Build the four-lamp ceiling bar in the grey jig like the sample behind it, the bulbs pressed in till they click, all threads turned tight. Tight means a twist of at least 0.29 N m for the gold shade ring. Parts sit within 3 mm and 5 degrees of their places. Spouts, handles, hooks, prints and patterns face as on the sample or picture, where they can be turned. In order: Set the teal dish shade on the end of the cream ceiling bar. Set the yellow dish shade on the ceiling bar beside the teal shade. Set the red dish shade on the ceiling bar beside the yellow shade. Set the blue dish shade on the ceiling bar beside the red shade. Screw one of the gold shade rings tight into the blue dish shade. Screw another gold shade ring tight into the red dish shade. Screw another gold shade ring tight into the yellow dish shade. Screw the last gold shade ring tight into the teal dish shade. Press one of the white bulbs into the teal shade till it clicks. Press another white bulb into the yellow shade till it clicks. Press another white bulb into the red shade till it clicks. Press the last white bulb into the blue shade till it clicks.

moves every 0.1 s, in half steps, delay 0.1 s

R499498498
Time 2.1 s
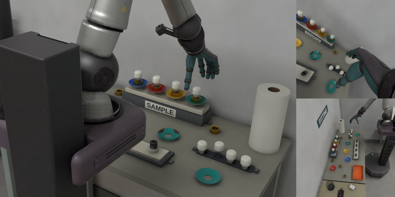C527 R541628546500600500557500582096t515488623i521606624m504606625r487607622l472604602e494505483

B500504500
B499514501
B498528502
B497542503
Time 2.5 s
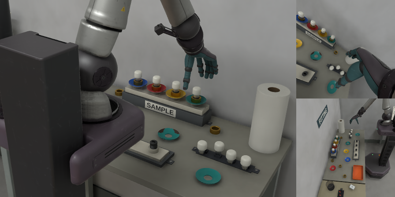C527 R539628547500600500557500582096t515488623i521606624m504606625r487607622l472604602e493505484

R491498501 B496554504
B495561505
B495565505
B495564505
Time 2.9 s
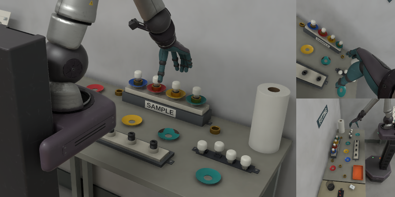C527 R518628560500600500556500583096t515488623i521606624m504606625r487607622l472604602e475505494

B495561504
B496554504
B497544503
B498531503
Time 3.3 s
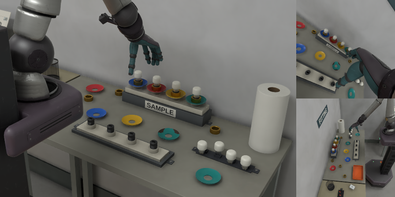C527 R498628572500600500555500583096t515488623i521606624m504606625r487607622l472604602e453505507

B498517502
hold
hold
hold
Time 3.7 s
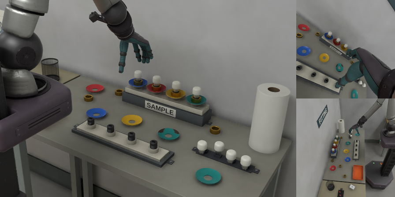C527 R490628576500600500555500584096t515488623i521606624m504606625r487607622l472604602e445505512

hold
hold
hold
hold
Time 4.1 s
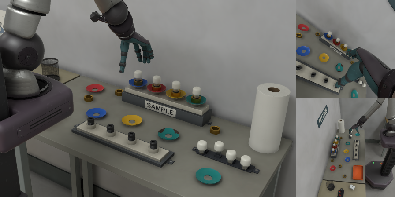C527 R490628576500600500555500584096t515488623i521606624m504606625r487607622l472604602e445505511

hold
hold
R499506498e500508500
R499520498e500522500
R499540498e499540503
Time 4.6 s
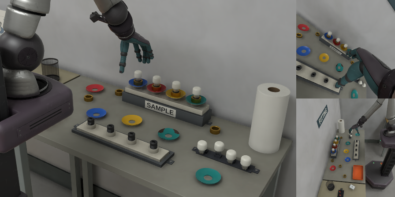C527 R490629576500600500555500584096t515488623i521606624m504606625r487607622l472604602e445505511

R499558498e496554512
R499570498e494562523
R499570498e494562523
R501564497e496560515
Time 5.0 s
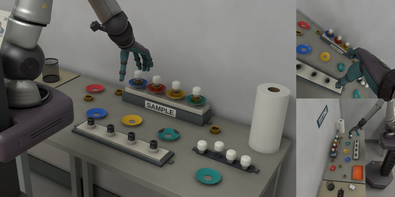C527 R490637576500600500555500584096t515488623i521606624m504606625r487607622l472604602e444512513

R501558497e498558504
R499556496e499558498
R498556497e499558496
R499556498e501558497
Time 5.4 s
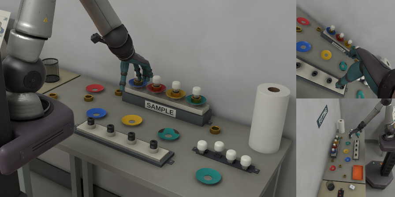C527 R490647576500600500555500584096t515488623i521606624m504606625r487607622l472604602e444521515

R499554498e499558496
R501546497e505556479
R501530497e506542477
Re505524479
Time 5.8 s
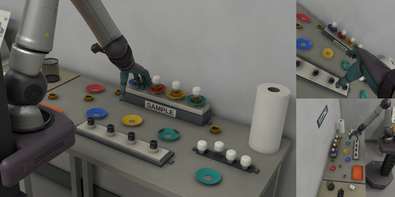C527 R490655576500600500554500584096t515488623i521606624m504606625r487607622l472604602e444530514

hold
hold
R499500498
hold
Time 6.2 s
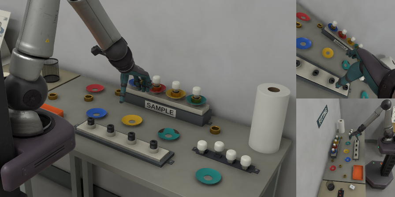C527 R490656576500600500555500584096t515488623i521606624m504606625r487607622l472604602e445533511

hold
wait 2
Ri501500500r500487501l500497502
Ri502500500m501500500r500460494l502476507
Rm502500500r502439468l506444494
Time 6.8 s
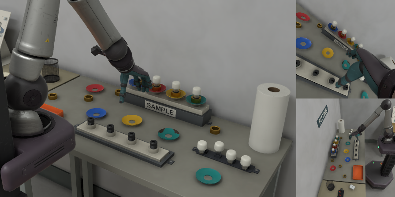C527 R490656576500600500555500584096t515488623i521606624m504606625r487604622l472604603e445533511

Ri502500500m502500500r503449451l507439465
Rr502475452l504461454
Rr501495473l502490464
Rl500500488
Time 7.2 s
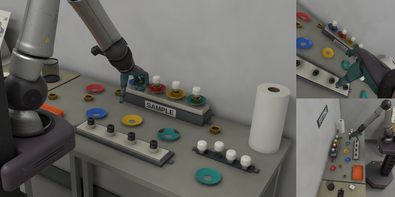C527 R490656576500600500555500584096t515488623i524605624m506606625r490540576l479538575e445533511

Rt500502501i500497501m500498500l501501494
R507500493t500505501i500495501m500495500
R514504486
R535510467t500504501m500499500
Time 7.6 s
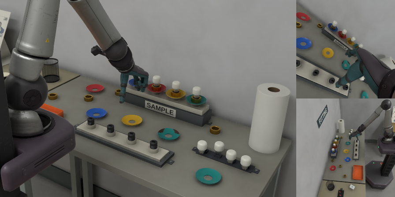C527 R490656576500600500555500584096t515490624i524603625m506604625r490540566l479539560e445533511

R556516448t500501500m500498500
R580524429500498500500m500499500
R599530414
R608536406
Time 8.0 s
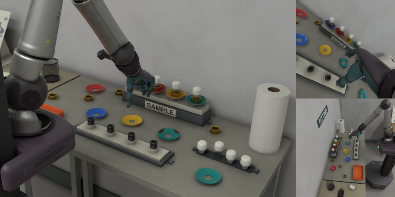C527 R497659570500600500554500584092t515493624i524600625m506601625r490540566l479539559e449534511

R613538400
R614540397
R612542398500498500500
R613546400e586548478
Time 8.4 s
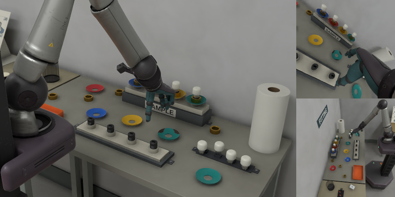C527 R514664556500600500554500584092t515493624i524600625m506601625r490540566l479539559e460539509

R612548401e590554476
R612554401
R610558402
R605566405
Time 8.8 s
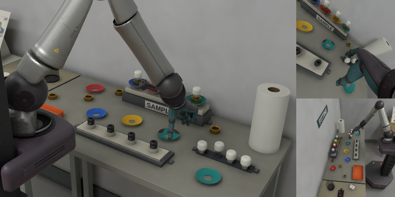C527 R532672541500600500553500585092t515493624i524600625m506601625r490540566l479539559e473546506

R602574407499498498500
R588582419
R573586434e576588466
R549580455
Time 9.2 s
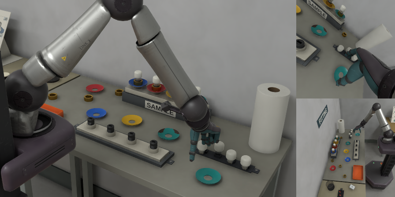C527 R548683526500600500552500585092t515493624i524600625m506601625r490540566l479539559e487559503

R526564475
R509540489502500499500
R502520496
hold
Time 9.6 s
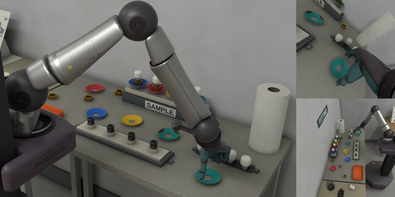C527 R555694521500600500552500585092t515493624i524600625m506601625r490540566l479539559e495569499

hold
R497498499
hold
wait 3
R496496498
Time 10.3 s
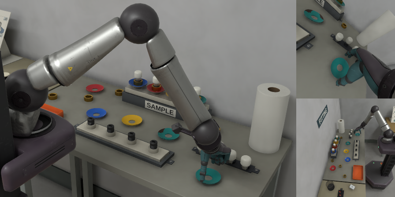C527 R555695521500600500552500585092t515493624i524600625m506601625r490540566l479539559e496570499

hold
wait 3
R497502502
R495508503
R495520503
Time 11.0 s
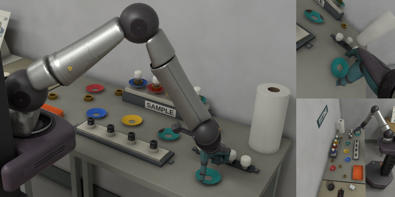C527 R555695520500600500552500585092t515493624i524600625m506601625r490540566l479539559e496569499

R497532502
R497532499
R497526499
R499514498
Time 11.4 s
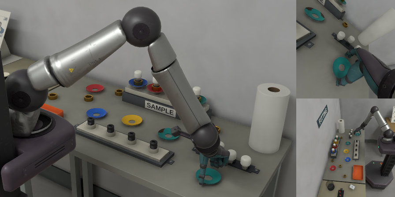C527 R554699521500600500552500585092t515493624i524600625m506601625r490540566l479539559e497572498

hold
hold
Rt500506500i500495500m500495500
hold
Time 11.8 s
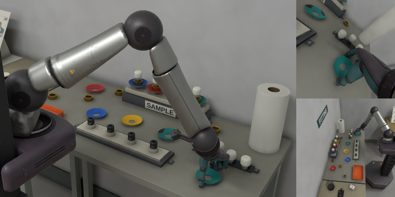C527 R554701521500600500552500585092t515493624i524600625m506601625r490540566l479539559e498574498

Rt500506500i500495500m500495500
Rt500506500i500496500m500495500
Rt499506500i500495500m500495500
Rt500507500i500495500m500495500
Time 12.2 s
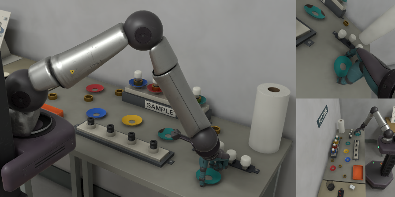C527 R554701521500600500552500585079t515500624i524594625m506595625r490540566l479539559e498574498

Rt500504500i500499500m500499500
Rt501510501i500497501m500497500r500500498l500500499
Rt501515501i499494501m500494500r500500497l500500497
Rt501517501i499492501m500493500l501500497
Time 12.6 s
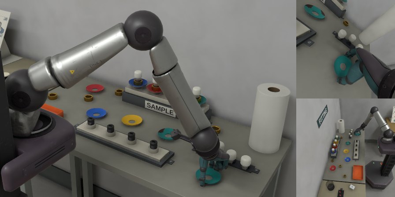C527 R554701521500600500552500585076t515502624i524593625m506594625r490540566l479539559e498574498

Rm500492500r500500497
Rt500515500r500500497l501501497
Ri499491501
Rr500500497
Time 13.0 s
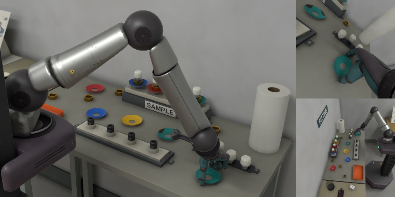C527 R554701521500600500552500585074t515504625i524593626m506593625r490540561l479540555e498574498

Rr500501497l500500498
hold
hold
R497488499r500501498l500501498
R496474501
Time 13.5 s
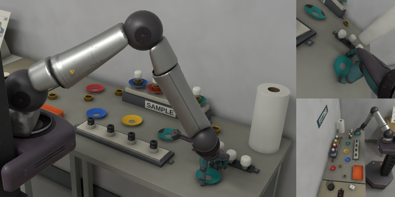C527 R554701521500600500552500585074t515504625i524593626m506593625r490541558l479540553e498574498

R491444504
R482420510r499501499l500501499
R462402526
R437400542e427408520
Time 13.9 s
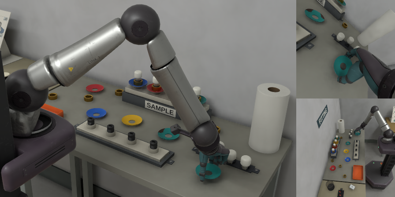C527 R554695521500600500552500585074t515503625i524593626m506593625r490542557l478541551e495569499

R410414560500502500500e423410518
R391436571e425420514
R381462578e434434513
R376480581
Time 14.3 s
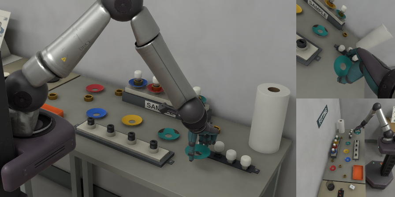C527 R543681529501600500553499585074t515503625i524593626m506593625r490542556l478542551e484555502

R373490583
R374496582
R382504575
R397512565498502501500
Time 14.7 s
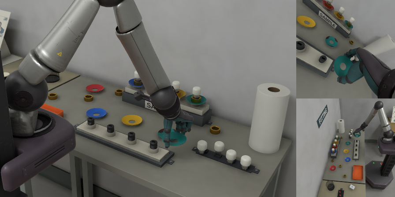C527 R524679542501600500553499585074t515503625i524593626m506593625r490542556l478542551e476548505

R425520546
R455524526
R479520512
hold
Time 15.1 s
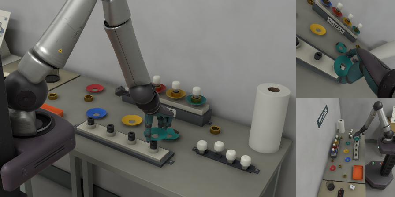C527 R510681551500600500554500584074t515503625i524593626m506593625r490542556l478542551e472547512

hold
R499500498
R499500498
hold
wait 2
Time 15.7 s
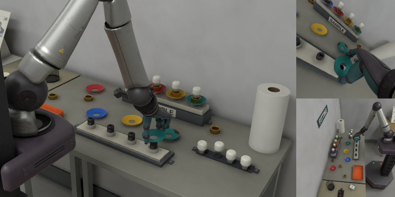C527 R510683552500600500554500584074t515503625i524593626m506593625r490542556l478542551e473548514

hold
R501500497
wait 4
R498500497
R498504497
R497512495
R498520497
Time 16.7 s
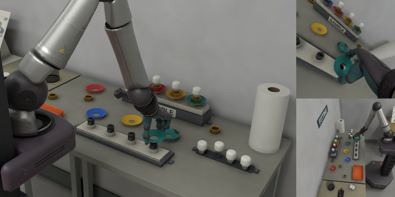C527 R510683551500600500554500584074t515503625i524593626m506593625r490542556l478542551e474548514

R498528497
R499532498
R499534498
R499530498
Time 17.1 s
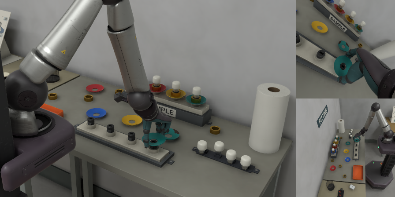C527 R510687551500600500554500584074t515503625i524593626m506593625r490542556l478542551e476551516

R499524498
R499516498
hold
R499504498
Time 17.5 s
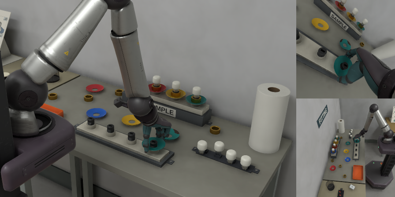C527 R510691551500600500554500584074t515503625i524593626m506593625r490542556l478542551e479554519

hold
hold
hold
R497498499t500508500i500496500m500496500
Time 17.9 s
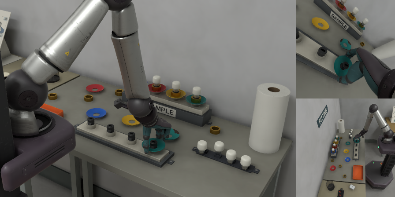C527 R510692551500600500554500584074t515503625i524593626m506593625r490542556l478542551e479555519

R497496499t499500500i500499500m500499500
Rt500498500i500502500m500502500
Rt500496500i500505500m500505500
Rt500494500i500507500m500506500r500499502l500499501
Rt500494500i500504500r501497503l501497503
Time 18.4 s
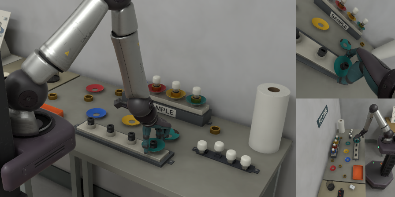C527 R510692551500600500554500584080t515500625i524595626m506595625r490542556l478542551e479554519

Ri500501500r500499506l501498505
Rr500499504
R499498498m501500500r500500503l500500502
R499488498r500500502l500501503
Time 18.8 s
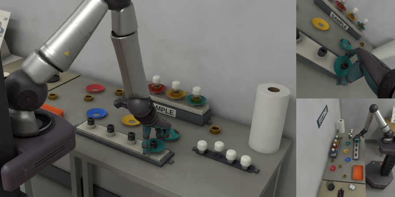C527 R510692551500600500554500584090t515494624i524599626m506600625r490540561l479539555e479554519

R498476501r500500502
R493454512r500500502l500500503
R489442529t500499500i500501500m500501500r500500502
R476448562r500500502
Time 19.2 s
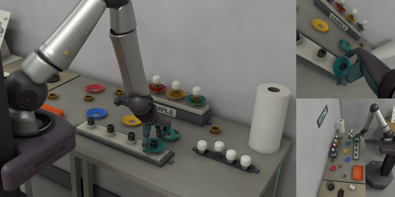C527 R509689551500600500554500584090t515494624i524599626m507600625r490540564l478540558e477552518

R466466596500498500500t500499500i500501500
R457484618l501500501
R453492631
R450496633502498499500
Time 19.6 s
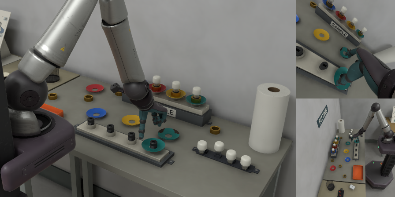C527 R506683563500600500553500585092t515493624i524600626m507600625r490540566l478539559e470548522

R450498633502498499500
R450498633
R451500634500498500500
R451508632500496500500
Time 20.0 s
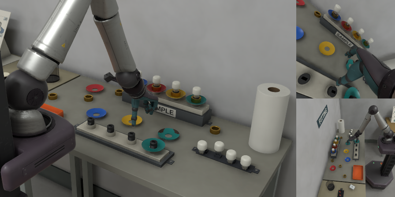C527 R498682584500600500553500585092t515493624i524600626m507600625r490540566l479539560e462549535

R452520626
R463542602
R473562574
R484564540
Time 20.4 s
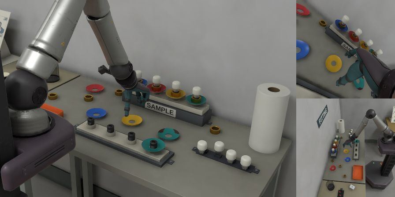C527 R491685604500600500551500586092t515493624i524600626m507600625r490540566l479539560e455554548

R492554517
R498532504
hold
hold
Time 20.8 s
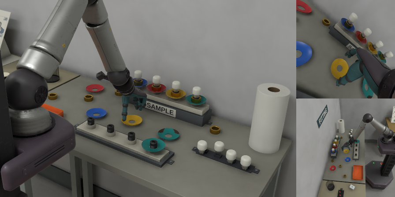C527 R489694609500600500551500586092t515493624i524600626m507600625r490540566l479539560e454562557

hold
hold
R501504497
R501510497
R501524497
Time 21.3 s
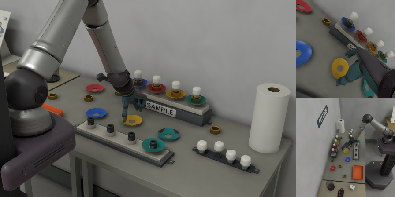C527 R489695609500600500551500586092t515493624i524600626m507600625r490540566l479539560e454563557

R501534497
R501534497
R501526497
R501516497
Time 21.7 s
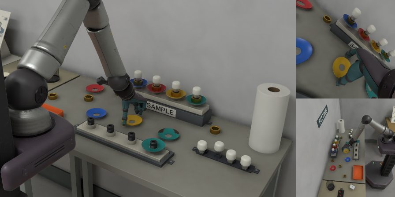C527 R489699609500600500551500586092t515493624i524600626m507600625r490540566l479539560e455566560

hold
hold
Rt500505500i500496500m500495500
hold
Ri500496500
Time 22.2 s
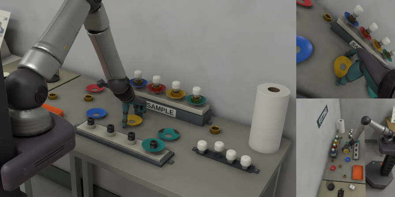C527 R489701609500600500551500586090t515494625i524599626m507600625r490540566l479539560e455568561

Rt500504500i500497500m500495500
Rt500504500i500496500m500495500
Rt500504500m500495500
Rt500504500i500497500m500495501
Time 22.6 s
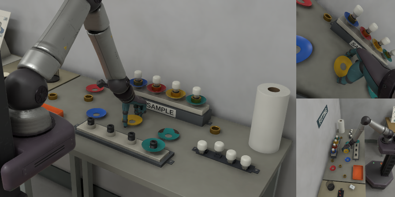C527 R489701609500600500551500586078t515501625i524593626m507594625r490540566l479539560e455568561

Rt500499500i500502500m500495500
Rt500504500i500499500m500497500l500500499
Rt500511501i499496501m500495500r500500497l500500497
Rt501517501i499493501m500494500
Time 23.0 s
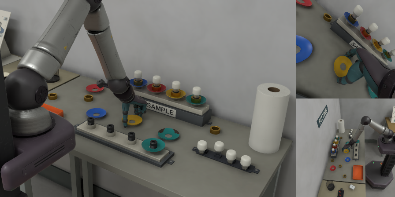C527 R489701609500600500551500586077t515501624i524593626m507593625r490540566l479539559e455568561

Rm500493500r500500497
Ri500493500m500492500r500500497l501501498
Rt500513500l501501498
Rr500500497l501501498
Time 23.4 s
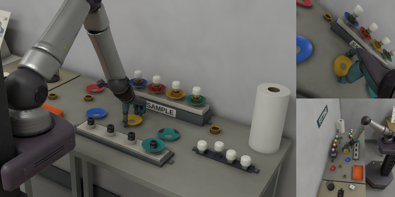C527 R489701609500600500551500586075t515503625i524593626m507593625r490540562l479540556e455568561

Rr500500497l500500498
hold
R501498497r500501497l500500498
R501490497
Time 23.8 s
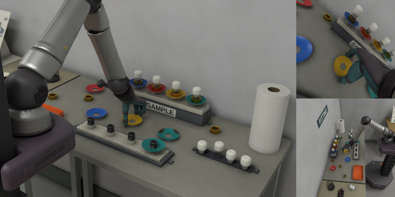C527 R489701609500600500551500586075t515503625i524592626m507593625r490540559l479540554e455568561

R499476496
R500450493t500514500r499501499l500501498
R501426487
R500410468
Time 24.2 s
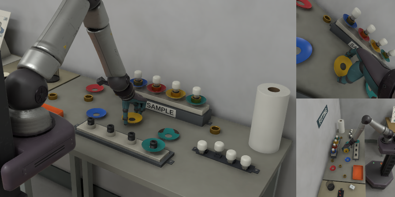C527 R489698609500600500551500586075t515503625i524592626m507593625r490541557l479541552e454565559

R501402444500502500500r500502499
R502414417
R502432395
R502458381500502500500e505446422
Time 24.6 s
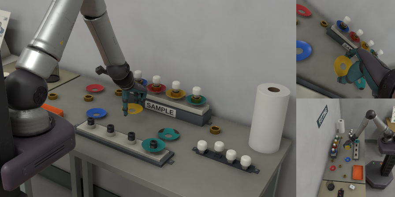C527 R490683601501600500552500585074t515503625i524592626m507593625r490543556l478541551e453553548

R502476371e511460430
R503490368e515470437
R503496368499502503500e520476441
R501504376e524484450
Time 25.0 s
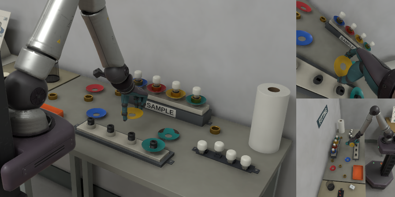C527 R490679581501600500553499585074t515503625i524592626m507593625r490543556l478541551e454546536

R499510392500504500500e525492462
R499518423500502500500e525504483
R500522454
R500518478
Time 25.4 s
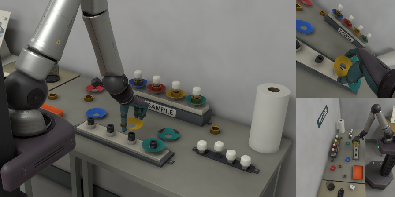C527 R490681566500600500554500584074t515503625i524592626m507593625r490543556l478541551e458544530

R501512490
hold
hold
hold
R499500498
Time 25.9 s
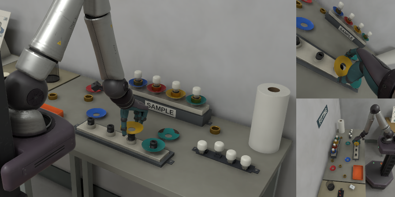C527 R490683564500600500554500584074t515503625i524592626m507593625r490543556l478541551e460546531

R496504498
R496512498
R498520497
R499530498
R501534497
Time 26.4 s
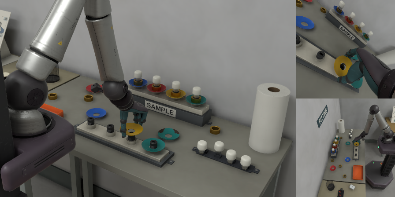C527 R490684564500600500554500584074t515503625i524592626m507593625r490543556l478541551e461547532

R499534498
R501532497
R499524498
R499518498
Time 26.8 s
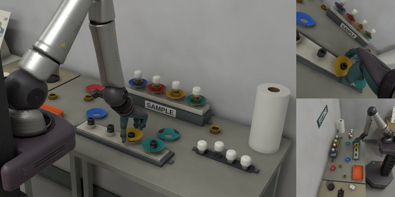C527 R490690564500600500554500584074t515503625i524592626m507593625r490543556l478541551e464552537

hold
hold
hold
hold
Rt501510501i499495501m500494500
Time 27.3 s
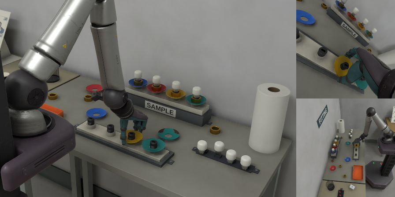C527 R490692564500600500554500584074t515503625i524592626m507593625r490543556l478541551e466554539

R501498497t500503500i500498500m500498500
Rt500499500i500501500m500501500
Rt500497500i500503500m500503500
R499498498t500496500i500505500m500505500
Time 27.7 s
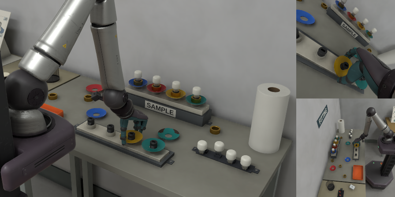C527 R490692564500600500554500584077t515501625i524593626m507594625r490543556l478541551e466554539

Rt500494500i500506500m500506500r500498504l500500503
Ri500503500m500504500r500499503l500499503
R499498498r500498507l501498506
R499496498r500500504l500499503
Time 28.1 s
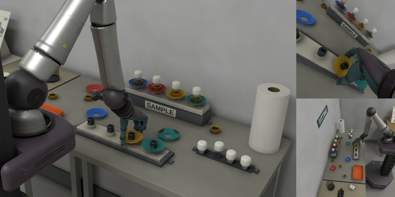C527 R490692564500600500554500584089t515495625i524599626m507599625r490542559l478541553e466554538

R499486498r500500504
R498474501r500500502l500500502
R493454514r500500502
R486440533t500499500i500502500m500501500r500500502
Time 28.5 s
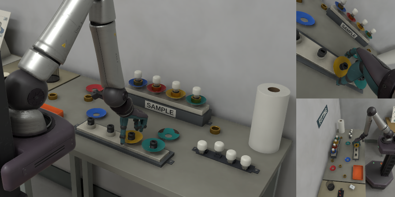C527 R490690564500600500554500584089t515494625i524599626m507599625r490541564l478540557e465552537

R472448569r500500502l501500502
R458466603r500499501
R449484628r500499501
R443494637
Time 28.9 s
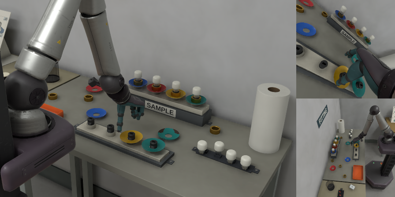C527 R486683575500600500554500584092t515493625i524601626m507600625r490541566l479540559e456546536

R442498640
R440498640500498500500l500499500
R441498641
R442498640
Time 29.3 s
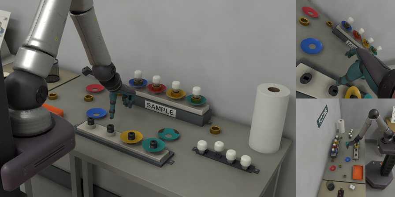C527 R477682597500600499553500585092t515493625i524601626m507600625r490540566l479539559e445549546

R442498640
R442498640
R442498640502498499500
R442498640
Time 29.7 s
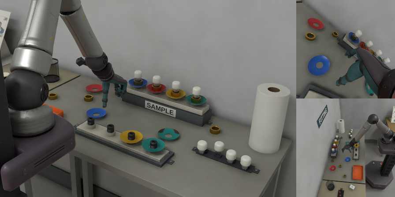C527 R469682619500600499553501585092t515493625i524601626m507600625r490540566l479539559e433554556

R442498640
R442498640
R442498640
R444498639
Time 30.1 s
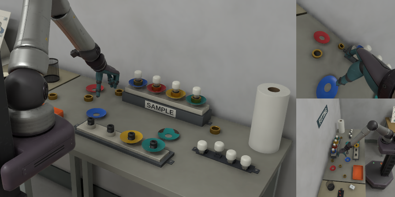C527 R460683641500600499552500585092t515493625i524601626m507600625r490540566l479539559e421562565

R444498639502498499500
R444498639
R443504637
R445516633501498502500
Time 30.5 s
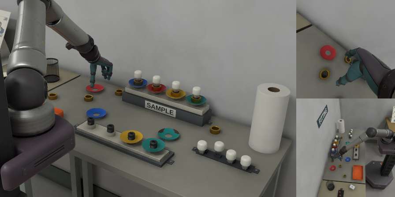C527 R451683663501600499552500586092t515493625i524601626m507600625r490540566l479539559e413575572

R456540610
R467560580
R480564545
R490552521
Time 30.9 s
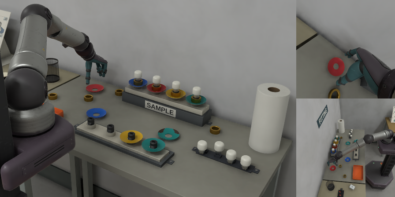C527 R444689680500600499551501586092t515493625i524601626m507600625r490540566l479539559e411592579

R496532505
hold
hold
hold
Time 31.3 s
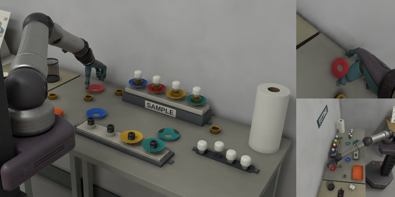C527 R443695682500600500551500586092t515493625i524601626m507600625r490540566l479539559e412600581

hold
hold
hold
R502496496
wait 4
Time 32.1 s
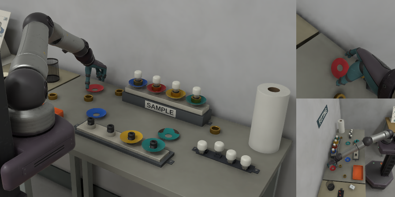C527 R444695681500600500551500586092t515493625i524601626m507600625r490540566l479539559e412600581

R502502499
R502508499
R502522499
R501532497
R501532497
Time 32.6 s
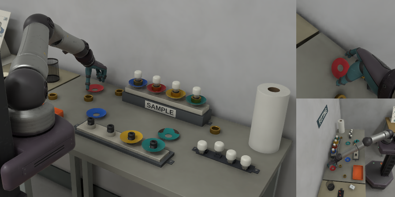C527 R444696682500600500551500586092t515493625i524601626m507600625r490540566l479539559e412601581

R501526497
hold
hold
R501502497
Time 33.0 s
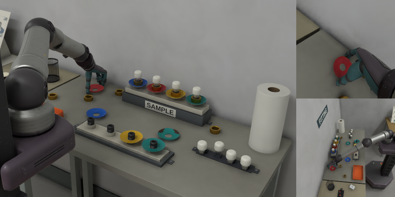C527 R444701682500600500551500586092t515493625i524601626m507600625r490540566l479539559e412604582

Rt500504500i500496500m500495500
hold
Rt500504500m500495500
Rt500503500i500497500m500495500
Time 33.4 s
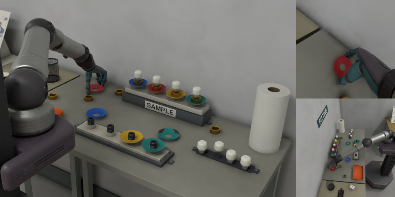C527 R444701682500600500551500586084t515497625i524597626m507596625r490540566l479539559e412605582

Rt500504500i500497500m500495500
Ri500497500m500495500
Rt500503500i500497500m500499500
Rt500498500i500497500
Ri500497500
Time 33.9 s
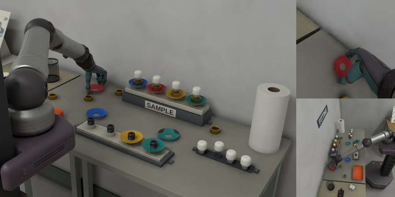C527 R444701682500600500551500586078t515500625i524593626m507593625r490540566l479539559e412605582

Rt500502500i500501500m500499500
Rt500510501i499499500m500496500r500500498l500501499
Rt501515501i499496501m500493500r500500497l501500497
Rt500515501i499493501m500492500
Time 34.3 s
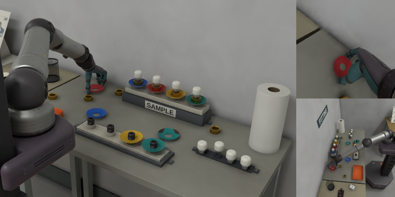C527 R444701682500600500551500586077t515500625i524593626m507593625r490540566l479539559e412605582

Rt500513500r500500497l501501497
Ri500493500m500492499r500500497l501500497
hold
Rr500500497l500500498
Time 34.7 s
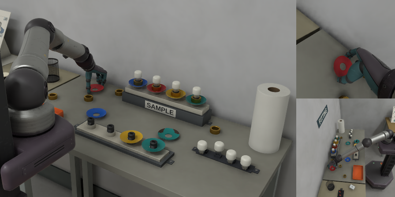C527 R444701682500600500551500586075t515502625i524592626m506592625r490540562l479540555e412605582

hold
Rr500501497l500501498
R501496497
R501486497
R501472494r499501498l500501499
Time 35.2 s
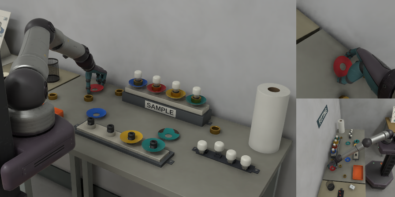C527 R444701682500600500551500586074t515502625i524591626m506591625r490541558l479540552e412605582

R502446489
R505422479
R510402457
R518398430m500494500r500502499l500501499
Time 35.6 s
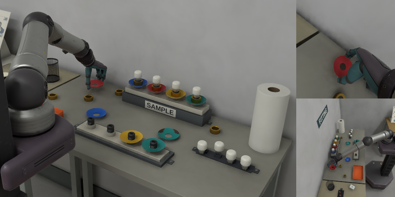C527 R444693680500600500551500586074t515502625i524591626m506591625r490541557l479541552e412599581

R525412401500502500500
R530434381
R533460367
R535476358
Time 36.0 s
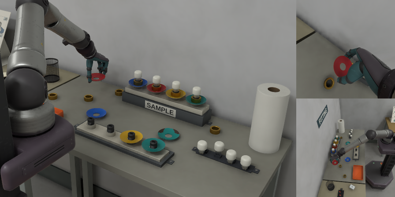C527 R448680666500600501552500585074t515502625i524591626m506591625r490543556l478542551e410579574

R535488356
R535494356
R535498356499502498500
R537498354
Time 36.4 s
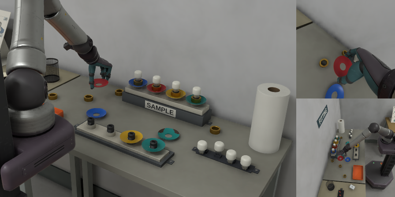C527 R454678645500600501552499585074t515502625i524591626m506591625r490543556l478542551e413564566

R535498356
R537498354
R537500354
R535500356498502501500
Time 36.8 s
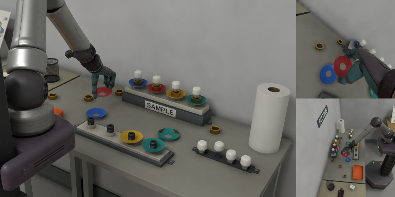C527 R459678623501600500553499585074t515502625i524591626m506591625r490543556l478542551e419554558

R535498356
R535498356
R535498356e558466446
R535500358e556472450
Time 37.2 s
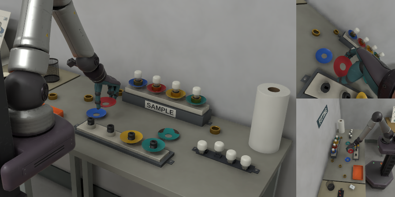C527 R465678601501600500554500584074t515502625i524591626m506591625r490543556l478542551e428547549

R532506368e552482460
R527512386501502502500
R519520417
R511524452
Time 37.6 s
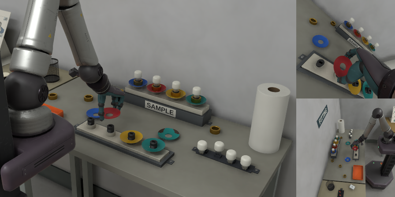C527 R470679581501600500554500584074t515502625i524591626m506591625r490543556l478542551e436544542

R504520478
R502512492
hold
hold
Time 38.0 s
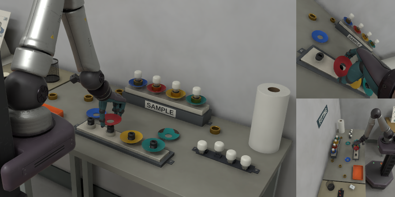C527 R471683577500600500554500584074t515502625i524591626m506591625r490543556l478542551e440545544

hold
hold
hold
hold
R502500499
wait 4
R499502496
R498504494
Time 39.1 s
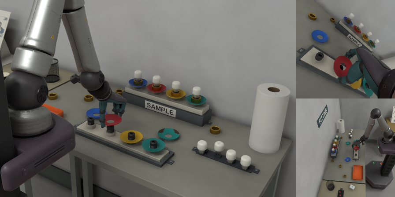C527 R471683577500600500554500584074t515502625i524591626m506591625r490543556l478542551e440546544

R498512494
R499520496
R499530496
R501536497
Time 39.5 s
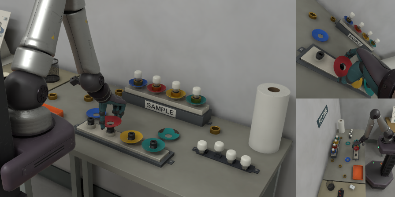C527 R471685577500600500554500584074t515502625i524591626m506591625r490543556l478542551e441547546

R501536497
R501532497
R499524498
R499518498
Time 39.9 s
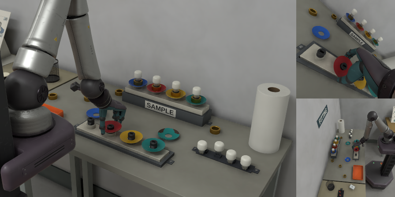C527 R471690577500600500554500584074t515502625i524591626m506591625r490543556l478542551e443552551

hold
hold
R501500497t502513501m500493500
hold
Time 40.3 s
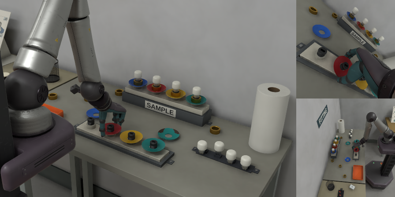C527 R471692577500600500554500584074t515502625i524591626m506591625r490543556l478542551e444554553

hold
hold
Rt500510500i499496500m500495500
Rt500503500i500499500m500498500
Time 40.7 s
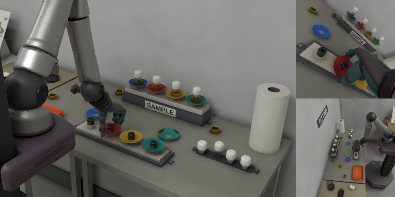C527 R471692577500600500554500584074t516502625i524591626m506591625r490543556l478542551e444554553

Rt500499500i500501500m500501500
Rt500497500i500503500m500503500
Rt500495500i500505500m500505500
Rt500494500i500506500m500507500r500498504l500498504
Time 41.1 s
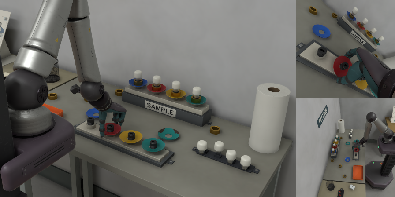C527 R471692577500600500554500584079t516499625i524594626m506593625r490543556l478542551e444554553

R501498497t500497500r500499504l500499503
Rm500503500r500498507l501498506
Rr500500504l500500503
Rt499500500r500500504l500500503
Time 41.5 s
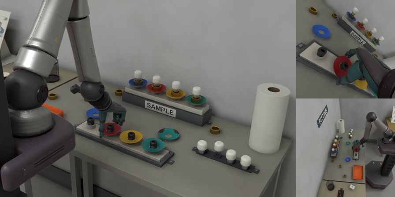C527 R471692577500600500554500584089t516495625i524599626m507599625r490541561l478540555e444554553

R499492498r500500502l500500502
R499482498r500500502
R496466505
R492448517r500499501l501500501
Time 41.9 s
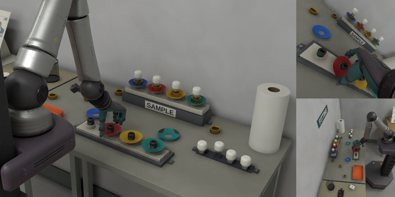C527 R471691577500600500554500584089t515495625i524599626m507599625r490541564l478540558e444553553

R483444543500498500500t500498500i500502500m500501500r500499501
R468458574500494500500
R458476603500492500500r500500501l500499501
R451490620500490500500
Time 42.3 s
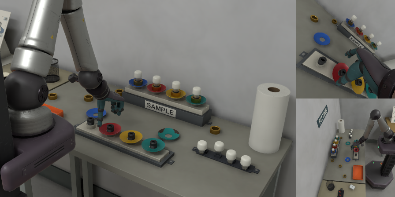C527 R468684584500600500553500585093t515493624i524601626m507600625r490540565l479540559e438547547

R447496625500490500500
R445498626500490500500
R447502625500490500500
R448510624500490500500
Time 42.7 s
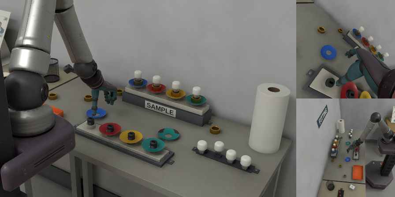C527 R460683603500600500548500588093t515493625i524601626m507600625r490540566l478539560e430549551

R453528609500490500500
R465552584502492499500
R477562552
R489558527
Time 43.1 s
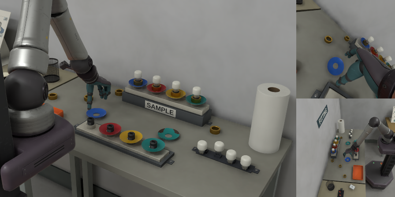C527 R453688620500600499544500590093t515493625i524601626m507600625r490540566l478539560e423556559

R495540511
R498522501
hold
hold
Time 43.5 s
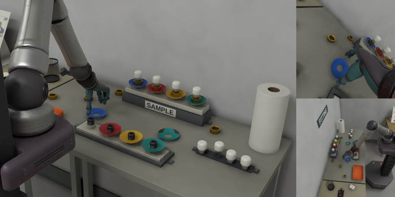C527 R452695622501600500543500590093t515493625i524601626m507600625r490540566l478539560e422563565

hold
R502504496
R503510498
R503522498
R501532497
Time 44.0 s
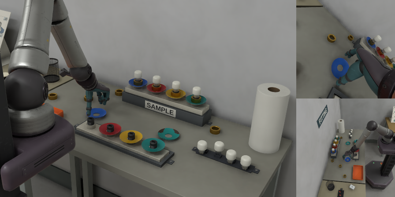C527 R452695622501600500543500590093t515493625i524601626m507600625r490540566l478539560e422564566

R501532497
R501526497
hold
hold
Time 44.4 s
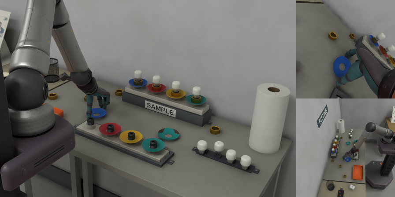C527 R452700622501600500543500590093t515493625i524601626m507600625r490540566l478539560e423567568

hold
Rt500504500i500495500m500495500
hold
Rt500504500m500495500
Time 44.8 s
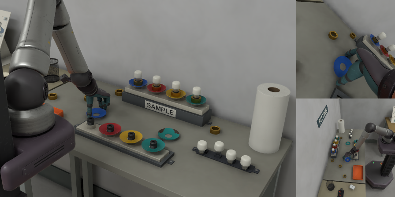C527 R452701622501600500543500590091t515494625i524600626m507599625r490540566l478539560e423568569

Rt500503500i500496500m500495500
Rt500504500i500496500m500495500
Ri500496500m500495500
Rt500501500i500496500m500499500
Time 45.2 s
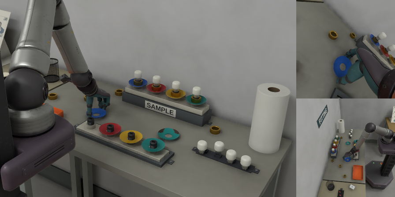C527 R452701622501600500543500590079t515499625i524593626m506592625r490540566l478539560e423568569

Rt500498500i500496500
Ri500496500m500501500
Rt500506501i499500500m500497500r500500499
Rt501514501i499499500m500495500r500500497l501501498
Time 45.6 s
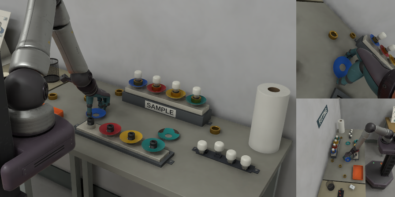C527 R452701622501600500543500590078t515497624i524590626m506592625r490540566l478539560e423568569

Rt501519500i499496500m500492499
Rt500515500i500494500r500500497l501500497
Ri500492500m500491499r500500497l500500498
Rl500500498
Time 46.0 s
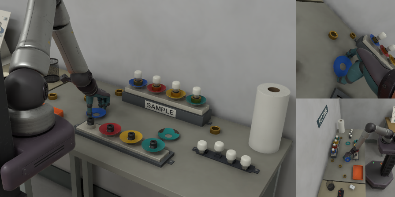C527 R452701622501600500543500590074t515502625i524591625m506591625r490540563l479540557e423568569

Rm500492500r500500497l500500498
Rr500500497l501501498
hold
Rr500501497l500501498
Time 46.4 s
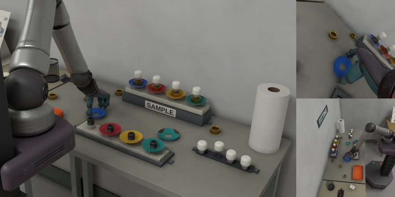C527 R452701622501600500543500590074t515501624i524590625m506590625r490540560l479540554e423568569

hold
R499490498
R501476497r499501499l500501498
R499452496
R499428488501502502500
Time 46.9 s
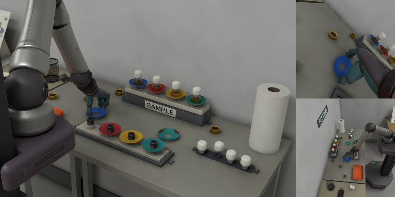C527 R452700622501600500543500590074t515501624i524590625m506590625r490541557l478541552e423567568

R498408472501506502500r500501499
R499400452500508500500
R499412426500510500500
R497432403500510500500
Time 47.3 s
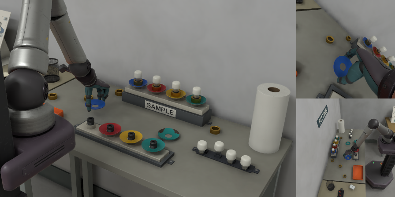C527 R452688619500600500545499589074t515501624i524590625m506590625r490542556l478542551e421557560

R497460384498510501500
R497480377498510501500
R497496381498510501500e488474465
R496506394500510500500e489486481
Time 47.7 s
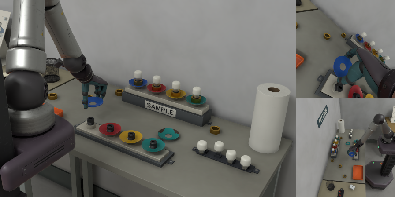C527 R451680604500600500550500587074t515501624i524590625m506590625r490542556l478542551e419548550

R497514425e492500498
R498520453e498508511
R502518477
hold
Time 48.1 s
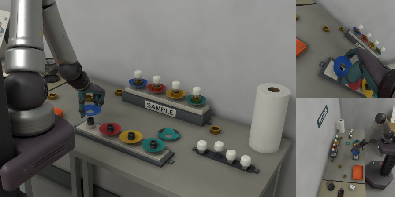C527 R451681590500600500554500584074t515501624i524590625m506590625r490542556l478542551e417546548

R501504494
hold
hold
R501500497
R502504499
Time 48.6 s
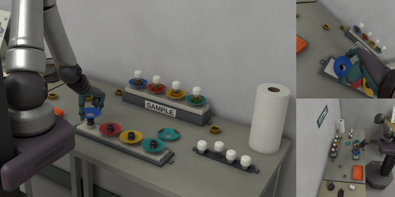C527 R451683589500600500554500584074t515501624i524590625m506590625r490542556l478542551e418547549

R503512498
R502520496
R502530496
R501534497
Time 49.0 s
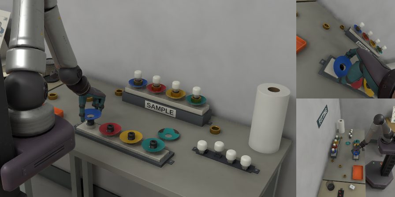C527 R451685589500600500554500584074t515501624i524590625m506590625r490542556l478542551e418549551

R501536497
R501532497
R501526497
R499516498
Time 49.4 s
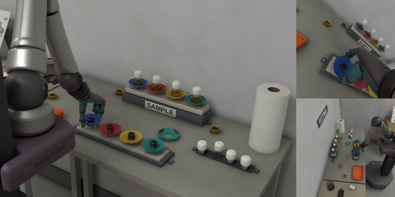C527 R451690589500600500554500584074t515501624i524590625m506590625r490542556l478542551e419553556

R499510498
hold
hold
hold
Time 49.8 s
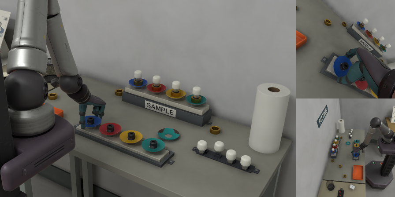C527 R451692589500600500554500584074t515501624i524590625m506590625r490542556l478542551e419555558

hold
R501498497t501507501i500497501m500496500
R501496497t500501500i500499500m500499500
Rt500498500i500502500m500502500
Rt500496500i500504500m500504500
Rt500493500i500510500m500509500r500499502l500499501
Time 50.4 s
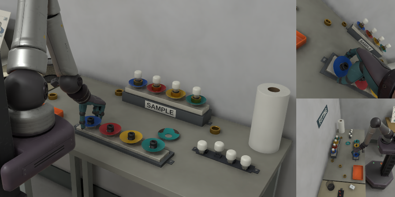C527 R451692589500600500554500584076t515500624i524591625m506591625r490542556l478542551e419555558

Ri500508500r500497503l501497503
Rt500498500i500504500m500505500r500499506l500499504
Rm500501500r500499504l500499503
R501496497i500499500r500500503l500501504
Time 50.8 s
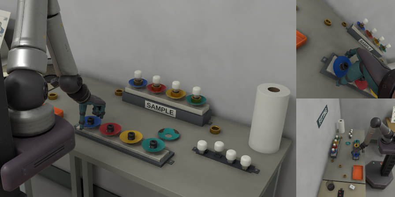C527 R451692589500600500554500584092t515493624i524600625m506599625r490540559l478540554e419555558

R501488497r500500502l501499504
R502474499r500500502l501499504
R504448507r500500502
R507430522t500505500i500494500m500495500r500500503
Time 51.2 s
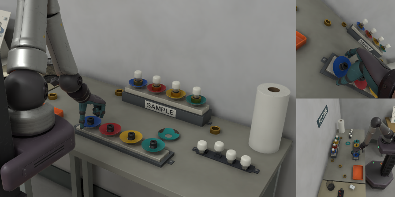C527 R451691589500600500554500584090t515494625i524599625m506600626r490540563l479539558e419554557

R517436558500496500500t500511500i500488500m500488500
R526454596500492500500t500511500i500488500
R533476625500488500500t500510500i500489500m500488500
R538490638500486500500t500510500i500489500m500488500
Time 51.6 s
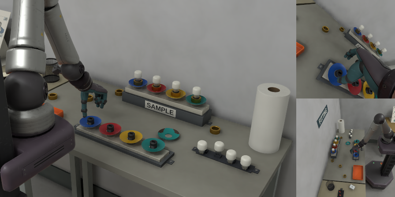C527 R453682596500600500553500585071t515503625i524589625m506590626r490540566l479539559e419548550

R539496640500484500500t500510500i500495500m500495500
R538496643500484500500t500502500i500496500m500495500
R538498643502486499500t500502500
R538498643502486499500t500500499m500498500
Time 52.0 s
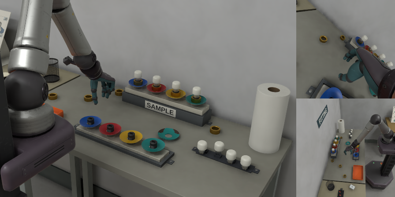C527 R459681618500600499545501589052t515513625i524580625m506581626r490540566l479539559e427552555

R538498643503486501500t500506499i499496499m500497499r500500499l500500499
R540498642503484501500t500501500i500498500m500499500r500501500l500501500
R540496642503484501500t500501500i500501500r500500501l500500501
R539498640502484499500i500502500m500501500r500500501l500500501
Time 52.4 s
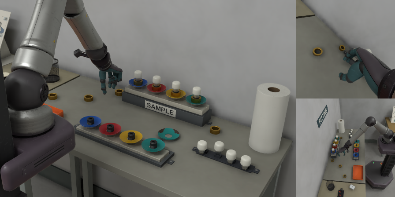C527 R464681641500600499538500592046t515516624i523576625m506577625r490540565l479539559e436561562

R537504641502486499500i500501500
R536516635502488499500
R530542605501490502500
R520564569
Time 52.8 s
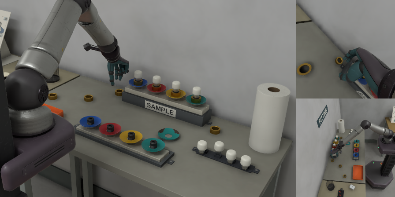C527 R470682663501600499531500595047t515516624i524578625m506578625r490540566l478539560e446575569

R511568534
R503556512
R502534503
hold
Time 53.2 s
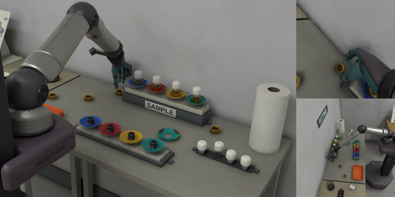C527 R473691672500600499528501596047t515516624i524578625m506578625r490540566l478539560e450589574

R502504499502500499500
hold
hold
hold
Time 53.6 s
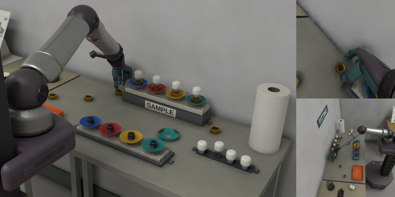C527 R473693672500600500528500596047t515516624i524578625m506578625r490540566l478539560e450591575

hold
hold
R499498496
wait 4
R502502499
R502508499
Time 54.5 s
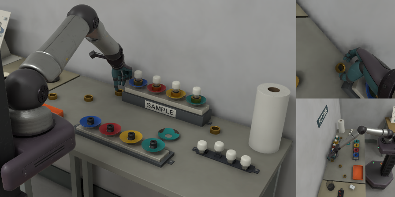C527 R473694672500600500528500596047t515516624i524578625m506578625r490540566l478539560e450590575

R502520499
R502532499
R502532499
R502526499
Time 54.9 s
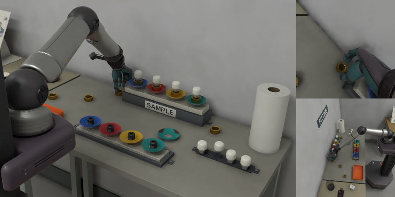C527 R473696672500600500528500596047t515516624i524578625m506578625r490540566l478539560e450593575

R501514497
hold
hold
Rt500505500i500495500m500495500
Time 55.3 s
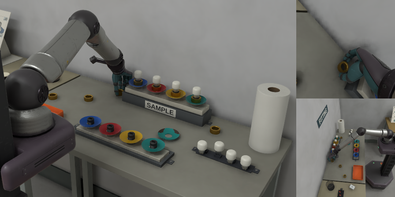C527 R473700673500600500528500596047t515516624i524578625m506578625r490540566l478539560e450595576

hold
Ri500495500m500495500
Rt500504500i500495500m500495500
Ri500495500m500495500
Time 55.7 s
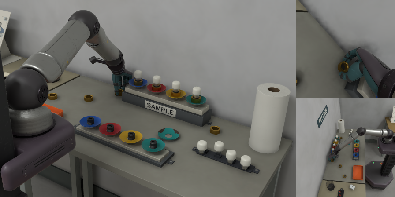C527 R473700672500600500528500596038t515520624i524573625m506573625r490540566l478539560e450595576

Rt500504500i500495500m500495500
Rt500501500i500499500m500499500
Rt500507499i500498499m500498499r500500499l501500499
Rt501514497i499495499m500495498r500500497l501500497
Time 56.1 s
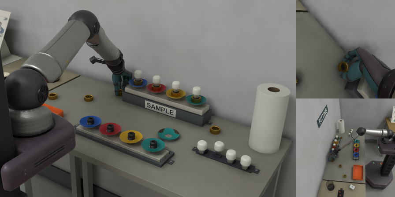C527 R473700672500600500528500596035t515520625i524570626m506570626r490540566l478539560e450595576

Rt501518496i499493498m500492497
Ri499492498r500500497l501500497
Rt501517496i499491498m500491497r500500497l501500497
Rr500500497
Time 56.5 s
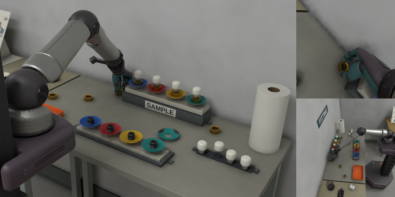C527 R473700672500600500528500596032t515523624i524569625m507570625r490540563l479539557e450595576

Rr500500497l500500498
Rr500500497l500500498
hold
Rt502517496r500501497l500501498
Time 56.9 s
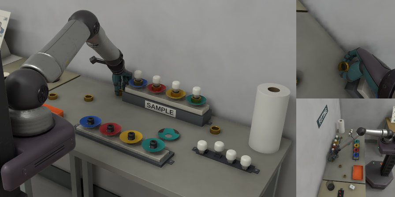C527 R473700672500600500528500596032t515523624i524569625m507570625r490540559l479539554e450595576

hold
R499486498500498500500
R501470497500492500500
R500442493500470500500r499501499l500501499
R498416482500444500500
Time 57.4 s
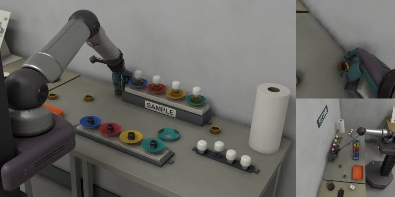C527 R473699673500600500527500596032t515522624i524569625m507570625r490541557l479540552e450594576

R492402460501412502500
R485400435501390502500r500502499l500501499
R479412408501370502500
R472430386504360502500
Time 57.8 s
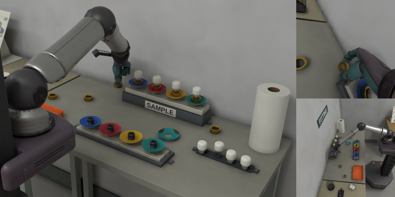C527 R472687668501600498491502600032t515523624i524569625m507570625r490542556l478541551e468590565

R468454370502354503500
R464474360502350503500
R463486356501350504500
R462494354501350504500
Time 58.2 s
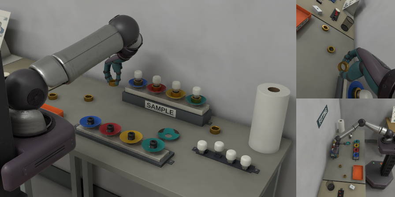C527 R467678650502600500426501567032t515523624i524569625m507570625r490543556l478542550e484593552

R464498353498350504500
R462498354498350504500
R464500353497350502500e493496507
R462498354497350502500e493484500
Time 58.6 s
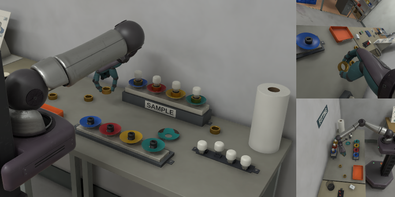C527 R461678628501600501400501494032t515523624i524569625m507570625r490543556l478542550e487596550

R462498354497350499500
R462498354497352499500
R463504363497354499500
R468510377497358499500
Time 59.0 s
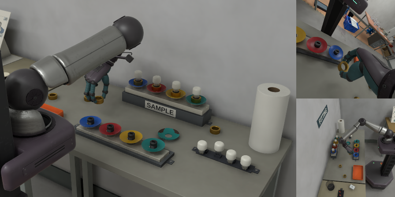C527 R456678606500600502434501425032t515523624i524569625m507570625r490543556l478542550e486591550

R476520407497382499500e484480508
R484526441497416499500
R492522470497452499500
hold
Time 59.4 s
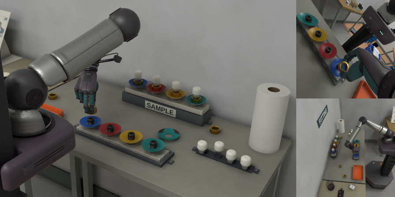C527 R451680591500600501494501400032t515523624i524569625m507570625r490543556l478542550e484586550

R498506494
hold
R501500497
hold
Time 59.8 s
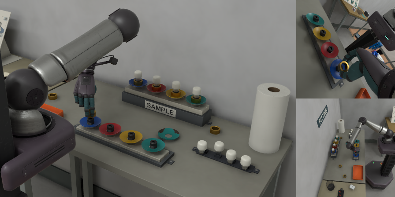C527 R451682589500600500504500400032t515523624i524569625m507570625r490543556l478542550e483587551

hold
R501502497
R501504497
R499514496
R498522497
R498528497
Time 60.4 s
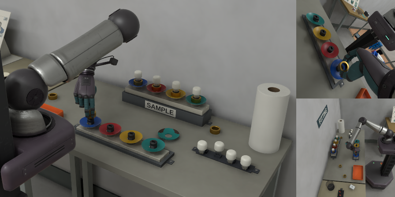C527 R451683589500600500504500400032t515523624i524569625m507570625r490543556l478542550e483587551

R499532498
R501528497
R501520497
R501512497
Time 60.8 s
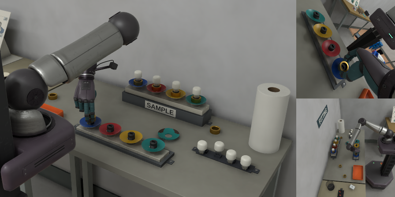C527 R451687589500600500504500400032t515523624i524569625m507570625r490543556l478542550e483590552

hold
hold
hold
R501500497500520500500t502519495i499491498m499490497
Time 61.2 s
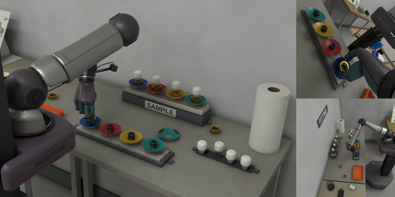C527 R451689589500600500504500400032t515522624i524569625m507570625r490543556l478542550e483591553

R499500498500544500500t502520495
R501500497500586500500
R502500499500620500500e550512445
R502500499500646500500
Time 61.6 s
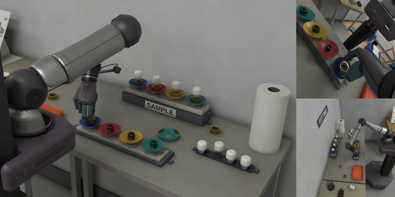C527 R451689589500600500478500402031t515523624i524569625m506570625r490543556l478542550e485591551

R502500499501658502500
R502500499501662502500
R502500499501664502500
R502500499501664502500
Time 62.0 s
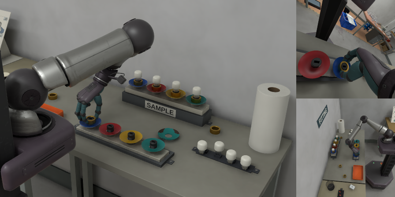C527 R451689589500600500420501440031t515523624i524569625m506570625r490543556l478542550e494591538

R502500496501666502500
R505500497501666502500
R505500497501666502500
R507500496501664502500
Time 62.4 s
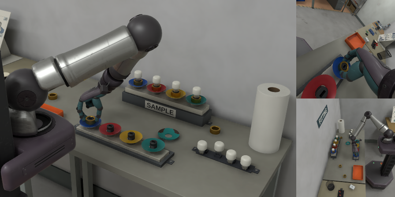C527 R451689589500600500406500533031t515523624i524569625m506570625r490543556l478542550e499583521

R506500494500664500500
R506500494500664500500
R503500493500666500500e397412591
R502500492502666499500
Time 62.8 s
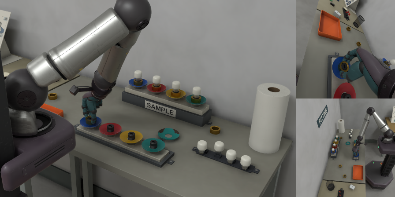C527 R451689589499600499464500593031t515523624i524569625m506570625r490543556l478542550e491568519

R499502491501666497500e392464626
R498502489498664494500e397488630
R498502489497664495500e407508623
R496500491497664495500e422526610
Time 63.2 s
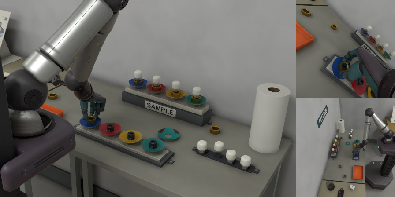C527 R451689590498600501549500587031t515523624i524569625m506570625r490543556l478542550e476560536

R496500491496664498500e439538596
R494500492496664498500e458548581
R496500493497664499500e475554567
R494500494497664499500e494562555
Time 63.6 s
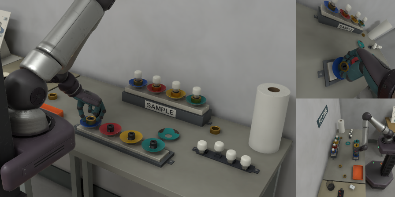C527 R451689590500600501598500519031t515523624i524569625m506570625r490543556l478542550e466564551

R495500496497664502500e506560542
R496500498497664502500
R499500498498664501500
R499500498498662501500
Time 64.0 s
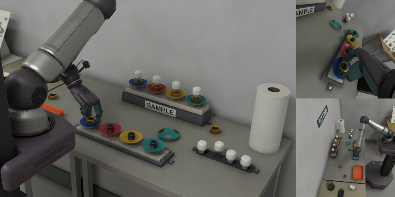C527 R451689589500600500577500436031t515523624i524569625m506570625r490543556l478542550e466573558

R499500498498662501500
R499500498499662503500
R500500500501662502500e579538452
R502498499500664500500e614558418
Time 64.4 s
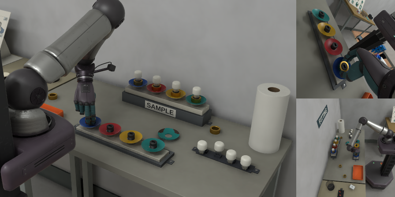C527 R451689589500600500501500400031t515523624i524569625m506570625r490543556l478542550e472580557

R502498499500664500500e638580386
R502498499501664502500e641588359
R502498499501664502500e626580340
R502498499501664502500e601562335
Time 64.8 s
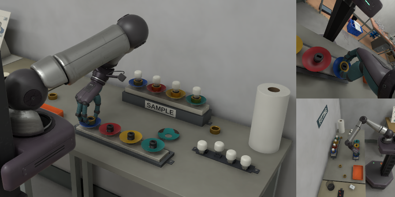C527 R451690589501600500424500435031t515523624i524569625m506570625r490543556l478542550e490589543

R499498498501664502500e571522341
R501498497503664501500e546494351
R501496497503662501500
R502496499503660501500t503520495i498490498
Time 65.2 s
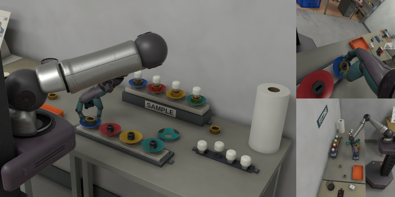C527 R451690589501600499401501516031t515523624i524569625m506570625r490543556l478542550e503595520

R502498499503656501500
R501500497503634501500
R498500497504606499500
R499500496504566499500
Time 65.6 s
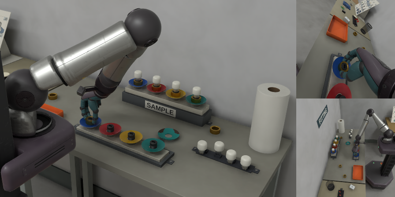C527 R451690589499600499442501582031t515523624i524569625m506569625r490543556l478542550e498577513

R501500497503536498500
hold
hold
hold
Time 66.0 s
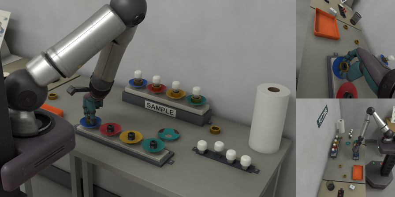C527 R451690589499600500462500593031t516523624i524569626m506569625r490543556l478542550e488565521

hold
R498500497t501516496i499492498m500492498
R498498497t500506499i500497499m500497499
R499496496500496500500t500499500i500501500m500501500
R501494497500492500500t500497500i500503500m500503500
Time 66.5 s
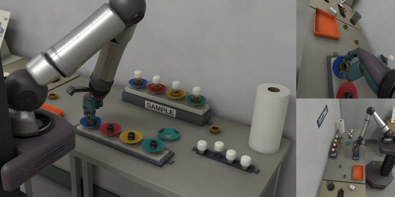C527 R451690589500600500462500593033t516522624i524569625m506570625r490543556l478542550e488565522

R503490498500478500500t500495500i500505500m500505500
R503486498500458500500e562562434
R503484498500424500500t500498500i500504500r500499501l500499501e594622407
R503486498502394499500r500499502l501497503
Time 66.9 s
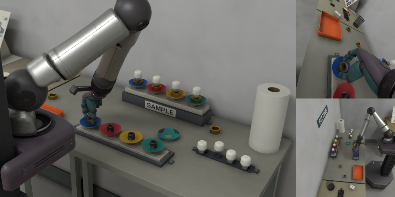C527 R451688589499600500450500587042t516517624i524574625m506575625r490543556l478542550e491568517

R504490499502368499500t500501500i500501500r500498506l500499504
R502492499503354501500r500499504l501498504
R499496498501346502500r500497504l501499505
R494498499499344503500r500499505l501499504
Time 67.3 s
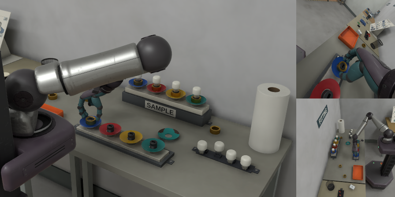C527 R451687589501600500407501536042t516518624i524576626m506575625r490541561l478539555e505593508

R494498499498342501500t499500500l500500503
R494498499498340501500r500501503
R494498499497340499500l500500501
R496498498497340499500r500500501
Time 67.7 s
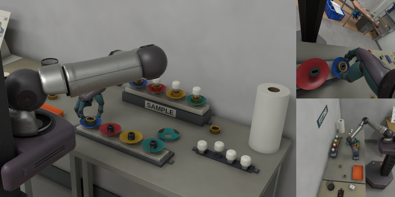C527 R451687589500600501406500465042t515518624i524576626m506575625r490540565l479539559e504605524

R496498498499342498500
R496498498499342498500
R496498498499340498500e431460590
R496498498498340497500e430442576
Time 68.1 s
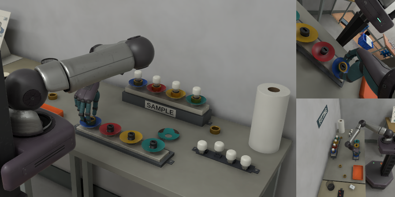C527 R451687589499600501474501404042t515518624i524576626m506575625r490540566l479539559e495605543

R496498498499340496500e427420564
R498498497501342497500
R498496497499342498500
R498498494499342498500
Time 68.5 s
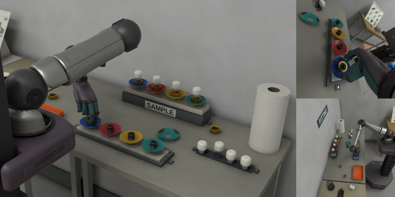C527 R450687589500600501555501417042t515518624i524576626m506575625r490540566l479539559e485595553

R498498494499342498500
R498498494499342498500
R498498494499342498500
R499496496500342500500e526440427
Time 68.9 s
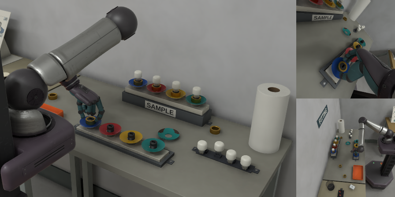C527 R451687589500600500599500486042t515518624i524576626m506575625r490540566l479539559e482586552

R501496494500342500500
R501496494500342500500e545444385
R501498494502342499500
R501498494503342501500
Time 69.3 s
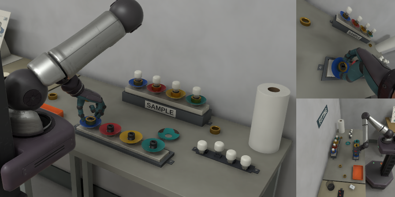C527 R451687589500600499576500565042t515518624i524576626m506575625r490540566l479539559e486576539

R503498493503342501500e526452374
R503498493501340502500
R506498494500340500500
R507498496500342500500
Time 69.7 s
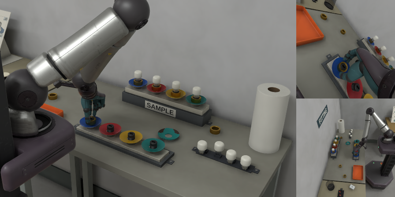C527 R450687589500600500502500600042t515518624i524576626m506575625r490540566l479539559e490568521

R508498497501342502500e499502503
R508500497501342502500
R506500498501342502500
R504498502500342500500
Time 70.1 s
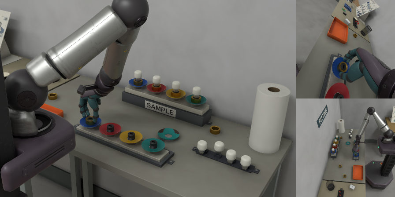C527 R451687589500600501426500568042t515518624i524576626m506575625r490540566l479539559e490566519

R504498502498344501500
R502498503497344499500
R501498504497344499500e470550609
R501498504497342499500
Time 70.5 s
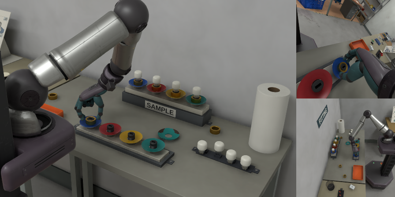C527 R451687589500600501401500490042t515518624i524576626m506575625r490540566l479539559e490574531

R498496504498342501500
R498498504498344501500
R497498502498366501500
R497498502499394498500
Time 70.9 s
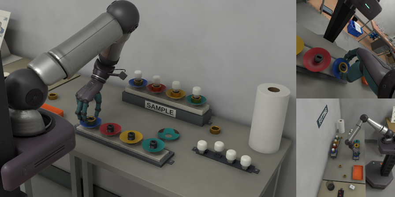C527 R451687589499600500441500419042t515518624i524576626m506575625r490540566l479539559e483579546

R497498502499432498500
hold
hold
R500500500500496500500
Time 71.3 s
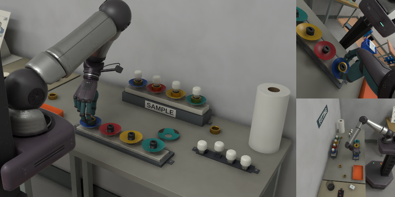C527 R451687589500600500476500403042t515518624i524576626m506575625r490540566l479539559e477580553

hold
hold
R501506497
R501512497t500505500i500495500m500495500
R501514497
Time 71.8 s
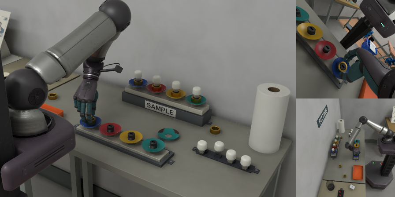C527 R451688589500600500477499403042t515518624i524576626m506575625r490540566l479539559e477581554

R501512497i500495500m500495500
Rt500499500i500494500m500495500
R501502497500502500500t500502500i500498500m500498500
R502502499500504500500t501511498i499495499m500496498r500500498l500501499
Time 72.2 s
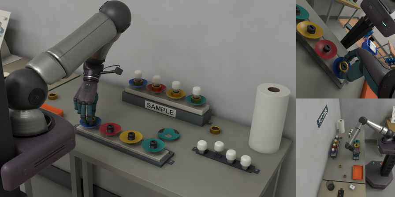C527 R451689589500600499477499403034t515520624i524570626m506570626r490540566l479539559e477582554

R502500499500508500500t502520495i499493498m500494497r500500497l501500497
R502500499500520500500t502521495i499492498m500492497l501501497
R501500497500540500500t502521495i499490498m500491498r500500497
R501500497502578499500t502520495r500500497l501500498
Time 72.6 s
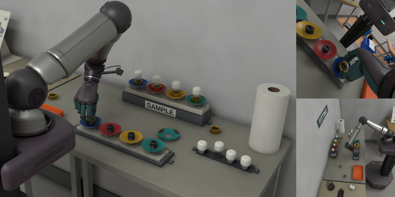C527 R451689589500600499471499404031t515523624i524570625m506569625r490540563l479540556e477582554

R502500499502614499500m500491497l500500498
R503500498502642499500r500500497l500500498
R503500498501654502500
R505500497501660502500t503520495r500501497l500501498
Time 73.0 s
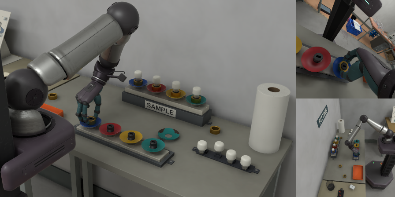C527 R451690589500600500431500428031t514523624i524569626m506569625r490540560l479540554e483581547

R505500497501660502500
R504500495500662500500
R506500494500662500500i498490497r499501498l500501498
R504500492500662500500
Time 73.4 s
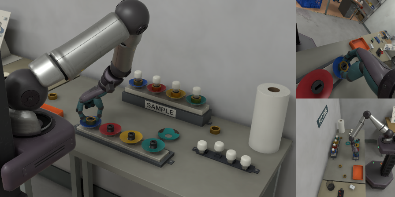C527 R451690589500600500401500514031t514523624i524569626m506569625r490541558l479541552e490575532

R504500492501662502500
R504500492500662500500r500502499
R503500491500662500500e510498464
R502500492499662498500
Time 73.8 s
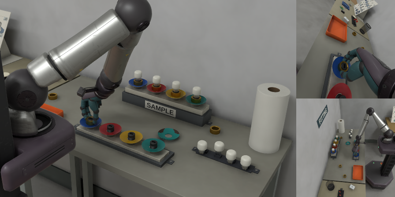C527 R451690589499600500446500584031t514523624i524569625m506569625r490542556l478542551e492569519

R501500490499660498500
R498500489499660498500e505550572
R496500491499660498500e491560605
R494500492499660498500e477566627
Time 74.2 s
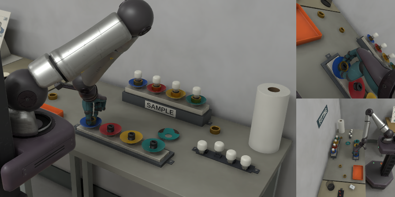C527 R451690589499600500528500596031t515523624i524569625m506569625r490543556l478542551e493572521

R496500493498660497500e464568636
R494500494498660497500e458570627
R494500494498660497500e458572610
R495500496496660498500e464572589
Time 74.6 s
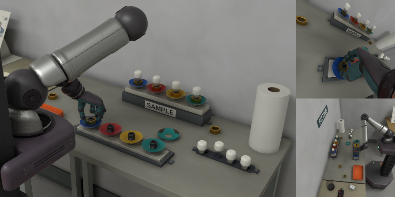C527 R451690589499600501586501552031t515523624i524569625m506569625r490543556l478542551e489582540

R493500497497660499500
R496500498497660499500
R496500498497660499500e485538534
R497500499497660499500
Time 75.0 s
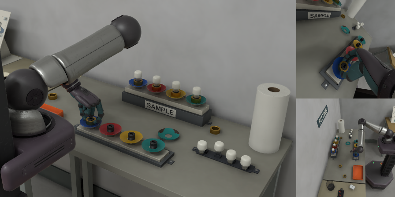C527 R451690589500600501592500460031t515523624i524569625m506569625r490543556l478542551e485592552

R497500499498656501500
R498500501500634500500
R500500500500604500500
R500500500500564500500
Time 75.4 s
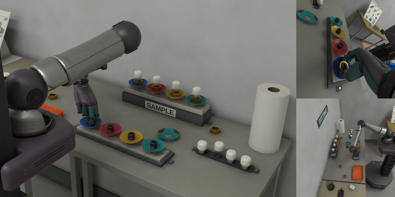C527 R451690589500600500536500407031t515523624i524569625m506569625r490543556l478542551e485597553

R499500498500534500500
R499500498
hold
hold
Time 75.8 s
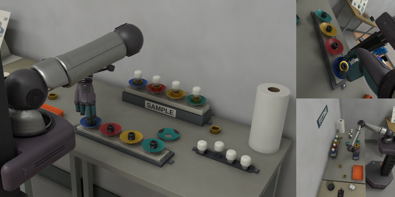C527 R451690589500600500516500401031t515523624i524569625m506569625r490543556l478542551e487599552

hold
Rt502510498i499495499m500496499
R499498498t499500500i500499500m500499500
R499496498500498500500t500498500i500502500m500502500
R499496498500494500500t500496500i500504500m500504500
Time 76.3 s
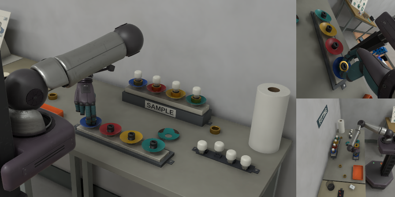C527 R451690589500600500516500401033t515522624i524570625m506570625r490543556l478542551e487599552

R499492498500480500500i500504500m500504500
R501488497500460500500
R501486497500424500500i500502500m500502500r500498504l500499503
R501486497500392500500
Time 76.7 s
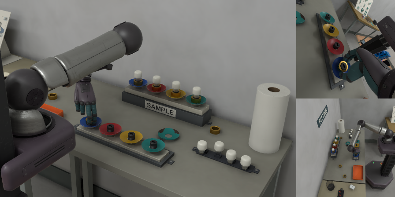C527 R451689589500600500528500404040t515519624i524574625m506574625r490543556l478542551e486598552

R498490497500368500500m500501500r500498507l501498506
R498494497500356500500m500501500l500499504e486456497
R498496497500352500500i499500500r500499504l500500502
R499496496500350500500r500500502l500500502
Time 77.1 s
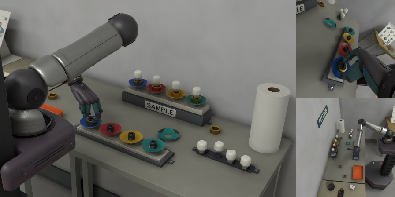C527 R451688589500600500582500443042t515518624i524575625m506575625r490540563l478539557e483591554

R498498494500350500500r500500502e515448454
R500498493500350500500r500500502
R500498493502350499500l501500501
R501498494502350499500r500500501l501500501e538444402
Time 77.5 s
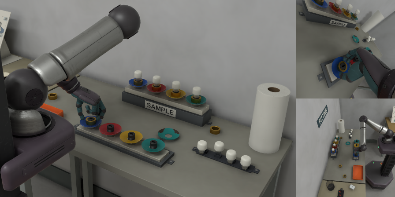C527 R451688589499600500598501519042t515518624i523575625m506575625r490540565l478539558e484583548

R501498494502350499500
R501498494502350499500l500500501e540450374
R502498496502350499500
R503498498500354500500e519456388
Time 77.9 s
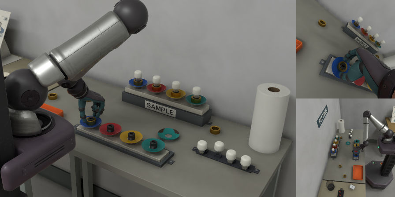C527 R451688589500600500555500584042t515518624i523575625m506575625r490540566l479539559e489574532

R503498498500376500500
R503498501501404502500
R503498501501440502500
hold
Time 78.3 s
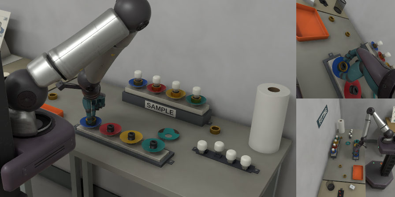C527 R451688589501600499492501600042t515518624i523575625m506575625r490540566l479539559e491568519

hold
hold
hold
R500498500
hold
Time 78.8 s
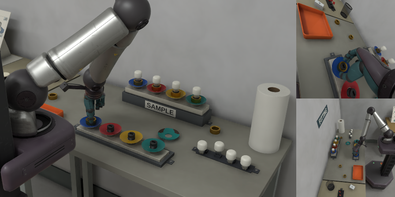C527 R451688589500600500484500599042t515518624i523575625m506575625r490540566l479539559e491567517

hold
R498498501
hold
R498500501
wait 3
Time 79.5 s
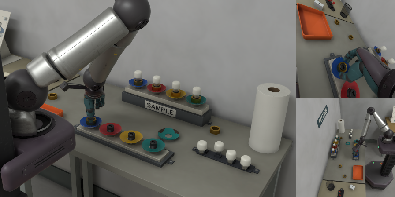C527 R451688589500600500484500599042t515518624i523575625m506575625r490540566l479539559e491567518

R501506497
R501512497t500505500i500495500m500496500
R501514497
R501512497i500495500m500496500
Rt500499500i500498500m500496500
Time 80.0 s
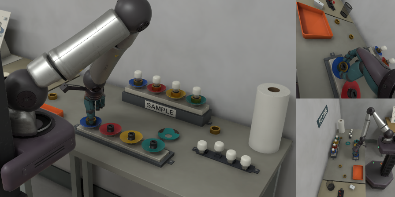C527 R451689589500600500484500599036t515521624i523572625m506573625r490540566l479539559e492569518

R499504498502504499500i500501500m500496500
Rt500505499i500497499m500499499
R499500496500508500500t501517496i499492498m500495498r500500498l500500498
R499498496500518500500t502526493i499488497m500491497r500500497
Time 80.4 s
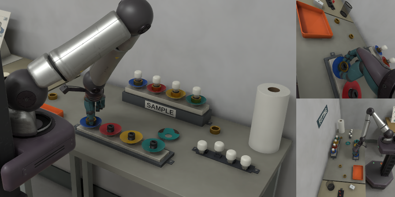C527 R451690589500600500485500599035t515521624i524571625m506570625r490540566l479539559e493570518

R499498496500538500500t502519495i499491498m500493498l501500497
R499498496500572500500t502517496i499490498m500492498r500500497
R498498494500606500500r500500497l501501498e507542553
R497498495500630500500l501500498
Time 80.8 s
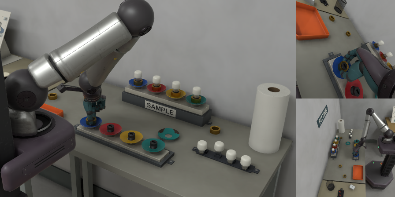C527 R451690589500600500502500600031t515524624i524570625m506570625r490540563l479539557e493572519

R497500495500642500500t503520495i498489498m500491497r500500497l500500498
R497500495499646498500t503523494i498488497m499490497l500500498e472562623
R495500496499646498500t503525492i498487496m499488496r500501497l500500498
R495498496499648498500l500501498e462568608
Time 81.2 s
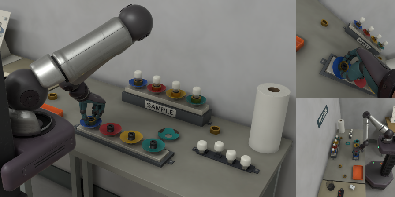C527 R451690589499600501567500575031t515524624i524570625m506570625r490540560l479540554e492580533

R495498496497648499500m500489496r500501498l500501498
R496498498497648499500i498487497e470566573
R497498499497648499500r499501499l500501499
R497500499497644499500e476546547
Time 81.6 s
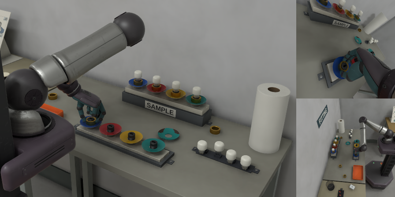C527 R451690589499600501600501506031t515524624i524570625m506570625r491541557l479541552e487590548

R497500499497640499500e481524532
R499500498497630499500r500501499
R500500500500620500500
R500500500500608500500
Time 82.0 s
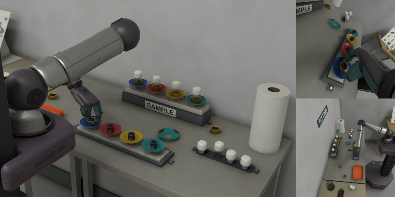C527 R451690589500600500577500436031t515524624i524570625m506570625r490542557l478542551e484595554

R500500500500596500500
R500500500500582500500e520526487
R500500500500570500500
R501500497501558502500
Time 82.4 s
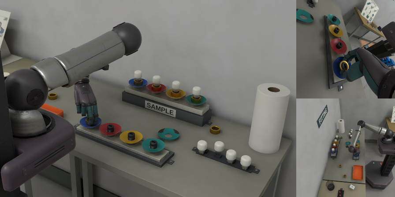C527 R451690589500600500532499405031t515524624i524570625m506570625r490542556l478542551e485599553

R501500497501546502500
R501500497501534502500
R501500497500522500500
R501500497500514500500
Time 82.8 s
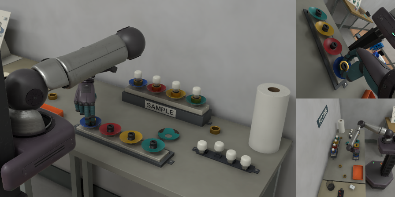C527 R451690589500600500504500400031t515524624i524570625m506570625r490542556l478542551e488601551

hold
hold
hold
R499498498500516500500
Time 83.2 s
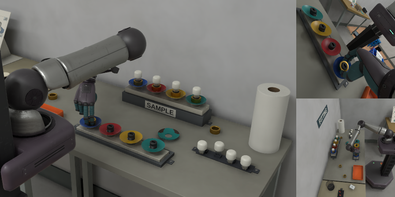C527 R451690589500600499498499400031t515524624i524570625m506570625r490542556l478542551e489601550

R499498498500534500500
R500498500500562500500
R502498499500580500500
R502500499502584499500e537514451
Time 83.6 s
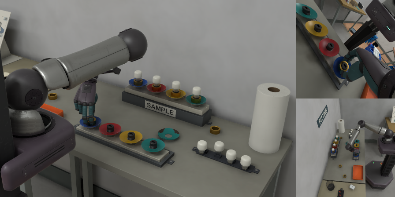C527 R451690589500600499484499401031t515524624i524570625m506570625r490542556l478542551e490602549

R502500499500578500500
R501500497500558500500
R501498497501540502500t504524493i498486496r500501500
R499498498501524502500
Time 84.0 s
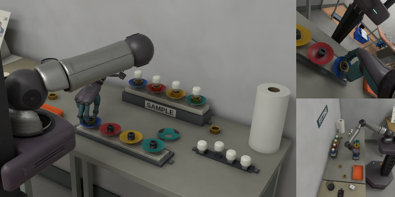C527 R451690590500600499445499416031t515524624i524570625m506570625r490542556l478542551e495603542

hold
hold
hold
hold
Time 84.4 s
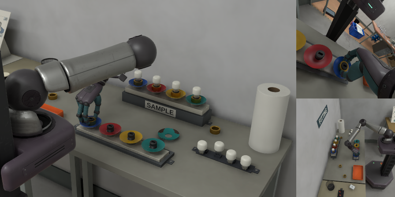C527 R451690590499600500437499422031t515524624i524570625m506570625r490543556l478542551e497604540

hold
hold
R499500496
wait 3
R501498497500516500500
R501498497500534500500
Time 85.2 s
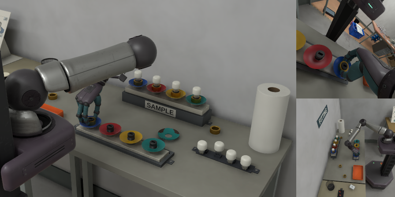C527 R451690589499600500437499422031t515524624i524570625m506570624r490543556l478542551e497604539

R501498497500562500500
R501498497500580500500
R502498499500586500500
R502498499500578500500
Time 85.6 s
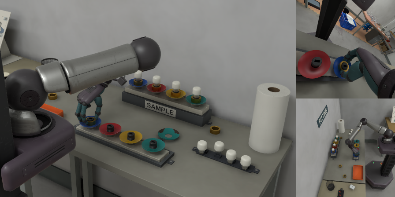C527 R451690589500600500416500445031t513524624i524570625m506570625r490543556l478542551e499603534

R502500499500560500500t508525492
R499500498500542500500
Rt512525493
hold
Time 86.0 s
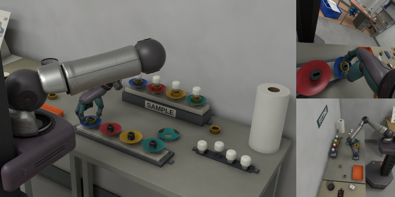C527 R451690589500600500404500474030t509524623i524569625m506570625r490543556l478542551e503601526

R499498498500506500500t514526492
hold
Rt516526492
hold
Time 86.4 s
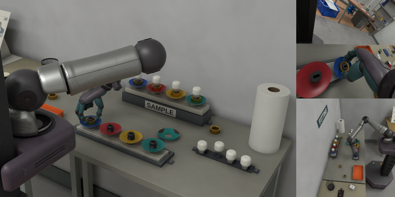C527 R451690589500600500403500476030t509524623i524569625m506570625r490543556l478542551e503601525

Rt513520495i498490498m499491497
Rt504507499i499497499m500497499
Rt499499500i500501500m500501500
Rt499497500i500503500m500503500
Rt500495500i500505500m500505500
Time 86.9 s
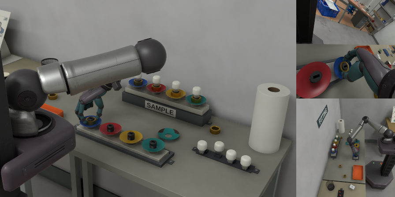C527 R451690589500600500403500477033t508522624i524570625m506572625r490543556l478542551e503601525

hold
Rt502496500i500502500m500501500r500499501l500499501
Rt504499500i500501500r500500503l500498504
Rt505500500m500500501r500498506l500499503
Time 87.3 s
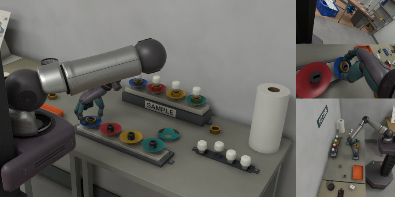C527 R451690589500600500403500477042t509518624i524574625m506575625r490543557l478541552e503601524

Rt504500501r500499503l501499505
Ri500501500r500497504l501499504
Rt502500501r500498504l501499504
Rl500500502
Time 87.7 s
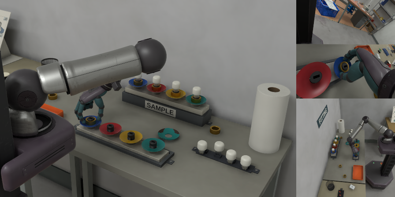C527 R451690589500600500403500477042t514518624i524575625m506576626r490540562l479539557e503601524

Rr500500502l500500501
Rt501500500r500501501l500500501
hold
R499490498
R497476499500498500500
R488458511500490500500
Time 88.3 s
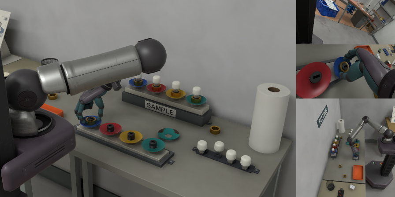C527 R451690589500600500403500477042t515518625i524575625m506576626r490540565l479539559e503601524

R476446528500476500500t500497500i499503501m500502500
R454454557502442499500r500500501
R433472584500408500500i500502500
R420488602500378500500
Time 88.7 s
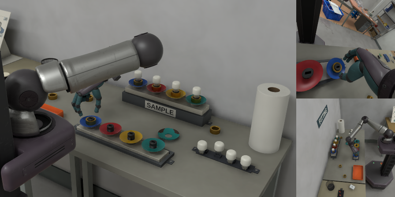C527 R447683594500600500408500461047t515516625i523578626m506577626r490540566l479539560e501598529

R412496610500364500500
R412496612500360500500
R411496611500358500500
R412496612499358498500e292514638
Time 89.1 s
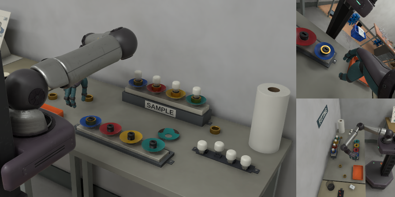C527 R435682612499600500455500411047t515515625i524578625m506578626r490540566l479539560e482604558

R413498611499356498500e276494612
R415496613502356499500e278494589
R415494613502356499500
R416494615502356499500
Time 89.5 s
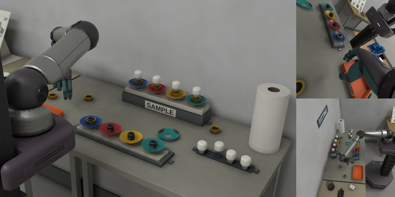C527 R421682629499600499529500404047t515515625i524578625m506578626r490540566l479539560e450605578

R416498615502356499500
R417506614503356498500
R420516610503356498500
R432538592503360498500
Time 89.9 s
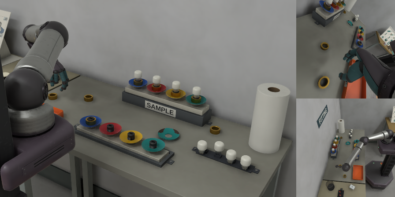C527 R408683647499600499587500450047t515515625i524578625m506578626r490540566l479539560e424607583

R449556571502370499500
R470560545502398499500
R487550523503432501500
R496530508503464501500
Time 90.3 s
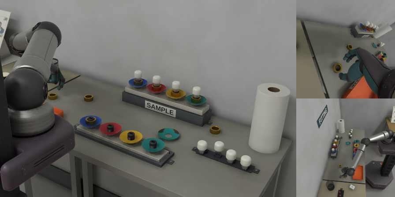C527 R400691658500600499599500513047t515515625i524578625m506578626r490540566l479539560e418608583

hold
hold
hold
R503500498
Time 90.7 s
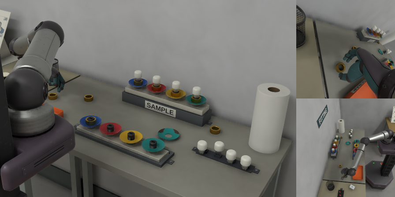C527 R399693659500600500597500524047t515515625i524578625m506578626r490540566l479539560e420607583

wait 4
R503498498
hold
hold
R502502496
R502508496
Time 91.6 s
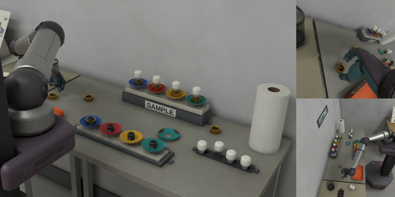C527 R400694659500600500597500524047t515515625i524578625m506578626r490540566l479539560e420607583

R502520496
R502530496
R501532497
R501526497
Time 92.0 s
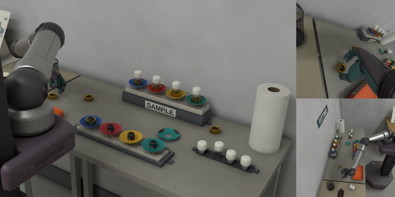C527 R400696659500600499597500524047t515515625i524578625m506578626r490540566l479539560e420609583

hold
hold
hold
Rt500506500i500495500m500494500
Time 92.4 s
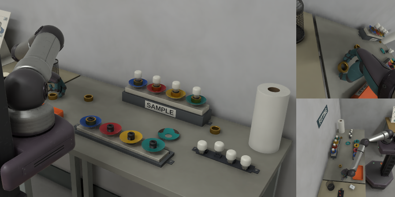C527 R400700659500600500597500524047t515515625i524578625m506578626r490540566l479539560e420611583

hold
Rt500506500i500495500m500494500
R501498497t500505499i500495500m500494499
Rt500505499i500495500m500494499
Rt500499500i500495500m500499500
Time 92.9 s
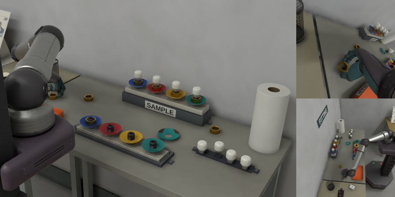C527 R400700659500600500597500524035t515521625i524572625m506571626r490540566l479539560e420611583

Rt500504499i499499499m500498499
Rt501511498i499497499m500496498r500500498l500500498
Rt501517497i499496499m500493498r500500497l501500497
Rt501513497m500495498
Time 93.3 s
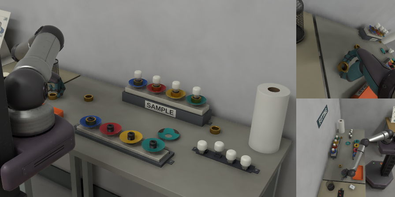C527 R400700659500600500597500524033t515521624i524570625m506570625r490540566l479539559e420611583

Rm500494498r500500497l501501497
Ri499494499m499493498r500500497
Rt500512498l500500498
Rr500500497l500500498
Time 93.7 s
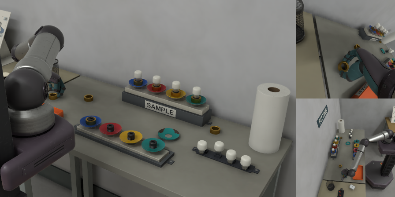C527 R400700659500600500597500524032t516523624i524571625m506570625r490540562l479540555e420611583

Ri499494499m500493498l500500498
Rr500500497l500501498
Rl500501498
hold
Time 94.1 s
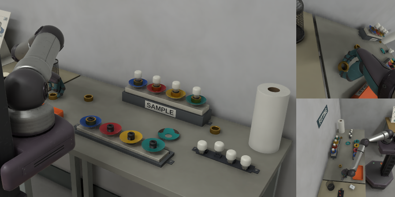C527 R400700659500600500597500524032t515523624i523570625m506570625r491540559l479540553e420611583

Rt500513497r499501499
hold
Rl500501499
Rr500501499
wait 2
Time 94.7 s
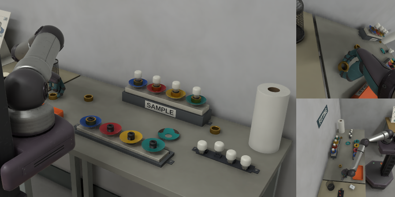C527 R400700659500600500597500524032t515523624i523570625m506570625r490541557l478542551e420611583

R501486497r500502499
R501470494
R506440491
R514416481
R534400458
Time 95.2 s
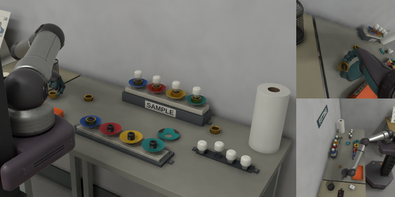C527 R400697658500600500597500524032t515523624i523570625m506570625r490543556l478542551e421608583

R556400433500496500500
R577418407500482500500
R588442388500462500500t500514497i500493499
R594466379500426500500t500516496i499492498m500492497
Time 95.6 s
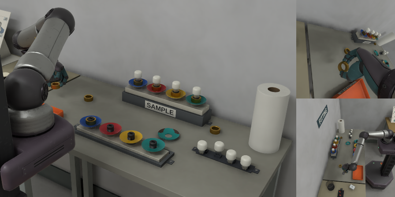C527 R405684653500600500597500524032t515523624i523570625m506570625r490543556l478542551e433593579

R596482375500394500500
R598492374497368499500t501516496
R599498371497356499500
R600498370497350499500
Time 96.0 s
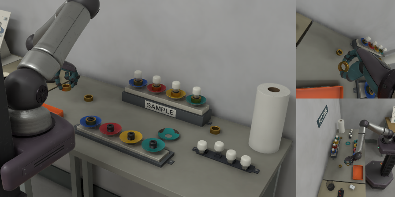C527 R422678634500600501575499567032t514523624i524570625m506569625r490543556l478542551e455573564

R602498369497348499500
R599498371498352501500
R596500375500358500500
R595500380501358502500
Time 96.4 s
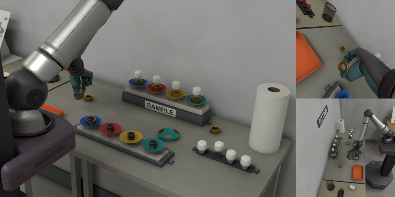C527 R438677615501600500505500600032t514523624i523570625m506569625r490543556l478542551e474560539

R601500381501356502500e503472447
R602500383498350501500
R600500387498348501500
R590500398497348499500
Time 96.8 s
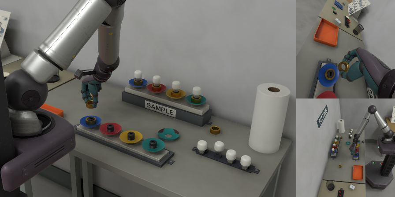C527 R452678597500600502434499575032t514523624i523570625m506569625r490543556l478542551e476555526

R582500411497348499500
R570502429497348499500
R554506444497346499500e505544562
R541510460497350499500
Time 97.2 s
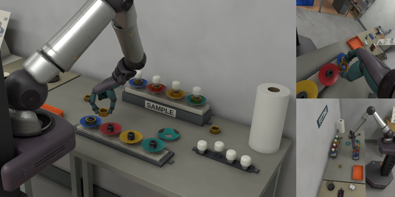C527 R465677582500600501400500504032t514523624i523570625m506569625r490543556l478542551e480560528

R526514475499356498500
R515518487499382498500
R507522496499416498500
R501520502499452498500
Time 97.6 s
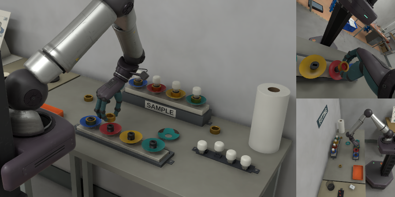C527 R471679576499600500425500434032t514523624i523570625m506569625r490543556l478542551e479565537

hold
hold
hold
hold
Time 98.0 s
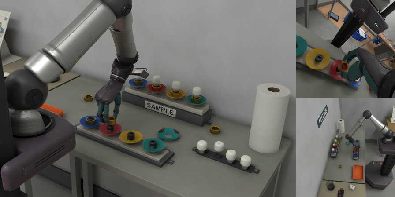C527 R471682577500600500440500420032t514523624i523570625m506569625r490543556l478542551e478567541

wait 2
R499500498
R499502498t502516496m500492498
hold
R499500498
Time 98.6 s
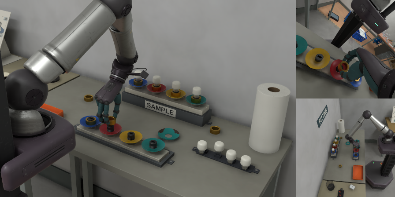C527 R471682577500600500440500420032t515523624i523570625m506570625r490543556l478542551e478567541

hold
Rt501514497i499493498m500493498
Rt501511498i500495499m500494499
hold
R500500500m500494498
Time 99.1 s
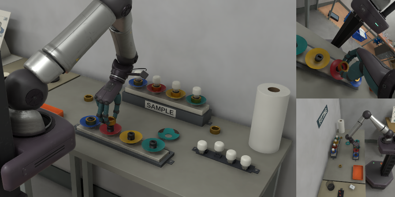C527 R471682577500600500440500420032t515523624i524570625m506570626r490543556l478542551e478567542

R498504501i499494499
R498510501
R500520500
R499528498
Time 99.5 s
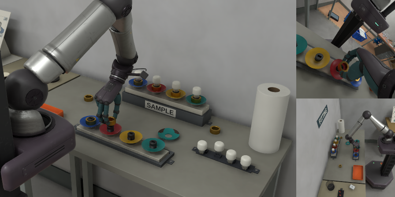C527 R470683577500600500440500420032t515523624i524570625m506569626r490543556l478542551e478567542

R499532498
R499530498
R499522498
R501514497
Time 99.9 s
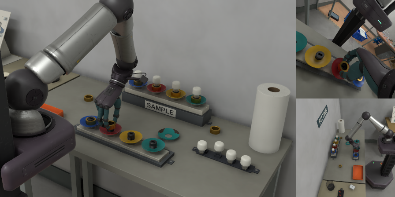C527 R470687577500600500440500420032t515523624i524570625m506570626r490543556l478542551e479570544

hold
hold
R500500500501502502500
R500500500501520502500t500513497
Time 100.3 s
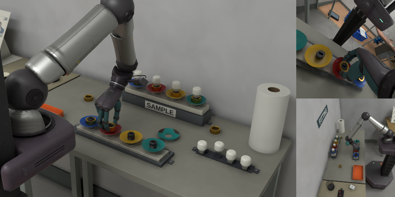C527 R470689577500600500440500420032t515523624i524570625m506570625r490543556l478542551e479572544

R500500500500544500500t500514497i499493498m500493498
R502500499502584499500t501516496i499492498m500492497
R501500497502618499500t501514497i499493498m500493498
R502500496500642500500t501516496i499492498m500492497e534476422
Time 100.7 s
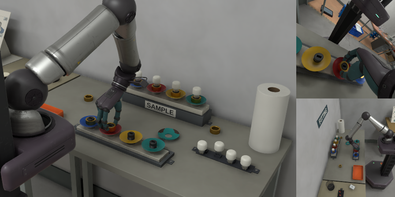C527 R470689577500600500427500432032t515523624i524570625m506570625r490543556l478542551e481572542

R502500496501654502500t501518495i498491498m500491497
R502500496501660502500t502519495m500490497
R501500494500662500500
R501500494500662500500i499490498
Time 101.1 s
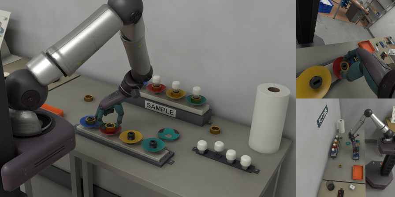C527 R470689577500600500400500503031t515523624i524570625m506569625r490543556l478542551e486567529

R502498492500660500500
R503496493500652500500
R501496494500642500500
R501496494498636501500
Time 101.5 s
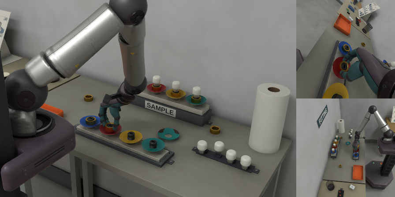C527 R471689577500600501436500577031t515523624i524570625m506569625r490543556l478542551e489563512

R499496496497632499500e573606372
R501496497499634498500e566614422
R500496500501638497500
R497498502503642498500e548614542
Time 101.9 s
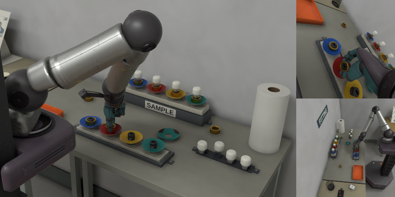C527 R471689576499600498503502600031t515523624i524570625m506569625r490543556l478542551e499575493

R497498502503648498500
R496500501502654499500e521604638
R497498502501658497500e507598657
R495498503498660497500
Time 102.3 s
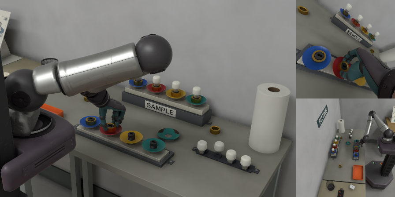C527 R471689577499600500572501569031t515523624i524570625m506569625r490543556l478542551e505591501

R495500503498660497500e473552653
R494500502496660498500e450494647
R495498503496660498500e441452627
R495498503498660497500e443448601
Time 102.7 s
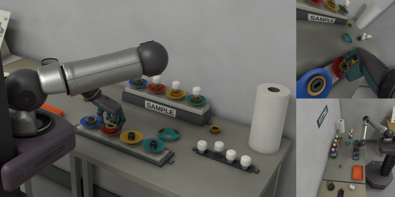C527 R471689577499600500600501501031t515523624i524570625m506569625r490543556l478542551e503601524

R498498504499662498500e460468566
R498498504502662499500
R499500503500662500500
R499500503500662500500
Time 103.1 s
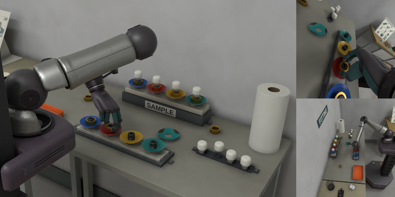C527 R471689577500600500558500419031t515523624i524570625m506569625r490543556l478542551e496595536

R500500500500660500500e530536455
R500500500500660500500
R500500500501660502500e543536410
R500500500501658502500e544532393
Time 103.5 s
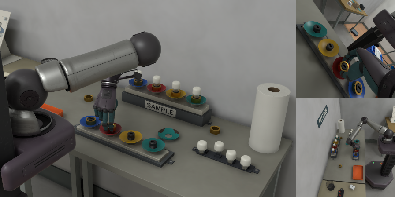C527 R470690577500600500476500403031t515523624i524570625m506569625r490543556l478542551e500599531

R500500500501636502500
R500500500500608500500
R500500500500568500500
hold
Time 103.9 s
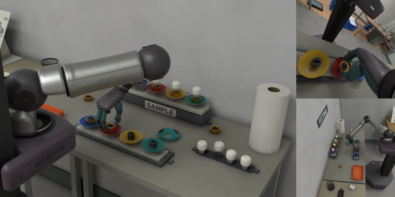C527 R470690577500600500416500446031t515523624i524570625m506569625r490543556l478542551e506603516

Rt502516496i498492498m500492498
Rt501514497i498493498m500493498
Rt502516496i498492498
Rt501518496i498490498m500491497
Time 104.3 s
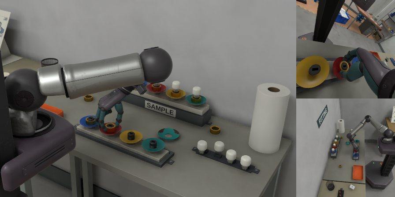C527 R470690577500600500408500460032t515523624i524570625m506569625r490543556l478542551e507603512

R499500498500500500500t501515496i499492498m500492497
R499498498t500506499i500497499m500497499
Rt500499500i500501500m500501500
R499496498500498500500t500497500i500503500m500503500
R499494498500494500500t500496500i500505500m500504500
R499490498500480500500
R498486501500462500500i500501500m500504500r500499501l500499501
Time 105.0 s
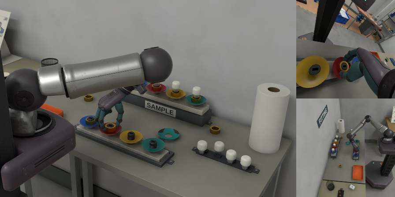C527 R471689577500600500409500459037t515520624i524573625m506572625r490543556l478542551e507603512

R498484501500424500500m500502500r500499502
R498486501500388500500t500499500i500500501r500498506l501498505
R497490499500360500500i500501500r500499504l500499504e469494593
R497494499500348500500l501498504
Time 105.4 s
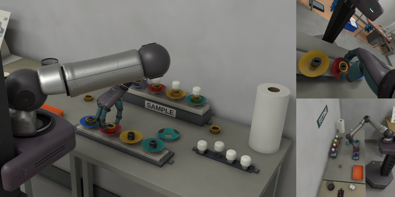C527 R471687577500600500426500433042t515518624i524575625m506576625r490542558l478540553e505602520

R496496498499342498500r500498503l501498503e459472583
R496498498499342498500r500498503l501499503e453444573
R498498497499340498500r500499503
R498498497499340498500r500500502
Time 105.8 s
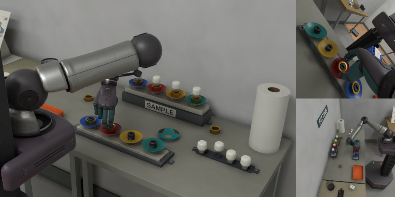C527 R470687577500600501499501400043t515518624i524576625m506576625r490539563l479538557e499598532

R498498497499340498500l500501501
R498498497499342498500r500501502e486448493
R497498495499342498500
R497498495500342500500l500500501
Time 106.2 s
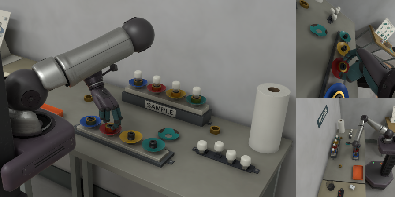C527 R470687577500600500574500433043t515518624i524576625m506576625r490540565l479539559e494588536

R498498494500342500500e509440427
R498498494500340500500
R498498494500340500500e513442380
R499498496502340499500
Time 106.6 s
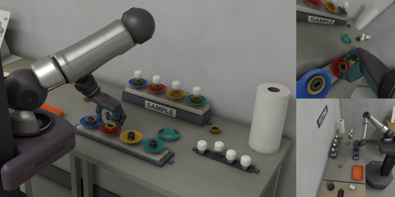C527 R470687577500600500599500511043t515518624i524576625m506576625r490540566l479539560e495579527

R501498494502342499500e504446355
R503498493502342499500
R503498493502340499500
R503498493502340499500
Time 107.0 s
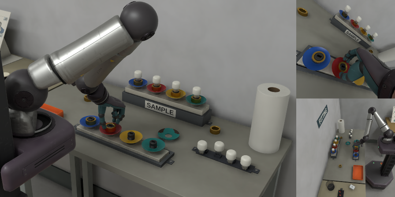C527 R470687577500600500557500582043t515518624i524576625m506576625r490540566l479539560e495570507

R504498495501340502500
R503498498501344502500
R504498499499366503500e505510518
R504500499500396500500
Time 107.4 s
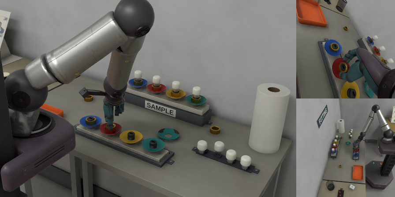C527 R470687577501600500476500597043t515518624i524576625m506576625r490540566l479539560e493565499

R503498501500434500500
hold
R500498500
hold
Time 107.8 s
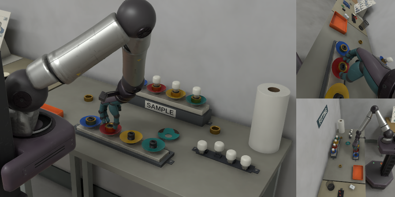C527 R470687577500600500435500576043t515518624i524576625m506576625r490540566l479539560e494567502

hold
hold
R500506500
R499512498t500505500i500496500m500495500
R499516498
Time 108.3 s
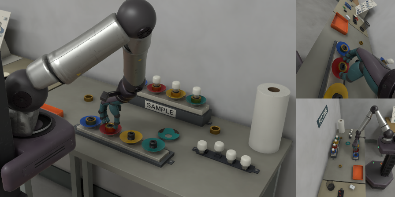C527 R471687577500600500434500575043t515518624i524576625m506576625r490540566l479539560e494568503

R499512498i500496500m500495500
Rt500499500i500496500m500495500
R499502498500502500500i500496500m500499500
R499502498500504500500t500503499i499500500m500498499
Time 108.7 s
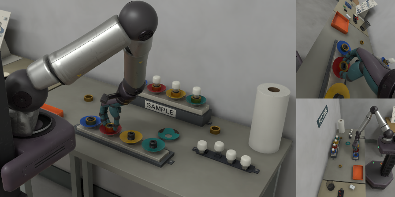C527 R471689577500600500434500575035t515521624i524572625m506571626r490540566l479539560e495569503

R499502498500508500500t501513498i499498499m500496498r500500498l500500498
R499500496500522500500t502520496i499494499m500492497r500500497l501500497
R499500496500540500500t502520495i499492498m500491497
R498500494500578500500t502520495i499491498m500490497r500500497l501501497
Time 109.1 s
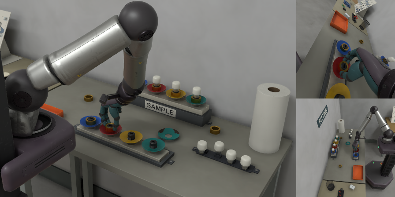C527 R471689577500600500437500577033t515523624i523571625m506570625r490540565l479539558e495569503

R498500494500614500500r500500497
R498500494500640500500l500500498e509510477
R497500492500654500500r500500497l500500498
R497500492500658500500
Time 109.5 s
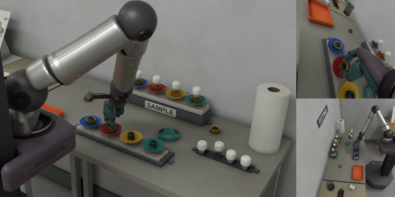C527 R471689577500600500481500598032t515523624i523570625m506570625r490540561l479540555e495568499

R496500493498660501500r500500497l500501498e526560579
R494500494499660498500e521566616
R495500496499660498500e509572639
R493500497498660497500r499501498l500501498
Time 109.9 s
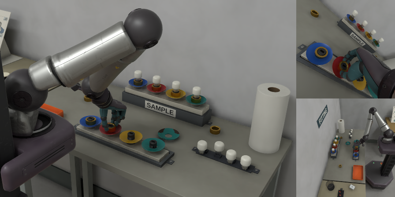C527 R471689577499600501561500579032t515523624i523570625m506569625r491540558l479540553e499576506

R494500499497660499500e490576632
R494500499497660499500
R496500501497660499500r500502499e492574588
R496500501497660499500
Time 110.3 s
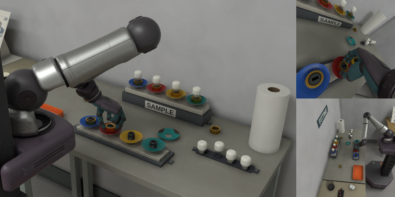C527 R470690577499600501600501507032t515523624i523570625m506569625r490541556l478541551e498587526

R497500499497660499500e485540556
R498500501497660499500
R498500501497662499500
R499500503498662501500
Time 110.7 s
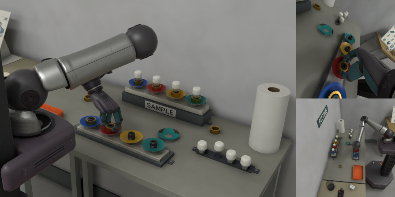C527 R470690577500600500571500430032t515523624i523570625m506569625r490543556l478541551e497594536

R499500503500662500500
R501498502500660500500e533536449
R501498502500660500500
R500500500501660502500e544538408
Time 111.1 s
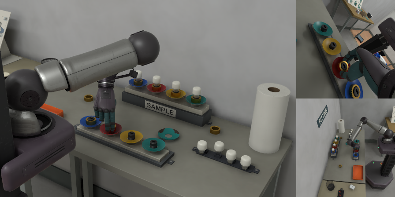C527 R470690577500600500494500400032t515523624i523570625m506569625r490543556l478541551e499599533

R502500499501660502500
R502500499501660502500e541526371
R502498499501662502500
R502498499501662502500
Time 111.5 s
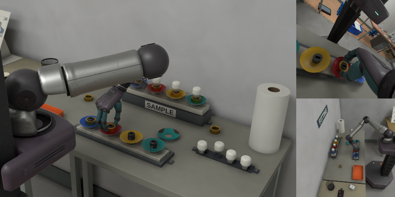C527 R470690577501600500421500439032t515523624i523570625m506569625r490543556l478541551e505603518

R502498499501662502500
R502498499501660502500
R501498497501660502500
R501498497503658501500
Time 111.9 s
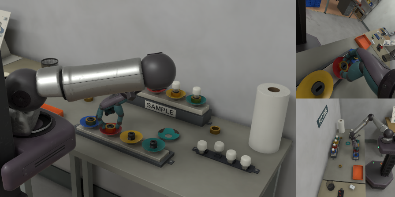C527 R471690577501600499402501519032t515523624i524570625m506569625r490543556l478541551e508601497

R501498497503654501500
R499500498503632501500
R497500499503604501500
R497500499503566501500
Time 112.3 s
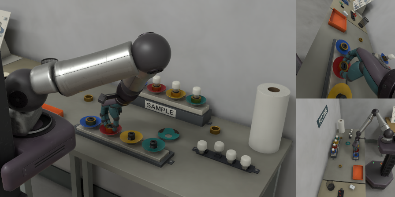C527 R471690577500600499446501584032t515523624i523570625m506569625r490543556l478541551e502582490

R499500498502536499500
hold
hold
hold
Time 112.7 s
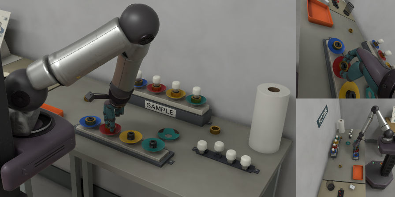C527 R471690577499600500473500596032t515523624i524570625m506569625r490543556l478541551e496569498

hold
R500498500t501516496i500493499m499493498
Rt500506499i500497500m500497500
R500496500502498499500t500499500i500501500m500501500
R500494500502494499500t500497500i499503500m500503500
R500490500500478500500t500497500i499504500m500504500
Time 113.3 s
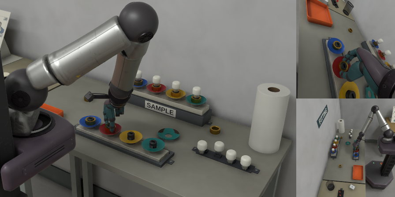C527 R471690577500600500473500596033t515522624i524571625m506570625r490543556l478541551e495569499

R502486499500460500500i500503500m500503500
R501486497500424500500i500501500e552616417
R501486497502394499500t500499500m500502500r500500503l500500502e558648432
R499490498502368499500r500499504l500499503
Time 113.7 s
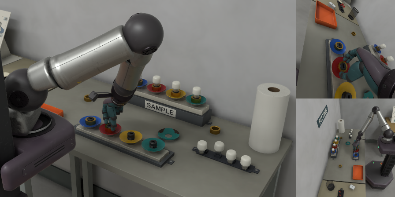C527 R471688577500600499456500590040t515519624i523575625m506574625r490543556l478541551e500577491

R497492499501356502500i500501500r500498507l501498506
R497496499501350502500
R496498501499346503500r500500504l500500503
R497500499498346501500r500500502l500500502
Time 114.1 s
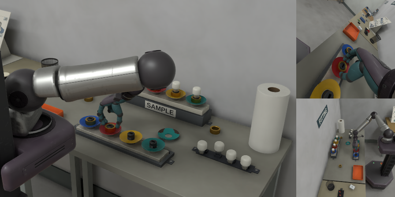C527 R471687577501600501408500539041t515519624i523575625m506575625r490541562l479539556e507598490

R496500501498346501500r500500502l500500502
R496498501497346499500
R496498501497346499500r500500502
R497498499499344498500r500499501e466494624
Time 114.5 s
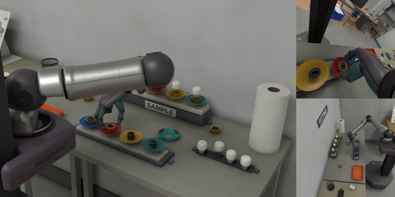C527 R471687577500600501409500460042t515519624i523575625m506575625r490541565l478539559e507605510

R497498499499344498500
R497498499499346498500e457462597
R496498498498346497500
R496498498498346497500
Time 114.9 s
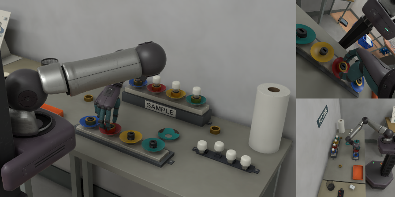C527 R471687577499600501467501405042t515519624i523575625m506575625r490540566l479540559e502603527

R496498498499346498500
R498498497499346498500
R498498497500346500500
R497498495500346500500
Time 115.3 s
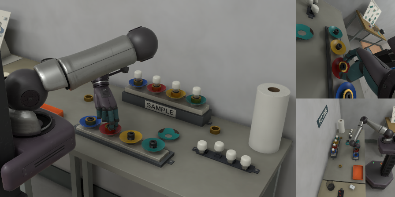C527 R470687577500600500547500412042t515519624i523575625m506575625r490540566l479540559e497595536

R497498495500346500500e497444466
R497498495499346498500
R498498497501346497500e509444427
R499498496502348499500
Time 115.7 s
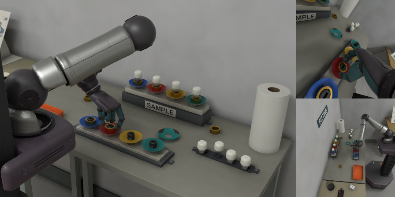C527 R470688577499600500597501475042t515519624i523575625m506575625r490540566l479540559e495586532

R499498496500348500500e513442380
R500498493500348500500
R501498494502346499500
R501498494502346499500e491444369
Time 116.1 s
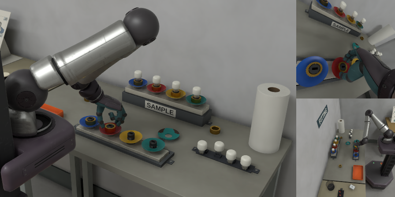C527 R470688577500600499585501553042t515519624i523575625m506575625r490540566l479540559e497577516

R503498493502346499500
R502498496502346499500
R503498498501348502500
R503498498501370502500
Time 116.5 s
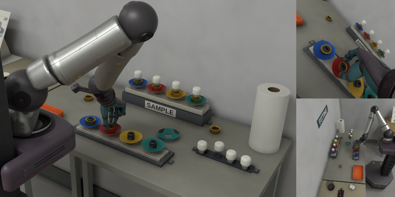C527 R470688577501600500519500598042t515519624i523575625m506575625r490540566l479540559e495568500

R504498499499398503500
R504498499499436503500
hold
R502498499500488500500
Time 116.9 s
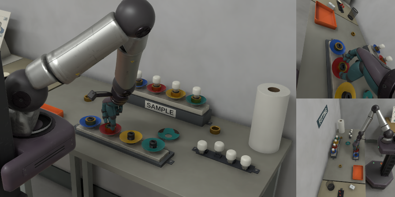C527 R471688577500600500459500591042t515519624i523575625m506575625r490540566l479540559e493566500

hold
hold
hold
R497508499
R494514499t500505500i500496500m500495500
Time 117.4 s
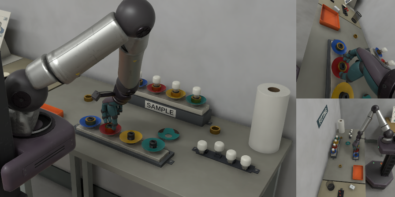C527 R471687577500600500454500589042t515519624i523575625m506575625r490540566l479540559e493566500

R494516499
R497512499i500496500m500495500
Rt500499500i500496500m500495500
R499504498500502500500i500501500m500499500
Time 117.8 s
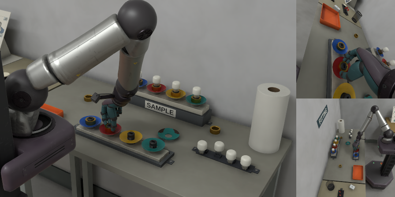C527 R470689577500600500454500589035t515522624i523572625m506571625r490540566l479540559e495568501

R499502498500504500500t500510498i500496499m500496498r500501499
R499502498500508500500t501522495i499492498m500492497r500500497l500500498
R499500496500522500500t502528492i499488497m500488496l501500497
R499500496500540500500r500500497
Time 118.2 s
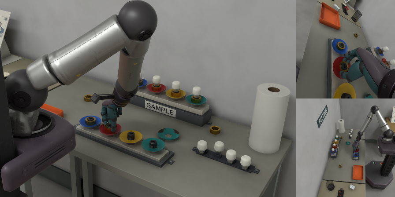C527 R470690577500600500455500589032t515523624i524571625m506569625r490540565l478540559e495569501

R498498494500578500500i498487497m499487496r500500497l501501498
R498500494500614500500t504525492i498487497r500500497l500500498e517524479
R498500494500642500500r500500497l500500498
R497500492500654500500t504526492r500500497l500500498
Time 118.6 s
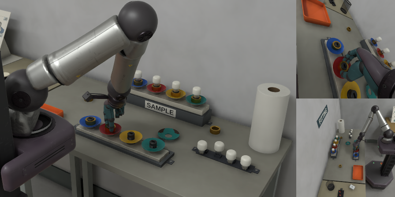C527 R470690577500600500487500599031t514524624i524570625m506569625r490540561l479540555e495569499

R496500493499660498500e533570581
R494500494499660498500r500501498l500501498e521576621
R495500496497662499500e508578641
R493500497497660499500
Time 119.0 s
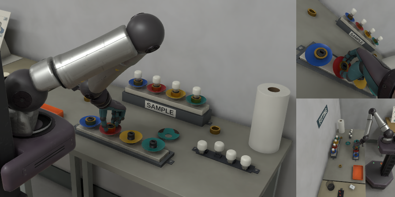C527 R470690577499600501564500577031t515524624i524570625m506569625r490540558l479540553e500579506

R493500497497660499500r499501499l500501499e491578629
R494498499496660498500
R494500499496662498500
R496500501497662499500t502526492m500488496r500501499l500500499e480544574
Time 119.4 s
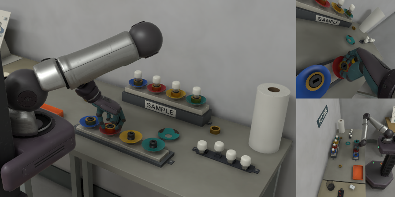C527 R470690577499600501600501502031t516524624i524570625m506569625r490541557l478542552e500590526

R497500502497662499500e492552546
R497498502500660500500
R497500502500660500500e515560497
R498500501500660500500
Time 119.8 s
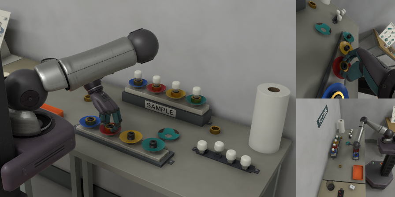C527 R470690577500600500567500425031t515524624i524570625m506569625r490542556l478542551e498598535

R501500502498660501500
R501498502498660501500e532540440
R501498502500660500500
R500498500500660500500
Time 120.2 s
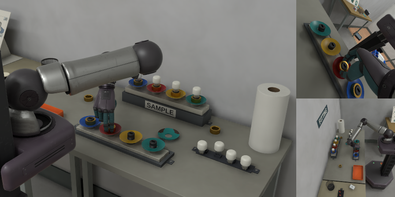C527 R470690577500600500487500401031t515524624i524570625m506569625r490542556l478542551e501606531

R500498500500660500500
R500498500501660502500e533512369
R500498500501658502500
R501498497501652502500
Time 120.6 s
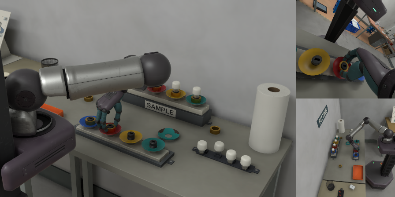C527 R470690577500600500417500444031t515524624i524570625m506569625r490542556l478542551e507608515

R501498497501642502500
R499500498500630500500
R499500498500618500500
R499498498500604500500
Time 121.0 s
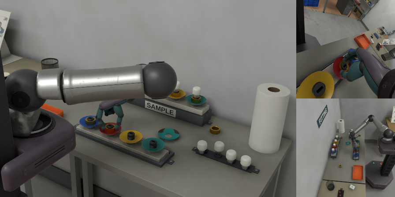C527 R470690577500600500402500519031t515524624i524570625m506569625r490542556l478542551e509606495

R499498498501590502500e485446445
R499498498503578501500
R499500498503564501500t509526492m500487495r500501500
R500500500502552499500
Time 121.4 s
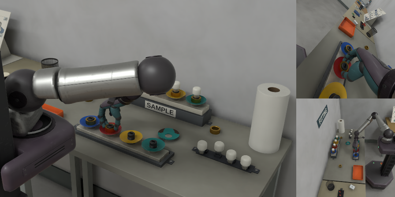C527 R470690577500600500424500565030t509524624i524569625m506570625r490542556l478542551e507598485

R498500501500540500500t513526492m499486495
R500498500500528500500
Rt515526492m498485495
hold
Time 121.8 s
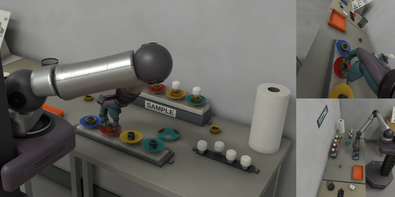C527 R470690577500600500441500581030t508524623i525568625m507570625r490543556l478542551e504590485

Rt517526492i497489497
R501500502
Rt518527492
hold
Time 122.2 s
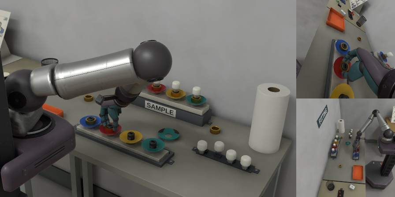C527 R470690577499600500444499583030t508524623i524568625m507570625r490543556l478542551e504589485

Rt514521495i498491498m499489496
Rt505507499i499497499m500496499
Rt499499500i500501500m500501500
Rt500497500i500503500m500503500
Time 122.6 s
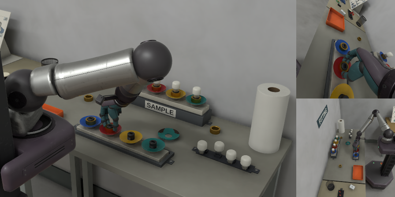C527 R470690577499600500444499583031t509523624i525569625m507570625r490543556l478542551e504589485

Rt500496500i500505500m500505500
Rt504494500i499507500m499506500r500499502l501499504
Rt505496500i499504500m499503500r500498506l500499503
Rt505498501r500499504l501498506
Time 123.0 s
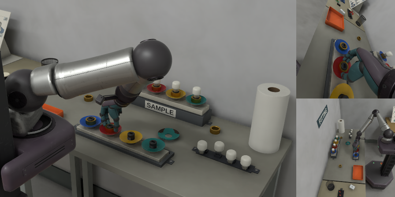C527 R471690577500600500444500583042t510518624i524575625m507576625r490542557l478541552e504588485

Rt503501501l500499503
Rr500498503l500500503
Rt502501500r500498504l500500502
hold
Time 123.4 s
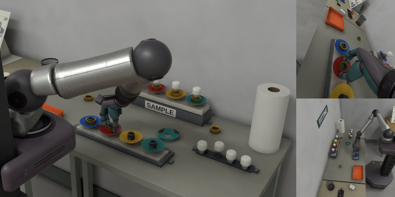C527 R471690577500600500445500583043t514518625i524576625m506576625r490541561l478540556e504588485

Rr500500502l501500502
hold
Rr500501501l500500501
R499496498l500499501
R499490498
R497478499
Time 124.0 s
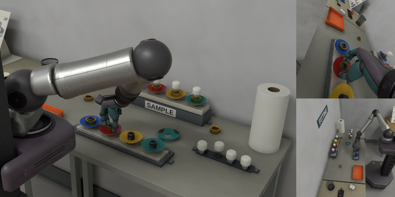C527 R471690577500600500444500583042t515519624i524576625m506576625r490540566l478539560e504588485

R493462507500494500500
R489448519500482500500t500497500i500502500m500502500
R478454546499448498500
R469468572500412500500
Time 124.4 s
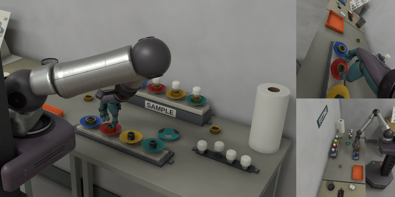C527 R470685579500600500441500580044t515517624i524577625m506577625r490540566l479539560e503587485

R459484593500378500500
R457492604500360500500
R453496606500350500500
R453496606500346500500
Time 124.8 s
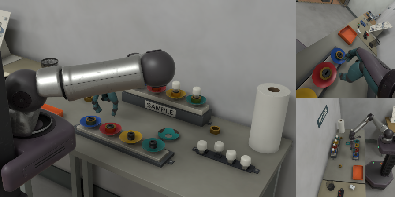C527 R465682591501600500409501541047t515516624i524578625m506578625r490540566l479539560e508601501

R452496605498344501500
R455496605498344501500
R455496605498346501500
R455496605500346500500
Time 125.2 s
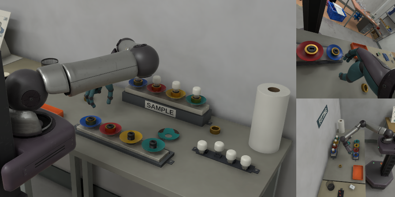C527 R458682610500600500413500451047t515516624i524578625m506578625r490540566l479539560e498610538

R455496605500346500500e311498685
R458496606499344498500e296484655
R459496607501344497500e295484626
R461494606501344497500e312496593
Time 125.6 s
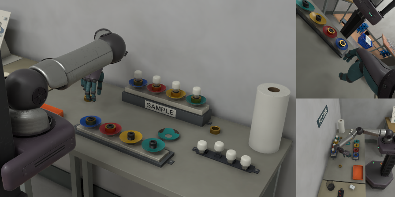C527 R451683626499600500476500403047t515516624i524578625m506578625r490540566l479539560e472611567

R461494606501344497500
R462498605501344497500
R462510605502344496500
R465522598503346498500
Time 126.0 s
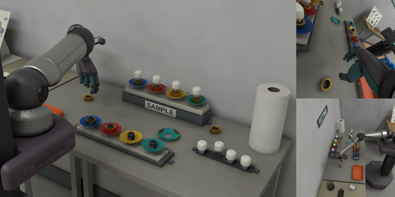C527 R444683643498600499555500417047t515516624i524578625m506578625r490540566l479539560e446611580

R473540581503352498500
R483554560503366498500
R492552534502398499500
R498542518502434499500
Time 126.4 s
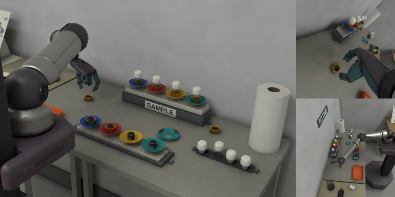C527 R439689655500600499598500478047t515516624i524578625m506578625r490540566l479539560e440608581

R502526506502466499500
hold
hold
hold
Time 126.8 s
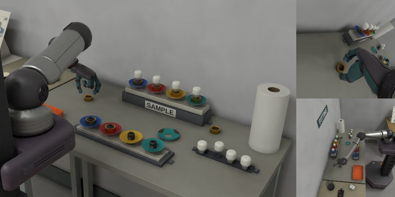C527 R439694657500600499600500499047t515516624i524578625m506578625r490540566l479539560e444607580

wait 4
R502496496
hold
hold
hold
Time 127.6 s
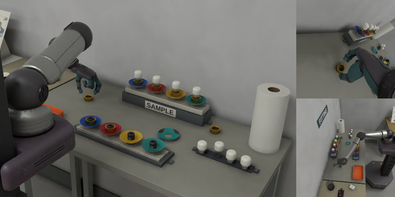C527 R440693657500600499600500499047t515516624i524578625m506578625r490540566l479539560e444606580

hold
R502502496
R504508495
R503522493
R501532494
R501534497
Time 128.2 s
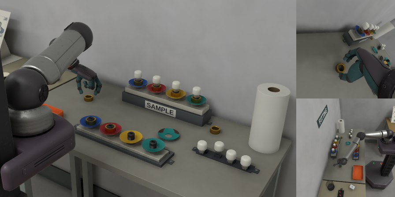C527 R440694656500600499600500499047t515516624i524578625m506578625r490540566l479539560e444607580

R501526497
hold
R502506496
hold
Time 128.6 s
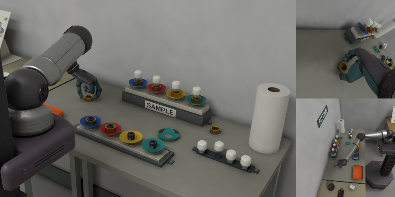C527 R440699656500600499600500499047t515516624i524578625m506578625r490540566l479539560e444610580

R501500497t500506500i500496501m500495500
hold
Ri500495500m500495500
Rt500504500i500494500m500495500
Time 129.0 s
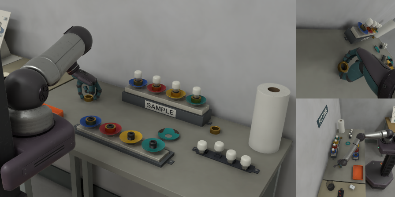C527 R440700656500600499600500499040t515520624i524575626m506574625r490540566l479539560e444610580

Rt500504500i500494500m500495500
Rt500499500i500494500m500495500
Rt500504499i500498499m500498499
Rt501512497i499497498m500496498r500500498l501501498
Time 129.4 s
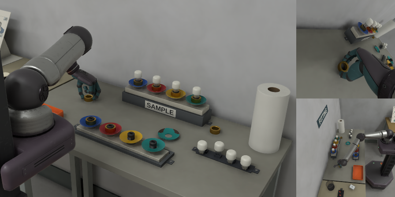C527 R440700656500600499600500499034t515521625i524570626m506570626r490540566l479539560e444610580

Rt502520495i499495498m500495497r500500497
Ri499493499m500493498l501500497
Rt501517496i499492498r500500497l500500497
Ri499491498m499492497r500500497
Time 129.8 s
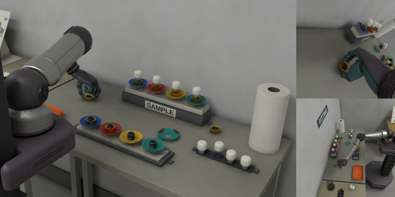C527 R440700656500600499600500499032t515523624i524571625m506571625r490540563l479540558e444610580

Rt501516497m499491497r500500497l500500498
Rr500500497l501501498
hold
Rm500492498r500501497l500501498
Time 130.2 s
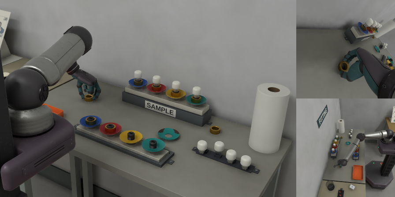C527 R440700656500600499600500499032t515523624i524570625m506570625r490540560l479540555e444610580

hold
R501496497l500500498
R501486497
R502470496r499501499l500501499
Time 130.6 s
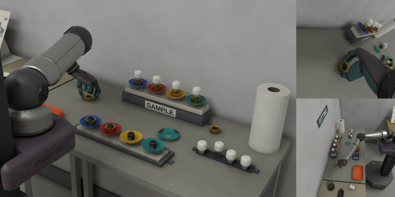C527 R440700656500600499600500499032t515523624i524570625m506570625r491541557l479541552e444610580

R505442489
R512418478
R525400452r500502499l500501499
R541400424501496502500
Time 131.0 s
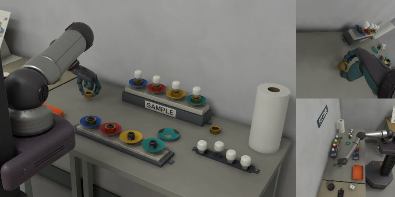C527 R440693655500600500600500499032t515523624i524570625m506570625r490542556l478542552e446605579

R554418394500482500500
R564442373500462500500
R566466362500426500500
R568482358500394500500
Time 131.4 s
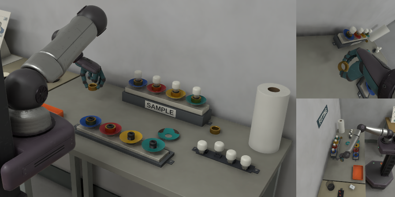C527 R448680642500600500600499507032t515523624i524570625m506570625r490543556l478542551e460588569

R570492357498368501500
R570498354497356499500e612408304
R570498354497352499500e597424293
R570496357498352501500e567434296
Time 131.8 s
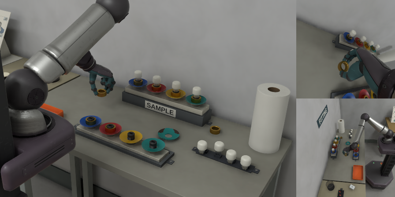C527 R459678622501600501578499563032t515523624i524570625m506570625r490543556l478542551e478570545

R566498362498358501500e526432328
R563498371500368500500
R563498378503374501500
R565498379501370502500
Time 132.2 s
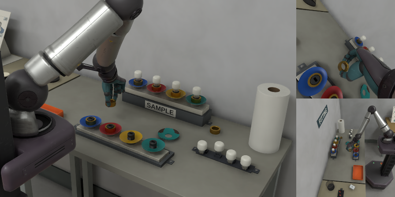C527 R470678601501600499513500599032t515523624i524570625m506570625r490543556l478542551e485560517

R570500375501364502500
R570500375498356501500
R568502382497350499500
R559502398497348499500
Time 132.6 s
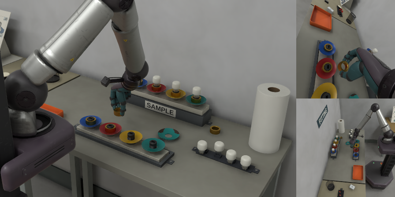C527 R480678583501600502445499584032t515523624i524570625m506570625r490543556l478542551e481554513

R551502418497346499500e530546545
R540504437497346499500
R532506454497348499500
R520512469497354499500
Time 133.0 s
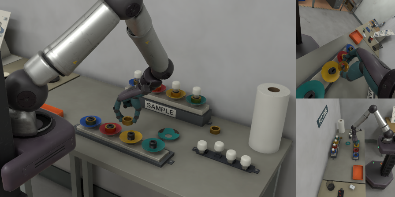C527 R488678568500600502402500518032t515523624i524570625m506570625r490543556l478542551e486560517

R514516481497366499500
R507520493497398499500
R504522499499434498500
R501516502500466500500
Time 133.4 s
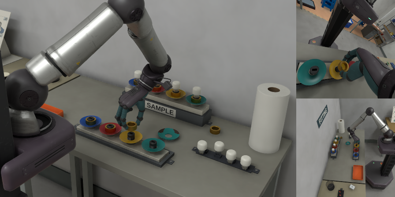C527 R490680563499600500414500448032t515523624i524570625m506570625r490543556l478542551e486565526

R498510501
R498504501
hold
hold
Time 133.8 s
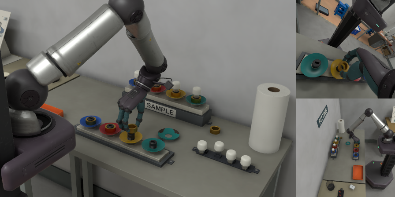C527 R491682564499600500423499436032t515523624i524570625m506570625r490543556l478542551e486567529

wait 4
R497500499
Rt500516496
hold
hold
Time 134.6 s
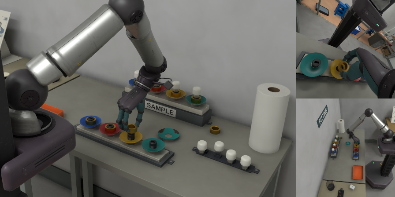C527 R490682564499600500423499436032t515523624i524570625m506570625r490543556l478542551e486567529

hold
R497502499
R496504498
R496514498
R496522498
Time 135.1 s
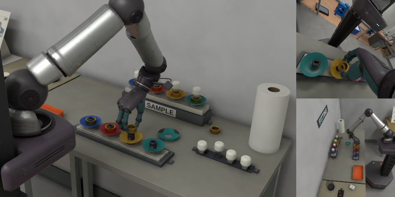C527 R490683564499600500423499436032t514523624i524570625m506571625r490543556l478542551e487568529

R497530499
R499532498
R499528498
R499520498
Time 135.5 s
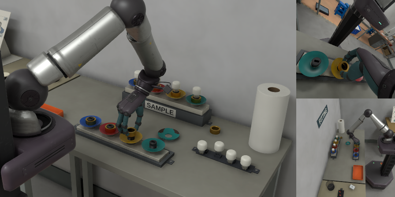C527 R490687564499600500423499436032t514523624i524570625m506570625r490543556l478542551e488570530

R499512498
Rt502517496
hold
hold
R499500498500518500500t503519495i498491498m500491497
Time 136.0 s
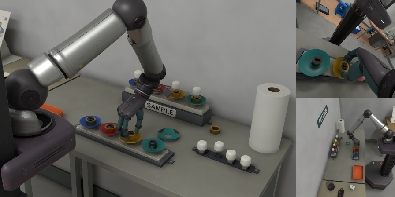C527 R490689564499600500423500436032t514523624i524570625m506570625r490543556l478542551e489572531

R499500498500542500500
R499500498500580500500
R501500497500612500500e516486441
R501500497500636500500
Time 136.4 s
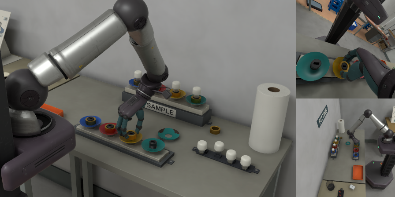C527 R490689564499600500413500450032t515523624i523570625m506570625r490543556l478542551e490572528

R501500494500648500500
R501500494500654500500
R501500494500654500500
R500500493500656500500
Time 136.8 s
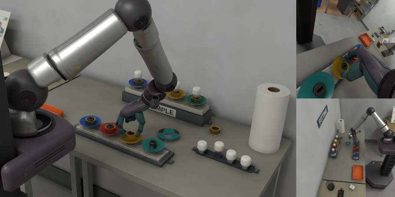C527 R490689564500600500402500522032t515523624i523570625m506570625r490543556l478542551e491567516

R500500493500654500500
R500498493500652500500
R500496493500648500500
R500498493500638500500
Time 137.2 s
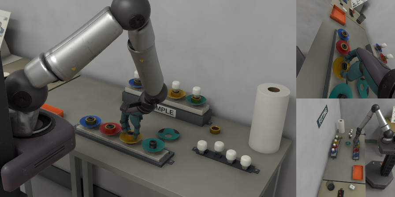C527 R490689564500600501449499586032t515523624i523570625m506570625r490543556l478542551e490562500

R498496494497628499500e543608324
R498496494497626499500e547626362
R499496496499630498500
R499498498502638499500
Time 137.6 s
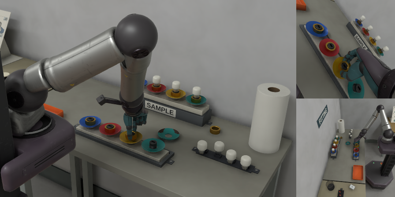C527 R490689563499600499518501598032t515524624i523571625m506571625r490543556l478542551e496574476

R497498499503646498500
R497498499502650496500e557608602
R496500501501652497500
R496500501498652497500e537596651
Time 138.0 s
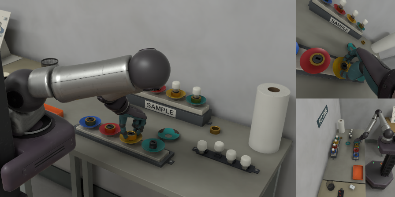C527 R490689563499600500581501559032t516524624i523571625m506571625r490543556l478542551e504592477

R496500501498654497500e522574654
R496500501496654498500e504522652
R496498501497654499500e481464650
R497498502497654499500t500518495m500490497e468434635
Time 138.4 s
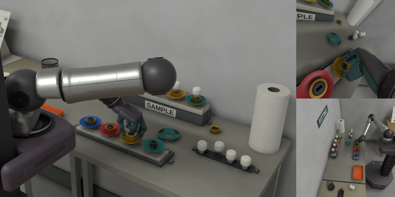C527 R490690564499600501598501482032t516524624i523571625m506571625r490543556l478542551e508604499

R498498504499654498500e472448601
R498498504499654498500e476464572
R497498502500654500500
R497500502500654500500
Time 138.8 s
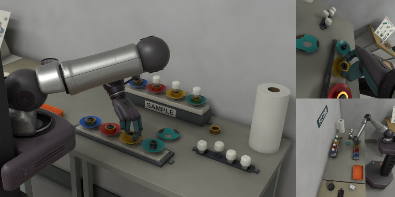C527 R490690564500600500554500416032t515524624i523570625m506570625r490543556l478542551e504596516

R498500501501654502500
R500500500501654502500
R500500500501654502500
R500500500501654502500e520530414
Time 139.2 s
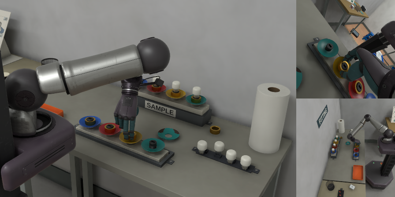C527 R490690564500600500475500403032t515524624i523570625m506570625r490543556l478542551e505598515

R499500498499652503500
R499500498499636503500e513522397
R499500498500610500500
R499500498500574500500
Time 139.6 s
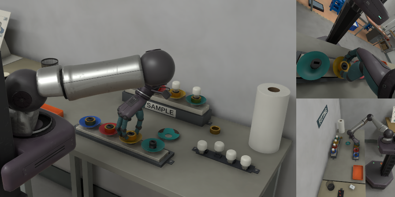C527 R490690564500600500413500451032t515523624i523570625m506570625r490543556l478542551e508601501

hold
hold
R500500500500506500500
hold
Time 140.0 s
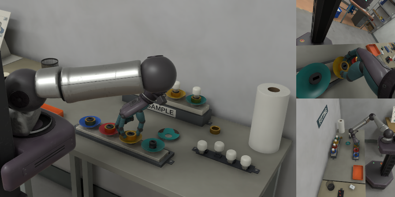C527 R490690564500600500402500481032t514523624i523570625m506570625r490543556l478542551e508602494

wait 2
Ri499491498m500491497
R499498498t501509498i500496499m500495498
Rt500499500i500501500m500501500
R497496499500498500500t500497500i500502500m500502500
R497494499500494500500t500496500i499504500m500504500
R497490499500478500500
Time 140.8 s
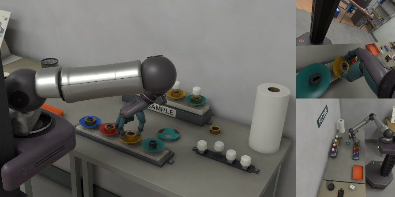C527 R490690564500600500402500482035t514522624i523572625m506572625r490543556l478542551e508602494

R497484499502458499500t500498500i500502500
R497484499502420499500i501501500r500499502l500499501
R497486499502384499500r500498506l500498503e494494584
R497490499500358500500t501499500r500498504l500498505e489494599
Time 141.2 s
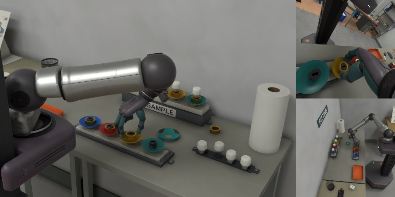C527 R490688564500600500407500465041t514519624i523575625m506575625r490543556l478542551e508601497

R496494501497346499500r500498506e486490594
R497496499497342499500r500499505l501499505
R496498498499342498500r500499505
R496498498499342498500r500500502l501499503
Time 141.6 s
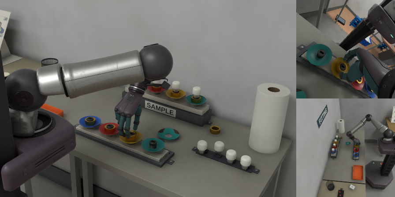C527 R490687564500600501458500409042t515518624i524575625m506575625r490540563l478540556e506599511

R496498498499340498500r500500501e481456529
R496498498499340498500
R496498498499340498500l500500501e488452489
R496498498499342498500
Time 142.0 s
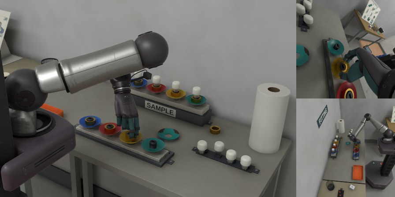C527 R490687564500600501540501409042t515518624i524575625m506575625r490540566l479539559e503593517

R497498495499342498500e492444445
R497498495500342500500
R497496495500342500500e487438395
R498496494500340500500
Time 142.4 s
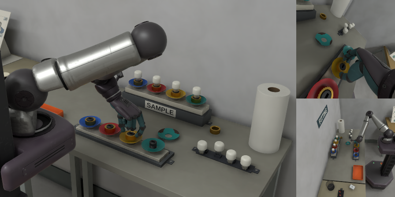C527 R489687564500600500595500470042t515518624i524575625m506575625r490540566l479539560e502584510

R498498494500340500500e474440361
R498498494502340499500
R501498494502340499500
R501498494502340499500
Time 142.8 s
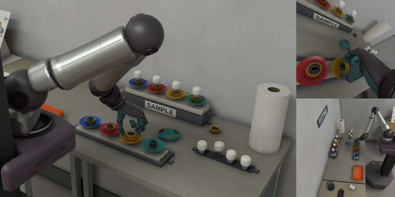C527 R489687564499600499586501552042t515518624i524575625m506575625r490540566l479539560e498574491

R503498493502340499500
R502498496502342499500
R503498498501346502500e493488519
R503500498501370502500
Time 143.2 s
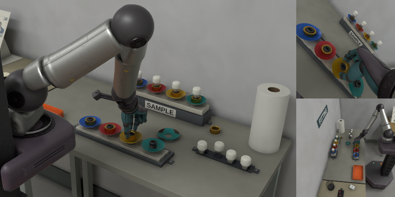C527 R489687564501600500517500598042t515518624i524575625m506575625r490540566l479539560e492566482

R504500499499400503500
R504498499501438502500
hold
R500498500500488500500
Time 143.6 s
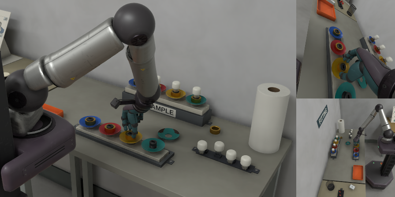C527 R490687564500600500457500591042t515518624i524575625m506575625r490540566l479539560e493567486

hold
hold
hold
R500506500
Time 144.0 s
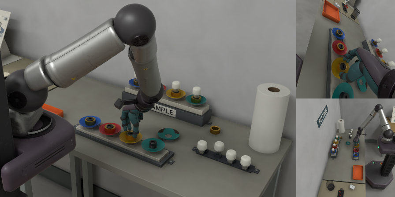C527 R490687564500600500453500588042t515518624i524575625m506575625r490540566l479539560e494567487

R498512501t500504500i500495500m500495500
R498514501
R498512501t500504500i500495500m500495500
Rt500504500i500501500m500495500
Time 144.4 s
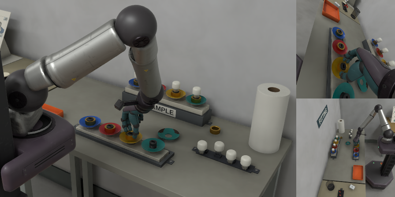C527 R490688564500600500453500588036t515521624i524572625m506572625r490540566l479539560e494568487

R499504498500502500500t500498500m500495500
R499502498500504500500t500503500i500497500m500499500
R499500498500508500500t501511498i499493499m500496498r500500498l500500498
R499500496500520500500t501519496i499489498m500493497r500500497l501500497
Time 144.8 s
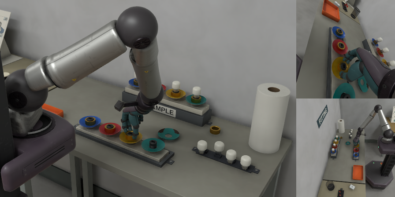C527 R490689564500600500453500588035t515521624i524573625m506569626r490540566l479539560e495569488

R498500494500540500500t502519495m500492497
R498500494500578500500t501513497i499492498m500494498r500500497l501501497
R497498492500614500500r500500497
R497498492500640500500t502515497i499491498m499492498l501500498e504518456
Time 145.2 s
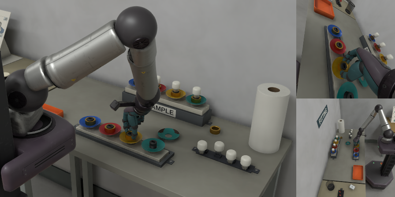C527 R490689564500600500470500595031t514523624i524570625m506569625r490540563l479539557e494568485

R497498492500654500500t503517496i499491498r500500497l500500498e521542474
R496500493499658498500t503520495i499490497m500491497l500500498e539562508
R494500494497660499500i499490498m500491497r500501497l500500498e549570554
R493498497497660499500l500501498e550574596
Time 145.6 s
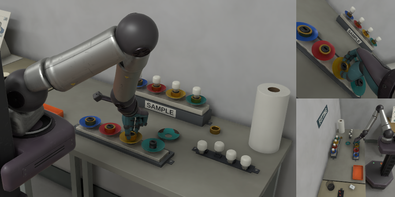C527 R490689564499600501545500590031t514523624i524570625m506569625r490540559l479540554e496572480

R493498497497660499500
R492500498499660498500e535574641
R493500500499658498500t504520495r499501499l500501499
R494500502497658499500e516578617
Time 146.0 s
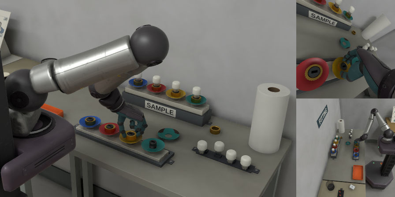C527 R490689564499600501597501525031t514523624i524570625m506568625r490541557l479541552e503583496

R494498502497660499500
R497500502496660501500r500502499e501552584
R497498502497660499500
R498498504498660501500e503550537
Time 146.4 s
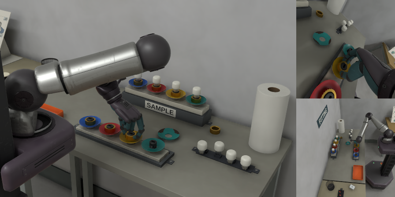C527 R490690564500600501583501445031t515523624i524570625m506568625r490542556l478541551e505594512

R498498504500660500500
R499500503500660500500e514558486
R499498503500660500500
R501498502498660501500
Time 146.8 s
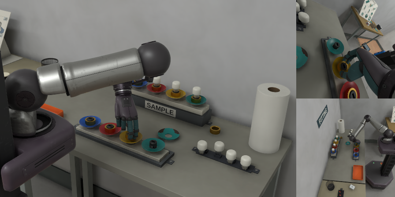C527 R489690564500600500514500401031t515523624i524570626m506568625r490543556l478542551e506601515

R501498502501660502500e517540428
R503500501501660502500
R503498501501660502500
R502498499501660502500
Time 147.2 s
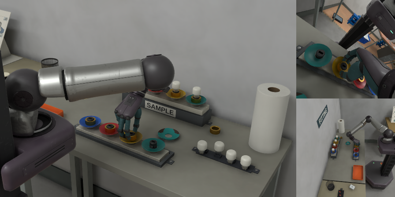C527 R490690564500600500435500424031t515523624i524570626m506568625r490543556l478542551e508607506

R502498499500662500500
R502498499500662500500e487494355
R502498499500662500500
R502498499503660501500
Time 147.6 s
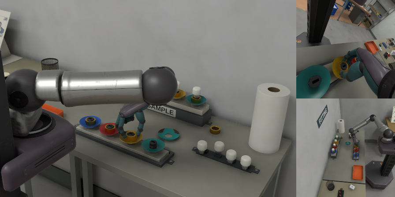C527 R490690564500600499400500499031t515523624i524570626m506568625r490543556l478542551e508607487

R501498497503660501500
R501498497503656498500
R501498497502650499500i498489497
R499500498502630499500
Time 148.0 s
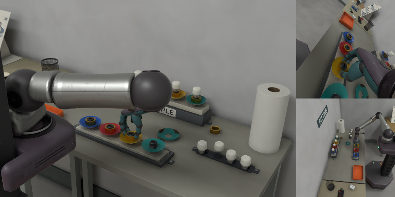C527 R490690564500600499433501574031t515523624i524570626m506568625r490543556l478542551e503599468

R496500498504604499500
R496500498504568499500
hold
R499498498502516499500
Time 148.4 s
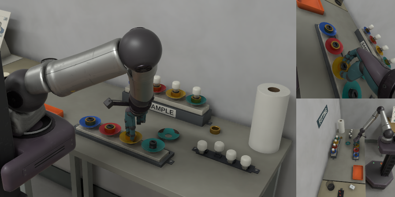C527 R490690564499600499488501599031t515523624i524569625m506568625r490543556l478541551e496576475

hold
hold
hold
Rt503517496i498491498m500494498
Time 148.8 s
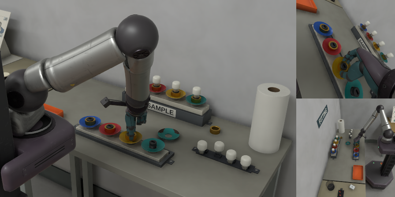C527 R490690564499600500495500600031t515523624i524570625m506568625r490543556l478542551e495572479

Rt501507499i499496499m500497499
R499496498502498499500t500499500i500501500m500501500
R499494498502494499500t500497500i501503500m500503500
R499488498500480500500t500496500i500504500m500504500
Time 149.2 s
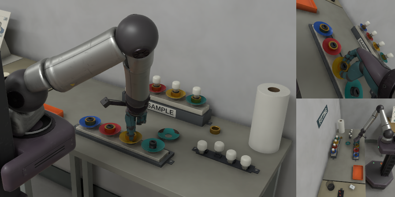C527 R490690564500600500495500600033t515522624i524571625m506569625r490543556l478542551e495571479

R499486498500460500500i500503500e518574427
R500484500500424500500m500504500r500499501l500499501e532630411
R500486500500394500500i500501500r500500503l501498503e540660430
R498490501502368499500i500501500r500499505l501498505e545660477
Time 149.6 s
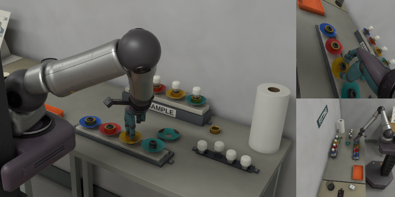C527 R490688564500600499478501597040t515518624i524575625m506573625r490543556l478541551e497580470

R498494501503356501500r500497505l500499503e546634532
R497496499501348502500r500498505l500500502
R497498499499346503500r500499504l500500502
R497498499498344501500r500500504
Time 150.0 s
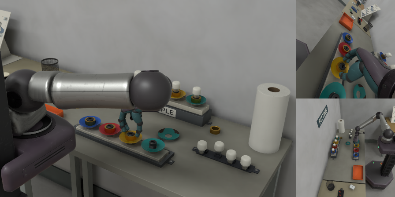C527 R490687564501600500419500559042t515518624i524575625m506575625r490540562l478539555e504603470

R496500501498346501500r500500502
R496498501498346501500r500500502l500500502e514512642
R496498501497346499500
R497498499499344498500
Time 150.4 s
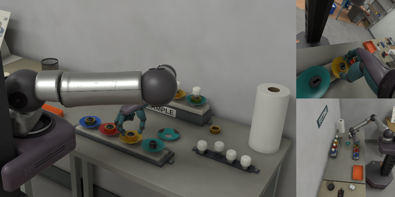C527 R490687564500600501402500481042t515518624i524575625m506575625r490540565l478539558e509608490

R497498499499344498500l501500501e487464620
R497498499499346498500e475432613
R497498499498346497500e467414602
R497498499498346497500
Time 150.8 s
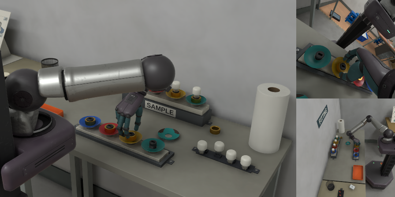C527 R490687564499600501448501415042t515518624i524575625m506575625r490540566l479539559e508604508

R497498499499346498500
R496498498497346499500e481450525
R496498498499346498500
R496498498499346498500
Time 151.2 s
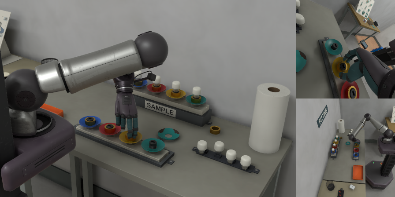C527 R490687564500600501517501401042t515518624i524575625m506575625r490540566l479539559e503593518

R496498498500346500500e488444465
R498498497500346500500
R497498495500348500500e492444421
R497496495500348500500
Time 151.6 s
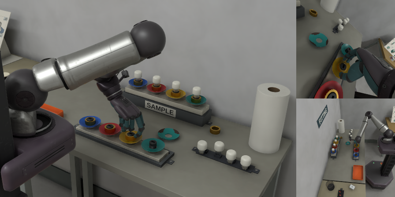C527 R490688564500600500589500454042t515518624i524575625m506575625r490540566l479539559e501584514

R497498495500348500500e486444382
R499498496502346499500
R501498494502346499500e469448364
R501496494502346499500
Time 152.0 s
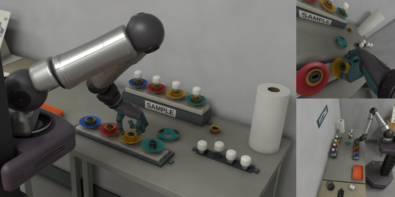C527 R490688564499600499594501533042t515518624i524575625m506575625r490540566l479539559e499575498

R501496494502346499500
R502498496502346499500
R502498496503350501500
R502500496501370502500
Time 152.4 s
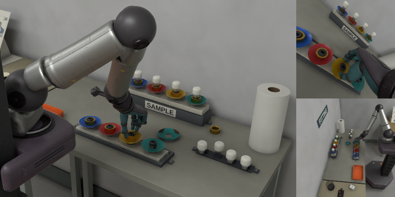C527 R489687564500600500540500592042t515518624i524575625m506575625r490540566l479539559e493567483

R503500498501398502500
R503500498500436500500
hold
hold
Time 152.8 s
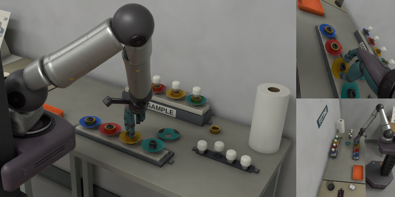C527 R490688564500600500480500598042t515518624i524575625m506575625r490540566l479539559e493566484

hold
hold
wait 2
R497506499
R497512499t500505500i500495500m500496500
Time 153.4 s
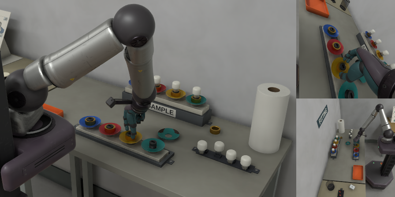C527 R490688564501600500474500597042t515518624i524575625m506575625r490540566l479539559e493567484

R497514499
R499512498i500495500m500496500
Rt500499500i500495500m500496500
R497504499500502500500i500499500m500496500
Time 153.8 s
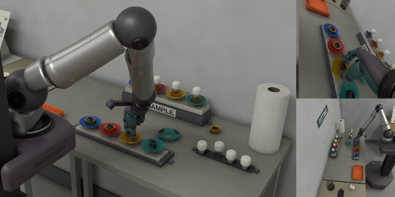C527 R490689564501600500475500597035t516521624i524571625m506571625r490540566l479539559e494568484

R499502498500504500500t500505499i499497499m500499499r500500499
R498500497500508500500t501517496i499493498m500495498r500500497l500500498
R499500496500522500500t502526493i498489497m500491497
R498500494500540500500t502527493i499487497m500489497r500500497l501500497
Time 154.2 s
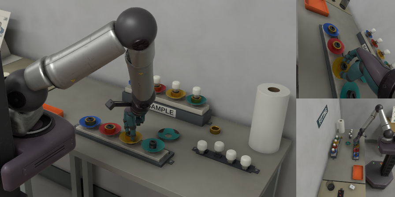C527 R490690564500600500476500597033t515522624i524570625m506570624r490540565l479539559e494569484

R498500494500578500500t503526493i498486497m500488497r500500497
R498500494500614500500m500488496r500500497l501501498e506518477
R497500495500642500500i498486496r500500497l500500498
R496500493498654501500r500500497l500500498
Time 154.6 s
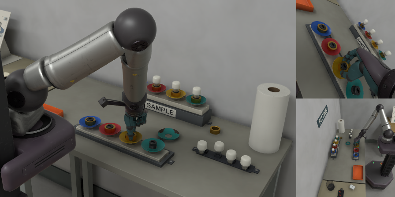C527 R490690564500600501509499600031t515524624i524569626m506570625r490540562l479540556e494569482

R494500494498658501500e545564566
R494500494497660499500r500501497l500501498e547570606
R493500497499660498500e543576628
R493500497497660499500
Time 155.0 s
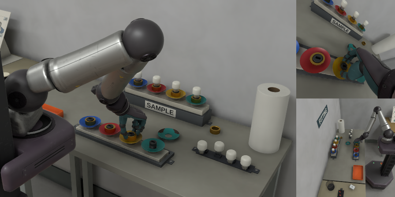C527 R490690564499600501579500561031t515524624i525569625m506570625r490540559l479540553e500577488

R493500500497660499500t504526492r499501498l500501498e522576632
R493500500497660499500
R494500502497660499500e511578591
R496500501497660499500r500502499e503558575
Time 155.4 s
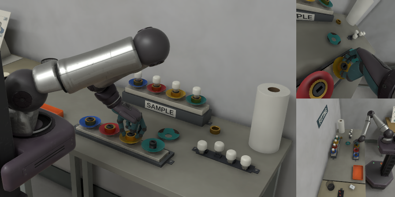C527 R490690564500600501598501480031t515523624i525569625m506570624r490542556l478541551e504588507

R497500502498660501500e498540557
R497500502498660501500e502540535
R498500504498660501500e511552505
R499500503498660501500
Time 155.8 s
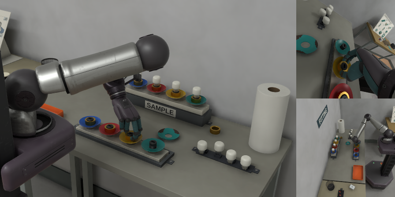C527 R490690564500600500549500413031t515523624i525569625m506569624r490543556l478541551e504596517

R501500502500660500500
R500498500500660500500e517540440
R500498500500660500500
R500498500501660502500
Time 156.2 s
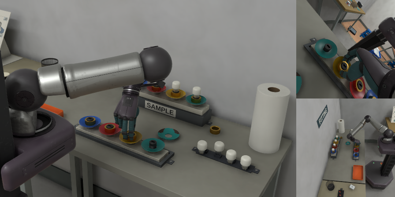C527 R489690564500600500467500406031t515524624i525569625m506570624r490543556l478541551e507603512

R500498500501660502500e511522384
R502498499500660500500
R502498499500656500500
R499498498500652500500
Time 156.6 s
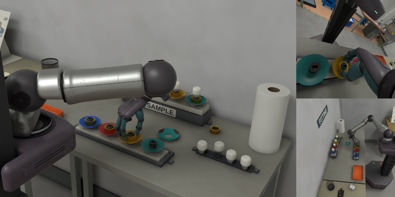C527 R490690564500600500407500463031t515524624i525569625m506570624r490543556l478541551e509607496

R499500498501642502500
R499500498501632502500
R499500498501618502500t505526492i497486496
R499500498500604500500e471454425
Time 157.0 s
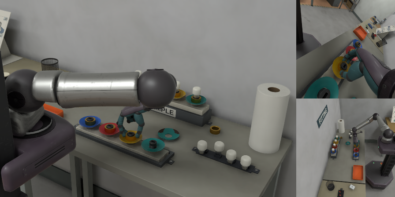C527 R490690564500600500408500539031t515524624i525569625m506570624r490543556l478541551e506604477

R499498498502590499500
R498498497502578499500
R499500498502564499500
R499500498502552499500
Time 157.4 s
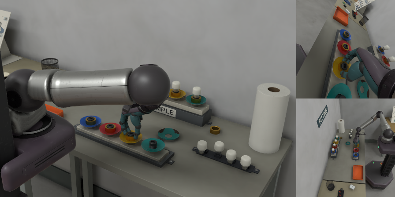C527 R490690564500600500440500580030t512524624i524569625m507570625r490543556l478541551e502596467

R500500500500538500500t511526492
R500498500500526500500t514526492
R500500500500516500500
hold
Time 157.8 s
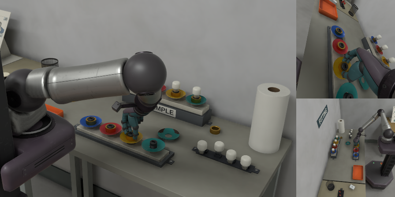C527 R490690564500600500460500591030t509524624i525568625m507571625r490543556l478541551e500589467

Rt516526492m498487496
Rt517526492
hold
Rt518527491
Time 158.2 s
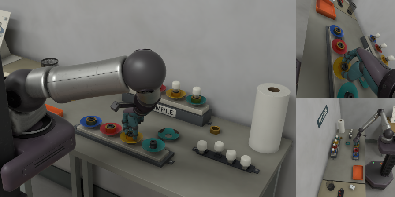C527 R490690564500600500462500593030t509524624i525568625m506570625r490543556l478541551e500588467

Rt514520494i497490497m500490497
Rt505507499i499497499m500497499
Rt499499500i500501500m500501500
Rt500497500i500503500m500504500
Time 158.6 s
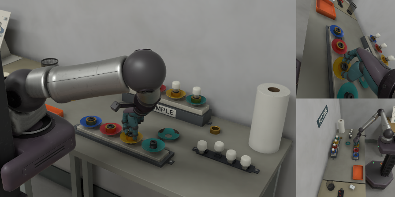C527 R490690564500600500462500593031t509523624i525568625m506570625r490543556l478541551e500588467

Rt501495500i500505500m500505500
Rt504495500i499507500m500506500r500498504l500500503
R497498499t505497500m500502500l500499503
Ri499502500r500498507l501498506
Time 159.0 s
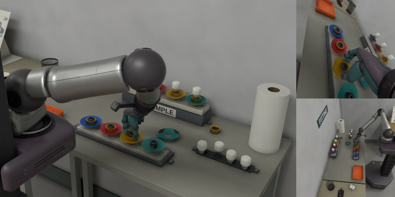C527 R490690564500600500463500593042t511518624i525575625m506576625r490542557l478541552e500588468

Rr500500504l500499504
Rt501500501r500500502l500500503
Rr500500502l500500502
hold
Rt501501500r500500502
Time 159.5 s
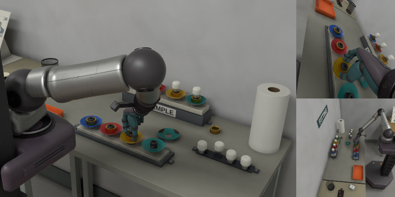C527 R490690564500600500463500593043t514517625i524575625m506576625r490541563l478540558e500588468

Rr500500502l501500501
hold
Rl500500501
R497492499r500499501
R499482498
R503462501500494500500
R515448504500484500500t500497500i500503501m500502501
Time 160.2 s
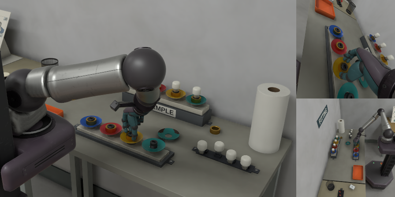C527 R490689564500600500463500593042t515518624i524575625m506576625r490540566l478539559e499587468

R539452515500452500500i500503500
R563466525500416500500
R584482532500382500500m500501500
R592492537501362502500
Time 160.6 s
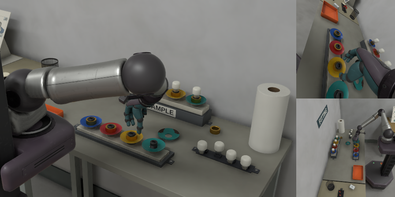C527 R495683566501600500446501584047t515516624i524578625m506577626r490540566l478540559e501592467

R595496537501352502500
R595496537499346503500
R595496537498344501500
R596494539498344501500
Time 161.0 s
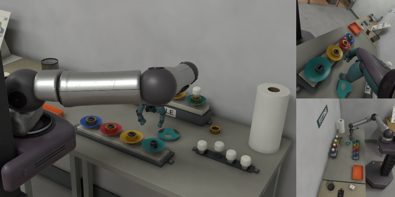C527 R510682571500600501403500525047t515516624i524578625m506578626r490540566l478540559e508607488

R598494538497344499500
R598496538497344499500
R598496538499344498500e442496672
R598496538498344497500e443490637
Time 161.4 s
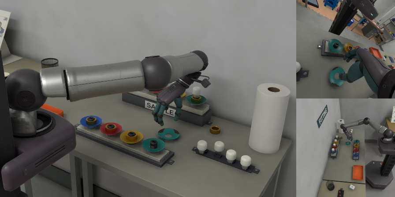C527 R523682576499600501411500454048t515516624i524578625m506578626r490540566l478540559e506611520

R599496537498344497500e451480598
R602496537499342496500
R602496537498342497500
R602496537499342496500
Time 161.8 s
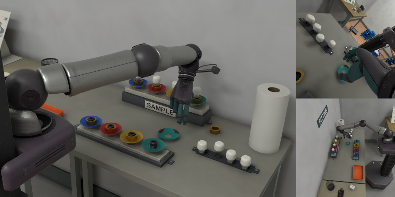C527 R540682583498600501483501401048t515516624i524578625m506578626r490540566l478540559e498609537

R601496538499342496500
R599500537499342496500
R598510535499342496500
R593524534502342496500
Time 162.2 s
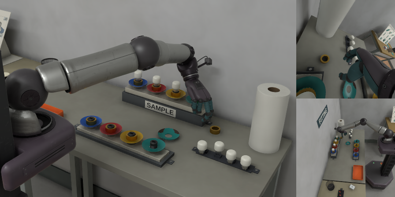C527 R556682589498600500561501421048t515516624i524578625m506578626r490540566l478540559e499602534

R574542527502350496500
R554552519503366498500
R529550511502400496500
R513540505503436498500
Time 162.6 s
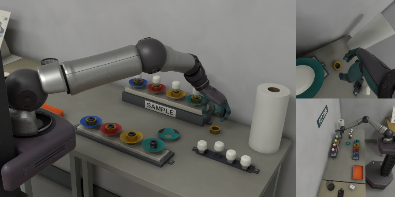C527 R569688593499600499599501488048t515516624i524578625m506578626r490540566l478540559e504600522

R502526503
hold
hold
hold
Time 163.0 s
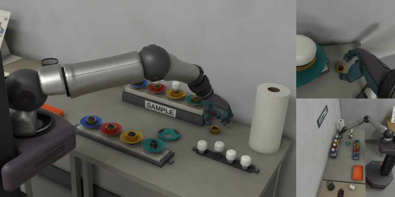C527 R571693594500600499599501515048t515516624i524578625m506578626r490540566l478540559e506603516

R499498498
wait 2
R500502500
R500508500
R499522498
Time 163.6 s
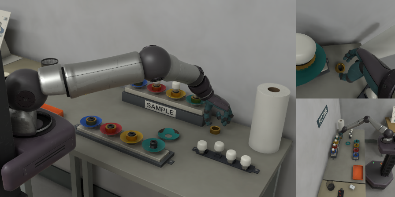C527 R571693594500600500599500516048t515516624i524578625m506578626r490540566l478540559e506603516

R499532498
R499534498
R499526498
R499514498
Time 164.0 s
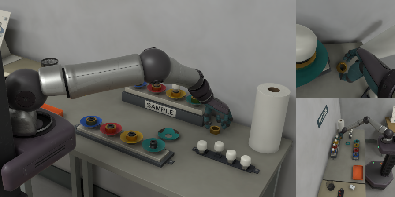C527 R571698594500600500599500516048t515516624i524578625m506578626r490540566l478540559e506606517

hold
hold
Rt500505500i500495500m500495500
hold
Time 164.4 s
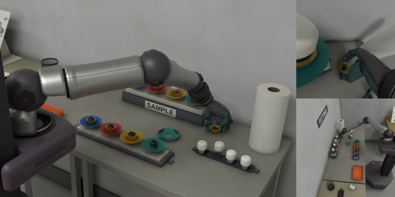C527 R571700594500600500599500516048t515516624i524578625m506578626r490540566l478540559e506607518

Rt500505500m500495500
Rt500504500i500496500m500494500
Rt500504500i500496501m500495500
Rt500504500m500494500
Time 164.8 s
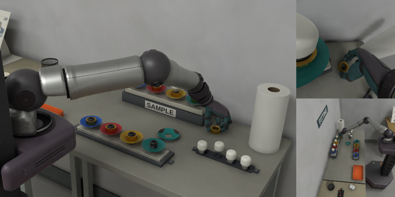C527 R571700594500600500599500516037t515521624i524573625m506572626r490540566l478540559e506607518

Rt500499500i500495500m500500499
Ri500493499
R497500499t500503499i500498499m500498499
Rt501511498i499497499m500494499r500500499
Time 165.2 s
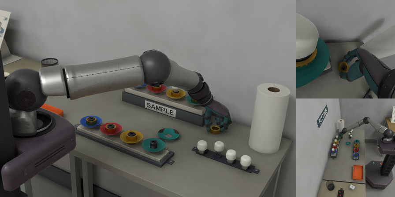C527 R571700594500600500599500516035t515519625i524568626m506570625r490540566l478540559e506607518

Rt501515497i499497499m500493499r500500497l501500497
Rt501512498m500495499
Rt501513498i499494499m500494498r500500497
Rt501514498m500493498r500500497l501501498
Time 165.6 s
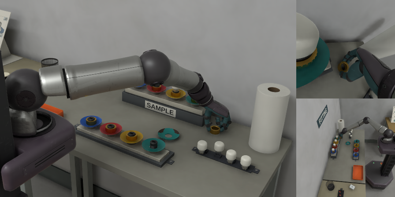C527 R571700594500600500599500516032t515521624i524569625m506569625r490540564l479540557e506607518

Ri499493499r500500497l501501498
Rt501515497r500500497l500500498
Rm500492498r500500497l500500498
Ri499493498l500500498
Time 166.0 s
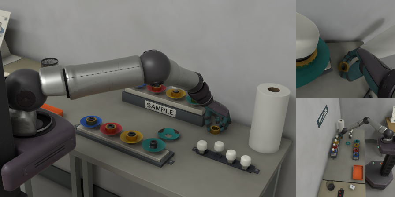C527 R571700594500600500599500516032t515522625i524568626m506569625r490540560l479540555e506607518

Rm500492497r500501497l500501498
R499498498t501516496l500501498
R499488498m500492497
R498472497t501517496i499493498r499501499l500501499
R491442494
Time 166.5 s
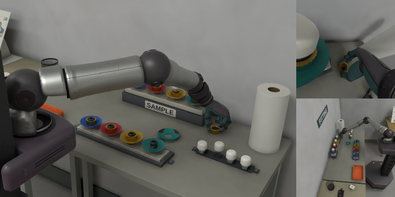C527 R571699594500600500599500516032t515522624i524568625m506569625r490541557l478541551e506607518

R481414486i499492498m500491497r499502499
R455398470e494416448
R429398452t501518496
R404418432
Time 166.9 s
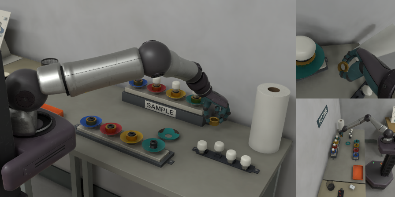C527 R568687592500600500599500516032t515522624i524568625m507569625r490542556l478542551e506599514

R386440420t502519495
R376466412e471410421
R368484408e470422426
R367494406e467432430
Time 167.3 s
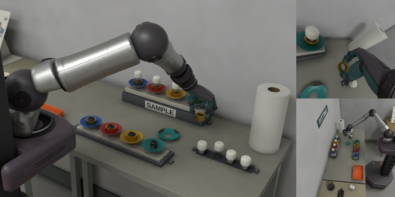C527 R551678580500600500599499516031t515522624i524568625m507569625r490543556l478542551e502582501

R365498407498496501500e466438436
R370500411500484500500e465444430
R375500415500464500500e461448420
R388500423501432502500e453454402
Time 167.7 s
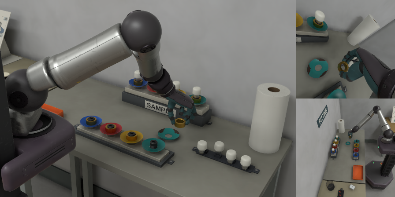C527 R531678566501600500598499520031t515522624i524568625m507569625r490543556l478542551e497572490

R403500431499400503500t501518496m499490496e445454393
R420498443498378501500e439450409
R436500452498366501500
R452502465500362500500
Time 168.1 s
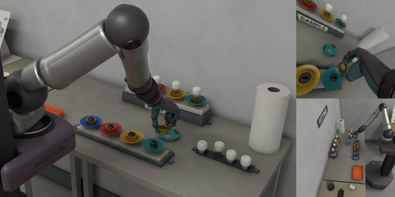C527 R517678556500600500577500564031t515522624i524568625m506568625r490543556l478542551e490565475

R466506475503362501500
R477508484503366501500
R484512487501376502500
R488516489498404501500
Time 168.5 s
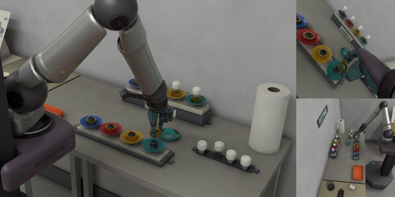C527 R511679553501600501515499599031t515522624i524568625m506568625r490543556l478542551e483556480

R492520491498438501500
R495516496498468501500
R499510498500486500500
hold
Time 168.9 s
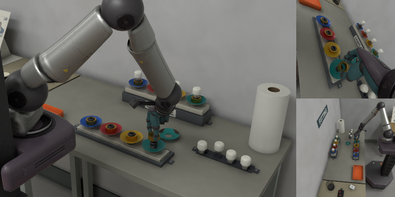C527 R510682551500600500480500598031t515522624i524568625m506568625r490543556l478542551e486558486

R499500498
R497498499
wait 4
R497498499
hold
hold
R498500501
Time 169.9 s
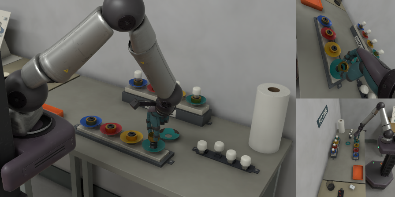C527 R510682552500600500479500598031t515522624i524568625m506568625r490543556l478542551e487558487

R498504501
R498514501
R497522499
R497530499
R497532499
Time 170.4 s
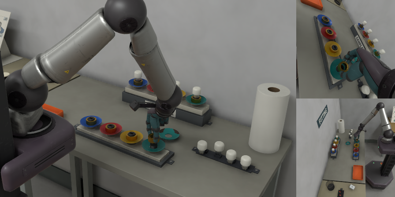C527 R510684552500600500479500598031t515522624i524568625m506568625r490543556l478542551e488560487

R499526498
R497518499
hold
R497504499
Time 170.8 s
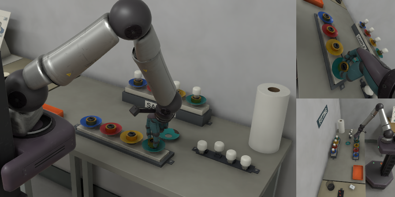C527 R510689552500600500479500598031t515522624i524568625m506568625r490543556l478542551e491563486

hold
hold
hold
R498498497500518500500t501521495i498491498m500489496
R497498495500542500500
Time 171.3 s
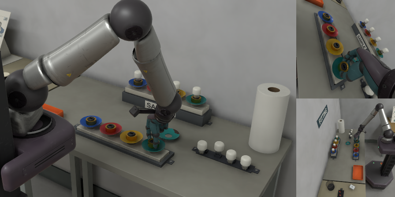C527 R510689552500600500479500598031t515522624i524568625m506568625r490543556l478542551e491564486

R499496496502576499500
R499496496500602500500
R499496496500622500500e508572365
R499496496498632501500
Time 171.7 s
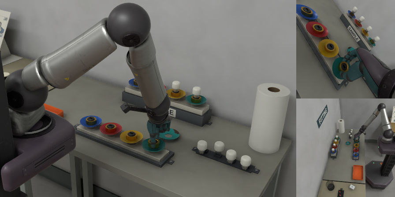C527 R510689552500600500518500598031t514522624i524568625m506568625r490543556l478542551e490565478

R499496496500638500500
R499496498502642499500e549626462
R499498498501648497500e561610526
R497498499501650497500
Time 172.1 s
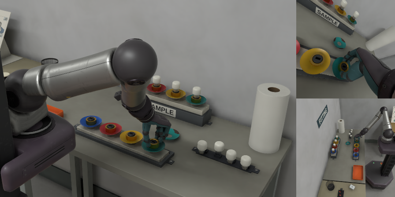C527 R510689551499600500579501561031t514522624i524568625m506568625r490543556l478542551e494581462

R497498499499654498500e564580616
R496498501498654497500
R496498501496654498500e546576628
R496498501496654498500e531556624
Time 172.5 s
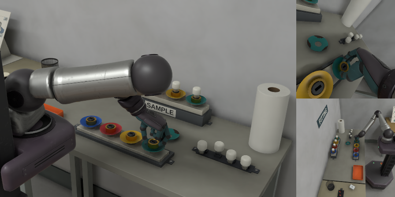C527 R510689551499600501599501485031t514522624i524568625m506568625r490543556l478542551e504594475

R496500501497654499500e513512624
R497498502497654499500e500476618
R497498502497654499500e491458605
R498498504497654499500
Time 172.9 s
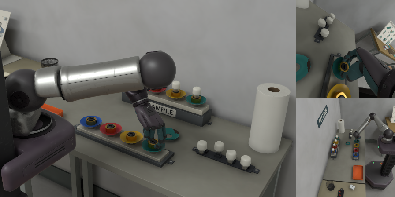C527 R510689551500600500556500417031t514522624i524568625m506568625r490543556l478542551e507598494

R498498504500654500500
R498498504500654500500
R498498501500654500500
R497498499500654500500t503521495
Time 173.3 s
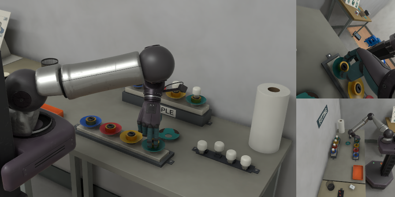C527 R510689551500600500477500403031t514522624i524568625m506568625r490543556l478542551e507598502

R497498499500654500500
R497498499501654502500e503530416
R498498501501654502500e498532393
R500498500501654502500
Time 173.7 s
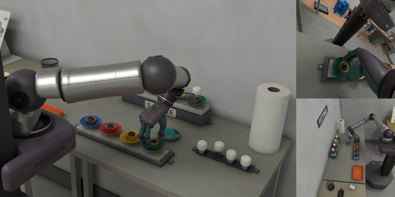C527 R510689552500600500413500450031t515522624i524568625m506568625r490543556l478542551e508602494

R500498500501654502500
R500498500500654500500
R499498498500654500500
R499498498502654499500
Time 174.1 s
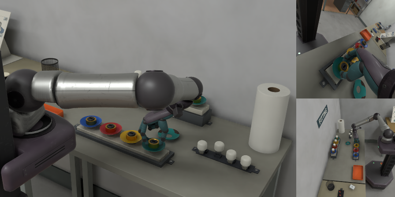C527 R510689552500600500404500529031t515522624i524568625m506568625r490543556l478542551e506604476

R498496497502654499500
R498496497502654499500
R501496497502654499500
R499496498502650499500
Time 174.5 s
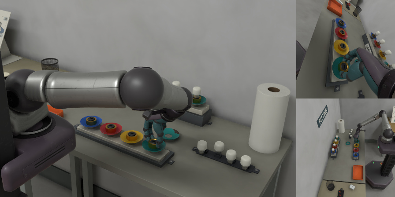C527 R510689552500600499456501590031t515522624i524568625m506568625r490543556l478542551e498595459

R499498498503628498500
R496498498503600498500
R496498498503564498500
hold
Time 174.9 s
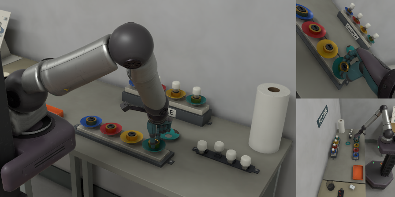C527 R510689552499600500522500598031t515522624i524568625m506568625r490543556l478542551e492573467

hold
hold
hold
hold
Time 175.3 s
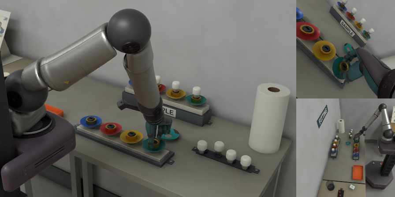C527 R510689552500600500531500595031t515522624i524568625m506568625r490543556l478542551e491567474

Rt502512498i499495499m500493498
R497496499t500501500i500499500m500499500
Rt500498500i500502500m500502500
R499494498500494500500t500496500i500504500m500504500
R501488497500480500500t500495500i500507500m500506500r500499502l500499501
R501484494500458500500t500497500r500499504l500498503e506564409
R501484494500426500500t501500500m501503500l501498506e516624373
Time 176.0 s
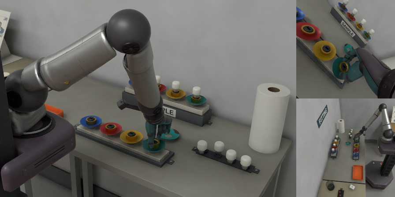C527 R510689552500600500528500596040t514518625i524572626m505573625r490542556l478542551e490567472

R499486496500394500500i500501500r500499506l500499504
R501490497502370499500l500500502
R502492499502356499500t500501500r500499505l500500502
R498496501503350501500r500500502
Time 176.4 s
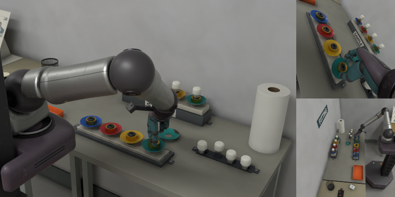C527 R510687551500600499481501598043t515518625i524576626m506576625r490541563l478540556e494588455

R497498502501346502500r500500502
R496500501499344503500l501500501
R496498501498344501500l501500501
R494498502498346501500
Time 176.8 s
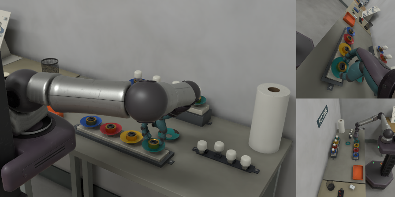C527 R511687551501600501416500555043t515518625i524576626m506576625r490540565l478540558e502605463

R495498503498346501500l500500501
R494498502498346501500l500499501
R494498502497344499500
R496498501497344499500e502458610
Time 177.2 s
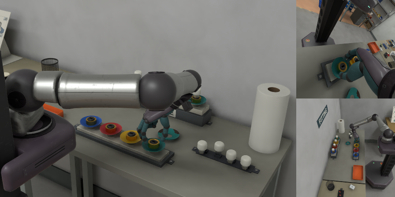C527 R510687552500600501403500476042t515518625i524576626m506576625r490540566l478539559e508607483

R496498501497344499500e490428603
R496496501497346499500
R496496501499346498500
R494496499499346498500
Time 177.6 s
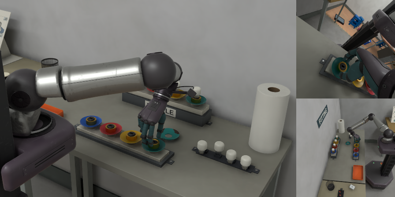C527 R510687552500600501452501412042t515518625i524576626m506576625r490540566l478539560e508599499

R494498499499346498500
R494498499499346498500
R494498499499346498500
R496498498499346498500e480440456
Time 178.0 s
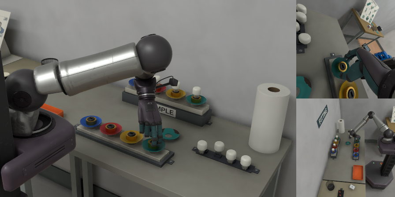C527 R510687552500600501521501402042t515518625i524576626m506576625r490540566l478539560e505590502

R496498498499346498500
R497498495500346500500e474448411
R497498495500346500500
R497498495500348500500e461450381
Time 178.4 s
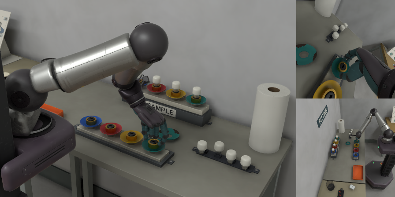C527 R510687551500600500586500449042t515518625i524576626m506576625r490540566l478539560e502580494

R498496497500348500500
R498496497502346499500e447456386
R499496496502346499500
R500498493502346499500
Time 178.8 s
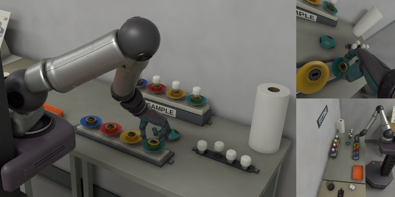C527 R510687552499600499593501538042t515518625i524576626m506576625r490540566l478539560e495572477

R503498493502346499500
R501498494502346499500
R502498496503350501500e505490540
R503500498501370502500
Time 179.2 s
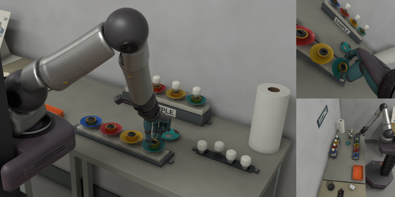C527 R510687551501600500535500594042t515518625i524576626m506576625r490540566l478539560e489565473

R504498499501400502500
R503498501501436502500
hold
hold
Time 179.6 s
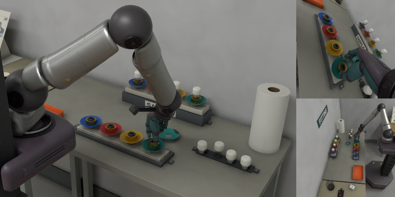C527 R510687551500600500475500597042t515518625i524576626m506576625r490540566l478539560e492566479

R500498500
hold
hold
R500508500
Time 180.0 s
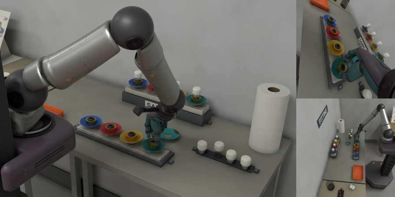C527 R510687551500600501469499595042t515518625i524576626m506576625r490540566l478539560e492567479

R500516500t500505500i500494500m500495500
R500518500
R499514498t500505500i500494500m500495500
Rt499500500i500493500m500495500
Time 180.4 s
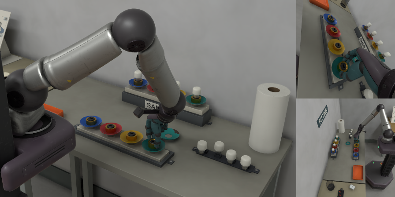C527 R510689551500600501470499595035t515521625i524571626m506571625r490540566l478539560e493568480

R499504498499502498500t500501500i499498500m500499500
R499502498499504498500t501509498i499495499m500497499r500500499l501500499
R499502498500508500500t502518496i499493498m500494498r500500497l501500497
R499500496500522500500t502523494i499490497m499491497
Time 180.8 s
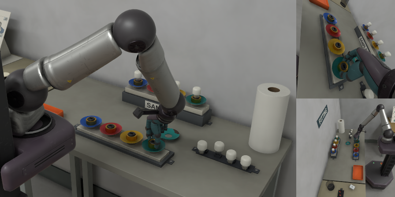C527 R510689552500600500471500596033t515521625i524569626m506570625r490540565l479539559e493569480

R498500494500542500500t502521495r500500497
R498500494500578500500t502521495i498489497m499490497r500500497l501501497
R496500493500614500500i498488497m500490497
R497498495500640500500r500500497
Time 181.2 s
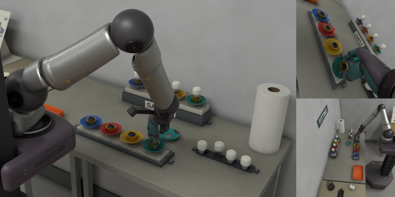C527 R510689551500600501495499600031t515523624i524569625m506570625r490540561l479539555e492568477

R496498493498654501500r500501497l500500498
R495500496498658501500
R495500496498660501500e547570519
R493500497499660498500r500501498l500501498
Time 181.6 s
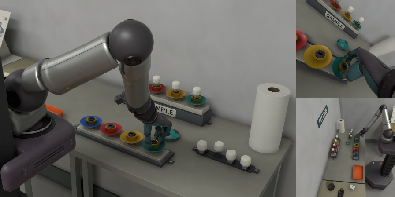C527 R510689551499600500568500573031t515523624i524569625m506569625r490541558l479540553e492572469

R493500500499660498500e562570598
R493500500497660499500
R494500502497660499500r500501499l500501499e548570625
R494500502497660499500
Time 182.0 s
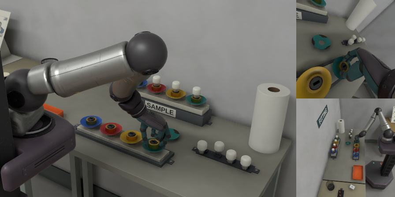C527 R510689551499600501600501496031t514522624i524569625m506569625r490542557l478541551e501582480

R495500503497660499500e529572601
R495500503497660499500
R496500505498660501500e512546571
R496500505498660501500
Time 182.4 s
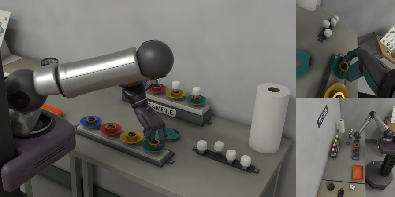C527 R510689551500600500563500422031t514522624i524569625m506569625r490542556l478542551e506592496

R498500504498660501500e504522541
R498500504500660500500e503518522
R499500503500660500500
R502500503500658500500t504521494r499501499
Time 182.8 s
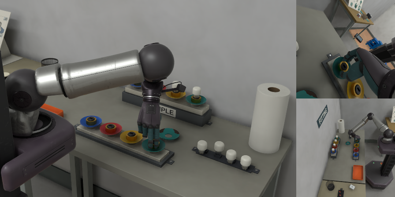C527 R510690551500600500483500401031t514522624i524569625m506569625r490542556l478542551e507597502

R501500502501658502500
R503500501501660502500e507534418
R502500499500660500500
R502498499500660500500e493520379
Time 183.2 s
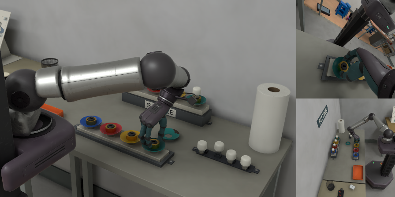C527 R510690552500600500415500447031t515523624i524569625m506569625r490543556l478542551e508600496

R502498499502660499500
R501498497502660499500
R501498497502660499500
R499500496502660499500e448478359
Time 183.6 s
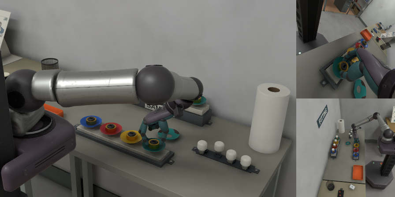C527 R510690552500600499404500529031t515522624i524569625m506569625r490543556l478542551e506601477

R501498497502660499500
R501498497502660499500
R499498498503656498500
R498500497503634498500
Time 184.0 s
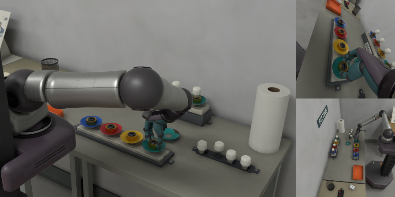C527 R511690551500600498459501591031t515522624i524569625m506569625r490543556l478542551e498595459

R496500498503602498500
R496500498503564498500
hold
R497500499
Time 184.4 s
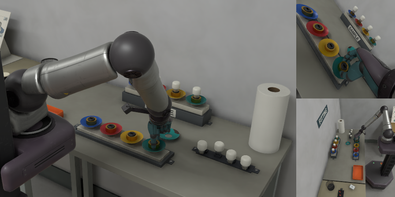C527 R510690551500600500512500599031t515522624i524569625m506569625r490543556l478542551e493577463

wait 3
Rt502516497i499492498m500493498
R497498499t501505499i499497499m500498499
R497496499500498500500t500499500i500501500m500501500
R499494498500494500500t500497500i500503500m500503500
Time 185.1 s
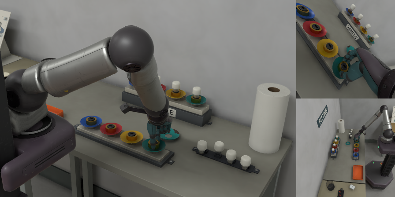C527 R510690551500600500515500599033t515521624i524569625m506570625r490543556l478542551e492574465

R499490498500478500500t500495500i500505500m500505500
R501486497500458500500
R500486500500420500500t500498500i500504500m500503500r500499502l500499501
R500486500500386500500t500501500r501496503l501498505
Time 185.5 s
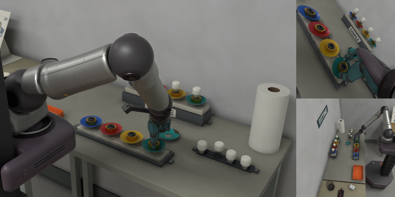C527 R510689551500600500502500600042t515517624i524574625m506574625r490543556l478542551e492578462

R500490500500360500500t500501500m500501500r500499505l500499504
R500494500500348500500r500499504l501498504
R498496501501344502500r500501505l501499504
R497498502501342502500r500499505l501499504
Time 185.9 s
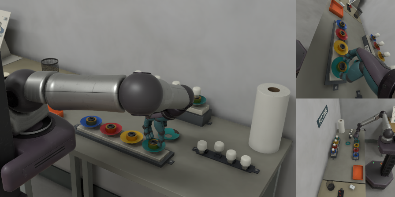C527 R511687551501600500436501577043t515518624i524576625m506576625r490541561l478539555e498598457

R497498502499340503500l500501503
R496498501498340501500r500500502l500500502
R494498502498340501500r500500501
R496498501497340499500r500500501e518498627
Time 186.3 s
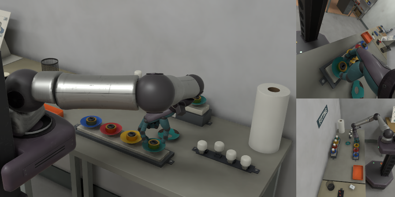C527 R511687551500600501400500503043t515517624i524576625m506576625r490540565l478539559e506606475

R496498501497340499500
R497498502497340499500e498456608
R496498501497340499500
R496496501499340498500
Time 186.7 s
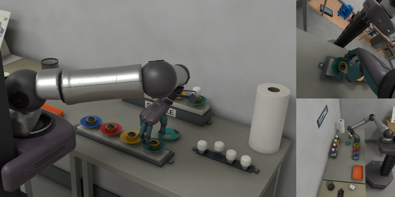C527 R510688552500600501431500427043t515517624i524576625m506576625r490540566l479539560e508604493

R497496499499342498500
R497496499499342498500
R497498499499342498500e485446503
R494498499499342498500
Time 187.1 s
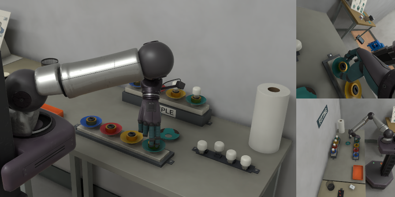C527 R510687552500600501499501400043t515517624i524576625m506576625r490540566l479539560e506595502

R494498499499342498500
R495498496499342498500e480440441
R495498496499342498500
R495498496500342500500e471444396
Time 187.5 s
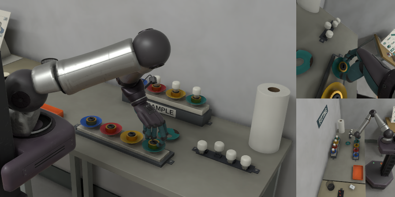C527 R510687551500600500581500441043t515517624i524576625m506576625r490540566l479539560e504586498

R497498495500342500500
R498498497500340500500e453448373
R499498496500340500500
R499496496502340499500
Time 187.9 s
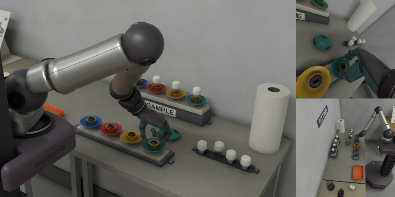C527 R510688551500600500598501521043t515517624i524576625m506576625r490540566l479539560e499577482

R498496494502342499500
R500496493502342499500
R501498494502342499500
R502498496503346501500e501480545
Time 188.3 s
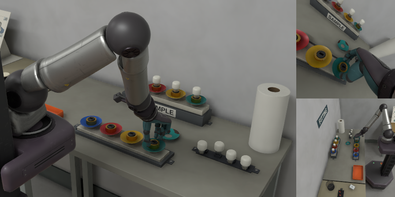C527 R510687551501600499549500587043t515517624i524576625m506576625r490540566l479539560e490568471

R503498498501368502500
R504498499501400502500
R503498501501438502500
hold
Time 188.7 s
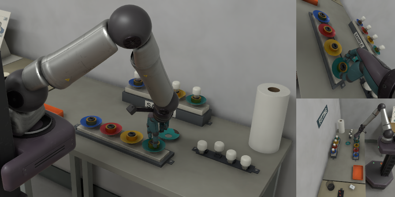C527 R510687551501600500482500598043t515517624i524576625m506576625r490540566l479539560e491566478

hold
hold
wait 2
R500506500
R500512500t500505500i499495500m500495500
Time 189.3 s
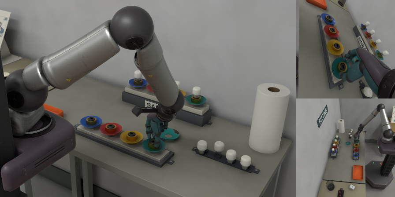C527 R510687551500600500474500596043t515517624i524576625m506576625r490540566l479539560e492567480

R500516500
R499512498t500505500i500495500m500495500
Rt500499500i500495500m500495500
R497502499500502500500i500499500m500495500
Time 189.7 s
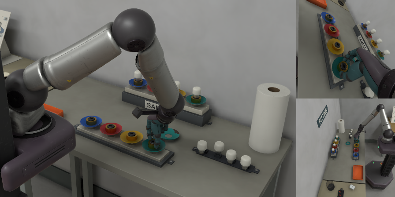C527 R510689551500600500474499597035t515521624i524572625m506571625r490540566l479539560e493568480

R497502499500504500500t500504499i500498499m500499499
R499502498500508500500t501517497i499494498m500496498r500500498l500501498
R499500496500520500500t502527493i499489497m500492496r500500497l501500497
R497500495500540500500t503528492i498488497m500489496l501501497
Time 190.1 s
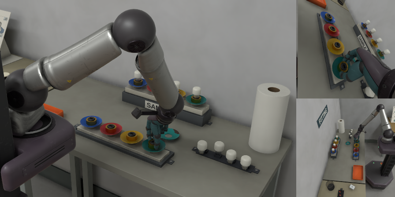C527 R510690551500600500475500597033t515521624i524570625m506569625r490540566l478539559e493568479

R497498495500578500500i498486497m500488496r500500497l501501497
R497498495500614500500r500500497
R495498496500640500500l500500498
R495498496498650501500r500500497l500500498
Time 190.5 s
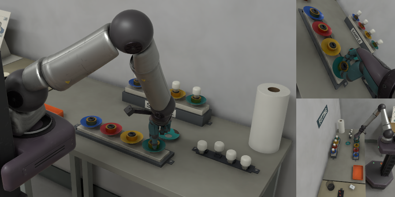C527 R511690551500600501508499600031t515523624i524570625m506569625r490540562l479540556e492568474

R495498496498656501500
R493498497497658499500r500501497l500501498e550574524
R493500497499660498500
R493500500499660498500e562572606
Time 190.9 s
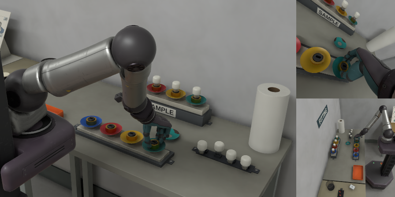C527 R510690551499600500578500563031t515523624i524569625m506569625r490540559l479540553e495576468

R493500500499660498500r500501498l500501498
R494500502497662499500e548572625
R494500502497662499500
R495500503496662501500t504526492r499502499
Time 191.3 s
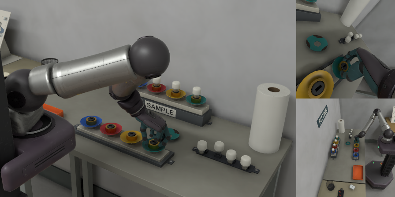C527 R510690551500600501598500483031t514523624i524569625m506569625r490541556l478542551e503587484

R495500503497660502500
R498500504498660501500e509540571
R498500504500662500500e510554544
R499500506500662500500
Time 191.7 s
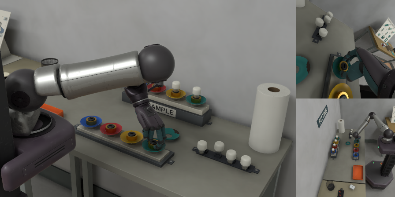C527 R510690551500600500560500420031t515523624i524569625m506569625r490543556l478542551e507596498

R501500504500662500500
R501500502499662503500e509554474
R501500502501660502500
R500500500501660502500
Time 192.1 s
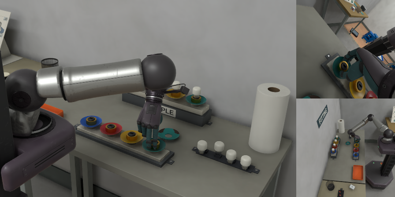C527 R510690552500600500468500405031t515523624i524569625m506569625r490543556l478542551e508604499

R502498499500660500500e499534409
R502500499500660500500
R502500499500658500500
R502500499500654500500
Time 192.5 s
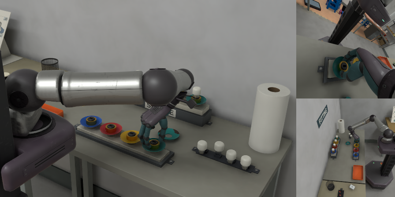C527 R510690552500600500408500461031t515523624i524569625m506569625r490543556l478542551e509609488

R501500497501644502500
R501500497503634501500
R499500498502620499500
R499500498502608499500e461478410
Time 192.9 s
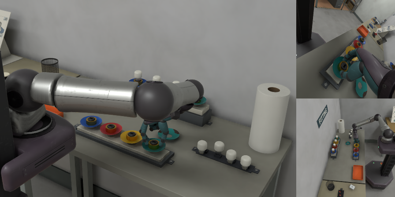C527 R510690552499600499407500538031t515523624i524569625m506569625r490543556l478542551e505609469

R499500498502592499500
R499500498502580499500t506526492
R499500498502566499500
R499500498502554499500t510526492
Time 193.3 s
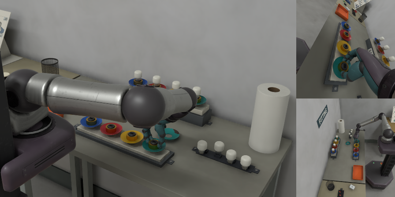C527 R510690551499600500439500580030t511524624i524569625m507569625r490543556l478542551e499605457

R500500500502540499500
R500500500499528498500t514526492m498487496
hold
R500500500499510498500t516526492i497487496
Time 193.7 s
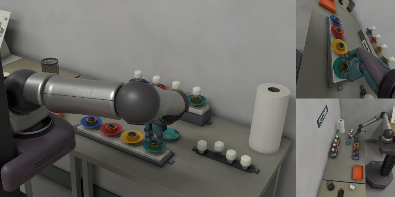C527 R510690551500600501460499592030t508524623i525568625m507570625r490543556l478542551e497601453

hold
Rt517527491
hold
Rt518527491
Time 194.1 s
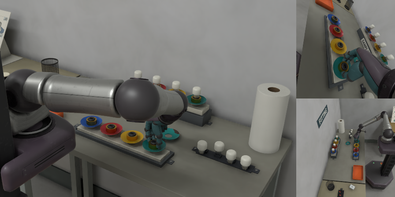C527 R510690551500600500463500593030t509524624i525568625m506569625r490543556l478542551e496599453

Rt514522494i497489497m499489496
Rt506508499i499496499m500496499
Rt499499500i500501500m500501500
Rt499497500i500503500m500503500
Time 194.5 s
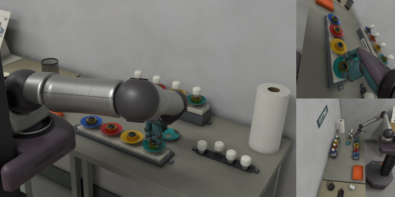C527 R510690551500600500463500593030t510524624i525569625m506569625r490543556l478542551e496599453

Rt500495500i500504500m500505500
Rt503494500i499506500m500506500r500499502l500499501
Rt505496500i499504500m500503500r500498506l501498505
Rr500498504l500498504
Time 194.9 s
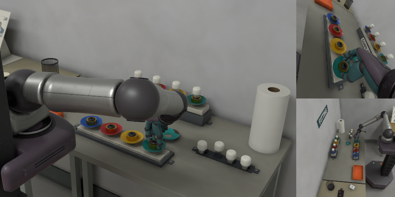C527 R511690551500600500464500593042t510518624i524575625m506576625r490542557l478541551e496599453

Rt503500501r501497504l501498504
R497498499t502501501r500499505l501499504
hold
Rl500501503
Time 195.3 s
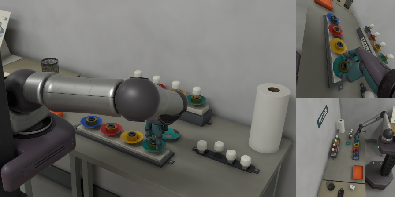C527 R511690551500600500464500593043t514518625i524576625m506576625r490540563l479539557e496599453

Rr500500502l500500501
Rl500500501
Rr500500501
hold
R498492501
R498484501
R498468501500498500500
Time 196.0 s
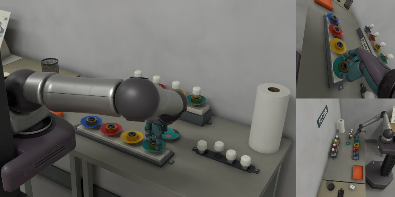C527 R511690551500600500464500593043t515518625i524576625m506576625r490540566l479539560e496599453

R502454499500492500500
R517446493500466500500
R538448489500436500500
R559462484500402500500
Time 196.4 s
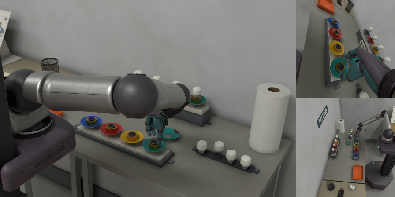C527 R512684551501600500457500590042t515518625i524576625m506576625r490540566l479539560e495597453

R574478484500378500500
R580490482500362500500
R581494481499354503500
R583496480499352503500
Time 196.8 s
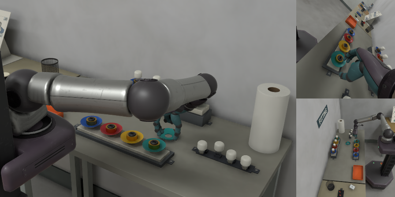C527 R523680548501600501412501548042t515518625i524576625m506576625r490540566l479539560e502604464

R583496480498352501500
R583498480498352501500e517484657
R583498480497352499500e501450651
R585496479497350499500e491436637
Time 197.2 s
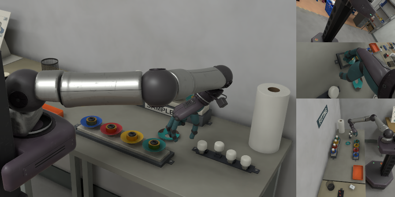C527 R535680546500600502402500481042t515518625i524576625m506576625r490540566l479539560e508607487

R586496478496350498500e482432606
R586496478497350499500e481442568
R586496478498350497500
R585496479499350498500
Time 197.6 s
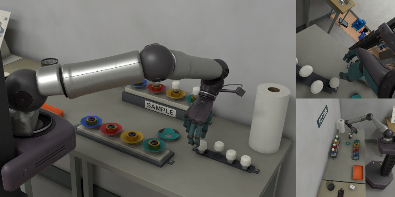C527 R549680542499600501453501412042t515518625i524576625m506576625r490540566l479539560e507598505

R585496479498350497500
R585498479498350497500
R585498479498348497500
R585498476499348498500
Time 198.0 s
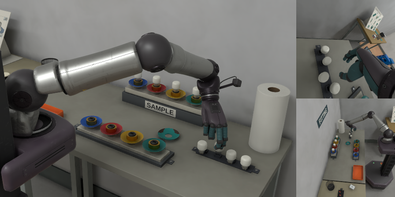C527 R563680539499600501529501404042t515518625i524576625m506576625r490540566l479539560e505590503

R585496476499348498500
R585496476501348497500e485484385
R585498479501350497500e487506381
R576508480501362497500e492530387
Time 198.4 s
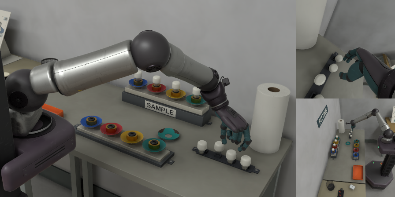C527 R576680536499600500589501454042t515518625i524576625m506576625r490540566l479539560e503584489

R562518485502378496500e497552403
R541524489502410496500
R523522494502444496500
R508516497502472496500
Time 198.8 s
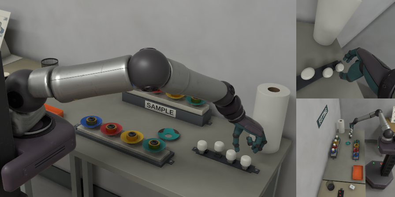C527 R586683533499600499599501514042t515518625i524576625m506576625r490540566l479539560e502590473

hold
hold
hold
hold
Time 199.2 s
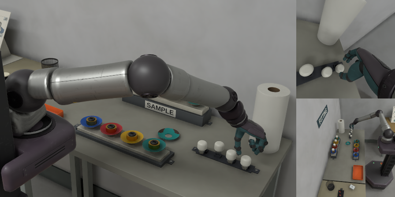C527 R587685533500600500598500521042t515518625i524576625m506576625r490540566l479539560e502593471

R497502499
R498506497
R498516497
R499524498
R497532499
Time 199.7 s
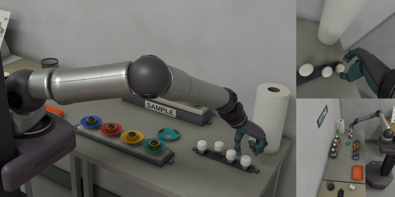C527 R587686533500600500598500521042t515518625i524576625m506576625r490540566l479539560e502593471

R497534499
R497530499
R497522499
hold
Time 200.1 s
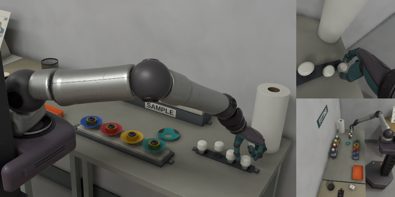C527 R587691533500600500598500522042t515518625i524576625m506576625r490540566l479539560e503596472

hold
hold
Rt500506500i500495500m500495500
hold
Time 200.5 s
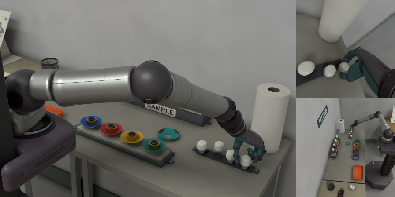C527 R587693533500600500598500521042t515518625i524576625m506576625r490540566l479539560e504597472

Rt500506500i500495500m500495500
Rt500505500i500495500m500495500
Rt500505500i500495500m500495500
Rt500505500i500495500m500495500
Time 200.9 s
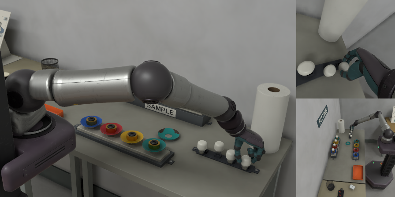C527 R587693533500600500598500521031t515524625i524571625m506570625r490540566l479539560e504597472

Rt500502499i500499500m500499500
Rt501508498i499498499m500498499r500500499l500500499
Rt501514496i499495499m500495498r500500497l501500497
Rt502517495i499492498m500493497
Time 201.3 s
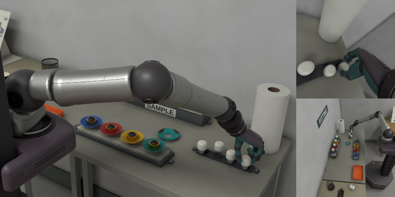C527 R587693533500600500598500521027t515526625i524568626m506568626r490540566l479539559e504597472

Rm500492497r500500497
Ri499491498r500500497l501500497
Rt501515496
Rm500492497r500500497
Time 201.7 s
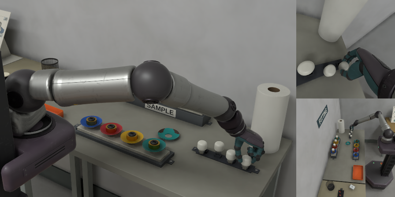C527 R587693533500600500598500521025t515528624i524568626m506568625r490540562l479539556e504597472

Rr500501497l500500498
hold
hold
R497486499r500501498l500501498
R497472499
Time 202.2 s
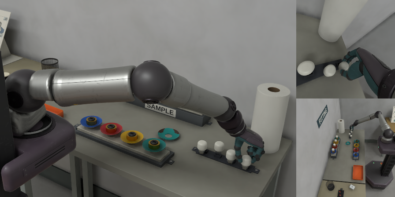C527 R587693533500600500598500521025t515528624i524567626m506567625r490540559l479539553e504597472

R491442501
R481418503r499501499l500501499
R455402511
R423400518
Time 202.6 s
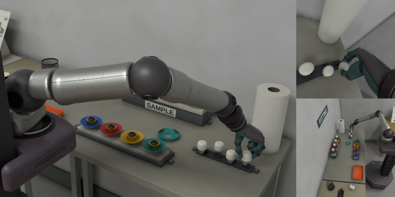C527 R586686533500600500598500521025t515528624i524567626m506567625r490541557l479540551e502593471

R391420525r500502499l500501500e456410481
R369444531
R357470534
R349486534e463436499
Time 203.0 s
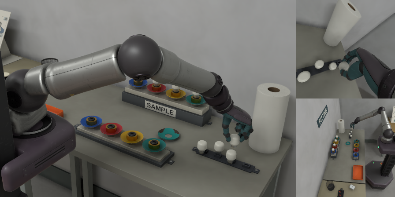C527 R572673536501600500598499521025t515528624i524567626m506567625r490543556l478542551e496579468

R348494535e468446502
R347498533e472454505
R348498535e475460510
R348498535e481466515
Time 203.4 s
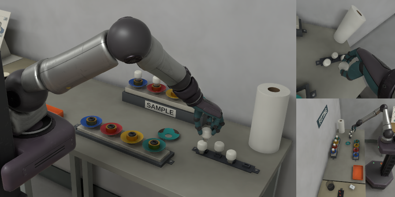C527 R550671542501600500598499521025t515528624i524567626m506567625r490543556l478542551e490569468

R348498535e486472519
R351500533e492478524
R361506531e501486531
R378512527e509496535
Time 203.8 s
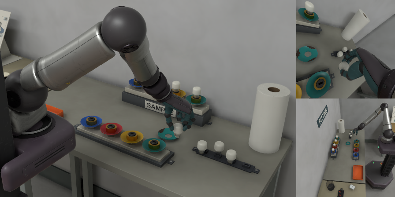C527 R526671548501600500598499521025t515528624i524567626m506567625r490543556l478542551e488565471

R412520520e517508529
R447526511
R475522505
hold
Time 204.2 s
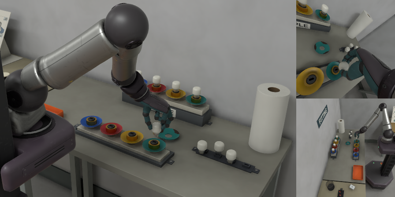C527 R511674551500600500598500521025t515528624i524567626m506567625r490543556l478542551e490565476

hold
hold
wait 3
R501498497
hold
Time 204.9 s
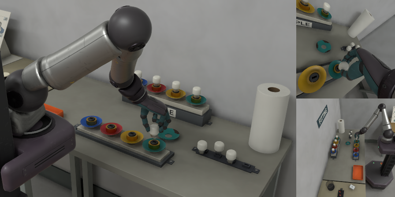C527 R510676552500600500598500521025t515528624i524567626m506567625r490543556l478542551e491566477

hold
hold
R499500498
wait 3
R500500500
R500504500
R500510500
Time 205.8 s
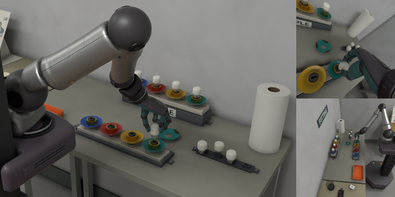C527 R510676551500600500598500521025t515528624i524567626m506567625r490543556l478542551e491566476

R499518498
R499522498
R497522499
R497518499
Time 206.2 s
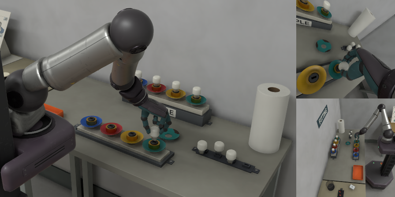C527 R510678551500600500598500521025t515528624i524567626m506567625r490543556l478542551e492568477

R498514501
R499508498
hold
hold
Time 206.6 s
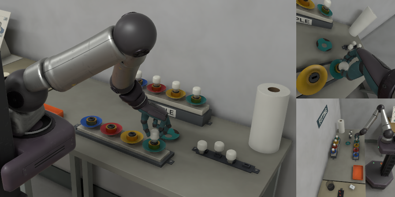C527 R510681551500600500598500521025t515528624i524567626m506567625r490543556l478542551e494570478

hold
Rt500507499i499495499m500496499
R497500499t500499500i500499500m500499500
Rt500498500i500502500m500502500
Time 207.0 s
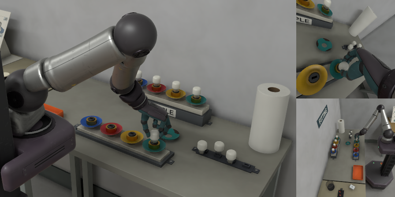C527 R510681551500600500598500521026t515527625i524567626m506567625r490543556l478542551e494570478

R497498499t500497500i500505500m500505500
R500490500t500495500i500507500m500507500r500499502l500499501
R500482500t500495500r500498506l501497503e493490493
R497474499i500502500m500502500r500499504l500499504
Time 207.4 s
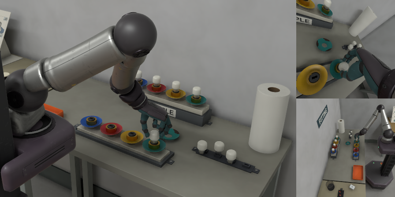C527 R510681551500600500598500521036t515522625i524573626m506573625r490543557l478541551e494570478

R491470497r500497504l501499503
R478470493r500498504l500501504
R466474492r500499505l501499504
R462484490l501499504
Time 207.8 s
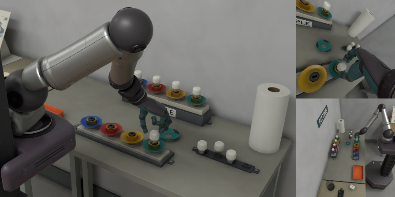C527 R509676551500600500598500521039t515520624i524574626m506574625r490540563l478540556e492567477

R467494491r500500502
R477506494r500500501l500500501
R488518496
R494524499
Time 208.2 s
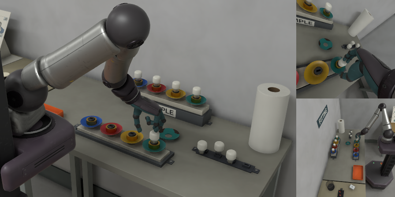C527 R504676550500600500598500521039t515520624i524574626m506574625r490540566l479539559e490565477

R500528500e521530503
R499532498
R499534498
R498534497i500502501
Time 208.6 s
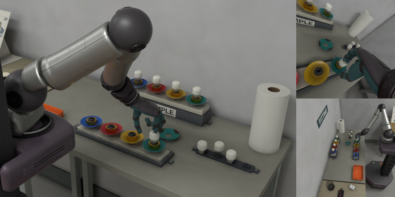C527 R504677550503600501598497522037t515520624i524572625m506572624r490540566l478539559e492567477

Rm500503502
Ri500504502
Rm501505503
Ri500505502
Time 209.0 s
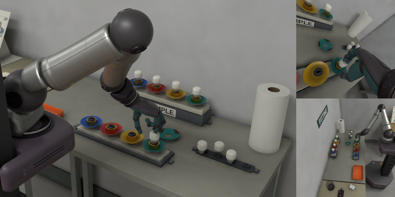C527 R505677550504600501598496522036t515520625i523571624m506571624r490540566l478539559e493568478

Ri500506502m501506503
R495528496
R495518496m500506504
R495504496i501507503m500506504
R495494496m500506504
R496488498m501506503
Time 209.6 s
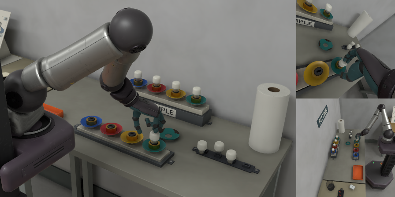C527 R504677550504600501598496522038t515520625i523572625m506573625r490540566l478539559e492567478

R504488499i501505500
R516490502i500499499
R528498505i500496499m500498499e503504493
R536508507i500496499m499496498e512516497
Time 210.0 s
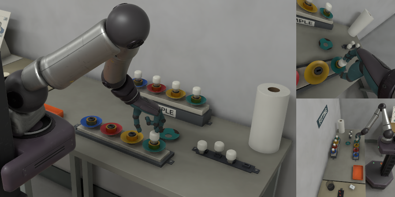C527 R504676550501600500598499521043t515520624i524578627m507578628r490540566l478539559e490565477

R532520508i500497499m499496498
R523528506
R511530502m500499499
R504526499t500505500i500495500m500494499
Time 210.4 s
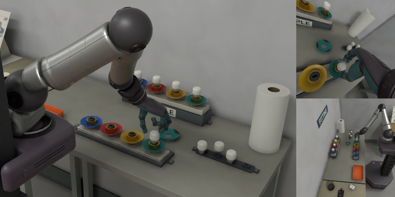C527 R509677551500600500598500521040t515520624i524574626m506575626r490540566l478539559e492568477

R502518499
R499512498t500505500i500495500m500495500
R499506498t500505500i500495500m500496500
Rt500505500i500495500m500496500
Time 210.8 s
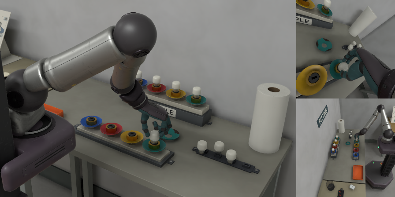C527 R510681551500600500598500521030t515524625i524569625m506569625r490540566l478539559e494570478

Rt500499500i500495500m500495500
Rt501505498i499498499m500498499r500500499
Rt501512497i499495498m500496498r500500497l501501498
Rt502519495i499494498m500495497
Rt501517496r500500497l501500497
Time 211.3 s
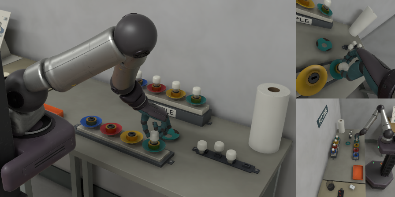C527 R510681551500600500598500521025t515526624i524566625m506567625r490540564l479540558e494571478

Ri499493498m500494498r500500497l500500498
R500498500m500493498l500500498
R500496500r500500497l500500498
Rr500500497l501501498
hold
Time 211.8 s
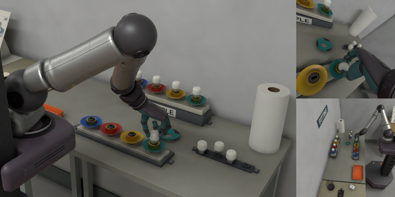C527 R510681551500600500598500521025t515527624i524566625m506567625r490540561l479540555e494571478

Rr500501497l500501498
R497496499
hold
Rr500501499l500501498
hold
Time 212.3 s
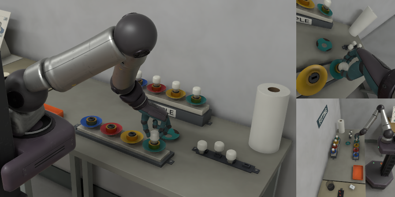C527 R510681551500600500598500521025t515527624i524566625m507567625r490541557l478541552e494571478

Rt501508498i499496499m500496499l500500499
R499498498t500499500i500499500m500499500r500499500l500499501
Rt500498500i500502500m500502500
Rt500496500i500504500m500504500
Rt500495500i500507500m500507500r500499502l500500502
R497500499m500505500r500500504l501498503
Ri500503500r500499504l501499505
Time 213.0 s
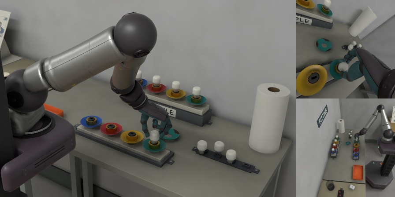C527 R510681551500600500598500521036t515521624i524572625m507572625r491540558l478541553e494570478

Rr499501505
Rr500500504l500500503
R499492498r500501503
R499482498r500500502l500500502
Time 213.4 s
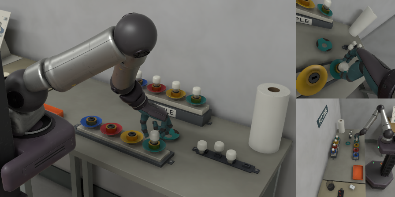C527 R510681552500600500598500521039t515520624i524574625m507574625r490540564l479539558e494571478

R503460498r500500502e477470487
R514434495e458450477
R542428491t500498500i500502500m500502500
R584444485500498500500
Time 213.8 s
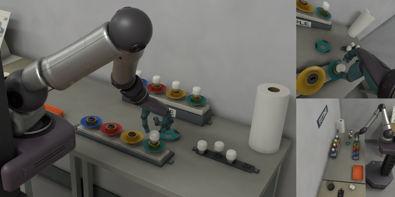C527 R512675551500600500598500521039t515520624i524574625m507574625r490540566l478540559e491567477

R620468482500496500500e483492468
R644486478e502514470
R654494474502496499500e513528477
R655496473502496499500e519534482
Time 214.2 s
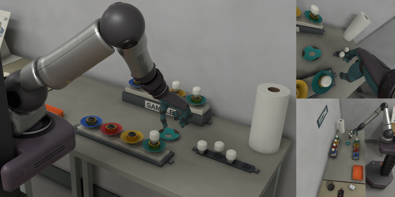C527 R529670549500600500597500523042t515518624i524575625m507576625r490540566l478540559e487563472

R655498473502496499500e525540488
R656498474500496500500e530546494
R654506474499496498500e538558499
R650520476499494498500
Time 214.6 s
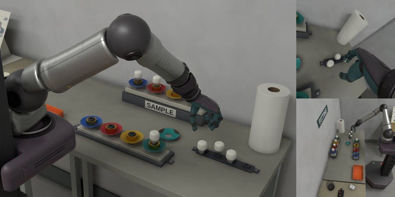C527 R553670545499600500597501525042t515518624i524576625m507576625r490540566l478540559e491569470

R630542478
R599568482
R560578489501498497500
R529570493
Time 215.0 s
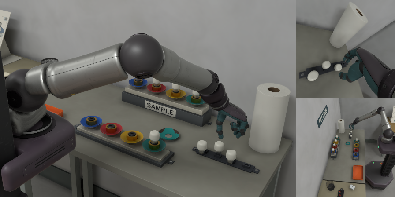C527 R573676542499600500596501527043t515518624i524576625m507576625r490540566l478540559e498580471

R508548497
R500526500
hold
hold
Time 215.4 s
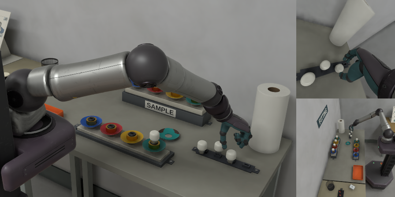C527 R576684541500600500596500528043t515518624i524576625m507576625r490540566l478540559e501587473

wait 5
R496496498
hold
hold
hold
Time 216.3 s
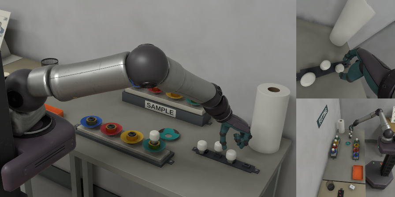C527 R576685541500600500596500528043t515518624i524576625m507576625r490540566l478540559e501587473

hold
R498502501
R498506501
R498518501
R497526499
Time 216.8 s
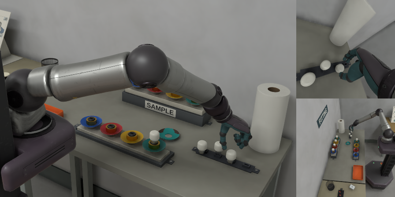C527 R576685541500600500596500528043t515518624i524576625m507576625r490540566l478540559e501587473

R497534499
R497536499
R497528499e507524500
R497520499
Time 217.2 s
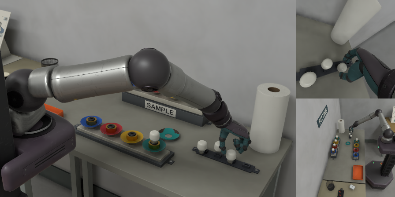C527 R576690541500600500596500528043t515518624i524576625m507576625r490540566l478540559e502590474

R497512499
R497504499
hold
Rt500506500i500495500m500495500
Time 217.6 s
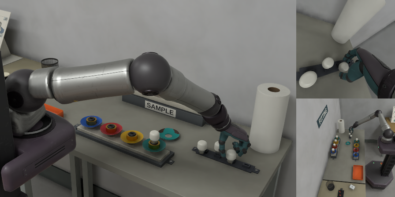C527 R576693541500600500596500528043t515518624i524576625m507576625r490540566l478540559e503592474

hold
Ri500495500m500495500
Rt500505500i500495500m500495500
Rt500504500i500495500m500495500
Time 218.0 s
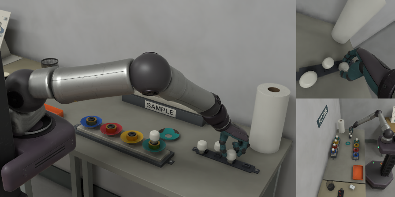C527 R576693541500600500596500528032t515524624i524570625m507570625r490540566l478540559e503592474

Rt500504500i500495500m500495500
Rt500499500i500494500m500500499
Rt501505499i499498499m500498499
Rt501512497i499497499m499495498r500500498l501500498
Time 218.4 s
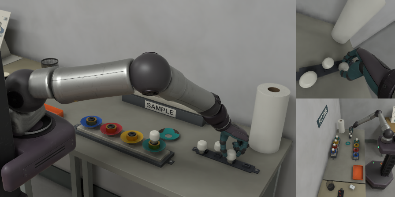C527 R576693541500600500596500528028t515524625i524565626m507568625r490540566l478540559e503592474

Rt502517496i499496498m499493498r500500497
Rt501512497m500495499l501500497
Rm500494498r500500497
Rr500500497l500500498
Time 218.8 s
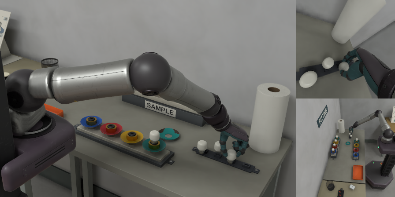C527 R576693541500600500596500528025t515526624i524566625m506567625r490540563l479540557e503592474

Rt501511497i499494499l500500498
Rt501512497r500500497l500500498
Rl500501498
Rm500493498r500501497l500501498
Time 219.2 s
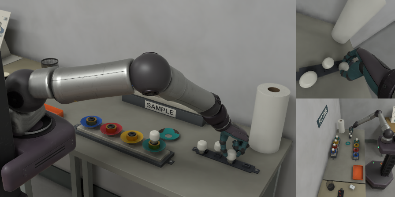C527 R576693541500600500596500528025t515526624i524566625m506567625r491540560l479540554e503592474

R497496499t500513497i499493498l500501498
R497486499l500501498
R497472499r499501498
R494442499t501514496l500501499
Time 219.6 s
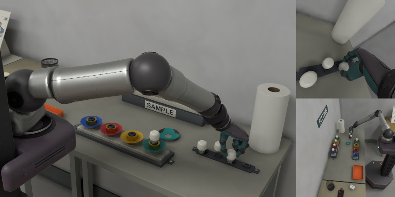C527 R576692541500600500596500528025t514526624i524566625m506567625r491541557l478541552e503592474

R487414502r499501499
R462396509
R432392517t501515496m500492497r500502499e458416485
R399410525
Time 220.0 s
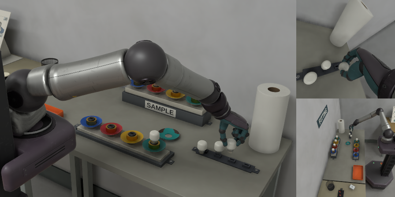C527 R573680542501600500596499528025t514526624i524566625m506567625r490542556l478542551e500585472

R373436533t502516496i499493498
R358462536
R350482538e467442508
R348492540e473456511
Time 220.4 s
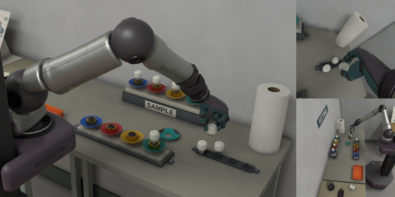C527 R555670547501600500596499528025t515526624i524566625m507567625r490543556l478542551e493572471

R348496540e481464515
R347498538e484468523
R347498541e488472529
R347500538e493478536
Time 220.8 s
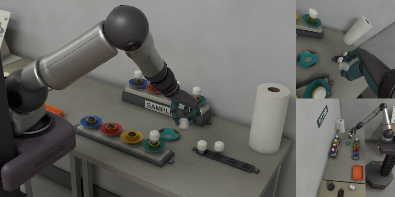C527 R535669552501600500596499528025t515526624i524566625m507567625r490543556l478542551e489565474

R348500540e497482546
R347500538e501486555
R350502538e506490566
R364512534e515502572
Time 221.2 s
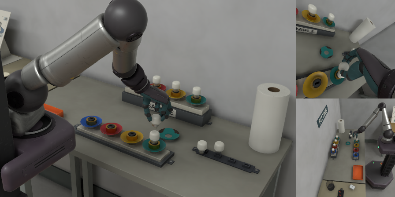C527 R508670560501600500596499528025t515526624i524566625m507567625r490543556l478542551e488562480

R385524529e524516575
R421532519e528528563
R456536510
R479526502
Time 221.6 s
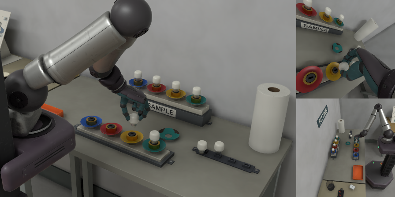C527 R491673564501600500596499528025t515526624i524566625m507567625r490543556l478542551e491563491

hold
hold
R499500498
hold
hold
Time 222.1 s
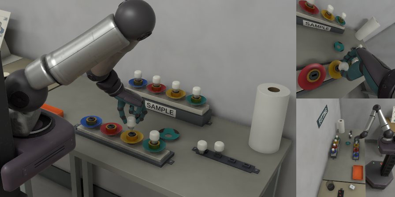C527 R490676564500600500596500528025t515526624i524566625m507567625r490543556l478542551e493566494

hold
hold
R501500497
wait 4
R502500499
R503502501
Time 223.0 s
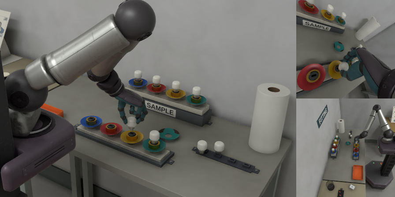C527 R490676564500600500596500528025t515526624i524566625m507567625r490543556l478542551e494566494

R504508499
R502516499
R499522498
R499524498
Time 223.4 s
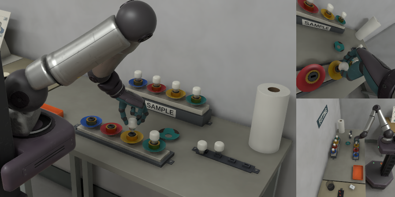C527 R491677564500600500596500528025t515526624i524566625m507567625r490543556l478542551e494567495

R499520498
R499516498
hold
hold
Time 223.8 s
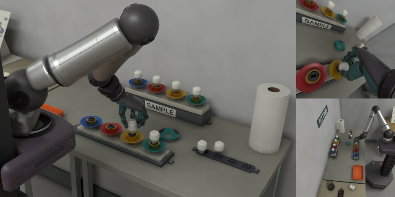C527 R491681564500600500596500528025t514526624i524566625m507567625r490543556l478542551e496570496

hold
hold
R499500498t502512498i499495499m500493498
Rt501504499i500498499m500498499
Rt500499500i500501500m500501500
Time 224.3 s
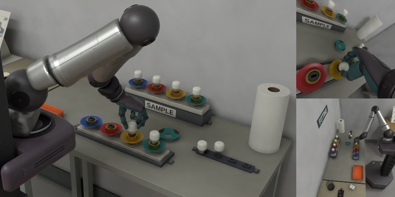C527 R491681564500600500596500528025t514526624i524565625m507567625r490543556l478542551e496570497

R499496498t500497500i500504500m500503500
R499490498t500496500i500505500m500505500
R498482497t501495500i500507500m500506500r500498504l501498503
R495474496m500504500l500499503
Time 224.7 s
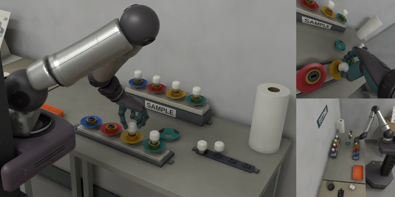C527 R491681564500600500596500528033t514522624i524570625m507571625r490543556l478542551e496570497

R489470495t501498500i499503500r500498507l501498505e486478486
R477470491r500500504l500499503
R468476488r500500503
R465484487r500500502l500500502
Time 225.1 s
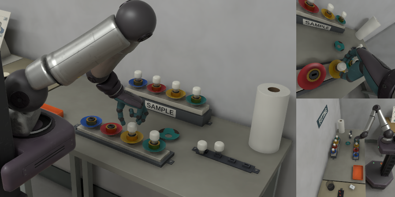C527 R489676564500600500596500528039t514520624i524574625m507574625r490541562l478540556e494567495

R469494490r500500502
R478506493r500500502
R488516496r500500502l500500502
R496524498
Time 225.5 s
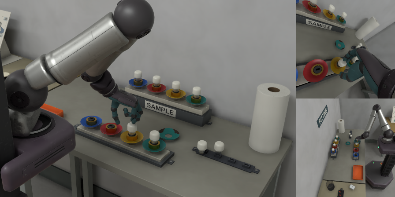C527 R485676562500600500596500528039t515519624i524574625m507574625r490541564l478540558e493565496

R499528498r500499501
R499530498l501499501
R498534497
Ri501502502m499502502l501500500
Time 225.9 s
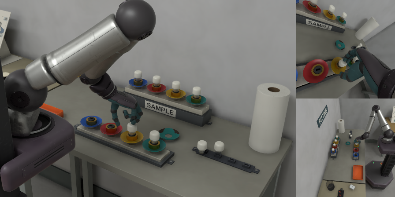C527 R485677563503600501596497528037t515519624i523572624m507572624r490540566l479539560e494567498

Ri501503502m500503502
R495530496i501504503m500504503
Ri501505503m500505503
Ri501506503m500506503
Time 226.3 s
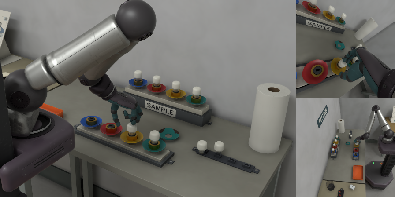C527 R485677563504600502596495528036t515519624i523570624m506571624r490540566l479539560e494568498

Rm500507503
R498530497i502507502
R498518497m500507503e509512492
R495504496i502508502m500508503
R495494496
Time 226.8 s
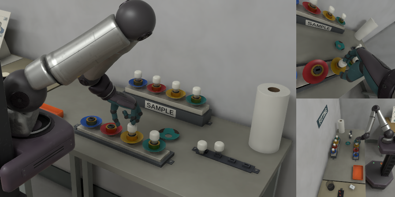C527 R485677563504600502596495528037t515519624i523571625m506572624r490540566l479539560e494568498

R498488497i502507502
R507486500
R515488504i500498499
R526498507i499495499m500497499
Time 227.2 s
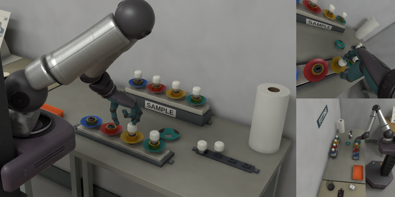C527 R485676562501600500596499528044t515520624i525579627m506579627r490540566l479539560e493566496

R534508508m500495498
R532520508i499497499
R523526506
R512530504e522530507
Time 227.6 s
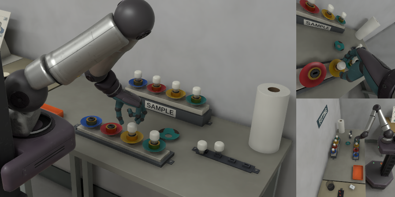C527 R489676564500600500596500528040t515519624i524574626m506575626r490540566l479539560e493566495

R506528501t500504500i500495500m500495500
R502520499
R499512498t500504500i500495500m500495500
Rt500504500i500495500m500495500
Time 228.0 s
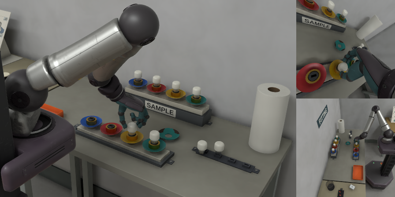C527 R491681564500600500596500528033t515522624i524570625m506571625r490540566l479539560e496570496

Rt500504500i500495500m500495500
Rt500499500i500495500m500495500
Rt500501500i500499500m500499500
Rt501508499i499497499m500497499r500500499l500500499
Rt502515496i499495498m500495497r500500497l500500497
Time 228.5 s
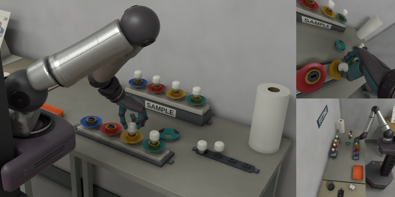C527 R491681564500600500596500528027t515523625i524565626m506566626r490540566l479539560e496571497

Rt502518496i499493498m500493497
Rt501516496r500500497
R499500498t501516496i499491498m500492497r500500497l501501498
Rl501501498
Rr500500497l501501498
Rr500500497l500500498
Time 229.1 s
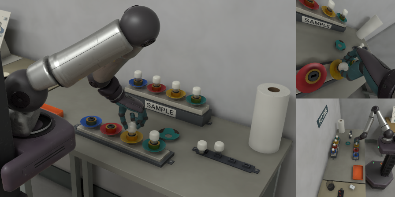C527 R491681564500600500596500528024t515526624i524565625m507565625r490540561l479540555e496571497

hold
Rr500501498l500500498
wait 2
R499498498r499501499l500501499
hold
R499496498
Rr500501499l500501499
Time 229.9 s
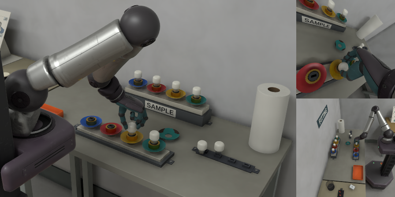C527 R491681564500600500596500528025t515526624i524565626m507565625r490541557l478541552e496571497

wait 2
R499498498t501508498i499496499m500496499
R499500498t499500500i500499500m500499500r500500501l500499501
Rt500498500i500502500m500502500
Rt500496500i500504500m500504500
Rt500494500i500509500m500508500r500499502l500500501
Ri499508500r500500503l501499504
Rt500498500i499505500r500499504
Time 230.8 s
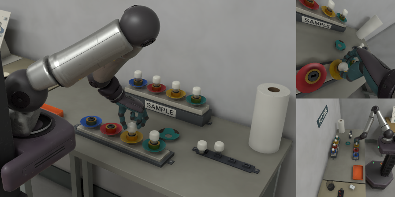C527 R491681564500600500596500528033t515521624i524569626m507570625r490542558l478541552e496571497

Rt500501500i499501500m500501500l501498505
R497498499r500500502
R497488499r500500502
R499472498r500500502l500500502
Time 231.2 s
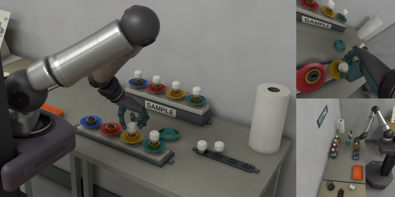C527 R491681564500600500596500528039t515520624i523574626m507574626r490541562l479539557e496571497

R508446497r500500502
R525428495500498500500t500498500i500502500m500502500r500500502e456440450
R563434489500494500500r500500502e460450430
R603454484500490500500e471472421
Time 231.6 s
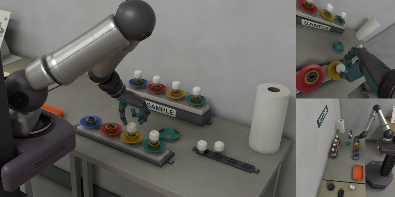C527 R492675564500600500596500528039t515520624i523574626m507574626r490541564l478539559e493565493

R634478480500486500500r500499501e485494424
R650490479500484500500e493508432
R654496478502482499500e500516442
R656498477502482499500e505520453
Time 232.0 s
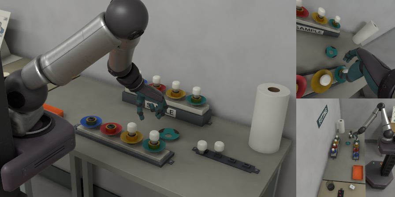C527 R509670562500600499594500534043t515518624i523576626m507576626r490540566l478539559e489562482

R655498475502482499500e510524464
R655498475502482499500e515530473
R655498475502482499500e523540480
R655500475502482499500e529550483
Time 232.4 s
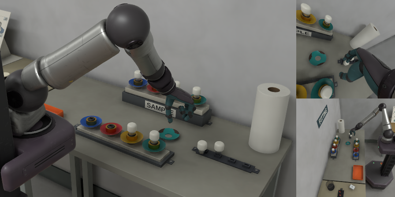C527 R533670559499600500590501543043t515518624i523576626m507576626r490540566l478539559e490565476

R651512478501482497500e539568486
R642530479501484497500e545586489
R614556483501486497500
R580576487499488498500
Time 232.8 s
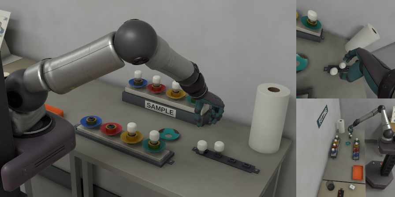C527 R557671555500600500586500551043t515518624i523576626m507576626r490540566l478539559e496575473

R543574493
R517560496
R503536498
hold
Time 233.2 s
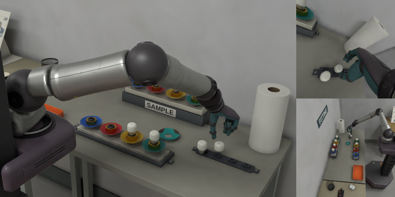C527 R568682554500600500583501555043t515518624i523576626m507576626r490540566l478539559e501587474

R497504499502500499500
R497500499
hold
hold
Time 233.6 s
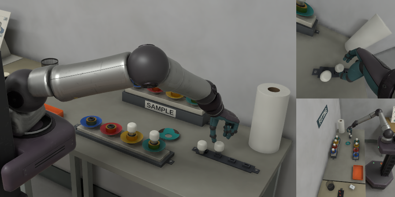C527 R568685554500600500583500555043t515518624i523576626m507576626r490540566l478539559e502588474

hold
hold
hold
R496496501
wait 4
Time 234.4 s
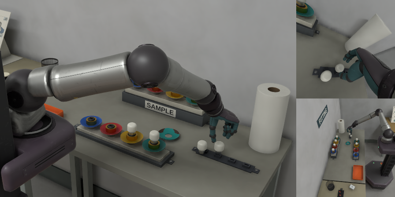C527 R568685554500600500583500555043t515518624i523576626m507576626r490540566l478539559e502588474

R500502500
R500506500
R500518500
R497526499
R497534499
R497534499
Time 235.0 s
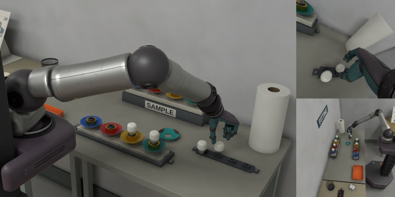C527 R568687554500600500583500555043t515518624i523576626m507576626r490540566l478539559e502589475

R497528499
R497522499
hold
hold
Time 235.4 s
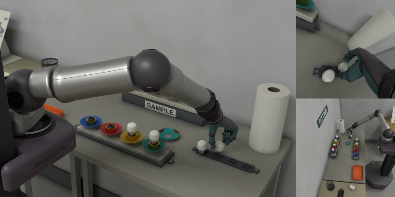C527 R568692554500600500583500555043t515518624i523576626m507576626r490540566l478539559e503592476

hold
Rt500505500i500494500m500494500
hold
R499498498t500505500i500494500m500494500
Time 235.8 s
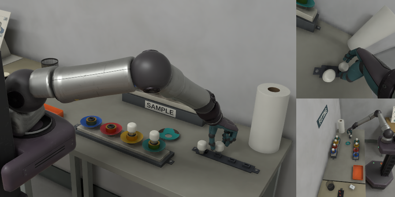C527 R568693554500600500583500555041t515519624i523575626m507575626r490540566l478539559e503592476

Rt500504500i500493500m500494500
Rt500504500i500494500m500494500
Rt500504500i500493500m500494500
Rt500502499i500498499m499499499
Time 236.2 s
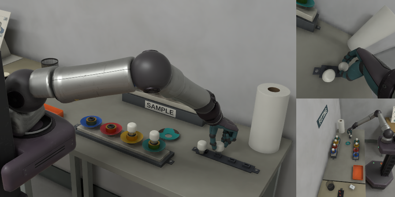C527 R568693554500600500583500555028t515524625i524567626m507567626r490540566l478539559e503592476

Rt501508498i500496498m499497498r500500499l501500499
Rt501515496i499494497m499495497r500500497l501500497
Rt502517496i499492498m500493498
Rt501516496m500493498r500500497
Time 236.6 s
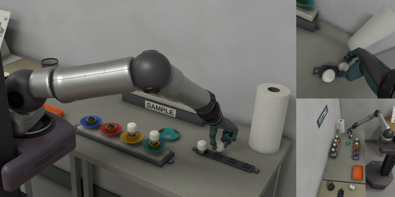C527 R568693554500600500583500555026t515525624i524565625m506566625r490540565l479539558e503592476

Rr500500497l501500498
Rl501501498
Rr500500497l500501498
Ri499491497r500500497l500500498
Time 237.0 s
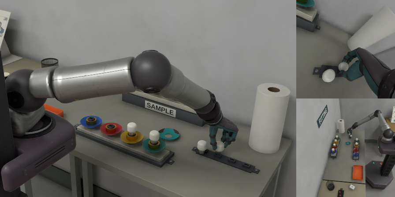C527 R568693554500600500583500555025t515526624i524565626m506566625r490540561l479540555e503592476

hold
Rr500501498l500501498
R497496499
R497486499
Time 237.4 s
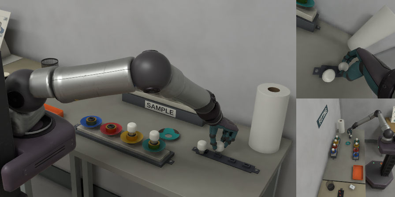C527 R568693554500600500583500555025t515525624i524565625m506566625r491540558l479540553e503592476

R496472501t502515496i498492498r499501499l500501499
R494442502
R487416502
R464396507r500501499
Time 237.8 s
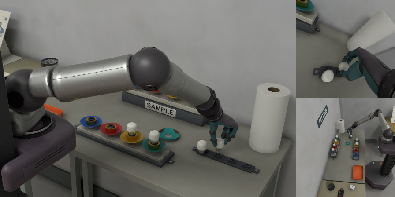C527 R568688554500600500583500555025t515526624i524565625m506566625r490541557l478542552e503590475

R432392514
R399410522e455410494
R373436530e453414502
R357464531e459426511
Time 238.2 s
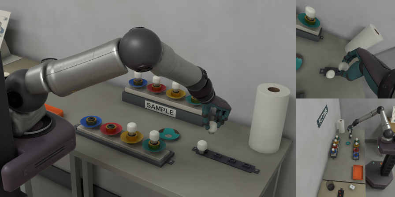C527 R558673556501600500583499555025t515526624i524565625m506566625r490542556l478542551e497577474

R351482533e465438516
R348492535e473452518
R347496533e480464521
R347498533e487474523
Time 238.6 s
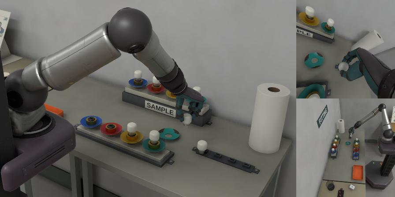C527 R535670562501600500583500555025t515526624i524565625m506566625r490542556l478542551e491567475

R347498533e492482527
R348498535e497488536
R348500535e501492545
R348500535e506494556
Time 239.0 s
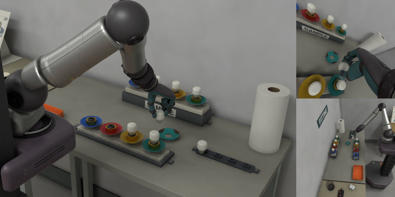C527 R512669567501600500584499555025t515526624i524565625m506566625r490542556l478542551e490563479

R347500534e508496569
R348498532e509498581
R351500533e508504594
R365510528e512514600
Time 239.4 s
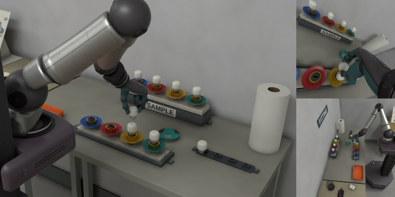C527 R489670573501600500584499555025t515526624i524565625m506566625r490542556l478542551e491563489

R384524525e516528603
R422534516
R455536509
R482526502
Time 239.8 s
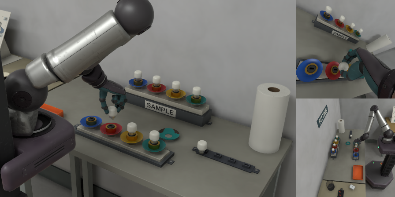C527 R472673577501600500583499555025t515526624i524565625m506566625r490542556l478542551e493566504

hold
hold
hold
R499500498
hold
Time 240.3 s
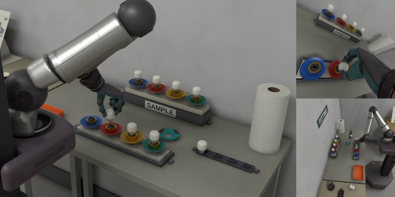C527 R470676577500600500583500555025t515526624i524565625m506566625r490542556l478542551e494569508

hold
hold
R501498497
hold
R502500496
R501500497
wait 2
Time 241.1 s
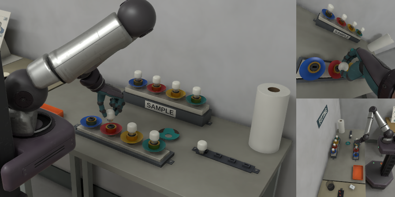C527 R471676577500600500583500555025t515526624i524565625m506566625r490542556l478542551e494569508

R502500499
R502502499
R502510499
R502516499
R502522499
R499522498
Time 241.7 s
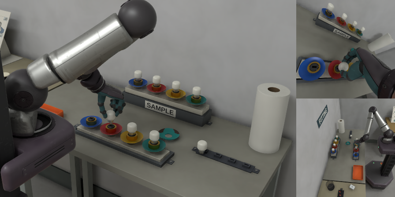C527 R471677577500600500583500555025t515526624i524565625m506566625r490542556l478542551e495570508

R499520498
R499514498
hold
hold
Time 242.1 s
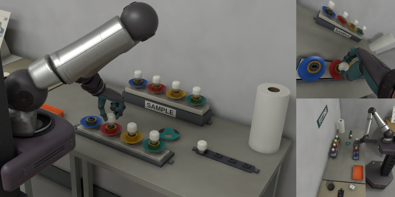C527 R471680577500600500583500555025t514526624i524565625m506566625r490542556l478542551e496572510

hold
R498504497500478500500e504500478
R498500497500458500500
R499500496500450500500
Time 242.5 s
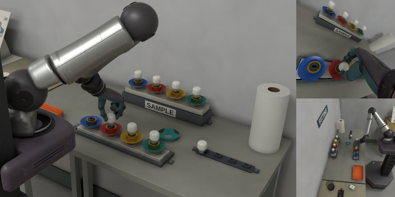C527 R471680577500600500582500557025t513525624i524565625m506566625r490542556l478542551e496572510

R501498497500458500500e499490455
R499496498500482500500
R499496498500506500500
R498498497500532500500
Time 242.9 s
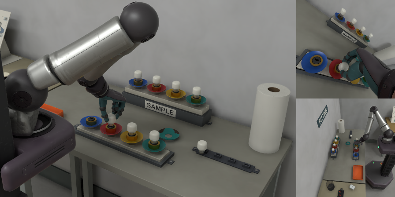C527 R471680577500600500568500574025t515525624i524565625m506565625r490542556l478542551e496570503

R498498497500552500500e503516551
R497498499500566500500
R497498499500570500500
R499500498500560500500
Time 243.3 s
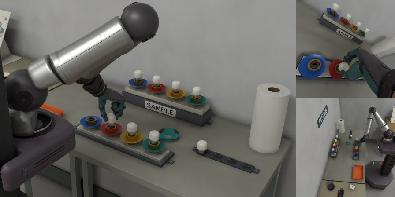C527 R471680577500600500582500558025t513525624i524565625m506566625r490542556l478542551e496572509

R498500497499546498500t508515497i498492498m500492497r500501499l500500499
R499498496499520498500e501510519
R498500497499496498500t512515497
R501502497500470500500
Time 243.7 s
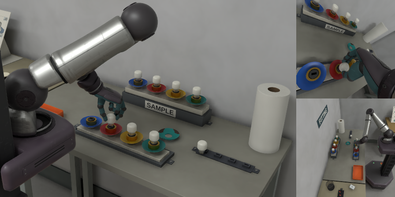C527 R471680577500600500594500534024t509526624i524563625m507567626r490543556l478542551e496574517

R501506497500452500500t513516496
R501506497500458500500
hold
hold
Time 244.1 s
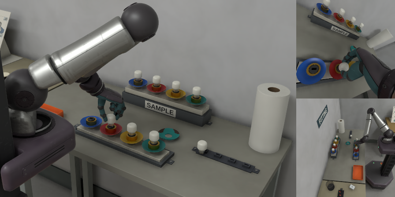C527 R471681577500600500586500551025t514525624i524564625m507566625r490543556l478542551e496573512

hold
hold
R499500498500500500500
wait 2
Rt505512497i499493498m500494498
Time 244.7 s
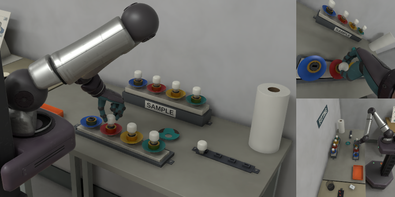C527 R471681577500600500583500555025t515525624i524565626m507566625r490543556l478542551e496573511

Rt502504499i499498499m500498499
Rt500499500i500501500m500501500
R499498498t500497500i500503500m500503500
R499492498t501495500i500505500m500505500
R496484498t501494500i500509500m500508500r500499504l500499504
R495474496t500497500i500507500m499505500l500499503e493484486
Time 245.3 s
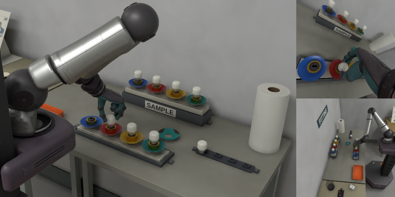C527 R471681577500600500584500555033t515521624i524569625m507570625r490543556l478542551e496573511

R490470492t500500501i500504500r500498507l501498506
R481470486t500501500r500499503l501499503
R472474480i500499500
R469484480r500500502l500500502
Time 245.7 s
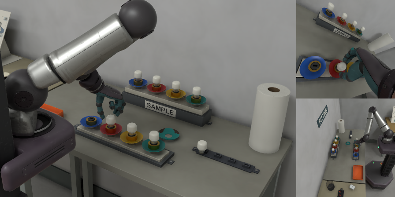C527 R469676576500600500584500555040t515519624i524574626m506574625r490541562l479540556e495570509

R473494482r500500503
R482508488r500500502
R490518492r500500502l500500502
R495524496r500500502
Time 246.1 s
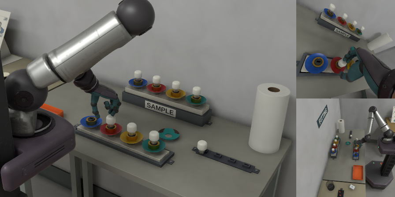C527 R466675574501600500584500555039t515519624i524573625m506574625r490541564l478539558e493568509

R499526498
R501530497i500501500
R501534497l501500500
R499534496
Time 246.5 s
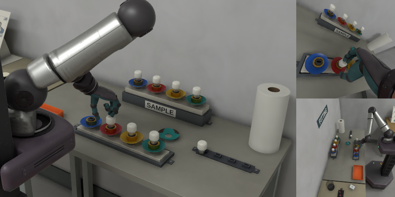C527 R466677574502600502584497555037t515520624i523572624m506572624r490541566l478539559e494569511

Ri501504502m501503502e516528506
Rm501504503
Ri501505503m501505503
Ri501506503
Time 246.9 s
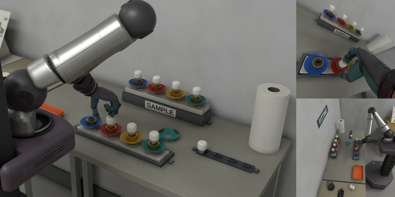C527 R466677574504600503583495555036t515520624i523571624m506571623r490541566l479539559e495571512

Ri501507503m501506504
R497528495m501507504
R497518495i501508503
R497504495m501507503
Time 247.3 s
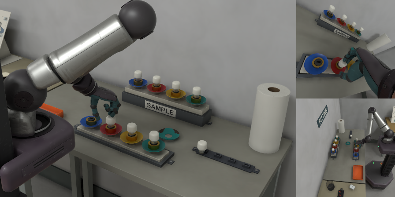C527 R466677574504600503583495555037t515520624i524571625m506572625r490541566l479539559e495571512

R498496497i501508502m501507503
R499488498
R507488503m500505502
R513488508i500499499m500503501
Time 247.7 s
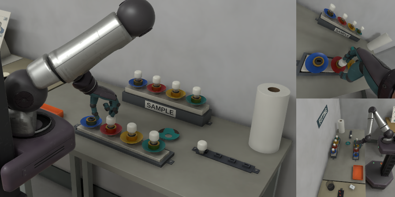C527 R465676573501600500584499555043t515520624i524579627m507577627r490541566l479539559e494569510

R523498513i499495498m499497498
R529508519m499495497
R527520515e516522502
R521526513i500499500
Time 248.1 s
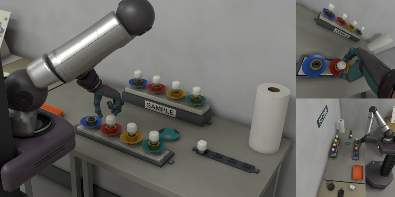C527 R469676576501600500584500555040t515519624i524574625m506575625r490541566l479539559e493568509

R511530505m500499500
R504526502t500504500i500495500m500496500
R500520500i500495500m500496500
Rt500504500i500495500m500495500
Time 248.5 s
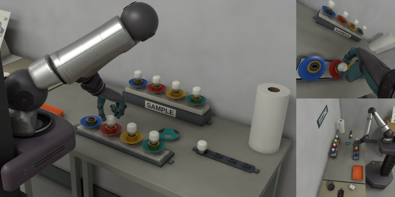C527 R471680577500600500584500555036t515521624i524571625m506572625r490541566l479539559e496572510

R499506498t500504500i500495500m500496500
Ri500495500m500496500
Rt500504500i500495500m500496500
Rt500498500i500499500m500496500
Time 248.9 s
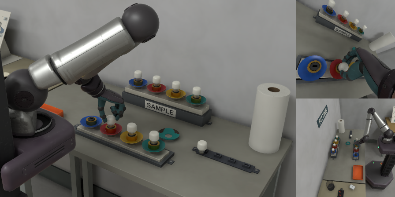C527 R471681577500600500584500555027t515524624i524566626m506567625r490541566l479539559e496573511

Rt500503499i500498499m500499499
R499500498t500509498i499495498m500497498r500500498l500500498
Rt501515497i499493498m500496498r500500497
Rt501511498i499495499m500496499l501500497
R499496498i499494499r500500497
Rt501510498r500500497l501500498
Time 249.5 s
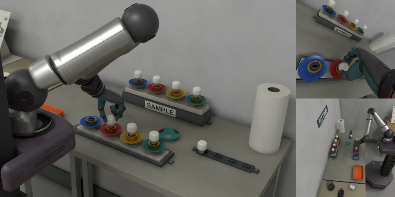C527 R471681577500600500584500555025t515526624i524565625m506566625r490541563l479540557e496573511

Rl500500498
Rt501511497m500495498r500500497l500500498
Rt501513497i499492498m500494498l500500498
Rt501514497r500500497l500501498
Rt501515497i499491498m500493498l500501498
Rt501516496r499501498l500501498
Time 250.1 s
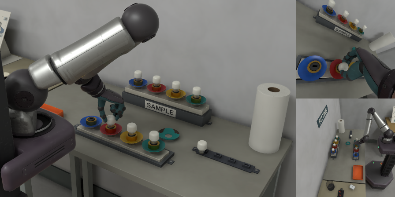C527 R471681577500600500584500555025t515526624i524565626m506566625r491540559l479540553e496573511

Rt501512497i499493498m500495498
Rt500504499i499498499m500498499r500500501l500500501
Rt500499500i500501500m500501500
R499500498t500497500i500503500m500503500
Rt500495500i500505500m500505500
Rt500494500i500509500m500507500r500500502l500500502
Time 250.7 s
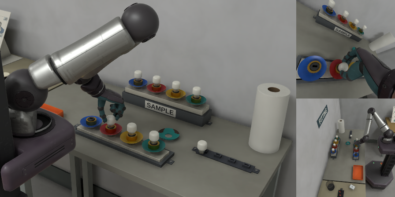C527 R471681577500600500584500555029t515523624i524567626m506568625r490541559l478541553e496573511

Rt500497500i500507500m500505500r500500504
Ri500503500r500499504l501498503
Rl501498503
R501498497r500500502l500499504
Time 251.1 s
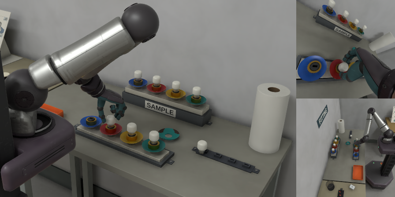C527 R471681577500600500584500555039t515519624i524574626m506574625r490540563l479539556e496573511

R499488498r500500502
R501474497l500500502
R508448497r500500502e479456461
R522428493t500499500i500502500m500502500e470440438
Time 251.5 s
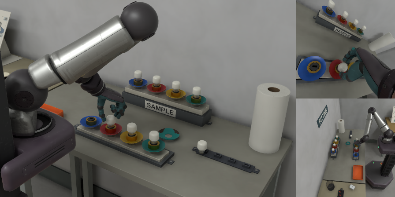C527 R471679577500600500584500555039t515519624i524574626m506574625r491540565l479539559e496572510

R556434484500502500500e471444414
R593454473500504500500e476456400
R624476465500506500500t500499500e484476397
R637490460501508502500e487490402
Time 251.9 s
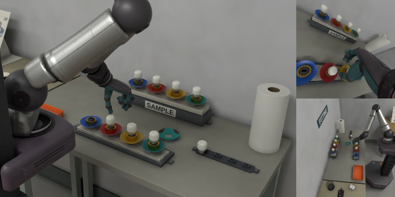C527 R480670575500600500584500554042t515519624i524575626m506576625r491540566l479539559e492564499

R643496459500508500500e491496415
R645498458502508499500e491502426
R645498458502508499500e494504437
R645498458502510499500e497508449
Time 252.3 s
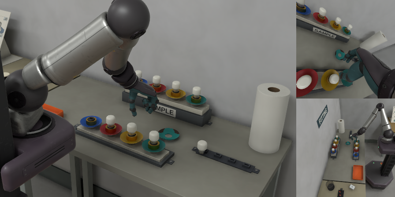C527 R502670569500600500586500550042t515518624i524576626m506576625r491540566l479539559e490562485

R643498459500510500500e499512460
R643498459500510500500e505516468
R643500459500508500500e509520474
R643502459501508497500e514526481
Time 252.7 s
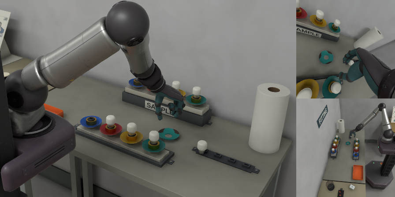C527 R524670563499600500589501546042t515518624i524576626m506576625r491540566l479539559e490564478

R639514459501508497500e523538487
R631532462501508497500e532550493
R602556470500508500500e539562500
R572576478e541568504
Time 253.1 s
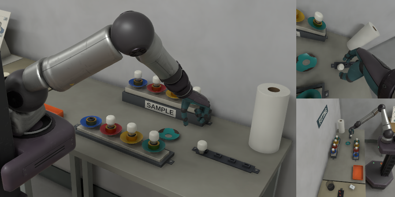C527 R546672557500600500591500542042t515518624i524576626m506576625r491540566l479539559e493569476

R538574489
R516558494
R503534498
hold
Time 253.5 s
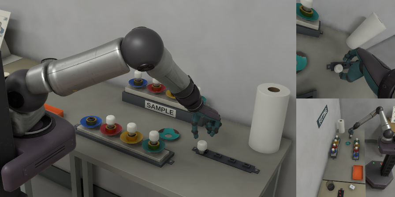C527 R553683555499600500591501541042t515518624i524576626m506576625r491540566l479539559e498578477

hold
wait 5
R496498501
hold
hold
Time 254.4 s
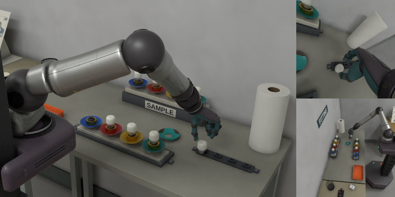C527 R553685555500600500591501541042t515518624i524576626m506576625r491540566l479539559e499580477

hold
hold
R499502498
R499506498
R499518498
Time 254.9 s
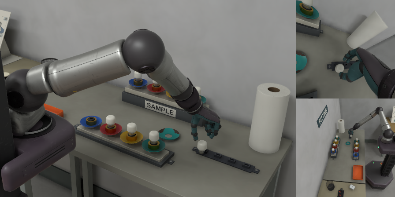C527 R553685555500600500591500541042t515518624i524576626m506576625r491540566l479539559e499580477

R497526499
R497534499
R497536499
R497530499
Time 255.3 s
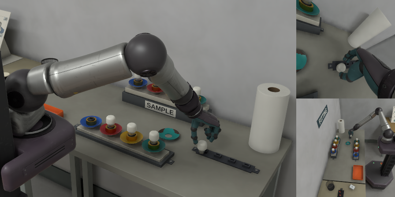C527 R553689555500600500591501541042t515518624i524576626m506576625r491540566l479539559e500582477

R497522499
hold
hold
hold
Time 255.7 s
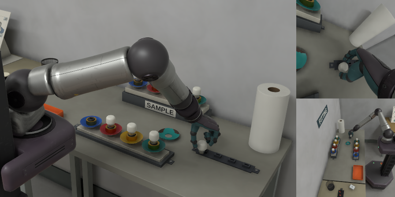C527 R553693555500600500591500541042t515518624i524576626m506576625r491540566l479539559e502585478

Rt500505500i500493500m500495500
hold
R497500499t500505500i500493500m500495500
Rt500504500i500493500m500495500
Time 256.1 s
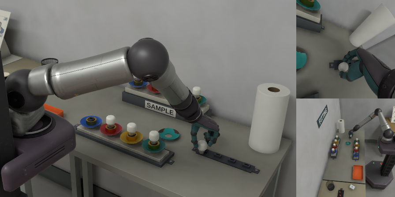C527 R553693555500600500591500541033t515522624i524570626m506571625r491540566l479539559e502585478

Rt500504500i500493500m500495500
Rt500504500i500493499m500495500
Rt500499500i499499499m500495500
Rm500495500
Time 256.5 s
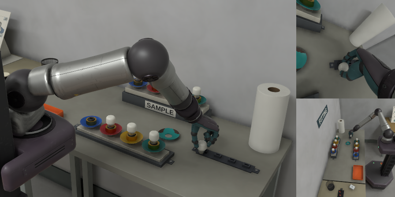C527 R553693555500600500591500541027t515523625i525564626m506566625r491540566l479539559e502585478

Rt501507499i499495499m500499499
Rt501514497i499492498m500498498r500501498l500501498
Rt501516496m500498498r500500497l501500497
Rt501514497i499492498m500496499l501501497
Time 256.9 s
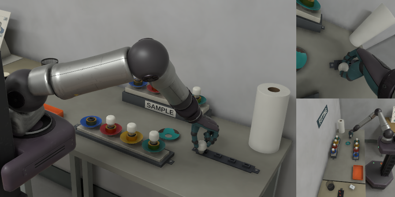C527 R553693555500600500591501541026t515524625i524564626m506565625r491540565l479539558e502585478

Rr500500497l501501497
Rm500495498r500500497l500500498
Ri498491498l500500498
Rt502513497r499500497l500500498
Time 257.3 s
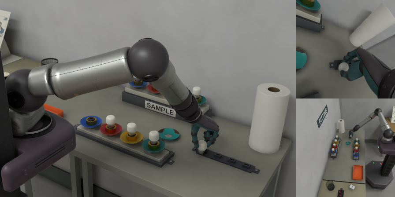C527 R553693555500600500591500541025t514525624i524564626m507565625r491540561l479540555e502585478

Rt502514497l500501498
R497496499i499491497r500501497l500501498
R497486499m499495498r500501498l500501498e497496492
R497472499t502515496i499490497
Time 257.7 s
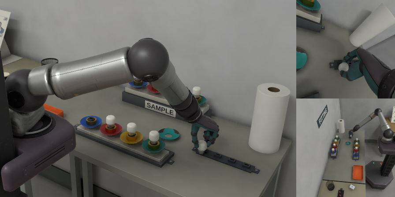C527 R553693555500600500591501541025t514524624i524564626m507565625r490540558l479541553e502585478

R497442499r500501499l500501499
R493414500t503516496
R474390508i498490497r500501499e458418495
R448382516e449412496
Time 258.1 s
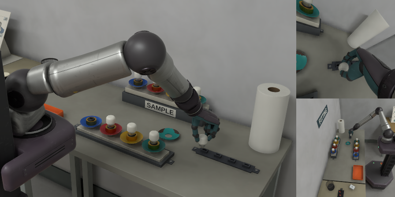C527 R553684555500600500591500541025t515525624i525564626m506565625r490541557l478542551e500581477

R412400528m500494498r499501499e451418502
R385424537t502517496i498489497e456428513
R366456544500500500500r500501499e467444522
R357476548e478458532
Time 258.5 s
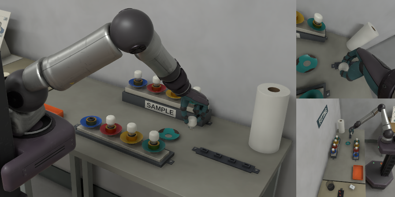C527 R540669559500600500591500541024t515525624i525564626m506565625r490542556l478542551e492568477

R354490548e485470539
R352496549e491478547
R351498547e496484555
R351500547e499488563
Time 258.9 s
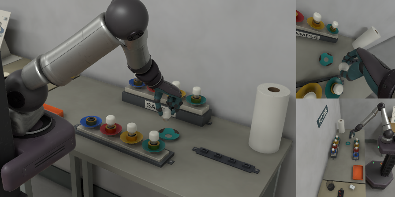C527 R518667567500600500591500540024t515525624i525564626m506565625r490543556l478542551e489562482

R351498547e501492574
R353500546e501496584
R351498547e500500594
R353500546e497504603
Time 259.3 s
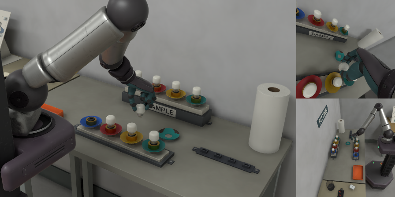C527 R495668575500600500591500540024t515525624i525564626m506565625r490543556l478542551e489560493

R352498549e492508614
R352498549e487512620
R351498547t503517496i497488496e480516627
R354502545e473522632
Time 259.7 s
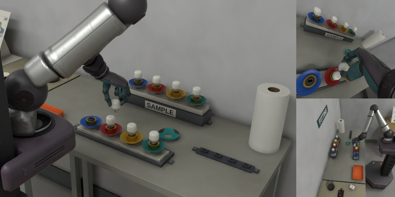C527 R473667582500600500592500540024t515525624i524564626m506565625r490543556l478542551e488561509

R374520539e472532627
R400538531e476544618
R436548519
R465544509
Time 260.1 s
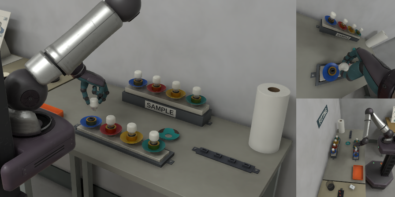C527 R453671589500600500591500540025t515524624i523564626m506565625r490543556l478542551e485565529

R487530502
R496516498
hold
Rm500495499
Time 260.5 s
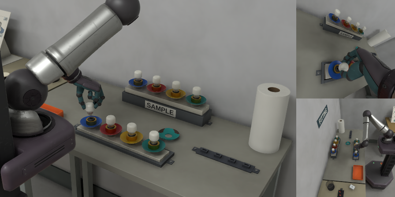C527 R451676590500600500591500540025t515524624i523564626m506565625r490543556l478542551e484570537

hold
hold
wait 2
R502498496
hold
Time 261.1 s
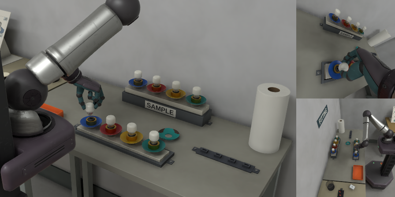C527 R451676590500600500591500540025t515524624i523564626m506565625r490543556l478542551e484570537

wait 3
R502500499
R503502501
R504510502
R503518501
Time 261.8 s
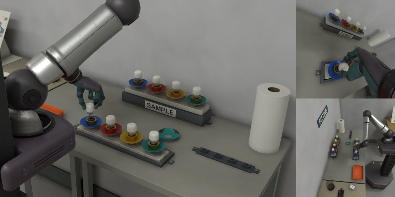C527 R451676590500600500591500540025t515524624i523564626m506565625r490543556l478542551e484570536

R502524499
R502526499
R501520497
R502514499
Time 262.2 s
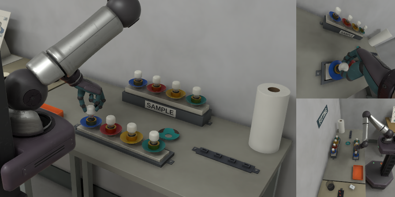C527 R452679590500600500591500541025t515524624i523564626m506565625r490543556l478542551e484572538

R501510497t501517496
hold
hold
hold
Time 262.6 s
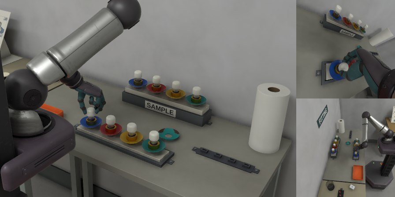C527 R452681590500600500591500540025t516524625i523564626m506564625r490543556l478542551e484573539

Rt499513497i499491497m500497499
Rt500504499i500497499m500499499
Rt500499500i500501500m500501500
R499496498t500497500i500503500m500503500
R498490497t500495500i499505500m500505500
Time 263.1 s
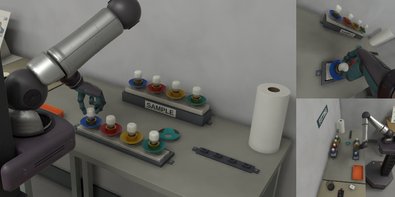C527 R452681590500600500591500540027t516522625i523565626m506565625r490543556l478542551e484573539

R497484495t499494500i500511499m500510500r500500503l501498502
R494476492t499497500i500508500m500507500r500499503l501497503
R489470491t499501500i501504500r500498507l500498505e497484488
R479470487r500499503l500499504
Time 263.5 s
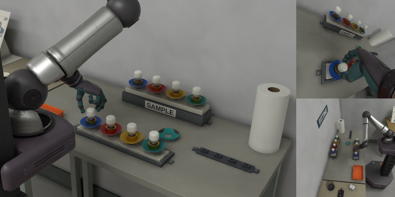C527 R451679590500600500591500540042t515517625i523574626m506574625r490542558l479539553e484572539

R470474484r500500502
R469484482r500500502l500500502
R471494486
R481506489l501500502
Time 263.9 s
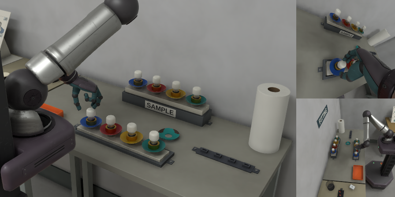C527 R447675588500600500591500540039t515520625i524574626m506574625r490541562l478539557e483570538

R488518493r500500502l501500502
R498526497
R501528497r500500502
R501532497
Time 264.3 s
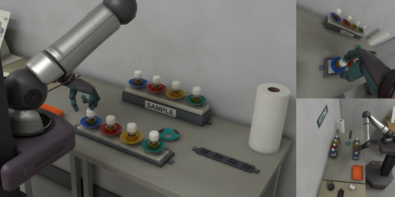C527 R445676587501600501591499540038t515520625i524573625m506573625r490541565l479539559e482570540

R499536496r500499501
Ri500502501m501502502
Ri500503501
Ri500504502
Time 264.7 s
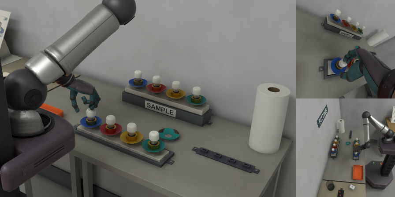C527 R446677587503600503591496540036t515520625i523571624m506571624r490540566l479539559e481571542

Ri500505502m501504503
hold
Ri501506503m501505504
R498530494i501507503m501506504
R497518495
R497506495i501508503m500507504
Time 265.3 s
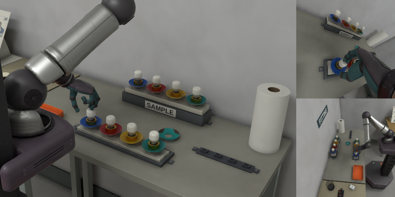C527 R446677587504600503591496540036t515520625i523571625m506571624r490540566l479539559e481571542

R497496495i501508502e510498483
R499490496
R507490500
R515490504i500498499m500504501
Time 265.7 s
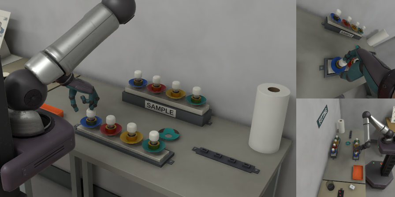C527 R445676587502600501591498541041t515520625i524578627m506574627r490540566l479539559e481570541

R526498509i499495498m500501499
R534506511m500497498
R531518510500500500500m500496498
R524526508
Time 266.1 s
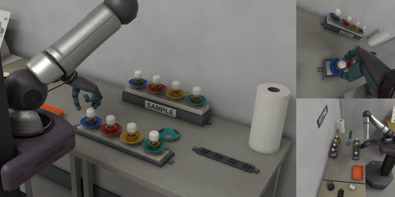C527 R448676588500600500591500540041t515520625i524574625m506577627r490540566l479539559e483570538

R513530505m500498499
R506528501t500505500i500496500m500494499
R502520499
R501512497t500505500i500496500m500495500
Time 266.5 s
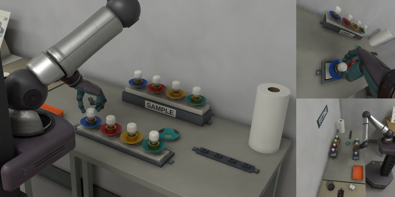C527 R451680590500600500591500540038t515520625i523573625m506573625r490540566l479539559e484572539

Rt500505500i500496500m500495500
Rt500502500i500496500m500496500
Rt500499500i500496500m500498500
Ri500496500m500501500
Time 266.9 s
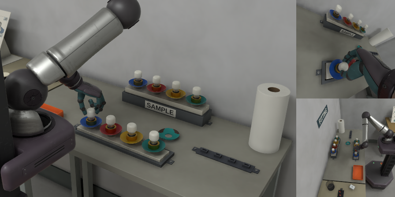C527 R451681589500600500591500541028t515525625i523568625m506567625r490540566l479539559e484573540

Rt500508499i500499500m500497499
Rt501515497i500497499m500494498r500500497l500500498
Rt501512497i500498499m500495498
R499498498t501511497i499496499l501500497
R500496500t501511497i499495499m499494498r500500497l501501497
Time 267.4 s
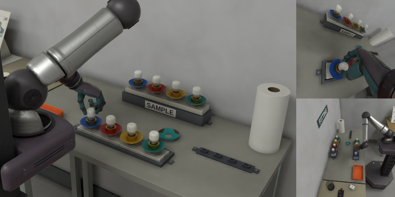C527 R451681589500600500591500541026t515526624i524567625m507567625r491540563l479539558e484573540

hold
Rr500500497l500500498
R501496497t501512497m500494498r499500497l500500498
Rt501514497i499494499m500493498l500500498
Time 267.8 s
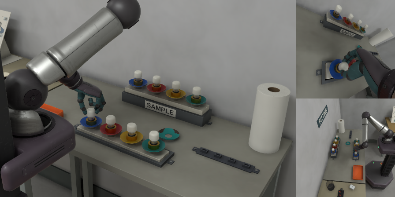C527 R451681590500600500591500541025t515526624i523567625m506567625r491540560l479540555e484573540

Rt501515496i499494498r500501497l500501498
Rt501516496i499493498m500492497r500501498l500501498
Rt501512497i499495498m500494498
R501498497t500504499i500498500m500498499r500500501l500500501
R501500497t500499500i500501500m500501500r500499501
Rt500497500i500503500m500503500
Rt500495500i500505500m500505500l500499500
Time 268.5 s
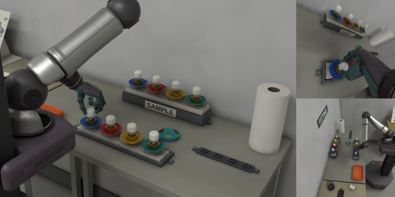C527 R451681589500600500591500541027t515525625i524567625m506567625r490540558l478540553e484573540

Rt500494500i500507500m500507500r500500502l500500502
Rt500496500i500504500m500504500r500501505l500500503
Rl500500503
Rr500500504l500500503
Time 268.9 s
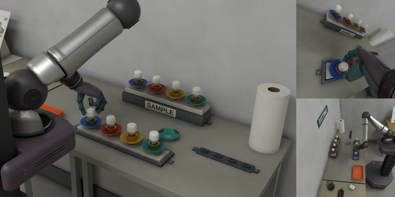C527 R451681589500600500591500541039t515520625i523574625m506574625r490540560l478540555e484573540

R499498498
R499488498r500500502
R499472498r500500502l500500501e502486484
R499442498l501499502e497464466
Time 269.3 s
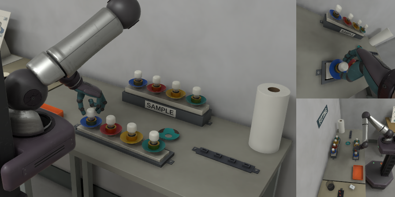C527 R451681589500600500591500541039t515519625i523574625m506574625r490540564l478540558e484573540

R499412496t500495500i500506500m500506500e490444446
R495384489t500490500i500510500m500511500e481422426
R487372477e472414412
R473390456e470422419
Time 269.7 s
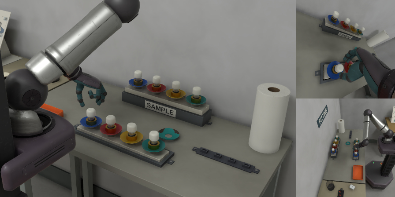C527 R451670589500600500592500540049t515515625i523579625m506579626r490540566l479539559e483566533

R462422436e471438435
R461458435
R469482446
R480494467
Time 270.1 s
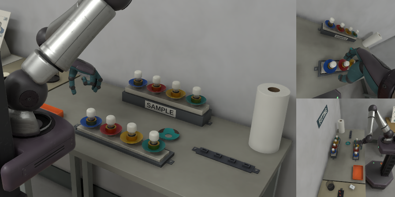C527 R446656582500600500591500540059t515510625i523584625m506585625r490540566l479539559e479555522

hold
hold
hold
hold
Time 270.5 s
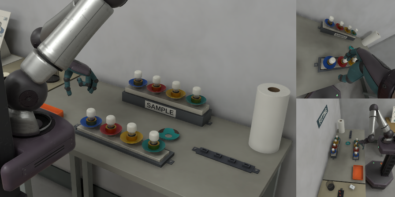C527 R444655578500600500591500540059t515510625i523584625m506585625r490540566l479539559e477553520

hold
hold
hold
hold
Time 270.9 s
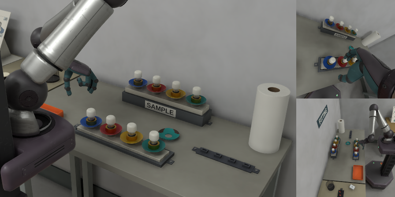C527 R444655578500600500591500540059t515510625i523584625m506585625r490540566l479539559e477553520

hold
hold
hold
hold
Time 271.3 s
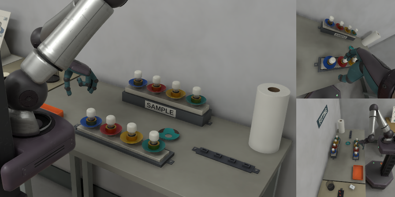C527 R444655578500600500591500540059t515510625i523584625m506585625r490540566l479539559e477553520

done
